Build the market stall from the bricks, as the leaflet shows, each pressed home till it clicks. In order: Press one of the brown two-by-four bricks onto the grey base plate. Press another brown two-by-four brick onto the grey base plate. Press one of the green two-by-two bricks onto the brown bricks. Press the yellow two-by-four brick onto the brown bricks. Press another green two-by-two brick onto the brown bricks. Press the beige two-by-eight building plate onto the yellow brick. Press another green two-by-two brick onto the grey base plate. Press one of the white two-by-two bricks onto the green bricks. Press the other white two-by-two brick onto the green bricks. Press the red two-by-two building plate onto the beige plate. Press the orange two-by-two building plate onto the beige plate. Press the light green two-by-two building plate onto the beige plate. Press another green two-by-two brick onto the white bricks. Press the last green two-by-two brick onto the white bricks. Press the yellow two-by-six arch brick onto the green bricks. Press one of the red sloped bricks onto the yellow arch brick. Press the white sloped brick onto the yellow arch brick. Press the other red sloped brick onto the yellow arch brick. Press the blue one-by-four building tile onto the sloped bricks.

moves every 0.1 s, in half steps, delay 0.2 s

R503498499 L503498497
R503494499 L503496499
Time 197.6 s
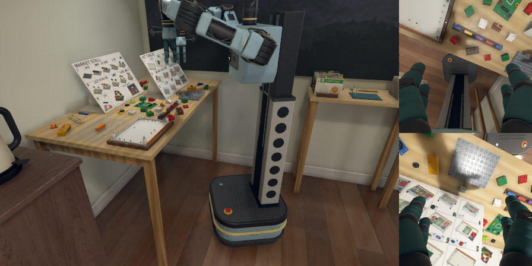C527 R471566634500600500508500400112t519434631i519566631m481566631r481434631e543504659 L465549548500600500492500600112t519566631i519434631m481434631r481566631e492505477

R503484499e497486501 L503486499e499486502
R503468497e497470501 L503470499e499472502
R503452497e497454501 L503452497e499454502
R503438497e498444499 L503438497e501444503
R503430499e498442499 L502430496e503438503
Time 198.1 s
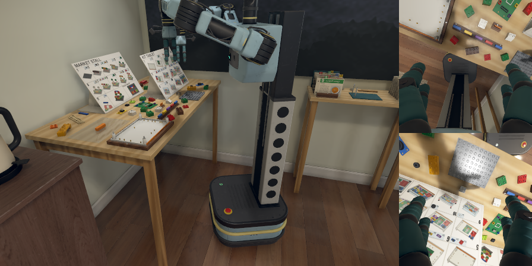C527 R471564634500600500508500400112t519434631i519566631m481566631r481434631e543502659 L465547548500600500492500600112t519566631i519434631m481434631r481566631e492503477

R503432499e498442499 L502434496e501440503
R503436499e498444499 L503436499e501442503
R501442498e497446501 L503442499e499446502
R501442498e497444501 L503440499e499444502
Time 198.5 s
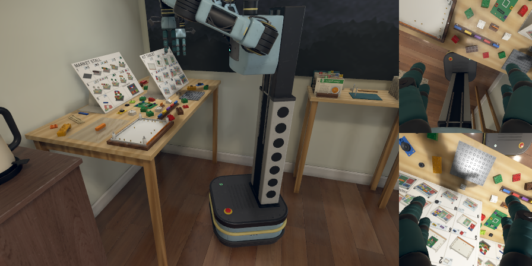C527 R471554634500600500508500400112t519434631i519566631m481566631r481434631e544493659 L465537548500600500492500600112t519566631i519434631m481434631r481566631e493494477

R503440497e497442501 L503440497e499442502
R503440497e498440499 L503440497e499440502
R503440497e498442499 L503440497e499442502
R503442497e497444501 L503444497e499444502
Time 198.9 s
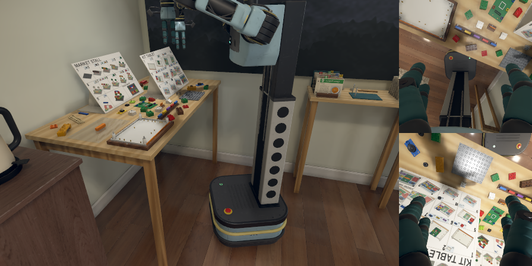C527 R471544634500600500508500400112t519434631i519566631m481566631r481434631e543484659 L465527548500600500492500600112t519566631i519434631m481434631r481566631e493485477

R503446499e497446501 L501448498e499446502
R503456499e497448503 L501456498e497450501
R503470499e497464501 L503470499e497464501
L503484497
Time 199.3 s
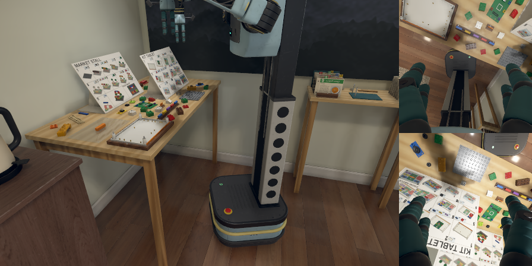C527 R471536634500600500508500400112t519434631i519566631m481566631r481434631e543474659 L465519548500600500492500600112t519566631i519434631m481434631r481566631e493475477

hold
hold
hold
R503500499
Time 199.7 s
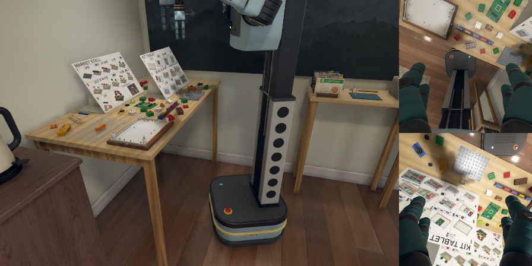C527 R471532634500600500508500400112t519434631i519566631m481566631r481434631e543470659 L465515548500600500492500600112t519566631i519434631m481434631r481566631e492471477

R502510501498498499500
R499530502496492498500e492532514
R497556503493486497500e483560523
R492586499488478497500e476588529
R490614487487470494500e465612528
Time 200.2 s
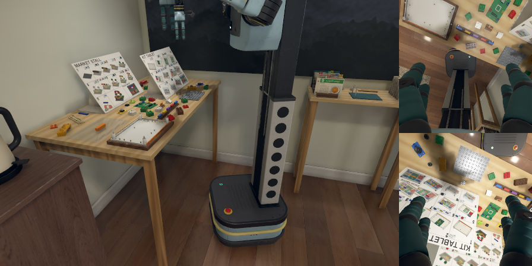C527 R471533634501600499509499400112t519434631i519566631m481566631r481434631e543471660 L465515548500600500492500600112t519566631i519434631m481434631r481566631e493471477

R487640466485458493500e453636523
R487660435485446493500
R486674399485434493500e423664490
R489676364489422495500e410668466
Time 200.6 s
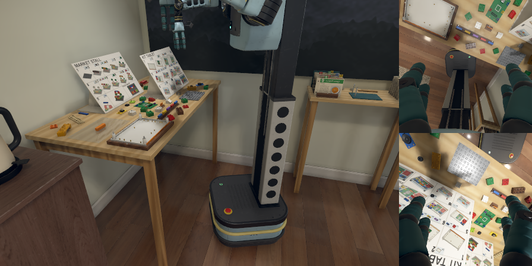C527 R469550633505600492524491403112t519434631i519566631m481566631r481434631e538487664 L465515548500600500492500600112t519566631i519434631m481434631r481566631e493471477

R493668330492412499500e399662442
R496650303494402504500e394646420
R503628287496396509500e393626402
R511602284500396515500e398606389
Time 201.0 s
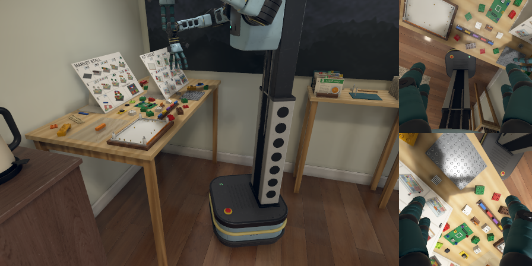C527 R467574619512599488553483417112t519434631i519566631m481566631r481434631e525513661 L465515548500600500492500600112t519566631i519434631m481434631r481566631e493471477

R516576292502398521500e407582384
R519552309503406523500e419562387
R521534336503416523500e433544396
R519520368504432521500e449530414
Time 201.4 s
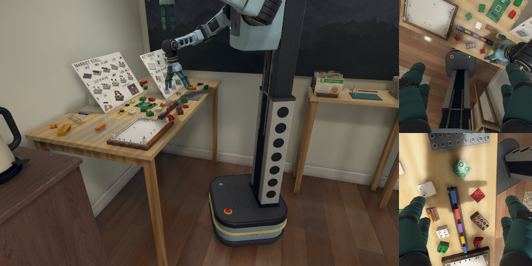C527 R468596583513599494592486464112t519434631i519566631m481566631r481434631e509532645 L465515548500600500492500600112t519566631i519434631m481434631r481566631e493471477

R515510404503450519500e464518434
R512504440501468512500
hold
hold
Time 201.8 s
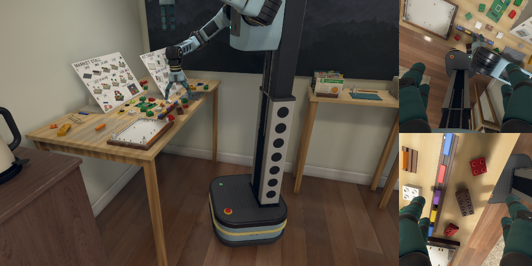C527 R470601562504600500600496501112t519434631i519566631m481566631r481434631e499538630 L465515548500600500492500600112t519566631i519434631m481434631r481566631e493471477

R502500495
hold
hold
hold
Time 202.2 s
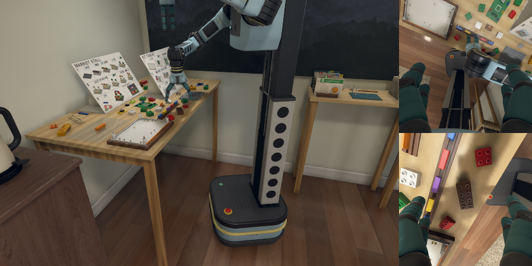C527 R471601557500600500599500511112t519434631i519566631m481566631r481434631e498538627 L465515548500600500492500600112t519566631i519434631m481434631r481566631e493471477

hold
hold
R503498499
hold
hold
R503498499
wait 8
R503518499t500509500i500491500m500491500r500509500
R503538499499498502500t500512500i500488500m500488500r500512500
R503556497499484502500t500511500i500489500m500489500r500511500
R503562499499470502500t500511499i500489499m500489499r500510499
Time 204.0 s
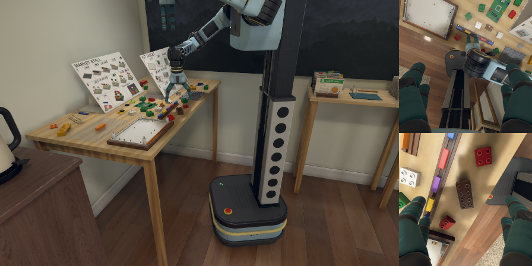C527 R471602556500600500599500511112t519436631i519564631m481564631r481436631e498538627 L465515548500600500492500600112t519566631i519434631m481434631r481566631e493471477

R503558499499472502500t500511499i500489500m500489500r500511500
R503552499t500511493i500489495m500489495r500511495
R503536499t500514486i500488489m500488489r500512489
Rt500516483i500483482m500483482r500517482
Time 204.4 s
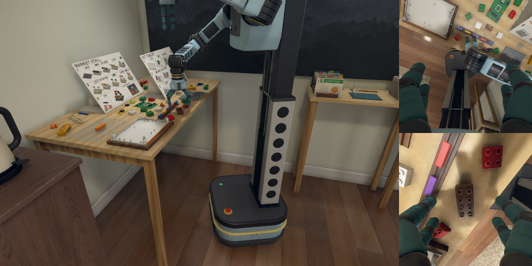C527 R471610556500600500598500520085t519450631i519551631m481551631r481449631e499540626 L465515548500600500492500600112t519566631i519434631m481434631r481566631e493471477

Rt500513486i500486484m500486484r500515484
Rt500505494i500489488m500489488r500511488
Rt500503497i500496495m500496495r500504495
Rt500500499i500500499m500500499r500500499
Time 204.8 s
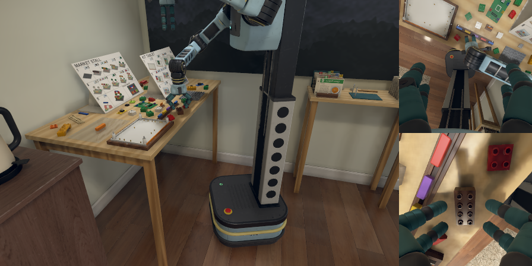C527 R471616556500600500597500525044t519471614i519531616m481531616r481469616e500542625 L465515548500600500492500600112t519566631i519434631m481434631r481566631e493471477

R503500499t500505498i500495499m500495499r500505499
R500512500t500502499i500496498m500496498r500504498
R500526500500498500500t500505498i500491496m500491496r500509496
R500538500t500498501i500502500m500502500r500498500
R501540498t500498501
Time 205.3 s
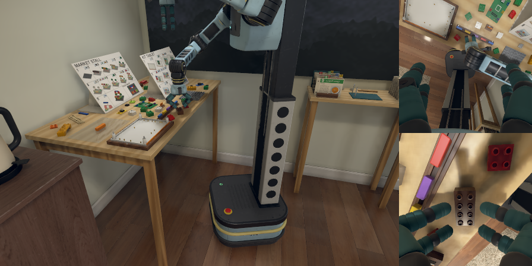C527 R471616556500600500597500525034t519475610i519525611m481525611r481475611e500542625 L465515548500600500492500600112t519566631i519434631m481434631r481566631e493471477

R501532498
R501518498500500500500t500504498i500493499m500493499r500506499
R502508501t500509499i500490499m500490499r500510499
R502504501t500509499
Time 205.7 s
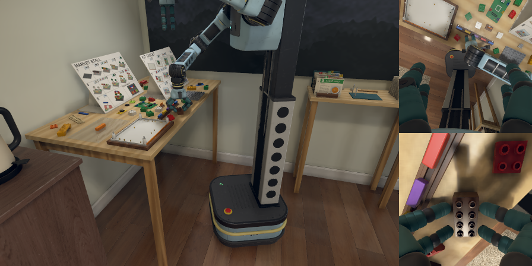C527 R471622556500600500597500526035t519475611i519525610m481525610r481475610e501544623 L465515548500600500492500600112t519566631i519434631m481434631r481566631e493471477

Rt500503498i500496497m500495497r500505497
Rt500508493i500487490m500487490r500513490
Rt500512489i500480483m500480483r500520483
Rt500514489i500479483m500479483r500521483
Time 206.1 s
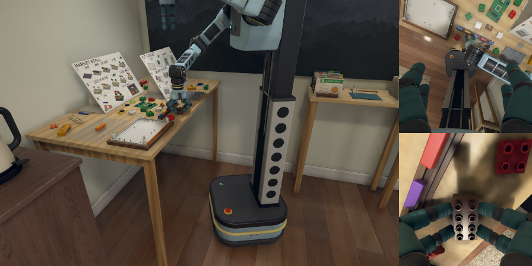C527 R470623556500600500597500526027t519479611i519522611m481522611r481479611e501544623 L465515548500600500492500600112t519566631i519434631m481434631r481566631e493471477

Rt500513491i500480484
hold
R503496499
R503478499
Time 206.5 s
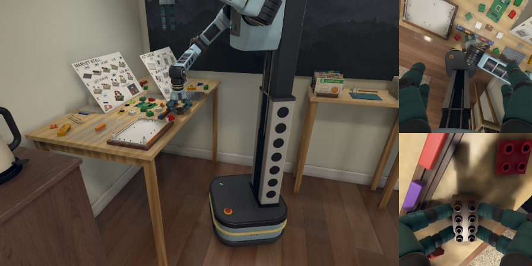C527 R470623556500600500597500526025t519479608i519520609m481520609r481479609e501544623 L465515548500600500492500600112t519566631i519434631m481434631r481566631e493471477

R503456503502502501500
R511434525500508500500
R520424553500518500500
R534434590500526500500
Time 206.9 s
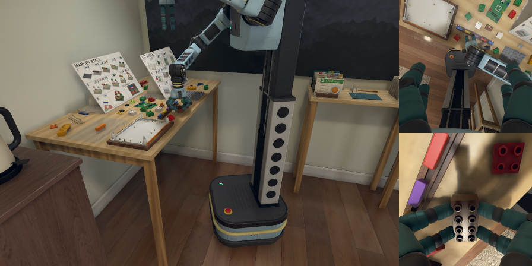C527 R471620557500600500597500525025t519479608i519520609m481520609r481479609e500543624 L465515548500600500492500600112t519566631i519434631m481434631r481566631e493471477

R544450618501532498500
R551470637501534498500
R554482644501534498500
R555492647503534499500
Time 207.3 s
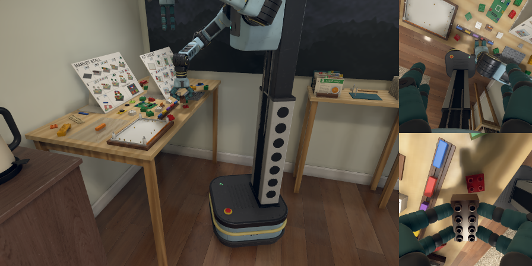C527 R475610571499600499599501512025t519479608i519520609m481520609r481479609e505537637 L465515548500600500492500600112t519566631i519434631m481434631r481566631e493471477

R555498647503536499500
R555504647503536499500
R554510644501536498500
R549526631501532498500
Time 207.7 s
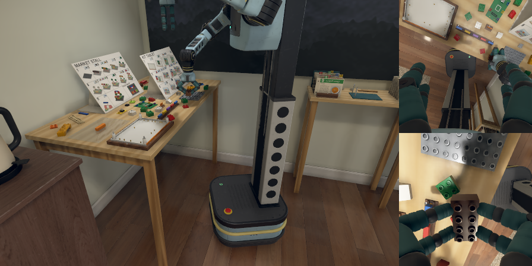C527 R483609594499600500600501492025t519479608i519520609m481520609r481479609e518527654 L465515548500600500492500600112t519566631i519434631m481434631r481566631e493471477

R542540613500530500500
R529550577
R517552540502512501500
R509538515
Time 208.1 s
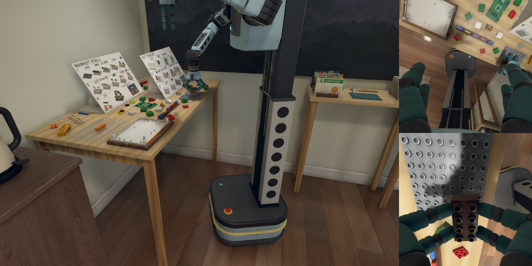C527 R491613615500600499597500475025t519479608i519520609m481520609r481479609e530514662 L465515548500600500492500600112t519566631i519434631m481434631r481566631e493471477

hold
hold
hold
hold
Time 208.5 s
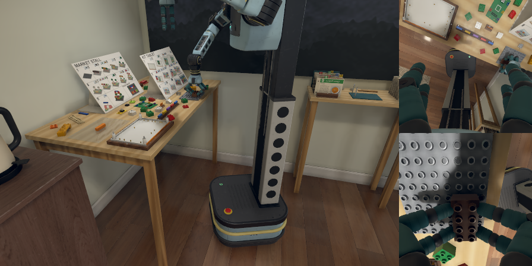C527 R492619618500600500596500471025t519479608i519520609m481520609r481479609e530515662 L465515548500600500492500600112t519566631i519434631m481434631r481566631e493471477

R501502498498502499500
R499504497496502498500
R499504497
R500504496
R502504496
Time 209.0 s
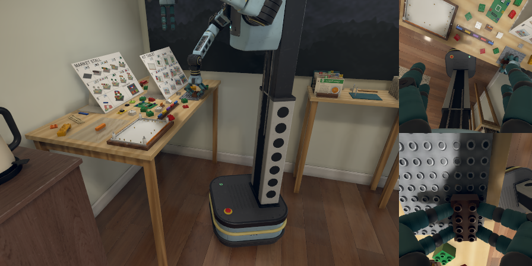C527 R492620618500600499596500471025t519479608i519520609m481520609r481479609e530515662 L465515548500600500492500600112t519566631i519434631m481434631r481566631e493471477

R502506496
R503506499
R503508499
R503512499
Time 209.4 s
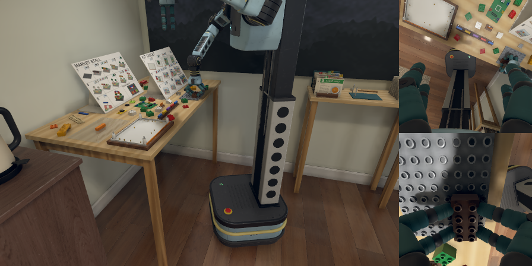C527 R492621618501600498596499471025t519479608i519520609m481520609r481479609e530516662 L465515548500600500492500600112t519566631i519434631m481434631r481566631e493471477

R503518499
R503524499t500512493
R503530499
Rt500513492
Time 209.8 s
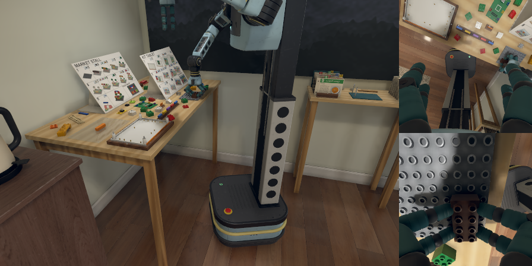C527 R492622618500600499596499471025t519479608i519520608m481520609r481480609e530516662 L466515548500600500492500600112t519566631i519434631m481434631r481566631e493471477

hold
hold
hold
R503510499t500510494i500485490m500485490r500515490
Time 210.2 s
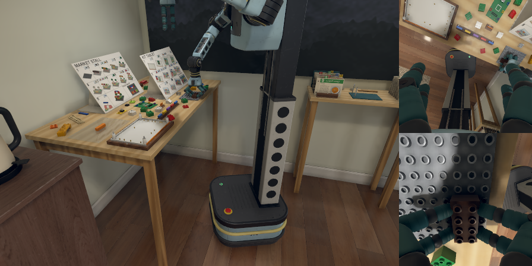C527 R492623618500600499596500471025t519479607i519520607m481520608r481480608e530517661 L466515548500600500492500600112t519566631i519434631m481434631r481566631e492471477

R503502499500500500500t500503498i500494497m500494497r500506497
R503500499t500499500i500501500m500501500r500499500
R503500499t500498500i500502500m500503500r500497500
Rt500497501i500503501m500503501r500497501
R503496499
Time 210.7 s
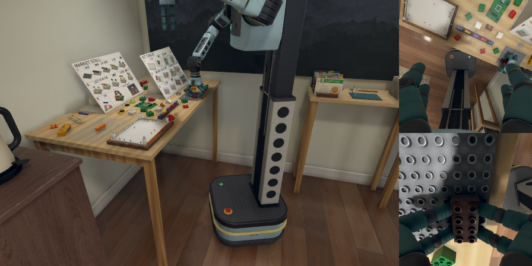C527 R492623618500600499596500471027t519478607i519521608m481522608r481478608e530517661 L465515548500600500492500600112t519566631i519434631m481434631r481566631e492471477

R501474498t500499501
R498448499500502500500i500501501m500501501r500499501
R484414506500514500500t500499501i500501501m500501501r500499501
R467388514500526500500t500499501i500502501m500501501r500499501
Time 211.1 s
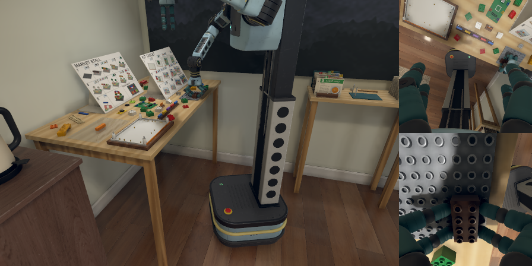C527 R492622618500600499596500471032t519476608i519524608m481524609r481476609e530516662 L465515548500600500492500600112t519566631i519434631m481434631r481566631e493471477

R447370525500538500500t500499501i500501501m500501501r500499501
R433362532500544500500t500499501i500501501m500501501r500499501
R423360536501546498500
R418360536501546498500
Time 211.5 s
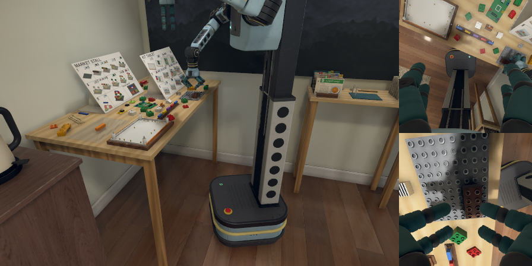C527 R488609619500600499593500463034t519475609i519525609m481525610r481475609e533507664 L465515548500600500492500600112t519566631i519434631m481434631r481566631e493471477

R416360537501548498500
R415360539500548500500
R415358539500548500500
R415358539500548500500
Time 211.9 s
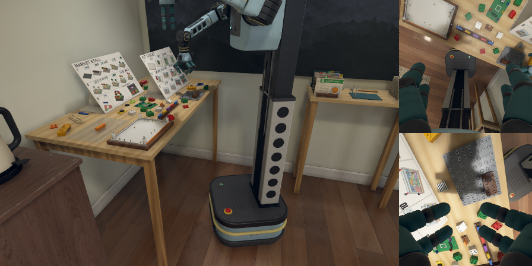C527 R474585626500600500579500438036t519474610i519526610m481526610r481474610e534501665 L465515548500600500492500600112t519566631i519434631m481434631r481566631e493471477

R417362538500548500500
R420366537500546500500e443520485
R432384531500540500500e440516482
R446404524501532498500
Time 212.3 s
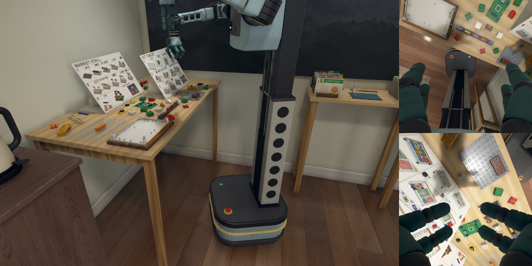C527 R462565632500600500563500422036t519474610i519526610m481526610r481474610e531501664 L465515548500600500492500600112t519566631i519434631m481434631r481566631e493471477

R465436515
hold
R495484502502504501500
hold
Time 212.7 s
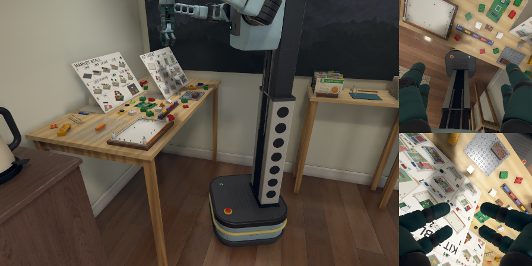C527 R451547637501600499544499410036t519474610i519526610m481526610r481474610e523504662 L465515548500600500492500600112t519566631i519434631m481434631r481566631e493470477

hold
hold
hold
B503495501
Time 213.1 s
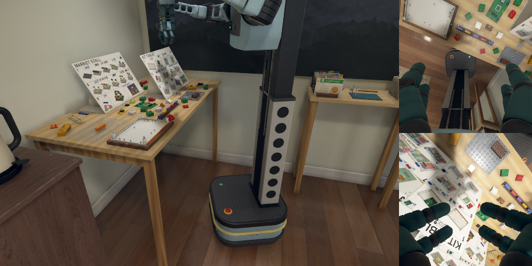C527 R450545638500600500542500409036t519474610i519526610m481526610r481474610e521504661 L465515548500600500492500600112t519566631i519434631m481434631r481566631e493470477

B509487503
B515478505
B521469507
B527461509
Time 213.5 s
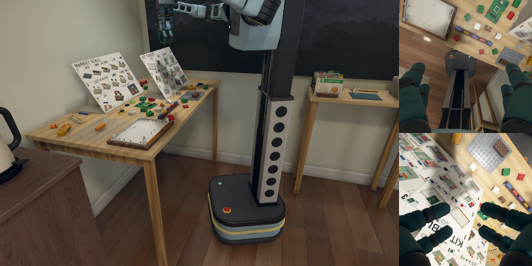C527 R448544638500600501543501409036t519474610i519526610m481526610r481474610e519504663 L464514549500600500491500600112t519566631i519434631m481434631r481566631e491471479

B531455511
B534451512
B537448513
B539445514
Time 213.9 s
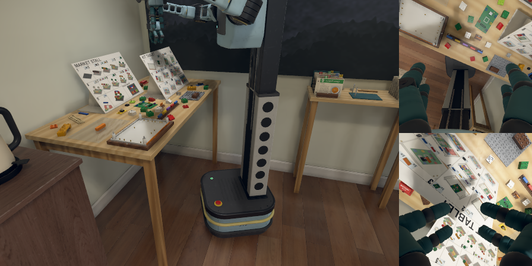C527 R430545653500600500545500411036t519474610i519526610m481526610r481474610e503504677 L449515564500600500488500599112t519566631i519434631m481434631r481566631e480471492

B538445514
R501500498 B537447513
B535450512
B532454511
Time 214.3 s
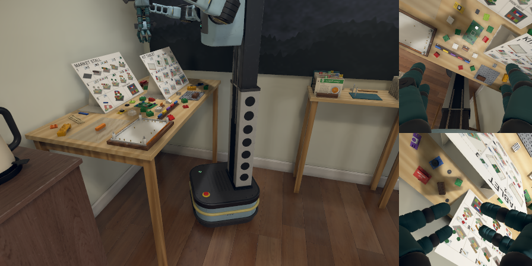C527 R407545669500600500549500413036t519474610i519526610m481526610r481474610e480504696 L429515581500600500484500599112t519566631i519434631m481434631r481566631e464471510

B527460509
B522467507
B517476506
B511485504
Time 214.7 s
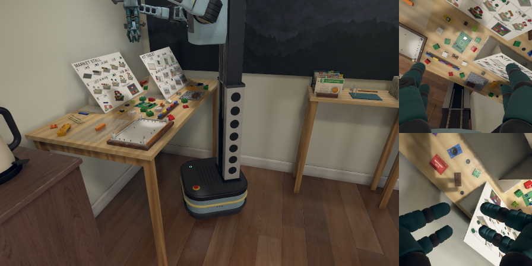C527 R390545681500600500551500414036t519474610i519526610m481526610r481474610e459504711 L415515593500600500481500598112t519566631i519434631m481434631r481566631e450470525

hold
hold
hold
hold
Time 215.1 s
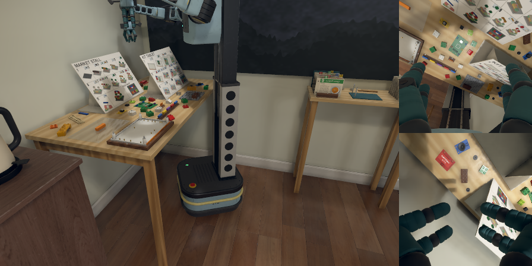C527 R383545685500600500552500415036t519474610i519526610m481526610r481474610e452504717 L408515598500600500480500598112t519566631i519434631m481434631r481566631e444470530

hold
hold
hold
hold
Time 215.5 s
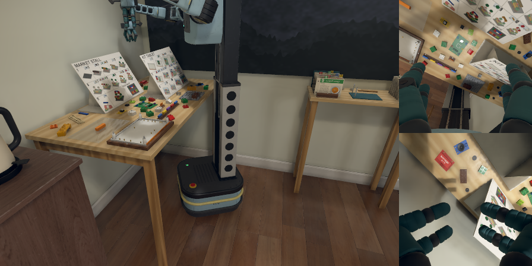C527 R384545685500600500552500415036t519474610i519526610m481526610r481474610e452504717 L409515598500600500480500598112t519566631i519434631m481434631r481566631e444471530

hold
hold
hold
hold
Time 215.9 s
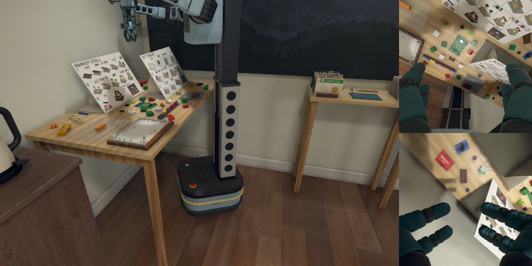C527 R383545685500600500552500415036t519474610i519526610m481526610r481474610e452504717 L409515598500600500480500598112t519566631i519434631m481434631r481566631e444470530

R504520502
R505546504
R508582508
R507612510
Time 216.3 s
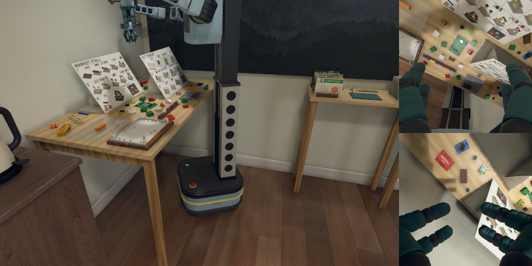C527 R383547685500600500552500415036t519474610i519526610m481526610r481474610e452504717 L409515598500600500480500598112t519566631i519434631m481434631r481566631e444471530

R507634510
R507648510
R507654510499502502500
R508658508
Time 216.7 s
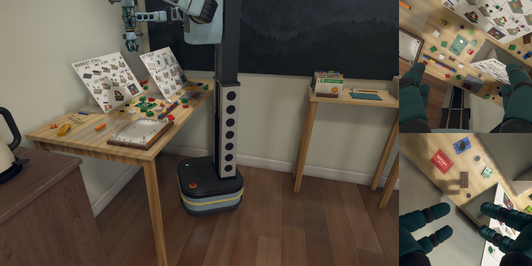C527 R384564687501600500552500415036t519474610i519526610m481526610r481474610e454506717 L409515598500600500480500598112t519566631i519434631m481434631r481566631e444471530

R508660506
R507658503
R506650501
R504638500
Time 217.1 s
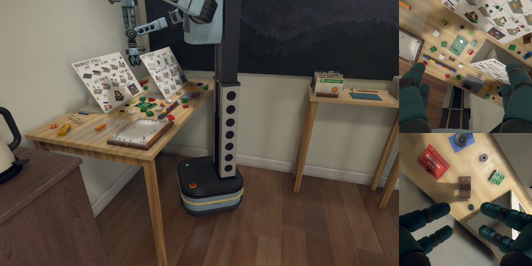C527 R384590688501600499551499414036t519474610i519526610m481526610r481474610e453512716 L409515598500600500480500598112t519566631i519434631m481434631r481566631e444470530

R505612498
R503584497
R503550497
hold
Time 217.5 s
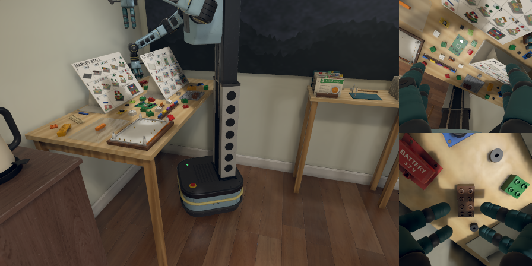C527 R384611688501600499551499414036t519474610i519526610m481526610r481474610e450521711 L409515598500600500480500598112t519566631i519434631m481434631r481566631e444470530

R503508499
hold
hold
hold
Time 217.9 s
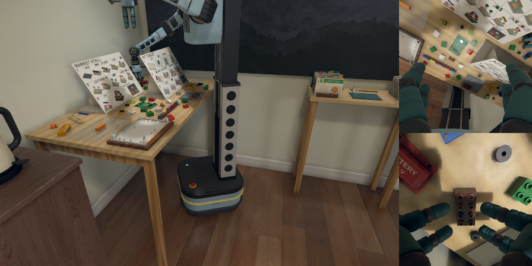C527 R384616688500600500551499414036t519474610i519526610m481526610r481474610e449524710 L409515598500600500480500598112t519566631i519434631m481434631r481566631e444470530

R501512498502498501500
R501526498
R503538497
R503538497
R503530499
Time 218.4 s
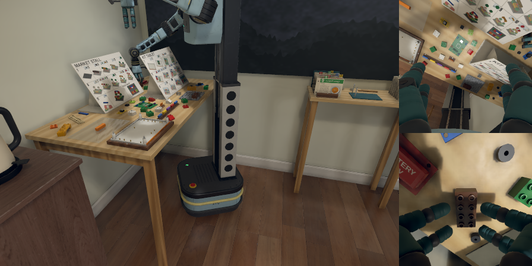C527 R384617688500600500552500414036t519474610i519526610m481526610r481474610e449525709 L409515598500600500480500598112t519566631i519434631m481434631r481566631e444471530

Rt500505499i500495499m500496499r500504499
R503508499t500511499i500489499m500490499r500510499
Rm500490499r500510499
Rt500501499i500499499m500499499r500501499
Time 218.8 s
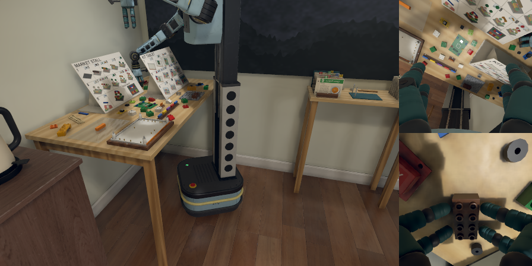C527 R384623688500600500552500415034t519475610i519525610m481525610r481475610e448528707 L409515598500600500480500598112t519566631i519434631m481434631r481566631e444471530

Rt500505495i500491493m500491493r500508494
Rt500511491i500483487m500483487r500516487
Rt500515489i500479483m500479483r500521483
Ri500480485m500480485r500520485
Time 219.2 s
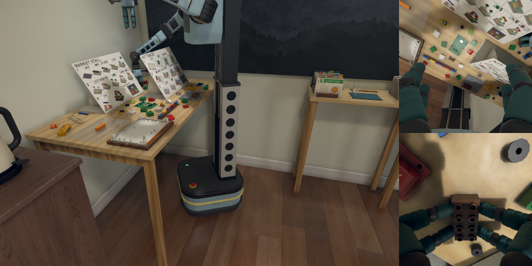C527 R384623688500600500552500415028t519479610i519522610m481522611r481478611e448528706 L409515598500600500480500598112t519566631i519434631m481434631r481566631e444471530

Rt500513491
hold
hold
R501476498
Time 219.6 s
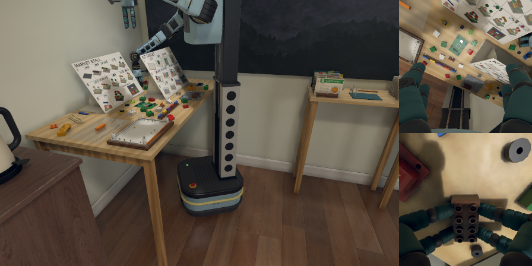C527 R384624688500600500552500415025t519480608i519521609m481521609r481480608e448528706 L409515598500600500480500598112t519566631i519434631m481434631r481566631e444471530

R501454498
R501436498500496500500
R503430499500492500500
R503428499500490500500
R503424497500488500500
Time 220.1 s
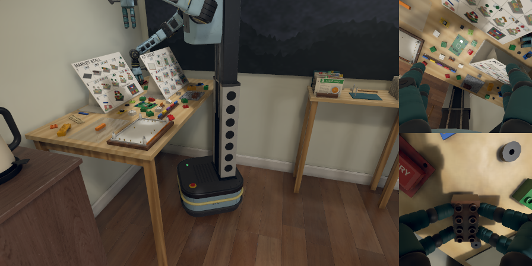C527 R384618688500600500553500415025t519480608i519521609m481521609r481480608e449526709 L409515598500600500480500598112t519566631i519434631m481434631r481566631e444471530

R504402495500484500500
R504374491501478498500
R508354482501474498500
R512346473501472498500
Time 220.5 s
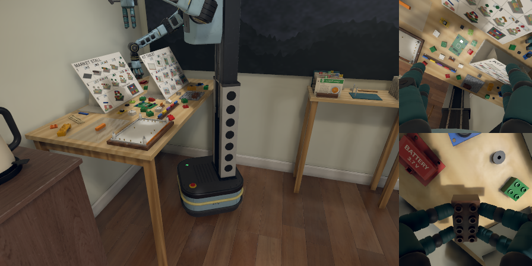C527 R384606688499600500558501418025t519480608i519521609m481521609r481480608e451520713 L409515598500600500480500598112t519566631i519434631m481434631r481566631e444471530

R515346461499470497500
R518350449499470497500
R523356438499470497500
R527360429499472497500
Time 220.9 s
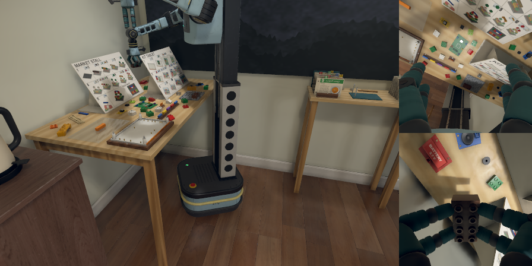C527 R385583685499600501569501428025t519480608i519521609m481521609r481480608e454511717 L409515598500600500480500598112t519566631i519434631m481434631r481566631e444471530

R530368419499472497500e479484493
R531378415499472497500
R529396421501476498500
R525418434501480498500
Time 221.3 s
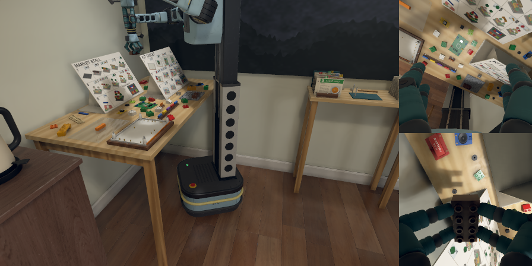C527 R388563676499600500578501438025t519480608i519521609m481521609r481480608e453507717 L409515598500600500480500598112t519566631i519434631m481434631r481566631e444471530

R518446455
hold
hold
hold
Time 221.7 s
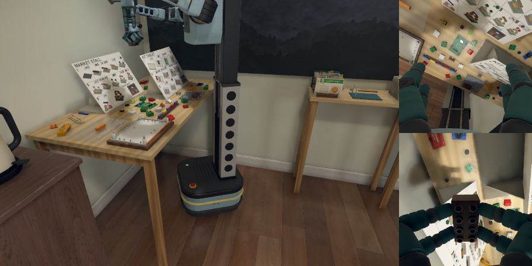C527 R393547664499600501586501449025t519480608i519521609m481521609r481480608e448506715 L409515598500600500480500598112t519566631i519434631m481434631r481566631e444471531

hold
hold
Rt500513492i500480484m500480485r500519486
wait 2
R502498496
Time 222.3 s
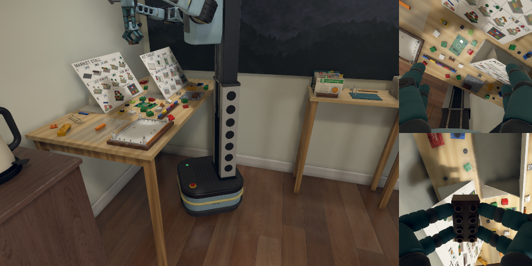C527 R393545663500600501587500450025t519480608i519521609m481521609r481480608e447506714 L409515598500600500480500598112t519566631i519434631m481434631r481566631e444471530

hold
hold
R503498497
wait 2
B500501498
B499504491
B498509481
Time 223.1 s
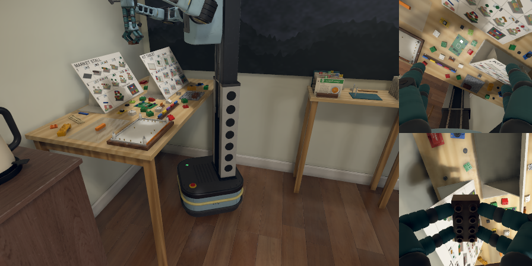C527 R393545662500600501587500450025t519480608i519521609m481521609r481480608e447506714 L409515598500600500480500598112t519566631i519434631m481434631r481566631e444471530

B497515471
B496520462
B496524454
B496527446
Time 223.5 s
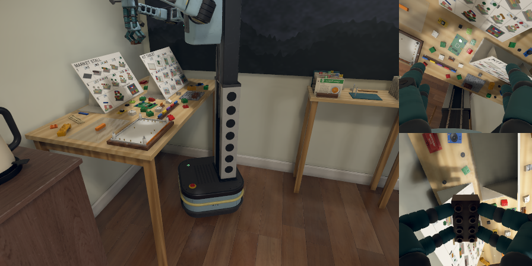C527 R398546665500600500584500445025t519480608i519521609m481521609r481480608e455506714 L410515600500600500485500599112t519566631i519434631m481434631r481566631e442471530

B495531438
B494534432
B494537427
B494539423
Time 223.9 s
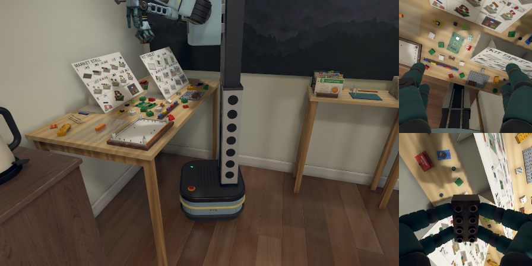C527 R413545671500600501574500433025t519480608i519521609m481521609r481480608e477506710 L415515605500600500501500600112t519566631i519434631m481434631r481566631e436471531

B494541420
B494541419
B494541419
B495541420
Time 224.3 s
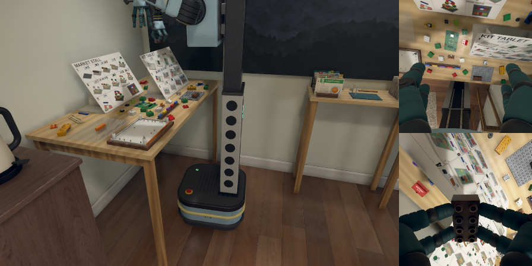C527 R437545676500600500557500418025t519480608i519521609m481521609r481480608e508506699 L424515611500600500524500597112t519566631i519434631m481434631r481566631e427471534

B495540422
B494538425
B494535430
B495532436
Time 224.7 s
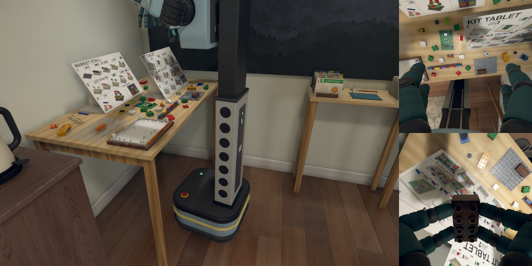C527 R462545675500600500536500407025t519480608i519521609m481521609r481480608e536506681 L433515615500600500547500589112t519566631i519434631m481434631r481566631e418471540

B496529443
B496525450
B496521459
B497516468
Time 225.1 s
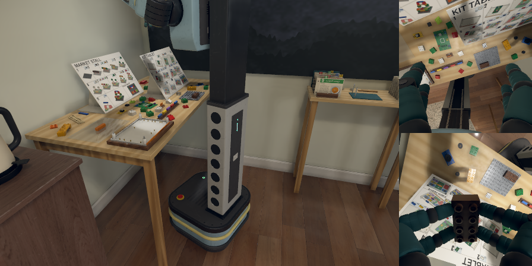C527 R480545670500600500519500402025t519480608i519521609m481521609r481480608e556506661 L441515616500600500561500579112t519566631i519434631m481434631r481566631e413471546

B498511478
B499506488
hold
hold
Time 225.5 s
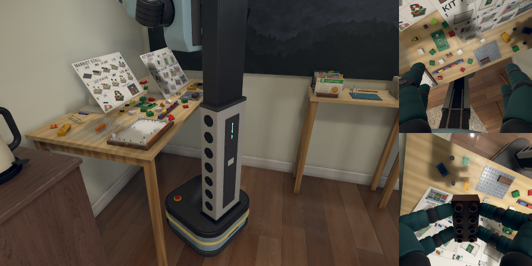C527 R491545665500600500507500400025t519480608i519521609m481521609r481480608e564506649 L446515616500600500570500571112t519566631i519434631m481434631r481566631e410471549

Rt500512493i500480483m500480484
hold
hold
R488512482500490500500
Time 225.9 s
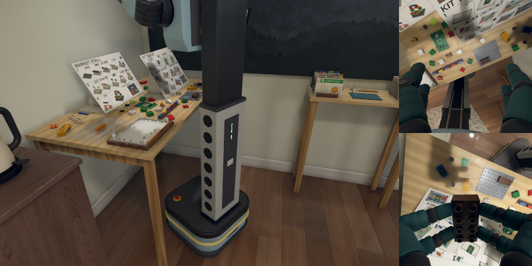C527 R492545665501600500506500400025t519480608i519521609m481521609r481480608e564506648 L447515616500600500571500571112t519566631i519434631m481434631r481566631e410471550

R476528470500480500500
R457552448500464500500
R445572432500452500500
R442592419500440500500
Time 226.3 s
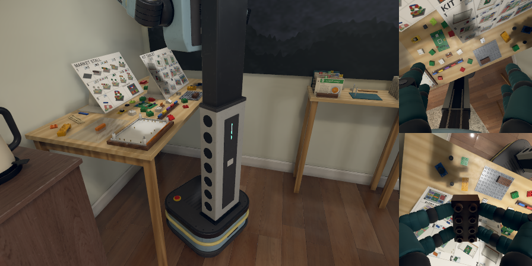C527 R490547663501600500510500401025t519480608i519521608m481521609r481480608e564507649 L447515616500600500571500571112t519566631i519434631m481434631r481566631e410471549

R451608413499434502500
R471622413499432502500
R495634417499432502500
R522640427499430502500
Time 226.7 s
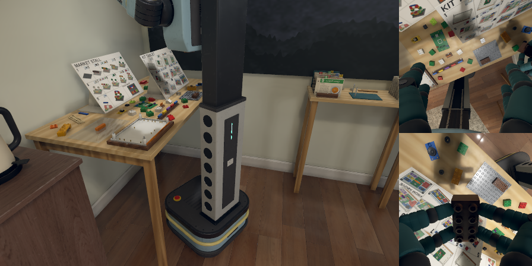C527 R483558654501600500534500406025t519480608i519521608m481521609r481480608e557513650 L446515616500600500571500571112t519566631i519434631m481434631r481566631e410471549

R543642438499430502500
R560642448499428502500
R569640454499430502500
R570636461500432500500
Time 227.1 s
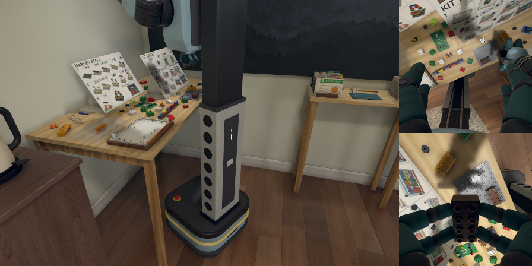C527 R483582641501600500570500429025t519480608i519521608m481521608r481480609e558520648 L447515616500600500571500571112t519566631i519434631m481434631r481566631e410471550

R561628466500438500500
R544608476502454501500
R527582484502472501500
R512550492
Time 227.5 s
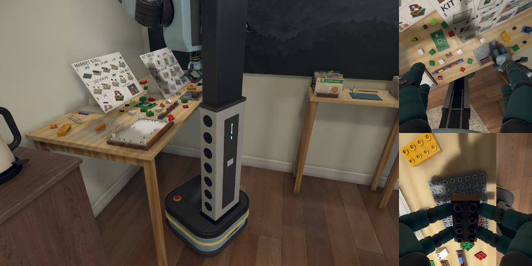C527 R492602635500600500590499456025t519480608i519521608m481520608r481480609e564523644 L447515616500600500571500571112t519566631i519434631m481434631r481566631e410471549

hold
R502508496500498500500
hold
hold
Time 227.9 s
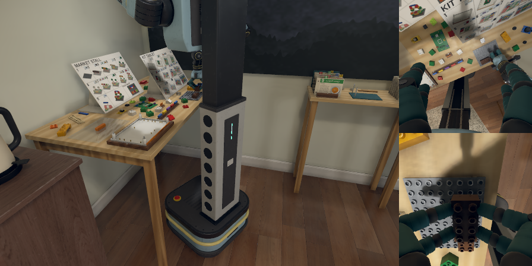C527 R496615633500600500596500471025t519480608i519521608m481520608r481480609e564526643 L446515616500600500571500571112t519566631i519434631m481434631r481566631e410471549

hold
R500502500501500503500
R501506503
R501510503501500503500
R499514502
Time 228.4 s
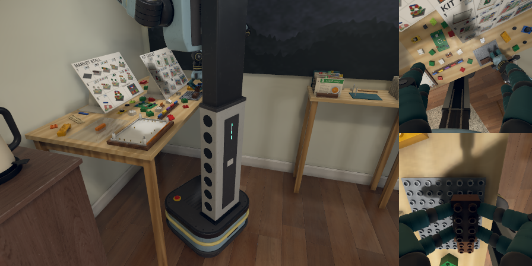C527 R496616633500600500596500471025t519480608i519521608m481520608r481480609e564526643 L447515616500600500571500571112t519566631i519434631m481434631r481566631e410471550

R498518499
R499520497
R500516496
R500510496
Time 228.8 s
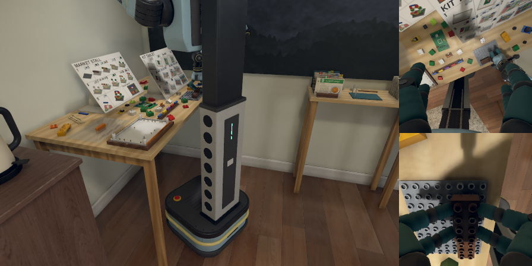C527 R496618634499600500596501471025t519480608i519521608m481520608r481480609e563527642 L447515616500600500571500571112t519566631i519434631m481434631r481566631e410471549

R500506496
hold
R502504496
R501506498
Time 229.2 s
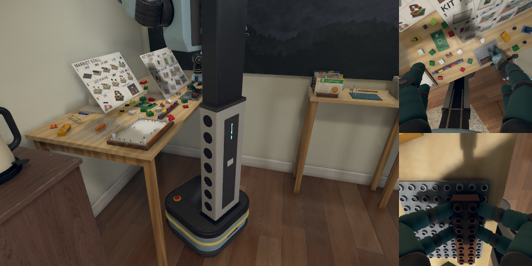C527 R496620633499600500596501471025t519480608i519521608m481520608r481480609e563528642 L447515616500600500571500571112t519566631i519434631m481434631r481566631e410471550

R501508498
R499508497e494500504
R499512497
R499520497
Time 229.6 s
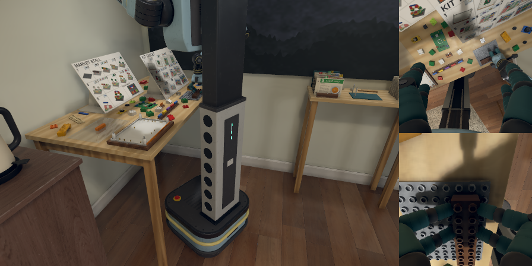C527 R496621633499600500596501471025t519480608i519520608m481520608r481480609e563529642 L447515616500600500571500571112t519566631i519434631m481434631r481566631e410471550

R501526498i500481485m500481486
R501530498t500513491i500481487r500519485
R501528498
hold
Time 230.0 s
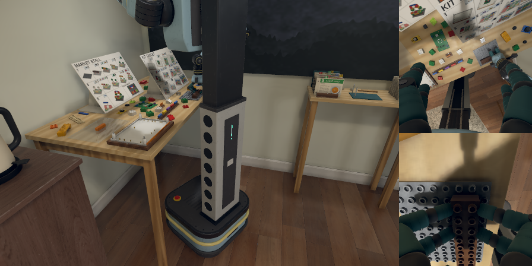C527 R496622633499600501596502471025t519480608i519520607m481520607r481480608e562528642 L447515616500600500571500571112t519566631i519434631m481434631r481566631e410471550

hold
hold
R501512498500500500500t500510494i500485491m500485491r500515491
R501502498t500503499i500495498m500495498r500505498
R501500498t500499500i500501500m500501500r500499500
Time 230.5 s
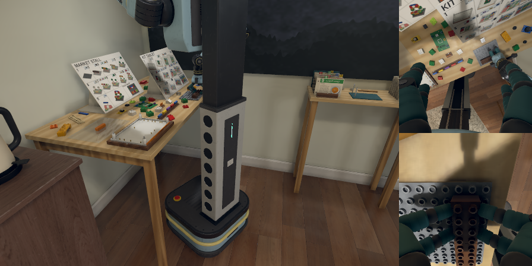C527 R496623634498600501596502472025t519480607i519521607m481520607r481480607e562529642 L447515615500600500571500571112t519566631i519434631m481434631r481566631e410471550

Rt500497501i500502501m500502501r500498501
Rt500497501i500502501m500502501r500497501
R501496498r500498501
R499474497i500501501m500501501
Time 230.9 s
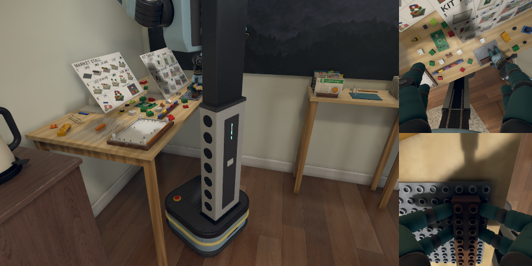C527 R496623634498600501596502472030t519477608i519523607m481523607r481478608e562529642 L446515616500600500571500571112t519566631i519434631m481434631r481566631e410471550

R500448500
R507416514493496501500
R519400537486492502500t500499501r500499501
R537418574480488504500i500501501m500501501
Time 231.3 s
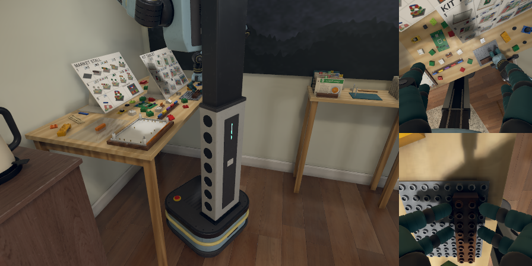C527 R496618634498600501596502472032t519476608i519524608m481524608r481476608e563527643 L446515616500600500571500571112t519566631i519434631m481434631r481566631e410471549

R553454607477484503500t500498502i500501502r500498502
R560496625477484503500m500502501
R556524624479486504500i500501501m500501501
R544540594483490503500m500501501
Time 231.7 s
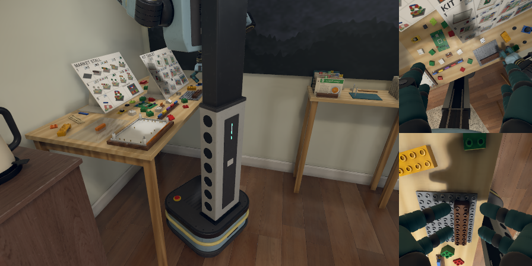C527 R502607646497600490598500478034t519475610i519525610m481525609r481475610e570517643 L447515616500600500571500571112t519566631i519434631m481434631r481566631e410471549

R529544559
R515534526495496502500
hold
hold
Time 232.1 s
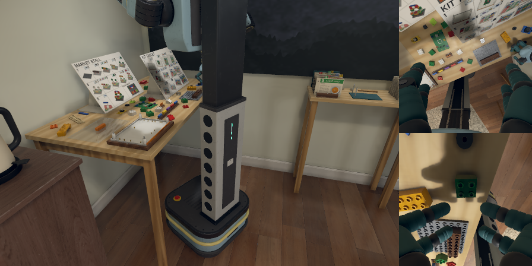C527 R508613660496598481599500483035t519474610i519526610m481526610r481474610e569517644 L446515616500600500571500571112t519566631i519434631m481434631r481566631e410471549

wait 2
R501500498
R501502498
R499514497501500498500
R496528498
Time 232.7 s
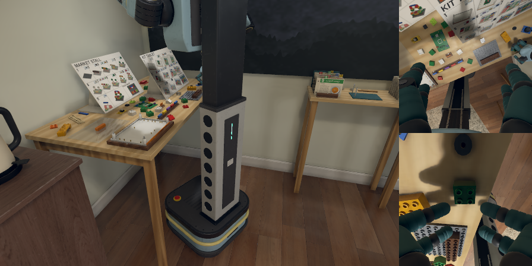C527 R509615661496598480599501484035t519474610i519526610m481526610r481474610e568518644 L447515616500600500571500571112t519566631i519434631m481434631r481566631e410471549

R496538498503500499500
R498540499
R501530498
R501518498t500504499i500495499m500495499r500504499
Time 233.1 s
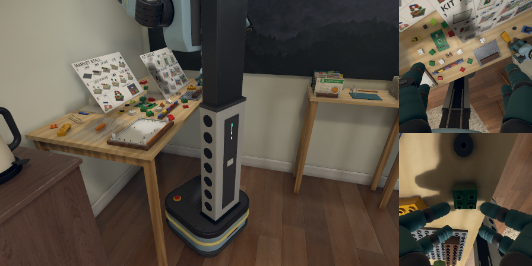C527 R508619661497598480599500484036t519474610i519526610m481526610r481474610e567520644 L447515616500600500571500571112t519566631i519434631m481434631r481566631e410471549

Rt500510499i500489499m500489499r500510499
R499504497t500510499
Rt500500499i500500499m500494499r500506499
Rm500495499r500506499
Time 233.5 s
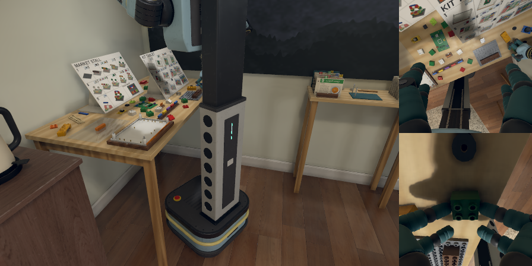C527 R509623661497598481599500484028t519478610i519522610m481522610r481478610e565523644 L447515616500600500571500571112t519566631i519434631m481434631r481566631e410471549

Rt500508495i500489493m500493495r500507495
Rt500514492i500481489m500487490r500513490
Rt500517489i500477484m500484486r500516486
Rm500489491r500511491
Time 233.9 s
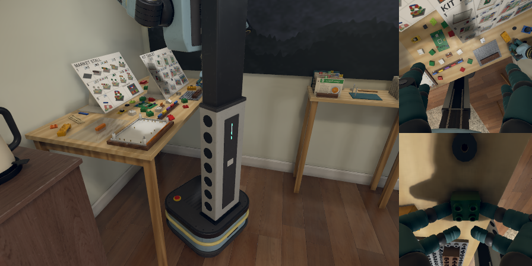C527 R508623661497598481599500484027t519479609i519522609m481513608r481486608e565523644 L447515616500600500571500571112t519566631i519434631m481434631r481566631e410471549

R502494496t500515490m500494497r500506496
R502474496
R497450492
R482426472
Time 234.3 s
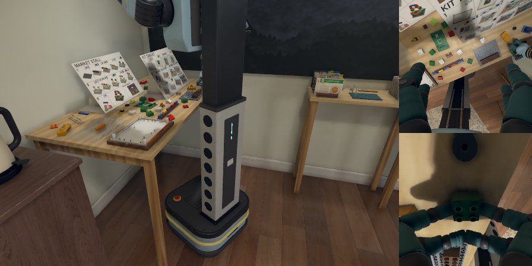C527 R508623661497598481599500484025t519480609i519521609m481505601r481494602e565523644 L447515616500600500571500571112t519566631i519434631m481434631r481566631e410471549

R462414443
R439426411
R422446384498502499500
R413466367498506499500e465522511
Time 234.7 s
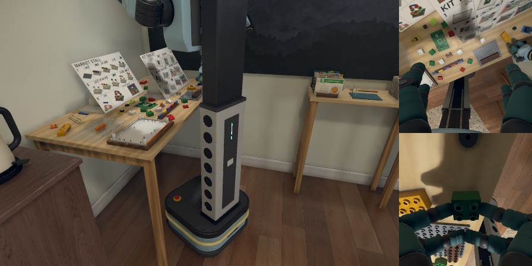C527 R506614658497598482599500484025t519481609i519521609m481505602r481494603e568518644 L447515616500600500571500571112t519566631i519434631m481434631r481566631e410471549

R412480358498510499500
R425488350498514499500
R440494346499514502500
R471506349499514502500
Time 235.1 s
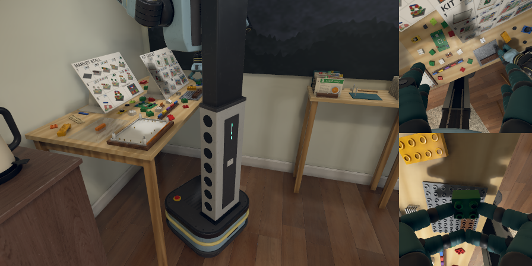C527 R495607642497598482598500482025t519481609i519521609m481505602r481494603e565520645 L446515616500600500571500571112t519566631i519434631m481434631r481566631e410471549

R499520364499514502500
R515536404
R512546444
R506538476
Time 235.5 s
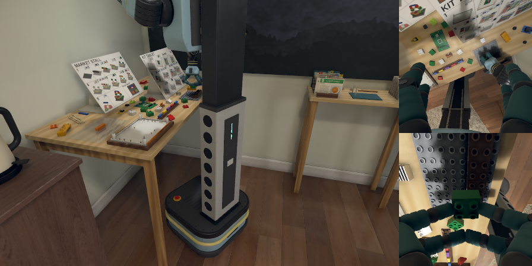C527 R487607616495598482597500474025t519481609i519521609m481505602r481494603e559527644 L446515616500600500571500571112t519566631i519434631m481434631r481566631e410471550

hold
hold
hold
hold
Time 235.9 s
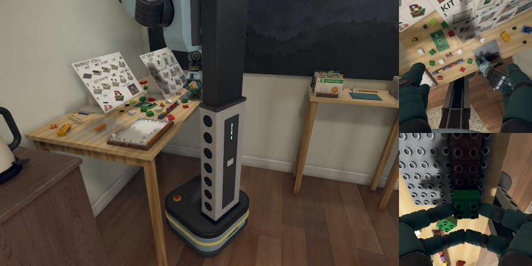C527 R488613609495598481596500472025t519481609i519521609m481505602r481494603e559531642 L447515616500600500571500571112t519566631i519434631m481434631r481566631e410471550

R501498498498500499500
R499498497497500497500
R499500497
R499502497
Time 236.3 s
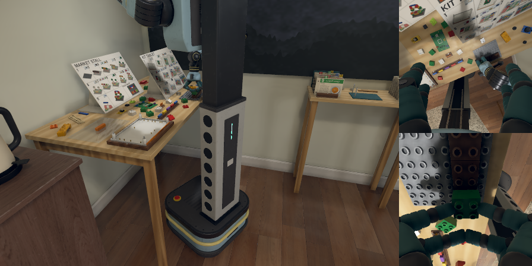C527 R489614609495598481596500472025t519481609i519521609m481505602r481494603e559531642 L447515616500600500571500571112t519566631i519434631m481434631r481566631e410471550

R501504498
R501506498
R502506496
R500508496
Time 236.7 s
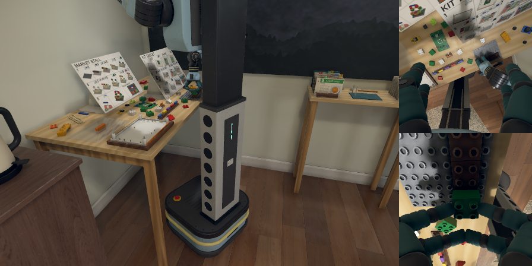C527 R489614609496598480596498472025t519481609i519521609m481505602r481494603e558532642 L446515616500600500571500571112t519566631i519434631m481434631r481566631e410471550

R500512496
R499516497t500514491i500477482m500494495
R501520498
R501520498
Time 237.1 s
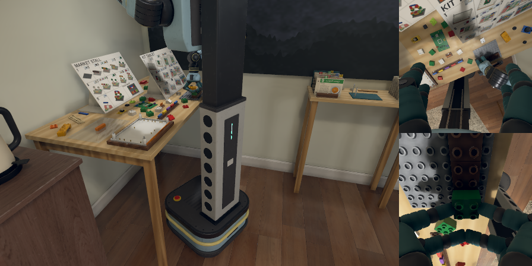C527 R489615609496598480596498472025t519481608i519521609m481505602r481494603e558532642 L447515616500600500571500571112t519566631i519434631m481434631r481566631e410471550

R501518498
Rt500514491i500478484
hold
hold
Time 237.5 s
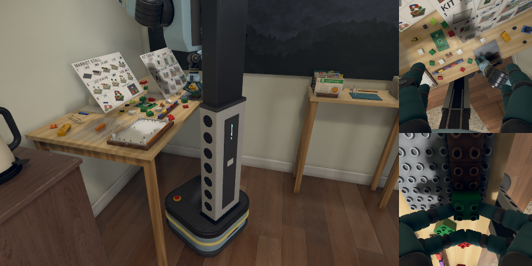C527 R488616609496598481596498472024t519481607i519521608m481505602r481494603e558533642 L447515616500600500571500571112t519566631i519434631m481434631r481566631e410471550

R502508496t500507497i500488494m500497498r500503498
R502500496500500500500t500499500i500500501m500500501r500501500
Rt500498500i500502500m500502500r500498500
R502500496t500497501i500502502m500504500r500496500
Rt500494504i500505505m500514503r500486503
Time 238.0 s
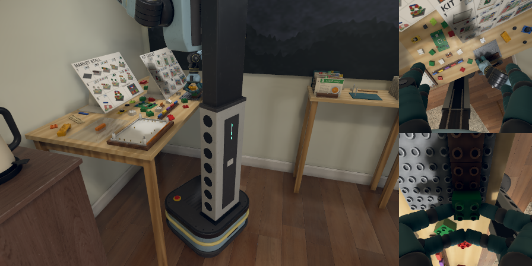C527 R488616609496598482596498472027t519480607i519523608m481506603r481493603e558533642 L446515616500600500571500571112t519566631i519434631m481434631r481566631e410471550

R500494496t500493504i500506505m500516505r500485505
R499478497t500495503i500503502m500514505r500487505
R499458502500504500500t500499500i500499499m500509504r500492504
R497438521503520499500t500501499i500498498r500495503
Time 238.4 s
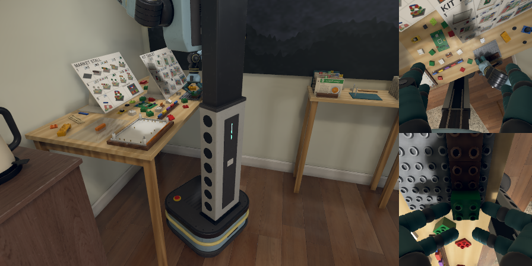C527 R489616609496598481596498472037t519474611i519527612m481516606r481483606e558533642 L447515616500600500571500571112t519566631i519434631m481434631r481566631e410471550

R497430545505540498500m500503502
R495442575508560497500i500499499
R495460601511572496500
R493480615510576493500
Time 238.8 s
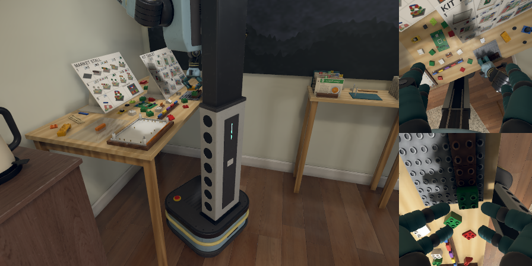C527 R488608612495598483593499463037t519474610i519527611m481525610r481475610e560529643 L446515616500600500571500571112t519566631i519434631m481434631r481566631e410471550

R491494623510578493500
R490502625509580491500
R490508625509580491500
R490514625509580491500e476504509
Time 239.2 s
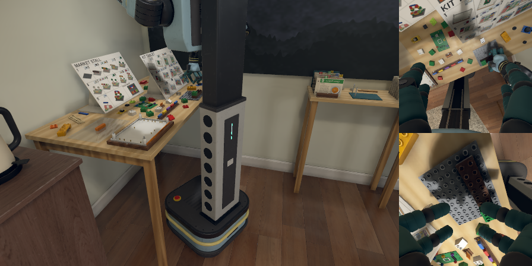C527 R487604632492599491567499426036t519474610i519526611m481526610r481475610e563524644 L447515616500600500571500571112t519566631i519434631m481434631r481566631e410471550

R491522623509578491500
R493532615507576490500
R493542600505570489500
R495548570504554491500
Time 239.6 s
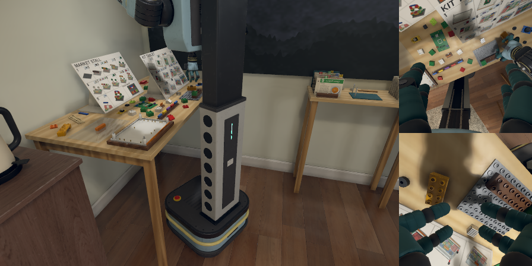C527 R485607652495600497529499404036t519474610i519526611m481526610r481475610e560525645 L447515616500600500571500571112t519566631i519434631m481434631r481566631e410471549

R497548540504536495500
R499536517503520497500
hold
hold
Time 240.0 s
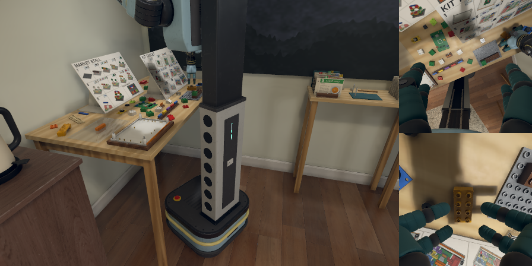C527 R484614664499600499501499400036t519474610i519526611m481526610r481475610e554529645 L446515616500600500571500571112t519566631i519434631m481434631r481566631e410471549

hold
hold
hold
R499512497
R498526499
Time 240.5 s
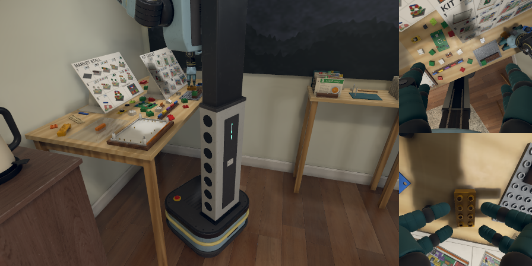C527 R484616664500600500498500400036t519474610i519526611m481526610r481475610e552530645 L447515616500600500571500571112t519566631i519434631m481434631r481566631e410471549

R498536499
R498538499
R498530499
R499518497t500505499i500495499m500496499r500504499
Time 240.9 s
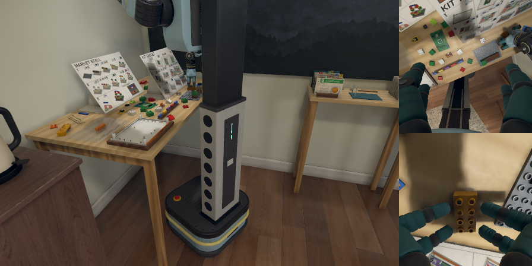C527 R484620664500600500498500400036t519474610i519526611m481526610r481475610e551532644 L447515616500600500571500571112t519566631i519434631m481434631r481566631e410471549

R501508498t500511499i500489499m500490499r500510499
Rm500490499
R499502497t500501499i500498499m500499499r500501499
Rt500505495i500490493m500491493r500509493
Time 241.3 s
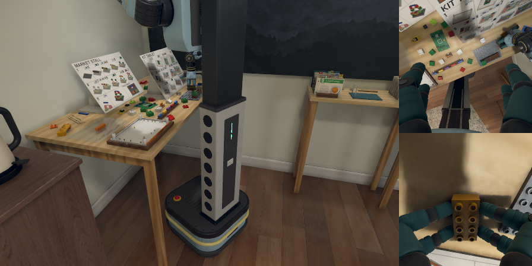C527 R484623664500600500498500400027t519479610i519522611m481522610r481478610e550534644 L447515616500600500571500571112t519566631i519434631m481434631r481566631e410471549

Rt500511491i500483487m500483487r500517487
Rt500514489i500479483m500479483r500521483
Rm500480485
R502498496t500513491r500519485
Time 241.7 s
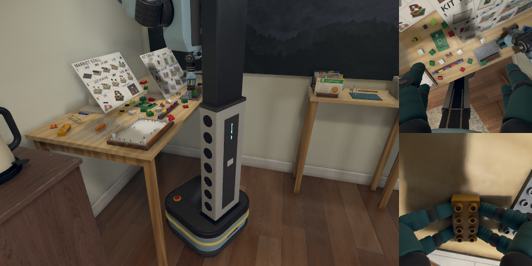C527 R484624664500600500498500400025t519480609i519521609m481521609r481479609e549534644 L447515616500600500571500571112t519566631i519434631m481434631r481566631e410471550

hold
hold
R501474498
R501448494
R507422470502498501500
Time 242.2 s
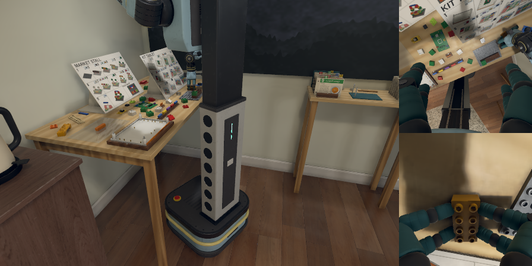C527 R484624664500600500498500400025t519480608i519521609m481521609r481480609e550534644 L447515616500600500571500571112t519566631i519434631m481434631r481566631e410471549

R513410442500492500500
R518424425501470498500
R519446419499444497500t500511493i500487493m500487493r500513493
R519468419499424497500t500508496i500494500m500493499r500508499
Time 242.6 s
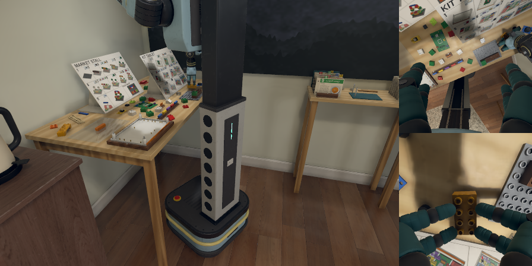C527 R485614661499600501499501400010t519486606i519511603m481512603r481489603e555529645 L446515616500600500571500571112t519566631i519434631m481434631r481566631e410471549

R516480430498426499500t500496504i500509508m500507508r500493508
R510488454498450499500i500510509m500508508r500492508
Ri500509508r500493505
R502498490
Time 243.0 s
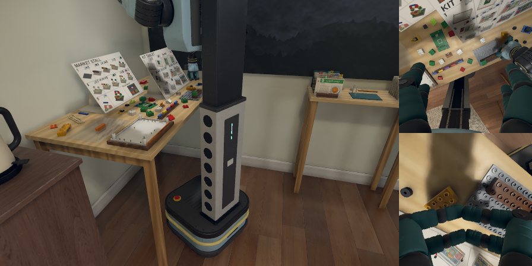C527 R488607649500600501532501405000t519491606i519504601m481506604r481494604e560525645 L447515616500600500571500571112t519566631i519434631m481434631r481566631e410471549

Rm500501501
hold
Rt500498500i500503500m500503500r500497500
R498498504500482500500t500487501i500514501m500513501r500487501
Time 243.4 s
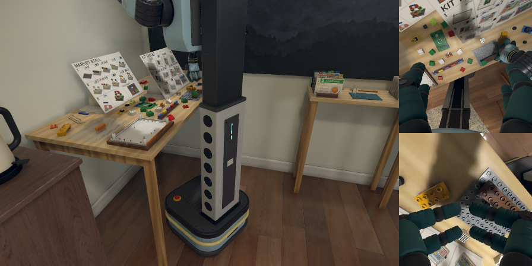C527 R488606646500600500542500409009t519487609i519512609m481513609r481487609e560525645 L447515616500600500571500571112t519566631i519434631m481434631r481566631e410471549

R494498513500454500500
R491498520500432500500t500491501i500510501
R489500524500420500500
R491500525500416500500
R490500526502414501500
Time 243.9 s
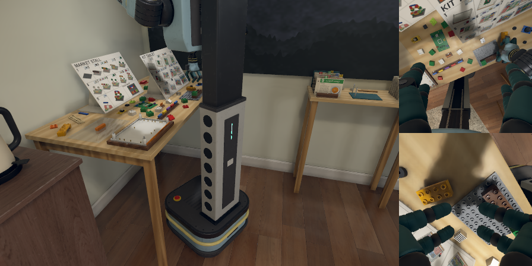C527 R488606648500600500558500419034t519475610i519525610m481524610r481476610e560525645 L447515616500600500571500571112t519566631i519434631m481434631r481566631e410471549

R490502526502412501500
R489502526500412500500
R489504526500412500500
R491504525500414500500
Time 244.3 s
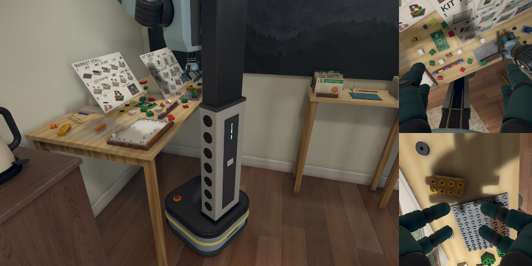C527 R486607652500600500589500454036t519474610i519526610m481526610r481474610e558524646 L447515616500600500571500571112t519566631i519434631m481434631r481566631e410471549

R491506525500414500500
R492508523502414501500
R490512522502412501500
R491514520502412501500
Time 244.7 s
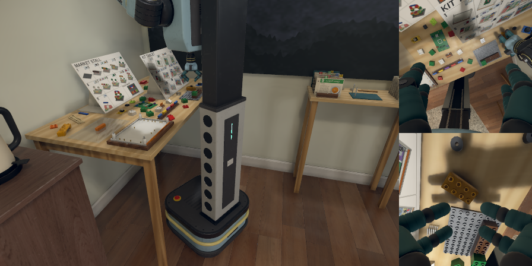C527 R485608657500600500600500500036t519474610i519526610m481526610r481474610e555525647 L446515616500600500571500571112t519566631i519434631m481434631r481566631e410471549

R494518517500412500500
R494522513500414500500
R496526509500424500500
R498530505502440501500
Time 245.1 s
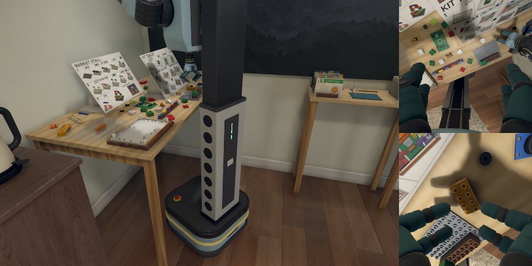C527 R483610660500600500591500542036t519474610i519526610m481526610r481474610e553525647 L447515616500600500571500571112t519566631i519434631m481434631r481566631e410471549

R499524502502460501500
hold
R501506498
hold
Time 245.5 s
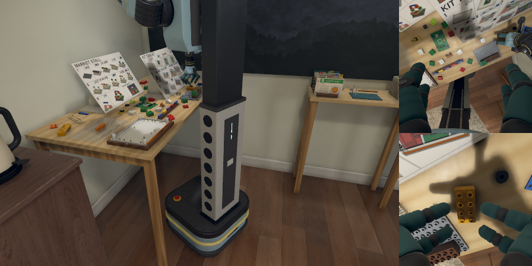C527 R483615662500600500566500575036t519474610i519526610m481526610r481474610e550527647 L446515616500600500571500571112t519566631i519434631m481434631r481566631e410471549

hold
hold
R499512497
R499526497
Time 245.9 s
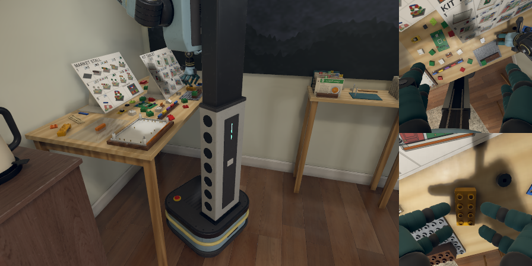C527 R483616662500600500563500578036t519474610i519526610m481526610r481474610e550527647 L447515616500600500571500571112t519566631i519434631m481434631r481566631e410471549

R500538496
R500540496500500500500
R502532496
R499518497t500505499i500495499m500496499r500505499
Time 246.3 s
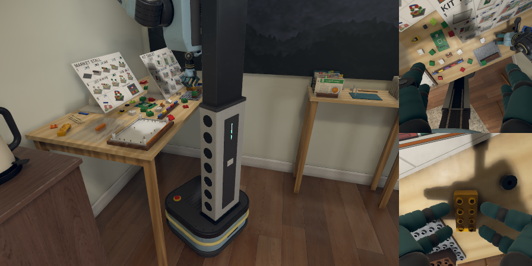C527 R482619662500600500563500578036t519474610i519526610m481526610r481474610e549528647 L447515616500600500571500571112t519566631i519434631m481434631r481566631e410471549

R499508497t500511499i500489499m500490499r500511499
R501504498m500490499
R501502498t500501499i500498499m500499499r500501499
Rt500505495i500490493m500491493r500508494
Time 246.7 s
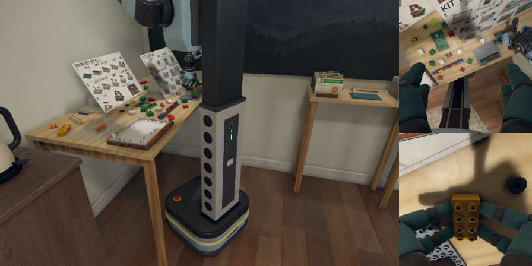C527 R482623662500600500563500578027t519479610i519522611m481522610r481479610e547530646 L447515616500600500571500571112t519566631i519434631m481434631r481566631e410471549

Rt500511491i500482486m500483487r500516488
Rt500514489i500478482m500479483r500520484
Ri500480484m500480485
Rt500513491
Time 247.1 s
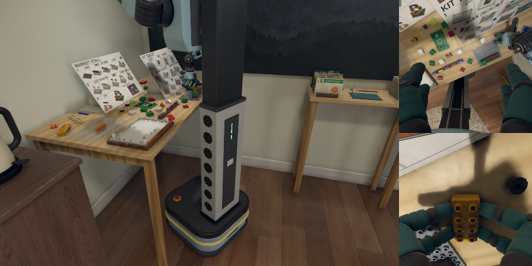C527 R482624662500600500563500578025t519480609i519521609m481521609r481480609e547530646 L447515616500600500571500571112t519566631i519434631m481434631r481566631e410471550

R501494498r500519486
R501476498
R501454494500504500500
R505438478500524500500
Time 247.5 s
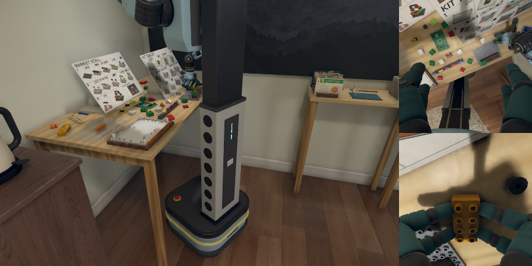C527 R482623662500600500563500578025t519480608i519521609m481521609r481480608e547530646 L446515616500600500571500571112t519566631i519434631m481434631r481566631e410471549

R511432457500548500500
R519440434500568500500e539472502
R524450417498578499500
R528460407498584499500
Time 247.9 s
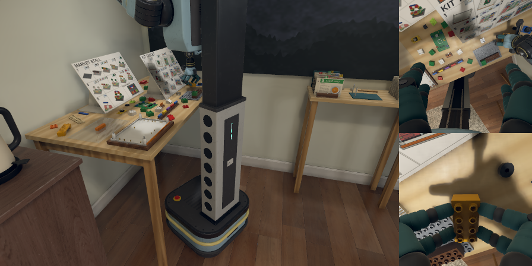C527 R483614659500600500574500568025t519480608i519521609m481521609r481480608e551527647 L446515616500600500571500571112t519566631i519434631m481434631r481566631e410471549

R531468402498586499500
R530474399498586499500
R530478397498586499500
R530488397498586499500
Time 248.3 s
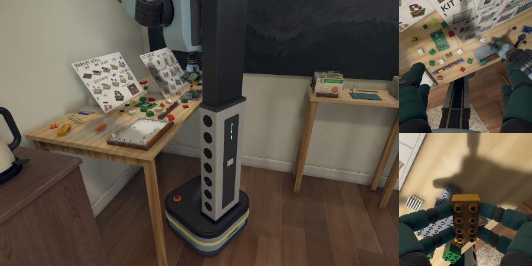C527 R488608645499600500596500529025t519480608i519521609m481521609r481480608e558524646 L447515616500600500571500571112t519566631i519434631m481434631r481566631e410471549

R528498403498580499500
R521518428499560497500
R511532457498538499500
R505530478
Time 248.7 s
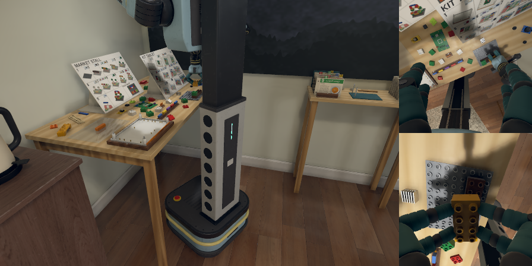C527 R492606631499600500599501488025t519480608i519521609m481521609r481480608e563524644 L447515616500600500571500571112t519566631i519434631m481434631r481566631e410471549

hold
hold
hold
hold
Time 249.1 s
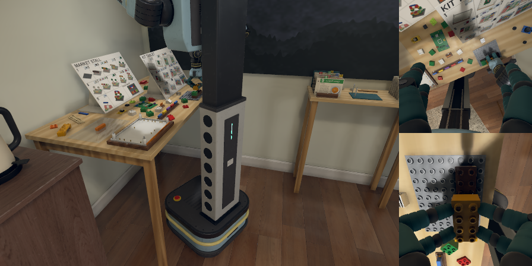C527 R494611626500600499596500472025t519480608i519521609m481521609r481480608e562527643 L446515616500600500571500571112t519566631i519434631m481434631r481566631e410471550

R500502500501500498500
R500506500500500496500
R500510500
R500514500
R501518498
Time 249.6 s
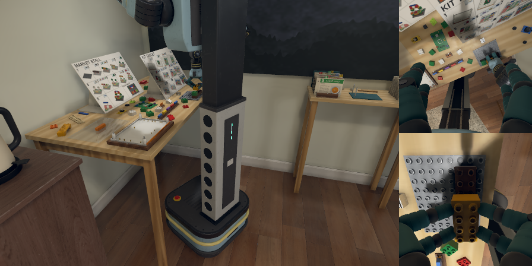C527 R494611626501600499596499472025t519480608i519521609m481521609r481480608e562527643 L447515616500600500571500571112t519566631i519434631m481434631r481566631e410471550

R501520498
R500516496
R500510496
R500506496
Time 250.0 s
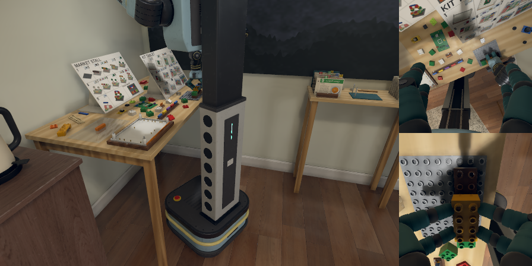C527 R494614626502600499596498472025t519480608i519521609m481521609r481480608e561529643 L447515616500600500571500571112t519566631i519434631m481434631r481566631e410471550

R500504496
R499504497
R501506498
R501508498
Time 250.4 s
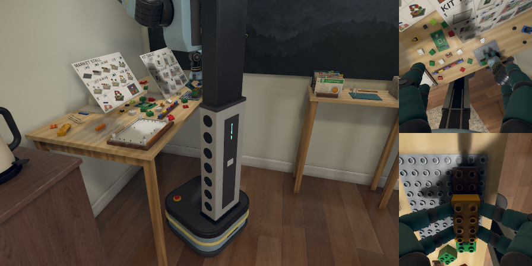C527 R494616626502600499596498472025t519480608i519521609m481521609r481480608e561529642 L447515616500600500571500571112t519566631i519434631m481434631r481566631e410471550

R501510498
R501514498
R501520498
R501526498t500512493i500480484
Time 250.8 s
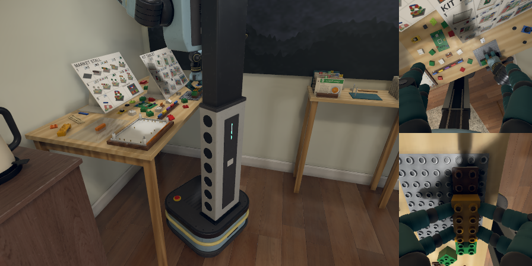C527 R494617626502600499596498472025t519480608i519521609m481521609r481480608e560530642 L447515616500600500571500571112t519566631i519434631m481434631r481566631e410471550

R501530498500500500500t500512492i500480485
R501526498
hold
hold
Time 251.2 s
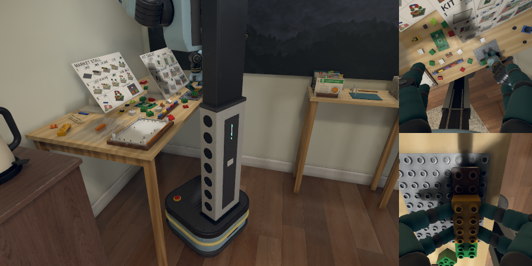C527 R493618626501600499596499472025t519481607i519521608m481521608r481481607e560530642 L447515616500600500571500571112t519566631i519434631m481434631r481566631e410471550

hold
R501512498t500506496i500489494m500489494r500510494
R501502498501500498500t500499500i500500501m500500501r500500501
R501500498t500498500i500502500m500502500r500498500
Rt500497501i500502502m500502502r500497501
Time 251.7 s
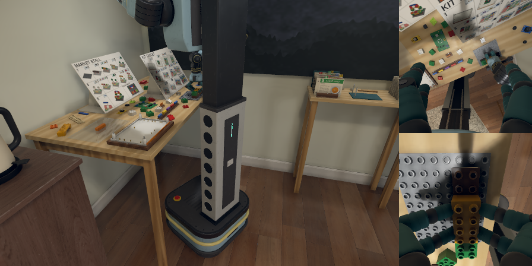C527 R493618626501600500596499472025t519480607i519521608m481521607r481480607e560530642 L447515616500600500571500571112t519566631i519434631m481434631r481566631e410471550

Ri500502501m500502501
R499496497t500498501i500501501m500501501
R500476496
R496454494499502502500
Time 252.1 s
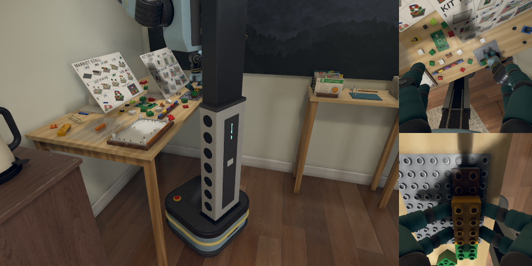C527 R494618626502600500596498472032t519477608i519525609m481524609r481477608e560531642 L446515616500600500571500571112t519566631i519434631m481434631r481566631e410471550

R482434477497508503500
R461424454492514503500r500499501e482494512
R435436425487520505500t500499501i500501501m500501501r500498502e455518508
R417454402484524506500t500498502
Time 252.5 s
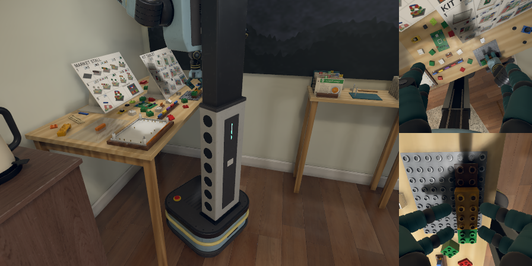C527 R492611624501600499595499470033t519476608i519525609m481525609r481477608e561529643 L447515616500600500571500571112t519566631i519434631m481434631r481566631e410471549

R406474388484526506500r500498502
R402486382483526508500
R401494379483526508500
R402498377483526510500
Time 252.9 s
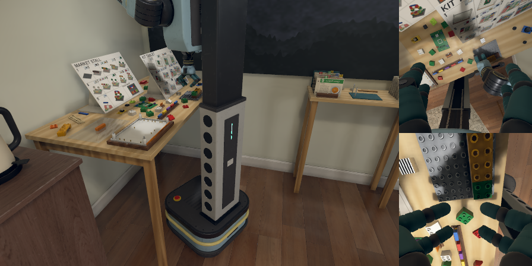C527 R479604610497600491591499458035t519474610i519525610m481525610r481475610e552534643 L446515616500600500571500571112t519566631i519434631m481434631r481566631e410471550

R402500377484526511500
R400500376485528513500
R400502376485528513500
R400502376485528513500
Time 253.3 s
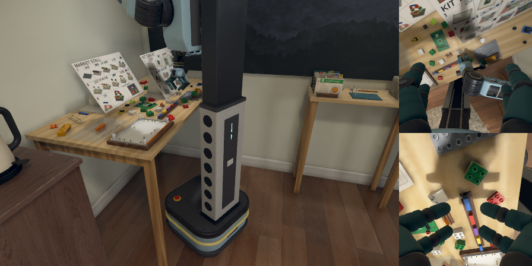C527 R463604591491598483584499445035t519474610i519526610m481525610r481474611e537545637 L447515616500600500571500571112t519566631i519434631m481434631r481566631e410471550

R400502376485526513500
R399502378486526516500
R402506377488526517500
R403512380488528517500
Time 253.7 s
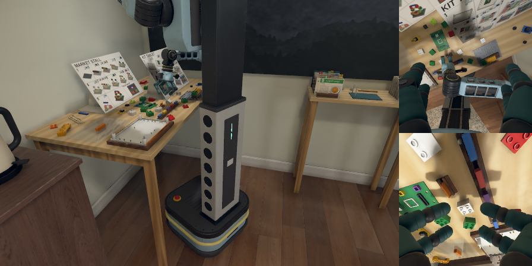C527 R449604574483596478576499435035t519474610i519526610m481525610r481474611e523553626 L446515616500600500571500571112t519566631i519434631m481434631r481566631e410471550

R410524388489526515500
R421536401489524515500
R446546430492518512500
R469548458496512509500
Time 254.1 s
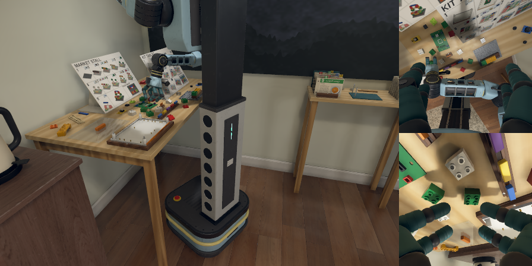C527 R433606555473593475566499425035t519474610i519526610m481525610r481474611e511558611 L446515616500600500571500571112t519566631i519434631m481434631r481566631e410471550

R487536481
hold
hold
R502504501
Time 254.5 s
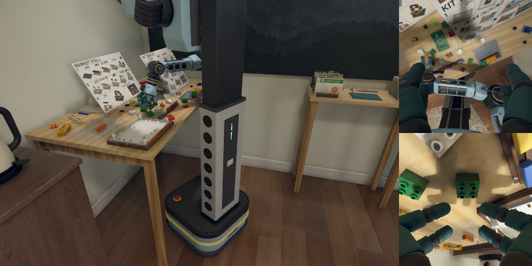C527 R425613546467591475559499419035t519474610i519526610m481525610r481474611e507559602 L446515616500600500571500571112t519566631i519434631m481434631r481566631e410471550

hold
hold
hold
hold
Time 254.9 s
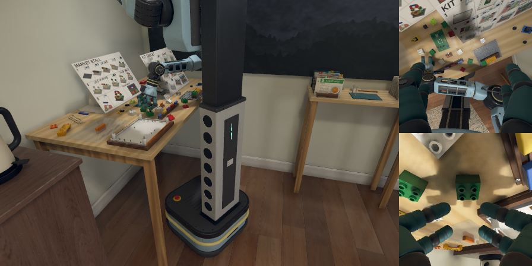C527 R425614546466590475559500419035t519474610i519526610m481525610r481474611e508559602 L446515616500600500571500571112t519566631i519434631m481434631r481566631e410471550

R502500501
R504500502
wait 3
R503512497499500502500
R507524494
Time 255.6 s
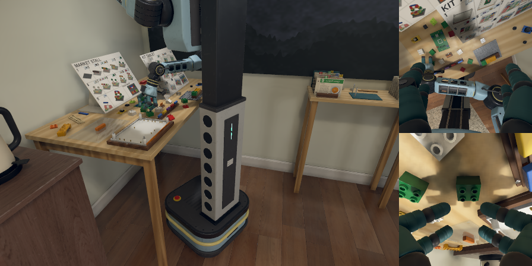C527 R425614546466590475559500419035t519474610i519526610m481525610r481474611e508559602 L446515616500600500571500571112t519566631i519434631m481434631r481566631e410471550

R507534494
R504538495499500502500
R502530496
Rt500504499i500495499m500495499r500504499
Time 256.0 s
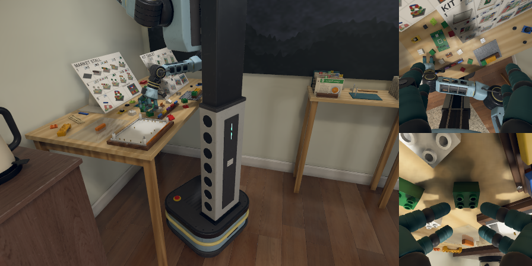C527 R426617545465590475559500419035t519474610i519526610m481525610r481474611e509560601 L446515616500600500571500571112t519566631i519434631m481434631r481566631e410471550

R500508500t500510499i500489499m500489499r500510499
R502504501t500510499m500489499
Rt500500499i500500499m500495500r500506499
Rm500496500r500506499
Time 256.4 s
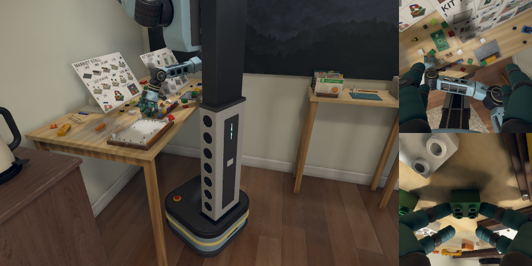C527 R426621545465590474559500419027t519479610i519522610m481519609r481480610e509560600 L446515616500600500571500571112t519566631i519434631m481434631r481566631e410471550

Rt500508495i500489494m500494496r500507495
Rt500514492i500481488m500487489r500513489
R501500498t500517489i500477483m500484485r500516485
Rm500489491r500511491
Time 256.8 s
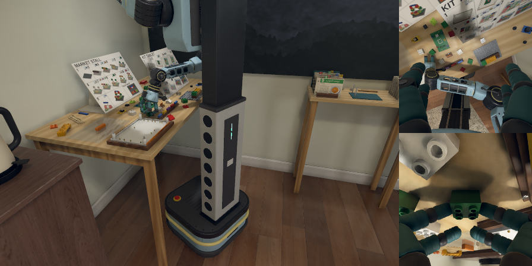C527 R426621545465590474559500419026t519479609i519522609m481512607r481488607e509560600 L446515616500600500571500571112t519566631i519434631m481434631r481566631e410471550

R501496498t500515490m500494497r500506497
R501476498r500505498
R504456502
R513450515500496500500
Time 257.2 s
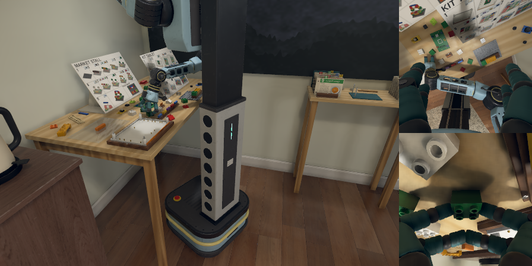C527 R426621545465590474559500419025t519481609i519521609m481505602r481495602e509560600 L446515616500600500571500571112t519566631i519434631m481434631r481566631e410471550

R525454528500494500500
R533462539500490500500
R541466547500488500500e530490560
R559472570500484500500e548486578
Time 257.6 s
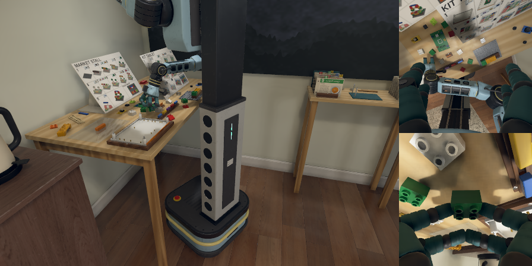C527 R427614547465590474560500420025t519481609i519521609m481505603r481494603e511560604 L446515616500600500571500571112t519566631i519434631m481434631r481566631e410471550

R577474593500478500500
R593480611500476500500
R599482621500474500500
R602484624501472498500
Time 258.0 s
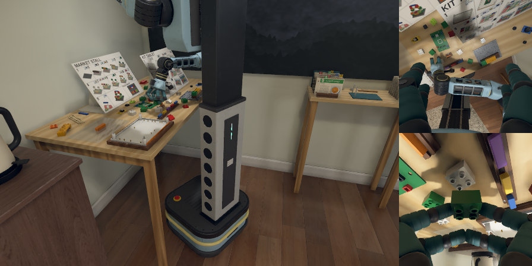C527 R437609559467590471567501426025t519481609i519521609m481505603r481494603e518558615 L446515616500600500571500571112t519566631i519434631m481434631r481566631e410471550

R604486625499472497500
R602486624499472497500
R602488624498472499500
R601488626500472500500
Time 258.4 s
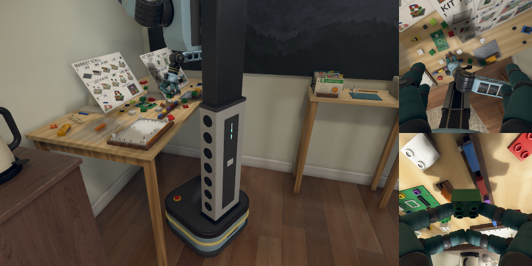C527 R453607579472590466577501437025t519481609i519521609m481505603r481494603e535551631 L446515616500600500571500571112t519566631i519434631m481434631r481566631e410471550

R601488626500472500500
R601486626501472498500
R601486626501474498500
R602488624501474498500
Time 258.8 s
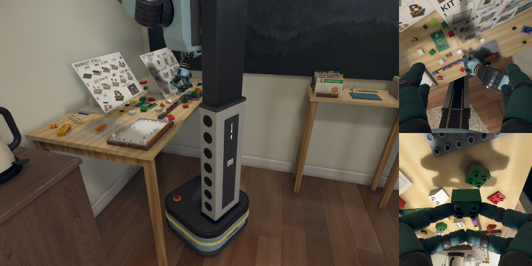C527 R468605597476590463585501448025t519481609i519521609m481505603r481494603e551538640 L447515616500600500571500571112t519566631i519434631m481434631r481566631e410471550

R602492624500474500500
R596500618500474500500
R588508607500476500500t500514491m500494495r500506495
R562524576500482500500
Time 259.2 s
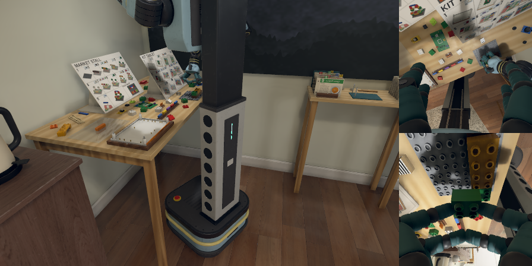C527 R486603619483590460593501462025t519481609i519521609m481505603r481494603e564525643 L447515616500600500571500571112t519566631i519434631m481434631r481566631e410471549

R537536545
R516532518
R506520505501498498500
hold
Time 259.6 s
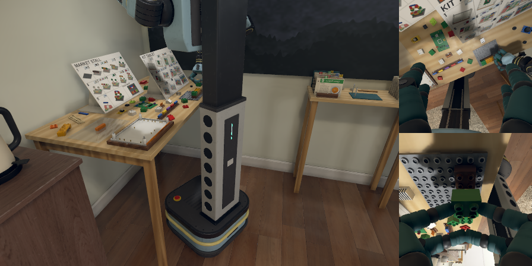C527 R495607631486590458596501471025t519481609i519521609m481505603r481494603e569520643 L447515616500600500571500571112t519566631i519434631m481434631r481566631e410471549

hold
hold
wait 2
R499498497
R498498495
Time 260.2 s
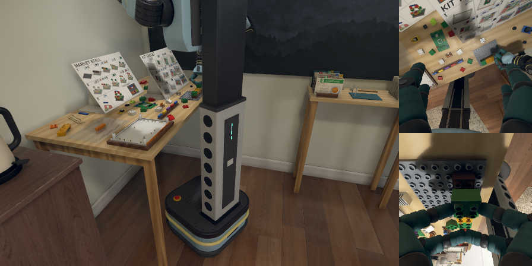C527 R496609632487590458596500472025t519481609i519521609m481505603r481494603e568521643 L447515616500600500571500571112t519566631i519434631m481434631r481566631e410471549

hold
hold
R499498497
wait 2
R498502499504500495500
R496506500508498492500t500514492i500477482
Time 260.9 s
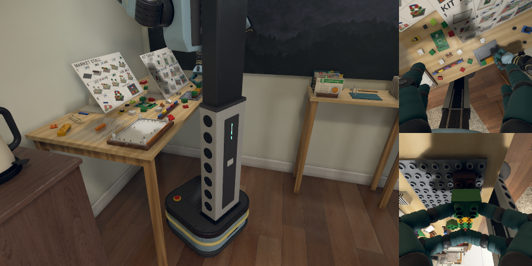C527 R496609631487590458596500472025t519481609i519521609m481505603r481494603e568521643 L447515616500600500571500571112t519566631i519434631m481434631r481566631e410471549

hold
R496506498
R499510497
R502514496503500499500
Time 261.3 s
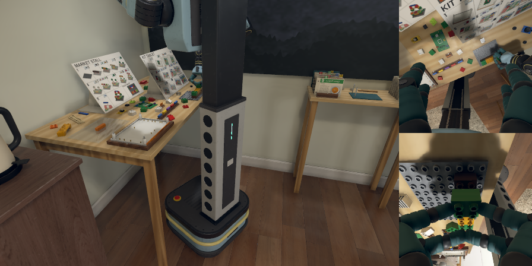C527 R495610632490591460596498472025t519481609i519521609m481505603r481494603e567522643 L446515616500600500571500571112t519566631i519434631m481434631r481566631e410471549

R502514496
R500510496
R500506496
R500504496
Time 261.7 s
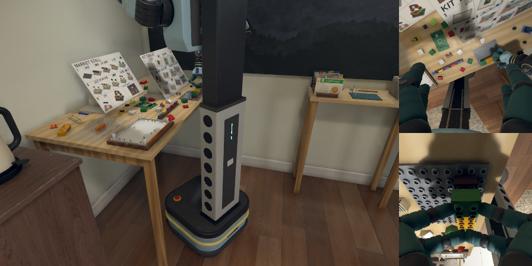C527 R495612632491592461596498472025t519480609i519521609m481505603r481494603e566523643 L447515616500600500571500571112t519566631i519434631m481434631r481566631e410471549

R500504496
R500506496
R499508497
R499508497
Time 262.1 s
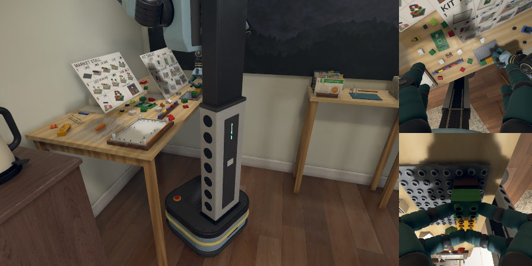C527 R495613632491592461596498472025t519480609i519521609m481505603r481494603e566524643 L447515616500600500571500571112t519566631i519434631m481434631r481566631e410471549

R501510498
R501514498
R501518498e490506502
R501522498
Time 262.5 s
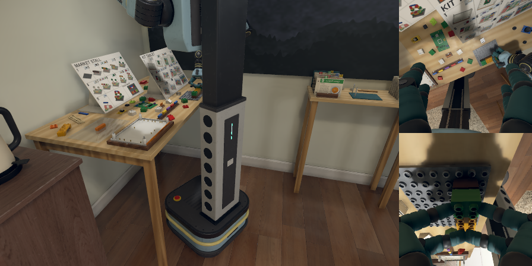C527 R495614631491592462596498472025t519481609i519521609m481505603r481494603e565525643 L447515616500600500571500571112t519566631i519434631m481434631r481566631e410471549

hold
Rt500514490i500478483
hold
hold
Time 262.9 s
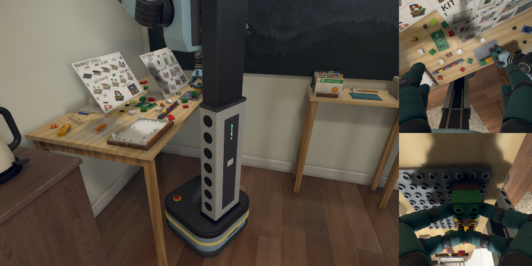C527 R495615631491592463596498472024t519481608i519521609m481505603r481494603e565525643 L447515615500600500571500571112t519566631i519434631m481434631r481566631e410471550

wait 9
Rm500495495r500505495
Rm500496495r500504495
R501508498t500507497i500488494m500499498r500501498 L494508493500496500500t500488500i500512500m500512500r500488500
R501502498500500500500t500501500i500500499m500502500r500498500 L481524478500488500500
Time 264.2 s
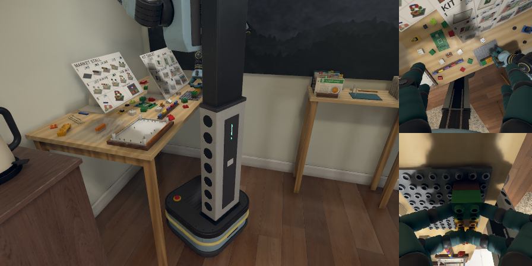C527 R495616631491592463596498472024t518481607i519522608m481505602r481494602e565525643 L446515616500600500571500571112t519566631i519434631m481434631r481566631e410471550

R499498497t500498500i500502500m500504501r500496501 L464546458500472500500t500489500i500511500m500511500r500489500
Rt500496501i500502502m500506501r500494501 L445568436500452500500t500489499i500510499m500510499r500489499
Rt500493504i500505505m500515504r500485504 L432584417500434500500t500489498i500511500m500511500r500489500
Rt500493505i500506506m500516506r500485506 L422596404500422500500t500489492i500511495m500511495r500489495
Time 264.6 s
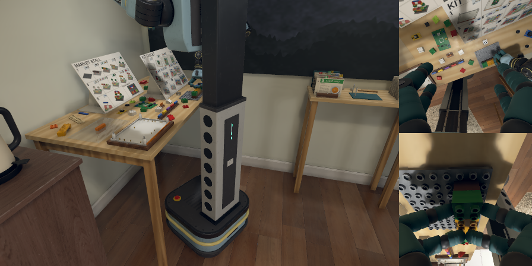C527 R495616631491593463596498472028t518480607i519524608m481507603r481492602e565525643 L444518613500600500567500575093t519554631i519445631m481445631r481555631e407472547

R500488496t500496503i500504504m500513506r500487506 L416602399498418499500t500484484i500512488m500512488r500488487
R502474496t500500499i500499499m500508504 L414604398498414499500t500485483i500517482m500517482r500483482
R501452503507500499500i500497497 L411604399498414499500t500488488i500514485m500514485r500486485
R501430507522500495500t500501499r500498501 L411604401498414499500t500492493i500511489m500511489r500490489e455538390
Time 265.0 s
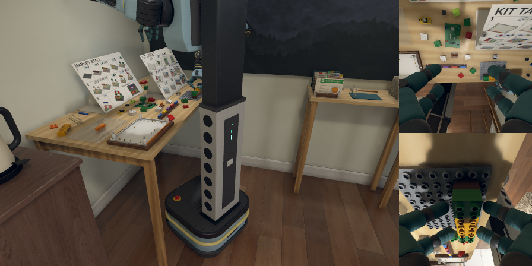C527 R495615631491592463596498472041t518473612i519529613m481524609r481476609e565525643 L431534598500600501528499596057t519534620i519461624m481461624r481539624e395476533

R500426524536500492500 L407602399498414499500t500498497i500507493m500507493r500493493e465538388
R500438544547500488500 L405600399498414499500t500498498i500502497m500502497r500498497
R500460559550500487500 L402598400500412500500i500502498m500502498r500498498
R501480562545500487500 L401596403499414502500t500498499i500502499m500502499r500498499
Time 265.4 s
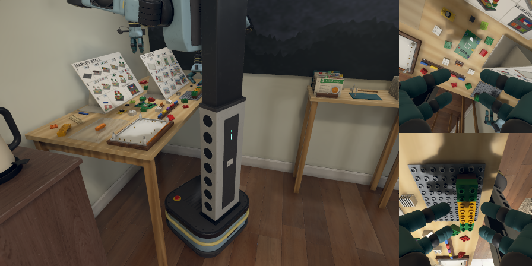C527 R495606633493596472596499472036t518474610i519526611m481526610r481475610e568520643 L418549585500600501486500599035t519525610i519474611m481474611r481526611e386483515

R500494548535500491500 L400596405499414502500t500495497i500508496m500508496r500492496
R500500530522500495500 L399594407497414501500t500498499i500502499m500502499r500497499
R501500513 L398594404497414501500t500501500i500499500m500499500r500501500
L396594403499414502500
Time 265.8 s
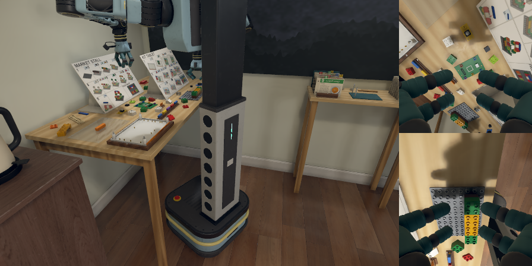C527 R495602643499600495596500472036t518474610i519526610m481526610r481474610e567518644 L402565570501600501442500581029t519523609i519477609m481477609r481523609e384490497

L396594405499412502500t500502501e519530432
L396594405499412502500r500501501e518526445
L396594405499412502500e515522456
L394594404499414502500
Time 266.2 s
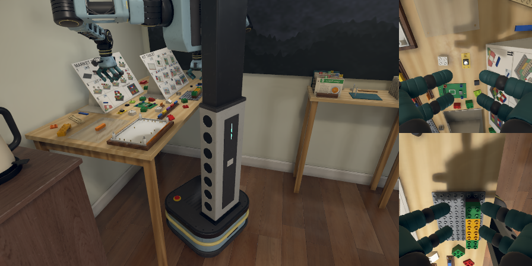C527 R495602645500600500596500472036t518474610i519526610m481526610r481474610e567519644 L384582553501600500408501540031t519524609i519477609m481477609r481523609e386497483

L393594406499414502500
L389592409499414502500
L384590422498414504500
L375586437498412504500
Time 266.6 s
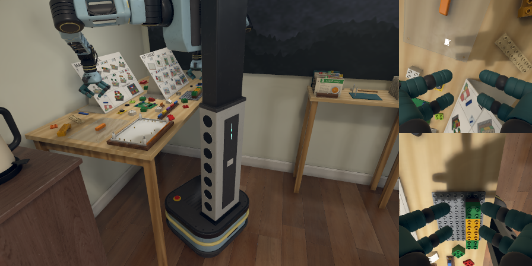C527 R495602645500600500596500472036t518474610i519526610m481526610r481474610e567519644 L367597538502600500400502493031t519524609i519477609m481477609r481524609e389501477

L372572473498414504500
L376548522500418504500
L400534552500432504500
L434536556502448505500
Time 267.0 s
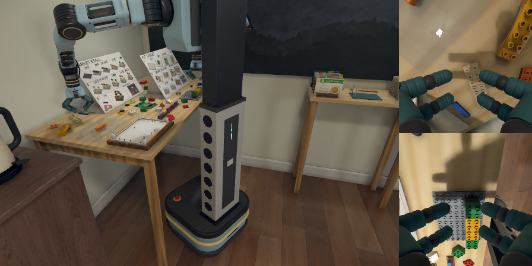C527 R495602644500600501596500472036t518474610i519526610m481526610r481474610e567519644 L348610529502600499415501448031t519524609i519477609m481477609r481524609e387506483

L466534542503468503500
L487524525
L496510514501494503500
hold
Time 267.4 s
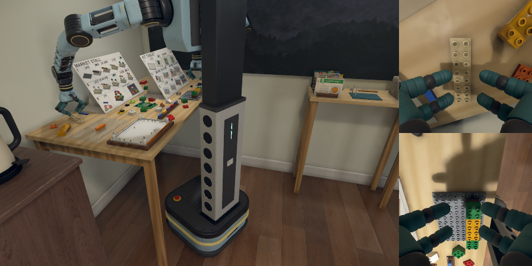C527 R495602645500600500596500472036t518474610i519526610m481526610r481474610e567519644 L337616536501600500433500426031t519524609i519477609m481477609r481524609e385514498

hold
hold
hold
hold
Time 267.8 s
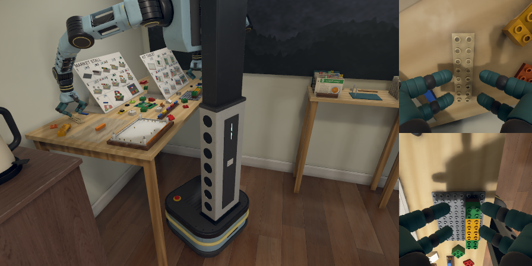C527 R495602644500600500596500472036t518474610i519526610m481526610r481474610e567519644 L336617537500600500434500425031t519524609i519477609m481477609r481524609e386516500

hold
R504502500 L503496499
hold
hold
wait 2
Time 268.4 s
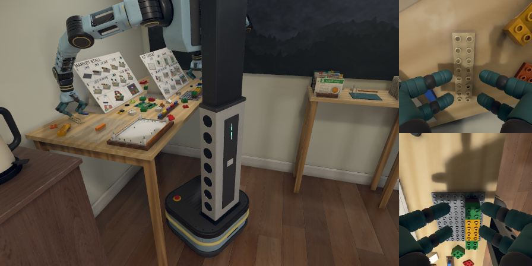C527 R495602645500600500596500472036t518474610i519526610m481526610r481474610e567519644 L336617537500600500434500425031t519524609i519477609m481477609r481524609e386516500

L504512500
L506526501
L506538501
L504540500
L503532499500500500500
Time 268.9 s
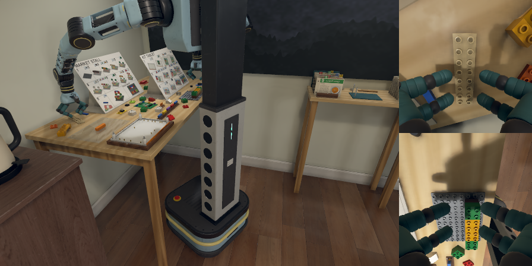C527 R495602645500600500596500472036t518474610i519526610m481526610r481474610e567519644 L337619538500600500434500425031t519524609i519477609m481477609r481524609e386517501

L503520499t500494500i500506500m500506500r500494500
Lt500496500i500502500m500502500r500497500
Lt500498499i500504499m500504499r500496498
Lt500495500i500505500m500505500r500495500
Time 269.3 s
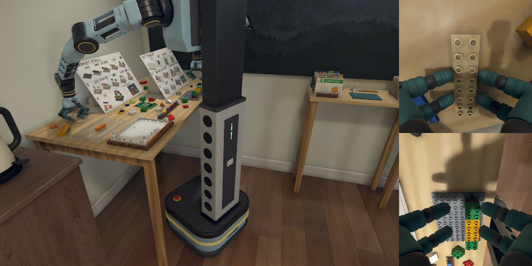C527 R495602645500600500596500472036t518474610i519526610m481526610r481474610e567519644 L337624538500600500434500425026t519521609i519479609m481479609r481521609e387522505

L503500499
Li500504501m500504501r500496501
Lt500499499i500501499m500501499r500499499
Lt500498498i500504497m500504497r500496497
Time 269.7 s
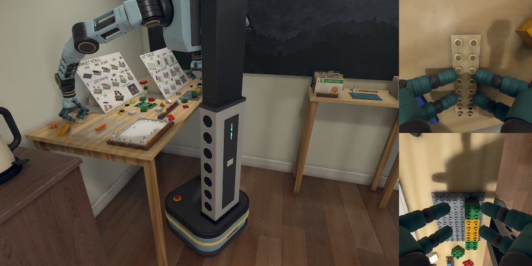C527 R495602645500600500596500472036t518474610i519526610m481526610r481474610e567519644 L337624538500600500434500425020t519518610i519482610m481482610r481518610e388522505

Lt500496496i500506495m500506495r500494495
R501498498 Lt500496497i500506496m500506496r500494496
L503500499
L503494499t500496498
L501476498
L501450498500506500500
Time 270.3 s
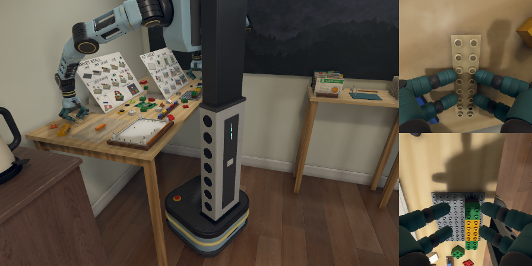C527 R495602645500600500596500472036t518474610i519526610m481526610r481474610e567519644 L337625538500600500434500425020t519518609i519482609m481482609r481518609e388522505

L501414498500526500500
L503386497500550500500
L503366497500568500500
L503356497500580500500
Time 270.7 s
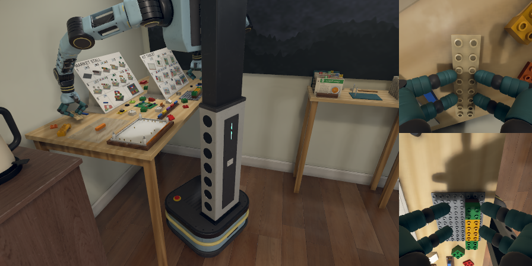C527 R495602645500600500596500472036t518474610i519526610m481526610r481474610e567519644 L337616538500600500429500430020t519518609i519482609m481482609r481518609e386517501

L505352498501586498500
L511350500499588497500
L526354505499588497500
L545362511498588499500
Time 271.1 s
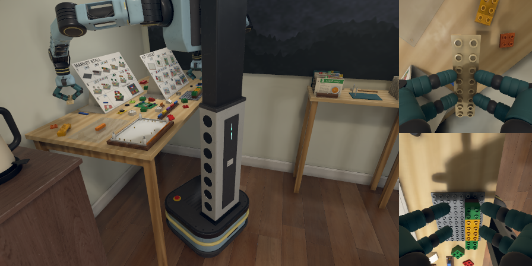C527 R495602645500600500596500472036t518474610i519526610m481526610r481474610e567519644 L337594538499600501406500466020t519518609i519482609m481482609r481518609e385505490

L576386521498590499500
L603416529498590499500
L625456534498590499500
L634490538499588497500
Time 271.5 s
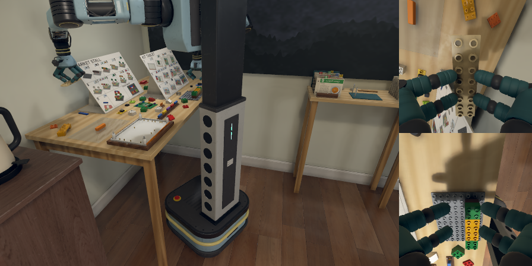C527 R495602645500600500596500472036t518474610i519526610m481526610r481474610e567519644 L343575539499600501400499507020t519518609i519482609m481482609r481518609e387498480

L638516540499588497500e504498495
L640532540499588497500e496500509
L642538539501590498500e493502516
L643542538501590498500e489504530
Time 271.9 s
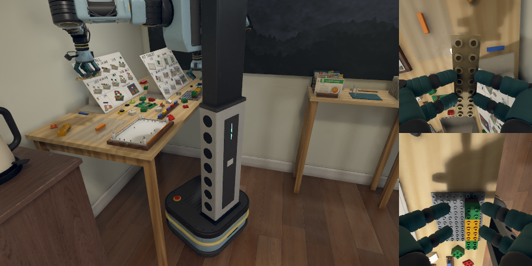C527 R495602645500600500596500472036t518474610i519526610m481526610r481474610e567519644 L365572546499600500418499558020t519518609i519482609m481482609r481518609e389497476

L643544538501588498500
L640544539501588498500
L640544539501588498500
L640544539501590498500
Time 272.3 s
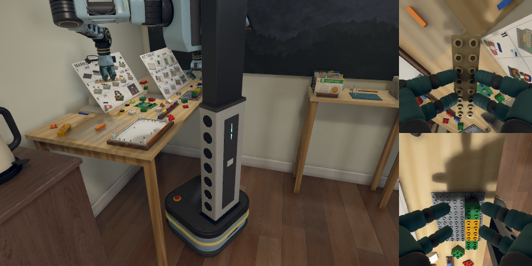C527 R495602645500600500596500472036t518474610i519526610m481526610r481474610e567519644 L387578553499600500455500589020t519518609i519482609m481482609r481518609e388498479

L640544539501590498500
L640544539501588498500e486516610
L640544539501588498500
L639544538501588498500
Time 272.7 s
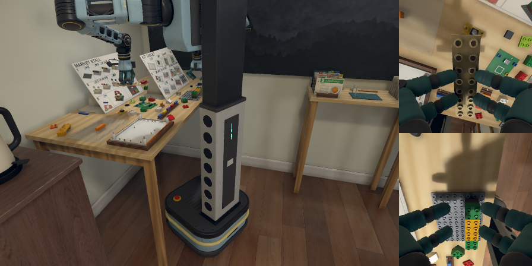C527 R495602645500600500596500472036t518474610i519526610m481526610r481474610e567519644 L409586559499600500502500600020t519518609i519482609m481482609r481518609e384500491

L640544539501588498500
L641544537501588498500
L639544536501588498500e542538641
L635542536501586498500e555538636
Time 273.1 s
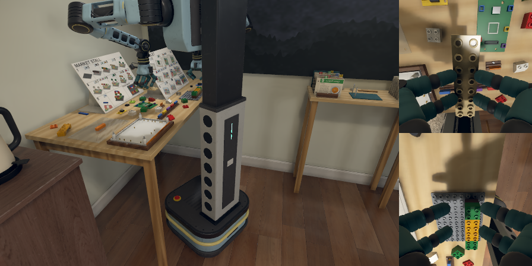C527 R495602645500600500596500472036t518474610i519526610m481526610r481474610e567519644 L428592565499600500542501591020t519518609i519482609m481482609r481518609e384504512

L621538532501576498500e559534618
L601532528501562498500
L567520517501542498500
L536510507
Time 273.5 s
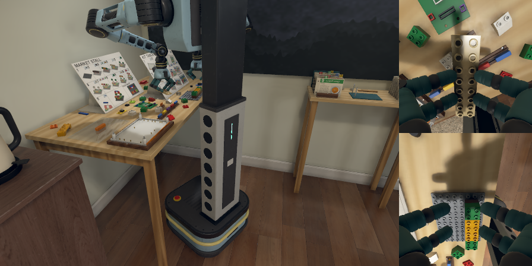C527 R495602645500600500596500472036t518474610i519526610m481526610r481474610e567519644 L451599571499600499581501558020t519518609i519482609m481482609r481518609e392510534

hold
hold
L501500498503500499500
hold
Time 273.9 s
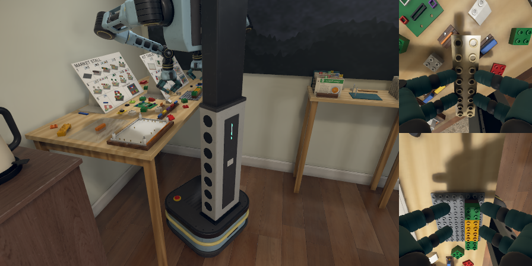C527 R495602645500600500596500472036t518474610i519526610m481526610r481474610e567519644 L457601573500600499589500546020t519518609i519482609m481482609r481518609e397512541

hold
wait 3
L499500497
L497500497
hold
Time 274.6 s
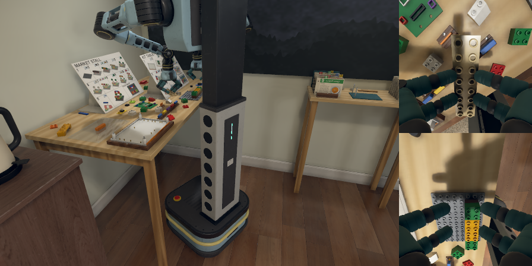C527 R495602645500600500596500472036t518474610i519526610m481526610r481474610e567519644 L457601573500600500589500546020t519518609i519482609m481482609r481518609e397513541

hold
L500500496
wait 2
B501499497
B504495487
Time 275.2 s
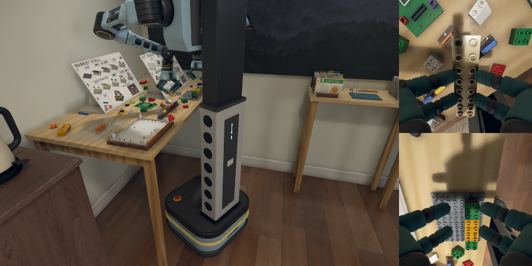C527 R495602645500600500596500472036t518474610i519526610m481526610r481474610e567519644 L457602573500600500589500546020t519518609i519482609m481482609r481518609e396513541

B509490472
B513485458
B517481446
B519478437
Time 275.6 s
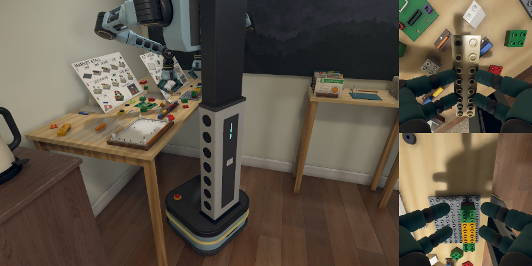C527 R500602647500600501595500468036t518474610i519526610m481526610r481474610e571519645 L459602577501600501590499543020t519518609i519482609m481482609r481518609e397513548

B521475431
B522473427
B522473427
B521475430
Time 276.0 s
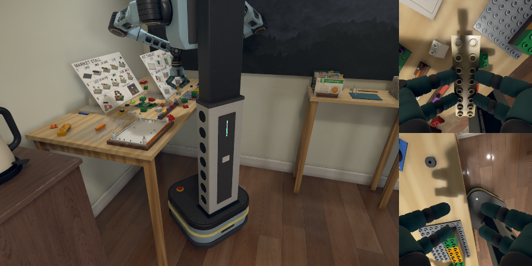C527 R522602659500600500587500451036t518474610i519526610m481526610r481474610e592519643 L469602598501600500597499526020t519518609i519482609m481482609r481518609e403513579

B519478437
B516481446
B513485458
B509490471
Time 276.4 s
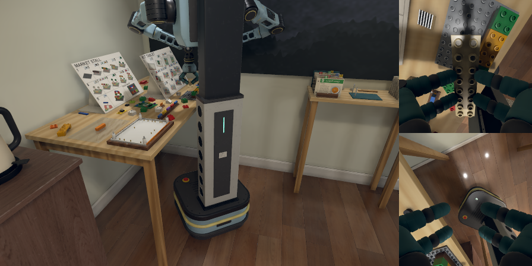C527 R551602667500600500575500434036t518474610i519526610m481526610r481474610e615518637 L486602618500600500600500505020t519518609i519482609m481482609r481518609e417513614

B505495485
hold
hold
hold
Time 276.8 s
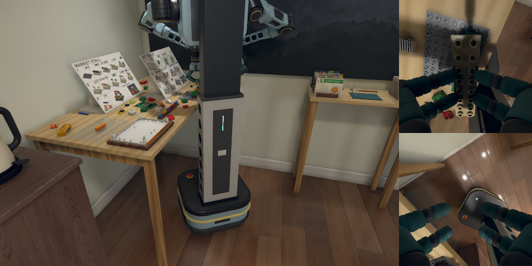C527 R564602669500600500569500427036t518474610i519526610m481526610r481474610e625519632 L494602626500600500600500496020t519518609i519482609m481482609r481518609e425513628

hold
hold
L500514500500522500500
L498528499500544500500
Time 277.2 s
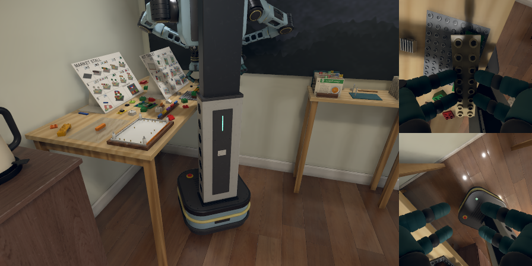C527 R563602669500600500569500428036t518474610i519526610m481526610r481474610e625519633 L494602626500600500600500496020t519518609i519482609m481482609r481518609e425513628

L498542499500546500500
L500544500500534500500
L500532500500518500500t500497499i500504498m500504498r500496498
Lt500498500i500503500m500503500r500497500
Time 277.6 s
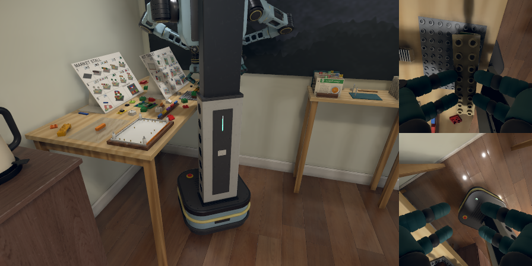C527 R563602669500600500569500427036t518474610i519526610m481526610r481474610e625519633 L494605626500600500598500480015t519516608i519485607m481485607r481515607e427513629

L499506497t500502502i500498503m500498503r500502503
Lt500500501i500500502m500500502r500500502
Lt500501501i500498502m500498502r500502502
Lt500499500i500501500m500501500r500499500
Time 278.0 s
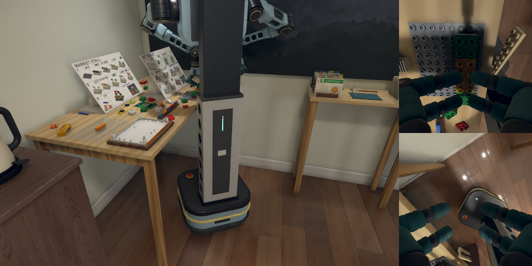C527 R563602669500600500569500428036t518474610i519526610m481526610r481474610e625519633 L494609626500600499596500472009t519514607i519488606m481488606r481512606e428515629

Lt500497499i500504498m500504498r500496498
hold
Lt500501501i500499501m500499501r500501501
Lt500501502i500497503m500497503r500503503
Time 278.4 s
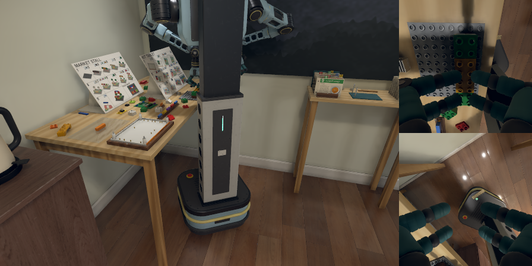C527 R563602669500600500569500428036t518474610i519526610m481526610r481474610e625519633 L494609626500600500596500472009t519513608i519488607m481488607r481512607e428515629

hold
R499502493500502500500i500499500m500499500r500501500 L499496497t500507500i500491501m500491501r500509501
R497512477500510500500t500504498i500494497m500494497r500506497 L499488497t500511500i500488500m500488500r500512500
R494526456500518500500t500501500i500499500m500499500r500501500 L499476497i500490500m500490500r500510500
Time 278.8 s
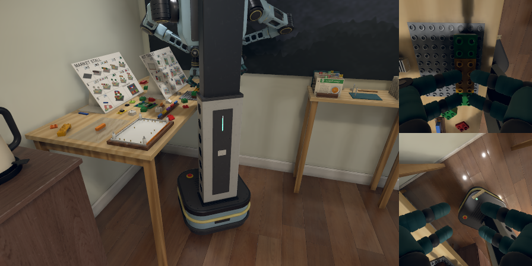C527 R563602669500600500569500428036t518474610i519526610m481526610r481474610e625519633 L494609626500600500596500472009t519513609i519488609m481488609r481512609e428515629

R490544425500532500500t500505497i500493496m500493496r500507496 L499462497
R486560399500542500500t500500499i500501500m500501501r500499501 L498450499
R483572381500550500500t500499500 L498442499
R482578369500554500500t500498501 L499442497
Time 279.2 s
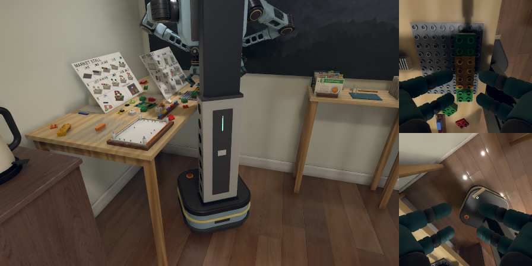C527 R563605665500600500564500424031t518476609i519523609m481523609r481477609e625520631 L494607626500600499596500472029t519523609i519477609m481477609r481523609e428513629

R479584366500558500500 L499448497
R477586365500558500500m500501500r500499500 L497460497
R475592369500560500500 L498474499
R475592375500558500500
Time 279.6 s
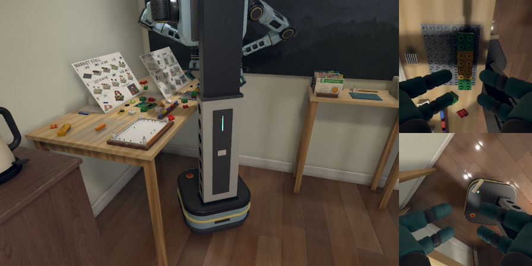C527 R560618644500600500538500407032t518476609i519524609m481523609r481477609e625526628 L494597626500600500596500472032t519524609i519476609m481476609r481524609e426508629

R475584395502550501500
R477574415502542501500
R473566429499536502500e459542513
R472560439499532502500e438526571
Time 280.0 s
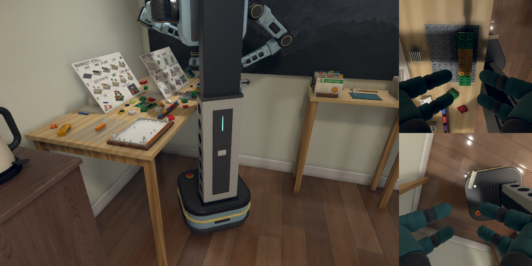C527 R557631627501600500510500401032t518476609i519524609m481524609r481476609e621537621 L494594626500600500596500472032t519524609i519476609m481476609r481524609e425507629

R476556450500528500500e415510613
R492542470501520498500e425500600
R503524488e449494565
hold
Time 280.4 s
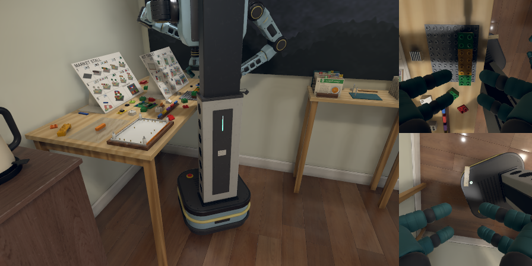C527 R551643614499600500488500401032t518476609i519524609m481524609r481476609e612543627 L494594626500600500596500472032t519524609i519476609m481476609r481524609e425507629

hold
hold
hold
hold
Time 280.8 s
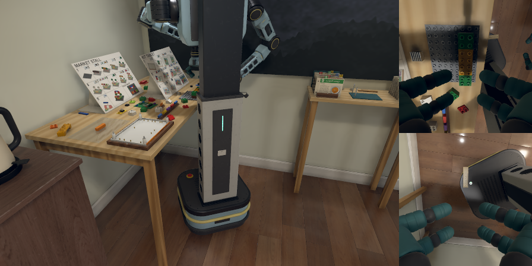C527 R552646613500600501483501401032t518476609i519524609m481524609r481476609e606542635 L494594626500600500596500472032t519524609i519476609m481476609r481524609e425506629

B497497497
B492491492
B484484485
B477477477
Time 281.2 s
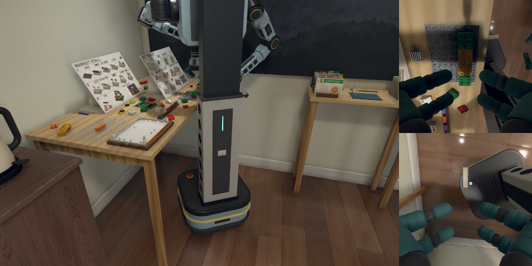C527 R552646613500600500483500401032t518476609i519524609m481524609r481476609e606542635 L494594626500600499596500472032t519524609i519476609m481476609r481524609e426506629

B470470471
B464465466
B459460461
R501500498 B456457457
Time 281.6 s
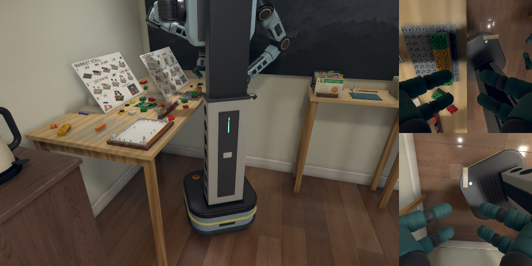C527 R563646605501600500478500402032t518476609i519524609m481524609r481476609e622542622 L506594622500600499594499467032t519524609i519476609m481476609r481524609e441506628

B453454455
B451453453
B451452453
B451453453
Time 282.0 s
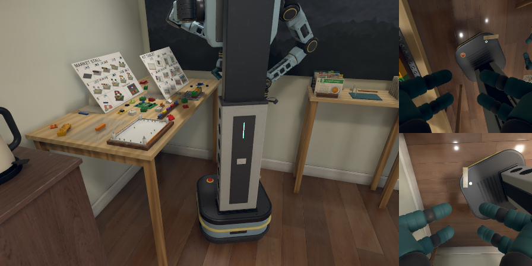C527 R589646586500600500467500406032t518476609i519524609m481524609r481476609e650542595 L535594609500600499590500456032t519524609i519476609m481476609r481524609e472506623

B453455455
B456458458
B461462463
B466467467
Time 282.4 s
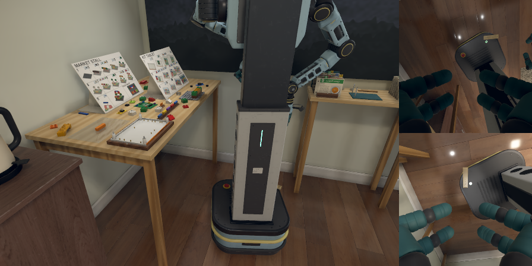C527 R620646556500600500452500412032t518476609i519524609m481524609r481476609e677542560 L569594587500600500582500442032t519524609i519476609m481476609r481524609e505506613

B472472473
B479478479
B486485486
B493493493
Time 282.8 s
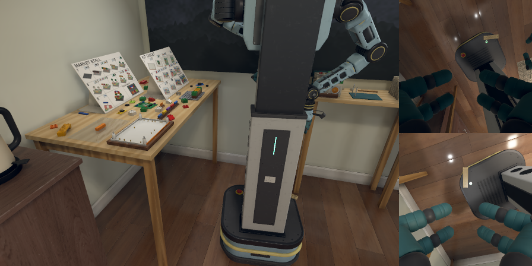C527 R636646534500600500444500417032t518476609i519524609m481524609r481476609e694542533 L589594571500600500575500434032t519524609i519476609m481476609r481524609e527506603

hold
hold
hold
hold
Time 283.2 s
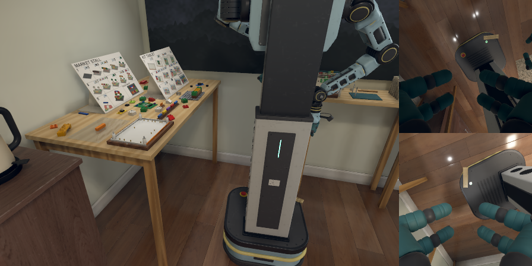C527 R640646528500600500441500419032t518476609i519524609m481524609r481476609e698543525 L594594566500600500574500432032t519524609i519476609m481476609r481524609e533506600

hold
hold
hold
hold
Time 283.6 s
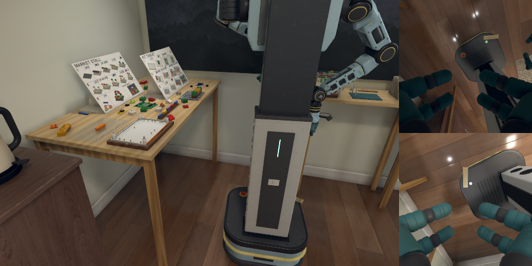C527 R639646529500600500441500419032t518476609i519524609m481524609r481476609e698542525 L594594567500600500574500432032t519524609i519476609m481476609r481524609e533506600

R498500499
R499504497 L499504497
R499510497e500510500 L499510497e500510500
R498518499e500520500 L499518497e500520500
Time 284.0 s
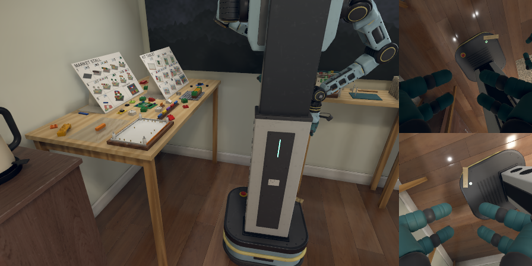C527 R639646529500600500441500419032t518476609i519524609m481524609r481476609e698542525 L593594567500600500574500432032t519524609i519476609m481476609r481524609e533506600

R498526499e502530501 L498528499e498530499
R498534499e502538501 L498536499e498538499
R498544499e502544501 L498544499e500544500
R500552500e500552500 L498552499e500552500
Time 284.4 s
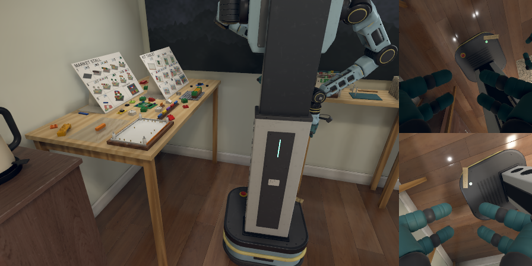C527 R639649529500600500441500419032t518476609i519524609m481524609r481476609e698545525 L594597566500600500574500432032t519524609i519476609m481476609r481524609e533509600

R500560500e497558501 L499560497e500558500
R499568497e496562500 L499568497e501564498
R499566497e496562500 L498566499e501562498
R499564497e496560500 L498564499e500560500
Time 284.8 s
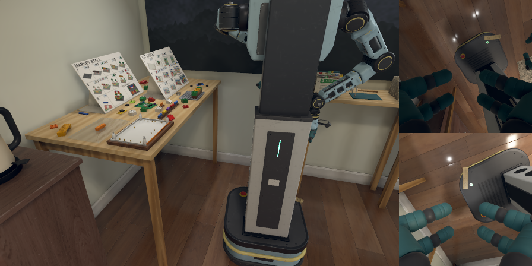C527 R639656529500600500441500419032t518476609i519524609m481524609r481476609e698553525 L594604567500600500574500432032t519524609i519476609m481476609r481524609e533517600

R498556499e500556500 L498556499e500556500
R498556499e500556500 L499556497e500556500
R498552499e502556501 L499552497e498556499
R498558499e500558500 L499558497e500558500
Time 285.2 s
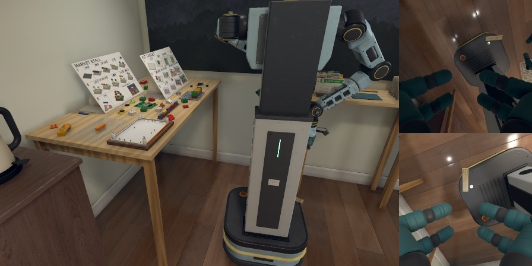C527 R640667529500600500441500419032t518476609i519524609m481524609r481476609e697562525 L594615567500600500574500432032t519524609i519476609m481476609r481524609e533527599

R498556499e500556500 L498556499e498558499
R500554500e500554500 L498554499e500554500
R498552499e502552501 L498552499e498552499
R499552497e502552501 L498552499e500552500
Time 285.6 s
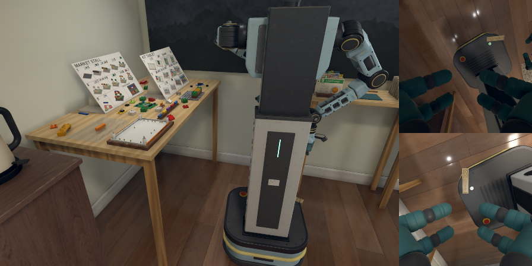C527 R639676529500600500441500419032t518476609i519524609m481524609r481476609e697571525 L594624566500600500574500432032t519524609i519476609m481476609r481524609e533536599

R499556497e499556502 L498556499e500556500
R500556500e500556500 L498556499e500556500
R500554500e500556500 L499554497e500556500
R498554499e502554501 L499554497e500556500
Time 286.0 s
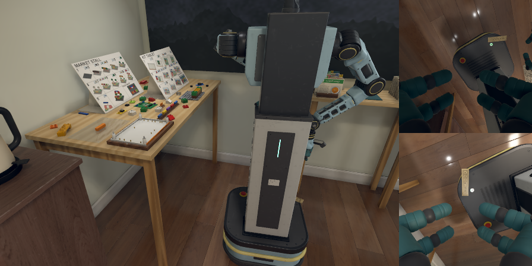C527 R639684529500600500441500419032t518476609i519524609m481524609r481476609e697580525 L594632567500600500574500432032t519524609i519476609m481476609r481524609e533544599

R498554499e502554501 L499552497e500556500
R498558499e500556500 L498556499e500558500
R500556500e500556500 L498556499e500556500
R499556497e500556500 L498556499e500556500
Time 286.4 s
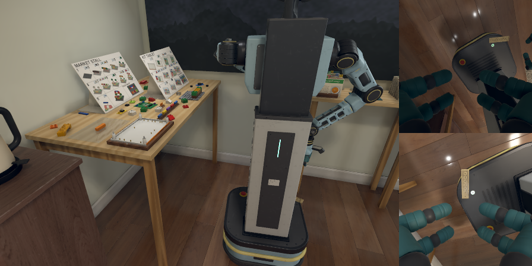C527 R639694529500600500441500419032t518476609i519524609m481524609r481476609e697589525 L594642566500600500574500432032t519524609i519476609m481476609r481524609e533553599

R499554497e502554501 L498556499e500556500
R498552499e502554501 L498554499e500556500
R500556500e500556500 L498556499e500558500
R500556500e500556500 L498554499e500556500
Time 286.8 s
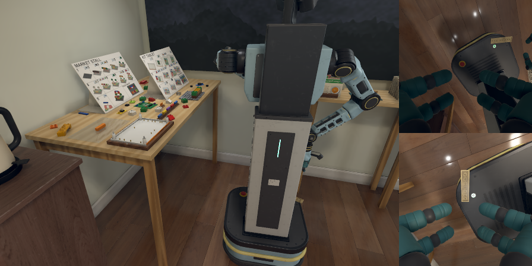C527 R639703529500600500441500419032t518476609i519524609m481524609r481476609e697598525 L594651566500600500574500432032t519524609i519476609m481476609r481524609e533562599

R500554500e500556500 L499554497e500556500
R498554499e500556500 L499554497e500556500
R498556499e500556500 L498556499e500556500
R500554500e500556500 L498554499e500556500
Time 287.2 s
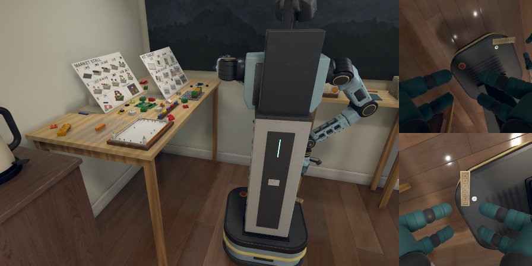C527 R639710529500600500441500419032t518476609i519524609m481524609r481476609e697607525 L593658567500600500574500432032t519524609i519476609m481476609r481524609e533571599

R500554500e502556501 L498554499e500556500
R500556500e502558501 L500556500e500558500
R499558497e500560500 L500560500e500560500
R499558497e500560500 L500560500e500560500
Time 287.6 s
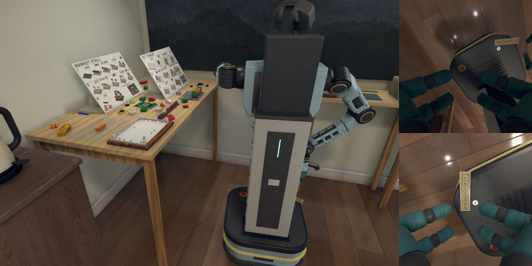C527 R639719529500600500441500419032t518476609i519524609m481524609r481476609e697616525 L593667566500600500574500432032t519524609i519476609m481476609r481524609e533580599

R499560497e500560500 L499560497e500560500
R500560500e500560500 L499558497e500560500
R500560500e499560502 L498558499e500560500
R500558500e500558500 L498558499e500560500
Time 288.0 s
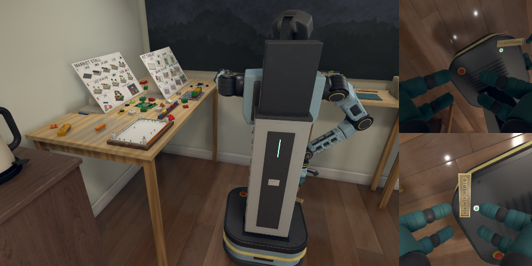C527 R639730529500600500441500419032t518476609i519524609m481524609r481476609e697625525 L594678567500600500574500432032t519524609i519476609m481476609r481524609e533589599

R500556500e500556500 L498556499e500558500
R500550500e502554501 L498550499e500554500
R498542499e504550500 L498544499e497548501
R498534499e504540500 L500534500e497540501
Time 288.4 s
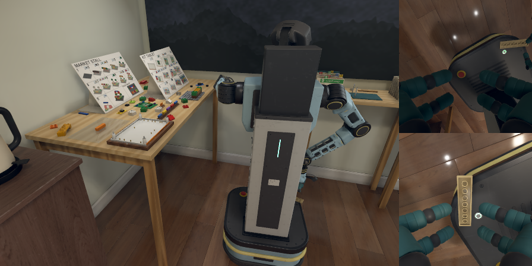C527 R639739529500600500441500419032t518476609i519524609m481524609r481476609e697634525 L593687566500600500574500432032t519524609i519476609m481476609r481524609e533599599

R498524499e502530501 L500526500
R500516500 L500516500
hold
hold
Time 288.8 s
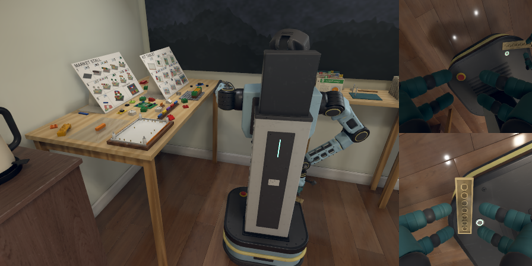C527 R639745529500600500441500419032t518476609i519524609m481524609r481476609e698641525 L593693566500600500574500432032t519524609i519476609m481476609r481524609e533605600

hold
hold
R502512501e494504508
R504526502500502500500e491508511
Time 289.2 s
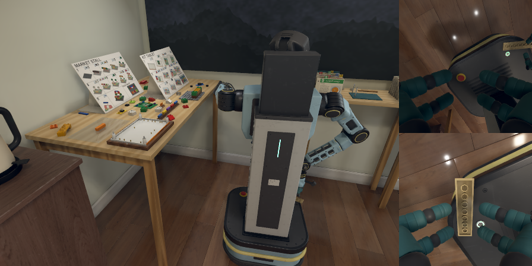C527 R639746529500600500441500419032t518476609i519524609m481524609r481476609e698642525 L593694567500600500574500432032t519524609i519476609m481476609r481524609e533606600

R504536502e485514513
R502542501e481516513
R500544500e477518512
R500542500e476518509
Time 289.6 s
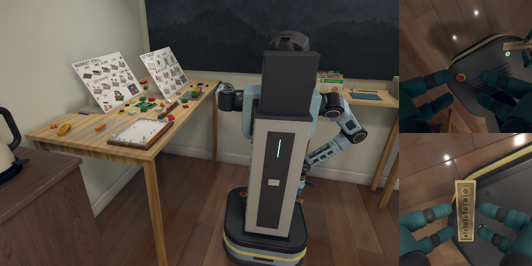C527 R640749529500600500441500419032t518476609i519524609m481524609r481476609e697643527 L593694567500600500574500432032t519524609i519476609m481476609r481524609e533607600

R499532497e482514505
R501520498t500506500i500494500m500494500r500506500 L499500497
Rt500504500i500497500m500497500r500503500
R500504500t500502499i500496498m500496498r500504498
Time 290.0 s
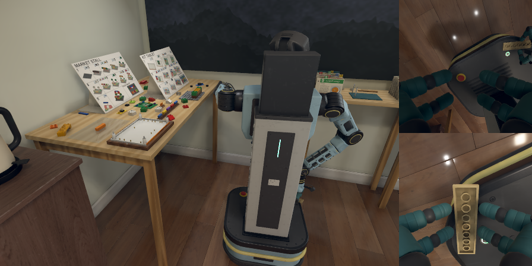C527 R640756529500600500441500419032t518476609i519524609m481524609r481476609e693646528 L593694567500600500574500432032t519524609i519476609m481476609r481524609e533606600

R498502499t500505500i500495500m500495500r500505500
Rm500499500
Ri500496501m500501501r500504501
Rt500500499i500499500m500499500r500501500
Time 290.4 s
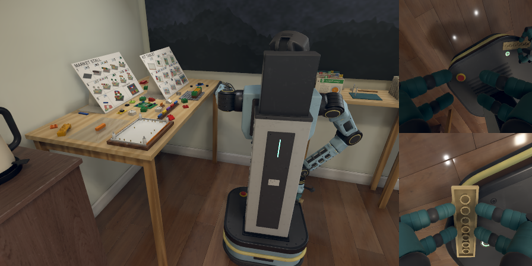C527 R640757529500600500441500419021t518482609i519518608m481519609r481482609e692647528 L593694566500600500574500432032t519524609i519476609m481476609r481524609e533607600

Rt500502498i500496498m500496498r500503498
Rt500504497i500494496m500494497r500505496
Rm500494497
R498500499r500506497
R500496500
R498484499
R500466500500498500500
R503438503500492500500
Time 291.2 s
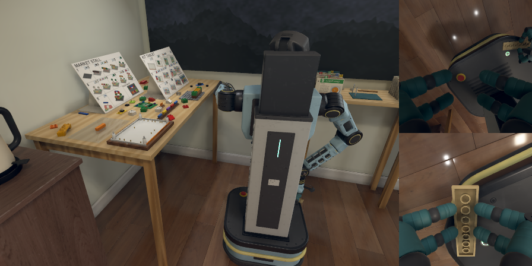C527 R640757529500600500441500419020t518482609i519518609m481518609r481482609e692647528 L593694566500600500574500432032t519524609i519476609m481476609r481524609e533607600

R507412510500484500500e543450506
R513396519500476500500e550436511
R522388534500470500500e552426512
R531390544500468500500e551418508
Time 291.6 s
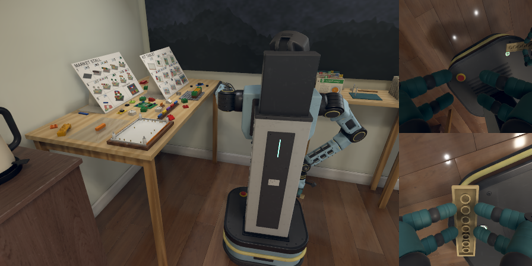C527 R641747530500600500445500417020t518482609i519518609m481518609r481482609e697642528 L593694566500600500574500432032t519524609i519476609m481476609r481524609e533607600

R538394557500466500500e550416500
R544400563500466500500e547420484
R548404570500464500500e542424475
R550408575500464500500
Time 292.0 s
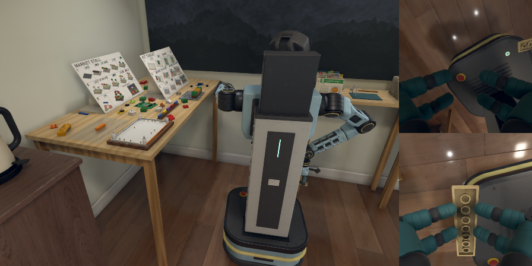C527 R645731536500600500458500409020t518482609i519518609m481518609r481482609e705630529 L593694566500600500574500432032t519524609i519476609m481476609r481524609e533607600

R553412578500464500500
R554416581501466498500
R554420579501466498500
R548428570500470500500
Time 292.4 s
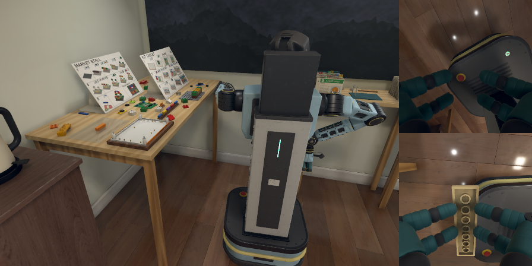C527 R654715549500600500479500402020t518482609i519518609m481518609r481482609e712618525 L593694566500600500574500432032t519524609i519476609m481476609r481524609e533606600

R538440557500476500500
R525462537500484500500
hold
hold
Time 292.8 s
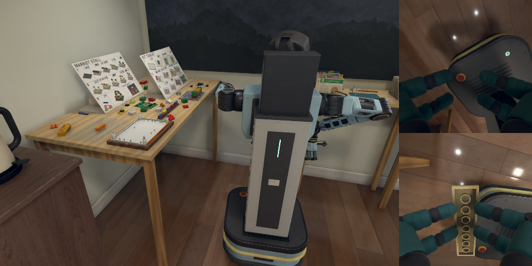C527 R661705558500600500493500400020t518482609i519518609m481518609r481482609e714610522 L593694566500600500574500432032t519524609i519476609m481476609r481524609e533606600

hold
hold
R498498499
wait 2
R498498499
hold
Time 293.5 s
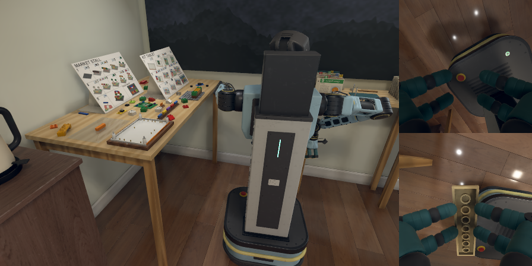C527 R662703561500600500497500400020t518482609i519518609m481518609r481482609e715609521 L593694566500600500574500432032t519524609i519476609m481476609r481524609e533606600

hold
R499496502 L498498499
R499492502i500493496r500507495e499490508 L498494499
R498486499e499484506 L498486499e500486500
R498478499e500478504 L500478500e500478500
R498468499e499470502 L500470500e502468501
R498460499e499462502 L500460500e500460500
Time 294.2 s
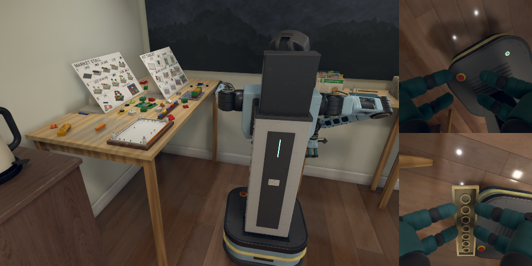C527 R662702561500600500497500400020t518482609i519518609m481518609r481482609e715608522 L593694566500600500574500432032t519524609i519476609m481476609r481524609e533606600

R498452499e499452502 L498452499e500452500
R499444497e500446500 L498444499e500446500
R500436500e502444496 L498438499e497442501
R500436500e502446496 L498438499e497444501
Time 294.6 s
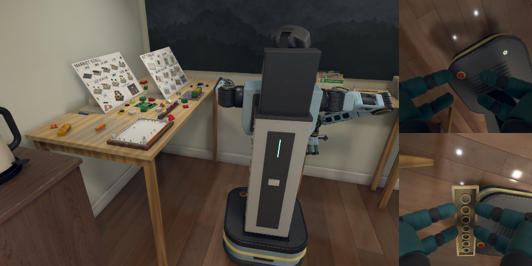C527 R662697561500600500497500400020t518482609i519518609m481518609r481482609e715602522 L594689566500600500574500432032t519524609i519476609m481476609r481524609e533600600

R498446499e501454498 L498446499e498452499
R499450497e500456500 L499452497e498452499
R498450499e500454500 L499452497e500454500
R498450499e499452502 L499452497e500452500
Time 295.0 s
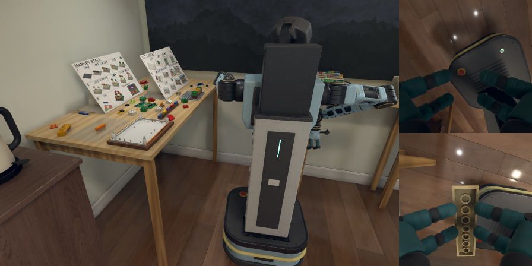C527 R662687561500600500497500400020t518482609i519518609m481518609r481482609e715593521 L593678567500600500574500432032t519524609i519476609m481476609r481524609e533591600

R498448499e499450502 L498448499e500450500
R498450499e499450502 L498448499e500450500
R498450499e499450502 L498450499e500450500
R499450497e499450502 L498450499e500450500
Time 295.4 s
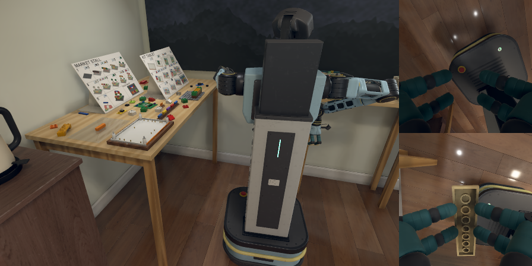C527 R662679561500600500497500400020t518482609i519518609m481518609r481482609e715586521 L593671566500600500574500432032t519524609i519476609m481476609r481524609e533583600

R499448497e500450500 L498450499e500450500
R498450499e499452502 L498452499e500452500
R498450499e499452502 L498450499e500452500
R498454499e498454504 L498454499e500454500
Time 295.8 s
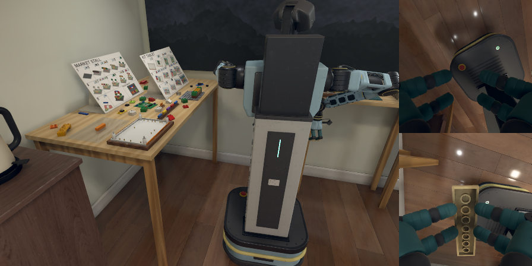C527 R662671561500600500497500400020t518482609i519518609m481518609r481482609e715578521 L593663566500600500574500432032t519524609i519476609m481476609r481524609e533575600

R498452499e499452502 L498452499e500452500
R500448500e499450502 L498450499e500450500
R500450500e499452502 L499450497e500452500
R499452497e499454502 L499452497e500454500
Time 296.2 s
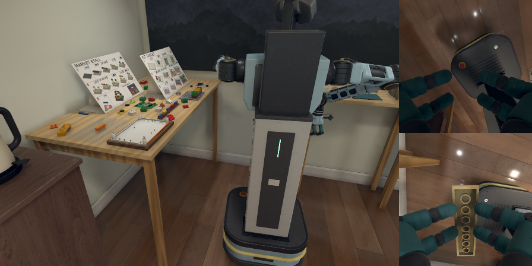C527 R662665561500600500497500400020t518482609i519518609m481518609r481482609e715570521 L593656566500600500574500432032t519524609i519476609m481476609r481524609e533568600

R499454497e499456502 L500454500e500456500
R498454499t500503499e500458500 L500456500e500456500
R498454499e499458502 L498456499e499458497
R498452499e499452502 L498452499e500452500
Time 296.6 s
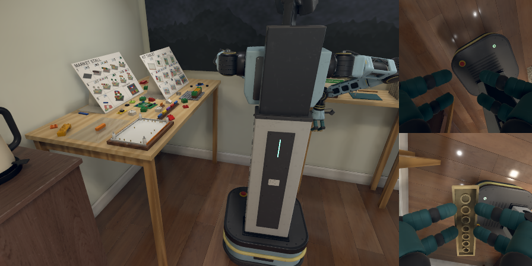C527 R662657561500600500497500400020t518482609i519518609m481518609r481482609e715563521 L593648566500600500574500432032t519524609i519476609m481476609r481524609e533560600

R498450499e499450502 L498450499e500450500
R498446499e499448502 L498448499e500448500
R498446499e499448502 L498446499e500448500
R498446499e499448502 L498446499e500448500
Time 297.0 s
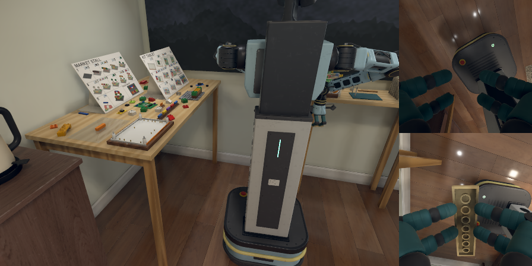C527 R662649561500600500497500400020t518482609i519518609m481518609r481482609e715555521 L594640567500600500574500432032t519524609i519476609m481476609r481524609e533553600

R499446497e499448502 L498446499e500448500
R499450497e499452502 L499450497e500452500
R499454497e499456502 L499454497e500454500
R498456499e499458502 L499458497e500458500
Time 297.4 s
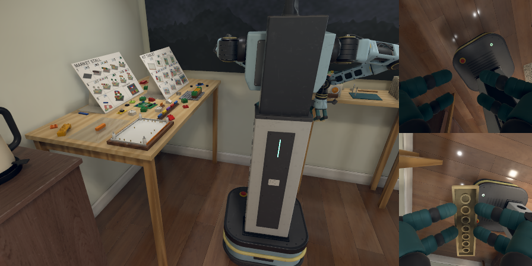C527 R662640561500600500497500400020t518482609i519518609m481518609r481482609e715547521 L594632567500600500574500432032t519524609i519476609m481476609r481524609e533545600

R498454499e499456502 L498456499e500456500
R498456499e498456504 L498458499e500456500
R498452499e499454502 L496452498e498452499
R498448499e499450502 L496448498e498450499
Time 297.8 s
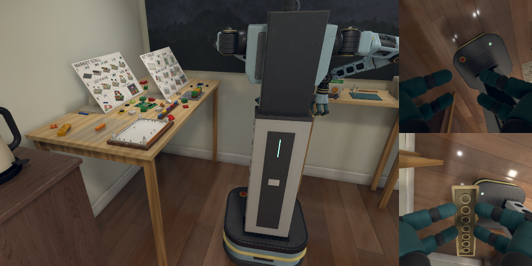C527 R662633561500600500497500400020t518482609i519518609m481518609r481482609e715540521 L594625566500600500574500432032t519524609i519476609m481476609r481524609e533538600

R498446499e499448502 L498446499e498448499
R498444499e499446502 L498444499e500444500
R498446499e499446502 L498446499e500446500
R498442499e499444502 L498444499e500444500
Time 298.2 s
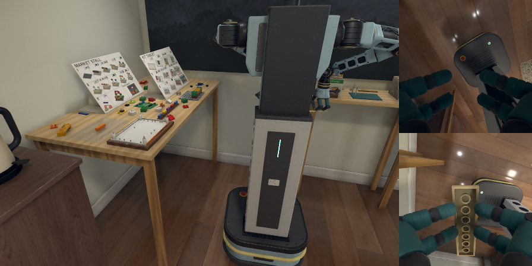C527 R662625561500600500497500400020t518482609i519518609m481518609r481482609e715532521 L594617566500600500574500432032t519524609i519476609m481476609r481524609e532530600

R499442497e499444502 L499444497e500444500
R499444497e499446502 L499446497e500446500
R497446497e499448502 L499448497e500448500
R496448498e498448504 L498448499e500448500
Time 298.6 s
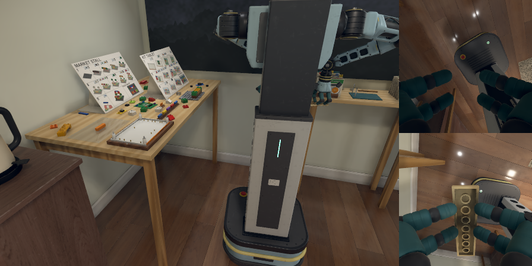C527 R662617561500600500497500400020t518482609i519518609m481518609r481482609e715523521 L594608567500600500574500432032t519524609i519476609m481476609r481524609e533521600

R498450499e498448505 L498450499e500448500
R498456499i500493495m500495498e499450508 L496456498e503450499
R498464499e497458507 L496464498e503460499
R498472499e498470505 L498472499e500470500
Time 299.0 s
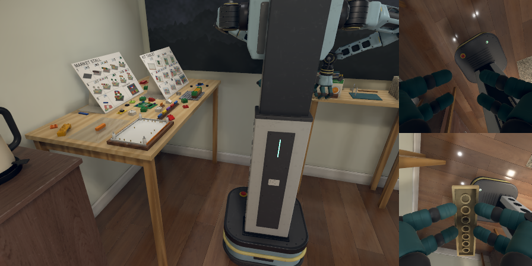C527 R662608561500600500497500400020t518482609i519518609m481518609r481482609e715515521 L594600567500600500574500432032t519524609i519476609m481476609r481524609e533513600

R498480499e499482502 L498482499e501482498
R498488499
hold
hold
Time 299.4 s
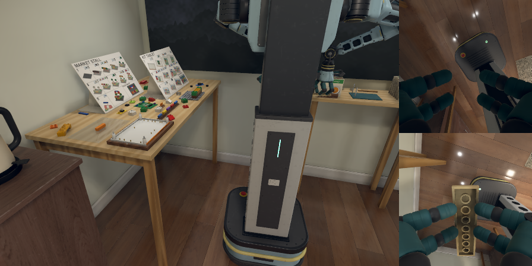C527 R662604561500600500497500400020t518482609i519518609m481518609r481482609e715509522 L594595566500600500574500432032t519524609i519476609m481476609r481524609e533507600

hold
B500502502
B501510512
B501522526
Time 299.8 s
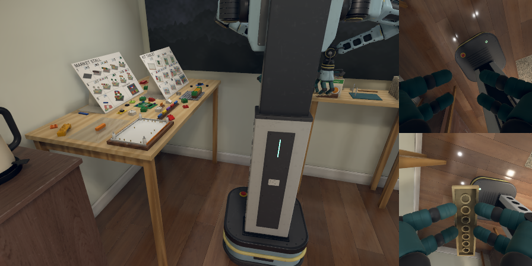C527 R662603561500600500497500400020t518482609i519518609m481518609r481482609e715509522 L594595567500600500574500432032t519524609i519476609m481476609r481524609e533507600

B502535541
B502547554
B502555564
L495498498 B501560570
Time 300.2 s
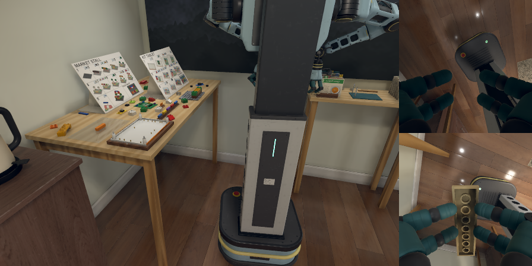C527 R646603571499600500506500400020t518482609i519518609m481518609r481482609e705509533 L578595569499600500580500439032t519524609i519476609m481476609r481524609e517507598

B501561572
B501559570
B501554564
B501547555
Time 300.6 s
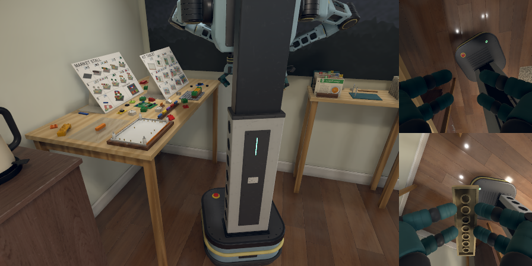C527 R605603586500600500527500404020t518482609i519518609m481518609r481482609e672509561 L537595571500600499590500457032t519524609i519476609m481476609r481524609e475507586

B502536543
B502524528
B501511512
hold
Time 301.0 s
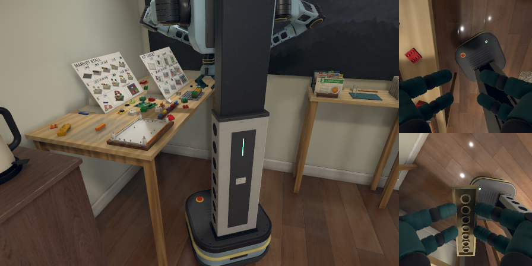C527 R573603591500600500541500409020t518482609i519518609m481518609r481482609e641509578 L509595566501600500596499472032t519524609i519476609m481476609r481524609e443507571

hold
hold
hold
hold
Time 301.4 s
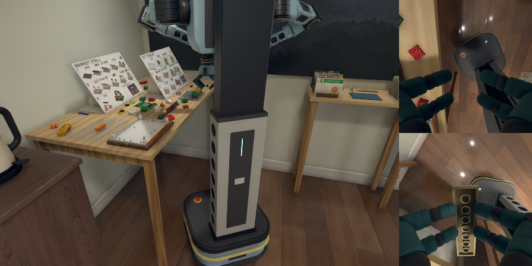C527 R572603592500600500542500409020t518482609i519518609m481518609r481482609e636509580 L509594566500600500596500472032t519524609i519476609m481476609r481524609e439507568

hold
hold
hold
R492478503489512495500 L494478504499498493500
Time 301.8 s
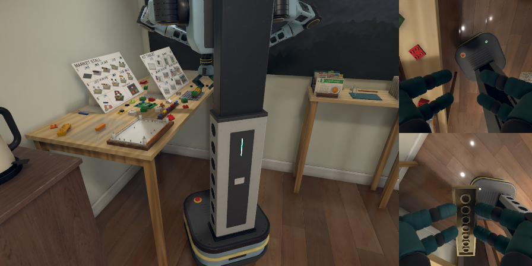C527 R571603592500600500542500409020t518482609i519518609m481518609r481482609e636509580 L508594566500600500596500473032t519524609i519476609m481476609r481524609e439507568

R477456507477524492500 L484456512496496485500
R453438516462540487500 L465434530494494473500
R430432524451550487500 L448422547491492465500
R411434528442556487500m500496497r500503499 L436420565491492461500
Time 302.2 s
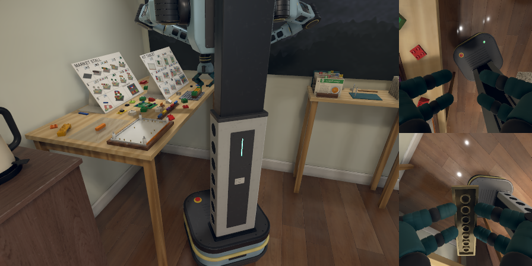C527 R570599593502600493535493406020t519482609i519518609m481518609r481482609e635508581 L507591567504600498596495474032t519524609i519476609m481476609r481524609e436505567

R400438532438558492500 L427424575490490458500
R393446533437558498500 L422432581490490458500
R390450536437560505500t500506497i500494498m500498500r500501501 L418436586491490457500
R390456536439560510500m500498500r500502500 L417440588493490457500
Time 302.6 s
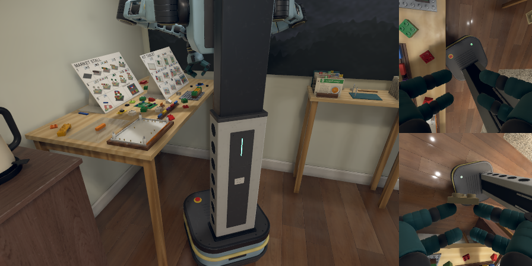C527 R557590597502593463505463407015t519483609i519515606m481513606r481488606e624508592 L498578577525597494594474479032t519524609i519476609m481476609r481524609e419500555

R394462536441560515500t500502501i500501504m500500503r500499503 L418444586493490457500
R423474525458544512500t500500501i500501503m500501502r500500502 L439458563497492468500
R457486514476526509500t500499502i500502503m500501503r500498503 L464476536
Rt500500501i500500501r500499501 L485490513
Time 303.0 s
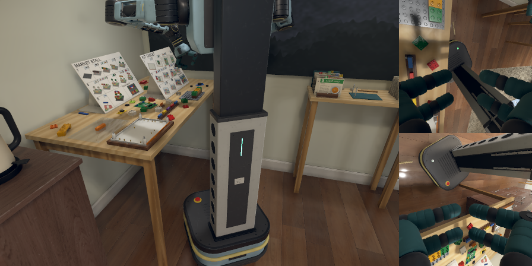C527 R540582602482575437480434428009t519487608i519512607m481512607r481488607e612512599 L485569591546588491587453486032t519524609i519476609m481476609r481524609e410500542

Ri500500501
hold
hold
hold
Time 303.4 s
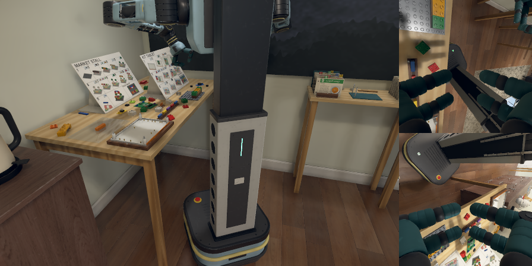C527 R536581603475570433476429434010t519487609i519513609m481513609r481487609e609515599 L482567594551585492584448487032t519524609i519476609m481476609r481524609e408501539

Rt500499501i500501501m500501501r500499501
Rt500492510i500508510m500508510r500492510
Rt500475520i500526521m500526520r500474521
Rt500458520i500543521m500543520r500457521
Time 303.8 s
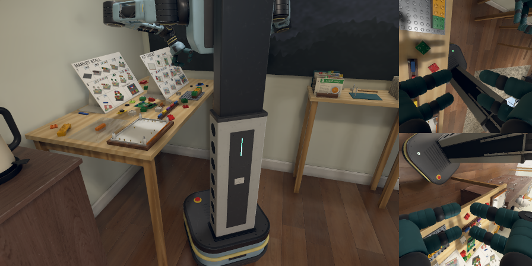C527 R536581603475570433476429434011t519487610i519513610m481513610r481487610e609515599 L482567594552585492584448487032t519524609i519476609m481476609r481524609e408501539

Rt500458511i500540513m500540513r500460513
Ri500531502m500531503r500469503
hold
Rt500496500
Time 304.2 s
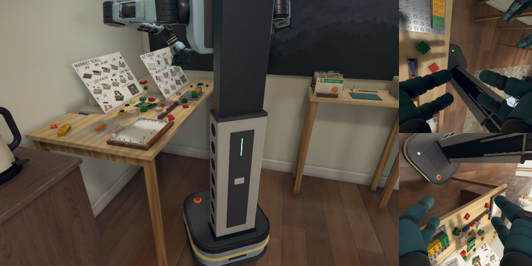C527 R536581603475570433476429434097t519441632i519555633m481554632r481446632e609515599 L482567594551585492584448487032t519524609i519476609m481476609r481524609e408501539

Rt500498499
R503502497501502498500t500508500i500491500m500492500r500508500 L503500493501500503500
R518514495506508496500t500512500i500487500m500488500r500512500 L512506479501500512500
R536532492513514495500t500511500i500488500m500489500r500511500 L524514460504500526500
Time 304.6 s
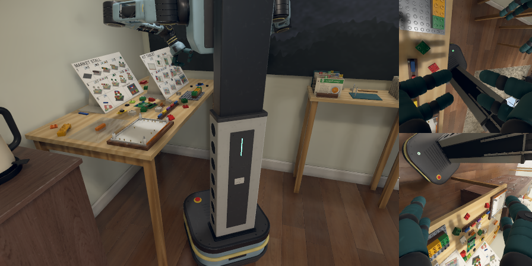C527 R536581603475570433476429434112t519435631i519565631m481565631r481434631e609515599 L482567594551585492584448487032t519524609i519476609m481476609r481524609e408501539

R559556491522524490500t500510499i500489499m500490499r500510499 L538526438505500542500
R577576490528534486500t500511500i500489500m500489500r500510500 L550534422509500554500
R585594492532542482500t500511500i500488500m500489500r500511500 L555540411511500560500
R588606493534546478500t500512500i500488500m500488500r500511500 L554540413511500560500
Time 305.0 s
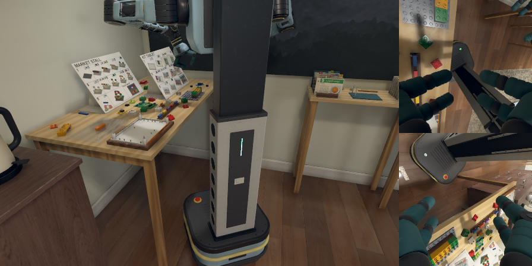C527 R542587603472576441468435431084t519450631i519550631m481551631r481448631e614514597 L486570587538592493591461486032t519524609i519476609m481476609r481524609e409500541

R585616496535546476500t500511500i500488500m500489500r500511500 L544534426509500552500
R579620500535546472500t500512500i500488500m500489500r500511500 L532526442508500541500e573484576
R572626501533546471500t500505500i500494500m500489500r500511500 L518514464506500525500e549488548
R566628505532548468500t500505500i500495500m500495500r500505500 L509506480
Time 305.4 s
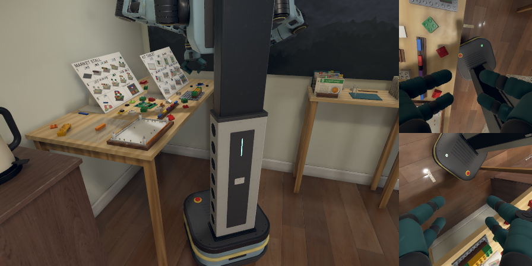C527 R554603603470587460447450431059t519463631i519538631m481539631r481460631e625515589 L493576576511599498598489485032t519524609i519476609m481476609r481524609e418496553

R558632508529548465500t500503500i500496500m500495500r500505500
R552632510527548464500t500503499i500496499m500496499r500504499
R547628512524546465500t500502500i500499500m500498500r500502500
R543618512522542466500i500499500m500499500r500502500
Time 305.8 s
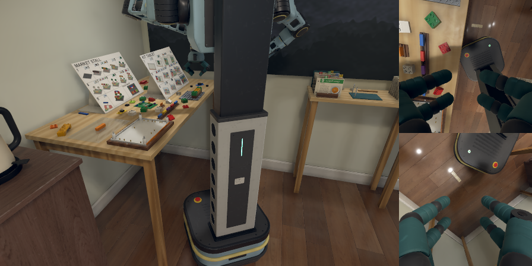C527 R565624604478596482424472442044t519470631i519531631m481531631r481468632e626519587 L495578572500600501599500485032t519524609i519476609m481476609r481524609e425495559

R533598510518534471500
R523574508512526477500e453548507
R514546504
hold
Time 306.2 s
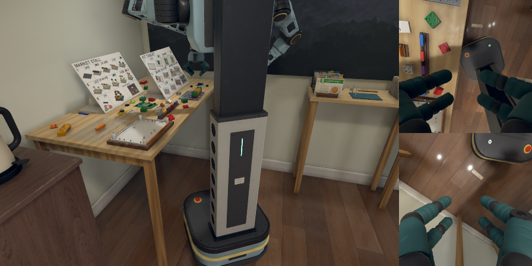C527 R573645607495600497408495461040t519472631i519528631m481528631r481471631e619528588 L495578572500600501599500484032t519524609i519476609m481476609r481524609e425495560

R502506501502504496500
hold
hold
hold
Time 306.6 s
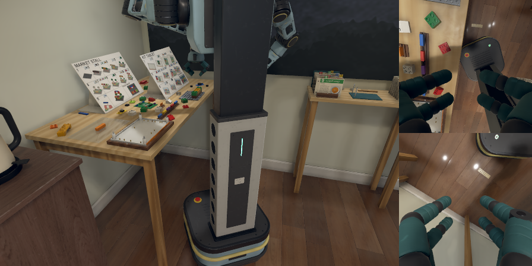C527 R574649607500600499406499466040t519472631i519528631m481528631r481472631e615532588 L495578572500600501599500484032t519524609i519476609m481476609r481524609e425495559

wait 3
L502500496
hold
hold
L499500497
hold
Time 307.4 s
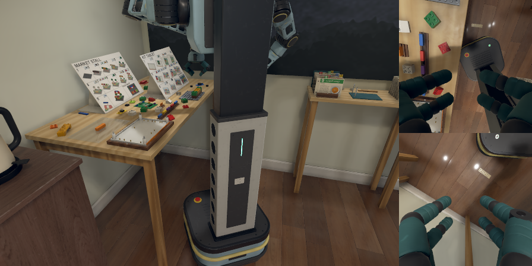C527 R574649608500600499406500466040t519472631i519528631m481528631r481472631e615532589 L495578571500600500599500484032t519524609i519476609m481476609r481524609e425495560

hold
B500500501
B498498506
B495495515
B492491526
B489488536
B486485544
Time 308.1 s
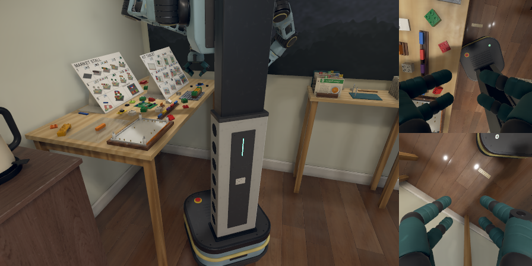C527 R573649608500600499406500465040t519472631i519528631m481528631r481472631e615532590 L495578570500600500599500487032t519524609i519476609m481476609r481524609e425495557

B484482552
B482480560
B480478566
B478476571
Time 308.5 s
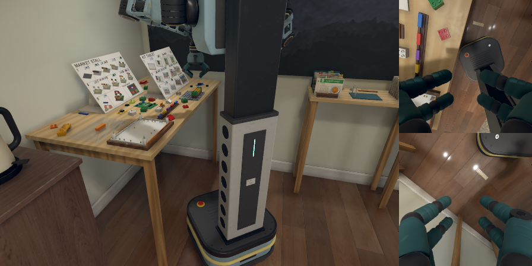C527 R568649609500600499412500453040t519472631i519528631m481528631r481472631e611532596 L495578561500600501600500499032t519524609i519476609m481476609r481524609e427495539

B477474576
R501500498502500501500 B476472579
R501500498 B476471581
B476472582
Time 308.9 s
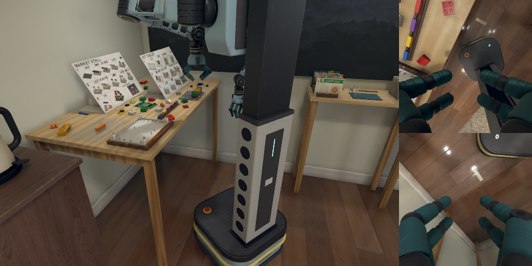C527 R557649608500600499424500435040t519472631i519528631m481528631r481472631e602532605 L496578547500600501598500520032t519524609i519476609m481476609r481524609e435495511

B476472581
B476473579
B477474576
B479475572
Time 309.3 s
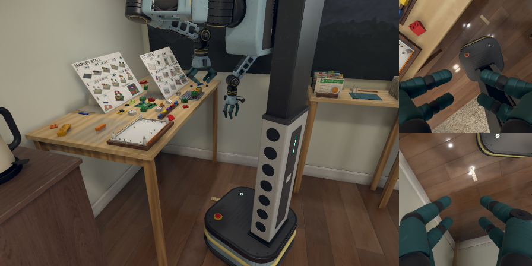C527 R547649606500600500442500419040t519472631i519528631m481528631r481472631e591532613 L502578531500600500590500543032t519524609i519476609m481476609r481524609e451495481

B480477566
B482480560
B484482552
B486485544
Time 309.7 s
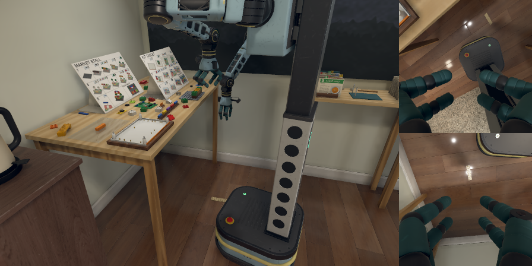C527 R538649601500600500461500408040t519472631i519528631m481528631r481472631e579532618 L510578519500600500579500562032t519524609i519476609m481476609r481524609e471495459

B489488536
B492491527
B495495516
B498498506
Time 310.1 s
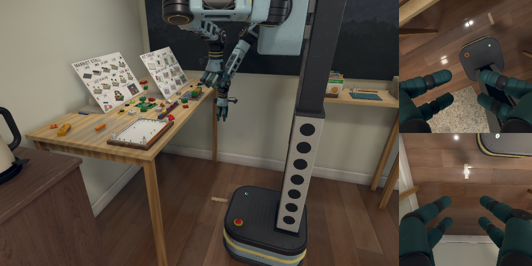C527 R533649597500600500474500404040t519472631i519528631m481528631r481472631e571532620 L517578512500600500569500572032t519524609i519476609m481476609r481524609e486495447

hold
hold
hold
hold
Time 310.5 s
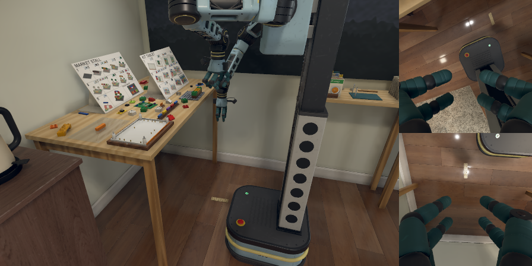C527 R531649596500600500476500403040t519472631i519528631m481528631r481472631e570532620 L518578511500600500567500574032t519524609i519476609m481476609r481524609e490495445

hold
R501502498 L501502498
R501508498e498510499 L501508498e500510500
R501516498e498518499 L501518498e500518500
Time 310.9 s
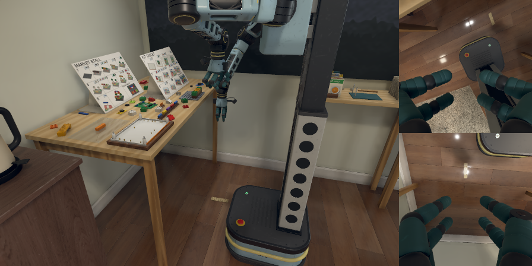C527 R532649596500600500476500403040t519472631i519528631m481528631r481472631e570532620 L518578511500600500567500574032t519524609i519476609m481476609r481524609e490495445

R501524498e500528500 L501526498e500528500
R501532498e500536500 L503534499e500536500
R503542499e500544500 L503542499e500544500
R501550498e498552499 L503550499e500552500
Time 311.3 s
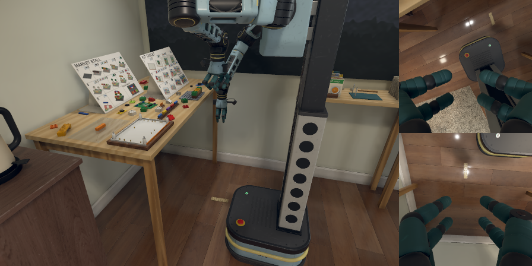C527 R531651596500600500476500403040t519472631i519528631m481528631r481472631e570534620 L518581511500600500567500574032t519524609i519476609m481476609r481524609e490498445

R501558498e497558497 L501558498e500558500
R501566498e496564494 L501566498e499562502
R501568498e496566494 L501568498e499564502
R501564498e497564497 L501566498e500564500
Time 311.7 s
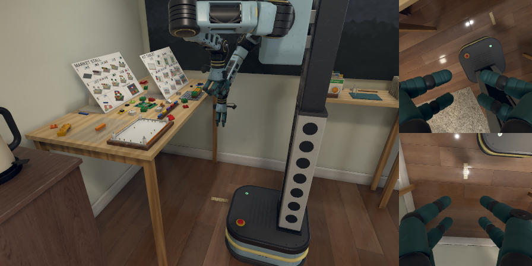C527 R531659596500600500476500403040t519472631i519528631m481528631r481472631e570542620 L518588511500600500567500574032t519524609i519476609m481476609r481524609e490505445

R500562500e499562497 L501562498e500562500
R502558501e499560497 L501560498e500560500
R502554501e500556500 L501554498e500556500
R503554499e500556500 L503554499e500556500
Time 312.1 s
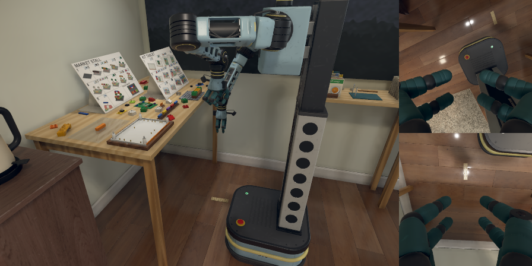C527 R531670596500600500476500403040t519472631i519528631m481528631r481472631e569552619 L518599511500600500567500574032t519524609i519476609m481476609r481524609e490515446

R501554498e498558499 L503556499e500556500
R501554498e498556499 L503556499e500556500
R501552498e500556500 L501554498e501556498
R500554500e498556499 L501554498e501556498
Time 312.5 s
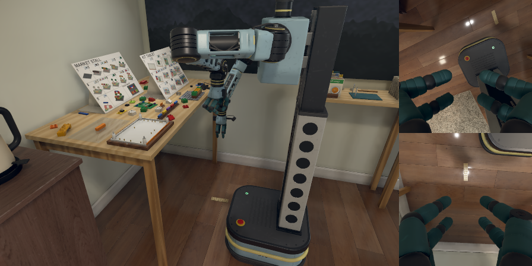C527 R532678596500600500476500403040t519472631i519528631m481528631r481472631e569561619 L518607511500600500567500574032t519524609i519476609m481476609r481524609e490524446

R500554500e500556500 L501554498e501556498
R500554500e498556499 L501554498e500556500
R501554498e500556500 L501554498e500556500
R503556499e498558499 L501558498e500558500
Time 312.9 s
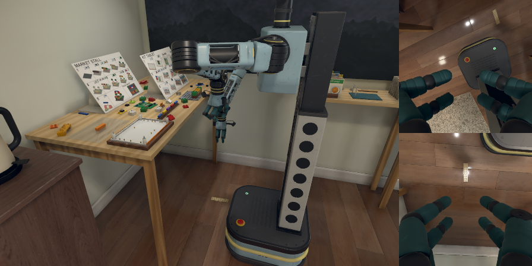C527 R531687596500600500476500403040t519472631i519528631m481528631r481472631e569570619 L518616511500600500567500574032t519524609i519476609m481476609r481524609e490533446

R503556499e500558500 L503558499e500558500
R501556498e500558500 L503556499e500558500
R500558500e498560499 L503558499e500558500
R501560498e499562497 L501560498e500560500
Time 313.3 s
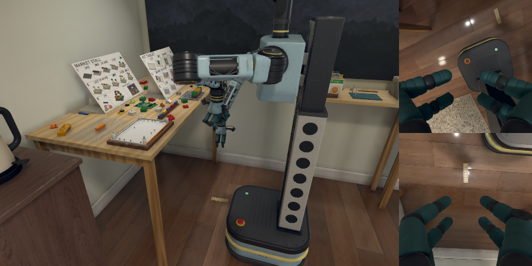C527 R532697596500600500476500403040t519472631i519528631m481528631r481472631e569579619 L518626510500600500567500574032t519524609i519476609m481476609r481524609e490542446

R501558498e499560497 L501558498e500560500
R501556498e498556499 L501556498e500558500
R500552500e499556502 L501554498e501556498
R500558500e498560499 L501560498e500560500
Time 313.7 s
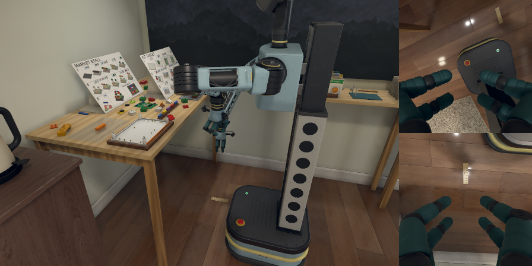C527 R531706596500600500476500403040t519472631i519528631m481528631r481472631e569588619 L518635510500600500567500574032t519524609i519476609m481476609r481524609e490552446

R502556501e500560500 L501558498e500560500
R503558499e499560497 L501558498e500560500
R501554498e500556500 L501554498e500556500
R501554498e500556500 L503554499e500556500
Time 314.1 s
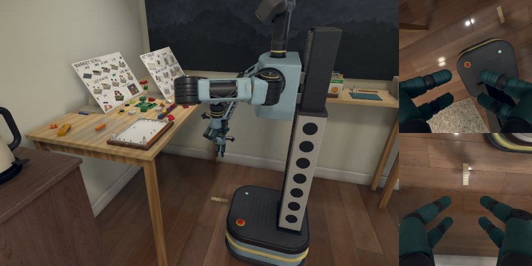C527 R531714596500600500476500403040t519472631i519528631m481528631r481472631e569598619 L518643510500600500567500574032t519524609i519476609m481476609r481524609e490561446

R501554498e500556500 L503554499e500556500
R500556500e498558499 L500556500e500558500
R500558500e498558499 L500558500e500558500
R500558500e498560499 L501558498e500558500
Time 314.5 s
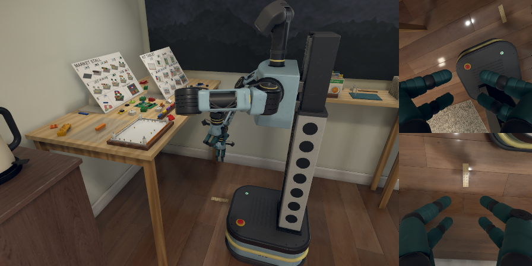C527 R532724596500600500476500403040t519472631i519528631m481528631r481472631e569606619 L518653510500600500567500574032t519524609i519476609m481476609r481524609e490570446

R500558500e500560500 L501558498e500558500
R501558498e500560500 L501560498e500560500
R503558499e500560500 L501560498e500562500
R503556499e500558500 L501558498e500560500
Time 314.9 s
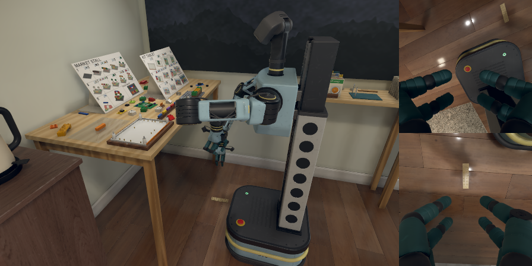C527 R531732596500600500476500403040t519472631i519528631m481528631r481472631e569616619 L518661510500600500567500574032t519524609i519476609m481476609r481524609e490579446

R500552500e500556500 L503552499e500556500
R500546500e501550503 L503546499e501552498
R500538500e502544505 L500538500e501546498
R500530500e502536505 L500532500e501536498
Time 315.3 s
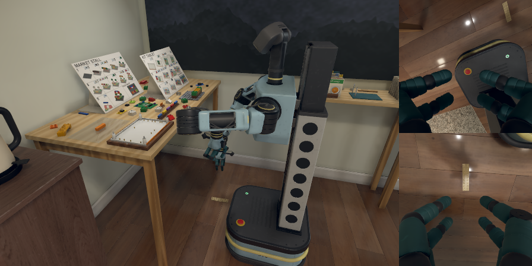C527 R532743596500600500476500403040t519472631i519528631m481528631r481472631e569625619 L518672510500600500567500574032t519524609i519476609m481476609r481524609e490588445

R501522498 L501522498e501528498
L501514498e500514500
hold
hold
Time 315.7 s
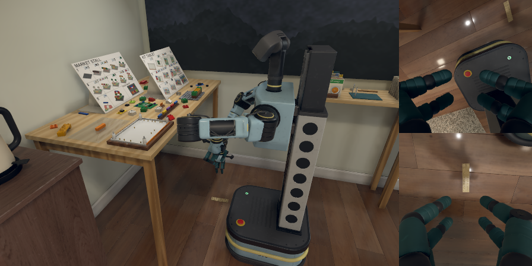C527 R531748596500600500476500403040t519472631i519528631m481528631r481472631e570631620 L518677511500600500567500574032t519524609i519476609m481476609r481524609e490595445

hold
hold
R501502498 L503502499
R500508500e499508497 L503508499e500510500
R500518500e498518499 L503518499e500520500
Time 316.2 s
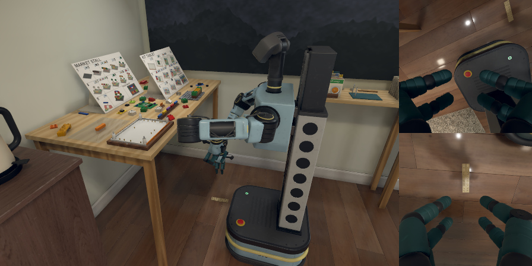C527 R532749596500600500476500403040t519472631i519528631m481528631r481472631e570632620 L518678510500600500567500574032t519524609i519476609m481476609r481524609e490595445

R500530500e498532499 L501532498e500534500
R501544498e498546499 L501544498e500546500
R501556498e499556497 L500556500e500556500
R501568498e497566492 L500568500e499564502
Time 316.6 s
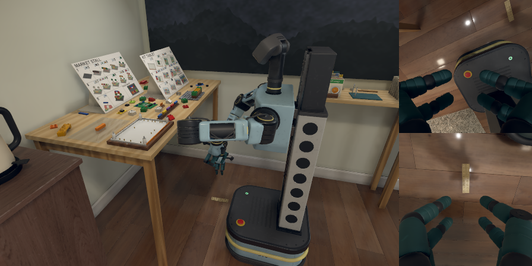C527 R531751596500600500476500403040t519472631i519528631m481528631r481472631e570634620 L518681510500600500567500574032t519524609i519476609m481476609r481524609e490598445

R500566500e496564494 L500566500e499562502
R500560500e497560497 L501562498e500560500
R502556501e498558499 L501558498e500558500
R500556500e500558500 L501556498e500558500
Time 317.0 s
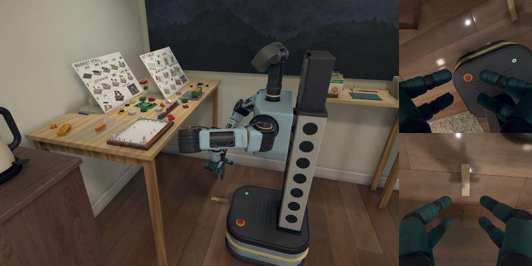C527 R532761596500600500476500403040t519472631i519528631m481528631r481472631e569644619 L518690510500600500567500574032t519524609i519476609m481476609r481524609e490607446

R500558500e500560500 L500558500e500558500
R500558500e500560500 L500558500e500560500
R500558500e500560500 L500560500e500560500
R500558500e500560500 L501560498e500560500
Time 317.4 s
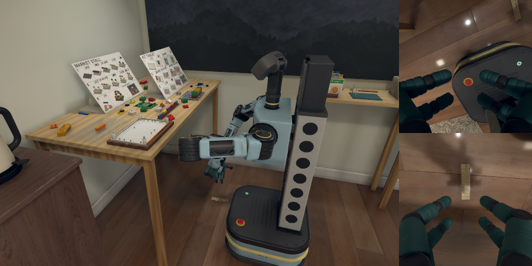C527 R532771596500600500476500403040t519472631i519528631m481528631r481472631e569653619 L518700510500600500567500574032t519524609i519476609m481476609r481524609e490616446

R500558500e500560500 L501560498e500560500
R500558500e500560500 L503558499e500560500
R500560500e499560497 L502560501e500562500
R500558500e499558497 L500558500e500560500
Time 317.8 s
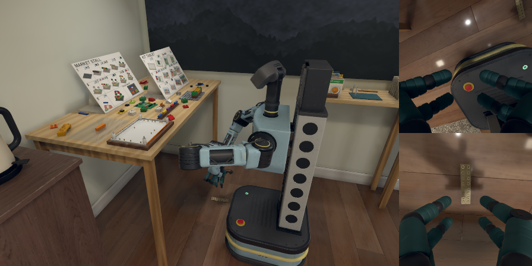C527 R531779596500600500476500403040t519472631i519528631m481528631r481472631e569662619 L518708510500600500567500574032t519524609i519476609m481476609r481524609e490626446

R501554498e498556499 L500554500e500556500
R501556498e500556500 L501556498e500556500
R500556500e500558500 L501556498e500558500
R502556501e500558500 L501558498e500558500
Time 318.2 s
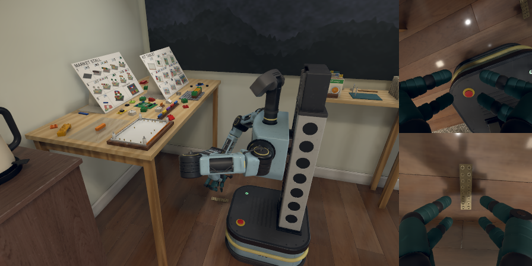C527 R531789596500600500476500403040t519472631i519528631m481528631r481472631e569672619 L518719510500600500567500574032t519524609i519476609m481476609r481524609e490635446

R500552500e501556503 L500552500e501556498
R500544500e504550506 L500544500e501552498
R500532500e502538505 L500532500e501540498
R500518500e500522504
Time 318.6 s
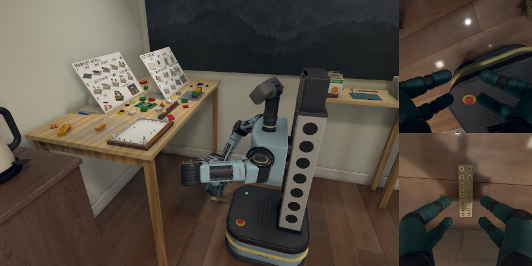C527 R532797596500600500476500403040t519472631i519528631m481528631r481472631e569681619 L518727510500600500567500574032t519524609i519476609m481476609r481524609e490644446

hold
hold
hold
hold
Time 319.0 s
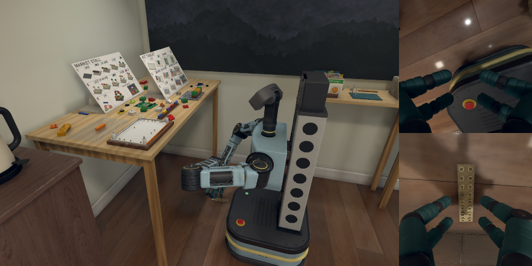C527 R531802596500600500476500403040t519472631i519528631m481528631r481472631e570685620 L518731510500600500567500574032t519524609i519476609m481476609r481524609e490649445

R503514497
R505528498
R505544498
R503550499
R503550499
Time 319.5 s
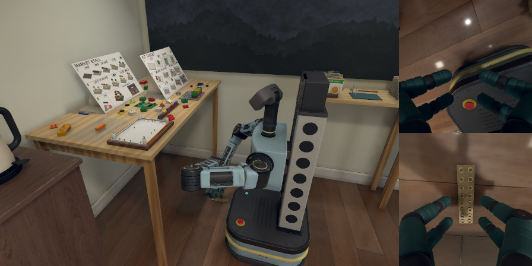C527 R532804596500600500476500403040t519472631i519528631m481528631r481472631e569687619 L518732510500600500567500574032t519524609i519476609m481476609r481524609e490649445

R500542500
R501532498
R500522500
R500514500
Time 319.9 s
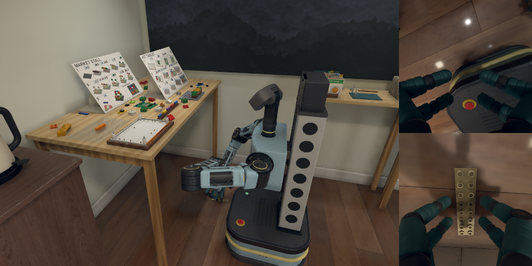C527 R532811596500600500476500403040t519472631i519528631m481528631r481472631e568692615 L518732510500600500567500574032t519524609i519476609m481476609r481524609e490649445

R500508500
hold
hold
Rm500499500
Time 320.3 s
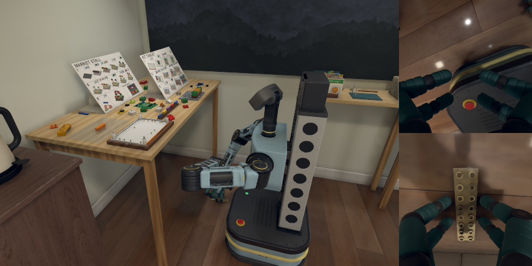C527 R532815596500600500476500403040t519472631i519528631m481528631r481472631e567694613 L518732510500600500567500574032t519524609i519476609m481476609r481524609e490649445

Rt500499500
hold
Rr500501500
Rt500506500i500494500m500494500r500506500
Rt500512500i500488500m500488500r500512500
R500502500t500512500r500512500
Rt500509500i500490500m500487500r500511500
Rt500501499i500501499m500497499r500500499
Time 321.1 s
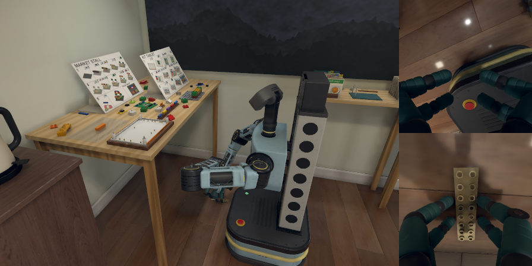C527 R532815596500600500476500403029t519477632i519522631m481525632r481478631e567694613 L518732510500600500567500574032t519524609i519476609m481476609r481524609e490649445

Rt500505498i500494498m500494498r500506498
Rt500508497i500490496m500491496r500511496
Ri500490497m500491497
Rr500510497
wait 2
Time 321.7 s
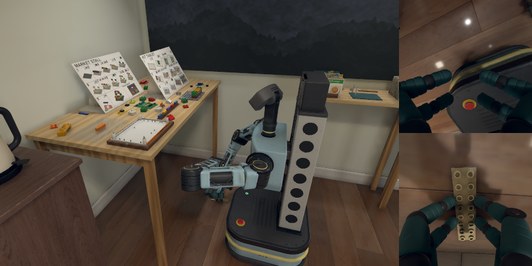C527 R532815596500600500476500403024t519480631i519520631m481521631r481481631e567694613 L518732510500600500567500574032t519524609i519476609m481476609r481524609e490649445

R503502499
R503500499
R503496499
R501492498
R501488498
R501486498m500495499r500503499
Rr500503499
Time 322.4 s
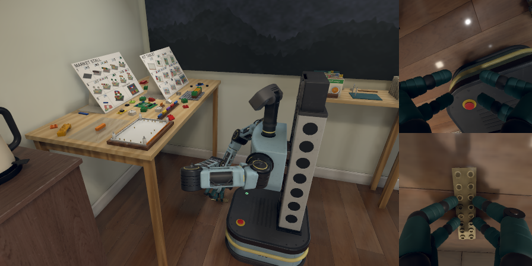C527 R532814596500600500476500403018t519483630i519517630m481518630r481486630e568693614 L518732510500600500567500574032t519524609i519476609m481476609r481524609e490649445

R500492500t500503499i500496499m500496499r500504499
Rt500503499i500495499m500495499r500505499
Rt500497502i500504502m500503502r500496502
Ri500505503r500495503
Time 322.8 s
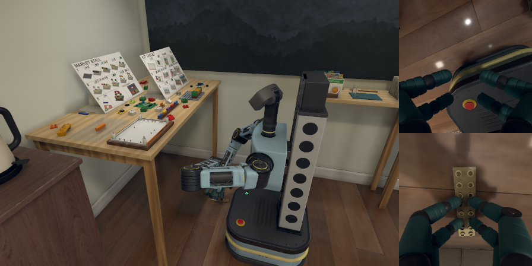C527 R532812596500600500476500403009t519487629i519511628m481513629r481489629e568692615 L518732510500600500567500574032t519524609i519476609m481476609r481524609e490649445

Rt500498501i500503501m500502501r500498501
Rt500498500i500503501m500503501r500498501
Rt500495502i500506502m500506502r500494502
Rt500481505i500520505m500520505r500480505
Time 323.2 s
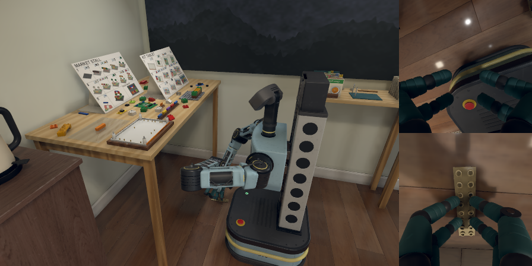C527 R532812596500600500476500403013t519484631i519513630m481514630r481487630e568692615 L518732510500600500567500574032t519524609i519476609m481476609r481524609e490649445

Rt500467504i500534504m500534504r500462504
Rt500462500i500539500m500538500r500458500
Rt500469496i500535497m500534497r500468497
Rt500481496i500522496m500522496r500479496
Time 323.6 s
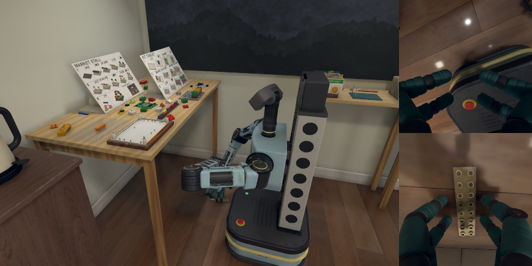C527 R532812596500600500476500403062t519459636i519537635m481538635r481462636e568692615 L518732510500600500567500574032t519524609i519476609m481476609r481524609e490649445

Ri500512497r500489497
Rt500497499
Rt500502499i500499499m500500499r500500499
R500498500500498500500t500512500i500489500m500489500r500511500
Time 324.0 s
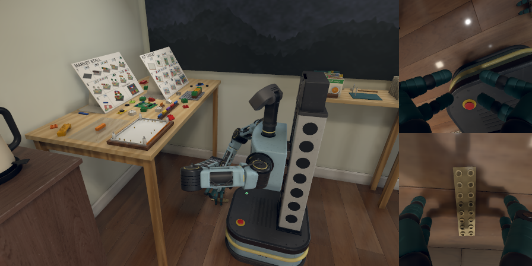C527 R532812596500600500476500403112t519434632i519564632m481564632r481437632e568692615 L518732510500600500567500574032t519524609i519476609m481476609r481524609e490649445

R500498500500496500500i500488500m500489500r500511500
R500498500500494500500t500511500i500489500m500489500r500510500
Rt500510499i500490499m500490499r500510499
Rt500510498i500489497m500490499r500510499
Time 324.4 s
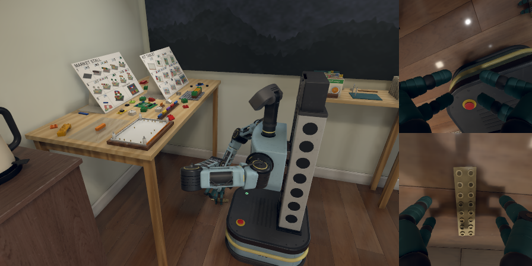C527 R532812596500600500478500403094t519445632i519555632m481556632r481445632e568692615 L518732510500600500567500574032t519524609i519476609m481476609r481524609e490649445

Rt500511491i500489492m500490494r500510495
Rt500515484i500485485m500488487r500512487
Rt500515483i500484483m500483482r500517482
Rt500512488i500487487m500486485r500514485
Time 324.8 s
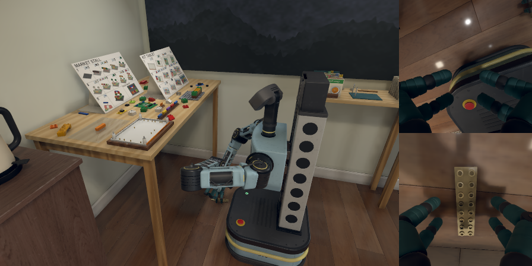C527 R532812596500600500479500402071t519457628i519544629m481545630r481455630e568692615 L518732510500600500567500574032t519524609i519476609m481476609r481524609e490649445

Rt500508493i500491491m500490489r500510489
Rt500503497i500497496m500493493r500507493
Rt500503498i500498497m500498497r500502497
Ri500498498m500498498r500502498
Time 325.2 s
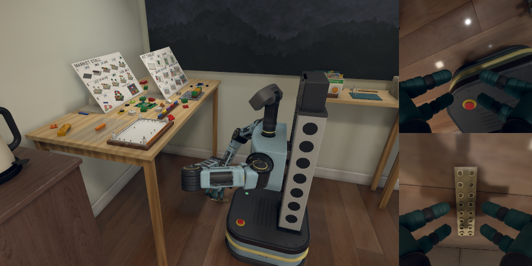C527 R532812596500600500479500402036t519474611i519526611m481527612r481473612e568692615 L518732510500600500567500574032t519524609i519476609m481476609r481524609e490649445

Rt500502499i500496499m500497499r500503499
Rt500500499i500499499m500499499r500501499
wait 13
R501508498
R500520500
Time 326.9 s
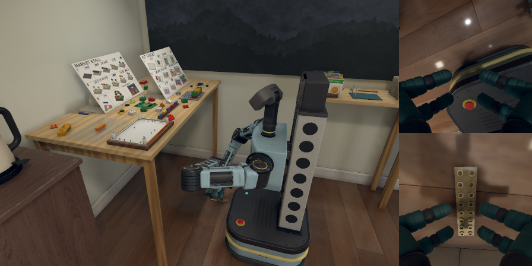C527 R532812596500600500479500402032t519476608i519524609m481524609r481476609e568692615 L518732510500600500567500574032t519524609i519476609m481476609r481524609e490649445

R500528500
R500530500
R501524498
R502518501
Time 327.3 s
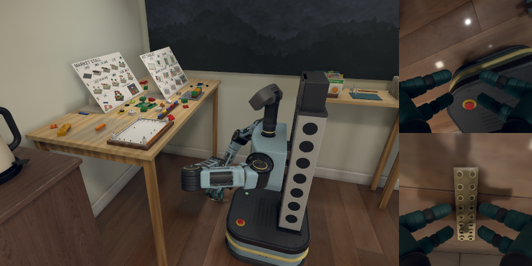C527 R532815596500600500479500402032t519476608i519524609m481524609r481476609e567694613 L518732510500600500567500574032t519524609i519476609m481476609r481524609e490649445

R500512500
hold
hold
hold
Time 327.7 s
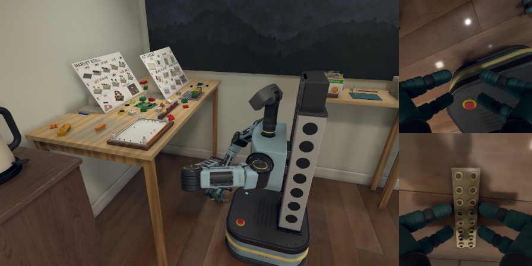C527 R532818596500600500479500402032t519476608i519524609m481524609r481476609e567696610 L518732510500600500567500574032t519524609i519476609m481476609r481524609e490649445

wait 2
R500502500
R500504500t500506500i500494500m500494500r500506500
Rt500504501i500497500m500497500r500503500
R501502498t500502500i500496499m500496499r500504499
Rt500505500i500495500m500496500r500505500
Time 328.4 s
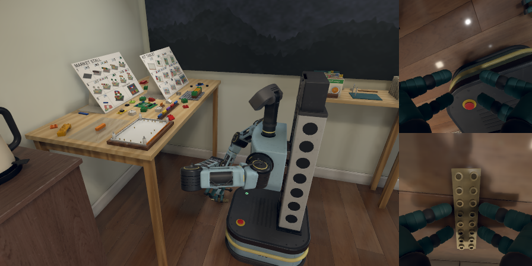C527 R532819596500600500479500402032t519476608i519524609m481524609r481476609e567697610 L518732510500600500567500574032t519524609i519476609m481476609r481524609e490649445

R500500500t500505500
Rt500503501i500496501m500496501r500504501
Rt500500499i500499500m500499500r500501500
Rt500502498i500497498m500497498r500503498
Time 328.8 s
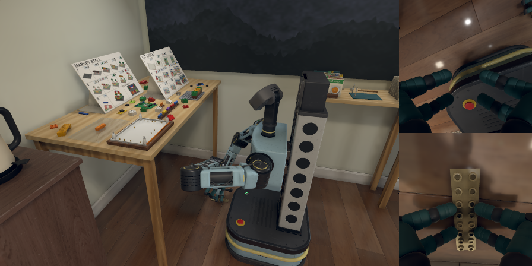C527 R532819596500600500479500402020t519482609i519518609m481519609r481482609e567697609 L518732510500600500567500574032t519524609i519476609m481476609r481524609e490649445

Rt500503498i500495497m500496497r500504497
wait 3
R500500500
hold
R500498500
R500496500
R500494500
R500488500
R500486500
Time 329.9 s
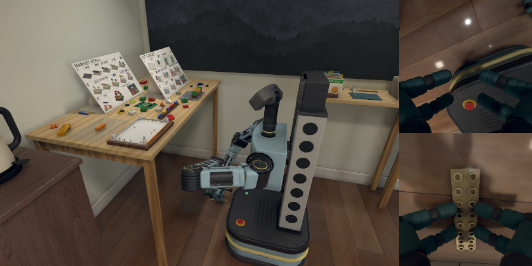C527 R532819596500600500479500402020t519482609i519518609m481518609r481482609e567697610 L518732510500600500567500574032t519524609i519476609m481476609r481524609e490649445

R500488500
hold
hold
hold
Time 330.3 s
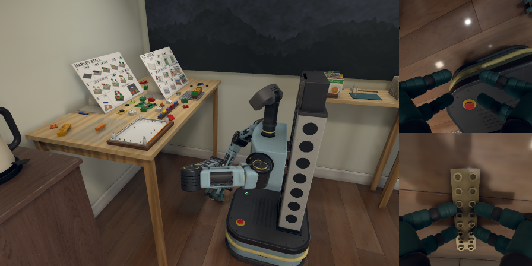C527 R532817596500600500479500402020t519482609i519518609m481518609r481482609e567696611 L518732510500600500567500574032t519524609i519476609m481476609r481524609e490649445

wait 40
R500480500
R500458500500498500500
R502426501500488500500
R503404503500474500500e513430559
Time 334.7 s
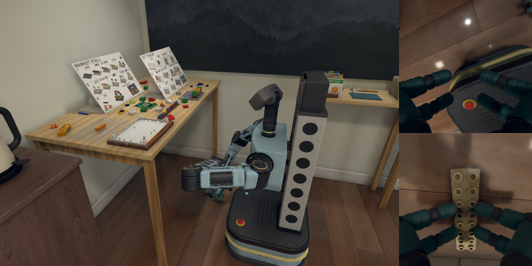C527 R532817596500600500479500402020t519482609i519518609m481518609r481482609e567695612 L518732510500600500567500574032t519524609i519476609m481476609r481524609e490649445

R504386506500462500500
R506380507500456500500
R508376508500452500500
R509376510500452500500
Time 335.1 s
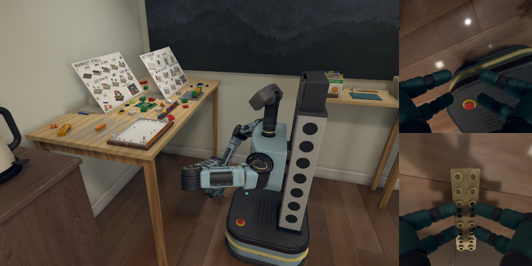C527 R532803596499600500490500401020t519482609i519518609m481518609r481482609e570686620 L518732510500600500567500574032t519524609i519476609m481476609r481524609e490649445

R510374513499452497500
R511376514499452497500
R511376514499452497500e559430531
R513376515498452499500t500502499i500495497m500495497r500503499e564436524
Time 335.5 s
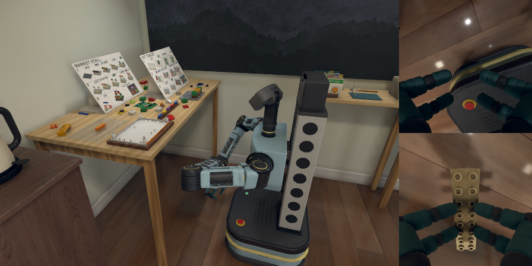C527 R533784598499600500516501401020t519482609i519518609m481518609r481482609e577673629 L518732510500600500567500574032t519524609i519476609m481476609r481524609e490649445

R512376516500452500500e566440519
R512376516501452498500
R512376516501452498500
R512376516499452497500
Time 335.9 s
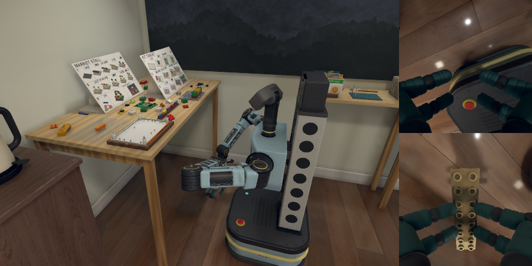C527 R535767601499600500537500407020t519482609i519518609m481518609r481482609e587662633 L518732510500600500567500574032t519524609i519476609m481476609r481524609e490649445

R512376516499452497500
R512374516501452498500
R512374516501452498500
R514376517501452498500
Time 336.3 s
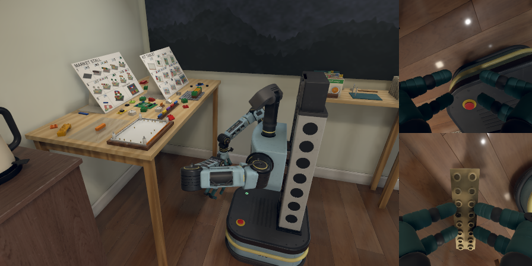C527 R537745604499600500563500422020t519482609i519518609m481518608r481482610e599656634 L518732510500600500567500574032t519524609i519476609m481476609r481524609e490649445

R514376517499452497500m500499500r500503498
R514376517499450497500
R512376516499450497500
R512380516501452498500t500503499i500498500m500499500r500502499
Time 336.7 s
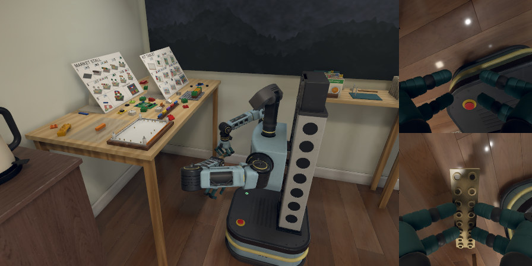C527 R539725607499600500581501441020t519482609i519518609m481515607r481484608e610654633 L518732510500600500567500574032t519524609i519476609m481476609r481524609e490649445

R511398514501460498500t500503501i500499502m500498502r500501502
R509430509500474500500t500501500i500500501m500500501r500500501
Rt500500501i500501502m500501502r500499502
Rt500501500i500499500m500499500r500501500
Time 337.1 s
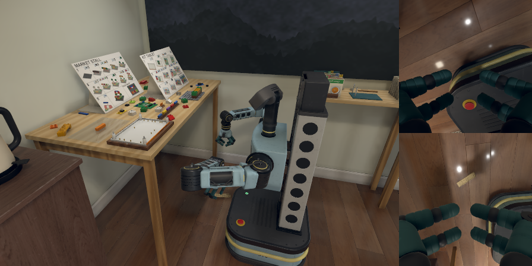C527 R541706609499600500593501463012t519486608i519513607m481514607r481487607e614653631 L518732510500600500567500574032t519524609i519476609m481476609r481524609e490649445

R500494500t500501501i500500501m500500501r500500501
Rt500501500i500499500m500498500r500502500
R501498498i500500501m500499501r500500501
R501500498t500497500i500503500m500502500r500497500
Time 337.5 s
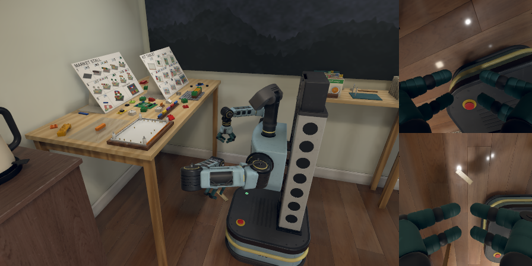C527 R541702610499600500595501468011t519487609i519513608m481514608r481487609e615653631 L518732510500600500567500574032t519524609i519476609m481476609r481524609e490649445

R500516500500496500500t500487501i500513501m500513501r500487501
R497538501500492500500i500512501m500513501
R495572502500484500500i500509501
R492604503500478500500
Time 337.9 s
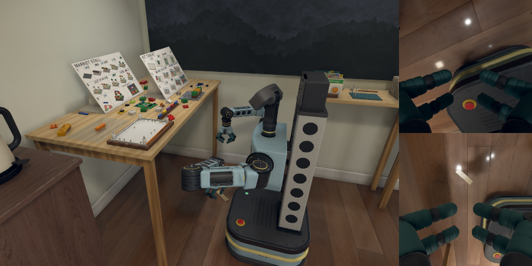C527 R541703610499600500595500469024t519479610i519520609m481519610r481481610e615653631 L518732510500600500567500574032t519524609i519476609m481476609r481524609e490649445

R489630504502470501500
R489646504502466501500
R489656506501464503500
R489658506501464503500
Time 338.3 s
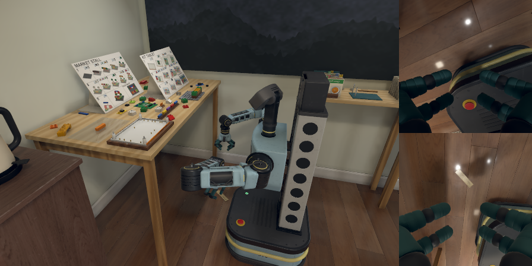C527 R540717611500600499598500479035t519474610i519525610m481526610r481475610e613653632 L518732510500600500567500574032t519524609i519476609m481476609r481524609e490649445

R490660507501464503500
R489660506501464503500e422528507
R489660506501464503500e411534502
R489660506501464503500
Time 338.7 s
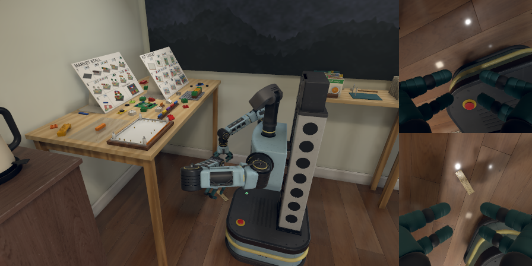C527 R537742612501600499600499498035t519474610i519526610m481526610r481475610e604656634 L518732510500600500567500574032t519524609i519476609m481476609r481524609e490649445

R490660507501464503500
R490660507501464503500
R491660505503464503500
R491660505503464503500
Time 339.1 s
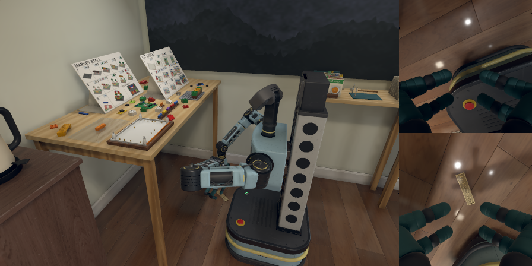C527 R535771613501600499598499520035t519474610i519526610m481526610r481475610e589662633 L518732510500600500567500574032t519524609i519476609m481476609r481524609e490649445

R492654503503464503500
R493644501501466503500
R496622500501472503500
R497596501503478503500
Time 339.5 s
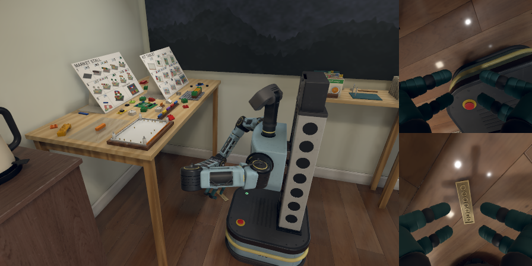C527 R534796614501600499592499539035t519474610i519526610m481526610r481475610e576676627 L518732510500600500567500574032t519524609i519476609m481476609r481524609e490649445

R497562501503486503500
hold
hold
R500504500
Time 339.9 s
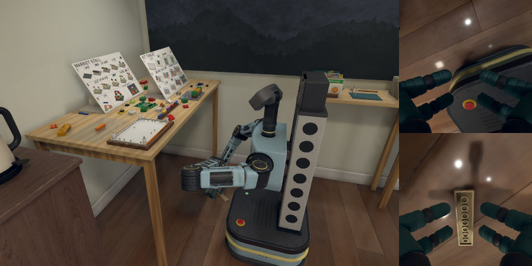C527 R533811614500600500587500549035t519474610i519526610m481526610r481475610e569688619 L518732510500600500567500574032t519524609i519476609m481476609r481524609e490649445

hold
hold
R500498500
hold
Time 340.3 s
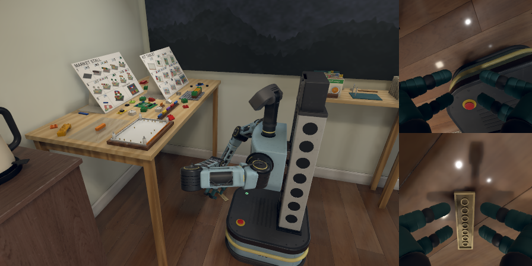C527 R533812614500600500587500550035t519474610i519526610m481526610r481475610e569689617 L518732510500600500567500574032t519524609i519476609m481476609r481524609e490649445

hold
R499498502
hold
R499498502
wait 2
R498512499501500498500
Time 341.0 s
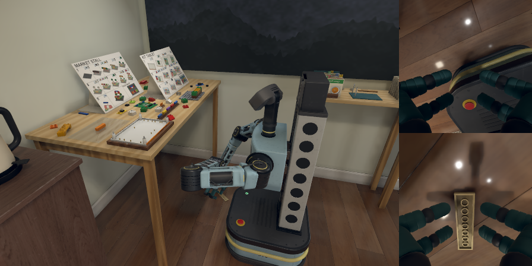C527 R533812614500600500587500550035t519474610i519526610m481526610r481475610e569689617 L518732510500600500567500574032t519524609i519476609m481476609r481524609e490649445

R496526498
R498538499
R499538497
R501530498
R500520500
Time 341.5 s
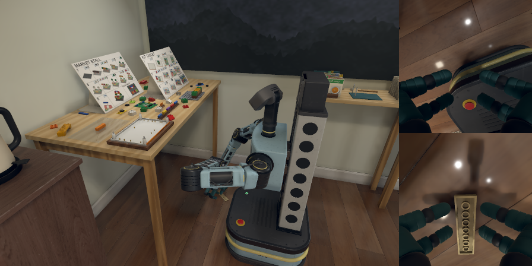C527 R533815614501600500587499550035t519474610i519526610m481526610r481475610e568693615 L518732510500600500567500574032t519524609i519476609m481476609r481524609e490649445

hold
R500506500
hold
hold
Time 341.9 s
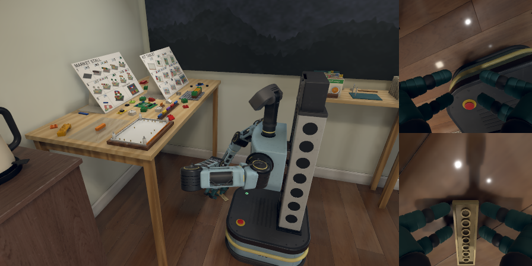C527 R533820614501600500587499550035t519474610i519526610m481526610r481475610e568697611 L518732510500600500567500574032t519524609i519476609m481476609r481524609e490649445

hold
hold
R500500500t500511499i500489499m500489499r500511499
hold
Ri500489499m500489499r500511499
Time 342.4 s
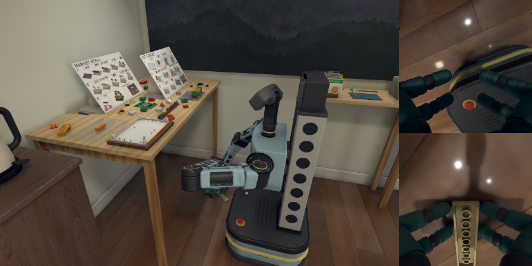C527 R533820614500600500587500550035t519474610i519526610m481526610r481475610e568697610 L518732510500600500567500574032t519524609i519476609m481476609r481524609e490649445

Rt500504496i500491494m500492494r500507495
Rt500509491i500483487m500484487r500515488
Rt500514488i500478481m500479481r500521482
Ri500480483m500480483r500520483
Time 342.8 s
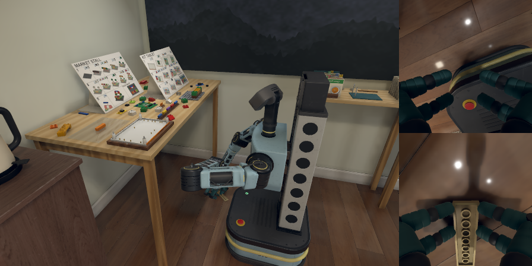C527 R533820614500600500587499550027t519479611i519522611m481522611r481479611e568697610 L518732510500600500567500574032t519524609i519476609m481476609r481524609e490649445

Rt500513491m500481484r500520484
R500496500 L501500503503500497500t500503502i500497502m500497502r500503502
R500478500r500519485 L498500519517498486500
R500452500499498502500e499454541 L496500538534496469500
R500422500493496510500 L493500554550494457500
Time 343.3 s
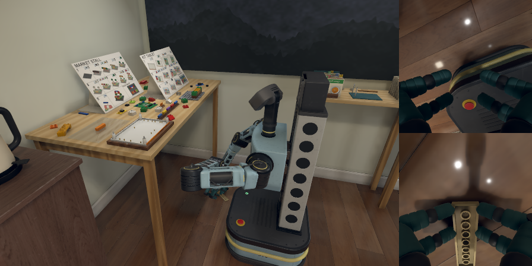C527 R533820614500600500587499550025t519480608i519521609m481521609r481480609e568697610 L518732511500600501567499574034t519526610i519475610m481475610r481525610e490649445

R501398498487492518500 L491500564560494448500
R500384489481488529500 L491500570566492446500
R496376480476484533500 L490500572568492445500
R493374473473484536500 L490500572570490446500
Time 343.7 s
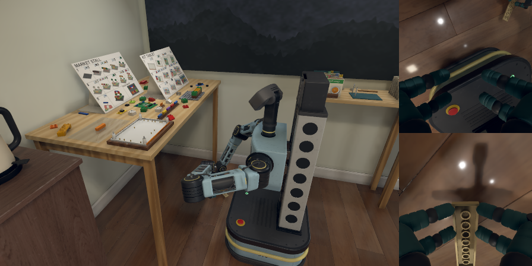C527 R532811614496600498585504552025t519480608i519521609m481521609r481480609e570688619 L518732518520596521563471572037t519527611i519473611m481473611r481527611e491655436

R488374468472484538500 L490500572572488447500
R484376462469484539500 L492502573574488448500
R480380456469482539500 L493502574574488448500
R478382451468482538500 L497502575574488448500
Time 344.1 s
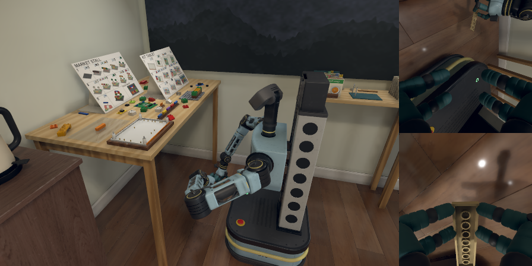C527 R531791611479597485578526557025t519480608i519520609m481521609r481480609e583674630 L518732531545572553545431556037t519527611i519473611m481473611r481527611e496668429

R476384446468482536500 L502502575574488448500
R473386442468482536500 L507500573573486449500
R472388439467482535500 L513498574575486450500
R470390440465482535500 L518496567569488454500
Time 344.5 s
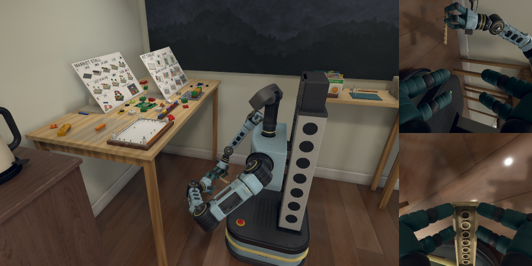C527 R528773603463587467565550557025t519480608i519521609m481521609r481480609e596666633 L518731543557532575519405526037t519527611i519473611m481473611r481527611e504688431

R470390439465482535500 L520494557562488460500
R469392438463482534500 L516494538544490471500
R468392435463482534500 L510496522
R464396434461482533500 L505498509
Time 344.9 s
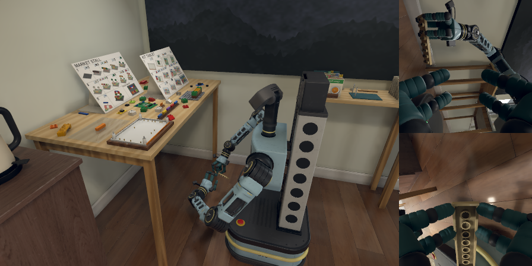C527 R524756594453572449549570552025t519480608i519521609m481521609r481480609e604663633 L520730554556488582493401490037t519527611i519473611m481473611r481527611e516706444

R461400430461484533500
R457412424460484530500
R456424421461484529500
R458448427468486523500
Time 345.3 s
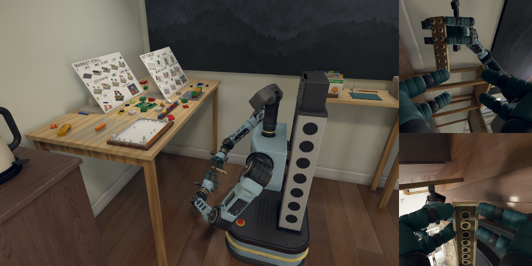C527 R518737581448549430530587539025t519480608i519521609m481521609r481480609e605662633 L521729557552475582487403479037t519527611i519473611m481473611r481527611e520710449

R464470438474490519500e458534496
R476486461484494512500
R487494479
R495498491
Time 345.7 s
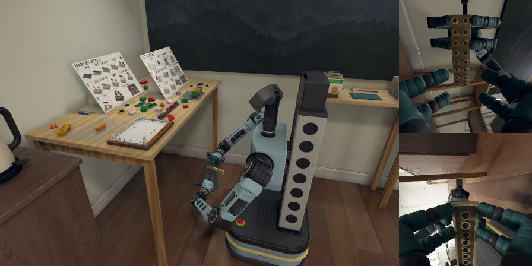C527 R512729571448531420517595526025t519480608i519521609m481521609r481480609e600667632 L521729557552475582487403479037t519527611i519473611m481473611r481527611e521710449

hold
hold
hold
Rt500512493
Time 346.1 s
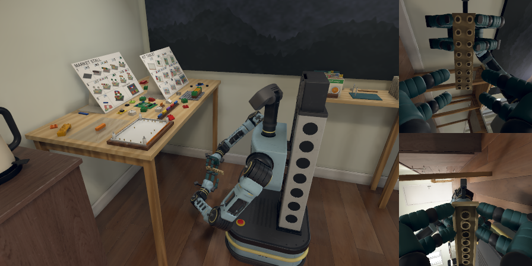C527 R510728568449526418514596522025t519480608i519521609m481521609r481480609e597669632 L521729557552475582487403479037t519527611i519473611m481473611r481527611e521710449

hold
L500498500
R503500499 L499498502500502500500
hold
L500498500
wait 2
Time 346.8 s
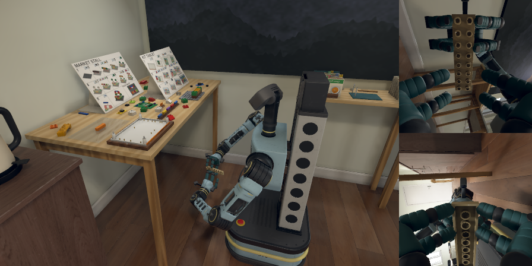C527 R510729568448526418514596522025t519480608i519520609m481520609r481480609e597669632 L521729557552475582487403479037t519527611i519473611m481473611r481527611e520709449

L508500508502498501500
L515500520502496501500
L523496532
L527490538
L525488537
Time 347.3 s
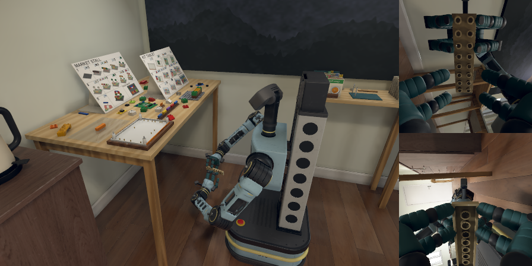C527 R510729568448526418514596522025t519480608i519520609m481520609r481480609e597669632 L523729559552475582487403479037t519527611i519473611m481473611r481527611e521710450

L523488532
L516492523
L511494514
L506496507
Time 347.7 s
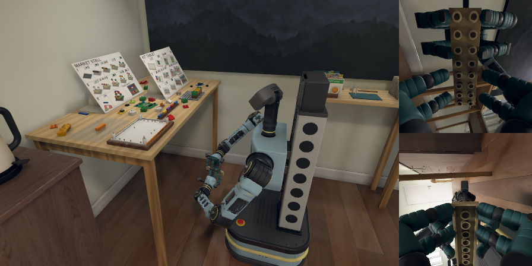C527 R510729568448526418514596522025t519480608i519520609m481520609r481480609e597669632 L526728565551475582487403479037t519527611i519473611m481473611r481527611e522711454

hold
hold
Lt500496498i500504498m500504498r500496498
Lt500490498i500510498m500510498r500490498
Lt500490498i500510498m500510498r500490498
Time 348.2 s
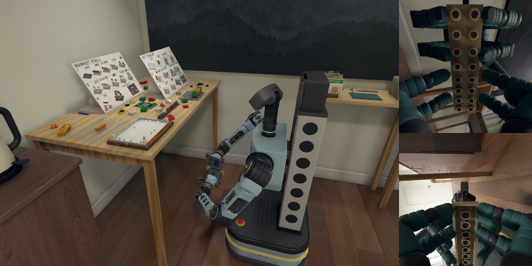C527 R510729568448526418514596522025t519480608i519520609m481520609r481480609e597669632 L527727566551475582487403479037t519527611i519473611m481473611r481527611e522711455

Lt500497499i500501499m500505499r500494499
L502498501t500495496i500509494m500508494r500492495
Lt500490492i500517488m500516488r500485489
Lt500486489i500522483m500522482r500479483
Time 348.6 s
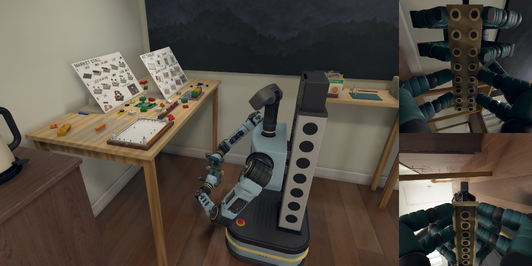C527 R510729568449526418514596522025t519480608i519520609m481520609r481480609e597669632 L527727566551475582487403479027t519521610i519477611m481478611r481521611e522711455

Lr500480484
Lt500488491m500520484
Lt500488492r500481485
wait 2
Rt500506497i500489493m500489493r500511493
Rt500499500i500499500m500500499r500500499
Rt500498500i500502500m500502500r500498500
Rt500497500i500504500m500503500r500497500
Rt500496501i500504501m500504501r500496501
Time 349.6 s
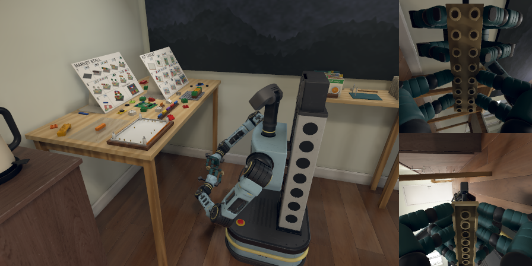C527 R510729568448526418514596522027t519479609i519521609m481521609r481479609e597669632 L527727566551475582487403479025t519520608i519479609m481479609r481520609e522711455

Rt500496502i500504501m500504502
Rt500498501i500502501m500502501
hold
hold
hold
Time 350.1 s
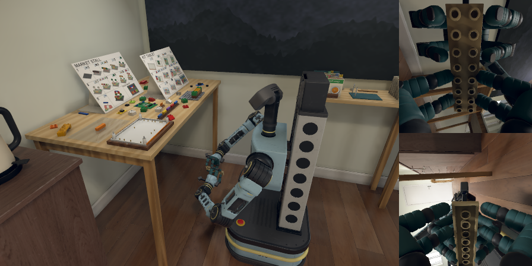C527 R510729568448526418514596522036t519474610i519526610m481526610r481474610e597669632 L527727566551475582487403479025t519520608i519479609m481479609r481520609e522711455

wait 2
R507496510
R518490528
R536486551511500494500
R554486570530500481500
R570494579549498469500
R580508582562498460500
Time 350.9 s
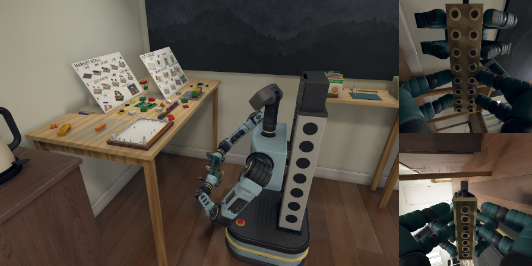C527 R513728572449528419515596523036t519474610i519526611m481526610r481474610e600666633 L527727566551475582487403479025t519520608i519479609m481479609r481520609e522711455

R584526581571500455500 L494502489494502504500
R588538579574500452500 L485506469482506512500e460474462
R587546576578500452500 L474510445465512524500e435450436
R586550571578500452500 L466512424450516534500
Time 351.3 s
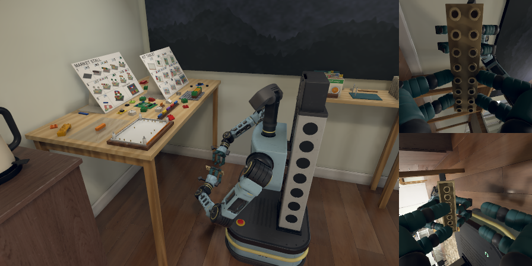C527 R525729584458558431531581550036t519474610i519526611m481526610r481474610e612655632 L527727566551476582487403479025t519520608i519479609m481479609r481520609e522711454

R585554569578500452500 L462514409442520542500
R584556568578502452500 L462514400438520547500
R574552559572502457500 L463514396438522551500
R561542549562502464500 L464514394437522553500
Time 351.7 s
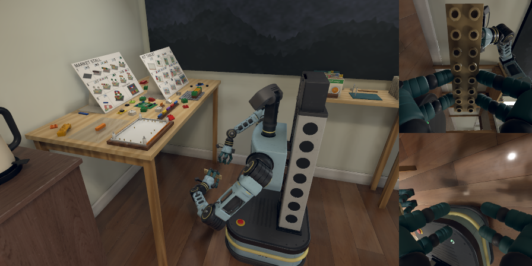C527 R539738596478590461547545576036t519474610i519526611m481526610r481474610e617651631 L523730556559503581502400502025t519520608i519479609m481479609r481520609e511701443

R543530537546500475500 L466516395438522556500
L467516393439524558500
R511506509 L468516394442524562500t500489493
L468516394444524562500e471394487
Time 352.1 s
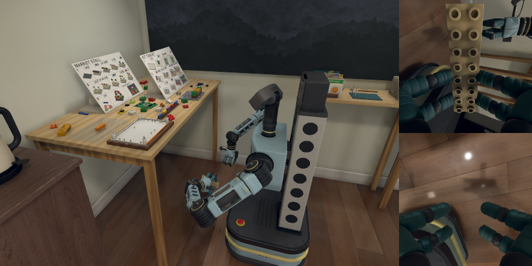C527 R550746605497600494553506584036t519474610i519526611m481526610r481474610e614653631 L518733540561545565531411533025t519520608i519479609m481479609r481520609e500683433

L470518397445524563500
L470518397446522566500
L471518397448522567500
L471518397450522568500
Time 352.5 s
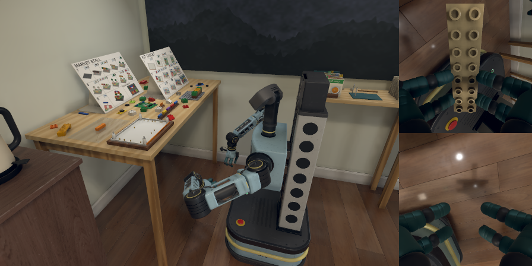C527 R552747607500600500553500585036t519474610i519526611m481526610r481474610e613654632 L514736525549576543558435549025t519520608i519479609m481479609r481520609e495666429

L474518405456520564500
L477514420465518554500
L484510443475512541500
L491504467484508526500
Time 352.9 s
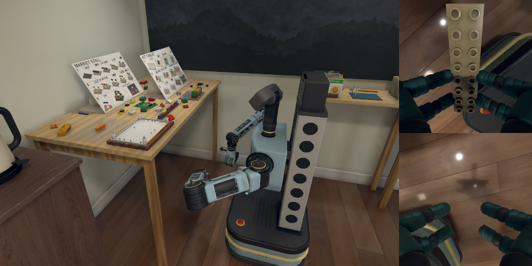C527 R552747607500600500553500585036t519474610i519526611m481526610r481474610e613654632 L508741506518598512582479553025t519520608i519479609m481479609r481520609e494657429

L496502485
hold
hold
hold
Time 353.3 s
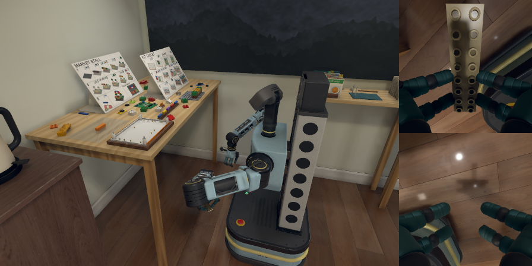C527 R552747607500600500553500585036t519474610i519526611m481526610r481474610e613654632 L506742498500600501587499549025t519520608i519479609m481479609r481520609e493655430

hold
R500496500 L500496500
R500490500e500492500 L500490500e499488502
R500482500e500484500 L500482500e499480502
R501472498e500474500 L501472498e500470500
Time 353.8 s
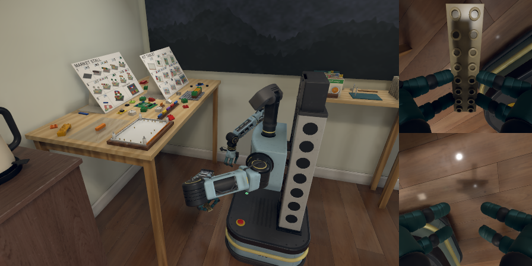C527 R552747607500600500553500585036t519474610i519526611m481526610r481474610e613654632 L506742498500600500587500549025t519520608i519479609m481479609r481520609e493654430

R501464498e500466500 L501466498t500489494m500521483r500481484e500464500
R503456499e500458500 L501456498e500458500
R502448501e500452500 L501448498e501452498
R500440500e503446499 L500440500e501446498
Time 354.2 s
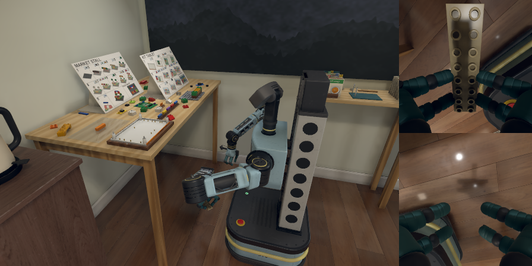C527 R552743607500600500553500585036t519474610i519526611m481526610r481474610e613650632 L506738498500600500587500549025t519520608i519479609m481479609r481520609e493650430

R501438498e503444499 L500438500e501444498
R501438498e502444501 L502440501e501444498
R501442498e500446500 L503444499e500444500
R500446500e500448500 L503446499e500446500
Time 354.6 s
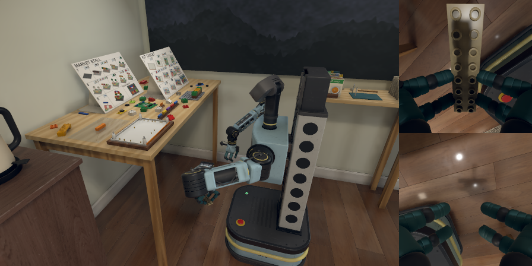C527 R552736607500600500553500585036t519474610i519526611m481526610r481474610e614642632 L505731498500600500587500549025t519520608i519479609m481479609r481520609e493642430

R500446500e500448500 L500446500e500446500
R500446500e500448500 L500444500e500446500
R500446500e498448499 L500446500e500448500
R500444500e500446500 L500446500e500446500
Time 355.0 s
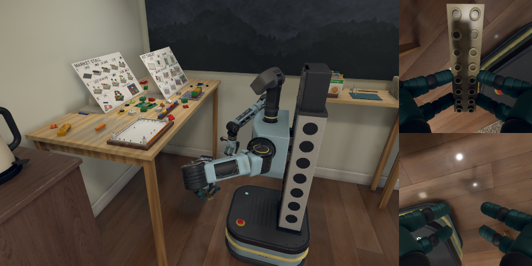C527 R552727607500600500553500585036t519474610i519526611m481526610r481474610e614634631 L506722498500600500587500549025t519520608i519479609m481479609r481520609e493634430

R500446500e497446501 L501446498e500446500
R501442498e497444501 L501444498e500444500
R501440498e500442500 L501440498e500442500
R501440498e500444500 L501442498e500442500
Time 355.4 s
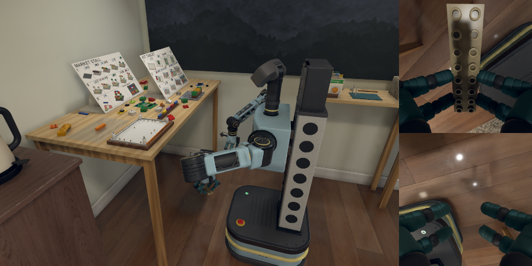C527 R552717607500600500553500585036t519474610i519526611m481526610r481474610e614625631 L506712498500600500587500549025t519520608i519479609m481479609r481520609e493625430

R501444498e500446500 L500444500e500444500
R500446500e500446500 L500446500e500446500
R500446500e497446501 L500446500e500446500
R500442500e500442500 L501442498e500442500
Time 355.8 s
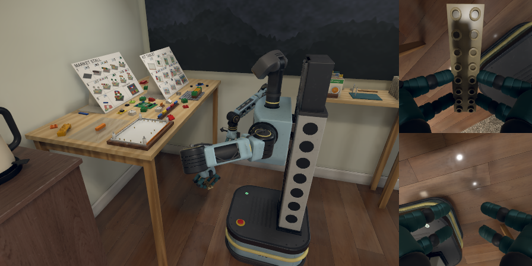C527 R552708607500600500553500585036t519474610i519526611m481526610r481474610e614616631 L506703498500600500587500549025t519520608i519479609m481479609r481520609e493616430

R501440498e498442499 L501442498e500442500
R501438498e500440500 L501438498e500440500
R501440498e497440501 L501440498e500440500
R501438498e498440499 L502438501e500440500
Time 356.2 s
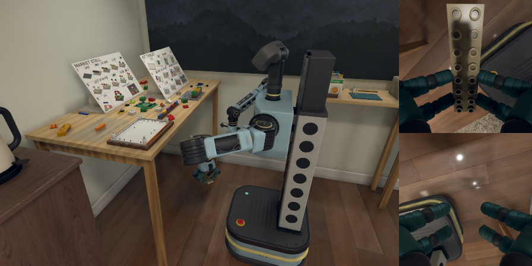C527 R552700607500600500553500585036t519474610i519526611m481526610r481474610e614607631 L506695498500600500587500549025t519520608i519479609m481479609r481520609e493607430

R501438498e500440500 L502438501e500440500
R500440500e500442500 L502440501e500440500
R502440501e500440500 L501440498e500440500
R502438501e500440500 L501440498e500440500
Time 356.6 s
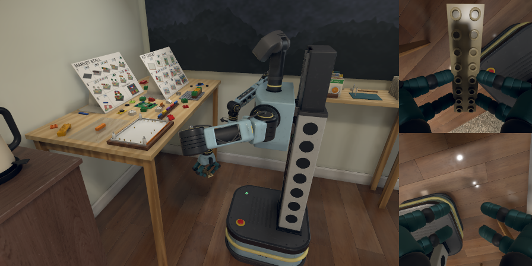C527 R552689607500600500553500585036t519474610i519526611m481526610r481474610e614597631 L506684498500600500587500549025t519520608i519479609m481479609r481520609e493597430

R503438499e500440500 L501438498e500440500
R501440498e497442501 L501442498e500442500
R501440498e497442501 L501440498e500440500
R501440498e497442501 L501442498e500440500
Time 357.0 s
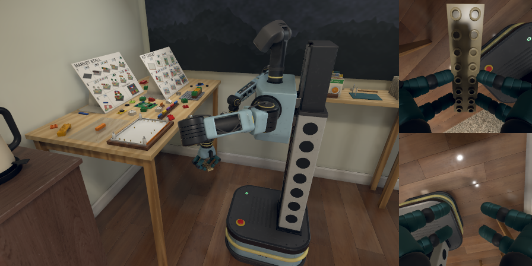C527 R552680607500600500553500585036t519474610i519526611m481526610r481474610e614588631 L506675498500600500587500549025t519520608i519479609m481479609r481520609e493588430

R501438498e500442500 L501440498e500440500
R501440498e500444500 L501442498e500442500
R501444498e497446501 L500444500e500446500
R500444500e497444501 L500442500e500444500
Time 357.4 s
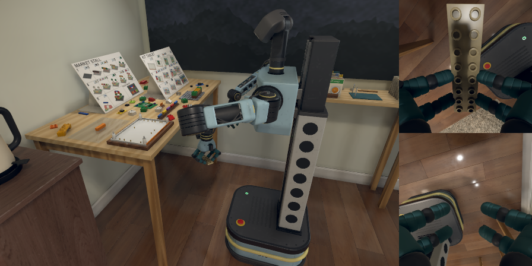C527 R552670607500600500553500585036t519474610i519526611m481526610r481474610e614578631 L506665498500600500587500549025t519520608i519479609m481479609r481520609e493578430

R500442500e497442501 L500442500e500442500
R501440498e498442499 L503440499e500440500
R501440498e500442500 L503440499e500440500
R501442498e498444499 L503442499e500442500
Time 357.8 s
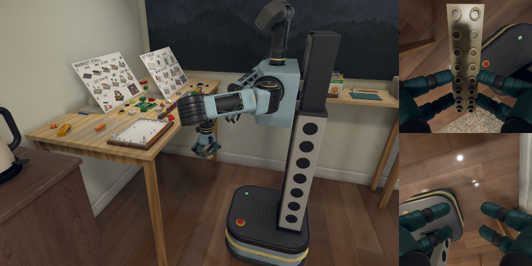C527 R552661607500600500553500585036t519474610i519526611m481526610r481474610e614569631 L505656498500600500587500549025t519520608i519479609m481479609r481520609e493570430

R501446498e497444501 L501448498e499444502
R501454498e495448502 L501456498e498448504
R503464499e495458502 L501464498e499458502
R503472499e497470501 L501472498e499470502
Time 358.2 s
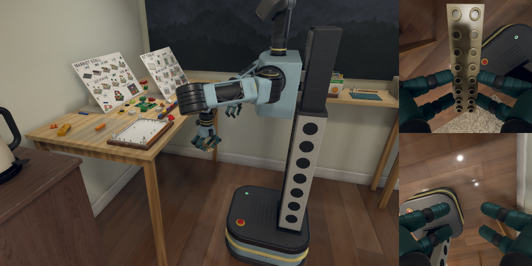C527 R552652607500600500553500585036t519474610i519526611m481526610r481474610e614560632 L506647498500600500587500549025t519520608i519479609m481479609r481520609e493560430

R503480499e498482499 L501480498e500482500
Le500490500
L501494498
hold
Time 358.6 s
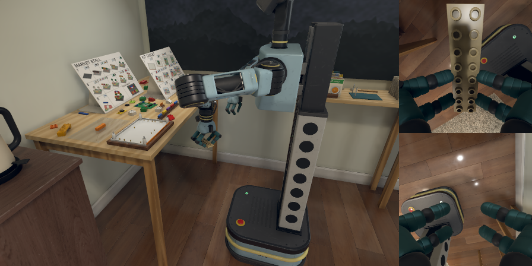C527 R552648607500600500553500585036t519474610i519526611m481526610r481474610e613554632 L506643498500600500587500549025t519520608i519479609m481479609r481520609e493555430

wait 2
R501494498 L501494498
R501486498e497488501 L501486498e500486500
R501474498e497474501 L501474498e500474500
R501460498e497460501 L501460498e499460502
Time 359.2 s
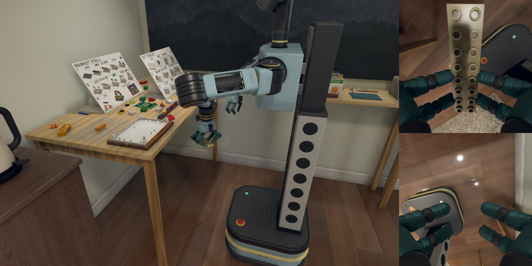C527 R552647607500600500553500585036t519474610i519526611m481526610r481474610e614554632 L506642498500600500587500549025t519520608i519479609m481479609r481520609e493554430

R501448498e497450501 L503448499e500450500
R501436498e500442500 L501436498e501442498
R501428498e503438499 L501428498e502436496
R501430498e503438499 L501432498e501438498
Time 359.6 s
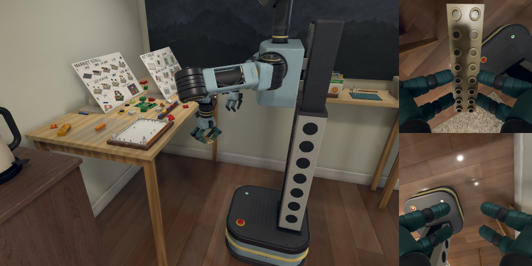C527 R552642607500600500553500585036t519474610i519526611m481526610r481474610e613549632 L506637498500600500587500549025t519520608i519479609m481479609r481520609e493549430

R501436498e500440500 L503438499e500440500
R501438498e500440500 L503438499e500440500
R500438500e500440500 L500438500e500438500
R500436500e500440500 L501438498e500438500
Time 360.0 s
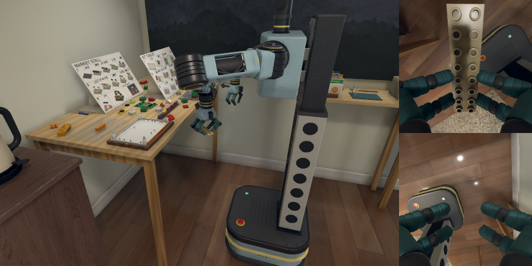C527 R552632607500600500553500585036t519474610i519526611m481526610r481474610e614539631 L505627498500600500587500549025t519520608i519479609m481479609r481520609e493539430

R503438499e500440500 L501438498e500438500
R503438499e500440500 L503438499e500440500
R501438498e497440501 L501438498e500440500
R501440498e497440501 L501440498e500440500
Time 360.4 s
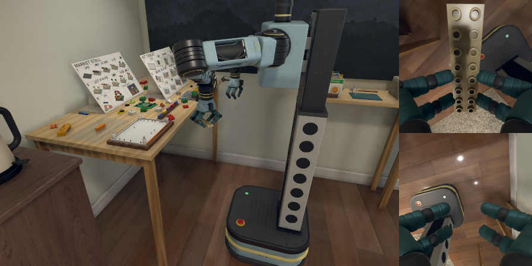C527 R552621607500600500553500585036t519474610i519526611m481526610r481474610e614529631 L505616498500600500587500549025t519520608i519479609m481479609r481520609e493529430

R501438498e497440501 L501438498e500438500
R501440498e497442501 L501440498e499440502
R501440498e500442500 L503440499e500440500
R503442499e500444500 L503442499e500442500
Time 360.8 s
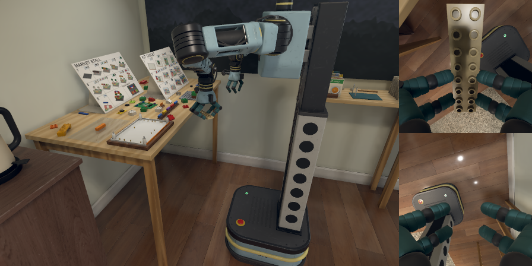C527 R552612607500600500553500585036t519474610i519526611m481526610r481474610e614519631 L505607498500600500587500549025t519520608i519479609m481479609r481520609e493520430

R501444498e497446501 L501446498e500444500
R501442498e497444501 L501444498e500444500
R501444498e497444501 L501446498e499444502
R501450498e495446502 L501450498e498446504
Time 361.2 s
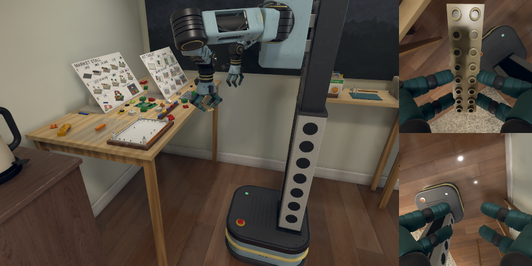C527 R552602607500600500553500585036t519474610i519526611m481526610r481474610e614510631 L506597498500600500587500549025t519520608i519479609m481479609r481520609e493510430

R503462499e495456502 L501462498e498456504
R503476497 L501476498e499472502
hold
R501492498
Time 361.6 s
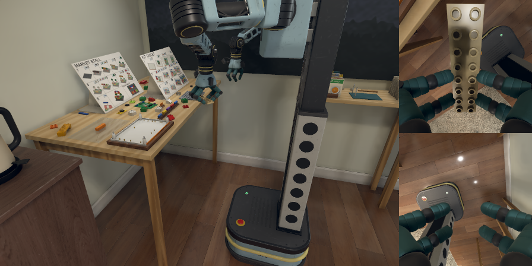C527 R552595607500600500553500585036t519474610i519526611m481526610r481474610e614502632 L505589498500600500587500549025t519520608i519479609m481479609r481520609e493502430

hold
hold
hold
hold
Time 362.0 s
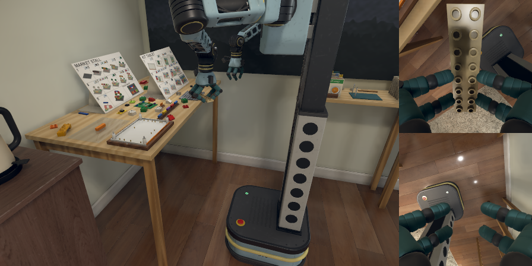C527 R552593607500600500553500585036t519474610i519526611m481526610r481474610e613500632 L505588498500600500587500549025t519520608i519479609m481479609r481520609e493500430

B502500497
B507500488
B514501476
B522501464
B529501453
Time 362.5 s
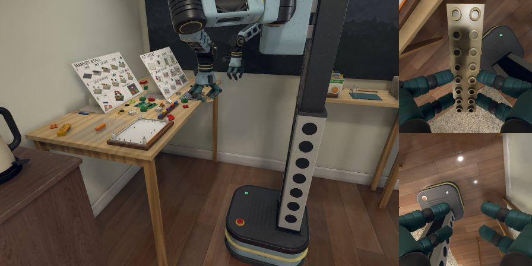C527 R553593608500600500554500584036t519474610i519526611m481526610r481474610e614500632 L505588500499600500588500548025t519520608i519479609m481479609r481520609e491500432

B534501444
L500500500 B539501436
L503498499 B543501430
B545500425
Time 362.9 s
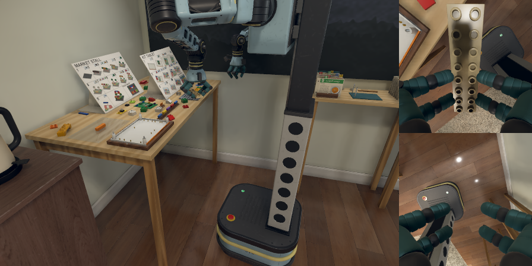C527 R555593616500600500565500576036t519474610i519526611m481526610r481474610e620500631 L493588515500600500593500536025t519520608i519479609m481479609r481520609e471500450

B546500423
R503500499 B547500422
B547500423
B544500427
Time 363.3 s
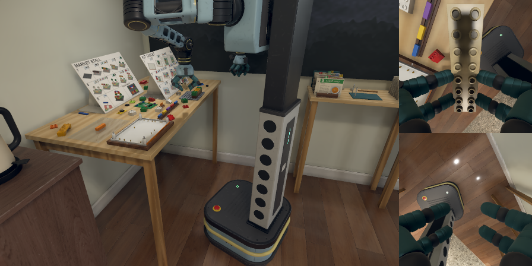C527 R561593626500600500578500562036t519474610i519526611m481526610r481474610e629500629 L481588539500600500599500517025t519520608i519479609m481479609r481520609e444500484

B541501433
B537501439
B531501448
B525501458
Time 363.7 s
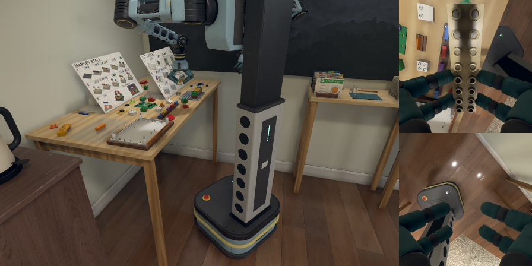C527 R571593637500600500590500543036t519474610i519526611m481526610r481474610e637500624 L474588570500600500600500495025t519520608i519479609m481479609r481520609e426500524

B519501469
B511500481
B504500493
hold
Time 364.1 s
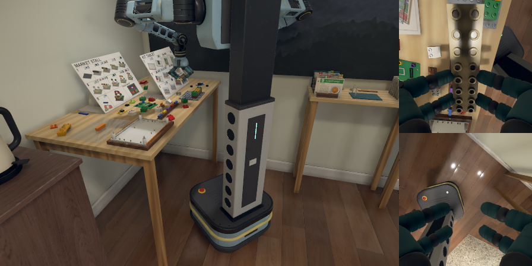C527 R579593643500600500596500529036t519474610i519526611m481526610r481474610e642500621 L473588591500600500598500480025t519520608i519479609m481479609r481520609e419500549

hold
hold
hold
hold
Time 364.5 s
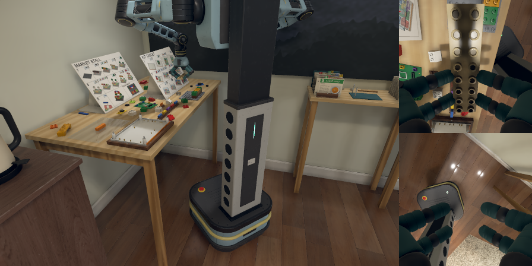C527 R580593643500600500596500527036t519474610i519526611m481526610r481474610e643500620 L473588594500600500598500478025t519520608i519479609m481479609r481520609e418500552

hold
hold
hold
hold
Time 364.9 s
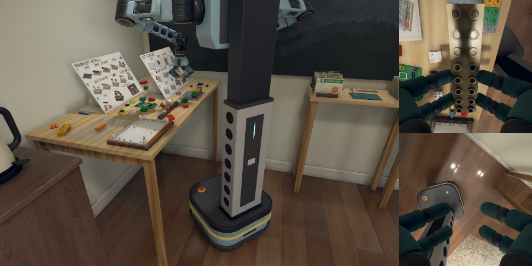C527 R580593644500600500596500527036t519474610i519526611m481526610r481474610e642500621 L473588594500600500598500478025t519520608i519479609m481479609r481520609e418500552

hold
L511508514
L524520530500502500500
L542534554500504500500
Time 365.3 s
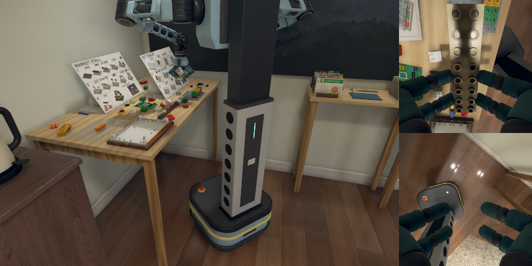C527 R580593643500600500596500527036t519474610i519526611m481526610r481474610e642500621 L473588594500600500598500478025t519520608i519479609m481479609r481520609e418500552

L555546573500506500500
L567558589501506498500
L573566596501508498500
L572570594503508499500
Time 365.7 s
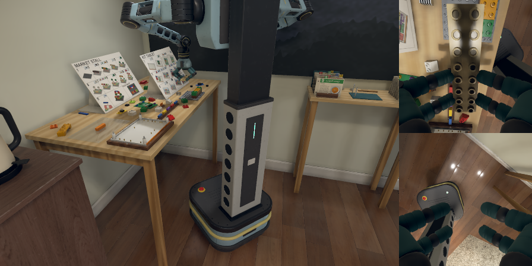C527 R580593643500600500596500527036t519474610i519526611m481526610r481474610e642500621 L478593601499600500597500476025t519520608i519479609m481479609r481520609e423504561

L563570581503508499500
L545564555
L526554531
L511538514
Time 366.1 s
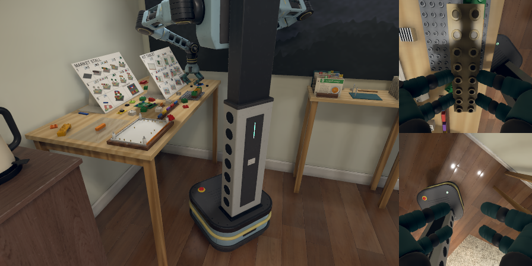C527 R580593644500600500596500527036t519474610i519526611m481526610r481474610e642500621 L489604616500600498596500473025t519520608i519479609m481479609r481520609e436513575

hold
hold
hold
hold
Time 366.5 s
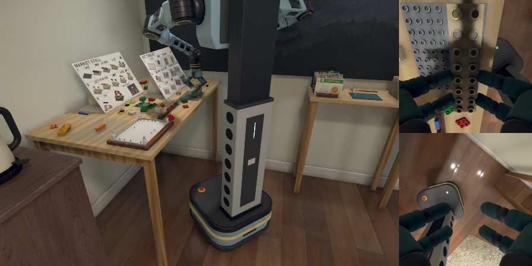C527 R580593643500600500596500527036t519474610i519526611m481526610r481474610e642500621 L492611620500600499596500471025t519520608i519479609m481479609r481520609e442518578

hold
L498506495
L498512495503500499500
L498516495
L497514497
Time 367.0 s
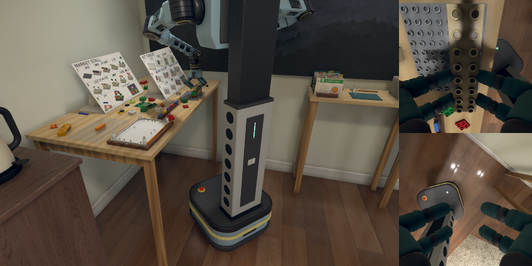C527 R580593643500600500596500527036t519474610i519526611m481526610r481474610e642500621 L492611620500600500596500471025t519520608i519479609m481479609r481520609e442518578

L499510497
L499506497
L501506498
L499506497
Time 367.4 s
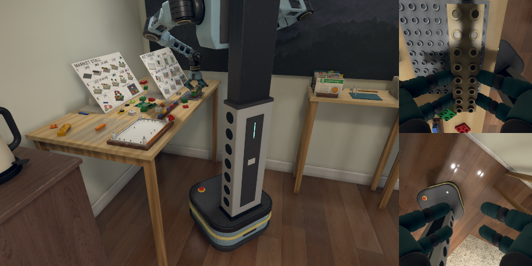C527 R580593643500600500596500527036t519474610i519526611m481526610r481474610e642500621 L492614620500600501596500471025t519520608i519479609m481479609r481520609e442519577

L499508497
L499508497
L499510497
L499512497
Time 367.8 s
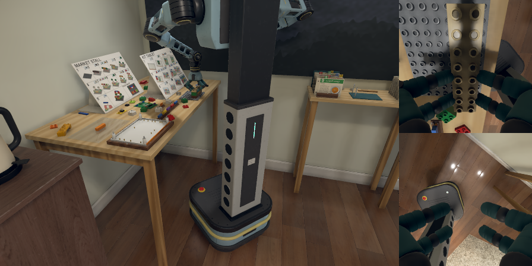C527 R580593643500600500596500527036t519474610i519526611m481526610r481474610e642500621 L492615620500600501596500471025t519520608i519479609m481479609r481520609e442520577

L499516497
L499518497
hold
Lt500487491i500519486m500519486r500481486
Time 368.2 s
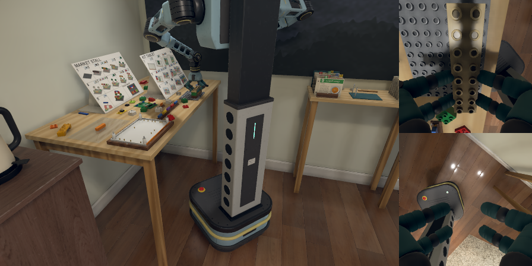C527 R580593643500600500596500527036t519474610i519526611m481526610r481474610e642500621 L492615620501600501596500471024t519520608i519480608m481480608r481520608e442520577

hold
hold
L499506497t500493497i500511494m500511494r500489494
L499500497500500500500t500500501i500501500m500501500r500500501
L499498497t500503500i500498500m500498500r500502500
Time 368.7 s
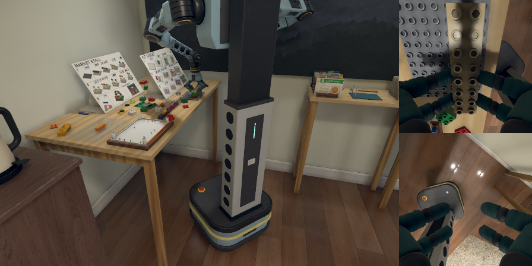C527 R580593643500600500596500527036t519474610i519526611m481526610r481474610e642500621 L492616620501600501596500471024t519520607i519479608m481480608r481520608e442520577

Lt500503501i500497501m500497501r500503501
Lt500503501r500503501
L501498498
L503488508i500499501
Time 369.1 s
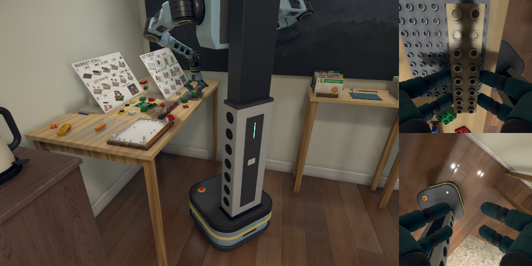C527 R580593644500600500596500527036t519474610i519526611m481526610r481474610e642500621 L492615620501600501596500471029t519522608i519477608m481477608r481522608e442520577

L507480518497500501500
L509482528
L510488531t500499500i500501500m500501500r500499500
L507494523
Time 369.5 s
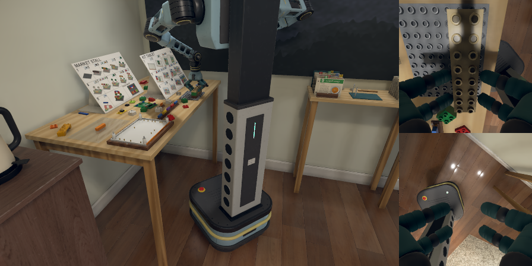C527 R580593643500600500596500527036t519474610i519526611m481526610r481474610e643500621 L493614621500600501596500471033t519525609i519475609m481476609r481525609e443520578

hold
L501500503
hold
hold
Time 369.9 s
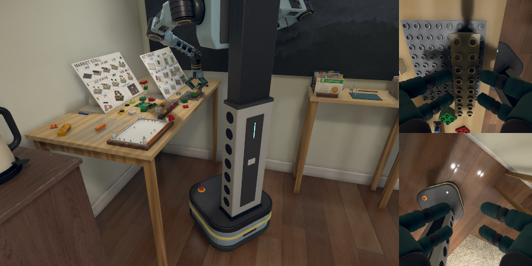C527 R580593644500600500596500527036t519474610i519526611m481526610r481474610e642500621 L494613626500600500596500471032t519524609i519476609m481477609r481524609e446520580

Lt500494500i500506500m500506500r500494500
Lt500496500i500503499m500502500r500497499
Lt500498499i500504498m500504498r500496498
Lt500499499i500504498m500504498r500496498
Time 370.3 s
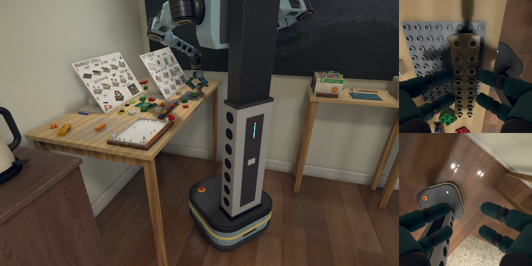C527 R580593643500600500596500527036t519474610i519526611m481526610r481474610e642500621 L494613626500600500596500471026t519521609i519478609m481479609r481521609e446520580

Lt500498499i500505498m500505498r500495498
hold
L499504497501500498500t500498499i500503499
L499510497498500490500t500498499i500504498m500504498r500496498
L501518498495500482500t500497499m500505498r500495498
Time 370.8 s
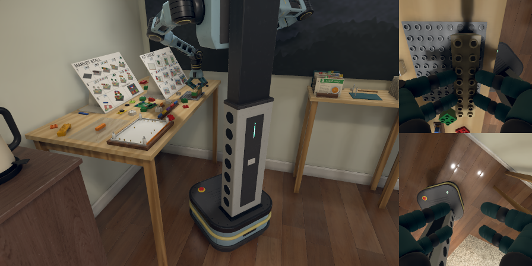C527 R580593643500600500596500527036t519474610i519526611m481526610r481474610e642500621 L494613626500600500596500471021t519519608i519482608m481482608r481518608e446520580

L502522496494500480500
L502526496495500482500i500504499m500504499
L502528496497500492500
L502530496500500504500
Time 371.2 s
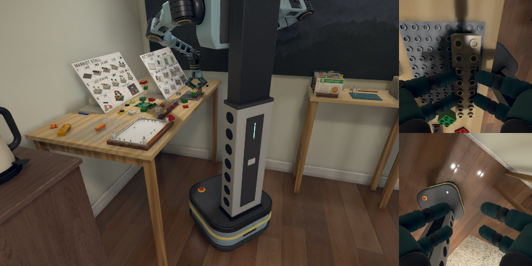C527 R580593643500600500596500527036t519474610i519526611m481526610r481474610e642500621 L494613626505600499596495471020t519518608i519482607m481482607r481519608e444521578

L502530496505500522500
L500530496509500533500
L500528496509500535500
L499524497508500530500
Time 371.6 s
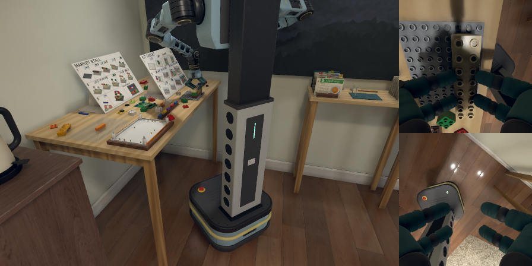C527 R580593643500600500596500527036t519474610i519526611m481526610r481474610e642500621 L494614626507600499596493471020t519519607i519482606m481482605r481519607e445521578

L496524498501500512500
L496526498496500494500
L495526498491500481500
L496526498491500476500
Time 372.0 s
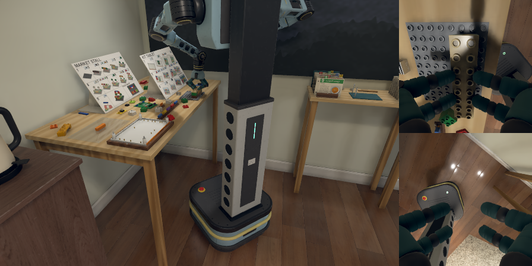C527 R581593643500600500596500527036t519474610i519526611m481526610r481474610e642500621 L494614626492600504595509471020t519516607i519480609m481480608r481516606e449520582

L496524498491500481500
hold
L499524497
L499524497499500497500
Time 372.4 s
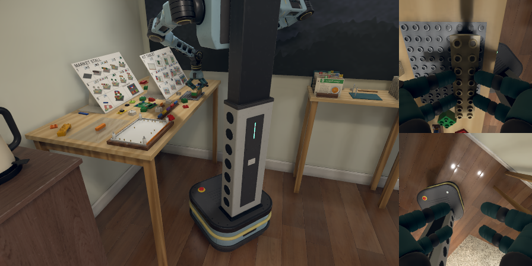C527 R580593643500600500596500527036t519474610i519526611m481526610r481474610e642500621 L494614626502600500596498471020t519518607i519481606m481481606r481518607e446521579

hold
hold
L499512497t500498500i500503500m500503500r500497499
L499502497500500500500t500499500i500501500m500501500r500499500
L499500497t500501500i500499500m500499500r500501500
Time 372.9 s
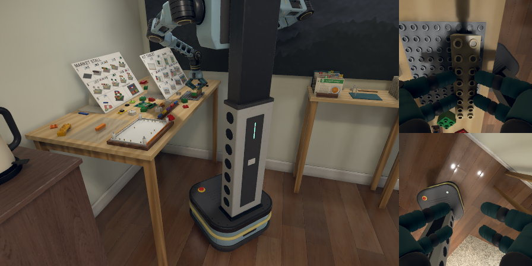C527 R580593643500600500596500527036t519474610i519526611m481526610r481474610e642500621 L494614626504600499596496471020t519518607i519482606m481482606r481518607e445521579

L499498497t500503500i500497500m500497500r500503500
hold
L500494496i500498500m500499500
L500474496t500502501i500499501m500499501r500502501e494480504
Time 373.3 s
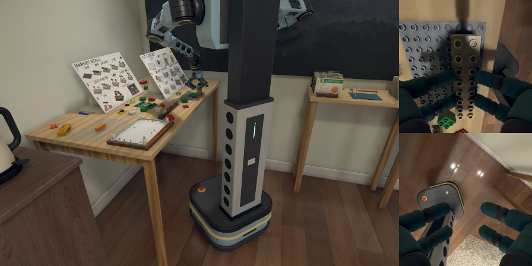C527 R580593644500600500596500527036t519474610i519526611m481526610r481474610e642500621 L494614626504600499596496471022t519519607i519481606m481481606r481519607e445521579

L499454497500494500500t500502501i500498502m500498502r500502501
L498444495497472501500m500498503r500502502
L495446491495446502500i500498502m500498502
L491454481493426501500t500501501
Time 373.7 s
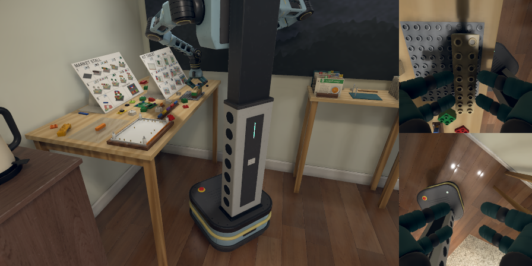C527 R580593643500600500596500527036t519474610i519526611m481526610r481474610e643500620 L494611626504600500596496472027t519522608i519478607m481479606r481522607e444518579

L484464473493414501500t500503502i500497503m500497502r500503502
L479476464491412500500i500497502m500497502
L476486461491410500500
L475494458492410499500
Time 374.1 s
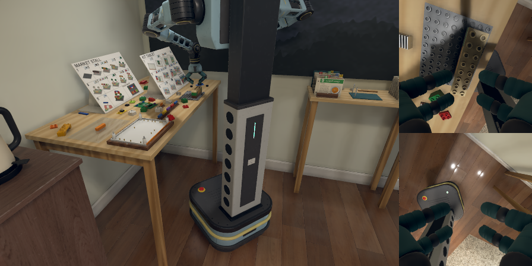C527 R580593643500600500596500527036t519474610i519526611m481526610r481474610e643500620 L493603624504600498600496506031t519524609i519476609m481477609r481523609e440515578

L476500456492410499500r500501500
L476506456493412497500
L474508455492412494500
L474512455492412494500
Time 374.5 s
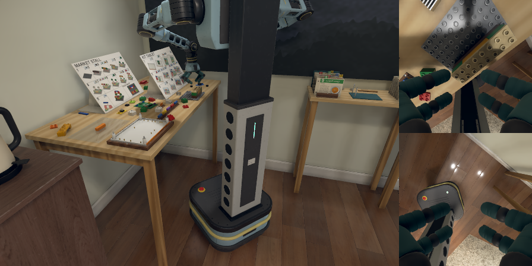C527 R580593643500600500596500527036t519474610i519526611m481526610r481474610e643500620 L490601619506600497588497547035t519526610i519474610m481474610r481525610e434515572

L473512457494410495500e467510452
L475516458494410493500e467508450
L477518459494410493500
L479522460497410492500
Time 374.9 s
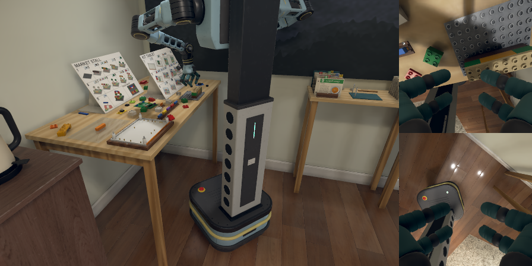C527 R580593643500600500596500527036t519474610i519526611m481526610r481474610e643500620 L485603611511599497550498587035t519526610i519474610m481474610r481526610e429516565

L480526462497412492500
L481532465499412493500
L484538471500414491500
L489542480499426493500
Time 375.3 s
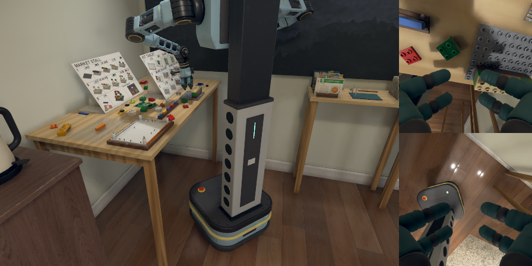C527 R580593643500600500596500527036t519474610i519526611m481526610r481474610e643500621 L482606605515599501502498600035t519526610i519474610m481474610r481526610e424519556

L493542486501442494500
L497532492502462496500
hold
hold
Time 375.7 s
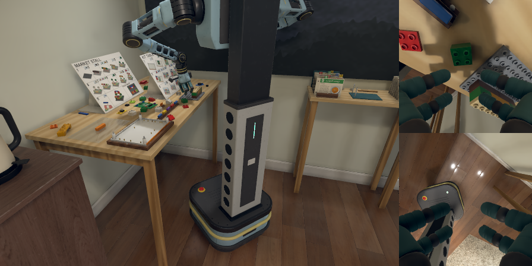C527 R580593643500600500596500527036t519474610i519526611m481526610r481474610e643500621 L480612602518598508461500592035t519526610i519474610m481474610r481526610e423523549

L499502497500498500500
hold
hold
L501514498
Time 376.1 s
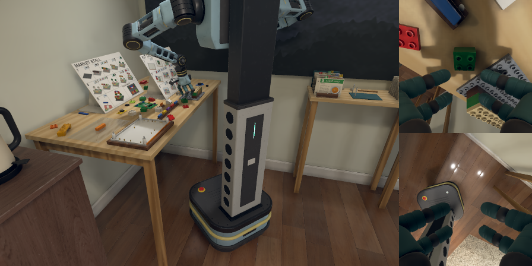C527 R580593643500600500596500527036t519474610i519526611m481526610r481474610e642500621 L480615602518598510453500588035t519526610i519474610m481474610r481526610e423525548

L501528498500502500500
L502540496
L500542496e512514512
L499532497500500500500e509508510
L499520497t500495499i500505499m500505499r500495499e506506507
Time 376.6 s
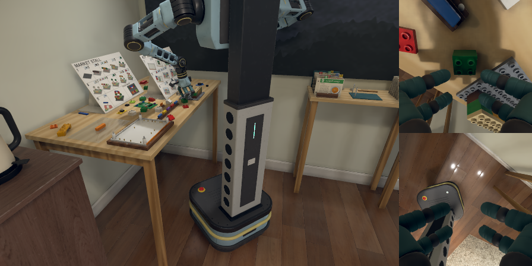C527 R580593643500600500596500527036t519474610i519526611m481526610r481474610e642500621 L480618602518598509453500589035t519526610i519474610m481474610r481526610e424527549

Lt500489499i500511499m500511499r500489499
L499504497
Lt500501499i500500499m500506499r500494499
Lt500499498i500502498r500497499
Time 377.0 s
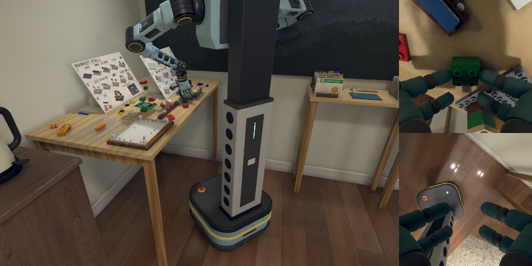C527 R580593643500600500596500527036t519474610i519526611m481526610r481474610e642500621 L480622601518598509454500589028t519521610i519478610m481478610r481522610e425528550

L501504498t500492495i500511493m500507495r500493495
Lt500486492i500518489m500513490r500486490
Lt500484489i500523483m500517486r500483486
Lm500512491r500489491
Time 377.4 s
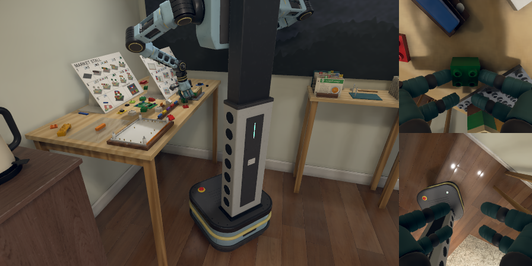C527 R580593643500600500596500527036t519474610i519526611m481526610r481474610e642500621 L480623601518598509454500589027t519521609i519478610m481485608r481514608e425528550

L500496496m500506496r500494496
L499478497m500505497r500495497
L501454503500504500500t500486491
L505430524500520500500
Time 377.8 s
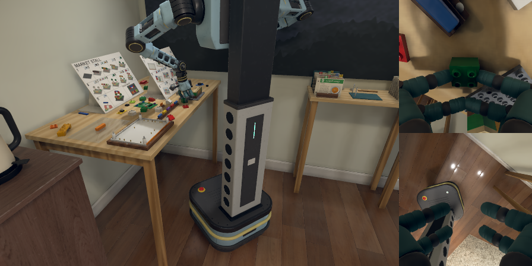C527 R580593643500600500596500527036t519474610i519526611m481526610r481474610e642500621 L480623602518598509454500589024t519519608i519478609m481495601r481505601e425528550

L509420552500538500500
L518432591500556500500
L524452622500568500500
L529474642500574500500
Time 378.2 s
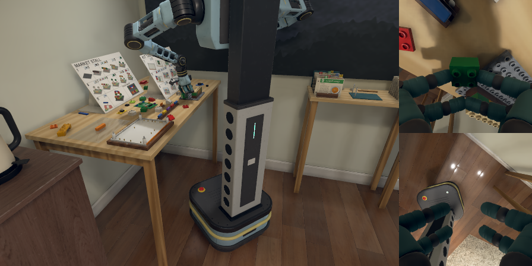C527 R580593643500600500596500527036t519474610i519526611m481526610r481474610e642500621 L480616603518598508458500591024t519519608i519478609m481494602r481505602e424524551

L532492648500574500500
L529518636501572498500
L526540614503564499500
L518552574503546499500
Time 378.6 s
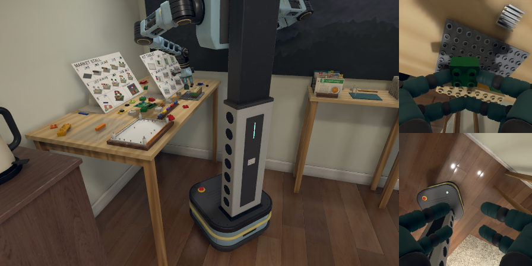C527 R580593644500600500596500527036t519474610i519526611m481526610r481474610e642500621 L484609625519598499498501600024t519519608i519478609m481494602r481505602e434523568

L510554537
L503540512504512502500
hold
hold
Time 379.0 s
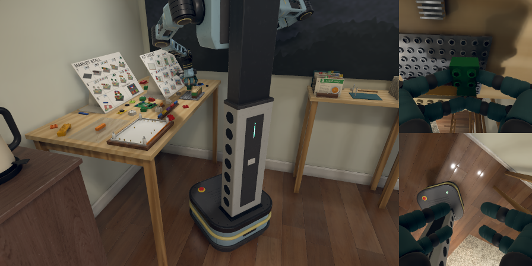C527 R580593644500600500596500527036t519474610i519526611m481526610r481474610e643500621 L488615640520598493526502597024t519519608i519478609m481494602r481505602e452528579

hold
hold
hold
hold
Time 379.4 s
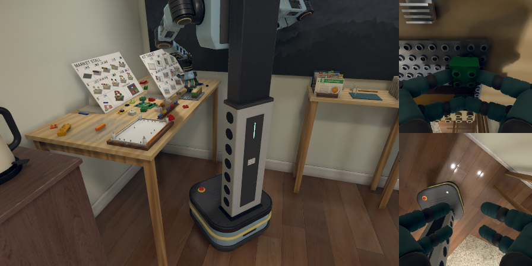C527 R580593643500600500596500527036t519474610i519526611m481526610r481474610e643500621 L488619641519598494529501596024t519519608i519478609m481494602r481505602e454529580

hold
hold
L498500495
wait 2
L499498497
hold
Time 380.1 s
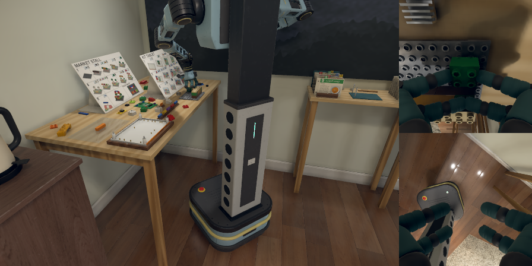C527 R580593643500600500596500527036t519474610i519526611m481526610r481474610e643500621 L488619641519598494529500596024t519519608i519478609m481494602r481505602e454529580

hold
L499502497497500501500
L499504497493502501500
L501504498
L501504498
L501504498
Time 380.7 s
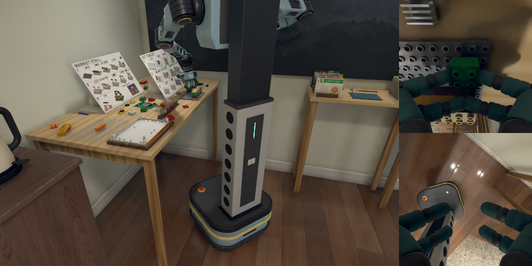C527 R580593643500600500596500527036t519474610i519526611m481526610r481474610e643500621 L487619641519598493529501596024t519519608i519478609m481494602r481505602e455530580

L500506496
L499506497t500486492i500523482m500506496
L499508497
L499510497
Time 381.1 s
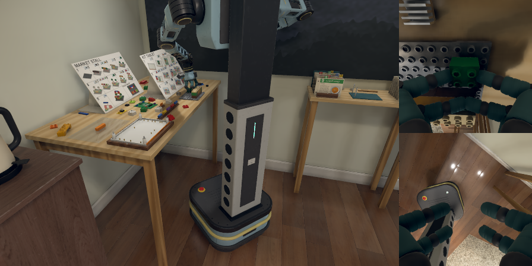C527 R580593643500600500596500527036t519474610i519526611m481526610r481474610e643500621 L488620641518598491530504595024t519519608i519478609m481494602r481505602e457530581

L499514497
L499520497
L499522497
L499518497
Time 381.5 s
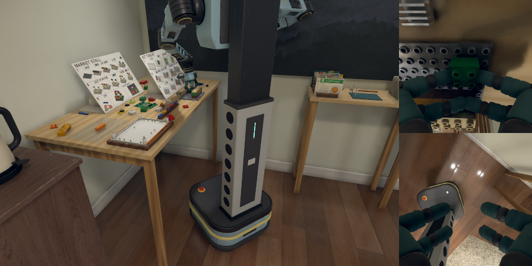C527 R580593643500600500596500527036t519474610i519526611m481526610r481474610e642500621 L488621641518598491530504595024t519519608i519478609m481495602r481506602e458531581

Lt500486491i500522484
hold
hold
hold
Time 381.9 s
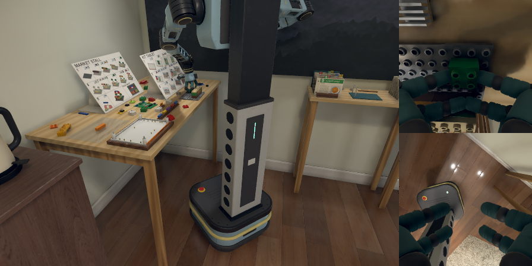C527 R580593643500600500596500527036t519474610i519526611m481526610r481474610e642500621 L488622641517598491530503595024t519518607i519478608m481495602r481506602e460531581

L499506497t500490494i500518489m500504496r500496496
L499500497500500500500t500496498i500507497m500501499r500498499
L499498497t500501500i500499500m500499500r500501500
Lt500503500i500498501m500497500r500503500
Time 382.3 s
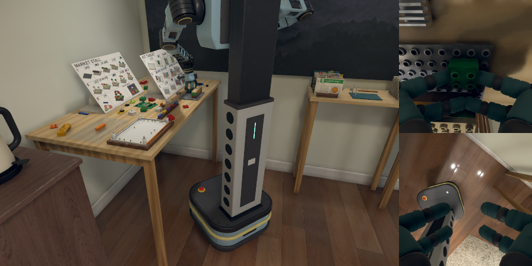C527 R580593643500600500596500527036t519474610i519526611m481526610r481474610e642500621 L488622641517598491530503595024t519518607i519477608m481495602r481506602e460531581

Lt500504500i500498502m500496500r500505500
L500496496t500507504i500494506m500485505r500515505
L500474496t500507505i500493507m500484506r500515506
L499450493501502498500t500503502i500494505m500487506r500513506
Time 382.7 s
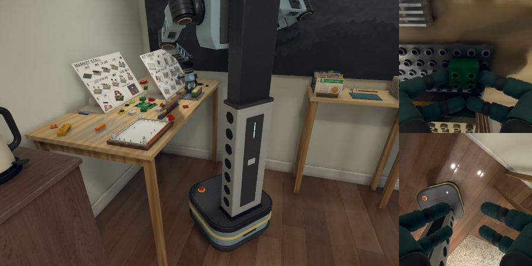C527 R580593644500600500596500527036t519474610i519526611m481526610r481474610e642500621 L488622641517598491530504595030t519521607i519475609m481492603r481509603e459531581

L491430465501516498500i500499501m500492504
L483424429501530498500i500504497m500496502r500504502
L475436388501542498500i500505496
L471456360499550497500i500504496
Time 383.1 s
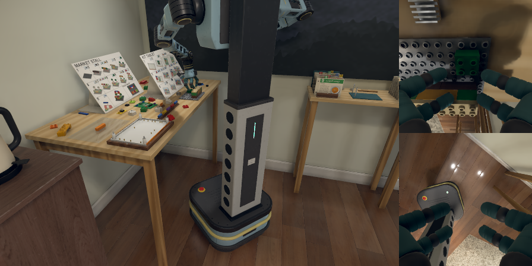C527 R580593644500600500596500527036t519474610i519526611m481526610r481474610e643500621 L487615639517598491533503594040t519526610i519469615m481476610r481524610e453528580

L465476342498554499500m500499500r500501500
L461490336498554499500e415470420
L455498335496554498500
L445502339497554497500
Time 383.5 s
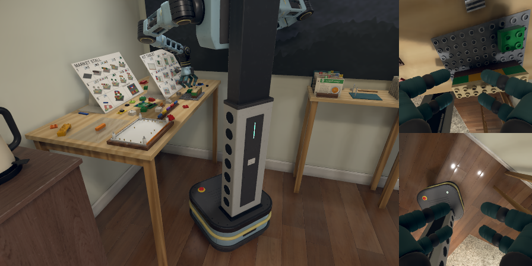C527 R580593643500600500596500527036t519474610i519526611m481526610r481474610e643500620 L482608618514598489557502582036t519526610i519474610m481474610r481525610e435521570

L431504346497556497500
L413502356496556498500
L397502368496556498500
L382504382498554499500
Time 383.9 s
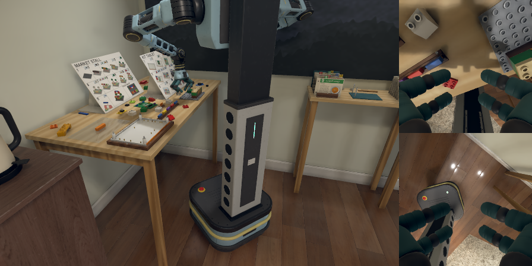C527 R580593643500600500596500527036t519474610i519526611m481526610r481474610e642500621 L475608596511598486576501565035t519526610i519474610m481474610r481526610e423517555

L370504398498554499500e468462385
L360504411498556499500
L352504423498556499500e489474392
L350506429498556499500
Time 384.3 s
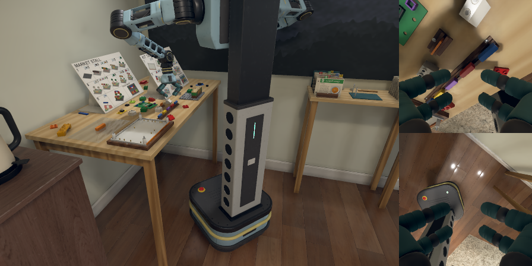C527 R580593643500600500596500527036t519474610i519526611m481526610r481474610e642500621 L457608577507598483592501540035t519526610i519474610m481474610r481526610e415511536

L354512435498552499500
L365518440498548499500
L396528454497538501500
L431534469499526502500
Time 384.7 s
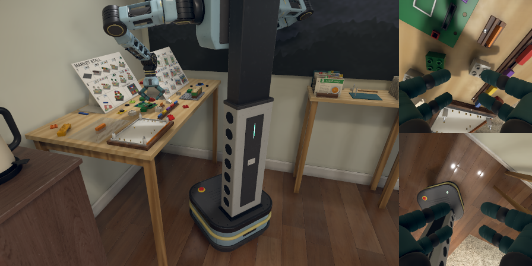C527 R580593643500600500596500527036t519474610i519526611m481526610r481474610e642500621 L431610565502598481600499507035t519526610i519474610m481474610r481526610e414507520

L463528484
hold
hold
L500502496500502500500
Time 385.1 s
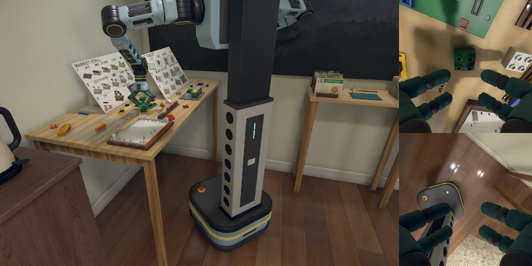C527 R580593643500600500596500527036t519474610i519526611m481526610r481474610e642500621 L420614560499598480600499493035t519526610i519474610m481474610r481526610e414508516

hold
L501500498
hold
hold
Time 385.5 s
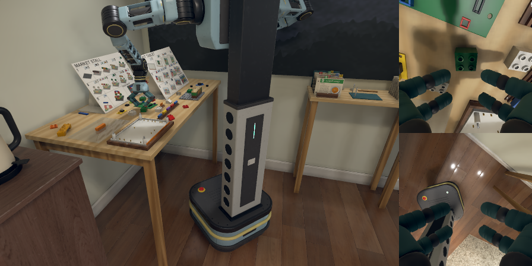C527 R580593643500600500596500527036t519474610i519526611m481526610r481474610e642500621 L419615560499598480600499492035t519526610i519474610m481474610r481526610e414508516

L503512499499500502500
L503528499
L503540497e502524521
L503540499
L501530498
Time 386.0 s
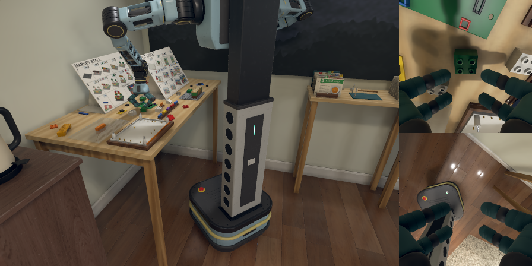C527 R580593643500600500596500527036t519474610i519526611m481526610r481474610e642500621 L420618560499598480600500492035t519526610i519474610m481474610r481526610e414509517

L501518498t500495499i500505499m500505499r500495499
L501510498502502501500t500489499i500511499m500511499r500489499
hold
Lt500498498i500504498m500503498r500497498
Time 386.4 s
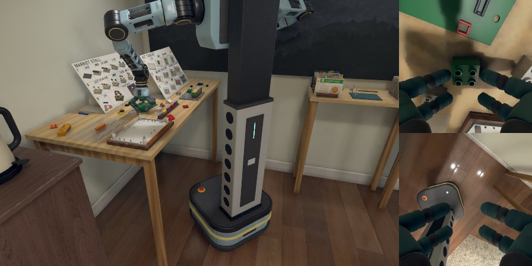C527 R580593643500600500596500527036t519474610i519526611m481526610r481474610e642500621 L420622560499598480600500492034t519525610i519475610m481475610r481525610e415512520

Lt500493493i500512490m500507493r500493493
Lt500488490i500520484m500513488r500487488
L501502498t500487490i500521483m500514488r500486488
Lt500485491i500522484m500511493r500489493
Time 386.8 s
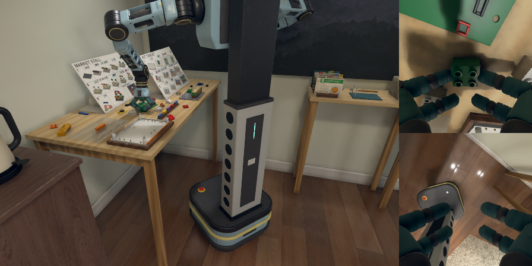C527 R580593643500600500596500527036t519474610i519526611m481526610r481474610e642500621 L420623560498598480600500491026t519521609i519479609m481486606r481514606e415512520

Lm500505498r500495498
hold
Lr500497499
hold
L502500501
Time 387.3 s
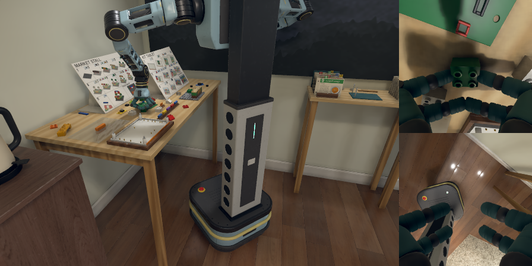C527 R580593643500600500596500527036t519474610i519526611m481526610r481474610e642500621 L420623560498598480600500491024t519520608i519479609m481494601r481506602e415512520

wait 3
L501476498
L505450502500496500500
L526424520500482500500
L551410543500464500500
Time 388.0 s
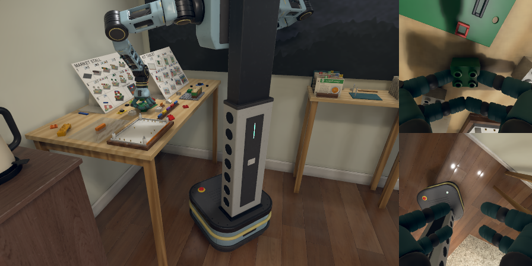C527 R580593643500600500596500527036t519474610i519526611m481526610r481474610e642500621 L420622560498598480600500491024t519520608i519479609m481494602r481506602e415512520

L580408566500450500500
L597412583498442499500
L609420595498440499500
L614428599498438499500
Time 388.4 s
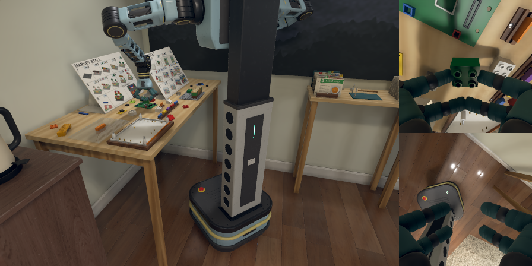C527 R580593643500600500596500527036t519474610i519526611m481526610r481474610e642500621 L426610565501598481600501506024t519520608i519479609m481494602r481506602e414508517

L616438602500438500500e503502596
L620448604500438500500e510504605
L620460608501438498500e517504613
L619470612501438498500
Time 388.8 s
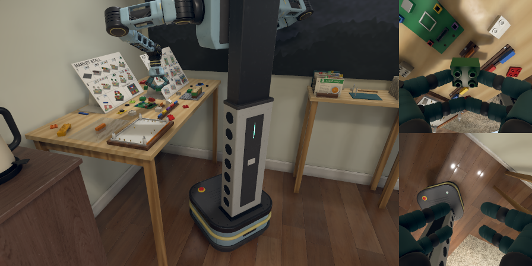C527 R580593643500600500596500527036t519474610i519526611m481526610r481474610e642500621 L443598581507598482592501539024t519520608i519479609m481494602r481506602e414508528

L620486615501436498500
L616506613501436498500
L608540605503436499500
L593574592503438499500t500486492i500522482r500496497
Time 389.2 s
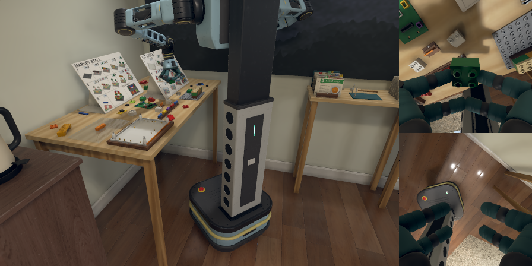C527 R580593643500600500596500527036t519474610i519526611m481526610r481474610e642500621 L462593599512598485574501568024t519520608i519479609m481494602r481506602e418510547

L568606568503440499500
L545622542504444500500
L521612521504458500500
L508592506504474500500
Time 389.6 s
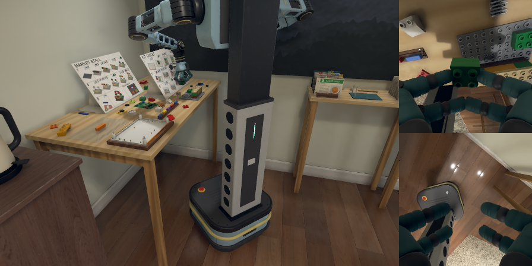C527 R580593644500600500596500527036t519474610i519526611m481526610r481474610e642500621 L478602615517598489547502589024t519520608i519479609m481494602r481506602e428518563

L500558500
L499532497
hold
hold
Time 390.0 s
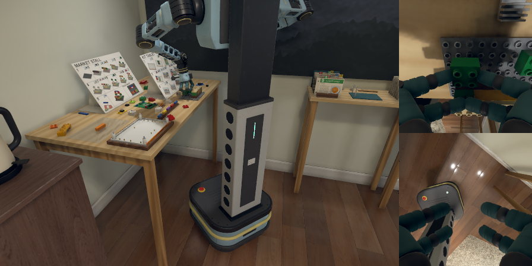C527 R580593643500600500596500527036t519474610i519526611m481526610r481474610e643500621 L481617618519598493529501596024t519520608i519479609m481494602r481506602e434527565

hold
hold
hold
hold
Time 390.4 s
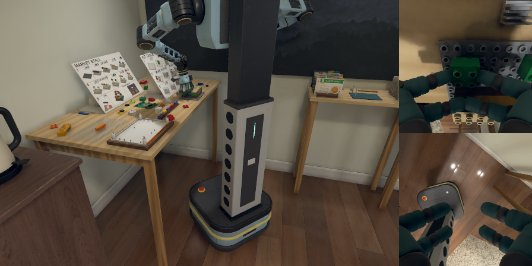C527 R580593643500600500596500527036t519474610i519526611m481526610r481474610e642500621 L481619618519598494529500596024t519520608i519479609m481494602r481506602e434528565

hold
L497498497
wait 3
L499502497497500501500
L500504496
L500504496497500501500
L500504496
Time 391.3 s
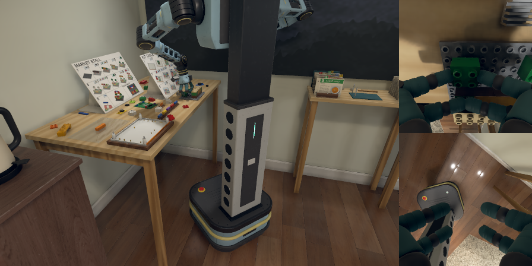C527 R580593643500600500596500527036t519474610i519526611m481526610r481474610e642500621 L480619618519598493529501596024t519520608i519479609m481494602r481506602e434528565

L499504497
L499506497
L499506497
L501508498
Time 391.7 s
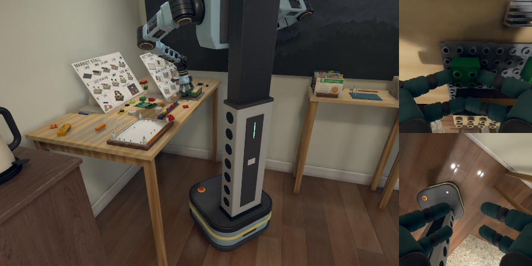C527 R580593643500600500596500527036t519474610i519526611m481526610r481474610e642500621 L480620617518598492529502596024t519520608i519479609m481494602r481506602e434528565

L499512497
L499516497
L499520497
L499522497
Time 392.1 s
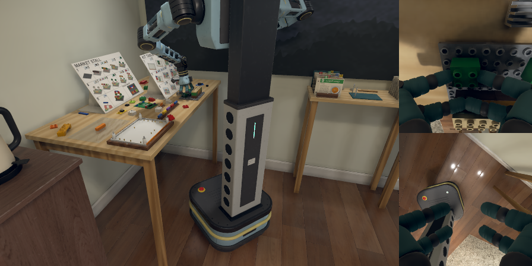C527 R580593643500600500596500527036t519474610i519526611m481526610r481474610e642500621 L480621618518598493529502596024t519520608i519479609m481494602r481506602e435528565

L499518497498500499500
hold
Lt500487491i500522485
hold
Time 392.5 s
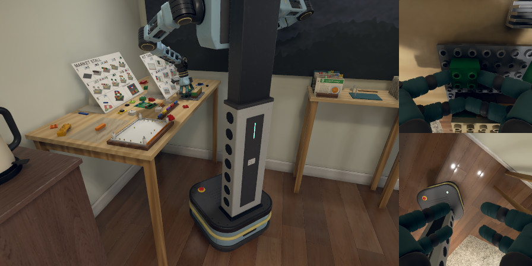C527 R580593643500600500596500527036t519474610i519526611m481526610r481474610e642500621 L481622618518598493529502596024t519519607i519479608m481494602r481506602e436529566

hold
L499508497500500500500t500493497i500512494m500502499r500498499
L499500497t500499500i500499500m500501500r500501500
Lt500502500i500498500m500498500r500502500
Lt500504500i500498501m500496500r500504500
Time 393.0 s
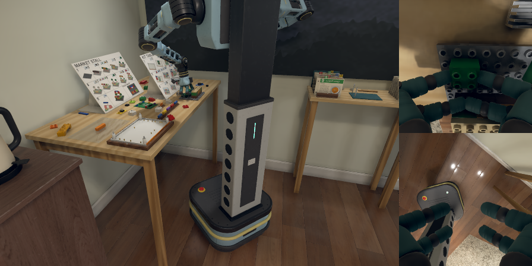C527 R580593643500600500596500527036t519474610i519526611m481526610r481474610e642500621 L481622618517598493529502596025t519519607i519478608m481494602r481506602e436529566

L500500496t500506504i500496505m500486504r500513504
L500494496t500507504i500495505m500485506r500515506
L500474496t500504503i500495504m500486506r500513506
L499454493500504500500t500503502i500495503m500491504r500509504
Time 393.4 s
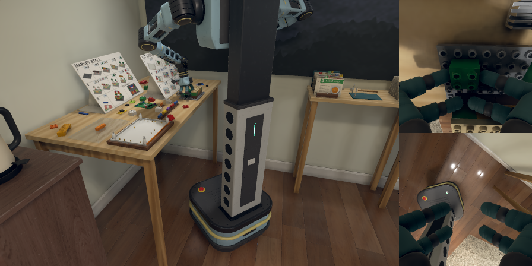C527 R580593644500600500596500527036t519474610i519526611m481526610r481474610e642500621 L480622618517598493529502596033t519524609i519475610m481486604r481514604e436529566

L485434476503526499500t500500499i500499501m500495503r500505503
L468428453503550499500t500499499i500503498
L448440424503572497500i500503497
L437458406502582496500e443450442
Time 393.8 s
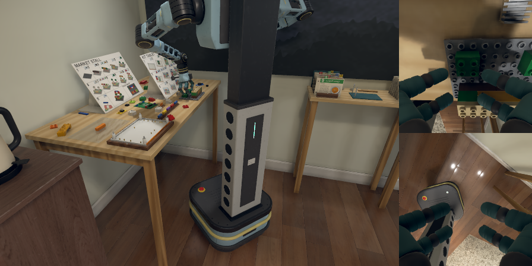C527 R580593644500600500596500527036t519474610i519526611m481526610r481474610e643500621 L480616617517598493532502595040t519527611i519471613m481476609r481524609e433526565

L429476394500586496500m500499500r500501500e447458432
L426488390500588496500
L426496390500588496500
L425500388500588496500
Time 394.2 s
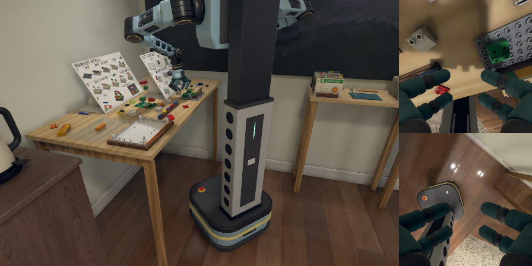C527 R580593643500600500596500527036t519474610i519526611m481526610r481474610e643500621 L470608602513598488571499570036t519526610i519474610m481474610r481526610e423518556

L425504388500588496500
L426506386498590495500
L425506388498590495500
L425508388497586497500
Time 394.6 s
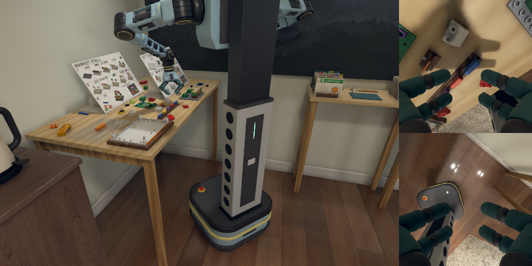C527 R580593643500600500596500527036t519474610i519526611m481526610r481474610e643500621 L459608587509598484594497535036t519526610i519474610m481474610r481526610e417514542

L426512390497574497500
L432518397496558498500
L446528419496538498500
L465536445
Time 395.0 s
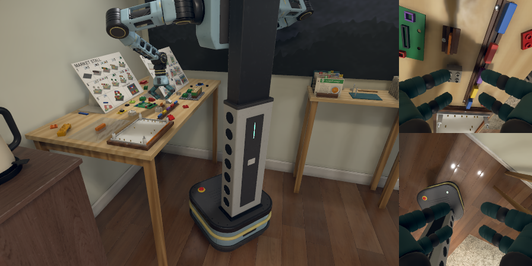C527 R580593643500600500596500527036t519474610i519526611m481526610r481474610e642500621 L446610567503598481599494484036t519526610i519474610m481474610r481526610e414510527

L481530470
hold
hold
hold
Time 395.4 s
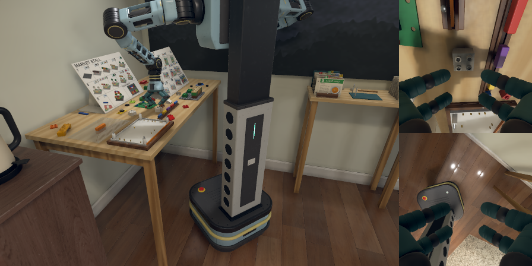C527 R580593643500600500596500527036t519474610i519526611m481526610r481474610e642500621 L440615559501598479596493473036t519526610i519474610m481474610r481526610e414510519

hold
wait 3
L502500501
hold
hold
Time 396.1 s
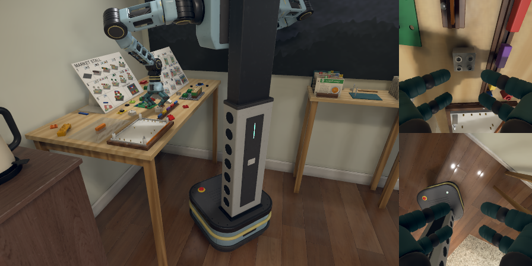C527 R580593643500600500596500527036t519474610i519526611m481526610r481474610e642500621 L440615558501598479596493473036t519526610i519474610m481474610r481526610e414510519

hold
L501514498
L502528496
L502540496
L502540496
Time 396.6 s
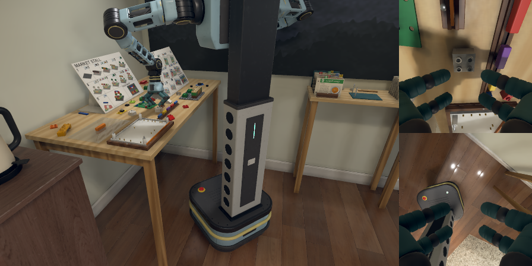C527 R580593643500600500596500527036t519474610i519526611m481526610r481474610e642500621 L440615559501598479596493473036t519526610i519474610m481474610r481526610e414510520

L501530498
L501520498t500495499i500505499m500505499r500495499
Lt500489499i500511499m500511499r500489499
hold
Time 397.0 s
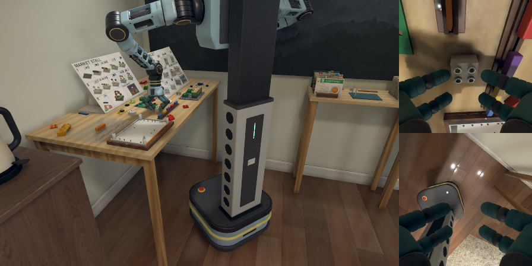C527 R580593643500600500596500527036t519474610i519526611m481526610r481474610e642500621 L440621558501598478596493473036t519526610i519474610m481474610r481526610e415513523

L501502498t500498498i500504497m500503498r500497498
Lt500493493i500512490m500507493r500493493
Lt500488489i500520484m500513488r500487488
Lt500487490i500521484m500514488r500486488
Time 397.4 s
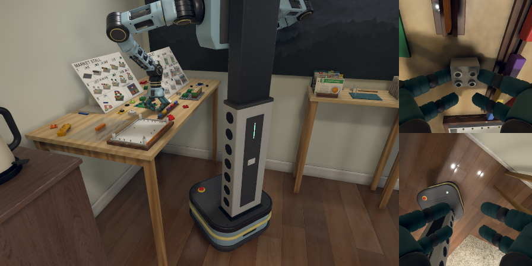C527 R580593643500600500596500527036t519474610i519526611m481526610r481474610e642500621 L440622559501598479596493473027t519520611i519478611m481483609r481517609e415513523

Lm500509494r500491494
Lm500503499r500497499
L501496498t500488493
L501476498
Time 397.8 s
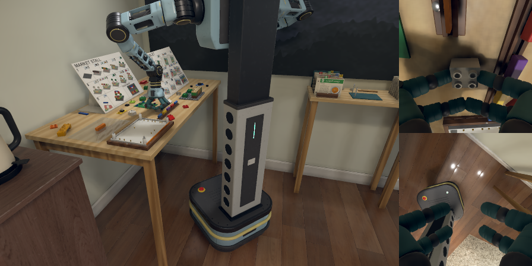C527 R580593643500600500596500527036t519474610i519526611m481526610r481474610e642500621 L440623559501598479596493473025t519520607i519479609m481494600r481506600e415514524

L501450503
L512418518
L524400539500498500500
L544406574500492500500
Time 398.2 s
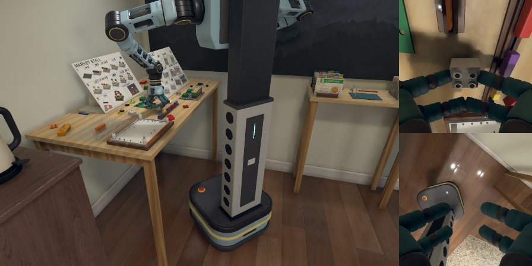C527 R580593643500600500596500527036t519474610i519526611m481526610r481474610e642500621 L440620559501598479596493473025t519520608i519479609m481494601r481506601e415512522

L561428604500480500500
L573456627500458500500
L579478636500436500500
L583492638501422498500
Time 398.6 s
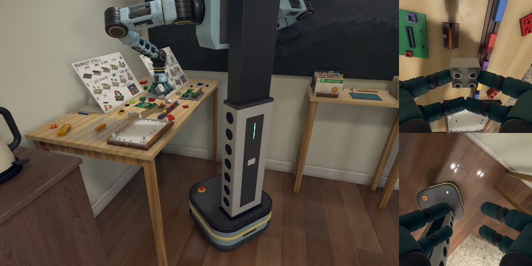C527 R580593643500600500596500527036t519474610i519526611m481526610r481474610e642500621 L447605571502598480598494479025t519520608i519479609m481494601r481506601e414509524

L585500639501414498500
L585504639503410499500
L585506639503410499500e551530606
L583506638503410499500
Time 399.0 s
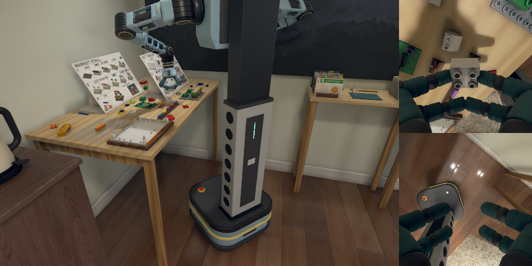C527 R580593643500600500596500527036t519474610i519526611m481526610r481474610e642500621 L459604593510598481598494520025t519520608i519479609m481494601r481506601e417513543

L582506640503410499500
L582508640503410499500
L581512637504410500500
L577518631504412500500
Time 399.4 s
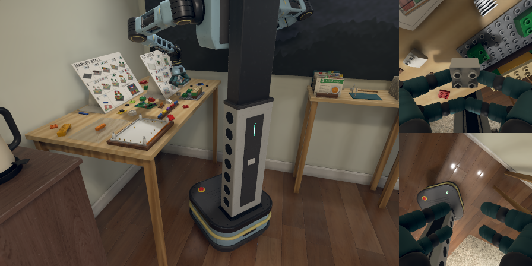C527 R580593643500600500596500527036t519474610i519526611m481526610r481474610e643500621 L473605616518598488577494564025t519520608i519479609m481494601r481506601e426518560

L570526617504418500500
L552538585504440500500t500489493i500520483
L530546551504462502500
L513536521
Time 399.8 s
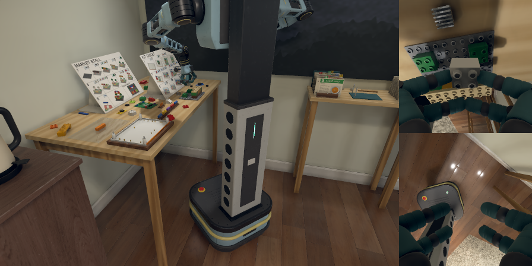C527 R580593643500600500596500527036t519474610i519526611m481526610r481474610e643500620 L485608636521598497540494591025t519520608i519479609m481494601r481506601e440524573

L502522505
hold
L498504499502498501500
hold
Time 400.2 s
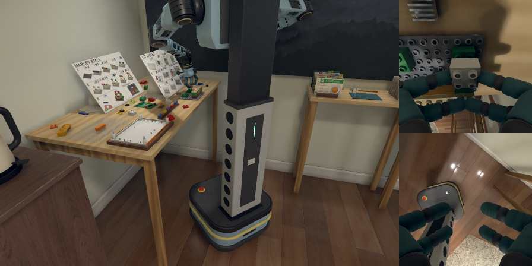C527 R580593643500600500596500527036t519474610i519526611m481526610r481474610e643500621 L488613641521598500529494595025t519520608i519479609m481494601r481506601e447527577

L499500497
L499500497
L497504497496502500500
L497508497493502501500
L499508497493502501500
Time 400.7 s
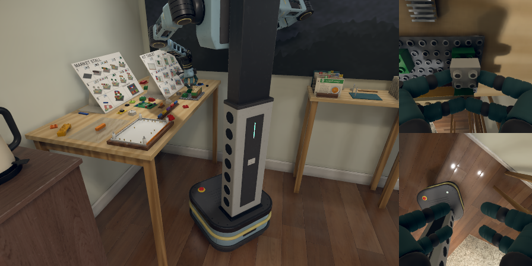C527 R580593643500600500596500527036t519474610i519526611m481526610r481474610e643500621 L488614641521598501528493596025t519520608i519479609m481494601r481506601e447528577

L499506497495500502500
L499506497
L500506496
L500508496
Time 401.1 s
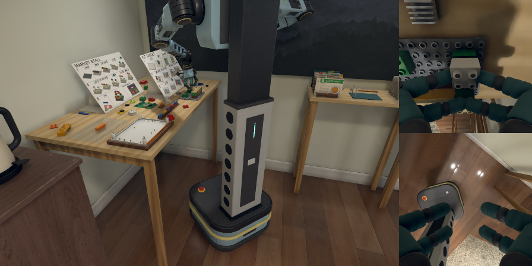C527 R580593643500600500596500527036t519474610i519526611m481526610r481474610e643500621 L487615641520598497529497596025t519520608i519479609m481494601r481506601e450528578

L499508497
L499512497
L499516497
L499520497
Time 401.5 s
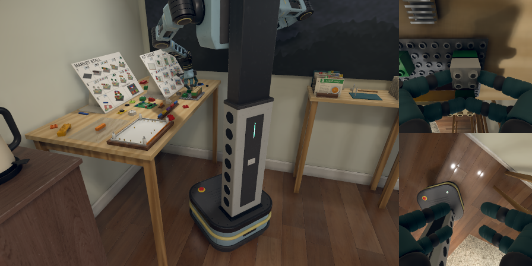C527 R580593643500600500596500527036t519474610i519526611m481526610r481474610e643500621 L487616641520598497529497596025t519520607i519479608m481494601r481506601e451529578

L499522497
L499518497
Lt500487492i500519488
hold
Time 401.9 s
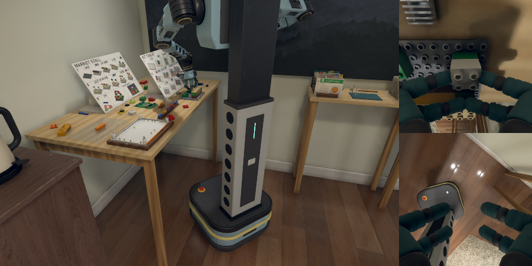C527 R580593643500600500596500527036t519474610i519526611m481526610r481474610e642500621 L487617641519598497529497596024t519520607i519480607m481494601r481506601e452530579

hold
hold
L499508497t500493496i500510495m500501499r500499499
L499500497500500500500t500500499i500500501m500500499r500500499
Lt500502500i500498500m500498500r500502500
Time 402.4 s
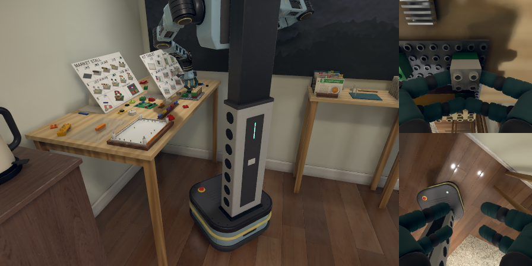C527 R580593643500600500596500527036t519474610i519526611m481526610r481474610e642500621 L487618641519598498529497596024t519520607i519480607m481494601r481506601e452530579

L499500497t500503501i500498501m500496500r500504500
Lt500505503i500496504m500487504r500513504
L500492496t500506505i500495506m500485507r500515507
L500474496t500503503i500495505m500487507r500513507
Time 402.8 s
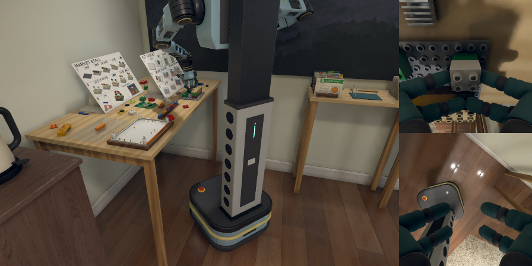C527 R580593644500600500596500527036t519474610i519526611m481526610r481474610e642500621 L487618641518598498529497596029t519523608i519477607m481492601r481508601e451530578

L497454492t500499500i500499501m500491505r500509505
L483444464t500499499i500501499m500495503r500505503
L469444432t500499499i500502498
L452456396
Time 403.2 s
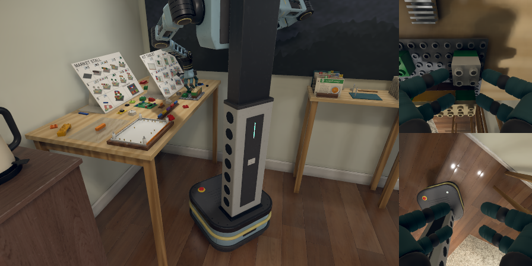C527 R580593643500600500596500527036t519474610i519526611m481526610r481474610e643500620 L487615641518598498529497596038t519527611i519472612m481477609r481523609e449528578

L442470371
L437484356496504498500
L435494351496506498500
L435498351496508498500
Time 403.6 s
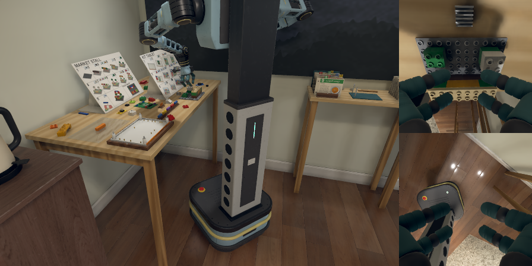C527 R580593643500600500596500527036t519474610i519526611m481526610r481474610e643500621 L481607628518598499529496596036t519526610i519474611m481475610r481525610e434523568

L435500351496508498500e435468381
L430500353496508498500r500501500e447468378
L425502355496508498500
L418502360496510498500
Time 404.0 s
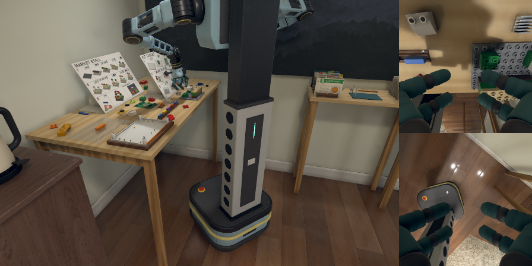C527 R580593643500600500596500527036t519474610i519526611m481526610r481474610e643500620 L471607605518598498532496595035t519526610i519474610m481475610r481525610e421519550

L409504365496510500500
L398504376496510500500
L390506383496508500500
L380506396496508500500
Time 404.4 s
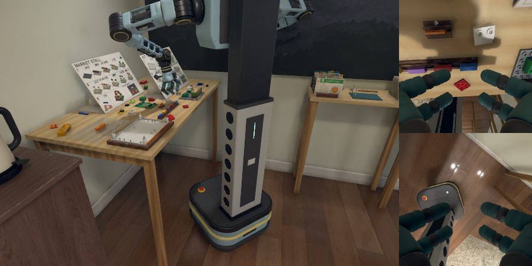C527 R580593643500600500596500527036t519474610i519526611m481526610r481474610e642500621 L458607583519598496536497593035t519526610i519474610m481475610r481526610e415513529

L371508405496508500500
L366510414497508501500
L362512421497510501500
L368516428497508501500
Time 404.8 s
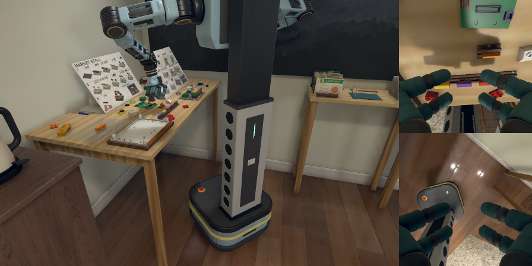C527 R580593643500600500596500527036t519474610i519526611m481526610r481474610e642500621 L440608566519598494541498591035t519526610i519474610m481475610r481526610e416508510

L381520438497508501500
L411530454
L442534468499504502500
L471528482
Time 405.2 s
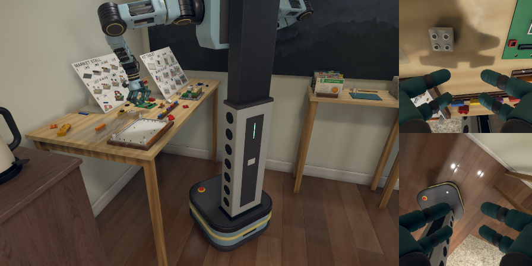C527 R580593643500600500596500527036t519474610i519526611m481526610r481474610e642500621 L419610555519598492545499589035t519526610i519474610m481475610r481526610e417506503

hold
L497506497
hold
hold
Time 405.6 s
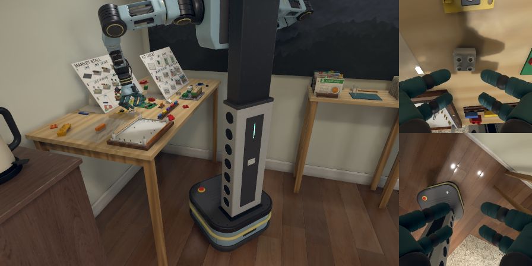C527 R580593643500600500596500527036t519474610i519526611m481526610r481474610e642500621 L411615551518598491546499589035t519526610i519474610m481475610r481526610e417507504

hold
L503514499
L505526498
L505538498e493514530
L503540499
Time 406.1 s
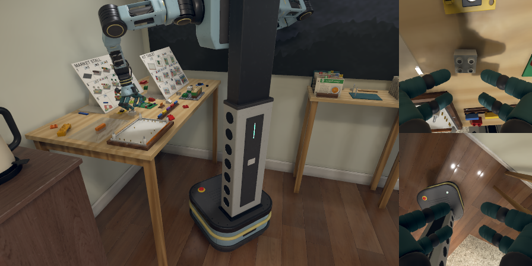C527 R580593643500600500596500527036t519474610i519526611m481526610r481474610e642500621 L411616551518598491546500589035t519526610i519474610m481475610r481526610e417507504

L500530500
L500518500t500496499i500504499m500505499r500495499
L503508499t500490499i500510499m500511499r500489499
L501504498t500490499i500510499
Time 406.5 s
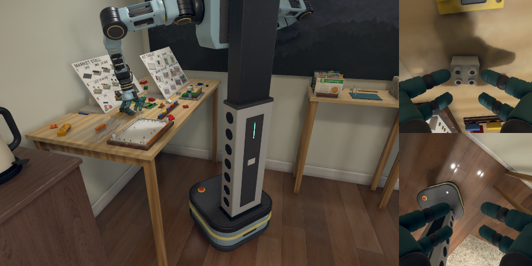C527 R580593643500600500596500527036t519474610i519526611m481526610r481474610e642500621 L411622551518598491546500589035t519526610i519474610m481475610r481526610e416509508

Lt500500499i500500499m500506499r500495499
Li500500498m500504500r500495500
Lt500492495i500511493m500506495r500493495
Lt500486492i500519488m500513490r500487490
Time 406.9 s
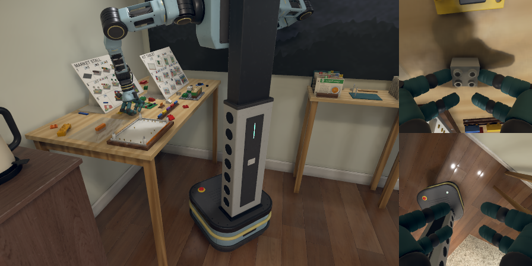C527 R580593643500600500596500527036t519474610i519526611m481526610r481474610e642500621 L411623551518598491547500589028t519522610i519477611m481485609r481516609e416510509

L501500498t500483489i500523483m500516485r500484485
Lt500485490m500511491r500489491
L501496498m500506496r500494496
L503476499i500522484m500505498r500495498
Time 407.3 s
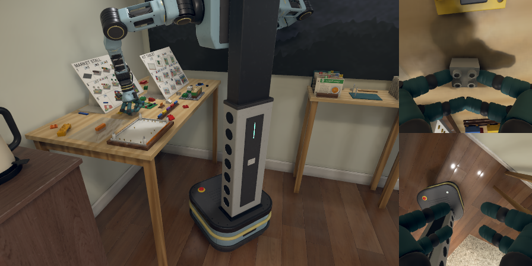C527 R580593643500600500596500527036t519474610i519526611m481526610r481474610e642500621 L411623551518598491547500589025t519519609i519478609m481495601r481505601e416510509

L505450502m500506497
L530432522
L559426544r500494495
L591442571500496500500
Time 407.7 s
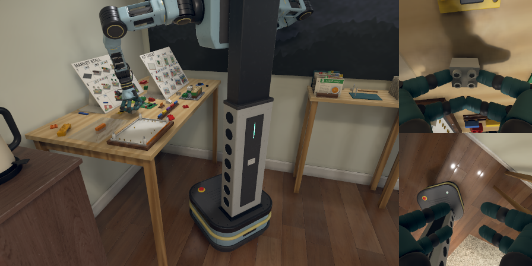C527 R580593643500600500596500527036t519474610i519526611m481526610r481474610e642500621 L412619551518598491546500589025t519519609i519478609m481495603r481506603e416508507

L611464589500492500500
L624486601500490500500
L629498604500490500500e486526595
L631504604500490500500e490530610
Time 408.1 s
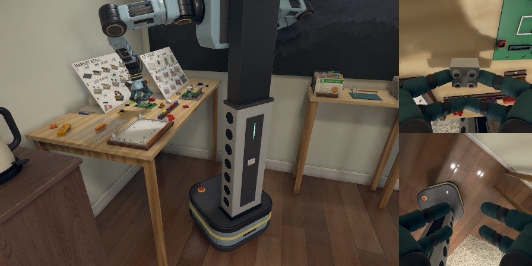C527 R580593643500600500596500527036t519474610i519526611m481526610r481474610e642500621 L423610560517598492545500589025t519519609i519478609m481495603r481506603e416507507

L632506603500488500500e498532617
L632508603501488498500e509538622
L631506604501488498500e520540627
L629502608501488498500e531538628
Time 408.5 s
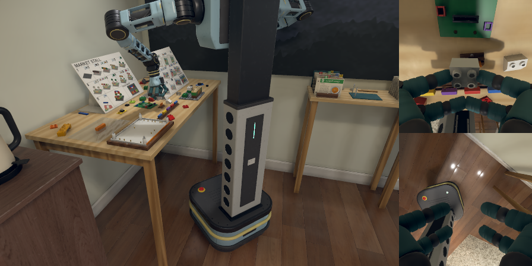C527 R580593643500600500596500527036t519474610i519526611m481526610r481474610e642500621 L443611577517598492540501592024t519519608i519478609m481495603r481506603e414511523

L626494611503488499500
L617478616503490499500
L605468617503490499500
L586476613
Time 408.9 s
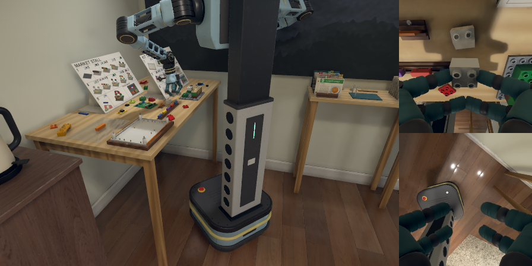C527 R580593643500600500596500527036t519474610i519526611m481526610r481474610e642500621 L466611597518598493533501594024t519519608i519478609m481495603r481506603e418518543

L564494601
L539522570
L520540539502498501500
L505536513
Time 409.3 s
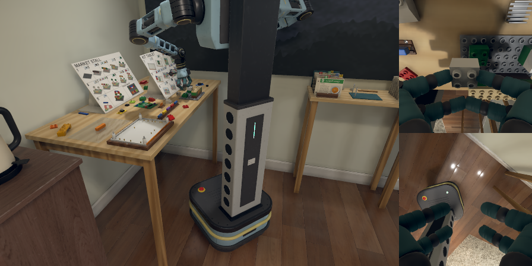C527 R580593643500600500596500527036t519474610i519526611m481526610r481474610e642500621 L479609615519598493530501596024t519519608i519478609m481495603r481506603e427521560

hold
hold
hold
hold
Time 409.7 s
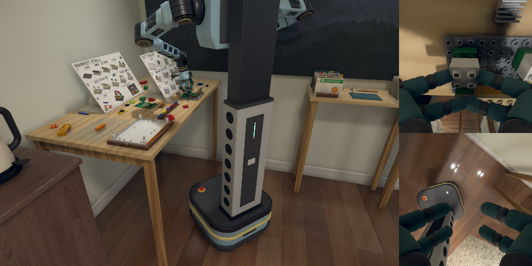C527 R580593643500600500596500527036t519474610i519526611m481526610r481474610e642500621 L481614618519598494529501596024t519519608i519478609m481495603r481506603e432525565

hold
Lt500486491i500522483m500506495
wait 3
L497502497498502499500
L497506497496502500500
L499506497
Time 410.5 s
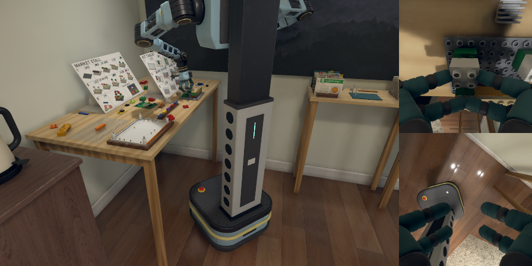C527 R580593643500600500596500527036t519474610i519526611m481526610r481474610e642500621 L480614618518598494529500596024t519519608i519478609m481495603r481506603e432525565

L501506498
L501506498
L499506497
L499508497
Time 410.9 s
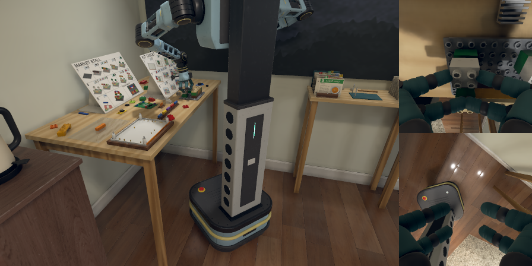C527 R580593643500600500596500527036t519474610i519526611m481526610r481474610e642500621 L480615618518598492530502595024t519519608i519478609m481495603r481506603e433525565

L499508497
L499512497
L499516497
L499520497
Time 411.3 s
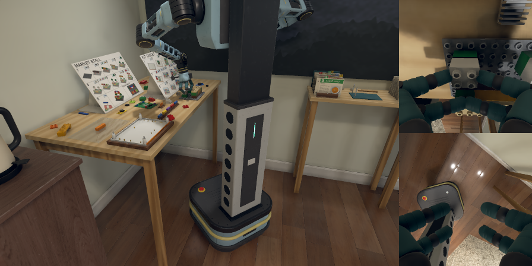C527 R580593643500600500596500527036t519474610i519526611m481526610r481474610e642500621 L480616618518598492530502595024t519519608i519478609m481495603r481506603e433526566

L499522497
hold
L497518497
hold
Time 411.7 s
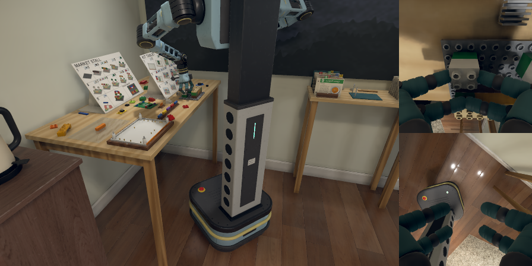C527 R580593643500600500596500527036t519474610i519526611m481526610r481474610e642500621 L480617618518598492530502596024t519518607i519478608m481495603r481506603e434526566

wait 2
L497508497t500493497i500512494m500503498r500497498
L497500497501500498500t500499500i500500501m500499500r500499500
Lt500502500i500498501m500498500r500502500
Lt500504500i500498502m500496500r500504500
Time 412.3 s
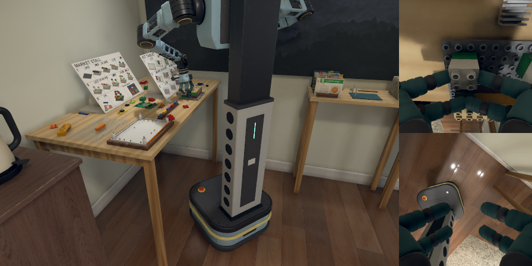C527 R580593643500600500596500527036t519474610i519526611m481526610r481474610e642500621 L480617618517598493530502596024t519518607i519478608m481495603r481506603e434526566

L500500496t500507503i500495505m500486503r500514503
L502494496t500507504i500493506m500484505r500515505
L502476496500500500500i500497503m500486506r500514506
L501458494500498500500t500501500i500502498
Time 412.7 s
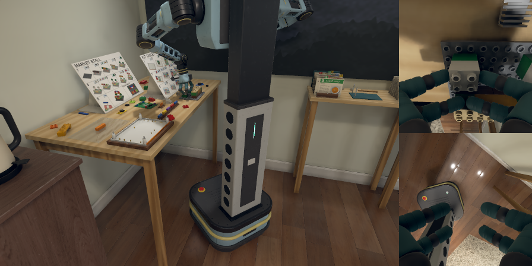C527 R580593644500600500596500527036t519474610i519526611m481526610r481474610e642500621 L480618618517598493530502596031t519522607i519475609m481491603r481509603e434526566

L500446470499480497500t500499499m500495502r500505502
L502446437499458493500m500497501r500503501e446470443
L503462405500438489500e435474414
L506482382501428487500t500498499i500503498m500501499r500499499e439490392
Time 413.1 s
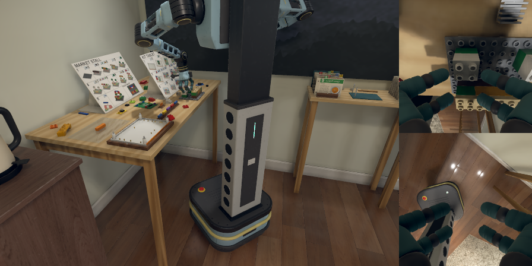C527 R580593644500600500596500527036t519474610i519526611m481526610r481474610e643500621 L480613617518598493527502596037t519526610i519473612m481476610r481524609e431524564

L509498368502428486500t500497499i500504499m500505498r500495498e446496380
L511508363501434487500t500499499i500502498m500502499r500498499
L512516365501454492500t500496498i500505497m500505498r500495498
L513524377t500501500i500500499m500499501r500501501
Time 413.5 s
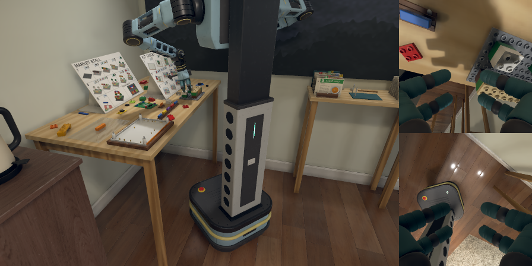C527 R580593643500600500596500527036t519474610i519526611m481526610r481474610e643500621 L481608604523597501497500600034t518525610i519475610m481475609r481525609e422521549

L510534408t500501501
L506538442499498497500i500498501m500498501
L504530471
L501518487r500501500
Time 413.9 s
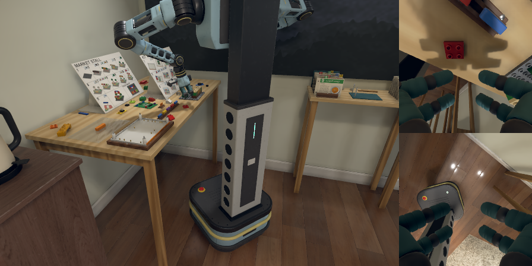C527 R580593643500600500596500527036t519474610i519526611m481526610r481474610e642500621 L482611584526596508473499596029t518523608i519478608m481478609r481522608e418522533

hold
hold
hold
L502514501
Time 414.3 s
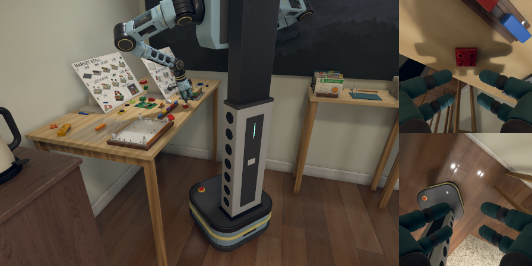C527 R580593643500600500596500527036t519474610i519526611m481526610r481474610e642500621 L483615579527596508472500596031t518524610i519476609m481477609r481524609e418524531

L501528503500498500500
L501540503
L502542501
L501532498
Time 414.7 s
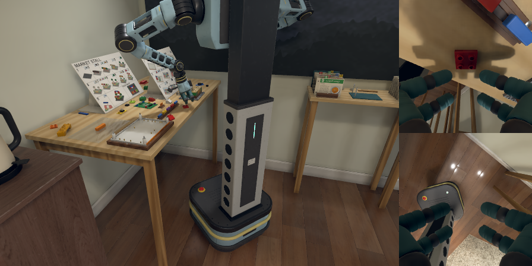C527 R580593643500600500596500527036t519474610i519526611m481526610r481474610e642500621 L483617579527596508472500596031t518524610i519476609m481477609r481524609e419525532

L501520498t500494500i500506501m500506500r500494500
Lt500496500i500502500m500502500r500497500
L499504497t500497498i500505498m500505498r500495498
L499502497t500495500i500505500m500505500r500495500
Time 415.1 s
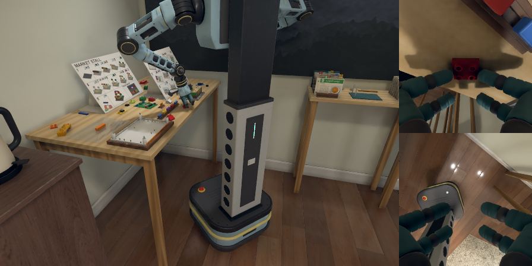C527 R580593643500600500596500527036t519474610i519526611m481526610r481474610e642500621 L484623579527596508472500596026t519521610i519479609m481479609r481522609e420528533

Lt500499500i500500501
Lt500501501i500499501m500504501r500496501
Lt500499499i500501499m500501500r500499500
Lt500496498i500505498m500503498r500497498
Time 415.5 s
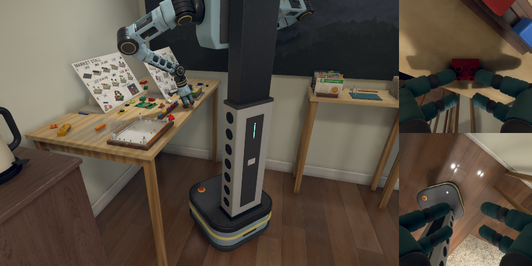C527 R580593643500600500596500527036t519474610i519526611m481526610r481474610e642500621 L483623579527596508472500596023t519519609i519480609m481484609r481516609e420528533

Li500505498
hold
Lt500496499i500505498m500502499r500498499
Li500506498m500502499r500498499
L499500497500500500500t500495498i500507497m500503498r500497498
L501498498
Lt500494497i500509496m500503498r500497498
L501492498
L501476498m500501500r500499500
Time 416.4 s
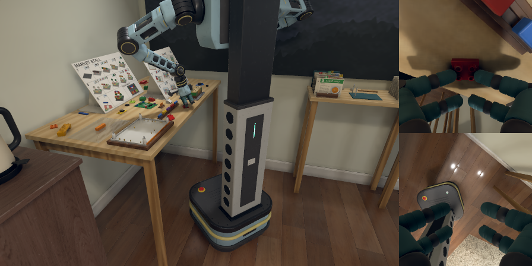C527 R580593643500600500596500527036t519474610i519526611m481526610r481474610e642500621 L483623579526596508472500596020t519518609i519481609m481489606r481511606e420528533

L501456503t500496499i500506497m500498502r500502502e490478498
L509438535e492474523
L517430571500496500500t500496498i500507496
L524434603500474500500i500508495m500501499r500499499
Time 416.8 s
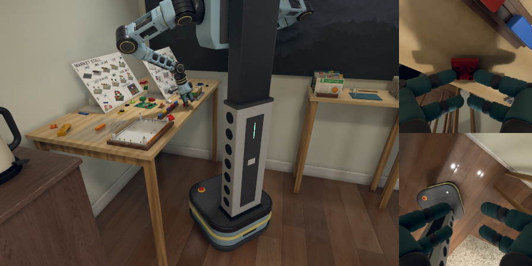C527 R580593643500600500596500527036t519474610i519526611m481526610r481474610e642500621 L483619579526596508472500596020t519517609i519481610m481490606r481510606e420527533

L529444620500448500500i500507496m500499500r500501500
L531452628500428500500
L532460628500416500500m500501500r500499500
L533464631503412499500t500495497i500509495m500502499r500498499e547526580
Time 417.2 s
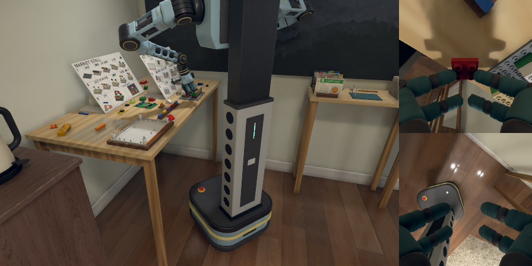C527 R580593643500600500596500527036t519474610i519526611m481526610r481474610e642500621 L486610593525596510461500592020t519517609i519481610m481489606r481511606e421525541

L533470633503410499500i500510494r500497498
L533478631503412499500t500494496i500511493m500503498r500497498
L530488623502416501500t500493495m500503498r500497498
L524510589502436501500i500512492
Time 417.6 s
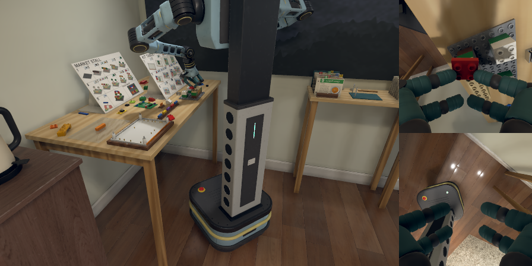C527 R580593643500600500596500527036t519474610i519526611m481526610r481474610e642500621 L492604617517596521420501560019t519517609i519481610m481490606r481509605e427529554

L514528552502460501500
L506530520502480501500
hold
hold
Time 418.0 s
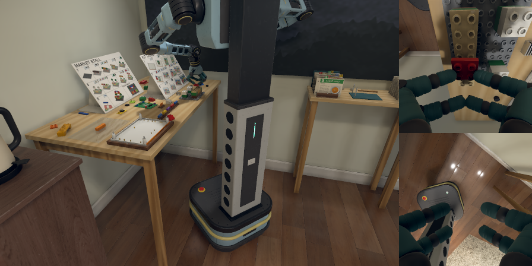C527 R580593644500600500596500527036t519474610i519526611m481526610r481474610e642500621 L495605631509596525405501531020t519517609i519481610m481493604r481507604e438534564

L499504497t500495497i500509494m500498501r500502501
L499502497t500497498i500506496m500496503r500504503
L499500497502500501500i500507496r500504503
hold
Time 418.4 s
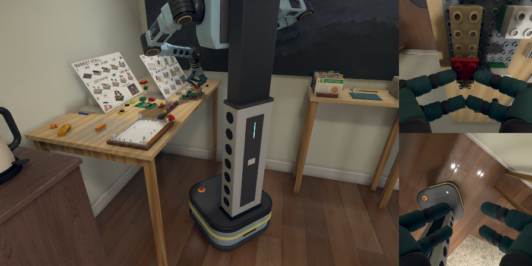C527 R580593643500600500596500527036t519474610i519526611m481526610r481474610e642500621 L495607632508596526404500529020t519517609i519481610m481492604r481508604e439535564

hold
hold
L499504497498500499500
L499508497496500500500
hold
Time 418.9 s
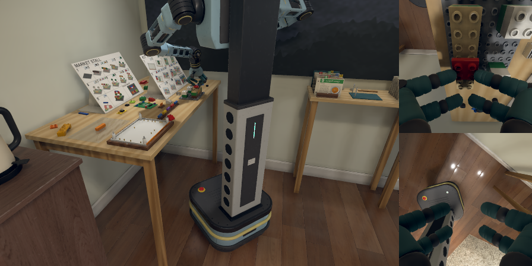C527 R580593643500600500596500527036t519474610i519526611m481526610r481474610e642500621 L495607632507596526404500529020t519518609i519482609m481489607r481511607e439535564

L499506497
L499506497
L499506497
L499506497
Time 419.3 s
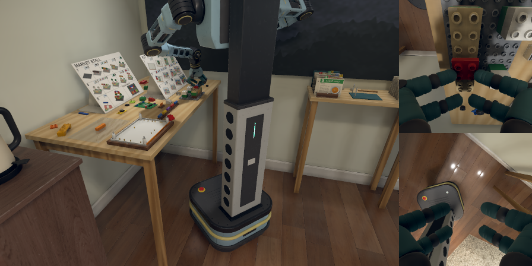C527 R580593643500600500596500527036t519474610i519526611m481526610r481474610e642500621 L495608632507597524404500529020t519518609i519482609m481489607r481511607e440535565

L501508498
L499512497
L499514497t500496498m500500499r500500499
L499518497t500495498i500507496m500501499r500499499
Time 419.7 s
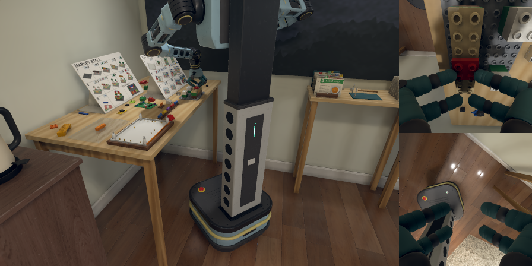C527 R580593643500600500596500527036t519474610i519526611m481526610r481474610e642500621 L495609632507597524404500529020t519518609i519482609m481489607r481511607e440536565

L499520497t500494497i500508495m500502498r500498498
L499518497i500509495m500503498r500497498
Lt500493497i500511494m500503498r500497498
Lt500492497m500503498r500497498
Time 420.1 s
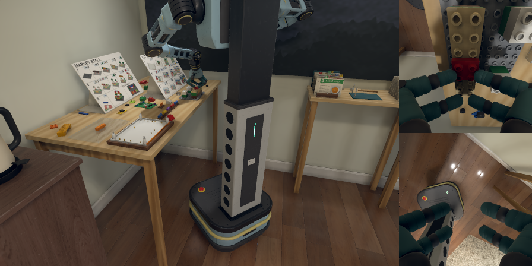C527 R580593643500600500596500527036t519474610i519526611m481526610r481474610e642500621 L495611632507597524404500529020t519518608i519481608m481490606r481511606e441536565

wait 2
L499508497t500496499i500506498
L499502497t500501500i500501500m500499500r500501500
L499500497t500502500i500498500m500497501r500503501
Lt500504500i500496500m500495501r500505501
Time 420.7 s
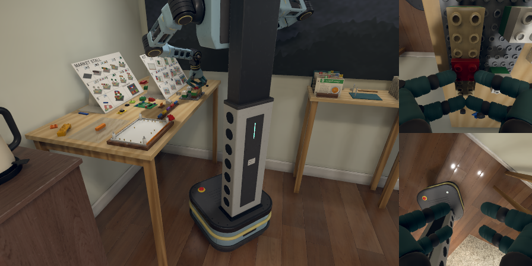C527 R580593643500600500596500527036t519474610i519526611m481526610r481474610e642500621 L495611632507597524404500529020t519518608i519481608m481493604r481508604e441536565

Lt500506502i500493502m500488502r500512502
L499494497500500500500t500506502i500493503m500488503r500512503
L499474497t500502501i500496502m500490503r500510503
L497450492i500500501m500494502e481476503
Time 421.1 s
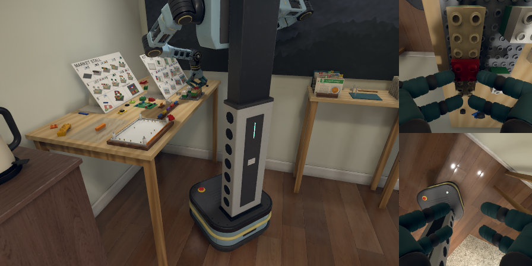C527 R580593644500600500596500527036t519474610i519526611m481526610r481474610e642500621 L495611632507597524404500529025t519521607i519480607m481489605r481511605e441537565

L484430467i500501500m500496502r500503502
L469424432500502500500i500501499r500502501
L448438396500504500500
L433460370
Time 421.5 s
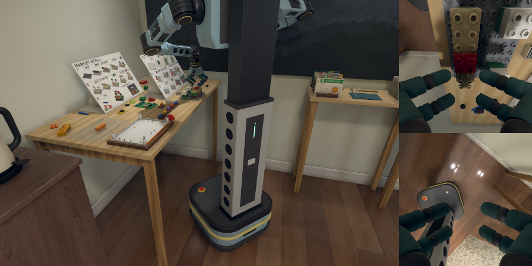C527 R580593643500600500596500527036t519474610i519526611m481526610r481474610e642500621 L495606631507597524404500529032t519524609i519475610m481478608r481522608e438534565

L422486360498504499500
L419504363498504499500e433464370
L424514381497504501500e448462381
L436516403497504501500
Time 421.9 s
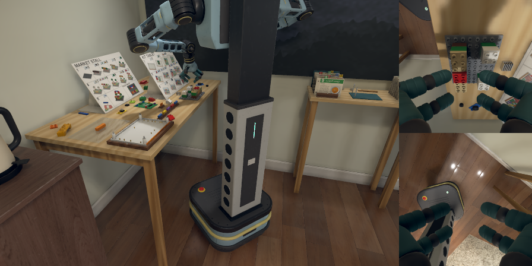C527 R580593643500600500596500527036t519474610i519526611m481526610r481474610e642500621 L485597613508597525405500531032t519524609i519476609m481476609r481523609e425529549

L459512436
hold
hold
hold
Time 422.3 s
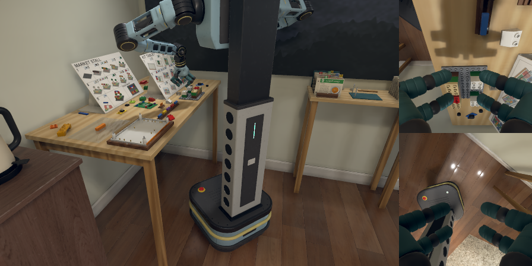C527 R580593643500600500596500527036t519474610i519526611m481526610r481474610e642500621 L475599597508597524405500533032t519524609i519476609m481476609r481523609e418524532

hold
hold
B500501501
B504507507
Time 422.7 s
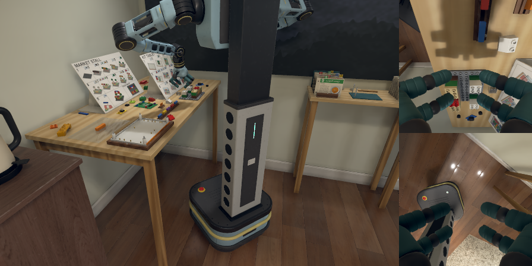C527 R580593643500600500596500527036t519474610i519526611m481526610r481474610e642500621 L474600595508597523406500533032t519524609i519476609m481476609r481523609e418523531

L499500497 B511519517
B518532528
B523542538
B527549544
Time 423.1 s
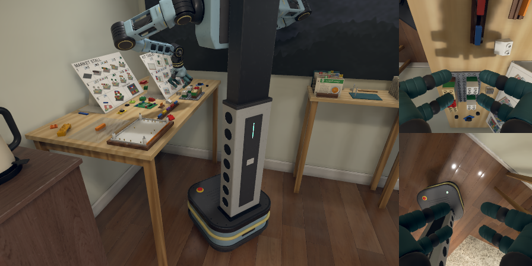C527 R575593644499600500596501529036t519474610i519526611m481526610r481474610e636500623 L470599594507597523405499531032t519524609i519476609m481476609r481523609e414523528

B528551546
B526549544
B522542539
B517532529
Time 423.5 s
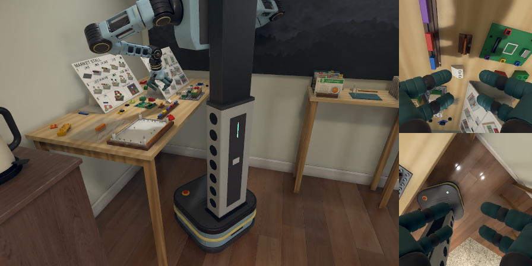C527 R537593646501600500591500541036t519474610i519526611m481526610r481474610e602500633 L439600583505597524402500519032t519524609i519476609m481476609r481523609e394523511

B511519517
hold
hold
hold
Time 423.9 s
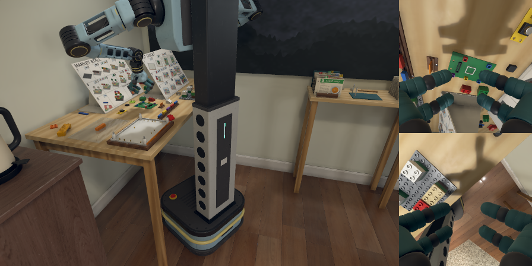C527 R511593644501600500587499549036t519474610i519526611m481526610r481474610e578500637 L419600572503597525400500510032t519524609i519476609m481476609r481523609e381523497

hold
hold
L480504480498520499500
L470506465496542500500
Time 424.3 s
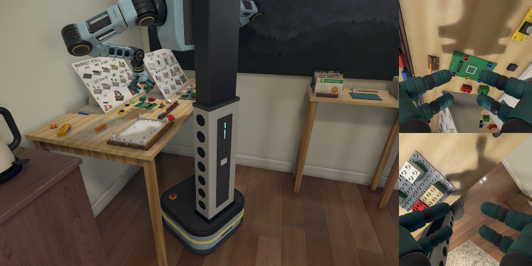C527 R513593645500600500587500549036t519474610i519526611m481526610r481474610e578500638 L421599573502597524400500510032t519524609i519476609m481476609r481523609e381523497

L457506448495562502500
L452506441495574502500
L445506436492580503500
L443506435494582504500
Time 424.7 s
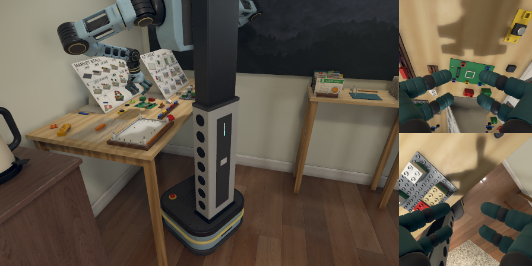C527 R512593645500600500587500549036t519474610i519526611m481526610r481474610e578500638 L416600569506597522404500527032t519524609i519476609m481476609r481523609e381520493

L442508435493584506500
L444508434493584506500
L445508436495584506500
L448508435495584506500
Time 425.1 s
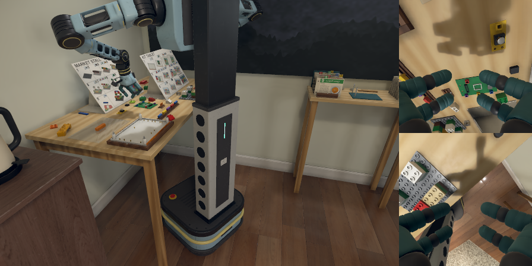C527 R512593645500600500587500549036t519474610i519526611m481526610r481474610e578500638 L408602559512598514425500566032t519524609i519476609m481476609r481523609e381514485

L450508436497584507500
L450508436496584509500
L449506438498584510500
L450506436500584511500
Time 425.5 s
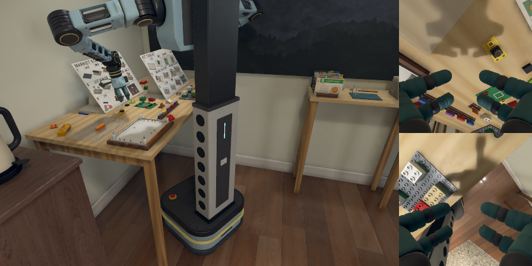C527 R512593645500600500587500549036t519474610i519526611m481526610r481474610e578500638 L399603549513599506462500592032t519524609i519476609m481476609r481523609e382511480

L450508436500584509500
L450508436500584509500
L450508436500584509500
L448508435503582508500
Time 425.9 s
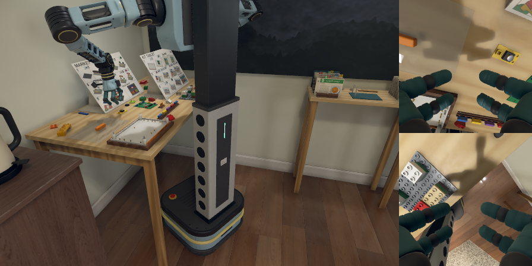C527 R512593645500600500587500549036t519474610i519526611m481526610r481474610e578500638 L391604539509600500507499600032t519524609i519476609m481476609r481523609e385508474

L449508433503582508500
L449508433505582509500
L446508430506578507500
L438508422504568506500
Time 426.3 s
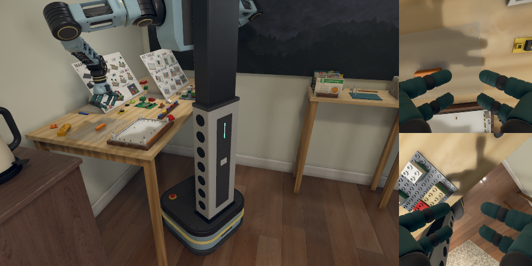C527 R512593645500600500587500549036t519474610i519526611m481526610r481474610e578500638 L384605530505600498545499589032t519524609i519476609m481476609r481523609e388505468

L424510411503548503500
L411512401
L404512407
L403508422503504503500
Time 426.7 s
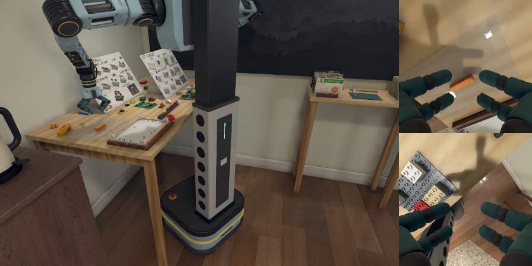C527 R512593645500600500587500549036t519474610i519526611m481526610r481474610e578500638 L374607519501600500577499563032t519524609i519476609m481476609r481523609e392502463

L411504458508502506500
L419498495515502511500
L424494519520502513500
L425492530523502517500
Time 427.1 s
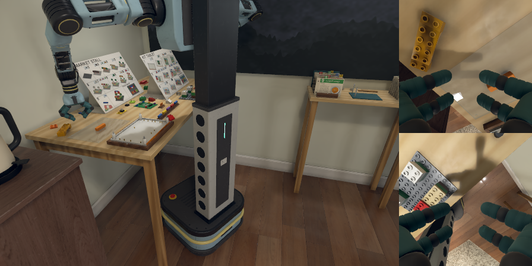C527 R512593645500600500587500549036t519474610i519526611m481526610r481474610e578500638 L359609505501600501582499557032t519524609i519476609m481476609r481523609e393501461

L426492533523500517500
L428494534523502517500
L429498532521502516500
L430502534519504515500
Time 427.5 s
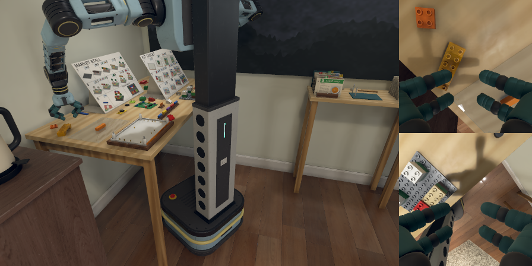C527 R512593645500600500587500549036t519474610i519526611m481526610r481474610e578500638 L345608508494599513583498556032t519524609i519476609m481476609r481523609e391502464

L428508534519504515500e475518537
L429514532518504514500
L429518532516504514500
L432522529514504513500
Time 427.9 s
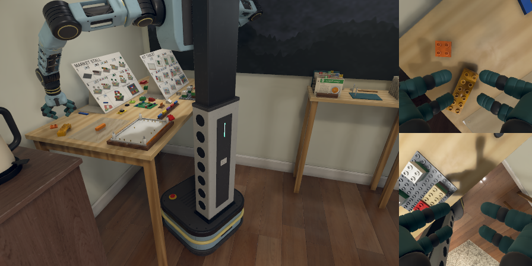C527 R512593645500600500587500549036t519474610i519526611m481526610r481474610e578500638 L334609514487596524584498554032t519524609i519476609m481476609r481523609e388505468

L439522528513504510500
L446520524511504509500
L453520521509504509500
L461518518508504508500
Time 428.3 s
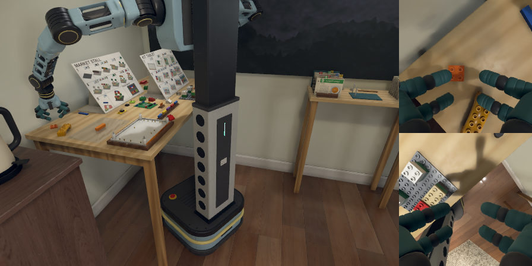C527 R512593645500600500587500549036t519474610i519526611m481526610r481474610e578500638 L322612519482593532585499552032t519524609i519476609m481476609r481523609e384510476

L475512511506502505500
L489506506
hold
hold
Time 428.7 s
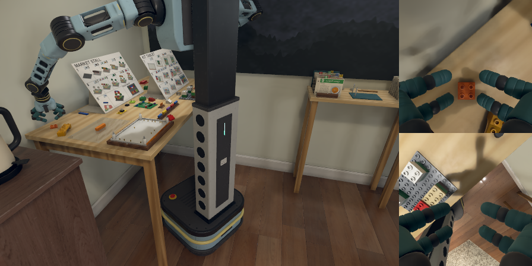C527 R512593645500600500587500549036t519474610i519526611m481526610r481474610e578500638 L315615522479591537586499550032t519524609i519476609m481476609r481523609e383516482

hold
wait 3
L504498502
hold
hold
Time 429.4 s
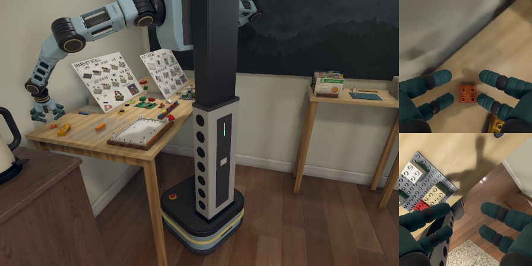C527 R512593645500600500587500549036t519474610i519526611m481526610r481474610e578500638 L314615522479590538586499550032t519524609i519476609m481476609r481523609e383517483

hold
hold
L507510499
L512524499499500502500
L512536499
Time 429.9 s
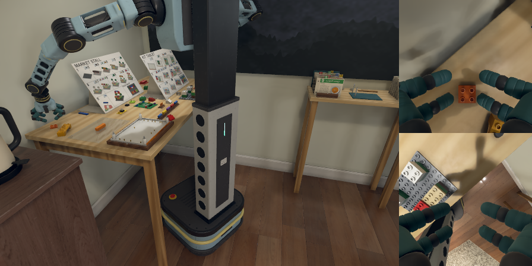C527 R512593645500600500587500549036t519474610i519526611m481526610r481474610e578500638 L315615523479590538586499550032t519524609i519476609m481476609r481523609e383517483

L507538499
L503530499
L503518499t500494500i500506500m500506500r500495500
L503508499t500496500i500503500m500502500r500498500
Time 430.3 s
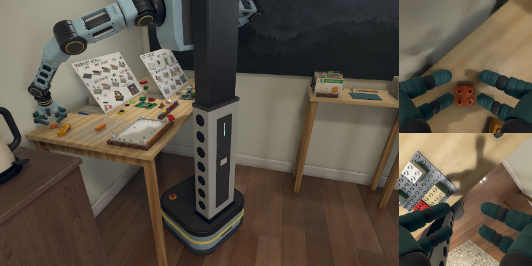C527 R512593645500600500587500549036t519474610i519526611m481526610r481474610e578500638 L316620523478590538586500550032t519524609i519476609m481476609r481523609e383520484

L503504499t500497499i500505498m500505498r500496498
Lt500495500i500505500m500505500r500496500
Lr500496501
Lt500496501i500504501m500499501r500496501
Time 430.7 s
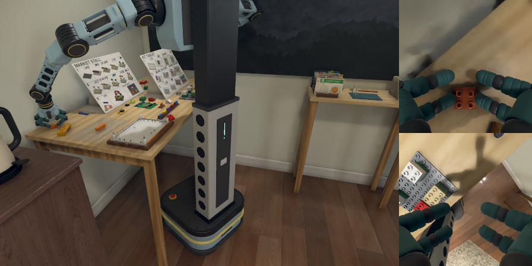C527 R512593645500600500587500549036t519474610i519526611m481526610r481474610e578500638 L316622523478590538586500550024t519520609i519480608m481480609r481521608e383522486

Lt500497501i500504501r500498501
Lt500499499i500502499m500504498r500497498
Lt500497497i500505496m500508496r500494496
Lt500496496i500507494m500511494r500491494
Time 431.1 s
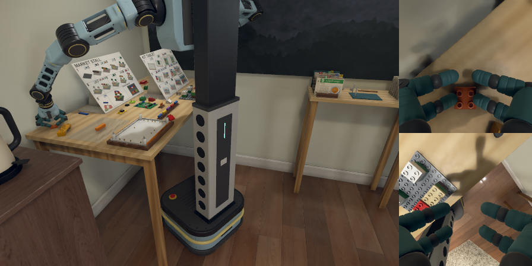C527 R512593645500600500587500549036t519474610i519526611m481526610r481474610e578500638 L316622523478590537586500550013t519515609i519485609m481481609r481518609e383522486

L501500498
L501496498i500503498
L501488498
L503480499
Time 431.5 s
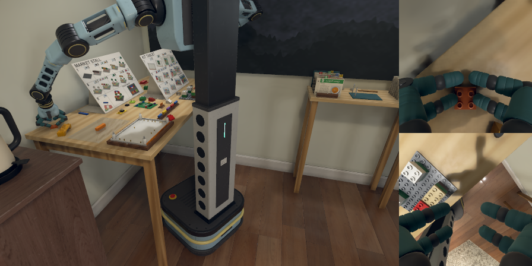C527 R512593645500600500587500549036t519474610i519526611m481526610r481474610e578500638 L316622523478590537586500550003t519511606i519491604m481482609r481518609e383522486

L503468499
L504462500
L512460497498500499500
L521464492497498497500
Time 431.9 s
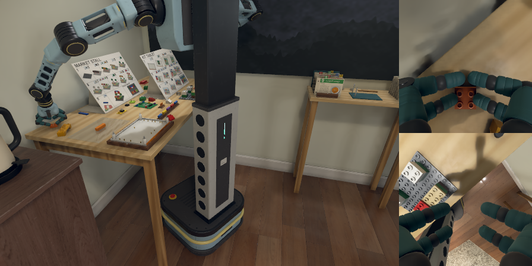C527 R512593645500600500587500549036t519474610i519526611m481526610r481474610e578500638 L316620522478590537586500550002t519510605i519492604m481482609r481518609e383520484

L531464485495498496500
L539462482494498493500
L549456478491498491500
L557452475489496491500
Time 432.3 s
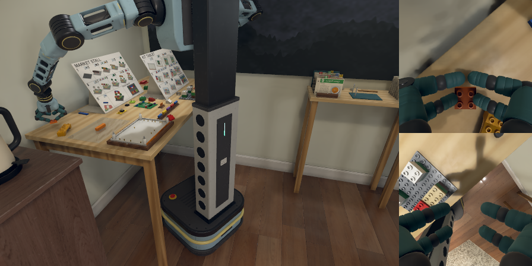C527 R512593645500600500587500549036t519474610i519526611m481526610r481474610e578500638 L318615522478591536586500551002t519510605i519492604m481482609r481518609e383514479

L560450474489496491500
L561450472487496490500
L561454472487498490500
L561458470485498489500
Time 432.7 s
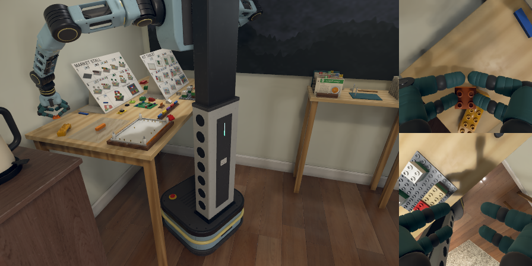C527 R512593645500600500587500549036t519474610i519526611m481526610r481474610e578500638 L326607518481593531585500553002t519510605i519492604m481482609r481518609e387506471

L564464469483496488500
L567468467480496487500
L571480464476498485500
L572490462472500483500e520492480
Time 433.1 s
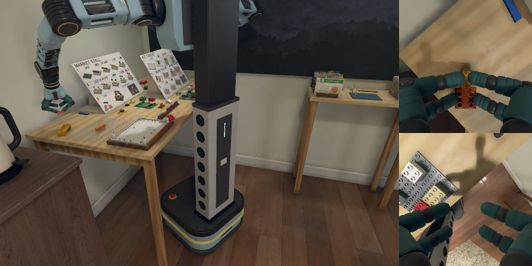C527 R512593645500600500587500549036t519474610i519526611m481526610r481474610e578500638 L336600513486596523584499554002t519510605i519492604m481482609r481518609e392501463

L572496462471500482500e513498486
L571496468471502482500e510500491
L575496498478502486500e503500497
L579494535e496502505
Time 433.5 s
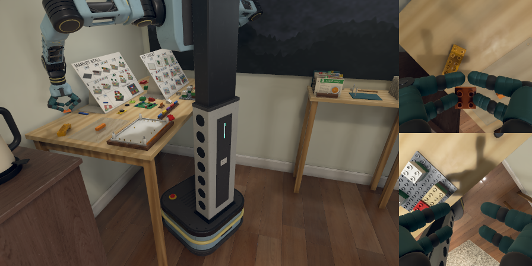C527 R512593645500600500587500549036t519474610i519526611m481526610r481474610e578500638 L347598507493599510583500555002t519510605i519492604m481482609r481518609e396499459

L585494575e484506517
L587494605e474512530
L588494622500504500500
L584494630504508502500
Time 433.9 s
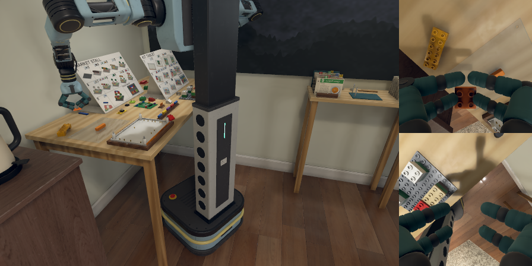C527 R512593645500600500587500549036t519474610i519526611m481526610r481474610e578500638 L359598510499600500584501554002t519510605i519492604m481482609r481518609e396499458

L584494632513518506500
L584494632520528509500
L584494630525534509500e463520558
L584494630526538510500
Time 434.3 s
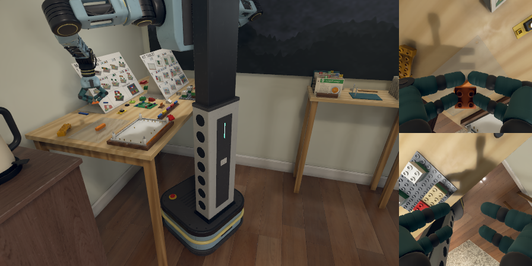C527 R512593645500600500587500549036t519474610i519526611m481526610r481474610e578500638 L372597531498600501586501551002t519510605i519492604m481482609r481518609e389503466

L583494629529540509500
L576496624527538508500
L568496607525534507500
L556496586520526505500
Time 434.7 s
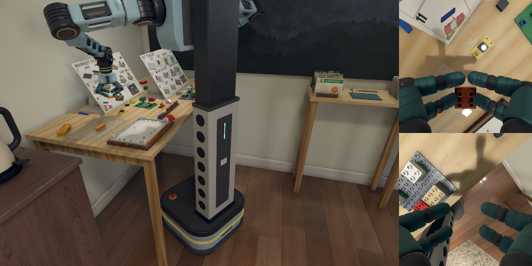C527 R512593645500600500587500549036t519474610i519526611m481526610r481474610e578500638 L385596552494599515594500533002t519510605i519492604m481482609r481518609e384506476

L536496556514518502500
hold
hold
hold
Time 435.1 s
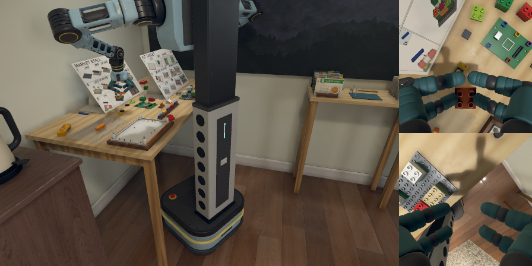C527 R512593645500600500587500549036t519474610i519526611m481526610r481474610e578500638 L395596567495596527598500518002t519510605i519492604m481482609r481518609e380510485

hold
hold
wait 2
L500500496
hold
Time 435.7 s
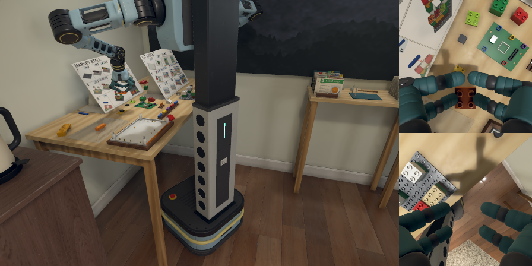C527 R512593645500600500587500549036t519474610i519526611m481526610r481474610e578500638 L395596569495596529599500516002t519510605i519492604m481482609r481518609e380510486

hold
L501500498
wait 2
B498497498
B493490492
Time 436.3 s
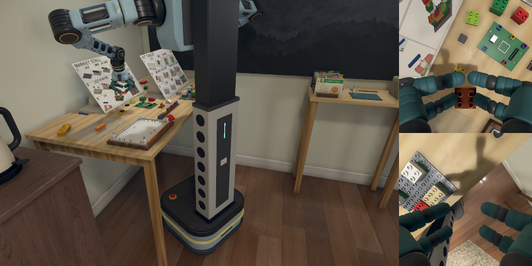C527 R512593645500600500587500549036t519474610i519526611m481526610r481474610e578500638 L395596569495596529599500516002t519510605i519492604m481482609r481518609e380510486

B485479484
B477469476
B470461470
B465455465
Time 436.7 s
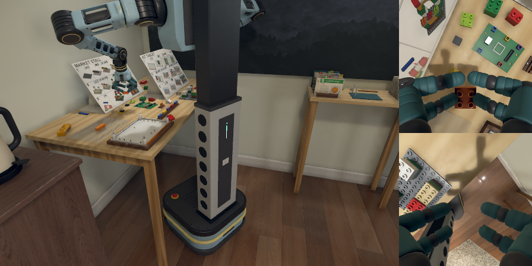C527 R518593645501600500588499547036t519474610i519526611m481526610r481474610e586500636 L400596571497596529599499514002t519510605i519492604m481482609r481518609e384510489

B463451462
B462450461
B464453463
B467457466
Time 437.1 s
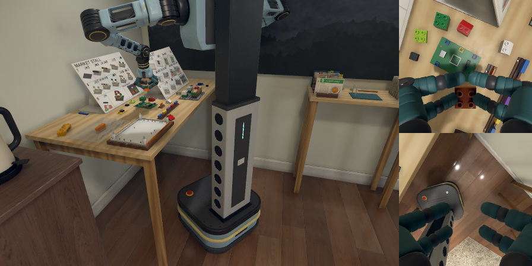C527 R554593645500600500593500538036t519474610i519526611m481526610r481474610e619500629 L429596583499596529600500504002t519510605i519492604m481482609r481518609e404510503

B472464472
B479472479
B487483486
B495493494
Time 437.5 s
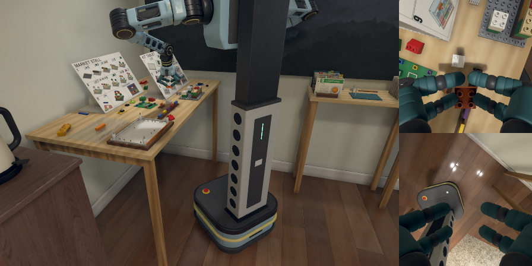C527 R589593641500600500596500528036t519474610i519526611m481526610r481474610e651500619 L458595592502596529600500494002t519510605i519492604m481482609r481518609e424510515

hold
hold
hold
hold
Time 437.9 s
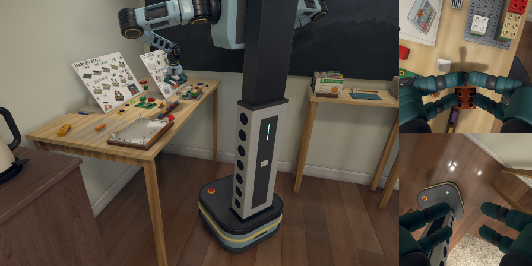C527 R597593639500600500597500526036t519474610i519526611m481526610r481474610e659500616 L465596594502596529600500491002t519510605i519492604m481482609r481518609e429510517

hold
hold
hold
L502500501
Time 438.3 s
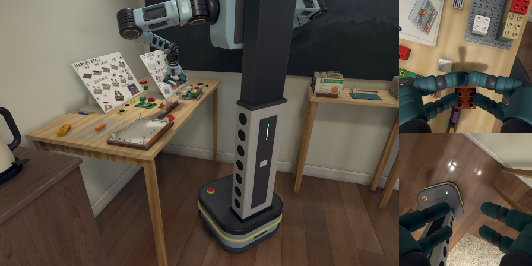C527 R597593639500600500597500526036t519474610i519526611m481526610r481474610e658500615 L465596594503596529600500491002t519510605i519492604m481482609r481518609e429510518

L516500514503504499500
L534498531504506500500
L558498557509512500500
L578498576513516499500
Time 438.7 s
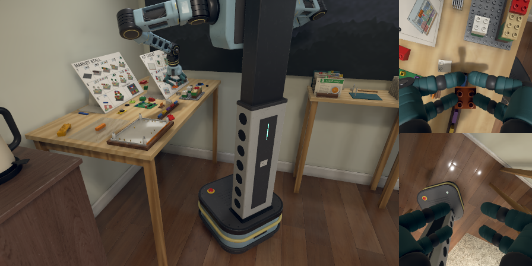C527 R596593639500600500597500526036t519474610i519526611m481526610r481474610e658500616 L465596595503596529600500491002t519510605i519492604m481482609r481518609e429511518

L594502594517520497500
L600508599517522497500
L598526594518522495500e535540603
L584542581515520496500
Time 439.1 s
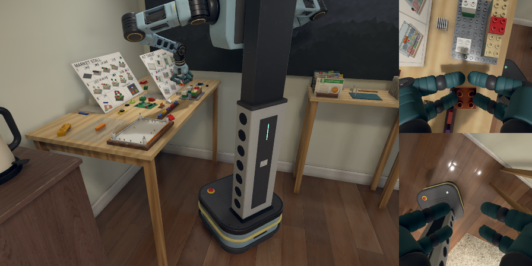C527 R596593639500600500597500526036t519474610i519526611m481526610r481474610e658500616 L474596603505594533599500485002t519510605i519492604m481482609r481518609e430515530

L557552554512514497500
L532552527
L512538508505504498500
L503522499
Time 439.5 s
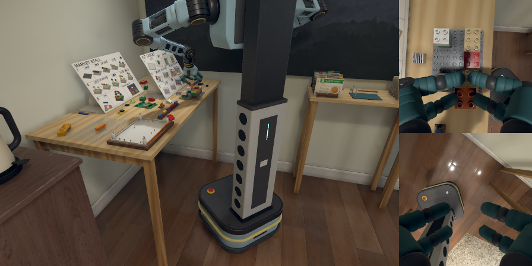C527 R597593639500600500597500526036t519474610i519526611m481526610r481474610e658500616 L489601620512591540596500473002t519510605i519492604m481482609r481518609e436521545

hold
hold
hold
hold
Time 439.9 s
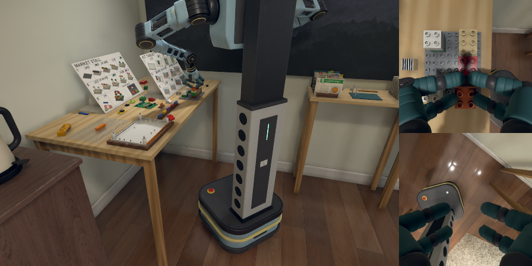C527 R596593639500600500597500526036t519474610i519526611m481526610r481474610e659500615 L491606621513590541596499471002t519510605i519492604m481482609r481518609e438524546

L503504497489500504500
L508508497479500508500
L507508499479500508500
L504506500
hold
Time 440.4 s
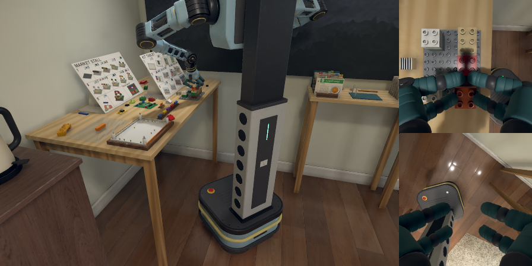C527 R596593639500600500597500526036t519474610i519526611m481526610r481474610e659500616 L492607621512592538596500471002t519510605i519492604m481482609r481518609e439524548

L499502497
L500504496
L499506497
L501508498
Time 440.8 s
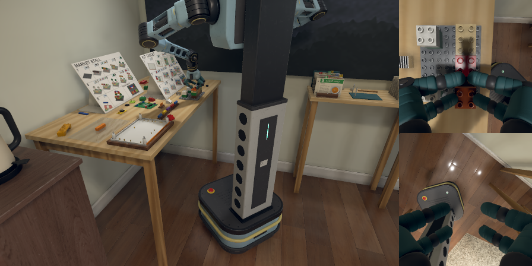C527 R597593639500600500597500526036t519474610i519526611m481526610r481474610e659500616 L492608621510594532596500471002t519510605i519492604m481482609r481518609e440524552

L501510498
L501512498
L499516497
L499518497
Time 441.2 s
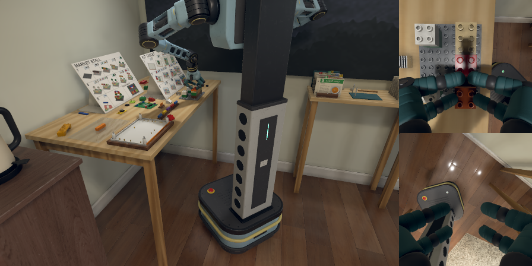C527 R596593639500600500597500526036t519474610i519526611m481526610r481474610e659500616 L492609621509594532596500471002t519510605i519492604m481482609r481518609e440524552

L499520497
hold
hold
hold
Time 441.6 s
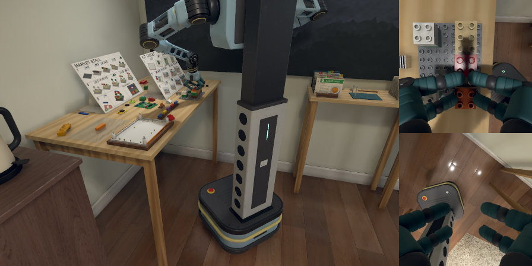C527 R597593639500600500597500526036t519474610i519526611m481526610r481474610e658500616 L492610621509594532596500471002t519510605i519492604m481482608r481518608e441525552

L499508497r500491496
L501502498t500503501i500496502m500507498r500494498
L501500498t500509503i500490504m500500501r500501500
Lt500513504i500486505m500495502r500505502
L501500498i500488504m500494502r500506502
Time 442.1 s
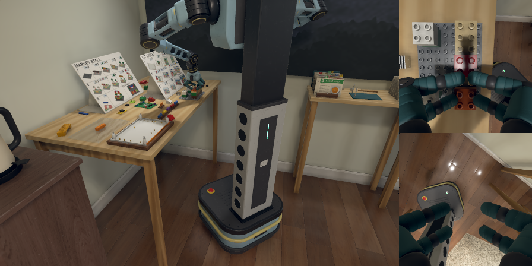C527 R597593639500600500597500526036t519474610i519526611m481526610r481474610e658500616 L492610621509595531596500471003t519511605i519491604m481482607r481518607e441525552

L501496498t500506501m500493502r500506502
L499476497r500503501
L496454494499502502500m500499500r500501500
L474434480491512505500
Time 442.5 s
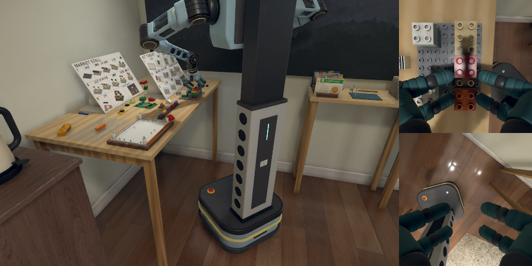C527 R596593639500600500597500526036t519474610i519526611m481526610r481474610e659500615 L492610621509594532596500471028t519523609i519479609m481478609r481522609e441525552

L448430459483524508500
L419444435477536512500
L397466417474542515500
L384486407472546518500
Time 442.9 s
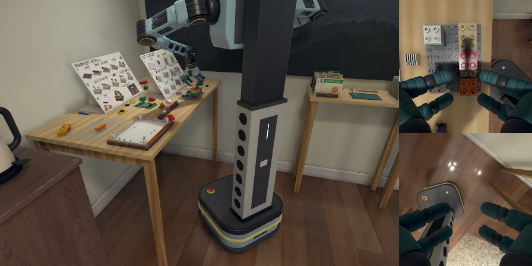C527 R597593639500600500597500526036t519474610i519526611m481526610r481474610e659500615 L489602619509595528594501466031t519524609i519477609m481476609r481524609e437520550

L378500402471546520500
L376508401471546522500
L376512401472546525500e482470437
L376514399474546528500e486470439
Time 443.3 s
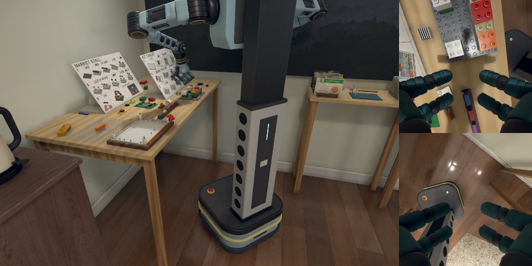C527 R596593639500600500597500526036t519474610i519526611m481526610r481474610e659500615 L474598607506599516585503448031t519524609i519477609m481476609r481524609e431512539

L375516398476548529500
L375516398478548530500
L376516399480546530500
L377516397481546533500
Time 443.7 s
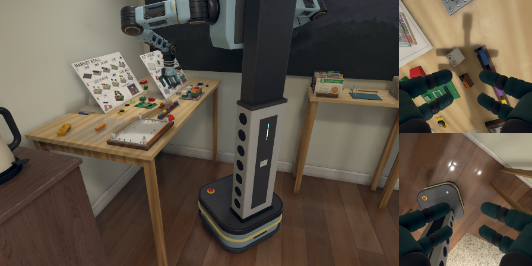C527 R596593639500600500597500526036t519474610i519526611m481526610r481474610e659500616 L452600589493600501566505425031t519524609i519477609m481476609r481524609e429507528

L377516397485546535500
L379514398487546534500
L385514400490544533500
L399512411491538529500
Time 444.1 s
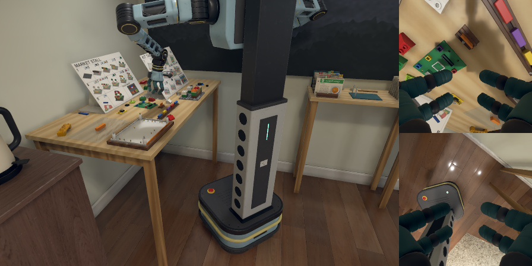C527 R596593639500600500597500526036t519474610i519526611m481526610r481474610e659500616 L432603574476597495544507410031t519524609i519477609m481476609r481524609e429506516

L418510428493530525500
L447506452494520517500
hold
L490502489
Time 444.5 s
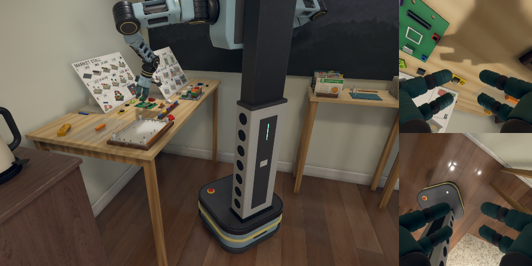C527 R596593639500600500597500526036t519474610i519526611m481526610r481474610e658500616 L415605560460592498523508403031t519524609i519477609m481476609r481524609e431505503

hold
hold
hold
L501498498 B501501499
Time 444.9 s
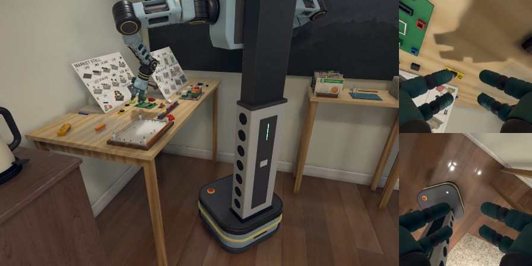C527 R596593639500600500597500526036t519474610i519526611m481526610r481474610e658500616 L412605557457590498518507402031t519524609i519477609m481476609r481524609e432505501

B506507491
B515517475
B525528459
B532537448
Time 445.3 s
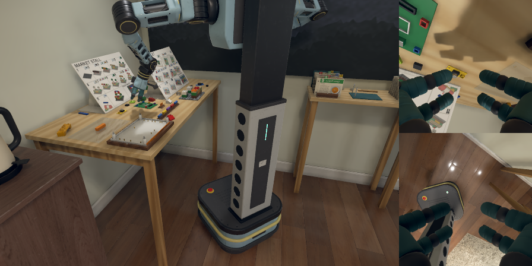C527 R597593639500600500597500525036t519474610i519526611m481526610r481474610e658500615 L411605558456590499517507402031t519524609i519477609m481476609r481524609e430505503

B535541444
B535539445
B530533452
B521524465
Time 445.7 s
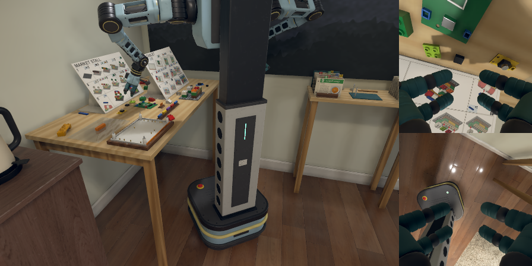C527 R590593636501600500600500509036t519474610i519526611m481526610r481474610e649500604 L394606588457590506501507400031t519524609i519477609m481476609r481524609e408505525

B511512482
hold
hold
hold
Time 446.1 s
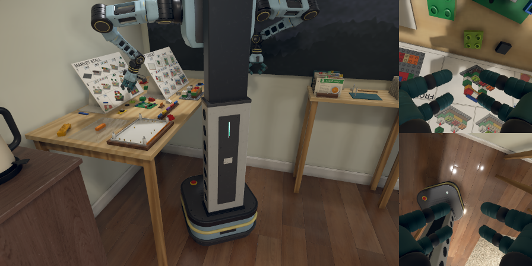C527 R588593636501600500600499500036t519474610i519526611m481526610r481474610e642500597 L388606605458590509492507401031t519524609i519477609m481476609r481524609e394505545

hold
hold
hold
hold
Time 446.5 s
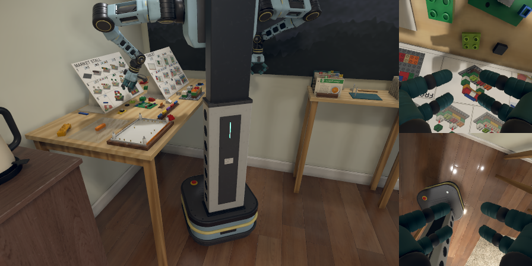C527 R589593636500600500600500500036t519474610i519526611m481526610r481474610e643500597 L389605604457590510492507401031t519524609i519477609m481476609r481524609e394505545

hold
L501518494
L499538493
L498550490500498500500
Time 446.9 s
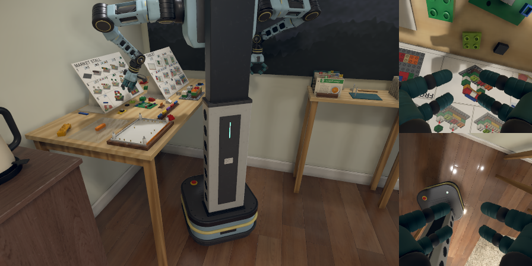C527 R588593636500600500600500500036t519474610i519526611m481526610r481474610e642500597 L389605604457590510492507401031t519524609i519477609m481476609r481524609e394505545

L498548490
L500534489
hold
hold
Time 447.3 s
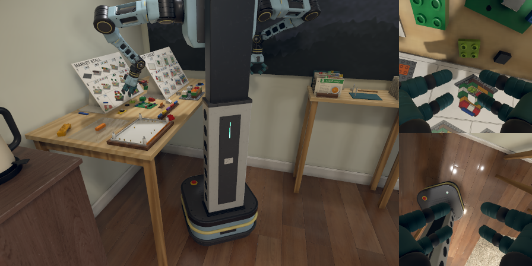C527 R588593636500600500600500500036t519474610i519526611m481526610r481474610e642500597 L388613603457590509493507400031t519524609i519477609m481476609r481524609e394507549

hold
hold
L499516502
L497530501501500503500
L497542501
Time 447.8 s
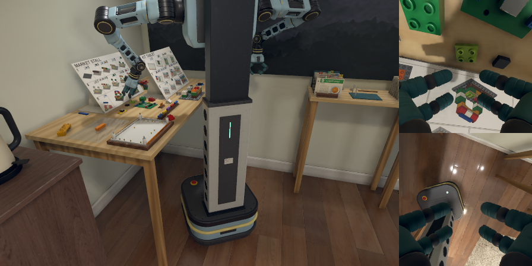C527 R588593636500600500600500500036t519474610i519526611m481526610r481474610e642500597 L389614602457590509493507400031t519524609i519477609m481476609r481524609e394507550

L500542500
L501532498
L501518498t500494500i500506500m500506500r500494500
L501510498t500496500i500502500m500503500r500497500
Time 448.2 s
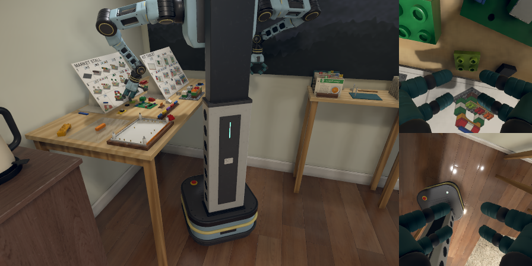C527 R588593636500600500600500500036t519474610i519526611m481526610r481474610e642500597 L388620603456589509493507400031t519524609i519477609m481476609r481524609e395510554

Lt500497499i500505498m500505498r500495498
Lt500495500i500505500m500505500r500495500
Lt500500501
Lt500501500i500504500m500504501r500496501
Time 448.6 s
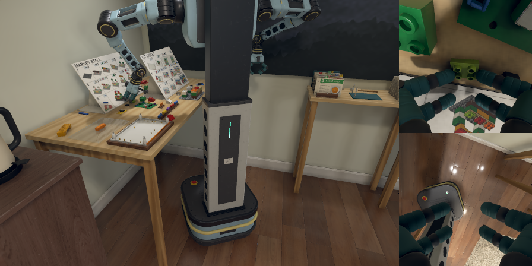C527 R588593636500600500600500500036t519474610i519526611m481526610r481474610e642500597 L388622603456589510493507401024t519520609i519480609m481479609r481521609e395511556

Li500499500m500504501r500496501
Lt500496498i500504497m500503498r500498498
Lt500495498r500498497
Li500505498r500499498
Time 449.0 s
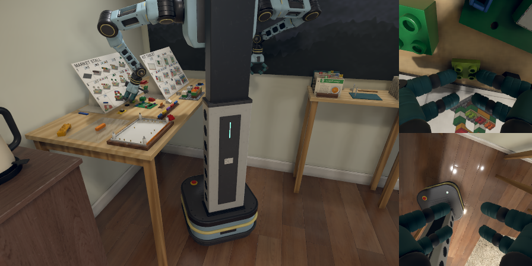C527 R589593636500600500600500500036t519474610i519526611m481526610r481474610e642500597 L388622603456590510493507401022t519520609i519482609m481485609r481515609e395511556

L501500498
L501494498
L501476498t500497499i500506497m500501499r500499500
L502458496
L511448485500494500500t500495498i500507496m500502499r500498499
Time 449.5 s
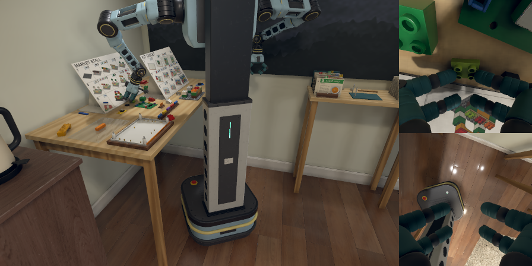C527 R588593636500600500600500500036t519474610i519526611m481526610r481474610e642500597 L388622603457590510493507401020t519518608i519482609m481487607r481514607e395511556

L522450475500486500500r500498499
L531454466498480499500i500508496m500502499r500497499
L538456458498476499500t500494497i500509495m500503499r500497499
L558458438498468499500t500493496i500511494m500504498r500497498
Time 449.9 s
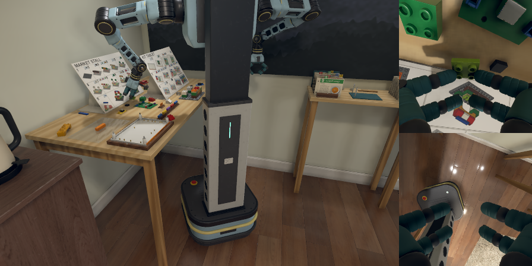C527 R588593636500600500600500500036t519474610i519526611m481526610r481474610e642500597 L390615601456590509495507400020t519518609i519482609m481488606r481512606e394508550

L582456419498458499500i500512493r500497498
L605454413497452501500t500492496m500503498r500497498
L623450421497448501500m500502499r500498499
L633444448496448500500i500513492
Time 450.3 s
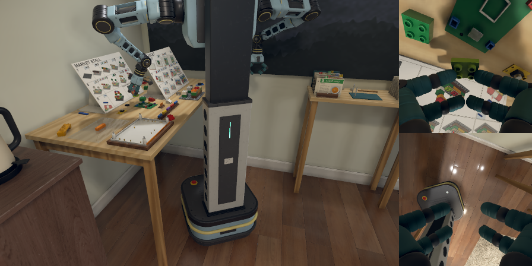C527 R588593636500600500600500500036t519474610i519526611m481526610r481474610e642500597 L400608591456590499515507401020t519517609i519482610m481492604r481508604e394506544

R500500500 L641440478496446498500
L642440511496446498500
L642444535496446498500
L642456555496448498500
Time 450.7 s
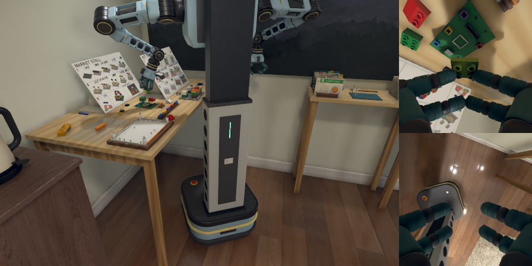C527 R588593636500600500600500500036t519474610i519526611m481526610r481474610e642500597 L421599583459590486542506409019t519517609i519481610m481493604r481507604e394507548

L641468567496448498500
L640482578496446498500
L638494583497446497500
L635504591497446497500e589540621
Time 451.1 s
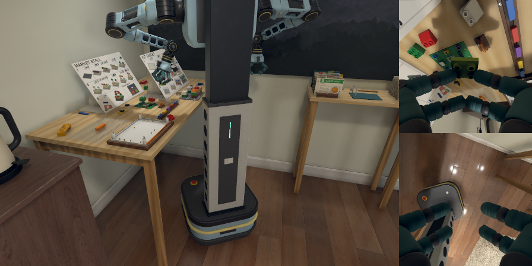C527 R588593636500600500600500500036t519474610i519526611m481526610r481474610e642500598 L443592592465590474566504425019t519517609i519481610m481493604r481507604e398513569

L633512594498446495500e596536609
L631518598500446496500e599538592
L629522599500448496500e605538580
L627526598502456496500
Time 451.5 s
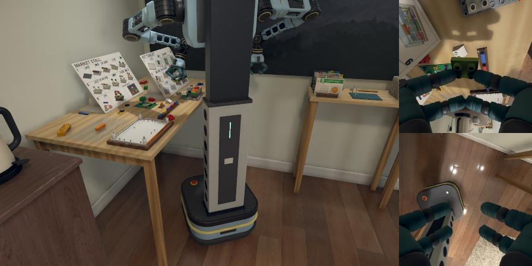C527 R588593636500600500600500500036t519474610i519526611m481526610r481474610e642500597 L464593606475589463585502447019t519517609i519481610m481493604r481507604e412520590

L626530596502466496500
L618536590
L606540580
L576548556
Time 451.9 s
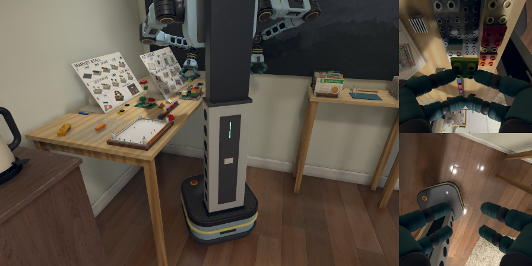C527 R589593636500600500600500500036t519474610i519526611m481526610r481474610e642500597 L484597622484589458595501468019t519517609i519481610m481493604r481507604e429526602

L544550533
L520538513
hold
L502510501
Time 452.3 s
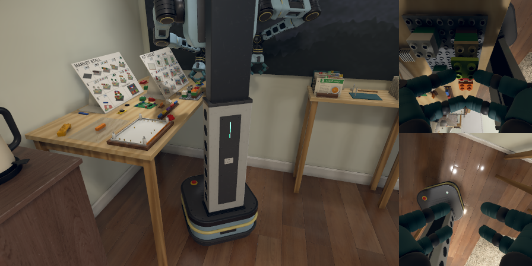C527 R589593636500600500600500500036t519474610i519526611m481526610r481474610e642500597 L495604631486589457596501470020t519517609i519481610m481493604r481507604e447530608

L498504499t500495497i500510494m500498502r500502502
Lt500497498i500508495m500495503r500504503
hold
L499500497504500500500
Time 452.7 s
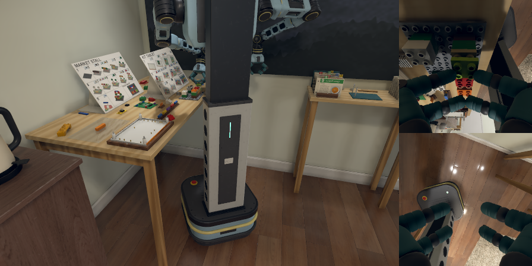C527 R588593636500600500600500500036t519474610i519526611m481526610r481474610e642500597 L496607632486590458596501470020t519517609i519481610m481492605r481508605e449531608

L496500498515500500500
L496502498525502502500
L497502497523502502500
L497504497
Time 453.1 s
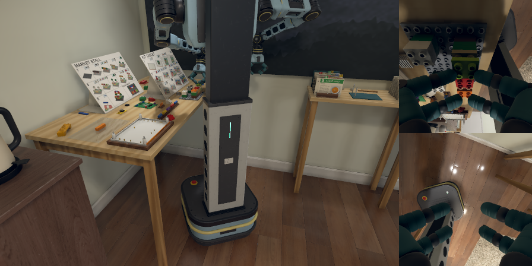C527 R589593636500600500600500500036t519474610i519526611m481526610r481474610e642500597 L496607632486591460596502470020t519518609i519482610m481488607r481511607e448530607

L499504497
L499504497
L499504497
L499506497
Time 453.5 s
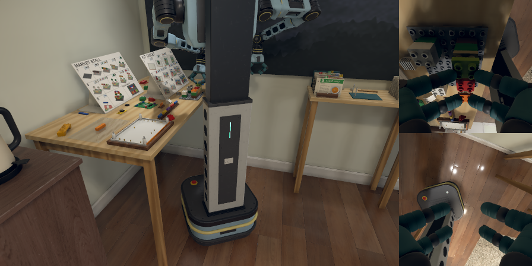C527 R589593636500600500600500500036t519474610i519526611m481526610r481474610e642500597 L496608632485594470595505470020t519518609i519482610m481488607r481511607e445530607

L499508497
L499510497
L499510497
L498514499t500495498m500501499r500499499
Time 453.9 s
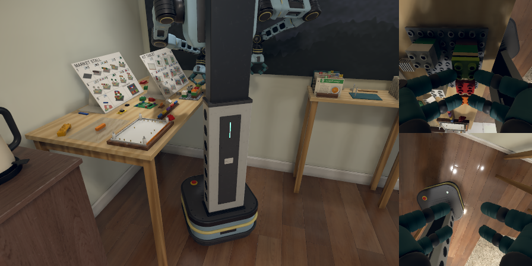C527 R589593636500600500600500500036t519474610i519526611m481526610r481474610e642500597 L496609632485594470595505470020t519518609i519482610m481488607r481511607e445530607

L498518499i500509495m500502499
L498518499t500494497i500510494m500503498r500498498
L498516499i500511493m500504498r500497498
Lt500493497i500513493r500497498
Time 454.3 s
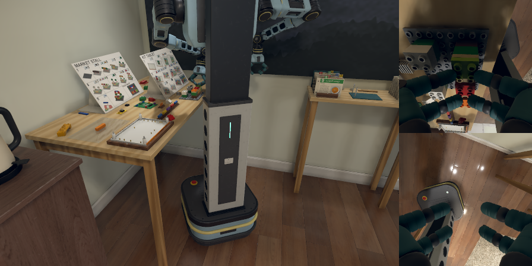C527 R589593636500600500600500500036t519474610i519526611m481526610r481474610e642500598 L496610632485594470595505470020t519517608i519481609m481489606r481511606e445531607

Lm500503498
hold
Lm500501499
hold
L496512498t500495498i500510495
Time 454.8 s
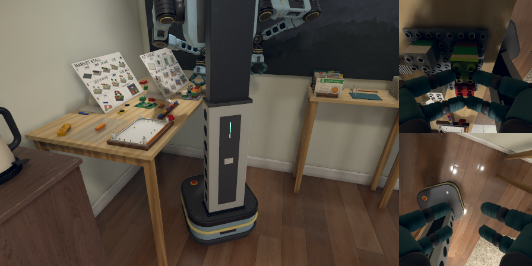C527 R589593636500600500600500500036t519474610i519526611m481526610r481474610e642500598 L496610632485595471595505470020t519517607i519481609m481493604r481508604e445531607

L498506499498498499500t500498500i500504499
L499500497500498500500t500501500i500499500m500499500r500501500
Lt500504500i500497500m500497500r500503500
Lt500506500i500495500m500495500r500506500
L499498497500500500500t500508502i500493502m500487503r500512503
L500492496t500505502i500495502m500487504r500512504
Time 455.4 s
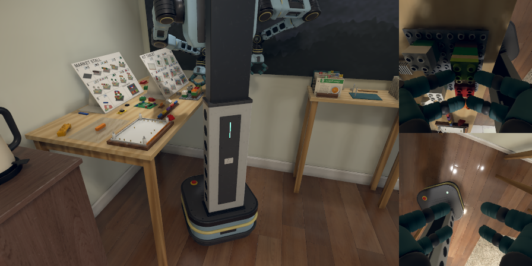C527 R589593636500600500600500500036t519474610i519526611m481526610r481474610e642500598 L496610632486595472595506471023t519519607i519479608m481491604r481509604e445531606

L497472497t500501501i500499500r500510504
L494452493501504498500i500502499m500494502
L471434476503518497500i500502499m500497502
L443430451506536496500
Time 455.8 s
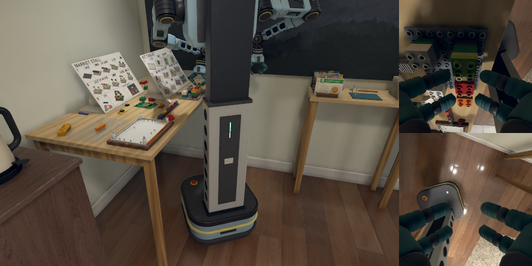C527 R589593636500600500600500500036t519474610i519526611m481526610r481474610e642500597 L496609632486595472595506470034t519525609i519474610m481480607r481521608e444530607

L412444423509552495500m500499501
L389466405510562493500t500502502i500498502m500497502r500503502
L377488393509566491500i500498501
L372502390507566490500t500502501
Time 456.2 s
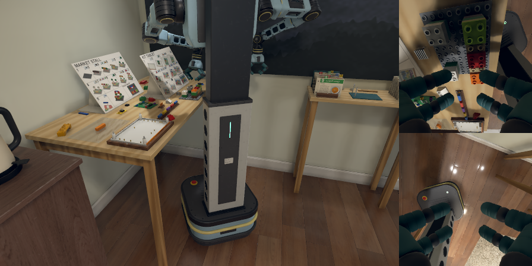C527 R589593636500600500600500500036t519474610i519526611m481526610r481474610e642500597 L487599625483596479588505453031t519524609i519476609m481477609r481523609e432525604

L371510387507568490500m500499500
L371512387505568489500
L371512386504568486500
L371512387504566486500
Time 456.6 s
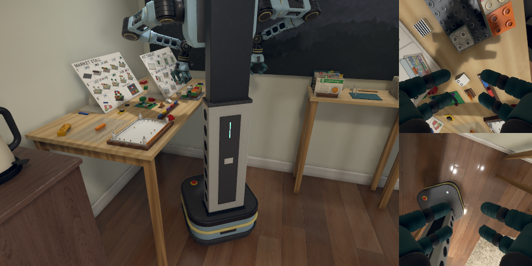C527 R588593636500600500600500500036t519474610i519526611m481526610r481474610e642500597 L466599608483598491565504424035t519526610i519474610m481474610r481526611e411519590

L368512393502566486500
L366514403502566486500
L359516424500566485500
L351516447499566487500
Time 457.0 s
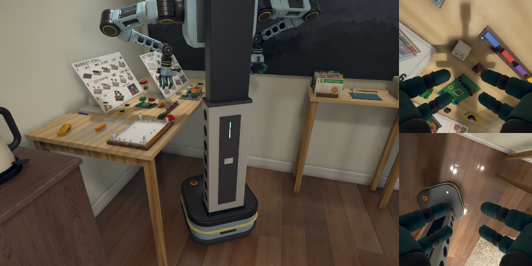C527 R588593636500600500600500500036t519474610i519526611m481526610r481474610e642500597 L446601592490599499534502406036t519526610i519474610m481474610r481526611e396510561

L354514479499562488500
L367512509500556491500
L390510530504542500500
L411510543509526510500
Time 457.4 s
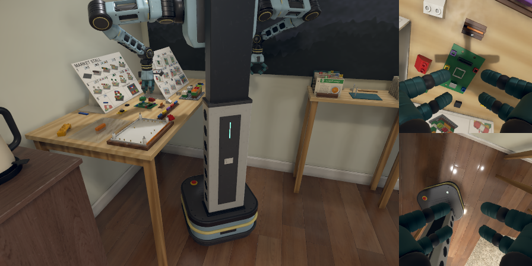C527 R588593636500600500600500500036t519474610i519526611m481526610r481474610e642500598 L423604584498600500499500400036t519526610i519474610m481474610r481526611e396502532

L426510548513514519500
L438510551515508524500
L452516558515506524500
L468522562514506522500
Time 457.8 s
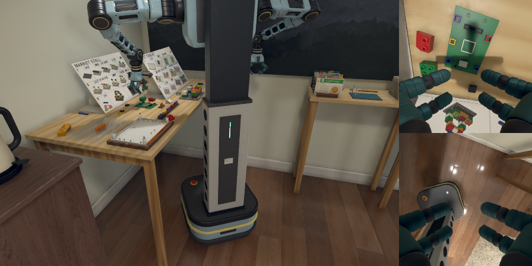C527 R588593636500600500600500500036t519474610i519526611m481526610r481474610e642500598 L408605591494600505484504401036t519526610i519474610m481474610r481526611e396501531

L481528566513506519500
L495532566512506518500
L502530560511506516500
L508528552510504513500
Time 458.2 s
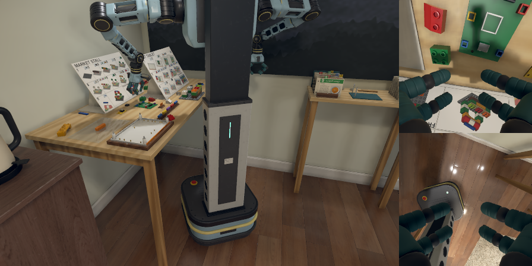C527 R588593636500600500600500500036t519474610i519526611m481526610r481474610e642500598 L403608599484598512481509402036t519526610i519474610m481474610r481526611e394504538

L507524543509504510500
L508520536508502508500
L506514527506502507500
hold
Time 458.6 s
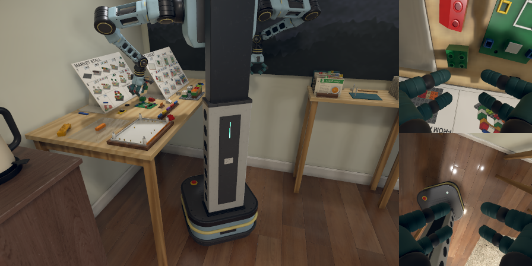C527 R588593636500600500600500500036t519474610i519526611m481526610r481474610e642500598 L403613608477596517477512403036t519526610i519474610m481474610r481526611e394507548

hold
hold
hold
L500512500
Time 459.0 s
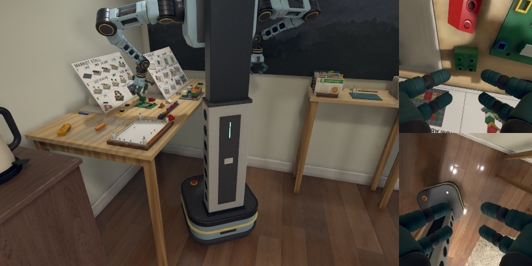C527 R588593636500600500600500500036t519474610i519526611m481526610r481474610e642500598 L403615612474595519476513404036t519526610i519474610m481474610r481526611e394509552

L500526504500502500500
L500538504
L499540502
L501530498
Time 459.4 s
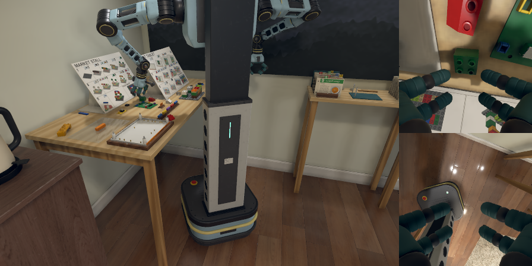C527 R588593636500600500600500500036t519474610i519526611m481526610r481474610e642500598 L403618612474595519476513404036t519526610i519474610m481474610r481526611e395510553

L499518497t500495499i500505499m500505499r500496499
L501508498t500489499i500511499m500511499r500490499
L501504498
Lt500500499i500500499m500506499r500494499
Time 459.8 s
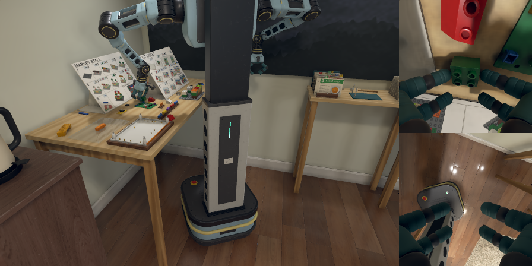C527 R588593636500600500600500500036t519474610i519526611m481526610r481474610e642500598 L403622613474595520475513404034t519525610i519475610m481475610r481525610e395513556

Lm500505499r500494499
Lt500492495i500511493m500507495r500493495
Lt500486492i500519488m500513490r500487489
Lt500483489i500523483m500516485r500484485
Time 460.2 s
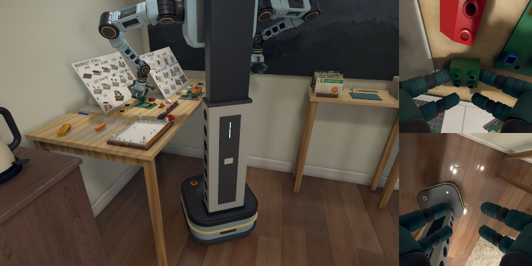C527 R588593636500600500600500500036t519474610i519526611m481526610r481474610e642500598 L403623613475595520475513404029t519522609i519477610m481485609r481515609e396513557

Lt500485490m500511491r500489491
L499498497m500506497r500494497
L501488498
L501478498
L501466498
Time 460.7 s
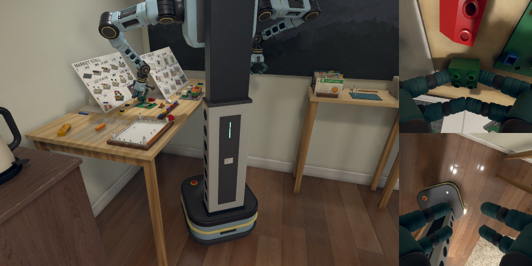C527 R588593636500600500600500500036t519474610i519526611m481526610r481474610e642500597 L403623613474595520475513404025t519519609i519478609m481495601r481506601e396513557

L500460496501500498500
L499458487500498496500
L498460475499496493500
L498460464497494492500
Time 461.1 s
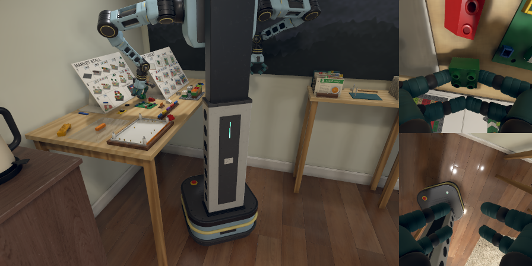C527 R588593636500600500600500500036t519474610i519526611m481526610r481474610e642500598 L403619613474595520475513404025t519519609i519478609m481495603r481506603e395511554

L497458457496494489500
L498456451494494489500
L499454447493492486500
L503450444493492486500
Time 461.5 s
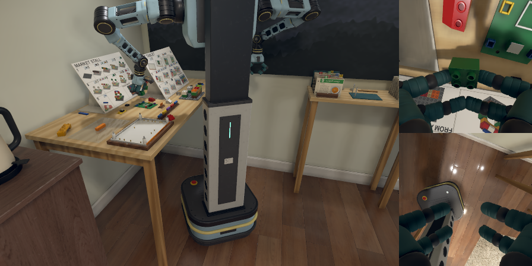C527 R588593636500600500600500500036t519474610i519526611m481526610r481474610e642500598 L403612608478596518478513403025t519519609i519478609m481495603r481506603e394507546

L507450440492490483500
L518456436488490482500
L528464433485490480500
L543476438482492477500
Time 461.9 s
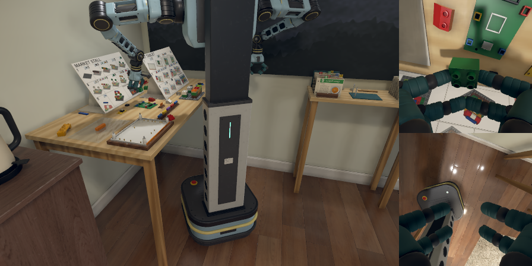C527 R588593636500600500600500500036t519474610i519526611m481526610r481474610e642500598 L403605601484598514483512402025t519519609i519478609m481495603r481506603e395502535

L561488442479496478500e509496475
L582496449484498482500e506502487
L602498458
L623496485
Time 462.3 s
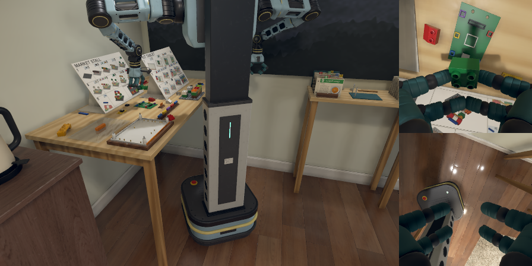C527 R588593636500600500600500500036t519474610i519526611m481526610r481474610e642500598 L408600590494600506489506401025t519519609i519478609m481495603r481506603e397499527

L638494515
L642492555503502503500
L637490581505506509500
L628488601510510513500e505550690
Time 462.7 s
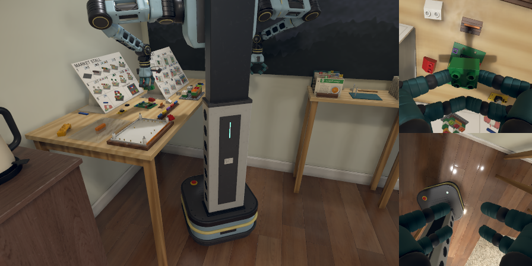C527 R588593636500600500600500500036t519474610i519526611m481526610r481474610e642500597 L427599586500600501489501401025t519519609i519478609m481495603r481506603e396501531

L621486611511510516500
L615482619512510516500
L608480625512510516500
L604476630513512515500
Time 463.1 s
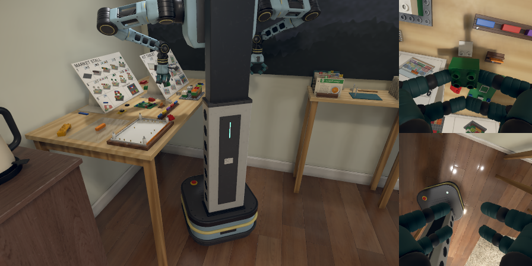C527 R588593636500600500600500500036t519474610i519526611m481526610r481474610e642500598 L448598600493600504485503401025t519519609i519478609m481495603r481506603e395509559

L596476633513512515500
L590482637513512515500
L580496634513510515500
L565532614514510513500
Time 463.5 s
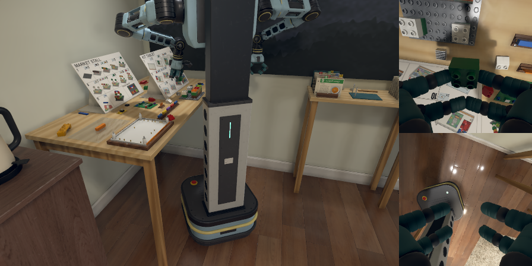C527 R588593636500600500600500500036t519474610i519526611m481526610r481474610e642500597 L464595621485598510479507402025t519519609i519478609m481495603r481506603e407514586

L548568585512510512500
L526582549511508509500
L512576523
L502550505
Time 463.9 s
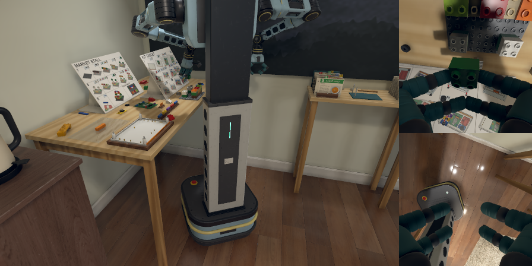C527 R589593636500600500600500500036t519474610i519526611m481526610r481474610e642500597 L475598641477596517474510404025t519519609i519478609m481495603r481506603e423518601

L498528499
hold
hold
hold
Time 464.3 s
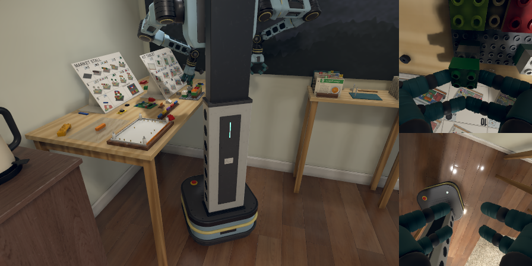C527 R589593636500600500600500500036t519474610i519526611m481526610r481474610e642500597 L477608644475595520471513405025t519519609i519478609m481495603r481506603e428522603

hold
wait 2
L496504498
L496510498498502499500
L496510498
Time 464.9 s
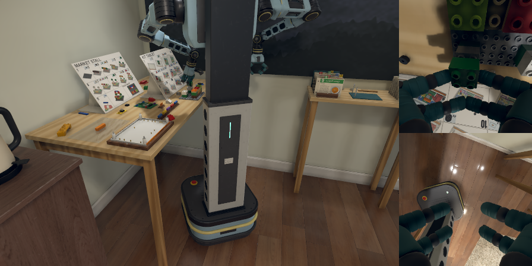C527 R589593636500600500600500500036t519474610i519526611m481526610r481474610e642500597 L477608644475595521471513405025t519519609i519478609m481495603r481506603e428523603

L497508497
L499506497
L499506497
L498506499
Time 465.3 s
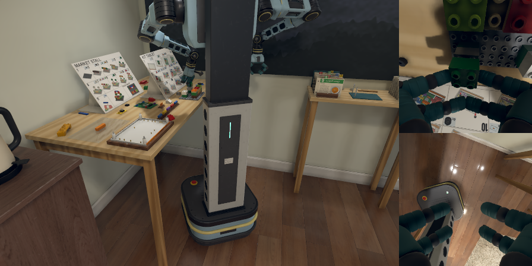C527 R589593636500600500600500500036t519474610i519526611m481526610r481474610e642500597 L476610644476595520470512405025t519519609i519478609m481495603r481506603e428523603

L498508499
L498512499
L499516497
L499520497
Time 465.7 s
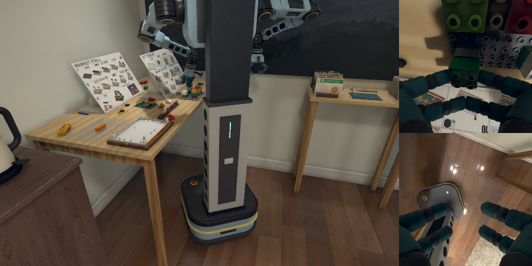C527 R589593636500600500600500500036t519474610i519526611m481526610r481474610e642500597 L476611644476595520470512405025t519519608i519478609m481495603r481506603e429524603

L499522497t500487492i500523483m500506495r500494495
hold
Lt500486491i500522484
L497516497
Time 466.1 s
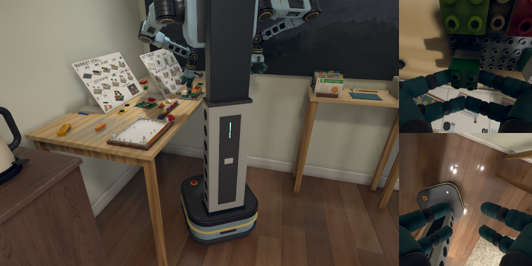C527 R589593636500600500600500500036t519474610i519526611m481526610r481474610e642500597 L476612644476595520470513405024t519519608i519478609m481495603r481506603e429524603

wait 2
L499506497t500493497i500512494m500503498r500497498
L497500497500500500500t500500501i500500501m500500501r500500501
Lt500502500i500498500m500498500r500502500
L498500499t500504500i500498501m500496499r500504499
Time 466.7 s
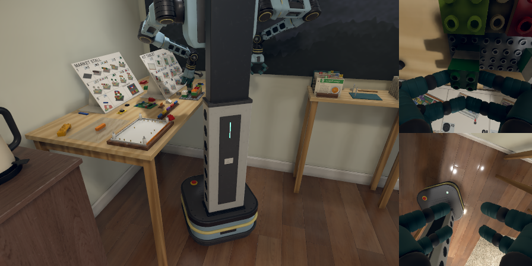C527 R589593636500600500600500500036t519474610i519526611m481526610r481474610e642500598 L476612644477595520470513405025t518519607i519478608m481495603r481506603e429524603

Lt500506503i500495504m500486502r500514503
L499496497t500507504i500495505m500484505r500515505
L499476497i500497503m500486506r500513506
L497452497t500501500i500501499m500491504r500508504
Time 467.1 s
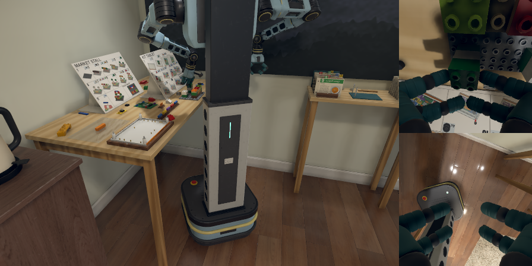C527 R589593636500600500600500500036t519474610i519526611m481526610r481474610e643500597 L476612644477595520470513405031t518522608i519475609m481492603r481509603e428524603

L495420496t500499499r500505502
L491392496i500502498m500497501r500503501
L484370493r500502501
L472358490m500499501
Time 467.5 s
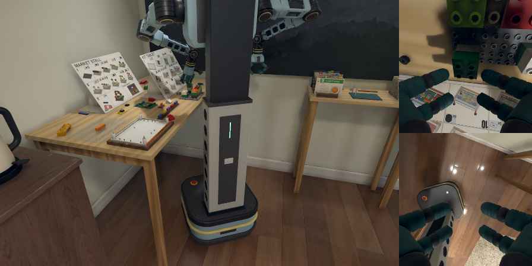C527 R589593636500600500600500500036t519474610i519526611m481526610r481474610e642500597 L476606644477595520470513405037t518526610i519473612m481476609r481524609e426521603

L459354484
L445356480
L430362475
L416368471
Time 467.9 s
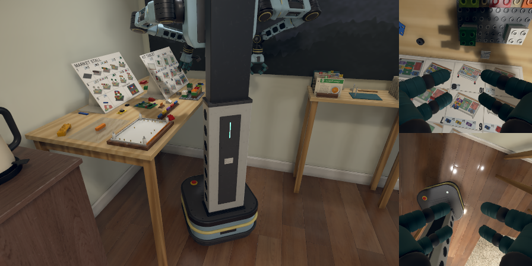C527 R589593636500600500600500500036t519474610i519526611m481526610r481474610e642500597 L473585643478595521470514406036t518526610i519474611m481474610r481526610e419510600

L405378468
L398386463
L390392462
L386396460
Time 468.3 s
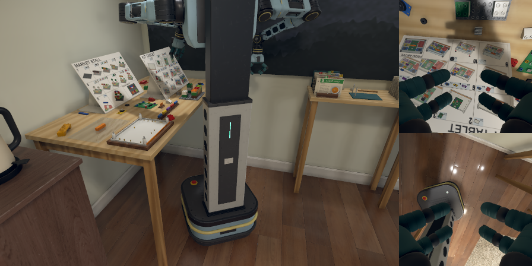C527 R589593636500600500600500500036t519474610i519526611m481526610r481474610e642500597 L461564639478595521470514406036t518526610i519474611m481474610r481526610e407500590

L388400461
L392404463
L405416467
L423432472
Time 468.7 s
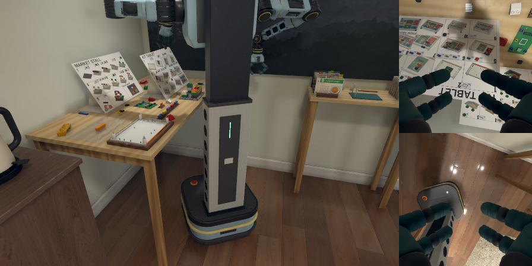C527 R588593636500600500600500500036t519474610i519526611m481526610r481474610e642500597 L444547634478595521470514406036t518526610i519474611m481474610r481526610e398494572

L449456482
hold
hold
hold
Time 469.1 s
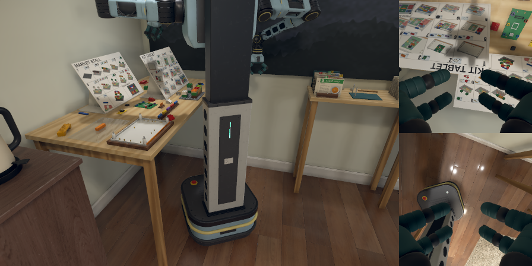C527 R588593636500600500600500500036t519474610i519526611m481526610r481474610e642500597 L431536629478595521470513406036t518526610i519474611m481474610r481526610e395493559

hold
hold
B501500500
B507498500
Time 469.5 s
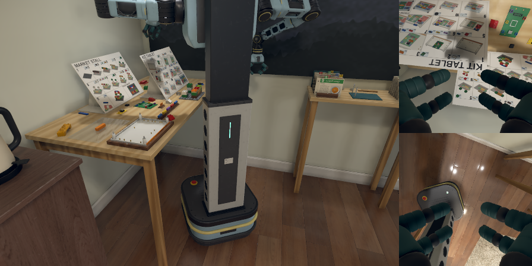C527 R588593636500600500600500500036t519474610i519526611m481526610r481474610e642500597 L429535629477595520470513405036t518526610i519474611m481474610r481526610e394493559

B519496501
B532494501
B542491501
B548490501
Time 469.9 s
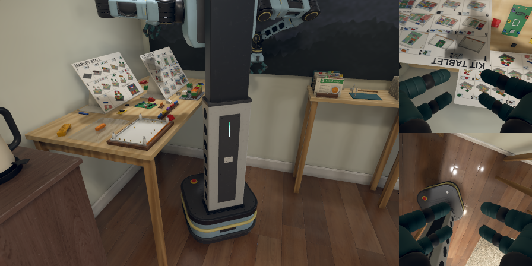C527 R588592638500600500600500501036t519474610i519526611m481526610r481474610e642500601 L429534631477595521470513405036t518526610i519474611m481474610r481526610e394492562

B549490502
B547490502
B540491502
B530494501
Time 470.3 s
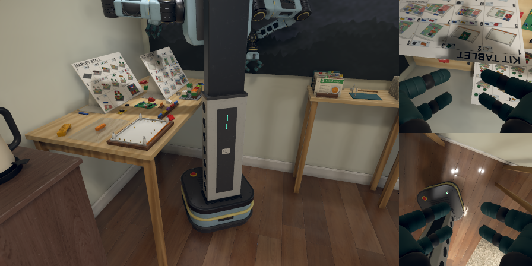C527 R587593661500600499600500501036t519474610i519526611m481526610r481474610e641500622 L428535653477595520471512405036t518526610i519474611m481474610r481526610e393493582

B517497500
hold
hold
hold
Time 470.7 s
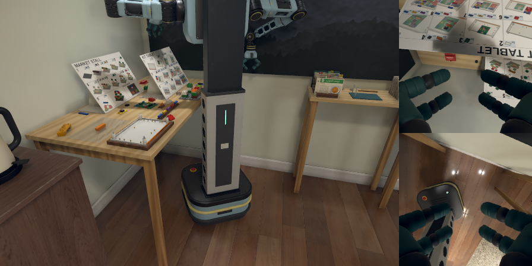C527 R586593675500600499600500501036t519474610i519526611m481526610r481474610e640500635 L427535666477595520471512405036t518526610i519474611m481474610r481526610e393492595

hold
hold
hold
hold
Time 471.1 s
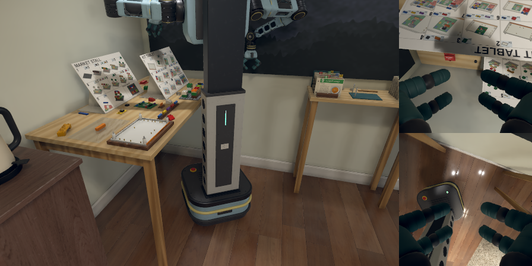C527 R586593673500600500600500501036t519474610i519526611m481526610r481474610e640500635 L427534664477595520471513405036t518526610i519474611m481474610r481526610e393492595

hold
hold
hold
hold
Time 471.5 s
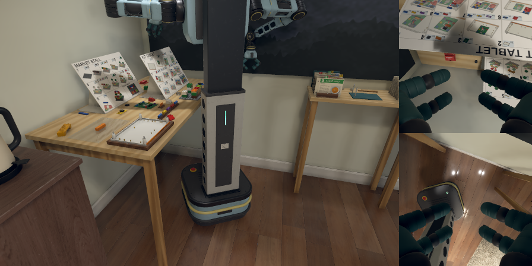C527 R586593674500600500600500501036t519474610i519526611m481526610r481474610e640500635 L427535665477595520471513405036t518526610i519474611m481474610r481526610e393492595

L480504506499476497500
L462508512497452497500
L444514517498430495500
L435518519496420494500
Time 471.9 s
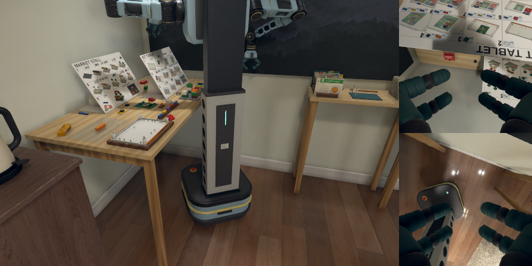C527 R586593674500600500600500501036t519474610i519526611m481526610r481474610e640500635 L426535666477595519473513404036t518526610i519474611m481474610r481526610e393493595

L431522522499414493500
L430524524499412493500
L432530524501412494500
L436534526501412494500
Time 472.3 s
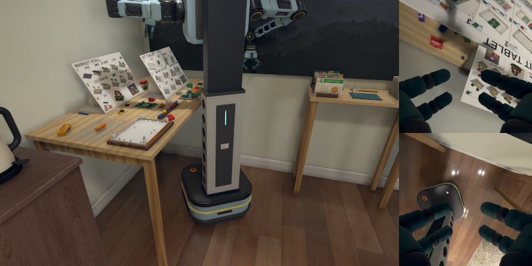C527 R586593674500600500600500501036t519474610i519526611m481526610r481474610e640500635 L415538669475597505520511403036t518526610i519474611m481474610r481526610e393493599

L439542528502412495500
L444548528502412495500e509504533
L450554528504412495500e509506533
L456558529505412494500e509514533
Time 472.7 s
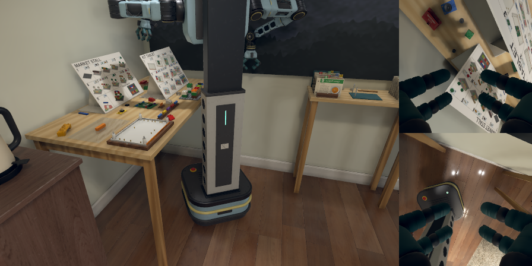C527 R586593674500600500600500501036t519474610i519526611m481526610r481474610e640500635 L405544674479598494564508423036t518526610i519474611m481474610r481526610e394495603

L464564528507410494500e511520534
L472568529507410494500
L479570528508410497500
L486572527510412498500
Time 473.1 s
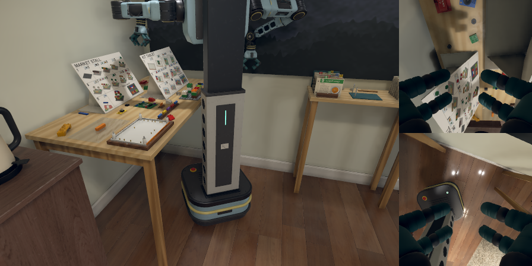C527 R586593674500600500600500501036t519474610i519526611m481526610r481474610e640500635 L398553678488598487593506463036t518526610i519474611m481474610r481526610e396497609

L493574525509412500500
L499574526509412500500
L505576524509412500500
L507576523511412500500
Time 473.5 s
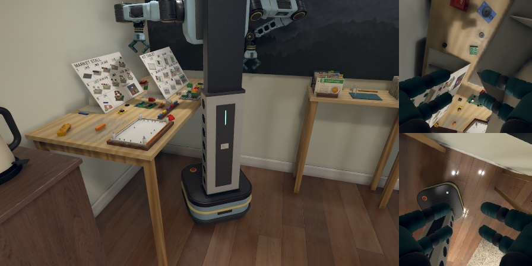C527 R586593674500600500600500501036t519474610i519526611m481526610r481474610e640500635 L396565683496599487599505511036t518526610i519474611m481474610r481526610e398501613

L510576522510412502500
L510576522510410502500
L511576520509410504500
L511576520509410504500
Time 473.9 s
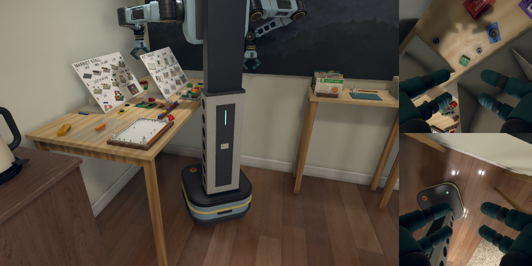C527 R586593674500600500600500501036t519474610i519526611m481526610r481474610e640500635 L397577687502600490582504557036t518526610i519474611m481474610r481526610e400506617

L514576517508412506500
L513576515508412506500
L514576508508412508500
L513572499506416505500
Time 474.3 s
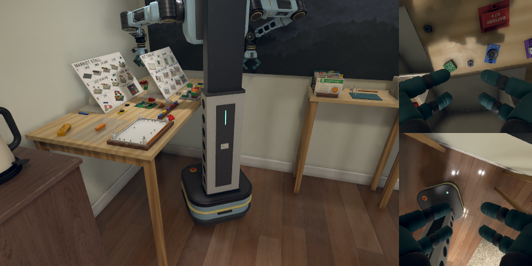C527 R586593674500600500600500501036t519474610i519526611m481526610r481474610e640500635 L399588690503600494551503586036t518526610i519474611m481474610r481526610e402511619

L510556487503436497500
L506540476499458488500
L509534465499478482500e493510486
L513536456499490482500
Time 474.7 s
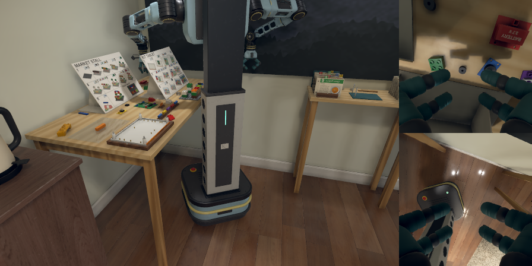C527 R586593674500600500600500501036t519474610i519526611m481526610r481474610e640500635 L401600690503600498505502600036t518526610i519474611m481474610r481526610e404516620

L519542447501496483500
L523546443502500486500
L523546443504500486500
L522542446503500488500
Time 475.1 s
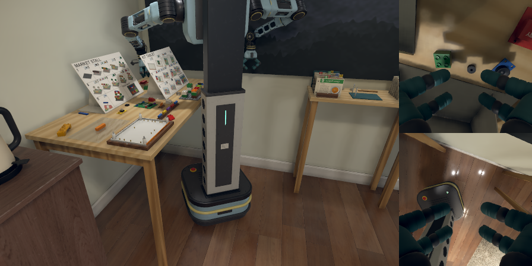C527 R586593674500600500600500501036t519474610i519526611m481526610r481474610e640500635 L403606684512599498498502600036t518526610i519474611m481474610r481526610e402517617

L520536454502500490500
L516528463501502492500
L511518476
hold
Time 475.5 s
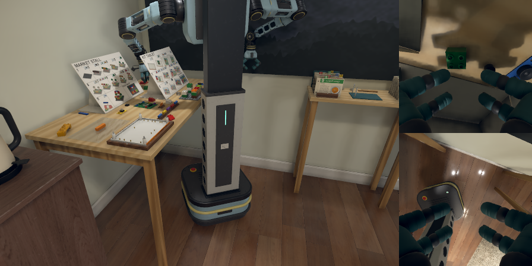C527 R586593674500600500600500501036t519474610i519526611m481526610r481474610e640500635 L407612677518598500498500600036t518526610i519474611m481474610r481526610e400519611

hold
hold
hold
L500514496
L499530493
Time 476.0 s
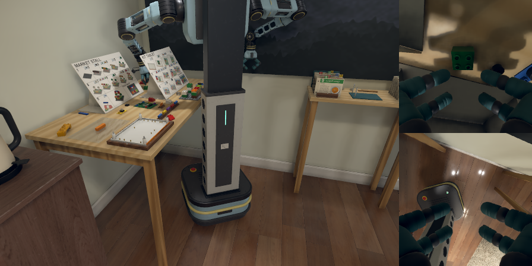C527 R586593674500600500600500501036t519474610i519526611m481526610r481474610e640500635 L408615674520598500499500600036t518526610i519474611m481474610r481526610e400520609

L499542493
L499542493
L498532495
L499518497t500495499i500504499m500505499r500495499
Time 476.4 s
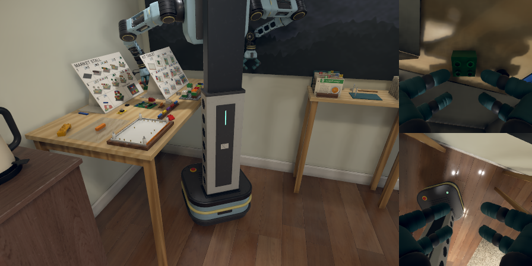C527 R586593674500600500600500501036t519474610i519526611m481526610r481474610e640500635 L408619673520598500499500600036t518526610i519474611m481474610r481526610e401522610

L501510498t500489499i500510499m500511499r500489499
L501504498i500510499
L501502498t500500499i500501499m500506499r500494499
Lt500499499i500503498m500503500r500497500
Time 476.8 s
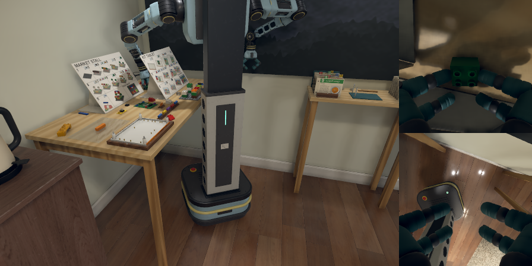C527 R586593674500600500600500501036t519474610i519526611m481526610r481474610e640500635 L408623673520598500499500600027t518520610i519477611m481480610r481520610e402524611

Lt500493495i500511493m500507495r500493495
Lt500487492i500518488m500514489r500487489
Lt500484489i500523483m500517485r500483485
Lm500511491r500489491
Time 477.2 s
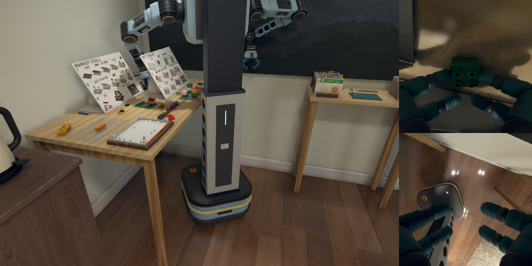C527 R586593674500600500600500501036t519474610i519526611m481526610r481474610e640500635 L408623673520598500499500600026t519520609i519478610m481487607r481512607e402524611

L501498498m500506496r500494496
L501488498m500506497r500494497
L501478498
L499466497
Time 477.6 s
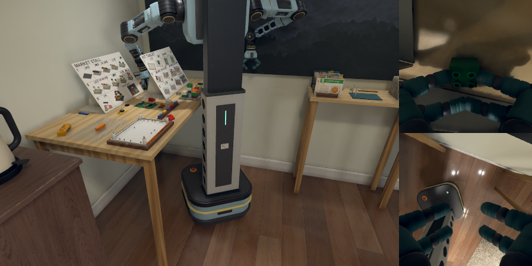C527 R586593674500600500600500501036t519474610i519526611m481526610r481474610e640500635 L408623673520598500499500600025t519519608i519478609m481495602r481505601e402524611

L498460499
L494456508499498502500
L490454522498498504500
L486452531497496507500
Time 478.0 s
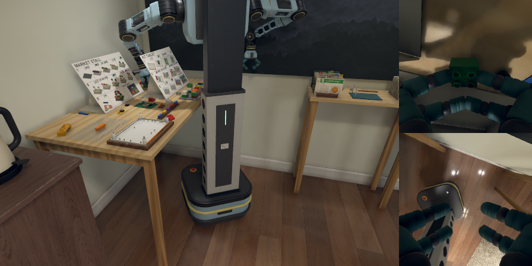C527 R586593674500600500600500501036t519474610i519526611m481526610r481474610e640500635 L408618673520598500499500600024t519519608i519478609m481495603r481505602e400522609

L483450538496496509500
L479448541495496511500
L479444543495494511500
L480442546497494512500
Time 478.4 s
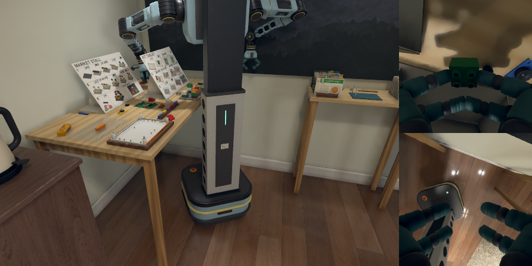C527 R586593674500600500600500501036t519474610i519526611m481526610r481474610e640500635 L405611678516599499497502600024t519519608i519478610m481495603r481505603e400519611

L480442546498492514500
L482448545501490518500
L487452544503488519500
L493442550504494515500
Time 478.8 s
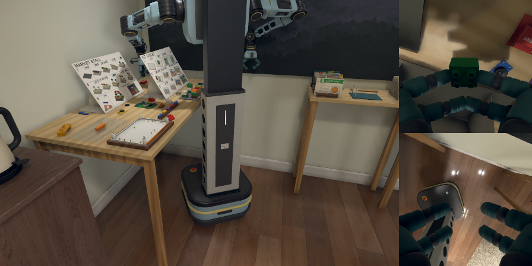C527 R586593674500600500600500501036t519474610i519526611m481526610r481474610e640500635 L401602686509600497493503600024t519519608i519478610m481495603r481505603e402517616

L502426560503500508500
L520402568502508501500
L539386570501512498500
L558374565501514498500
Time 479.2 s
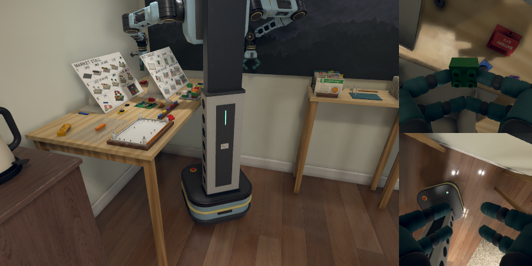C527 R586593674500600500600500501036t519474610i519526611m481526610r481474610e640500635 L400594693502600499489501599024t519519608i519478610m481495603r481505603e404513621

L572372560501516498500
L581370554501516498500
L589372546499516497500
L597376539500514496500
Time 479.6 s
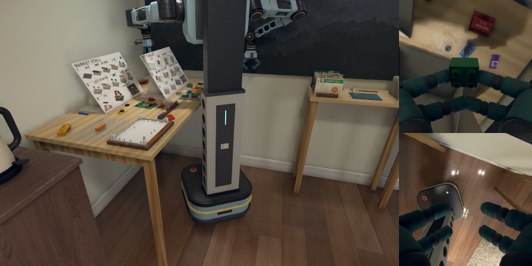C527 R586593674500600500600500501036t519474610i519526611m481526610r481474610e640500635 L409573705504600499498501600024t519519608i519478610m481495603r481505603e408507628

L608384528500514496500
L619400509500514496500e529456528
L630420488499516497500t500486492i500523482e519462515
L636450460499516497500
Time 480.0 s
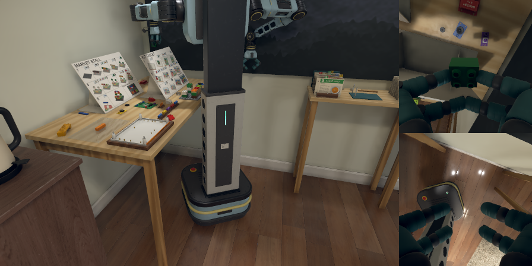C527 R586593674500600500600500501036t519474610i519526611m481526610r481474610e640500635 L425554712505600499506501600024t519519608i519478610m481495603r481505603e413500635

L638480437500516496500
L632510416500516496500
L624530404498516495500
L618546397498516495500
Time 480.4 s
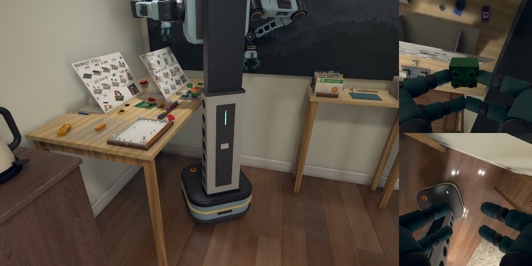C527 R586593674500600500600500501036t519474610i519526611m481526610r481474610e640500635 L444546708506600499513500599024t519519608i519478609m481495603r481505603e414495636

L617552395498514495500
L615554394498514495500
L615554394496514494500
L615554394496516494500
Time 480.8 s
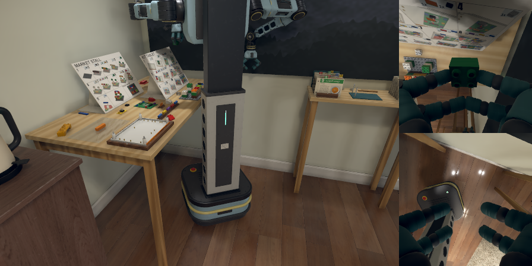C527 R586593674500600500600500501036t519474610i519526611m481526610r481474610e640500635 L466552691507600499523500597024t519519608i519478609m481495603r481505603e412498634

L615554394496516494500
L613554393498516495500e535524529
L613554393498516495500
L613554395498516495500
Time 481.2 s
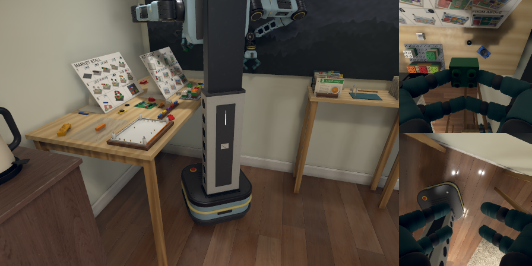C527 R586593674500600500600500501036t519474610i519526611m481526610r481474610e640500635 L484561675509600497531500595024t519519609i519478609m481495603r481505603e414502636

L609550398498514495500
L595544409498512495500
L576536427498510495500
L548524451
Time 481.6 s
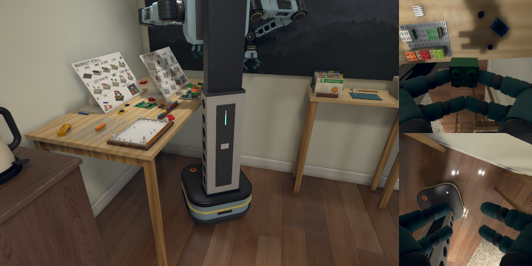C527 R586593674500600500600500501036t519474610i519526611m481526610r481474610e640500635 L502569659510599496538500592024t519519609i519478609m481495603r481505603e422506642

L525512474
hold
hold
hold
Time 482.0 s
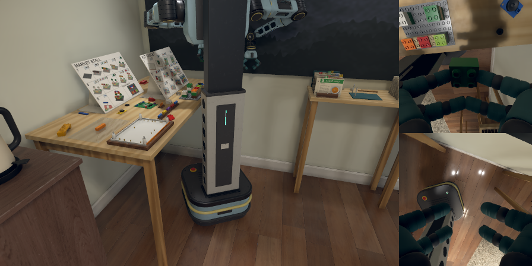C527 R586593674500600500600500501036t519474610i519526611m481526610r481474610e640500635 L510573652511599495541500591024t519519609i519478609m481495603r481505603e428510645

hold
B499501504
B495505514
B490511528
L494498493 B485516543
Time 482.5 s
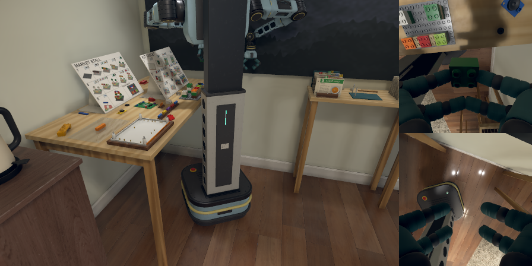C527 R586593674500600500600500502036t519474610i519526611m481526610r481474610e640500636 L510573652512599494541500591024t519519609i519478609m481495603r481505603e428510645

B480520556
B476523565
B474525570
B474525572
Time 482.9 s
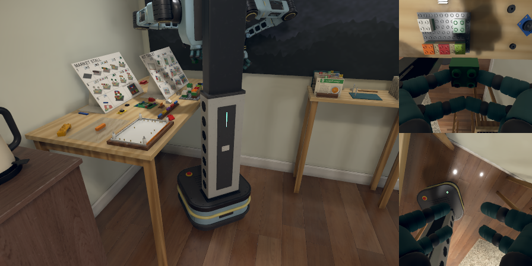C527 R567593673500600500599500516036t519474610i519526611m481526610r481474610e629500642 L495573640513599496528500596024t519519609i519478609m481495603r481505603e417510625

B474525571
B476523566
B479521558
B483517547
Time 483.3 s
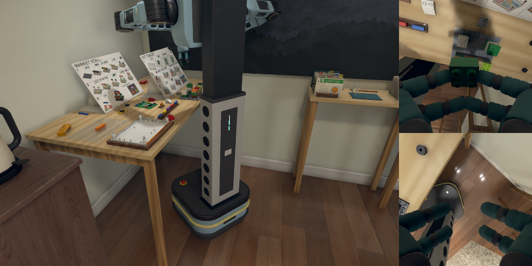C527 R543593667500600500594500534036t519474610i519526611m481526610r481474610e607500649 L479573622513599499509500600024t519519609i519478609m481495603r481505603e404510588

B488512533
B494506518
hold
hold
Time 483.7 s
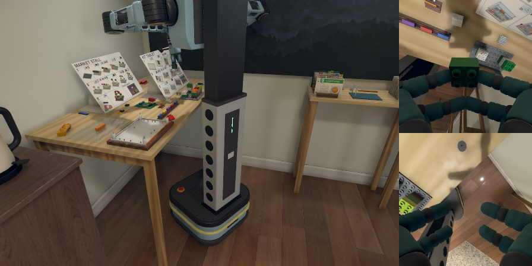C527 R524593659501600500588499548036t519474610i519526611m481526610r481474610e591500651 L468573604513599501494500600024t519519609i519478609m481495603r481505603e399510562

hold
hold
hold
hold
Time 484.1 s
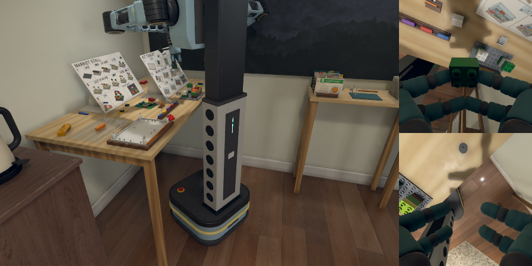C527 R525593660500600500588500548036t519474610i519526611m481526610r481474610e590500652 L468573605513599500494501600024t519519609i519478609m481495603r481505603e399510560

hold
hold
L510496511500504500500
L524496524501508498500
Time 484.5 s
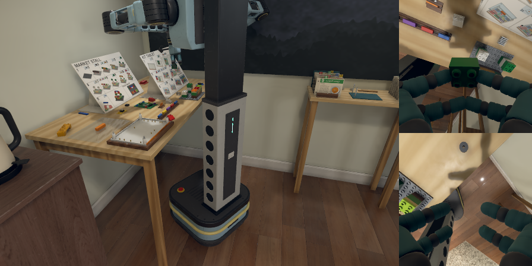C527 R524593660500600500588500548036t519474610i519526611m481526610r481474610e591500652 L468573605513599501494500600024t519519609i519478609m481495603r481505603e399510560

L542506543502516496500
L554522557500522496500
L554556557500526496500
L546588549501528494500
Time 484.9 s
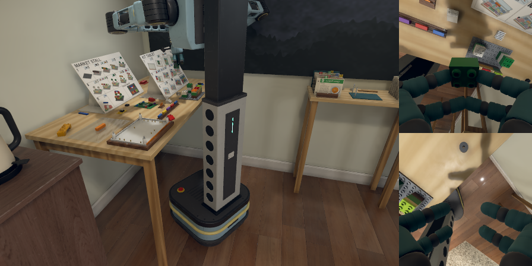C527 R524593660500600500588500548036t519474610i519526611m481526610r481474610e591500652 L472573609514599500499500600024t519519609i519478609m481495603r481505603e402511564

L532616532503530493500
L517630516503532493500
L506628505502530495500
L501618498502526495500
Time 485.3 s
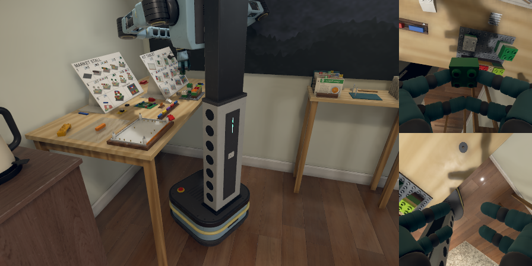C527 R525593660500600500588500548036t519474610i519526611m481526610r481474610e590500652 L479587617517598496515501599024t519519609i519478609m481495603r481505603e411517572

L501596498502518496500
L499572497
L500544496
hold
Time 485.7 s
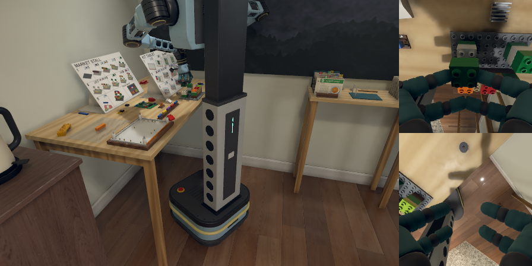C527 R524593660500600500588500548036t519474610i519526611m481526610r481474610e590500652 L480605618519598494528501596024t519519609i519478609m481495603r481505603e416526572

hold
L499502497
hold
hold
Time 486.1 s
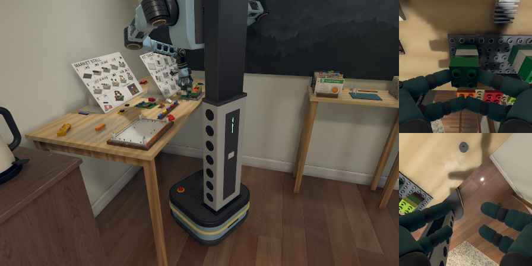C527 R524593660500600500588500548036t519474610i519526611m481526610r481474610e590500652 L480609618519598494529500596024t519519609i519478609m481495603r481505603e417529571

L504502500
L506504501497500501500
L506506501
hold
L501504498
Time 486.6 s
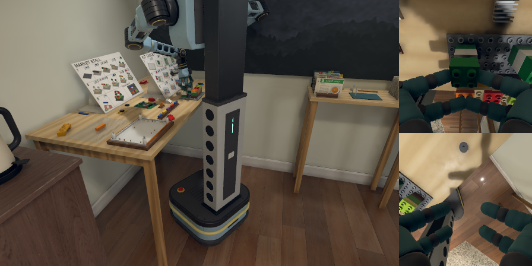C527 R524593660500600500588500548036t519474610i519526611m481526610r481474610e590500652 L480609618519598494529500596024t519519609i519478609m481495603r481505603e418529572

L501506498
L501508498
L501510498
L499512497
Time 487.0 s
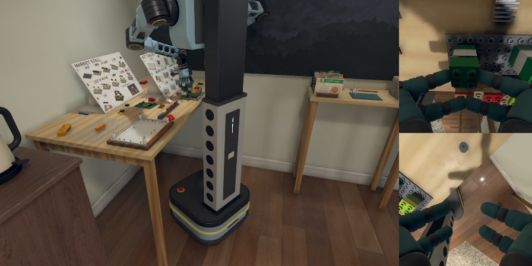C527 R524593660500600500588500548036t519474610i519526611m481526610r481474610e590500652 L481611618519598493529502596024t519519609i519478609m481495603r481505603e419529572

L499514497
L499518497
L499522497
hold
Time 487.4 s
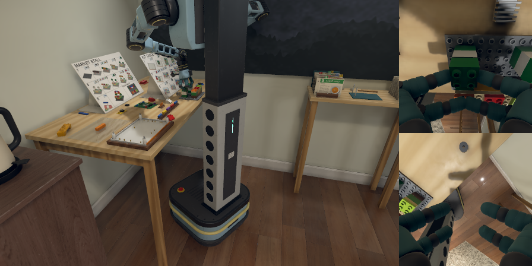C527 R525593660500600500588500548036t519474610i519526611m481526610r481474610e590500652 L481612618518598493529501596024t519519609i519478609m481495603r481505603e419530572

Lt500486491i500523484
L499516497498500499500
hold
hold
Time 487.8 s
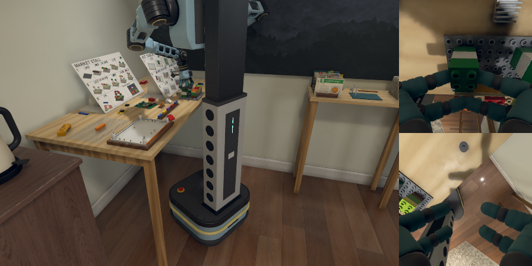C527 R525593660500600500588500548036t519474610i519526611m481526610r481474610e590500652 L481612618518598493529501596024t519518608i519478608m481495603r481505603e420530572

hold
L499506497501500498500t500489494i500518489m500505496r500495496
L501500498t500496498i500507497m500502499r500498499
Lt500501500i500499500m500499500r500501500
L501500498501500498500t500503500i500498501m500497500r500503500
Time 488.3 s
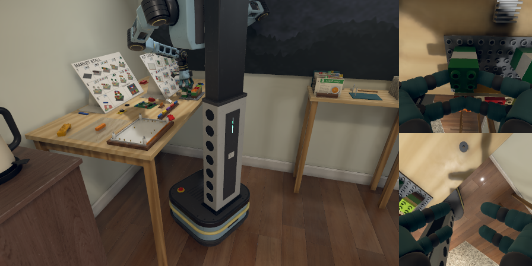C527 R525593660500600500588500548036t519474610i519526611m481526610r481474610e590500652 L481613618517598493529502596024t519518607i519478608m481495603r481505603e420530573

Lt500504501i500498502m500495500r500505500
L499496497t500508504i500494506m500485504r500515504
L499474497500500500500t500508505i500493507m500484506r500515506
L494450493500496500500t500503502i500496504r500513506
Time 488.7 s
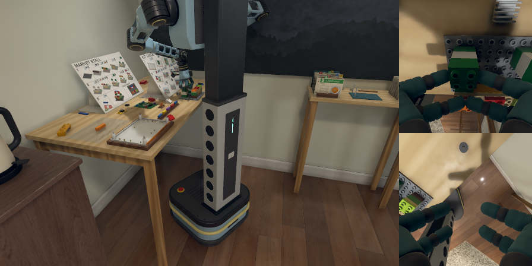C527 R524593660500600500588500548036t519474610i519526611m481526610r481474610e590500652 L481612618517598493529502596029t519521607i519475609m481492603r481508603e420530573

L470432474501484503500i500502498m500492503
L441428450501470503500i500505496m500496502r500504502
L409444424501458503500i500504496
L388466406500450504500r500502501
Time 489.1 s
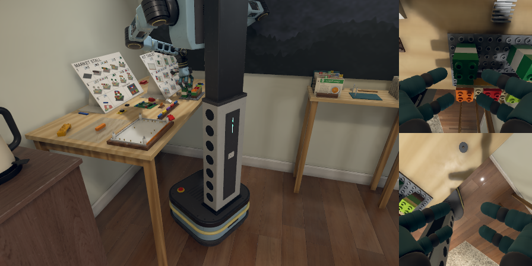C527 R525593660500600500588500548036t519474610i519526611m481526610r481474610e591500652 L480607618517598494527501596040t519527611i519470614m481477609r481523609e417527572

L375486396498446504500
L372500390498446504500r500501500
L372506390498446505500e427470354
L370510389498446505500e444470346
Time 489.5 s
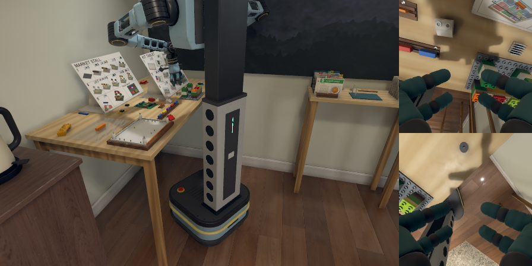C527 R524593660500600500588500548036t519474610i519526611m481526610r481474610e591500652 L464600605516599499502500600036t519526611i519474611m481475610r481526610e400522557

L370512389498444505500e459466342
L370512389496444505500
L370512389496444505500
L370512389496446505500
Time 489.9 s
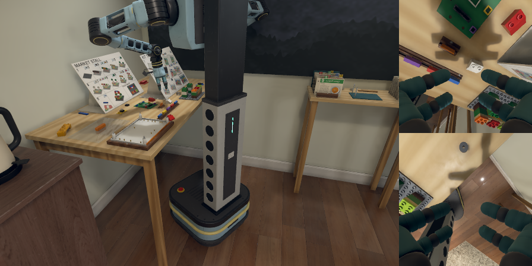C527 R524593660500600500588500548036t519474610i519526611m481526610r481474610e591500652 L443601589513599504473500596036t519526611i519474610m481475610r481526610e390517532

L370514389496446505500
L370514389496446505500
L370512389496446505500
L369512391496444505500
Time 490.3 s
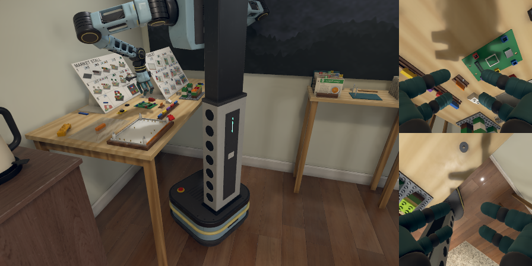C527 R524593660500600500588500548036t519474610i519526611m481526610r481474610e591500652 L422603572510599506445501584036t519526611i519474610m481475610r481526610e390512507

L371512392496444505500
L371510392496446505500
L371510392496446505500
L371510392496446505500
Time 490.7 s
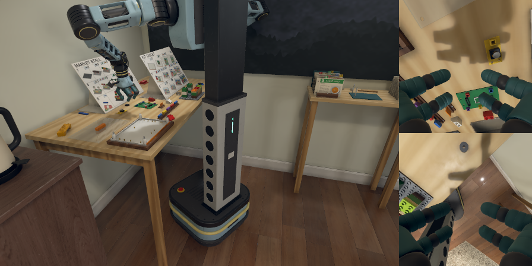C527 R524593660500600500588500548036t519474610i519526611m481526610r481474610e591500652 L401605555507600506423501563036t519526611i519474610m481475610r481526610e396507488

L371512392494446504500
L368510393494446504500
L370510394494446504500
L370510394494446504500
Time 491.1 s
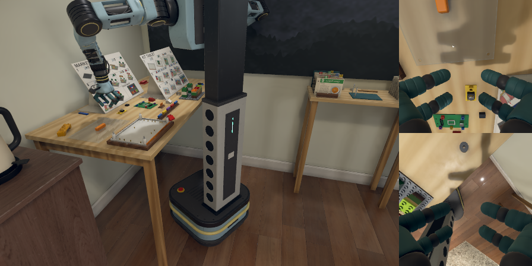C527 R524593660500600500588500548036t519474610i519526611m481526610r481474610e590500652 L381607538504600505407501538036t519526611i519474610m481475610r481526610e402504480

L370512394494446504500
L372514395495446502500
L378518400495452502500e469520545
L387522410495462502500
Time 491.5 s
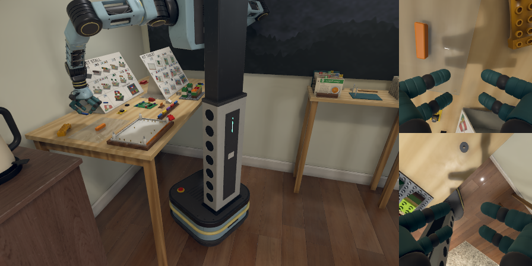C527 R524593660500600500588500548036t519474610i519526611m481526610r481474610e590500652 L359609521502600503400501509036t519526611i519474610m481475610r481526610e401504480

L410530431496476505500
L439534455
L469528475
L487518490
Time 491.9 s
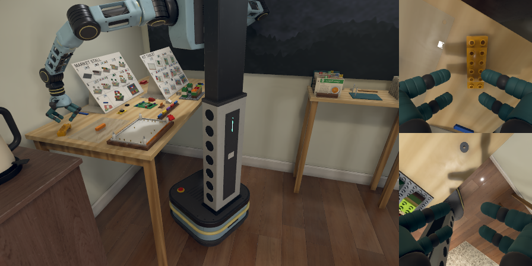C527 R524593660500600500588500548036t519474610i519526611m481526610r481474610e590500652 L341613506502600501401502486036t519526611i519474610m481475610r481526610e396508489

hold
hold
hold
hold
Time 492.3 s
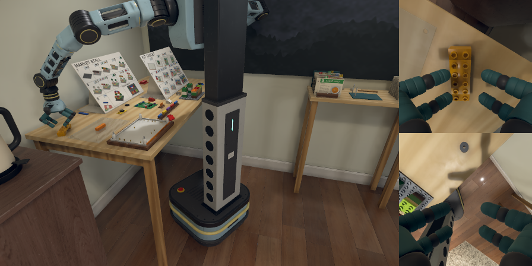C527 R524593660500600500588500548036t519474610i519526611m481526610r481474610e590500652 L337616503500600501401500484036t519526611i519474610m481475610r481526610e395512493

hold
hold
hold
L504498500
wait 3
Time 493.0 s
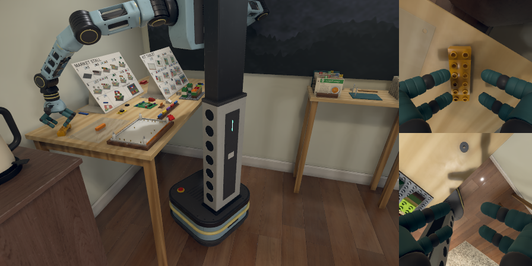C527 R524593660500600500588500548036t519474610i519526611m481526610r481474610e590500652 L337617503500600500401500484036t519526611i519474610m481475610r481526610e395512493

hold
L507510503
L513522506
L513534506
L510538502
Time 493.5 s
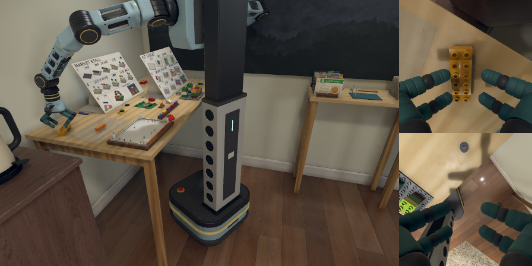C527 R524593660500600500588500548036t519474610i519526611m481526610r481474610e590500652 L338617503500600500401500484036t519526611i519474610m481475610r481526610e395512493

L504530500
L503518499500500500500t500496498i500504499m500505499r500495499
Lt500490498i500511499m500511499r500489499
L502504501t500490499m500510499
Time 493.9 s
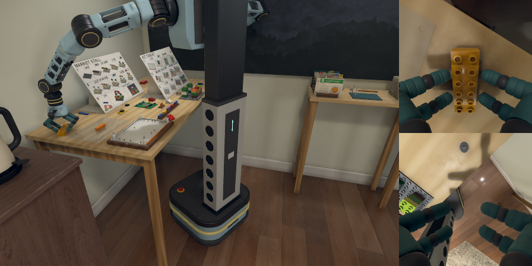C527 R524593660500600500588500548036t519474610i519526611m481526610r481474610e590500652 L339623504500600500401500484036t519526611i519474610m481475610r481526610e394515496

Lt500496500i500501499m500501499r500499499
Lt500495495i500509493m500509493r500491493
Lt500490491i500517487m500517487r500483487
Lt500487489i500522482m500522483r500479483
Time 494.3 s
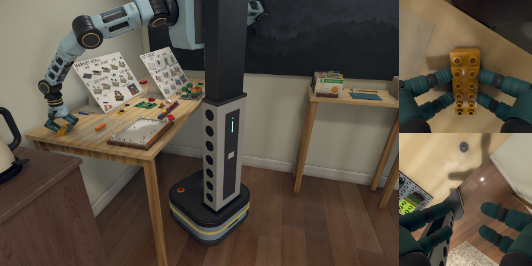C527 R524593660500600500588500548036t519474610i519526611m481526610r481474610e590500652 L339623504500600500401500484027t519521611i519477611m481478611r481522611e394516497

Li500521484m500521484
Lt500488492i500520485r500480485
L503494499
L501474498
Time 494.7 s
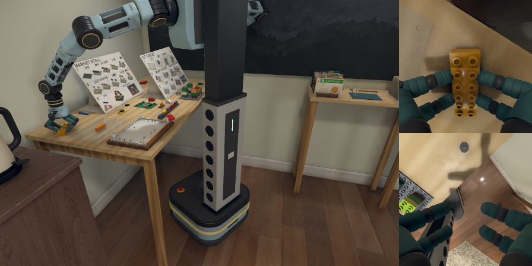C527 R524593660500600500588500548036t519474610i519526611m481526610r481474610e590500652 L339624504500600500401500484025t519520608i519479609m481479609r481520608e394516497

L501448498
L501412498
L503386499
L503380499
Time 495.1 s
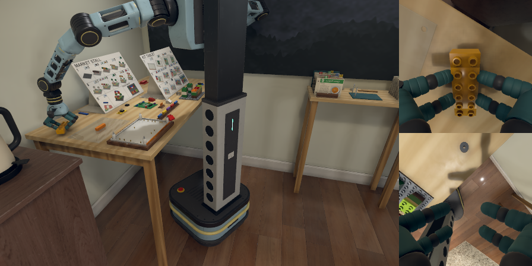C527 R524593660500600500588500548036t519474610i519526611m481526610r481474610e590500652 L339619504500600500401500484025t519520608i519479609m481479609r481520608e394514495

L503394499
L503428499
hold
hold
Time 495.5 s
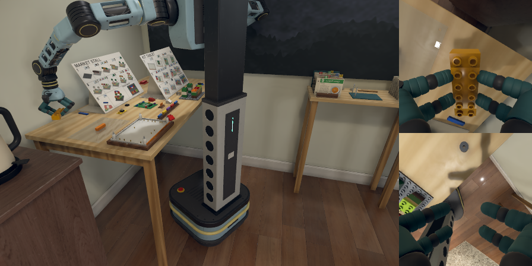C527 R524593660500600500588500548036t519474610i519526611m481526610r481474610e590500652 L339602504499600500401499484025t519520608i519479609m481479609r481520608e399505484

hold
L502496501
hold
B499499500
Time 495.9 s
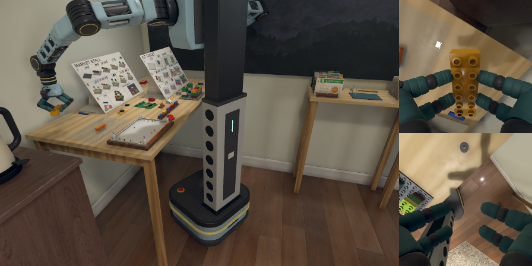C527 R524593660500600500588500548036t519474610i519526611m481526610r481474610e590500652 L339599504500600500401500484025t519520608i519479609m481479609r481520608e400503482

B495494500
L503498499 B486486501
L507494499500500500500 B476475502
B468466502
B462460502
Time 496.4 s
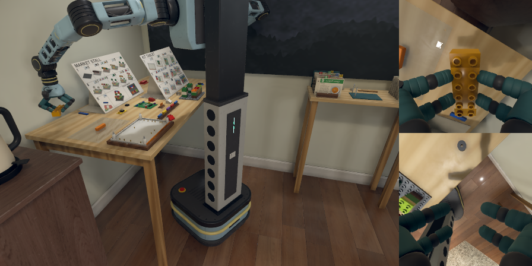C527 R527593660501600500588499548036t519474610i519526611m481526610r481474610e594500652 L341600504501600500401501484025t519520608i519479609m481479609r481520608e404503482

B459457502
B459456503
B461459503
B466464502
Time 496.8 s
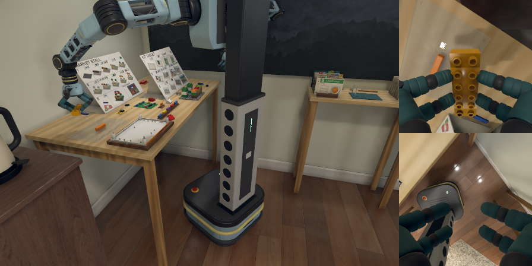C527 R550593659500600500587500549036t519474610i519526611m481526610r481474610e616500652 L366598502500600500401500483025t519520608i519479609m481479609r481520608e427503480

B473472501
B482481501
B492491501
hold
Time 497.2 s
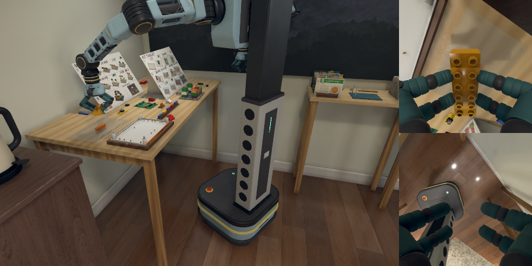C527 R571593660500600500587500549036t519474610i519526611m481526610r481474610e637500653 L388598501500600500402500482025t519520608i519479609m481479609r481520608e449503480

hold
Lt500489493i500520484m500521483r500481486
hold
hold
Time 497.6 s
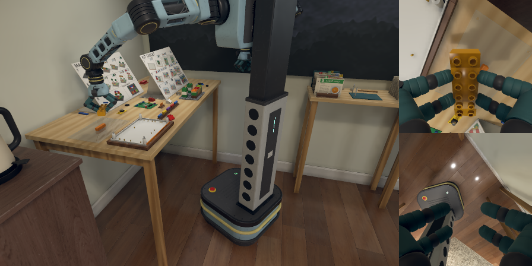C527 R574593660500600500587500550036t519474610i519526611m481526610r481474610e640500653 L391599501500600500402500482025t519520608i519479609m481479609r481520608e452503480

hold
hold
hold
hold
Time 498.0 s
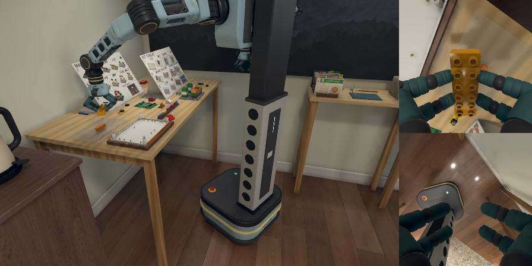C527 R574593660500600500587500550036t519474610i519526611m481526610r481474610e640500653 L391599501500600500402500482025t519520608i519479609m481480609r481520609e452503480

hold
hold
hold
hold
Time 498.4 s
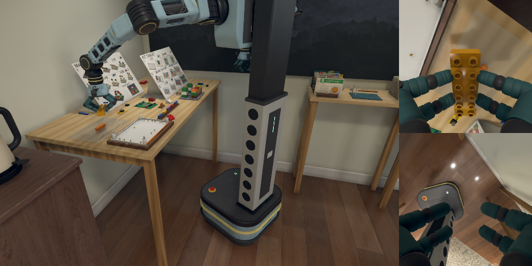C527 R573593660500600500587500550036t519474610i519526611m481526610r481474610e640500653 L390599501501600500402501482025t519520608i519479609m481480609r481520609e452503480

L517496521500502500500
L533494543500504500500
L557490578500508500500
L575486601500510500500
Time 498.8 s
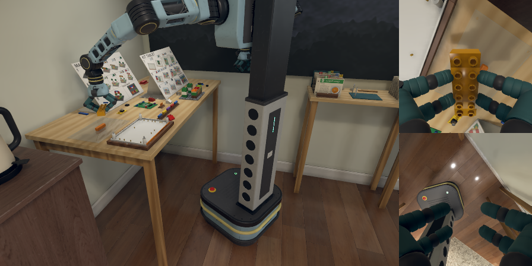C527 R573593660500600500587500550036t519474610i519526611m481526610r481474610e640500653 L391599501500600500402501483025t519520608i519479609m481480609r481520609e452503480

L588484622500512500500
L594482632500514500500
L598482638500514500500
L600482639500514500500
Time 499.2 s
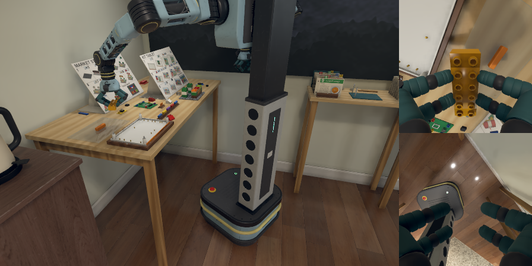C527 R573593660500600500587500550036t519474610i519526611m481526610r481474610e640500653 L401597516500600500401500487025t519520608i519479609m481480609r481520609e454502478

L600482639502514501500
L599482636501514498500
L598482638503514499500
L598482638501514498500e456514579
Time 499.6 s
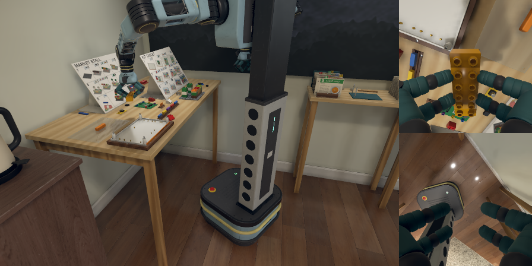C527 R573593660500600500587500550036t519474610i519526611m481526610r481474610e640500653 L414595535499600499400499494025t519520608i519479609m481480609r481520609e451503481

L596482637501514498500e455510592
L595482636501514498500
L595482635501514498500
L597482635502514501500
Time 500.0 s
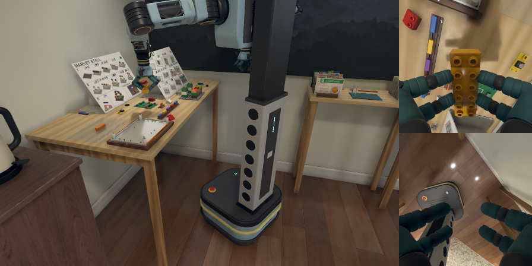C527 R573593660500600500587500550036t519474610i519526611m481526610r481474610e640500653 L431592560500600499400500502025t519520608i519479609m481480609r481520609e445505492

L597480635502514501500
L597482635502514501500e486512638
L596482637503514499500e497510643
L597482635501514498500e510508649
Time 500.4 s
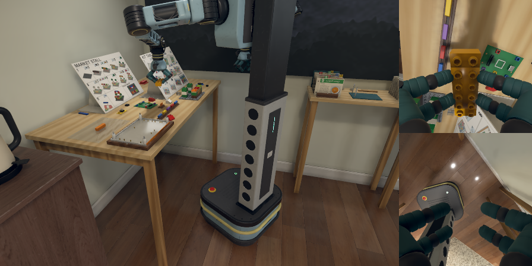C527 R573593660500600500587500550036t519474610i519526611m481526610r481474610e640500653 L446589582499600499401500510025t519520608i519479609m481480609r481520609e439508511

L597484635501514498500
L597490635502514501500
L595506635503514499500t500489494m500521482
L592526628503514499500
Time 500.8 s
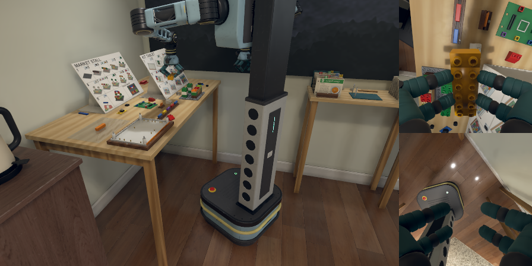C527 R573593660500600500587500550036t519474610i519526611m481526610r481474610e640500653 L461587604500600499402500518025t519520608i519479609m481480609r481520609e440509534

L577558607503514499500
L558584581502512501500
L535590549504510502500
L516580523
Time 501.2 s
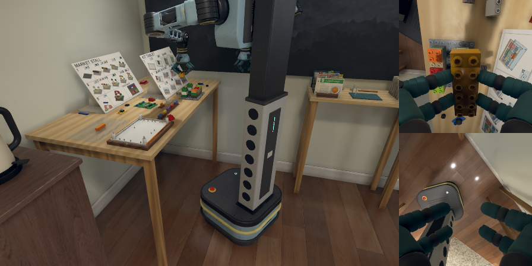C527 R574593660500600500587500550036t519474610i519526611m481526610r481474610e640500653 L475590625500600498403501525025t519520608i519479608m481480608r481521609e449514557

L505554504
L501530498
hold
L499504497
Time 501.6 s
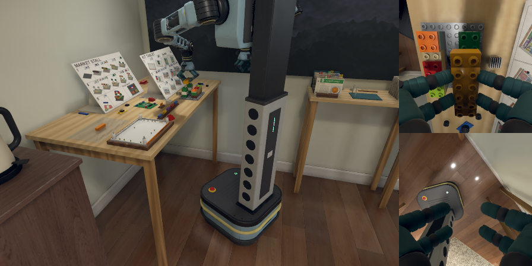C527 R574593660500600500587500550036t519474610i519526611m481526610r481474610e640500653 L480602631500600499404500529025t519520608i519479608m481480608r481521609e457521564

hold
hold
hold
hold
L497498497
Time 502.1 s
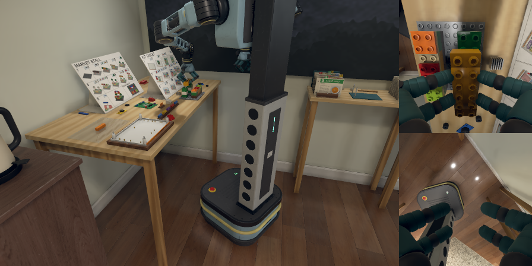C527 R574593660500600500587500550036t519474610i519526611m481526610r481474610e640500653 L480604631500600500404500529025t519520608i519479608m481480608r481521609e457522564

L496498494
hold
hold
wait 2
L496506498
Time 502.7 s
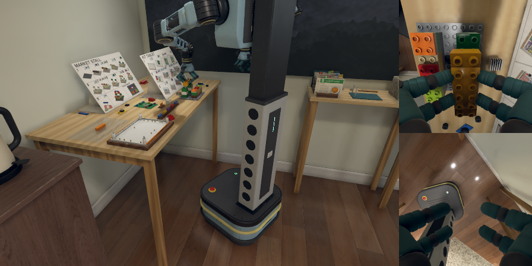C527 R574593660500600500587500550036t519474610i519526611m481526610r481474610e640500653 L479604631500600500404500529025t519520608i519479608m481480608r481521609e457521563

L495514498503502499500
L496514498i500519486m500520483r500480485
L496510498
L499506497
L499506497
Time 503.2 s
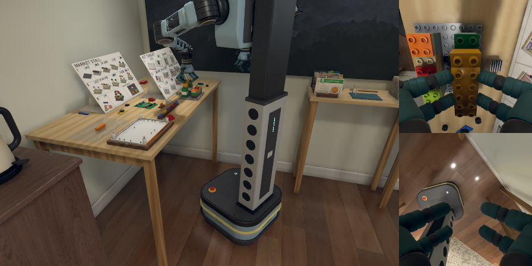C527 R574593660500600500587500550036t519474610i519526611m481526610r481474610e640500653 L479606631500600500405500530025t519520608i519479608m481480608r481521609e457522563

L501508498
L501510498
L501514498
L501520498
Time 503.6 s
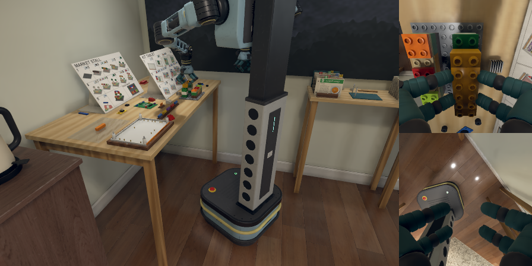C527 R574593660500600500587500550036t519474610i519526611m481526610r481474610e640500653 L479607631500600501405500530025t519520608i519479608m481480608r481521609e457523563

L499526497
L499526497
L500526496t500488491m500519486
hold
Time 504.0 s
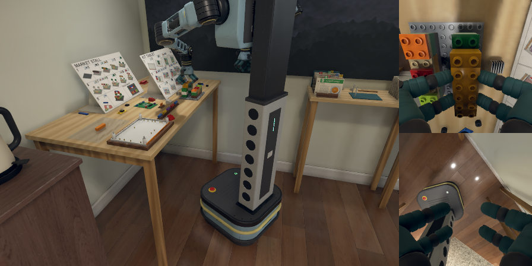C527 R574593660500600500587500550036t519474610i519526611m481526610r481474610e640500653 L479608631500600501405500530025t519520608i519480608m481480608r481521608e458523563

hold
hold
L499512497t500493496i500510494m500510494r500489494
L499502497t500499500i500500501m500500501r500500501
L501500498t500502500i500498500m500498500r500502500
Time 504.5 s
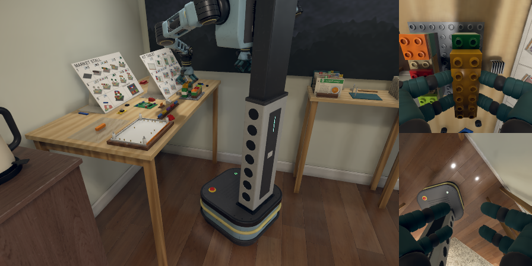C527 R574593660500600500587500550036t519474610i519526611m481526610r481474610e640500653 L479609631500600502405499530024t519521607i519480607m481480607r481521608e458524563

Lt500503501i500497501m500497501r500503501
hold
L502494496i500499501
L500472496r500501501
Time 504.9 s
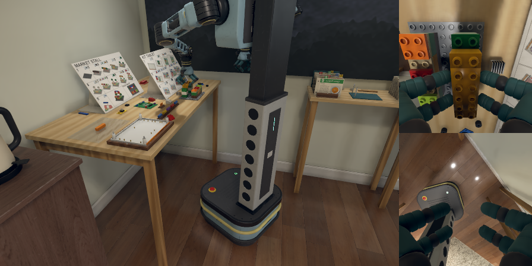C527 R573593660500600500587500550036t519474610i519526611m481526610r481474610e640501653 L479609631500600501405500530030t519523608i519477608m481477608r481524608e458524563

L498450490502504501500
L493432462505524498500
L488428424508548497500t500501501i500499501m500499501
L480444382509568495500m500498502r500501501e422452391
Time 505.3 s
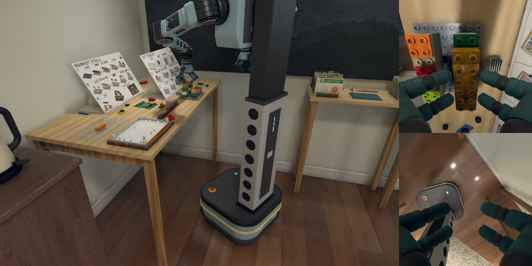C527 R574593660500600500587500550036t519474610i519526611m481526610r481474610e640500653 L479604631500600501405499531032t519524608i519476608m481477608r481525609e456522563

L476466353508580492500t500497501i500503501m500503501r500496500e426458366
L474488337507586490500t500496499i500506498m500505498r500494498e439466352
L475500331505588489500t500497500i500503500m500503500r500496500
L476506329506590487500t500495497i500507496m500507496r500494496
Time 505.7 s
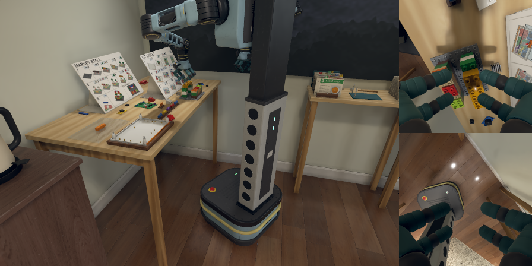C527 R573593660500600500587500550036t519474610i519526611m481526610r481474610e640500653 L475596613503600506422498563030t519523609i519477609m481477609r481524610e445515548

L477510330504590486500t500499501i500500501m500500501r500500501
L477512330504590486500t500501501i500499501r500501501
L476514329502590486500
L476514329500588485500t500501500
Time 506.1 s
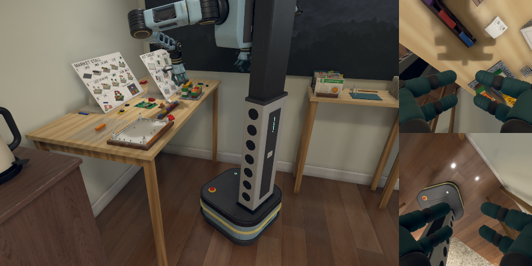C527 R574593660500600500587500550036t519474610i519526611m481526610r481474610e640500653 L471597587512599506460499592022t519520608i519481608m481481608r481519608e439511522

L475514331498588486500
L477518332498588486500
L478524334495588487500
L480534344495586487500
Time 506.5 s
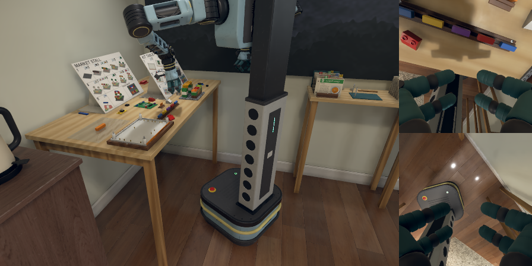C527 R573593660500600500587500550036t519474610i519526611m481526610r481474610e640500653 L467599561521598499508499600025t519521609i519480609m481479609r481521609e442507498

L482544358494580489500
L487552396493564490500
L493554433494544495500
L497540468
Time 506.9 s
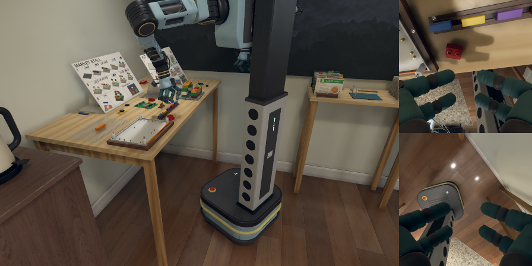C527 R573593660500600500587500550036t519474610i519526611m481526610r481474610e640500653 L464603539524596488547499588025t519521609i519480609m481479609r481521609e450505484

L499524487498512499500
hold
L502502496
hold
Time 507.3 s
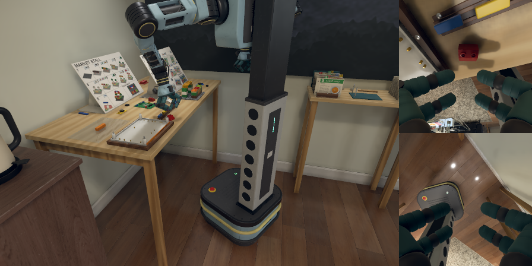C527 R573593660500600500587500550036t519474610i519526611m481526610r481474610e640500653 L463610531524595481563500578025t519521609i519480609m481479609r481521609e449507484

hold
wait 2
L502500501
L502500501
L502500501
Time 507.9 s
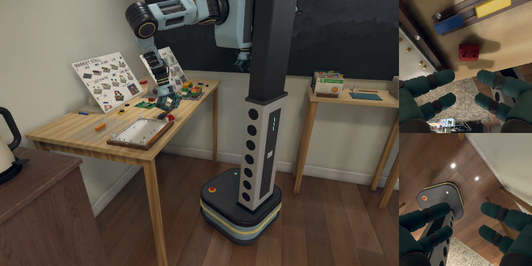C527 R573593660500600500587500550036t519474610i519526611m481526610r481474610e640500653 L463611531524595481563500577025t519521609i519480609m481479609r481521609e449507485

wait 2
L501514507
L501530512501500503500
L500540511
L499542506
L500532500
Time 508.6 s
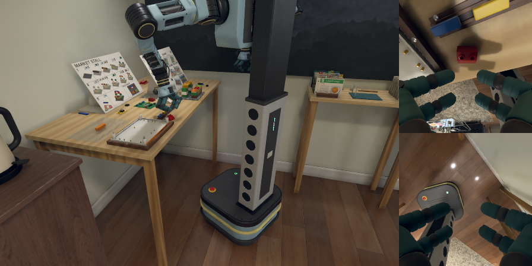C527 R573593660500600500587500550036t519474610i519526611m481526610r481474610e640500653 L463613532523595481563500578025t519521609i519480609m481479609r481521609e448508487

L501520498t500495500i500505500m500505500r500495500
L503510499500500500500
Lt500495500i500505500m500505500r500495500
Lt500495500i500505500m500505500r500495500
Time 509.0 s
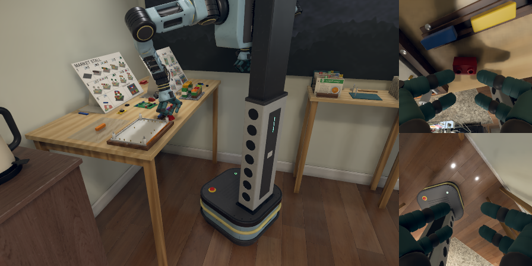C527 R573593660500600500587500550036t519474610i519526611m481526610r481474610e640500653 L463618533523596481563500577023t519520609i519480609m481480609r481520609e446510490

Lt500495500i500505500m500505500r500495500
L501502498t500501500i500501500m500505500r500495500
Lt500499498i500503497m500501498r500498498
Lt500497497i500506496m500503497r500497497
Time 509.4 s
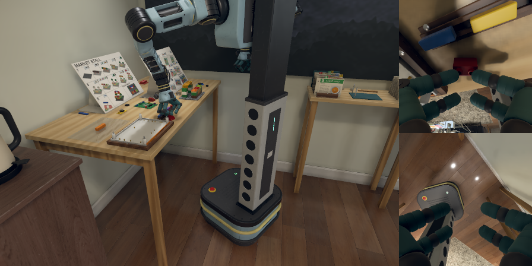C527 R573593660500600500587500550036t519474610i519526611m481526610r481474610e640500653 L463619533523596481563500577014t519515609i519484609m481486609r481514609e446510491

Lt500495496i500508495m500504495r500496495
L501500498t500495497m500504497r500496497
L501498498t500494497
L501494498
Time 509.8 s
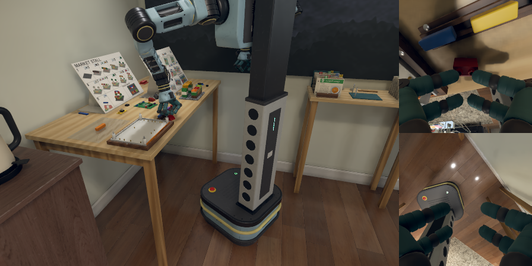C527 R573593660500600500587500550036t519474610i519526611m481526610r481474610e640500653 L463619533523596481563500578014t519515609i519485609m481490606r481510607e446510491

L501474498
L504454502
L509444515500498500500
L516446529500494500500
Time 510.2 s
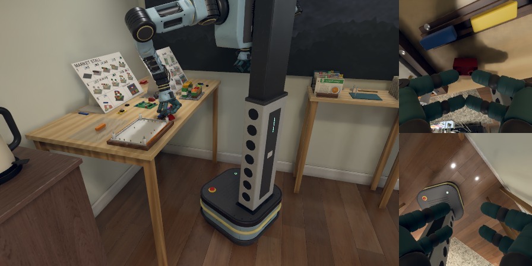C527 R573593660500600500587500550036t519474610i519526611m481526610r481474610e640500653 L463618533523596481563500577014t519515609i519484609m481492605r481507605e447510490

L519450541500492500500
L521454551500492500500
L532458580500488500500
L547462611500486500500
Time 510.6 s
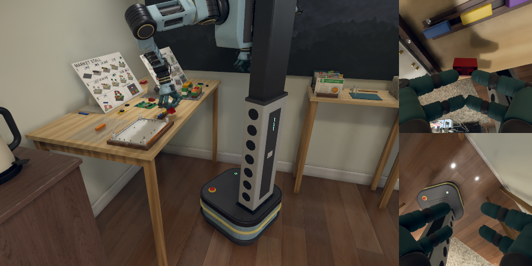C527 R573593660500600500587500550036t519474610i519526611m481526610r481474610e640500653 L465609536523596482561500579014t519515609i519484609m481492605r481507605e448508488

L558470635500482500500e459522617
L563478649501482498500e461522636
L563482653501480498500
L563484653501480498500
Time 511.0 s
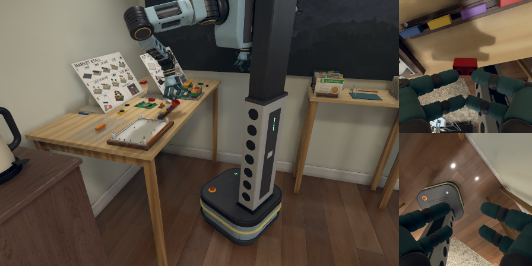C527 R573593660500600500587500550036t519474610i519526611m481526610r481474610e640500653 L471603552524596483556501583014t519514609i519484609m481492605r481507605e443510498

L560480656503480499500
L553476655503480499500
L541468658503480499500
L528458657503480499500
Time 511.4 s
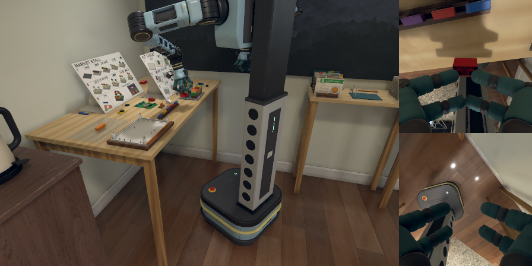C527 R573593660500600500587500550036t519474610i519526611m481526610r481474610e640500653 L480601576526595485547501588014t519514609i519484609m481492605r481507605e439514521

L506444654502480501500
L486436645502480501500
L468452630504484502500
L461480612504488500500
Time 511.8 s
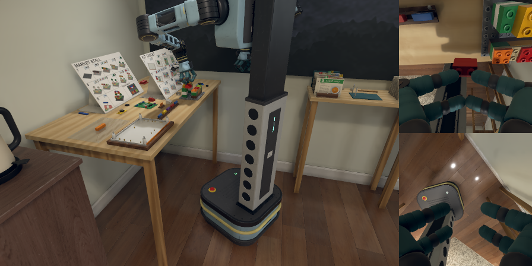C527 R574593660500600500587500550036t519474610i519526611m481526610r481474610e640500653 L485595602528595488537501593014t519514609i519484609m481492605r481507605e443516542

L467516575
L479538541
L489538515502498501500
hold
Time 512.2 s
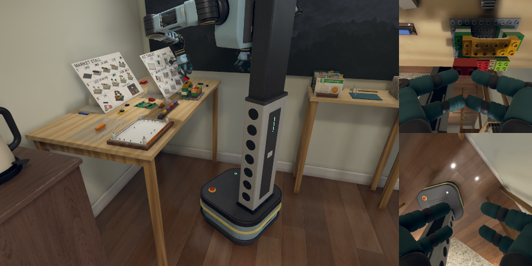C527 R574593660500600500587500550036t519474610i519526611m481526610r481474610e640500653 L481590621529595490530501595014t519514609i519484609m481492605r481507605e448515554

Lt500496498i500509494
hold
hold
hold
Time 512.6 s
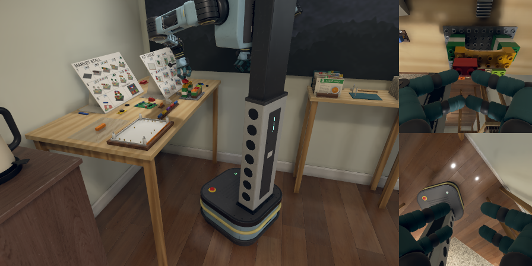C527 R574593660500600500587500550036t519474610i519526611m481526610r481474610e640500653 L479595623529595491529500596014t519514609i519484609m481492605r481507605e450518556

hold
hold
L498498495
hold
hold
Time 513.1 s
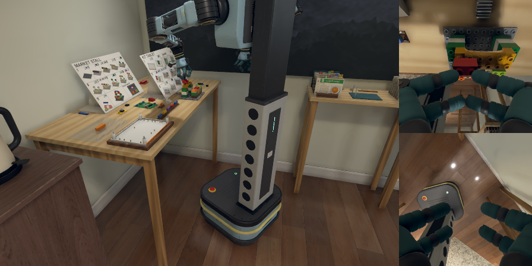C527 R574593660500600500587500550036t519474610i519526611m481526610r481474610e640500653 L479595623528596491529500596014t519515609i519484609m481492605r481507605e450518556

hold
hold
L502504496502500505500
L503510497503500508500
L503510497503500508500
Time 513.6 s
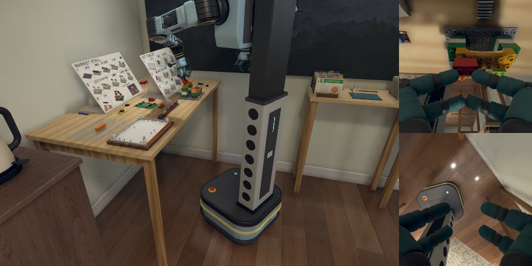C527 R574593660500600500587500550036t519474610i519526611m481526610r481474610e640500653 L479595623528596491529500596014t519515609i519485609m481492605r481507605e450518556

L502508496502500505500
L500506496
L500506496
L501508498
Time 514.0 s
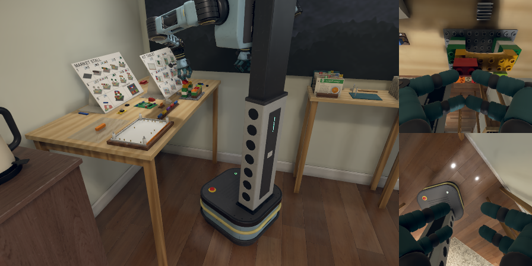C527 R574593660500600500587500550036t519474610i519526611m481526610r481474610e640500653 L479596623525597493529500596014t519515609i519485609m481492605r481507605e450518556

L501510498
L502512496502500505500
L504518495504500511500e503496508
L506522496504500515500
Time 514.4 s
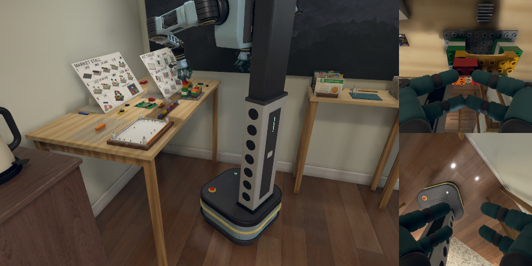C527 R574593660500600500587500550036t519474610i519526611m481526610r481474610e640500653 L479597623524597493529500596014t519515609i519485609m481492605r481507605e450518556

L507522494505500518500
L506522496503500517500
L504520495503500512500
hold
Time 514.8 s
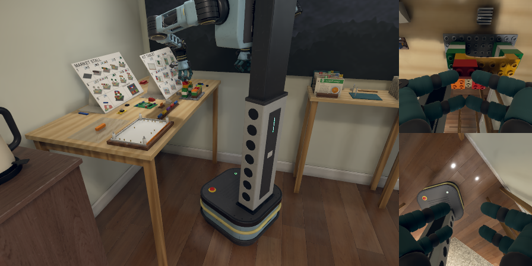C527 R574593660500600500587500550036t519474610i519526611m481526610r481474610e640500653 L479599623517598495529500596014t519515608i519484608m481492605r481507605e450517557

L504518495
hold
hold
L502508496500500500500i500507498
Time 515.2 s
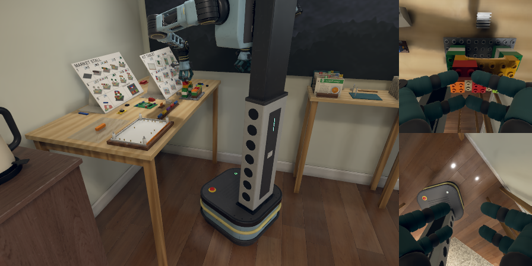C527 R574593660500600500587500550036t519474610i519526611m481526610r481474610e640500653 L479599623510599497529500596014t519514607i519484607m481492605r481507605e450516558

L500502496t500499500i500502500
L500500496t500501500i500499500m500499500r500501500
Lt500503500i500497500m500497500r500503500
Lt500506500i500494500m500494500r500506500
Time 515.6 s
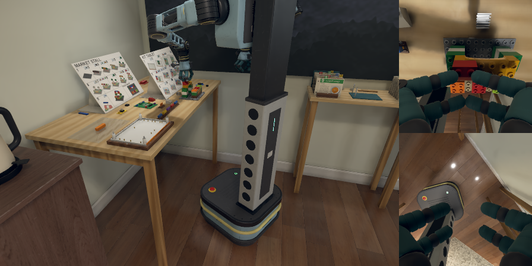C527 R574593660500600500587500550036t519474610i519526611m481526610r481474610e640500653 L479599623509600498529500596015t519514607i519484607m481492605r481507605e450516557

L502496496m500495500r500505500
L501478498t500502500i500498500m500493501r500507501
L498458495t500501501i500501501m500493502r500507502
L481442478501498498500m500494503r500507503
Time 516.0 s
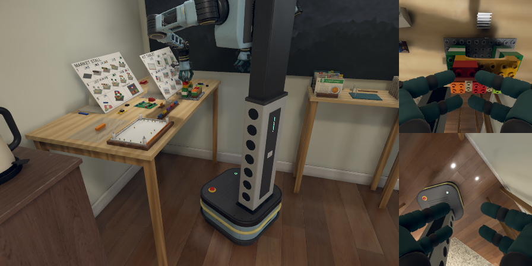C527 R574593660500600500587500550036t519474610i519526611m481526610r481474610e640500653 L479600623510599497529500596024t519519607i519479607m481488605r481512605e450516557

L460444458500496496500i500500502m500496503
L434472433499494493500t500500501m500497502r500503502
L416510414497492492500
L406544406495492491500t500500501
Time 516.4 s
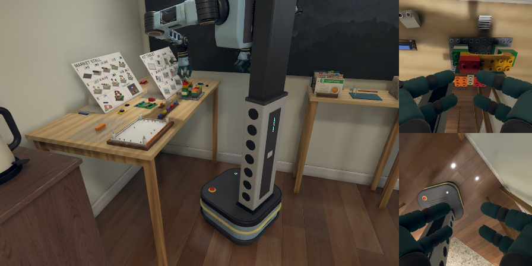C527 R574593660500600500587500550036t519474610i519526611m481526610r481474610e640500653 L477592620511599498528499596025t519520608i519480608m481481608r481519608e447512553

L408564406495492491500
L419576418497492492500
L432582430497492492500
L456576452
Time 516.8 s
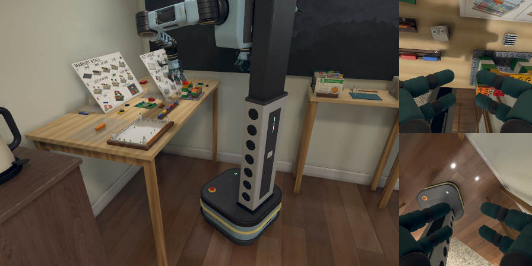C527 R573593660500600500587500550036t519474610i519526611m481526610r481474610e640500653 L464596607516599497524499597025t519521609i519479609m481480608r481520609e442513539

L475564472
L489542486500498500500
L496522494
hold
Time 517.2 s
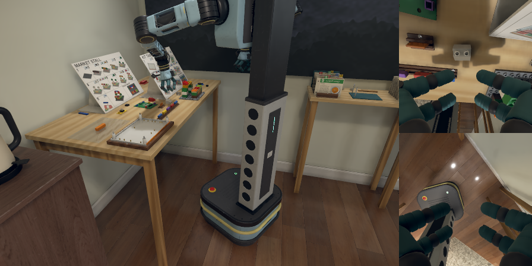C527 R573593660500600500587500550036t519474610i519526611m481526610r481474610e640500653 L455607599519598496521500598025t519521609i519479609m481480609r481520609e441517533

hold
hold
L499514497
L499528497
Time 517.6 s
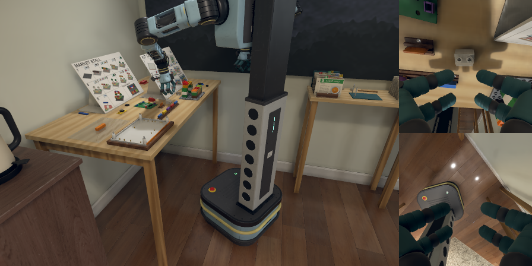C527 R574593660500600500587500550036t519474610i519526611m481526610r481474610e640500653 L455611598519598496520500598025t519521609i519479609m481480609r481520609e442519533

L500540496
L502542496
L502532496
L501520498t500495500i500505500m500504501r500495501
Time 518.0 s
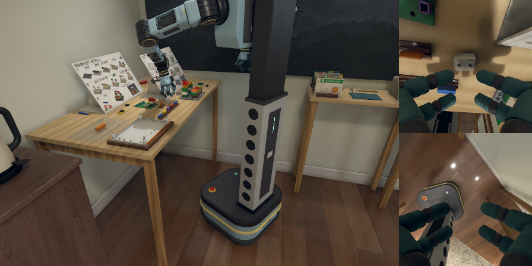C527 R573593660500600500587500550036t519474610i519526611m481526610r481474610e640500653 L454616597519598496520500598025t519521609i519479609m481480609r481520609e443521534

L501510498
Lt500495500i500505500m500505500r500495500
Lt500495500i500505500m500505500r500495500
Lt500495500i500505500m500505500r500495500
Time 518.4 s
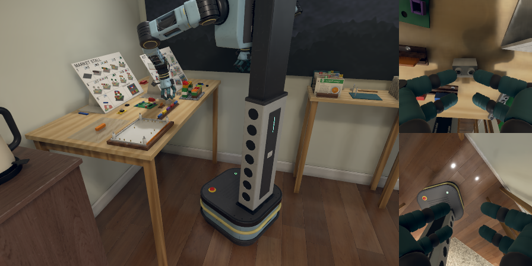C527 R573593660500600500587500550036t519474610i519526611m481526610r481474610e640500653 L454619597519598496520500598019t519517609i519482609m481482609r481517609e444523536

Lt500500499i500501500m500505500r500495500
Lt500498498i500502498m500501499r500499499
Lt500496497i500505496m500502497r500498497
Lt500494497i500508495m500504496r500496496
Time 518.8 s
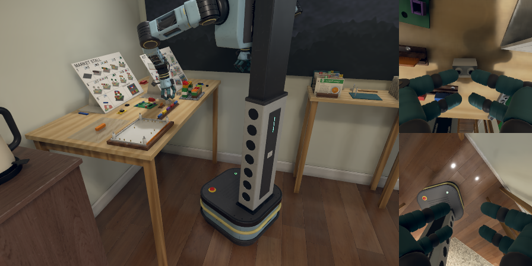C527 R574593660500600500587500550036t519474610i519526611m481526610r481474610e640500653 L454619597519598496520500598014t519515610i519484610m481488609r481511609e444523536

Lm500505496r500495496
Li500509495m500504498
L499494497m500502499r500498499
L501478498
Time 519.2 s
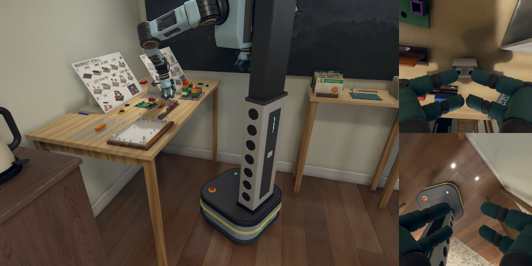C527 R574593660500600500587500550036t519474610i519526611m481526610r481474610e640500653 L454619598519598496520500598014t519514609i519484609m481492605r481508605e444523536

L501458498
L504444502e488468492
L505438502
L506434505
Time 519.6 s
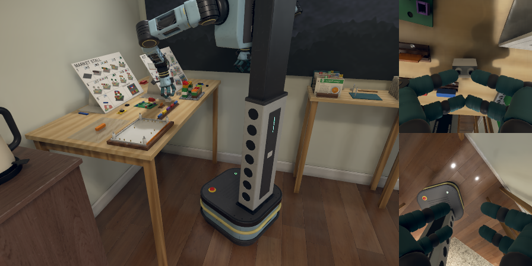C527 R573593660500600500587500550036t519474610i519526611m481526610r481474610e640500653 L454615598519598496520500598014t519514610i519484610m481492605r481507605e443521535

L511432509
L525418527
L542406549499502497500
L563408574498506499500
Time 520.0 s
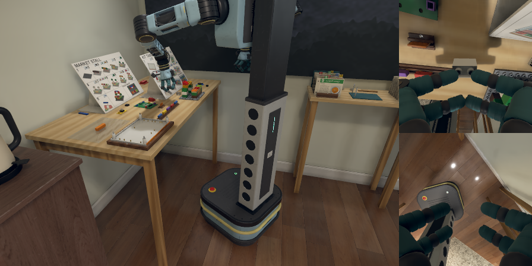C527 R573593660500600500587500550036t519474610i519526611m481526610r481474610e640500653 L456605599519598497520500598014t519514610i519484610m481492605r481507605e441516533

L579422592498508499500
L590440604500510500500
L593456610500510500500
L591474604501510498500
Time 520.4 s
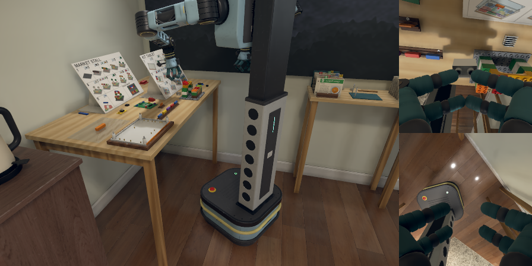C527 R573593660500600500587500550036t519474610i519526611m481526610r481474610e640500653 L465591611519598495523500597014t519514610i519484610m481492605r481507605e442512540

L583492594501510498500
L559514564
L533530534502504501500
L512528512
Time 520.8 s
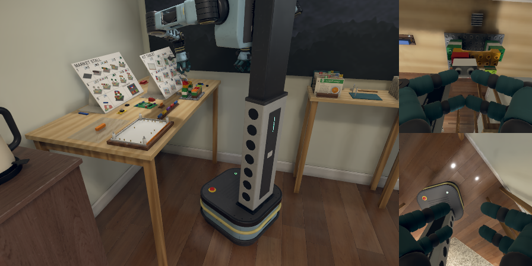C527 R574593660500600500587500550036t519474610i519526611m481526610r481474610e640500653 L479588627520598493528501596014t519514610i519484610m481492605r481507605e449512557

hold
L501508498
hold
hold
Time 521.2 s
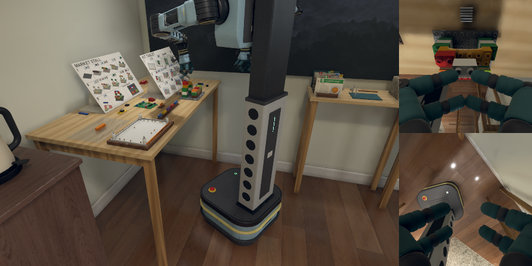C527 R573593660500600500587500550036t519474610i519526611m481526610r481474610e640500653 L482591630519598494529500596014t519514610i519484610m481492605r481507605e454514563

hold
L502502496504500502500
L503506497505498504500
L503512497
L501516498
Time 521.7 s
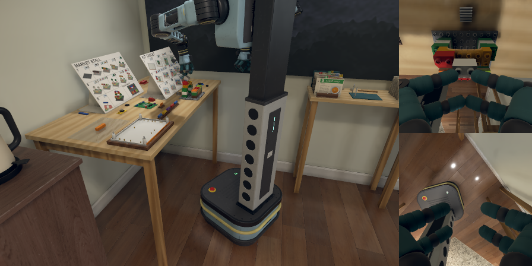C527 R574593660500600500587500550036t519474610i519526611m481526610r481474610e640500653 L482592631519598494529500596014t519514610i519484610m481492605r481507605e454515563

L501520498
L501520498
L500518496
L498512495
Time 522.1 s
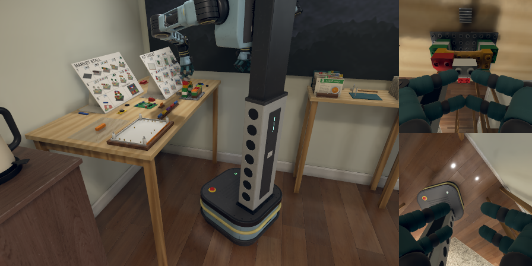C527 R574593660500600500587500550036t519474610i519526611m481526610r481474610e640500653 L482594631517598496528499596014t519514610i519484610m481492605r481507605e454516563

L499508493
hold
L500504496
L499506497
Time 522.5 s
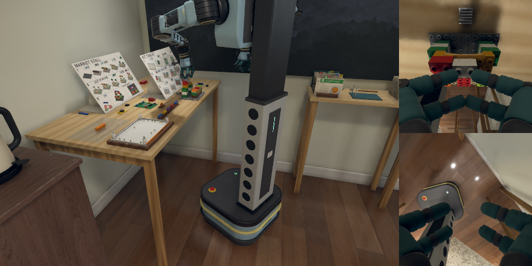C527 R574593660500600500587500550036t519474610i519526611m481526610r481474610e640500653 L482597631517598496528499596014t519514610i519484610m481492605r481507605e454517563

L501508498
L501510498501500503500
L503514497502500505500
L504518495504500511500e504494511
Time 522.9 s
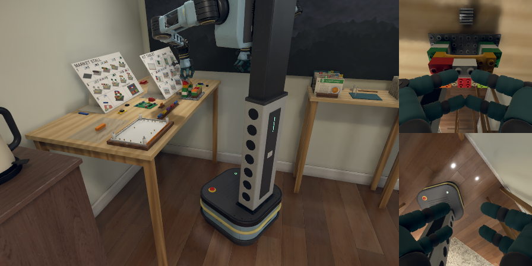C527 R574593660500600500587500550036t519474610i519526611m481526610r481474610e640500653 L482598630517598496528499596014t519514610i519484609m481492605r481507605e455517563

L506522496504500515500e505494509
L506522496505500518500
L506524496504500515500
L504522495503500512500
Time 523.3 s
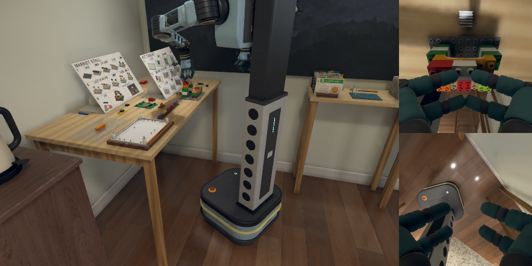C527 R574593660500600500587500550036t519474610i519526611m481526610r481474610e640500653 L482599630512599498528499596014t519514609i519484608m481492605r481507605e455516563

hold
hold
hold
hold
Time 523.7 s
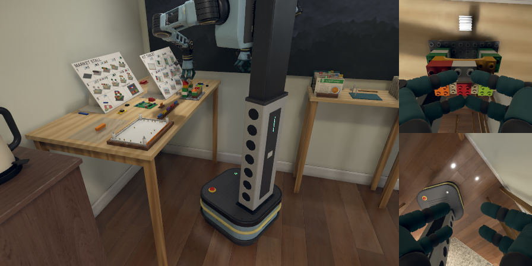C527 R574593660500600500587500550036t519474610i519526611m481526610r481474610e640500653 L482600631504600500528499596014t519514608i519483607m481492605r481507605e455515565

L502510496501500498500t500496499i500507498
L499502497t500499499i500502499
L499500497t500501500i500499500m500499500r500501500
Lt500503500i500497500m500497500r500503500
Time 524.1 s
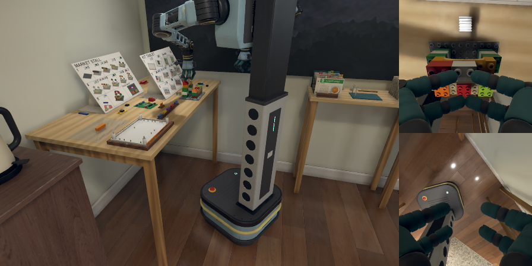C527 R574593660500600500587500550036t519474610i519526611m481526610r481474610e640501653 L482600631502600501529498596014t519514608i519483607m481492605r481507605e455515565

L501498498500500500500t500506500i500495500m500494500r500506500
L502494496t500507501i500493502m500490502r500511502
L502476496t500504501i500492503m500491503r500510503
L498456490500496500500i500492504m500493503r500508503
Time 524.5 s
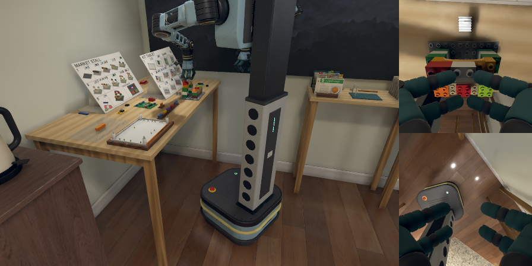C527 R574593660500600500587500550036t519474610i519526611m481526610r481474610e640500653 L482600631502600501529498596021t519518608i519480606m481489605r481511605e455515564

L483446468500480500500i500498502
L469450438500462500500i500504500m500497501
L450474405500444500500m500498501
L441504382498432499500
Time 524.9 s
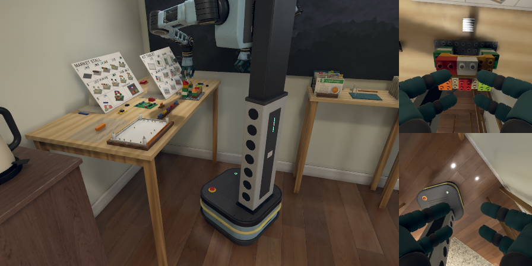C527 R574593660500600500587500550036t519474610i519526611m481526610r481474610e640500653 L481594628502600501523498597030t519521608i519475610m481481608r481520608e453512563

L433532370498426499500
L433548365498424499500
L432554367498422499500
L429558370498422499500
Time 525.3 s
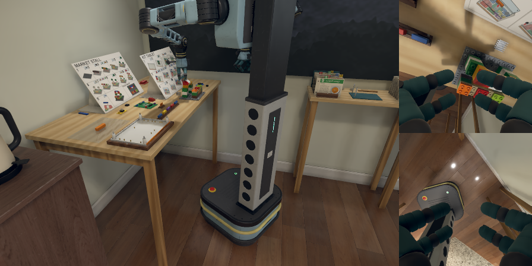C527 R573593660500600500587500550036t519474610i519526611m481526610r481474610e640500653 L473593614501600502493498600026t519521609i519479609m481479609r481520608e444509547

L419558376496424498500e487508391
L407558390496424500500
L389552424497424501500
L376546460497426501500
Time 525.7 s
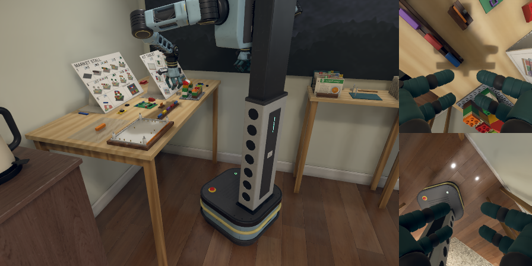C527 R574593660500600500587500550036t519474610i519526611m481526610r481474610e640500653 L460603591501600502448499585026t519521609i519479609m481479609r481520608e439511528

L377532502497430501500
L389518534500438500500
L410506550511458500500
L428500553523478502500
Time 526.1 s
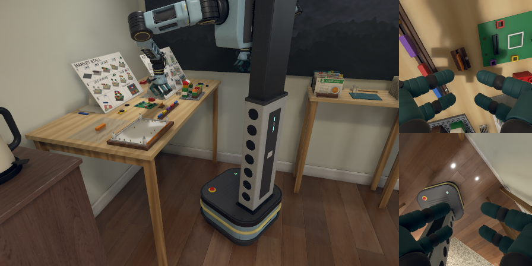C527 R573593660500600500587500550036t519474610i519526611m481526610r481474610e640500653 L441610585501600500418501558026t519521609i519479609m481479609r481520608e439513520

L438500551527492503500
L444502552523498503500
L451504550514498502500
L459506547
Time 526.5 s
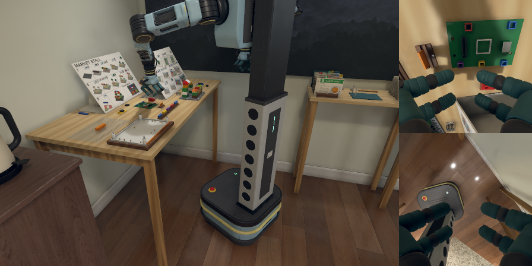C527 R573593660500600500587500550036t519474610i519526611m481526610r481474610e640500653 L428611594500599510411496545025t519521609i519479609m481479609r481520608e440515524

L470508542504498502500
L478506534501498503500
L486504522
hold
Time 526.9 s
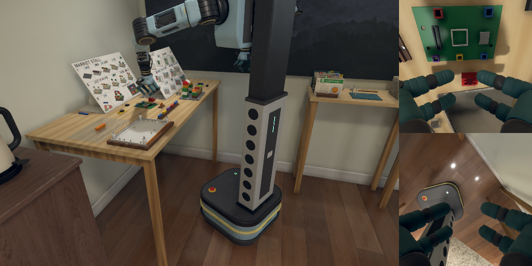C527 R573593660500600500587500550036t519474610i519526611m481526610r481474610e640500653 L422613601500599514410494544025t519521609i519479609m481479609r481520608e441518530

hold
hold
hold
hold
hold
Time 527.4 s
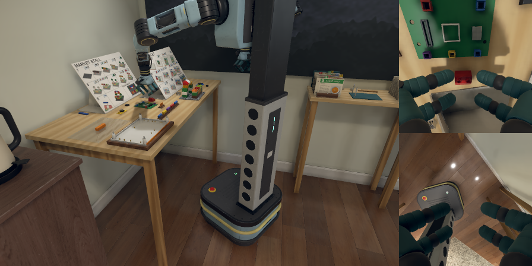C527 R573593660500600500587500550036t519474610i519526611m481526610r481474610e640500653 L420613603499599514410493543025t519521609i519479609m481479609r481520608e442519533

hold
L503498499
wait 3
L501514498500502500500
L502528496
L502540496
L503540499
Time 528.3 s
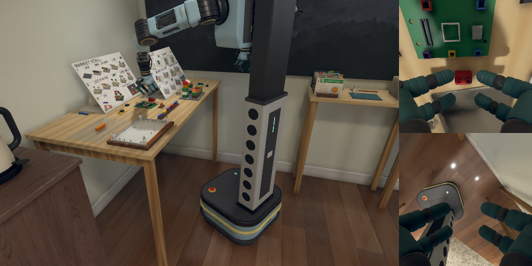C527 R573593660500600500587500550036t519474610i519526611m481526610r481474610e640500653 L420614603499599514410493544026t519521609i519479609m481479609r481520608e442519533

L501532498
L501520498t500496501i500505500m500505500r500496501
hold
L501504498t500495500i500505500m500505500r500495500
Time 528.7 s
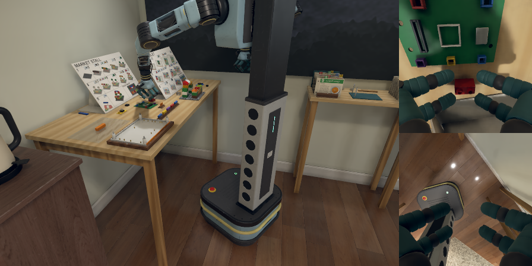C527 R573593660500600500587500550036t519474610i519526611m481526610r481474610e640500653 L421620603500599514411493544025t519521609i519479609m481479609r481520608e444523536

L501502498t500495500i500505500m500505500r500495500
Lt500495500i500505500m500505500r500495500
Lt500495500i500505500m500499500r500500499
Lt500500499i500501499m500501499r500498498
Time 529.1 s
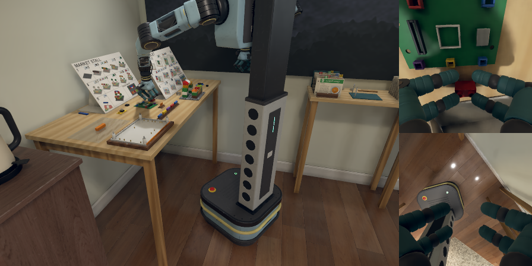C527 R574593660500600500587500550036t519474610i519526611m481526610r481474610e640500653 L421621603499599514411493544013t519514609i519485609m481485609r481516609e444524536

Lt500500498i500502497m500504497r500495496
Lt500500498
Lt500498499i500503498m500505498r500494497
Lm500506498r500493497
L501498498t500498499i500503499m500507497r500492496
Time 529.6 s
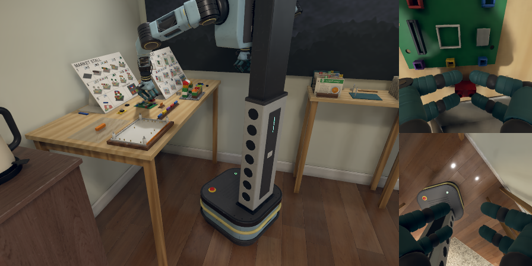C527 R573593660500600500587500550036t519474610i519526611m481526610r481474610e640500653 L421621603499599514411493544005t519511607i519490606m481485608r481516609e444524536

hold
L501492498t500498499i500502499m500508496r500491495
L501484498i500502499r500491494
L501474498m500508495e492480494
L501466498
L502462496
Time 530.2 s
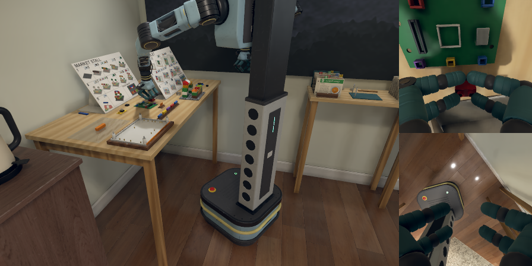C527 R573593660500600500587500550036t519474610i519526611m481526610r481474610e640500653 L421620603499599514411493544000t519509606i519493605m481485609r481516610e444523536

L503464493505502502500
L503468488509502504500
L507468484511504505500
L511466476511506505500
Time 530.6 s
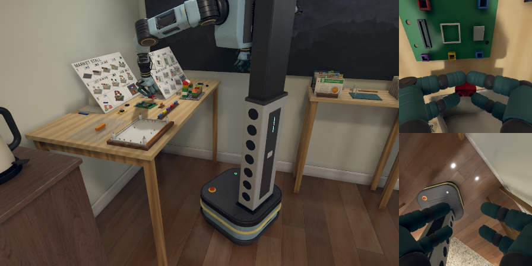C527 R574593660500600500587500550036t519474610i519526611m481526610r481474610e640500653 L421615603499599515411492544000t519508606i519493605m481485609r481516610e442519533

L519464467509508504500
L528468458500508500500
L536480453486508496500
L544494450472508494500
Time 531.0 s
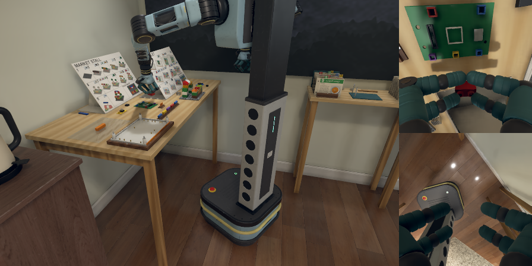C527 R573593660500600500587500550036t519474610i519526611m481526610r481474610e640500653 L422610601496598520412487546000t519508606i519493605m481485609r481516610e440516525

L548504447464508493500
L556506444467516496500
L572504438477528497500
L594492441488544497500e498482466
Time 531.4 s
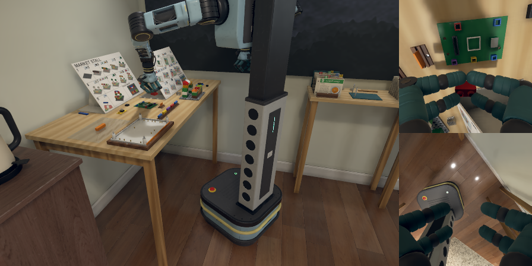C527 R573593660500600500587500550036t519474610i519526611m481526610r481474610e640500653 L428608592499599510414493551000t519508606i519493605m481485609r481515610e439513522

L617474463497556497500
L627454500502564495500
L625440545503568493500
L610436582501570492500
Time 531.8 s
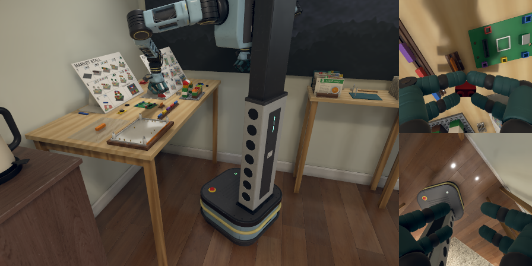C527 R573593660500600500587500550036t519474610i519526611m481526610r481474610e640500653 L441607584500600502426499567000t519508606i519493605m481485609r481515610e439511518

L594438612501572494500
L580444630501572494500e515490629
L568452642501572492500e528494639
L558460649501570492500e541496643
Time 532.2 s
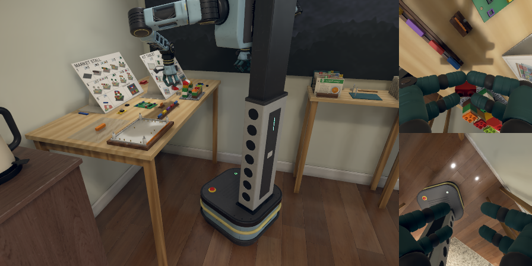C527 R573593660500600500587500550036t519474610i519526611m481526610r481474610e640500653 L459597594504600502456500590000t519508606i519493605m481485609r481515610e439509526

L552464654501570492500e558506644
L547472655503568493500
L541482648502566495500
L535500623502556495500
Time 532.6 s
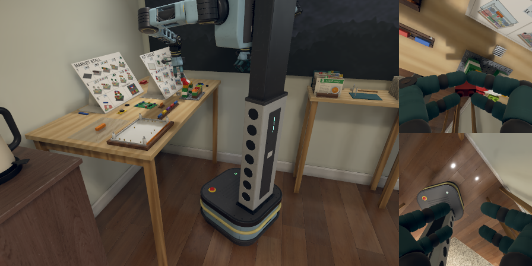C527 R573593660500600500587500550036t519474610i519526611m481526610r481474610e640500653 L468591614508600499489502599000t519508606i519493605m481485609r481515610e444509549

L523524580502538496500
L513534541503520499500
L504528515
hold
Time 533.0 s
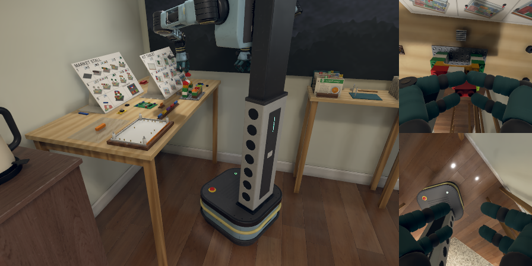C527 R574593660500600500587500550036t519474610i519526611m481526610r481474610e640500653 L474589637511599496523502597000t519508606i519493605m481485609r481515610e458512568

hold
hold
hold
hold
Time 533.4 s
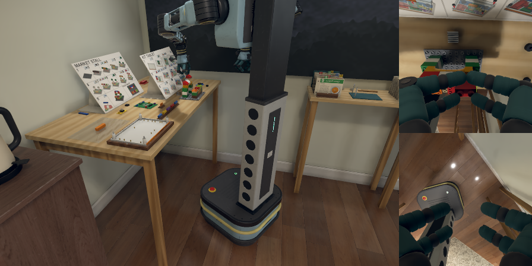C527 R573593660500600500587500550036t519474610i519526611m481526610r481474610e640500653 L475593641512599496529501596000t519508606i519493605m481485609r481515610e461514571

hold
hold
L498498495
hold
hold
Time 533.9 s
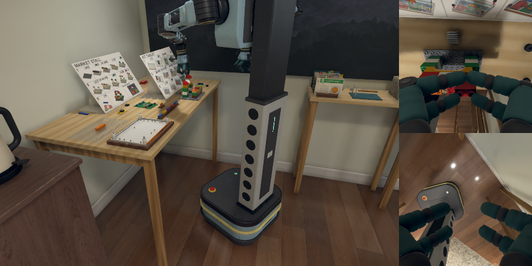C527 R574593660500600500587500550036t519474610i519526611m481526610r481474610e640500653 L475594641511599496529501596000t519508606i519493605m481485609r481515610e461514570

hold
L500502496505498498500
L500506496508498497500
L500508496508498497500
L500510496505498498500
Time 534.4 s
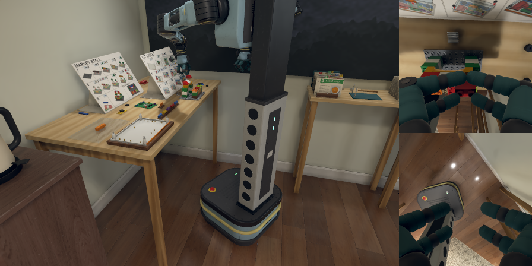C527 R574593660500600500587500550036t519474610i519526611m481526610r481474610e640500653 L475593641511599496529501596000t519508606i519493605m481485609r481515610e460514570

L502514496
L500518496
L500516496
L498512495
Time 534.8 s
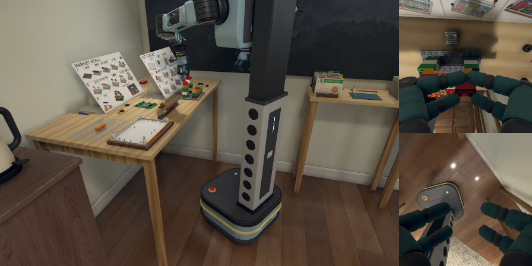C527 R574593660500600500587500550036t519474610i519526611m481526610r481474610e640500653 L475595640513599500528497596000t519508606i519493605m481485609r481515610e459515568

hold
L500504496
L500504496
L502506496
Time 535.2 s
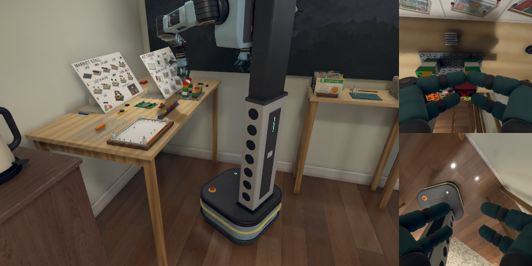C527 R574593660500600500587500550036t519474610i519526611m481526610r481474610e640500653 L475598640513599500527496596000t519508606i519493605m481485609r481515610e459517568

L502508496
L502508496
L502510496502500505500
L502512496504500511500
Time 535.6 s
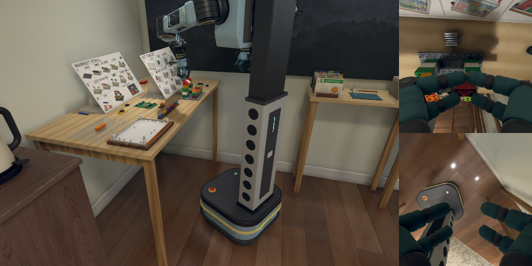C527 R574593660500600500587500550036t519474610i519526611m481526610r481474610e640500653 L475599640513599500527496596000t519508606i519493605m481485609r481515610e460517568

L503514497506500516500
L504516495505500518500r500491495
L504514495505500518500
L504514495504500515500
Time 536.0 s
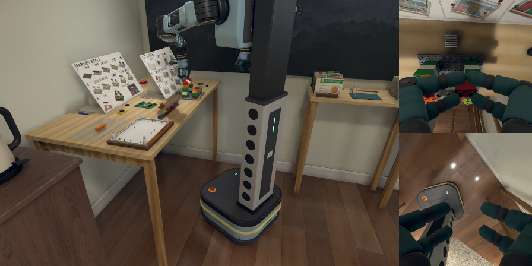C527 R574593660500600500587500550036t519474610i519526611m481526610r481474610e640500653 L475600640510600501527496596000t519508606i519493605m481485609r481516609e460517568

Lm500508497
hold
hold
hold
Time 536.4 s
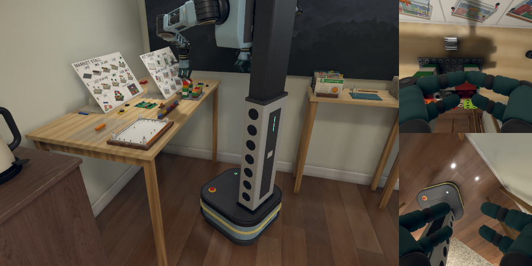C527 R574593660500600500587500550036t519474610i519526611m481526610r481474610e640500653 L475600640501600504528496596000t519508606i519493605m481485607r481516608e459516569

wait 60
L500506496t500501500i500499500m500507497r500492496
L500500496500500500500t500505502i500494502m500502500r500496499
Lt500510502i500489503m500496501r500502500
Lt500511503i500487504m500494502r500505501
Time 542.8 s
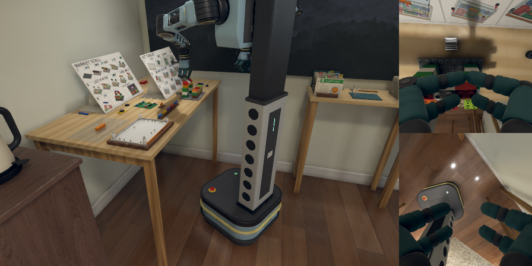C527 R574593660500600500587500550036t519474610i519526611m481526610r481474610e640500653 L475600640501600504528496596000t519509606i519493605m481485607r481516608e459516569

Lm500493502r500506501
L500496496i500495501m500493503r500504501
L499476497t500501500m500493503
L497454492i500499500m500494503
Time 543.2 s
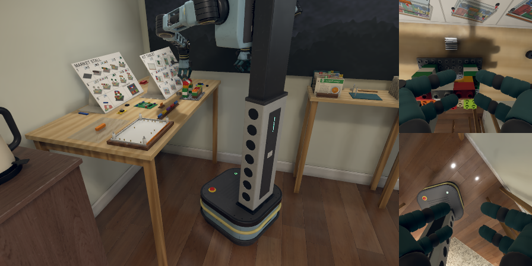C527 R574593660500600500587500550036t519474610i519526611m481526610r481474610e640500653 L475600640501600504528496596023t519520609i519480609m481482607r481520609e459515568

L480446461503498499500m500497501
L462450424500492500500m500501500
L445472388500478500500m500502499
L436490364498464499500t500505501i500495501m500497500r500505501
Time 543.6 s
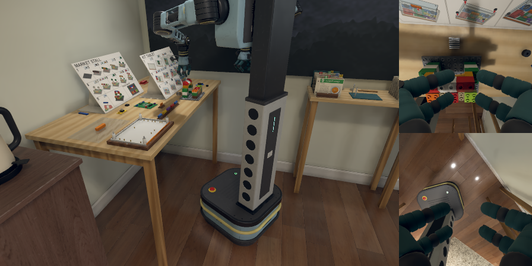C527 R574593660500600500587500550036t519474610i519526611m481526610r481474610e640500653 L475595639501600505528495596025t519521609i519479609m481476610r481521609e456512566

L433496350498454499500t500514508i500486508m500488507r500513508
L439492343496448498500i500487508e444474361
L446478340496446498500m500492506r500509506e456468358
L453464341496446498500
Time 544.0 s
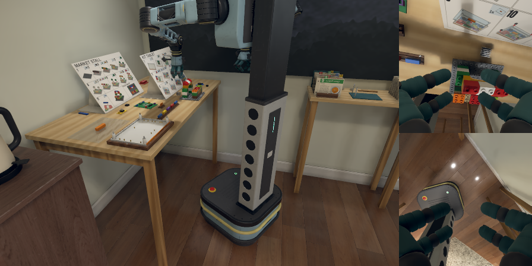C527 R573593660500600500587500550036t519474610i519526611m481526610r481474610e640500653 L464591617500600505509495599041t519529614i519472613m481471613r481528613e444508549

L460454344495446498500
L466448351495448498500
L474448372496454498500
L480456397496462498500
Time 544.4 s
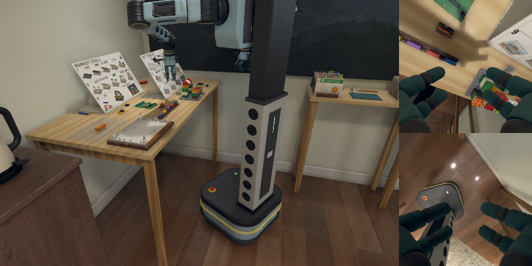C527 R574593660500600500587500550036t519474610i519526611m481526610r481474610e640500653 L456586593499600504480496598052t519534617i519466617m481466617r481534617e438503525

L491470432496474498500
hold
hold
hold
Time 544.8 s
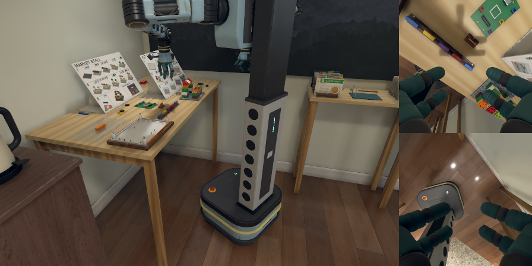C527 R573593660500600500587500550036t519474610i519526611m481526610r481474610e640500653 L453579577499600503461497592052t519534617i519466617m481466617r481534617e440500505

hold
hold
hold
B503507497
L499500497 B510518492
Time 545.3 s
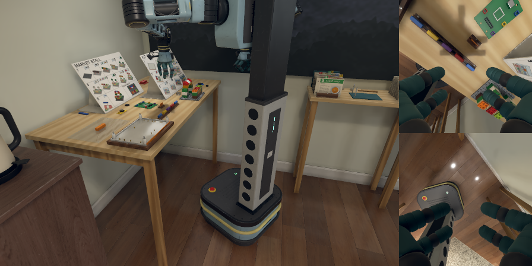C527 R573593660500600500587500550036t519474610i519526611m481526610r481474610e640500653 L453579576499600502459498591052t519534617i519466617m481466617r481534617e440500503

B517530487
B522539483
B526547480
B529553478
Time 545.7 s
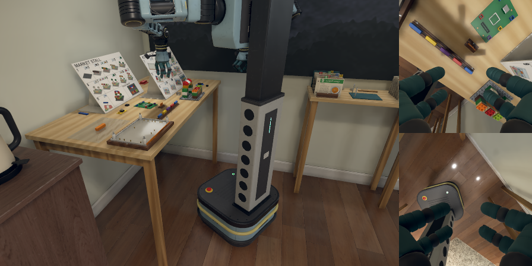C527 R570593658500600500588500548036t519474610i519526611m481526610r481474610e634501649 L448578577499600502461498592052t519534617i519466617m481466617r481534617e432500504

B530554477
B529552478
B526547480
B521539483
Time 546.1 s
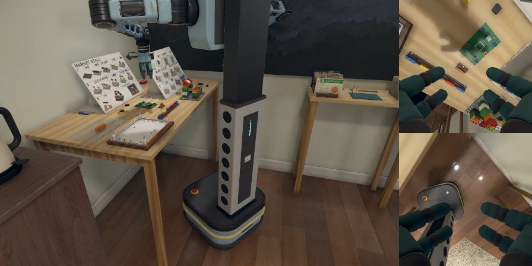C527 R553593652500600500590500543036t519474610i519526611m481526610r481474610e616501638 L427579577499600502467498594052t519534617i519466617m481466617r481534617e405500506

B516529487
B510517493
hold
hold
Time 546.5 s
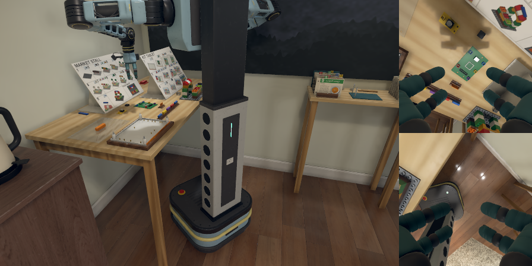C527 R536593646501600500593499537036t519474610i519526611m481526610r481474610e602500630 L405579580500600502472498596052t519534617i519466617m481466617r481534617e384500509

hold
hold
hold
hold
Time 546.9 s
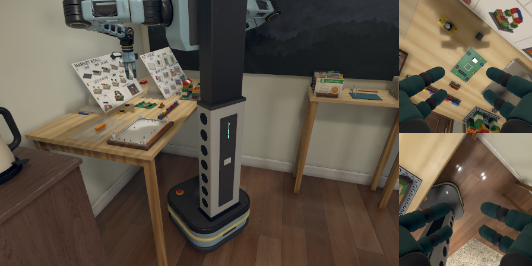C527 R536593646500600500593500537036t519474610i519526611m481526610r481474610e601500630 L405578580499600502473498596052t519534617i519466617m481466617r481534617e382500510

R499506497e500508500 L499506497e500508500
R503520497e500522500 L503520497e500522500
R503540497e500540500 L503538497e499540502
R501556498e498554504 L501556498e499554502
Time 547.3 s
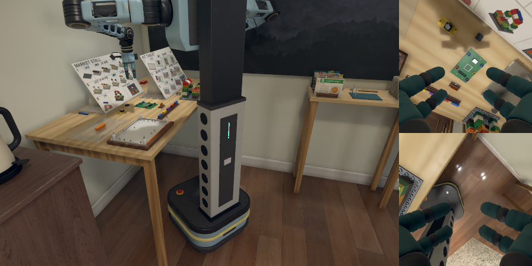C527 R536593646500600500593500537036t519474610i519526611m481526610r481474610e600501630 L405579580500600502473498596052t519534617i519466617m481466617r481534617e382500510

R500568500e496562505 L498568499e500560504
R501564498e497562503 L498566499e500560504
R501560498e499560502 L501562498e499558502
R501550498e501556498 L503550499e500556500
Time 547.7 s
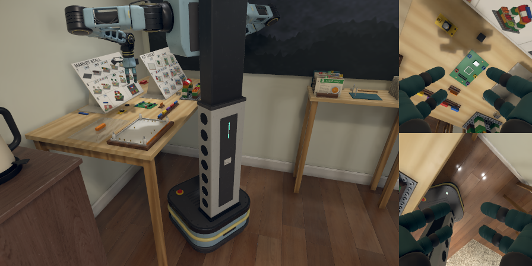C527 R536600646500600500593500537036t519474610i519526611m481526610r481474610e600508630 L405585580499600502473498596052t519534617i519466617m481466617r481534617e382508510

R501536498e503546497 L503536497e501546498
hold
hold
hold
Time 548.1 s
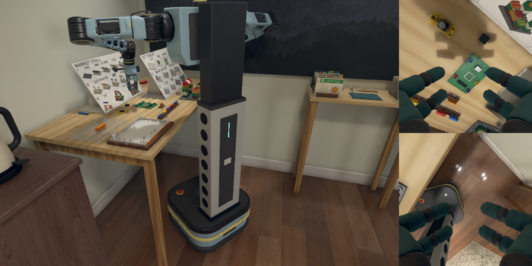C527 R536609646500600500593500537036t519474610i519526611m481526610r481474610e600517630 L405595580499600502473498596052t519534617i519466617m481466617r481534617e382516510

hold
L486504483500494500500
L470506465500486500500
L448510440500474500500
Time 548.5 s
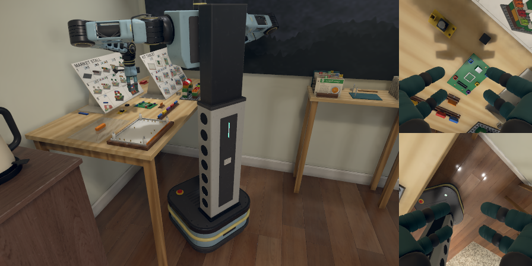C527 R536611646500600500593500537036t519474610i519526611m481526610r481474610e601518630 L405596580499600502473498596052t519534617i519466617m481466617r481534617e382518510

L433510420500466500500
L419512402498460499500
L410514392498454499500
L406514388498452499500
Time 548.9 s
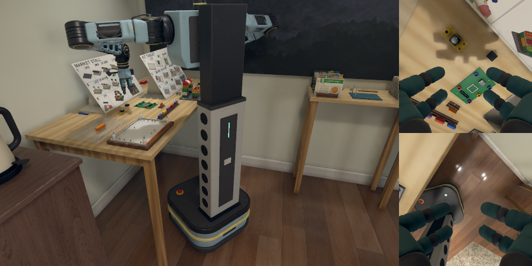C527 R536611646500600500593500537036t519474610i519526611m481526610r481474610e601518630 L398598573500600502462498593052t519534617i519466617m481466617r481534617e384519500

L405514385497452501500
L405514385497450501500
L405514383497450501500
L405514385498450499500
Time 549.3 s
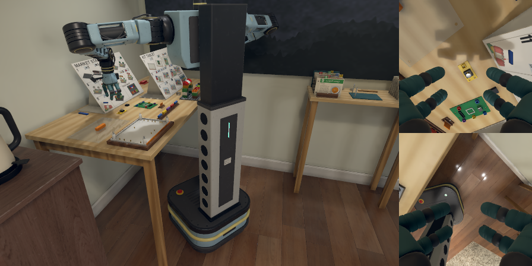C527 R536611646500600500593500537036t519474610i519526611m481526610r481474610e601518630 L382600554500600502438499578052t519534617i519466617m481466617r481534617e392520483

L401514388498452499500e536504459
L394516400498462499500e521504479
L386516416497474501500e503506497
L390514453499486502500
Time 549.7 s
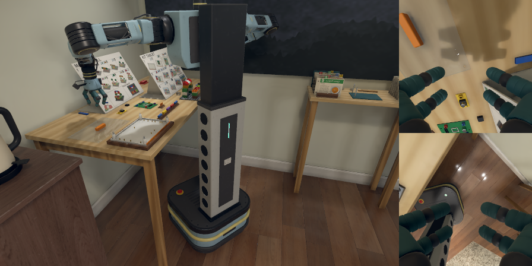C527 R536611646500600500593500537036t519474610i519526611m481526610r481474610e600518630 L366603536501600501419500558052t519534617i519466617m481466617r481534617e399519473

L399512490500492500500
L421508520509496495500
L442504537520498489500
L454502543529498484500
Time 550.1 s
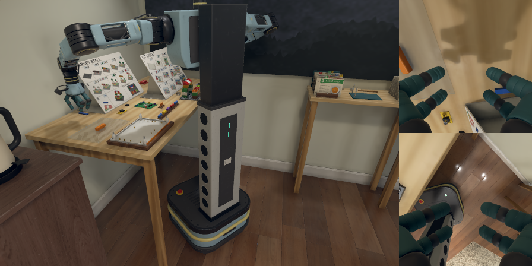C527 R536611646500600500593500537036t519474610i519526611m481526610r481474610e600518630 L349605528502600501414501551052t519534617i519466617m481466617r481534617e397520475

L458502545533498484500
L464506552533496486500
L470510561533494486500
L480512570532494488500
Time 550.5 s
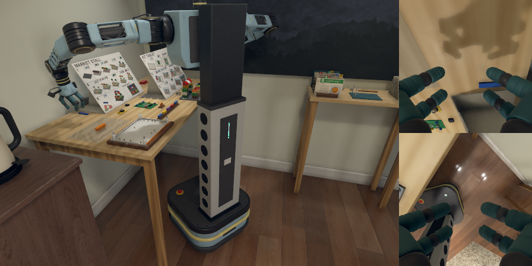C527 R536611646500600500593500537036t519474610i519526611m481526610r481474610e600518630 L342606535511598515413502550052t519534617i519466617m481466617r481534617e391520483

L487512573530492487500
L492512573529492489500
L495512575527492488500
L496514573526492490500
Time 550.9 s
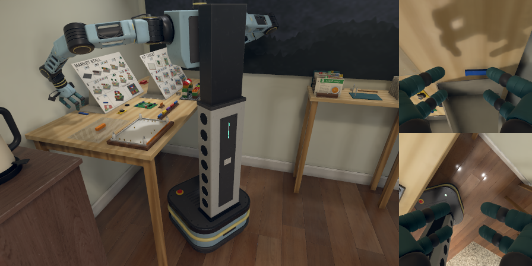C527 R536611646500600500593500537036t519474610i519526611m481526610r481474610e600518630 L338608546518593532412501547052t519534617i519466617m481466617r481534617e387521492

L499514572525492489500
L500512564522492490500
L501510551518494493500
L501506533513496495500
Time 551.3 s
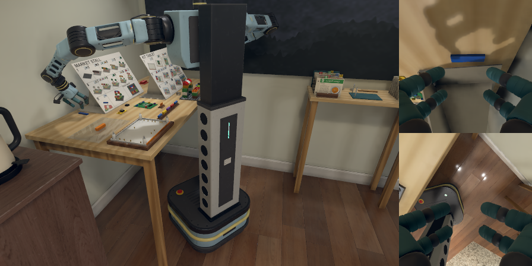C527 R536611646500600500593500537036t519474610i519526611m481526610r481474610e600518630 L337610557521587544410500544052t519534617i519466617m481466617r481534617e384524501

hold
hold
L502498501
hold
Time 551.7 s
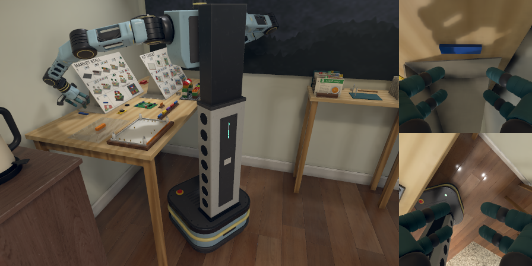C527 R536611646500600500593500537036t519474610i519526611m481526610r481474610e601518630 L337612564524583551409500541052t519534617i519466617m481466617r481534617e384527506

hold
hold
hold
L504498500
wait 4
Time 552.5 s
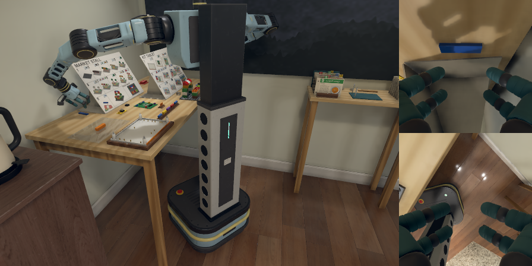C527 R536611646500600500593500537036t519474610i519526611m481526610r481474610e601518630 L338611564523582552409500541052t519534617i519466617m481466617r481534617e384527506

L508512497
L513528495
L513540495
L508542497
L505534498
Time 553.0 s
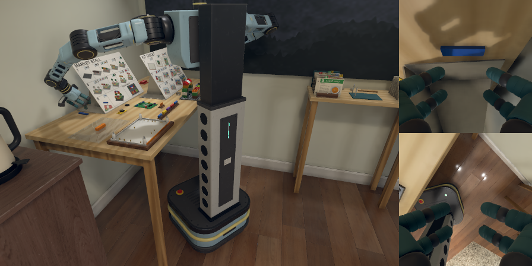C527 R536611646500600500593500537036t519474610i519526611m481526610r481474610e600518630 L339614564524582552409500541052t519534617i519466617m481466617r481534617e384528506

L503524499
L503514499499498502500
L501506498
L502502495
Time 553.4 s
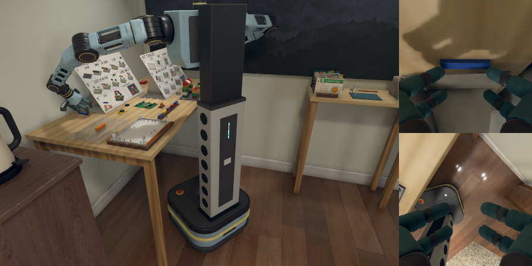C527 R536611646500600500593500537036t519474610i519526611m481526610r481474610e601518630 L339619564524582552409500541052t519534617i519466617m481466617r481534617e384531508

L500500489
L498500479
L496500470
L494500460
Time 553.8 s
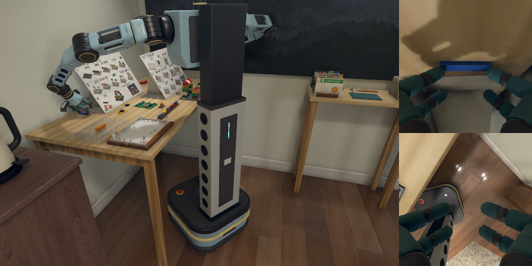C527 R536611646500600500593500537036t519474610i519526611m481526610r481474610e600518630 L339620563523583551409500541052t519534617i519466617m481466617r481534617e384531508

L493500453
L493500453
L494500456
L496500465
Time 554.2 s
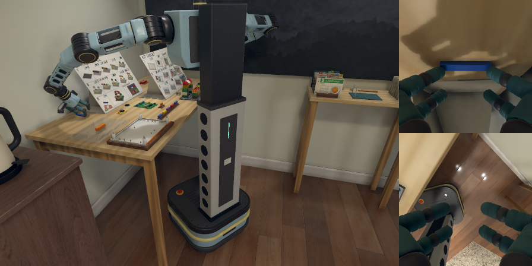C527 R536611646500600500593500537036t519474610i519526611m481526610r481474610e600518630 L338620557523583552409500541052t519534617i519466617m481466617r481534617e384531505

L498500475
L498500484
hold
hold
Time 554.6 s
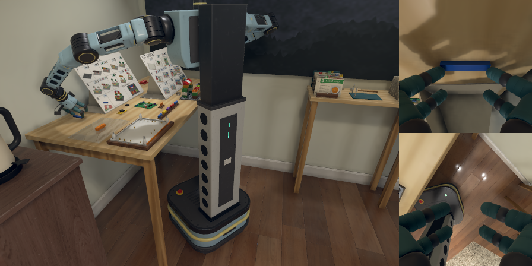C527 R536611646500600500593500537036t519474610i519526611m481526610r481474610e600518630 L337620552523583552409500541052t519534617i519466617m481466617r481534617e385531503

hold
hold
L501482498497494501500t500493494i500507494m500507494r500493494
L502468496493482501500t500489492i500511492m500511492r500489492
L498460495485460504500t500490493i500510493m500510493r500490493
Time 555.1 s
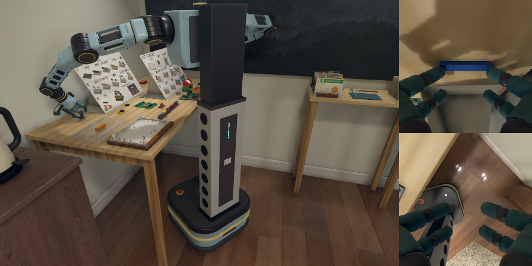C527 R536611646500600500593500537036t519474610i519526611m481526610r481474610e600518630 L337620551523583551409500541052t519534617i519466617m481466617r481534617e385531503

L497464492478440505500t500491497i500509496m500508496r500492496
L492470492473426506500t500491499i500509498m500509498r500491498
L490474493472420505500t500498499i500503498m500503498r500497498
L485478493471418500500t500496500i500504500m500504500r500496500
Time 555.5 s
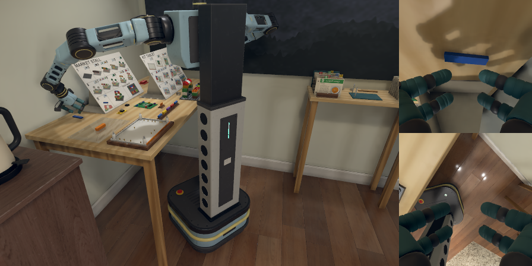C527 R536611646500600500593500537036t519474610i519526611m481526610r481474610e600518630 L336615550513587548403501524029t519522609i519477610m481477610r481523610e386525495

L484480493470416498500t500498499i500502499m500502499r500498499
L483484490470416493500t500496498i500505498m500505498r500495498
L486490487472414490500t500499500i500501500m500501500r500499500e490490517
L496498489472414485500t500498500i500503499m500503499r500497499e483490532
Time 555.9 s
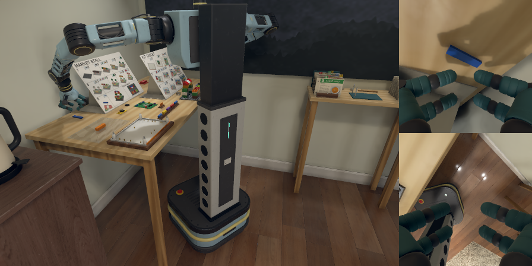C527 R536611646500600500593500537036t519474610i519526611m481526610r481474610e600518630 L334612549494594534402501480018t519517609i519482609m481482609r481518609e389521489

L508508492472414483500t500500501i500500501m500500501r500500501
L513514495474414480500t500501501i500500501m500500501r500500501
L516518498477418479500
L513524499483430479500
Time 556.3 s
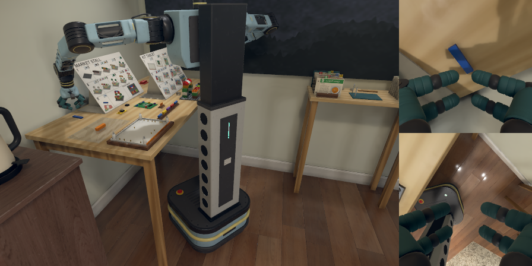C527 R536611646500600500593500537036t519474610i519526611m481526610r481474610e600518630 L333612547489598515421501438014t519515608i519485608m481485608r481516608e387520492

L511528500488446484500
L507522499493466490500
hold
L503504499499492497500
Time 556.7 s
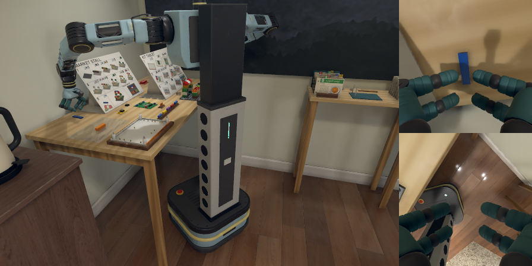C527 R536611646500600500593500537036t519474610i519526611m481526610r481474610e600518630 L335616546497600502452500412016t519516609i519484609m481484609r481516609e384521500

hold
hold
hold
L500514500
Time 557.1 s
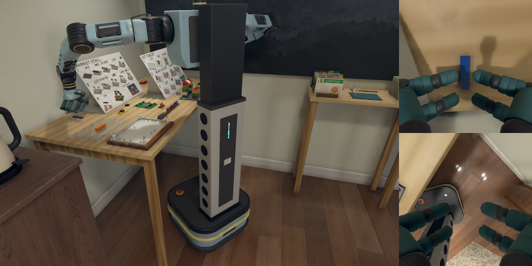C527 R536611646500600500593500537036t519474610i519526611m481526610r481474610e600518630 L335617546500600500459500409016t519516609i519484609m481484609r481516609e384522503

L500528500
L500540500
L500542500
L501532498
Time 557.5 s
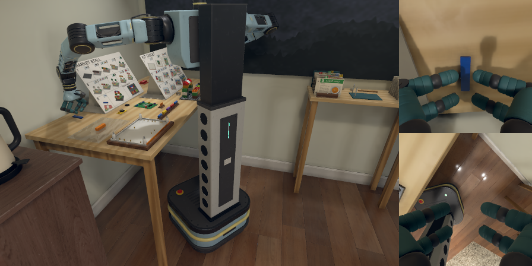C527 R536611646500600500593500537036t519474610i519526611m481526610r481474610e600518630 L335618547500600500459500409016t519516609i519484609m481484609r481516609e383522504

L501518498t500495500i500505500m500505500r500495500
L503508499
Lt500495500r500495500
Lt500499500i500500501m500505500r500495500
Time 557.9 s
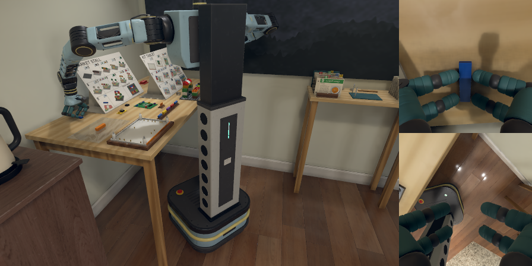C527 R536611646500600500593500537036t519474610i519526611m481526610r481474610e600518630 L335625547500600500459500409014t519515609i519485609m481485609r481515609e383525507

Lt500499499i500501499m500501499r500499499
Lt500497497i500504497m500503497r500497497
Lt500497498
Lt500498499
Li500503499m500503499r500497499
Lt500497499i500504498m500504498r500496498
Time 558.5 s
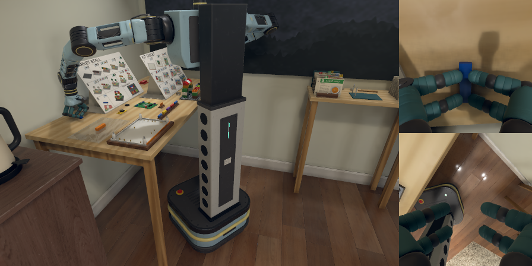C527 R536611646500600500593500537036t519474610i519526611m481526610r481474610e600518630 L335625547500600500459500409006t519511608i519489608m481489608r481511608e383525507

Li500505498
L501496498
L503476499
L502452495500502500500
L507426470502508501500
L511416435500516500500
L520436395500524500500
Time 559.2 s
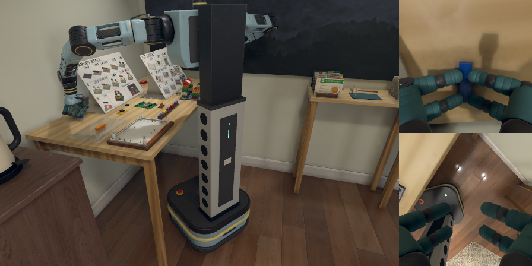C527 R536611646500600500593500537036t519474610i519526611m481526610r481474610e600518630 L335622547500600500459500409005t519511609i519489608m481489608r481511608e383524505

L535466373500528500500
L568486392500532500500
L603488432499532497500
L627480495499534497500
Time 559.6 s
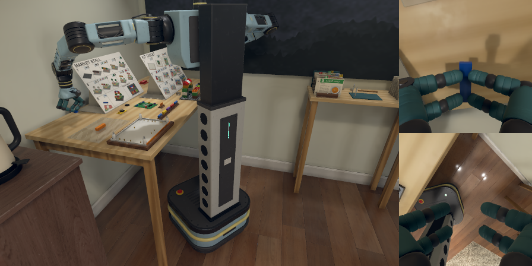C527 R536611646500600500593500537036t519474610i519526611m481526610r481474610e601518630 L337612536499600500451500413005t519511609i519489608m481489608r481511608e388520489

L636472543498534499500
L636466578500534500500
L632464596501534498500
L631464604501534498500
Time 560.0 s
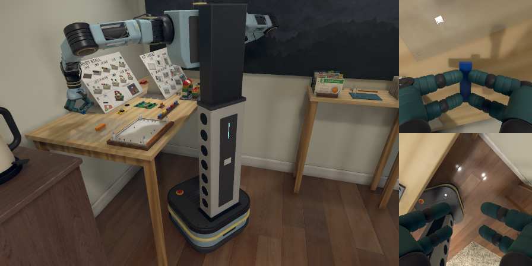C527 R536611646500600500593500537036t519474610i519526611m481526610r481474610e600518630 L354609528499600500435500424005t519511609i519489608m481489608r481511608e397520475

L630464606501534498500
L630464606499534497500
L630462606501534498500
L630464606501534498500
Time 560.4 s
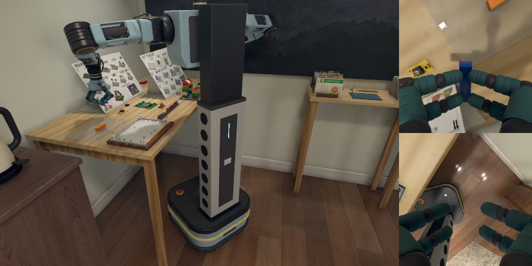C527 R536611646500600500593500537036t519474610i519526611m481526610r481474610e600518630 L375604544499600500422499437005t519511609i519489608m481489608r481511608e396519477

L630464606501534498500e446496607
L630464606501534498500e446492625
L630462606501534498500e453484645
L628464605501534498500
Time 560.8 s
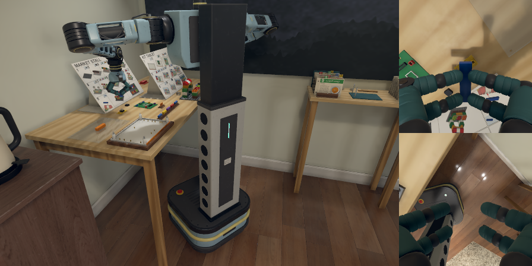C527 R536611646500600500593500537036t519474610i519526611m481526610r481474610e600518630 L392599559499600500413499451005t519511609i519489608m481489608r481511608e388520489

L629464604501534498500
L630464606501534498500
L630462606501534498500
L632462607501534498500e530484673
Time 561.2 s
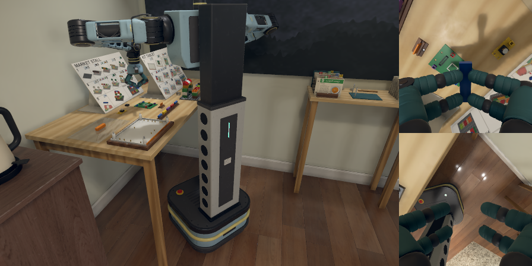C527 R536611646500600500593500537036t519474610i519526611m481526610r481474610e600518630 L415592578499600500405499470005t519511609i519489608m481489608r481511608e382517513

L633464605501532498500e550484671
L633464605501534498500
L633464605501534498500
L631464604501534498500
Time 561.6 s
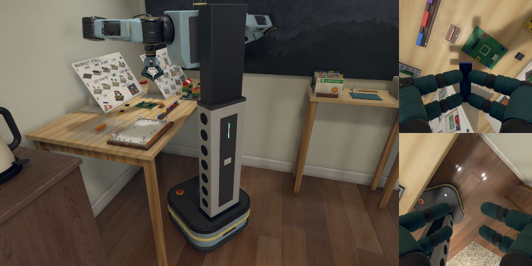C527 R536611646500600500593500537036t519474610i519526611m481526610r481474610e601519630 L435587596499600500401499488005t519511609i519489608m481489608r481511608e385515541

L633470605501534498500
L632484607503534499500
L629504604503532497500
L610540586503532497500
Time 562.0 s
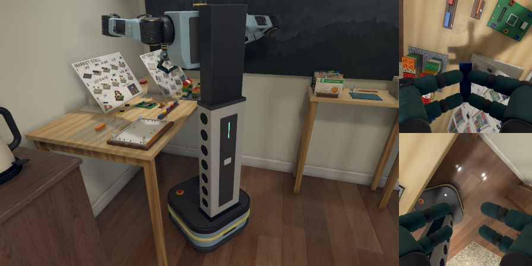C527 R536611646500600500593500537036t519474610i519526611m481526610r481474610e601519629 L455581613499600499400499506005t519511609i519489608m481489608r481511608e398514564

L586570567503530497500
L556584542503522499500
L530578522503514499500
L512554508
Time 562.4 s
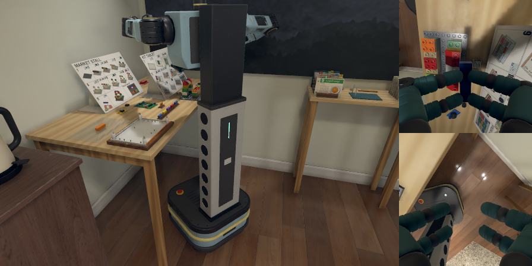C527 R536611646500600500593500537036t519474610i519526611m481526610r481474610e601519629 L473586628499600499403500523005t519511609i519489609m481489608r481511608e416518578

hold
L501512498503502499500
hold
hold
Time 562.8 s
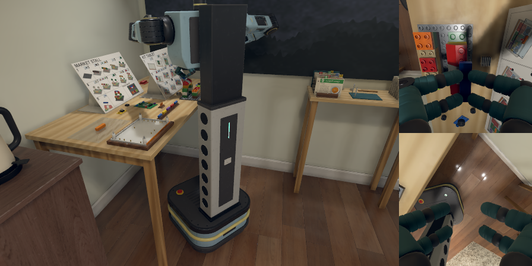C527 R536611646500600500593500537036t519474610i519526611m481526610r481474610e601519629 L476595631499600499404500529005t519511609i519489609m481489608r481511608e421523581

hold
hold
hold
hold
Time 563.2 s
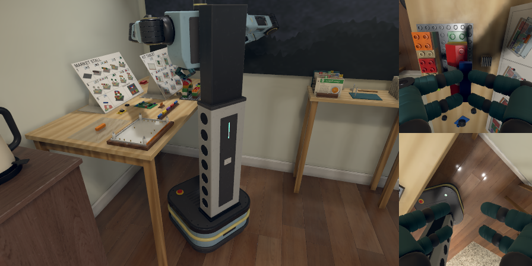C527 R536611646500600500593500537036t519474610i519526611m481526610r481474610e601519629 L476596631500600500405500530005t519511609i519489609m481489608r481511608e421523581

hold
L497498497
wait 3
L505500494500498500500
L509502491502494501500
L509504491
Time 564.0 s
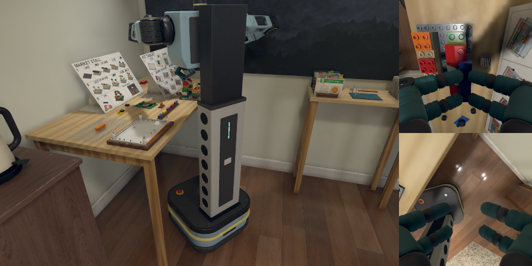C527 R536611646500600500593500537036t519474610i519526611m481526610r481474610e601519629 L476596631500600500405500530005t519511609i519489608m481489608r481511608e421523581

L505504494
L502504496
L501504498
L499504497
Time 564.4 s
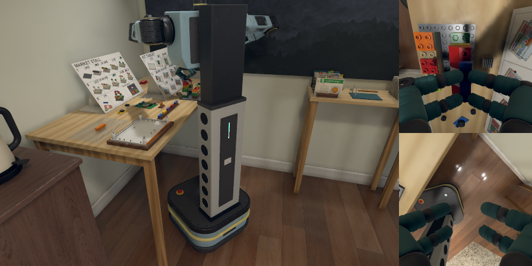C527 R536611646500600500593500537036t519474610i519526611m481526610r481474610e601519629 L477597630499600500404499527005t519511609i519490608m481489608r481511608e421524581

L499506497
L499506497
L499508497
L499510497
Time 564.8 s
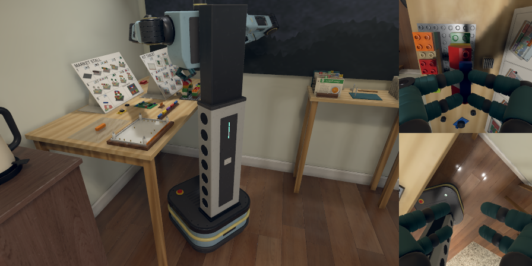C527 R536611646500600500593500537036t519474610i519526611m481526610r481474610e601519629 L477598630499600500404499527005t519511609i519490608m481489608r481511608e421524581

L499514497
L501518498
L501520498
hold
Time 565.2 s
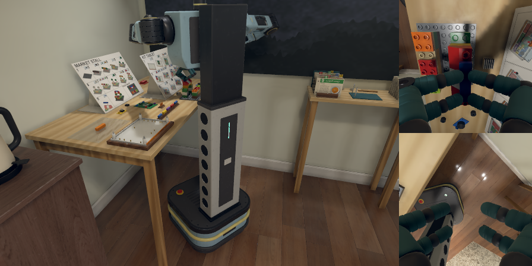C527 R536611646500600500593500537036t519474610i519526611m481526610r481474610e601519630 L477599630499600501404499527004t519511609i519490608m481489608r481511608e421524581

hold
hold
L499508497t500498499i500502499m500502499r500498499
L499500497t500500501i500500501m500500501r500500501
Lt500502500i500498500m500498500r500502500
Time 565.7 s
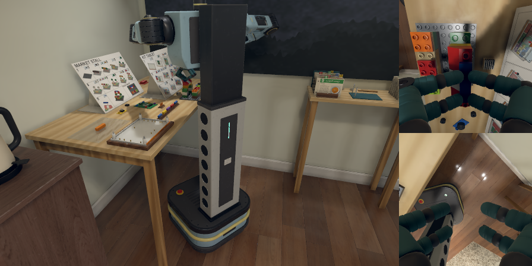C527 R536611646500600500593500537036t519474610i519526611m481526610r481474610e601519630 L477599630499600501404499527005t519511608i519490607m481489608r481511608e422525581

Lt500504500i500496500m500496500r500504500
hold
L500494496m500498500r500502500
L500474496t500501501i500498501m500499501r500501501
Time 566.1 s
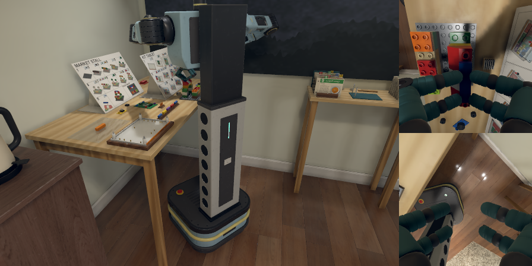C527 R536611646500600500593500537036t519474610i519526611m481526610r481474610e601519629 L477599630499600500404499527009t519513608i519488607m481487608r481513608e422525581

L503448493t500501501m500499501r500501501
L514416478i500498501
L528394458
L545390434i500499501
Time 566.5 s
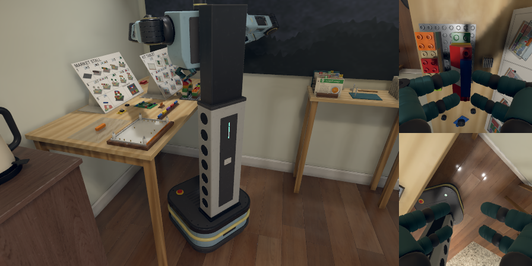C527 R536611646500600500593500537036t519474610i519526611m481526610r481474610e601519629 L477596630499600501404499527013t519515608i519486608m481485608r481515608e421523581

L554396419498500499500t500506501i500494501m500494501r500507501
L552416423t500516506i500484507m500484507r500516507
L543438434t500524517i500474521m500473521r500527521
L529462456t500521519i500478519r500522519
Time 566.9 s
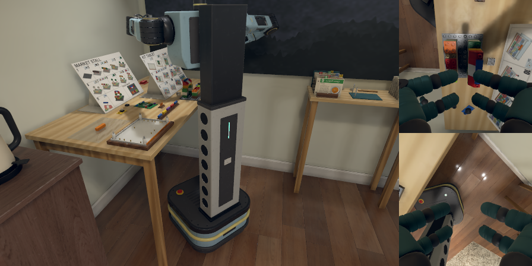C527 R536611646500600500593500537036t519474610i519526611m481526610r481474610e601519629 L483580622500600501404499527017t519517609i519483609m481484609r481516609e419515580

Lt500513512m500486512
hold
hold
hold
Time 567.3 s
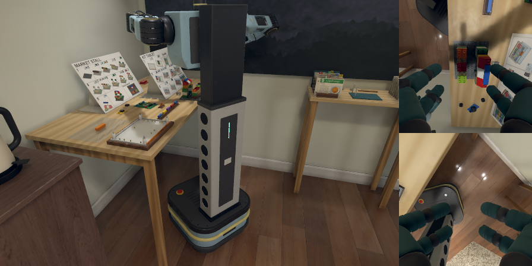C527 R536611646500600500593500537036t519474610i519526611m481526610r481474610e601519630 L489572614500600501404499527067t519542628i519459628m481458628r481541628e420511580

hold
hold
hold
hold
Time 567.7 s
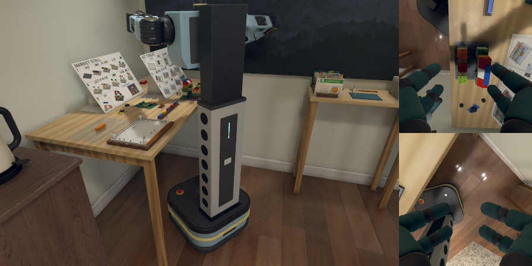C527 R536611646500600500593500537036t519474610i519526611m481526610r481474610e601519629 L489572614500600500404500527070t519543629i519457629m481457629r481543630e420511580

hold
hold
hold
hold
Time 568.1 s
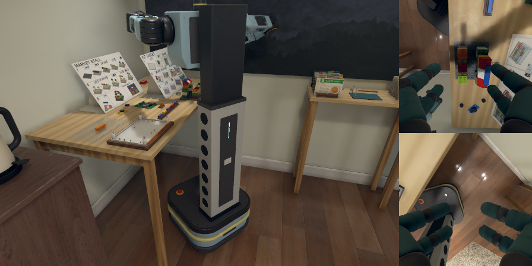C527 R536611646500600500593500537036t519474610i519526611m481526610r481474610e601519629 L489572614500600500404500527070t519543629i519457629m481457629r481543630e420511580

done
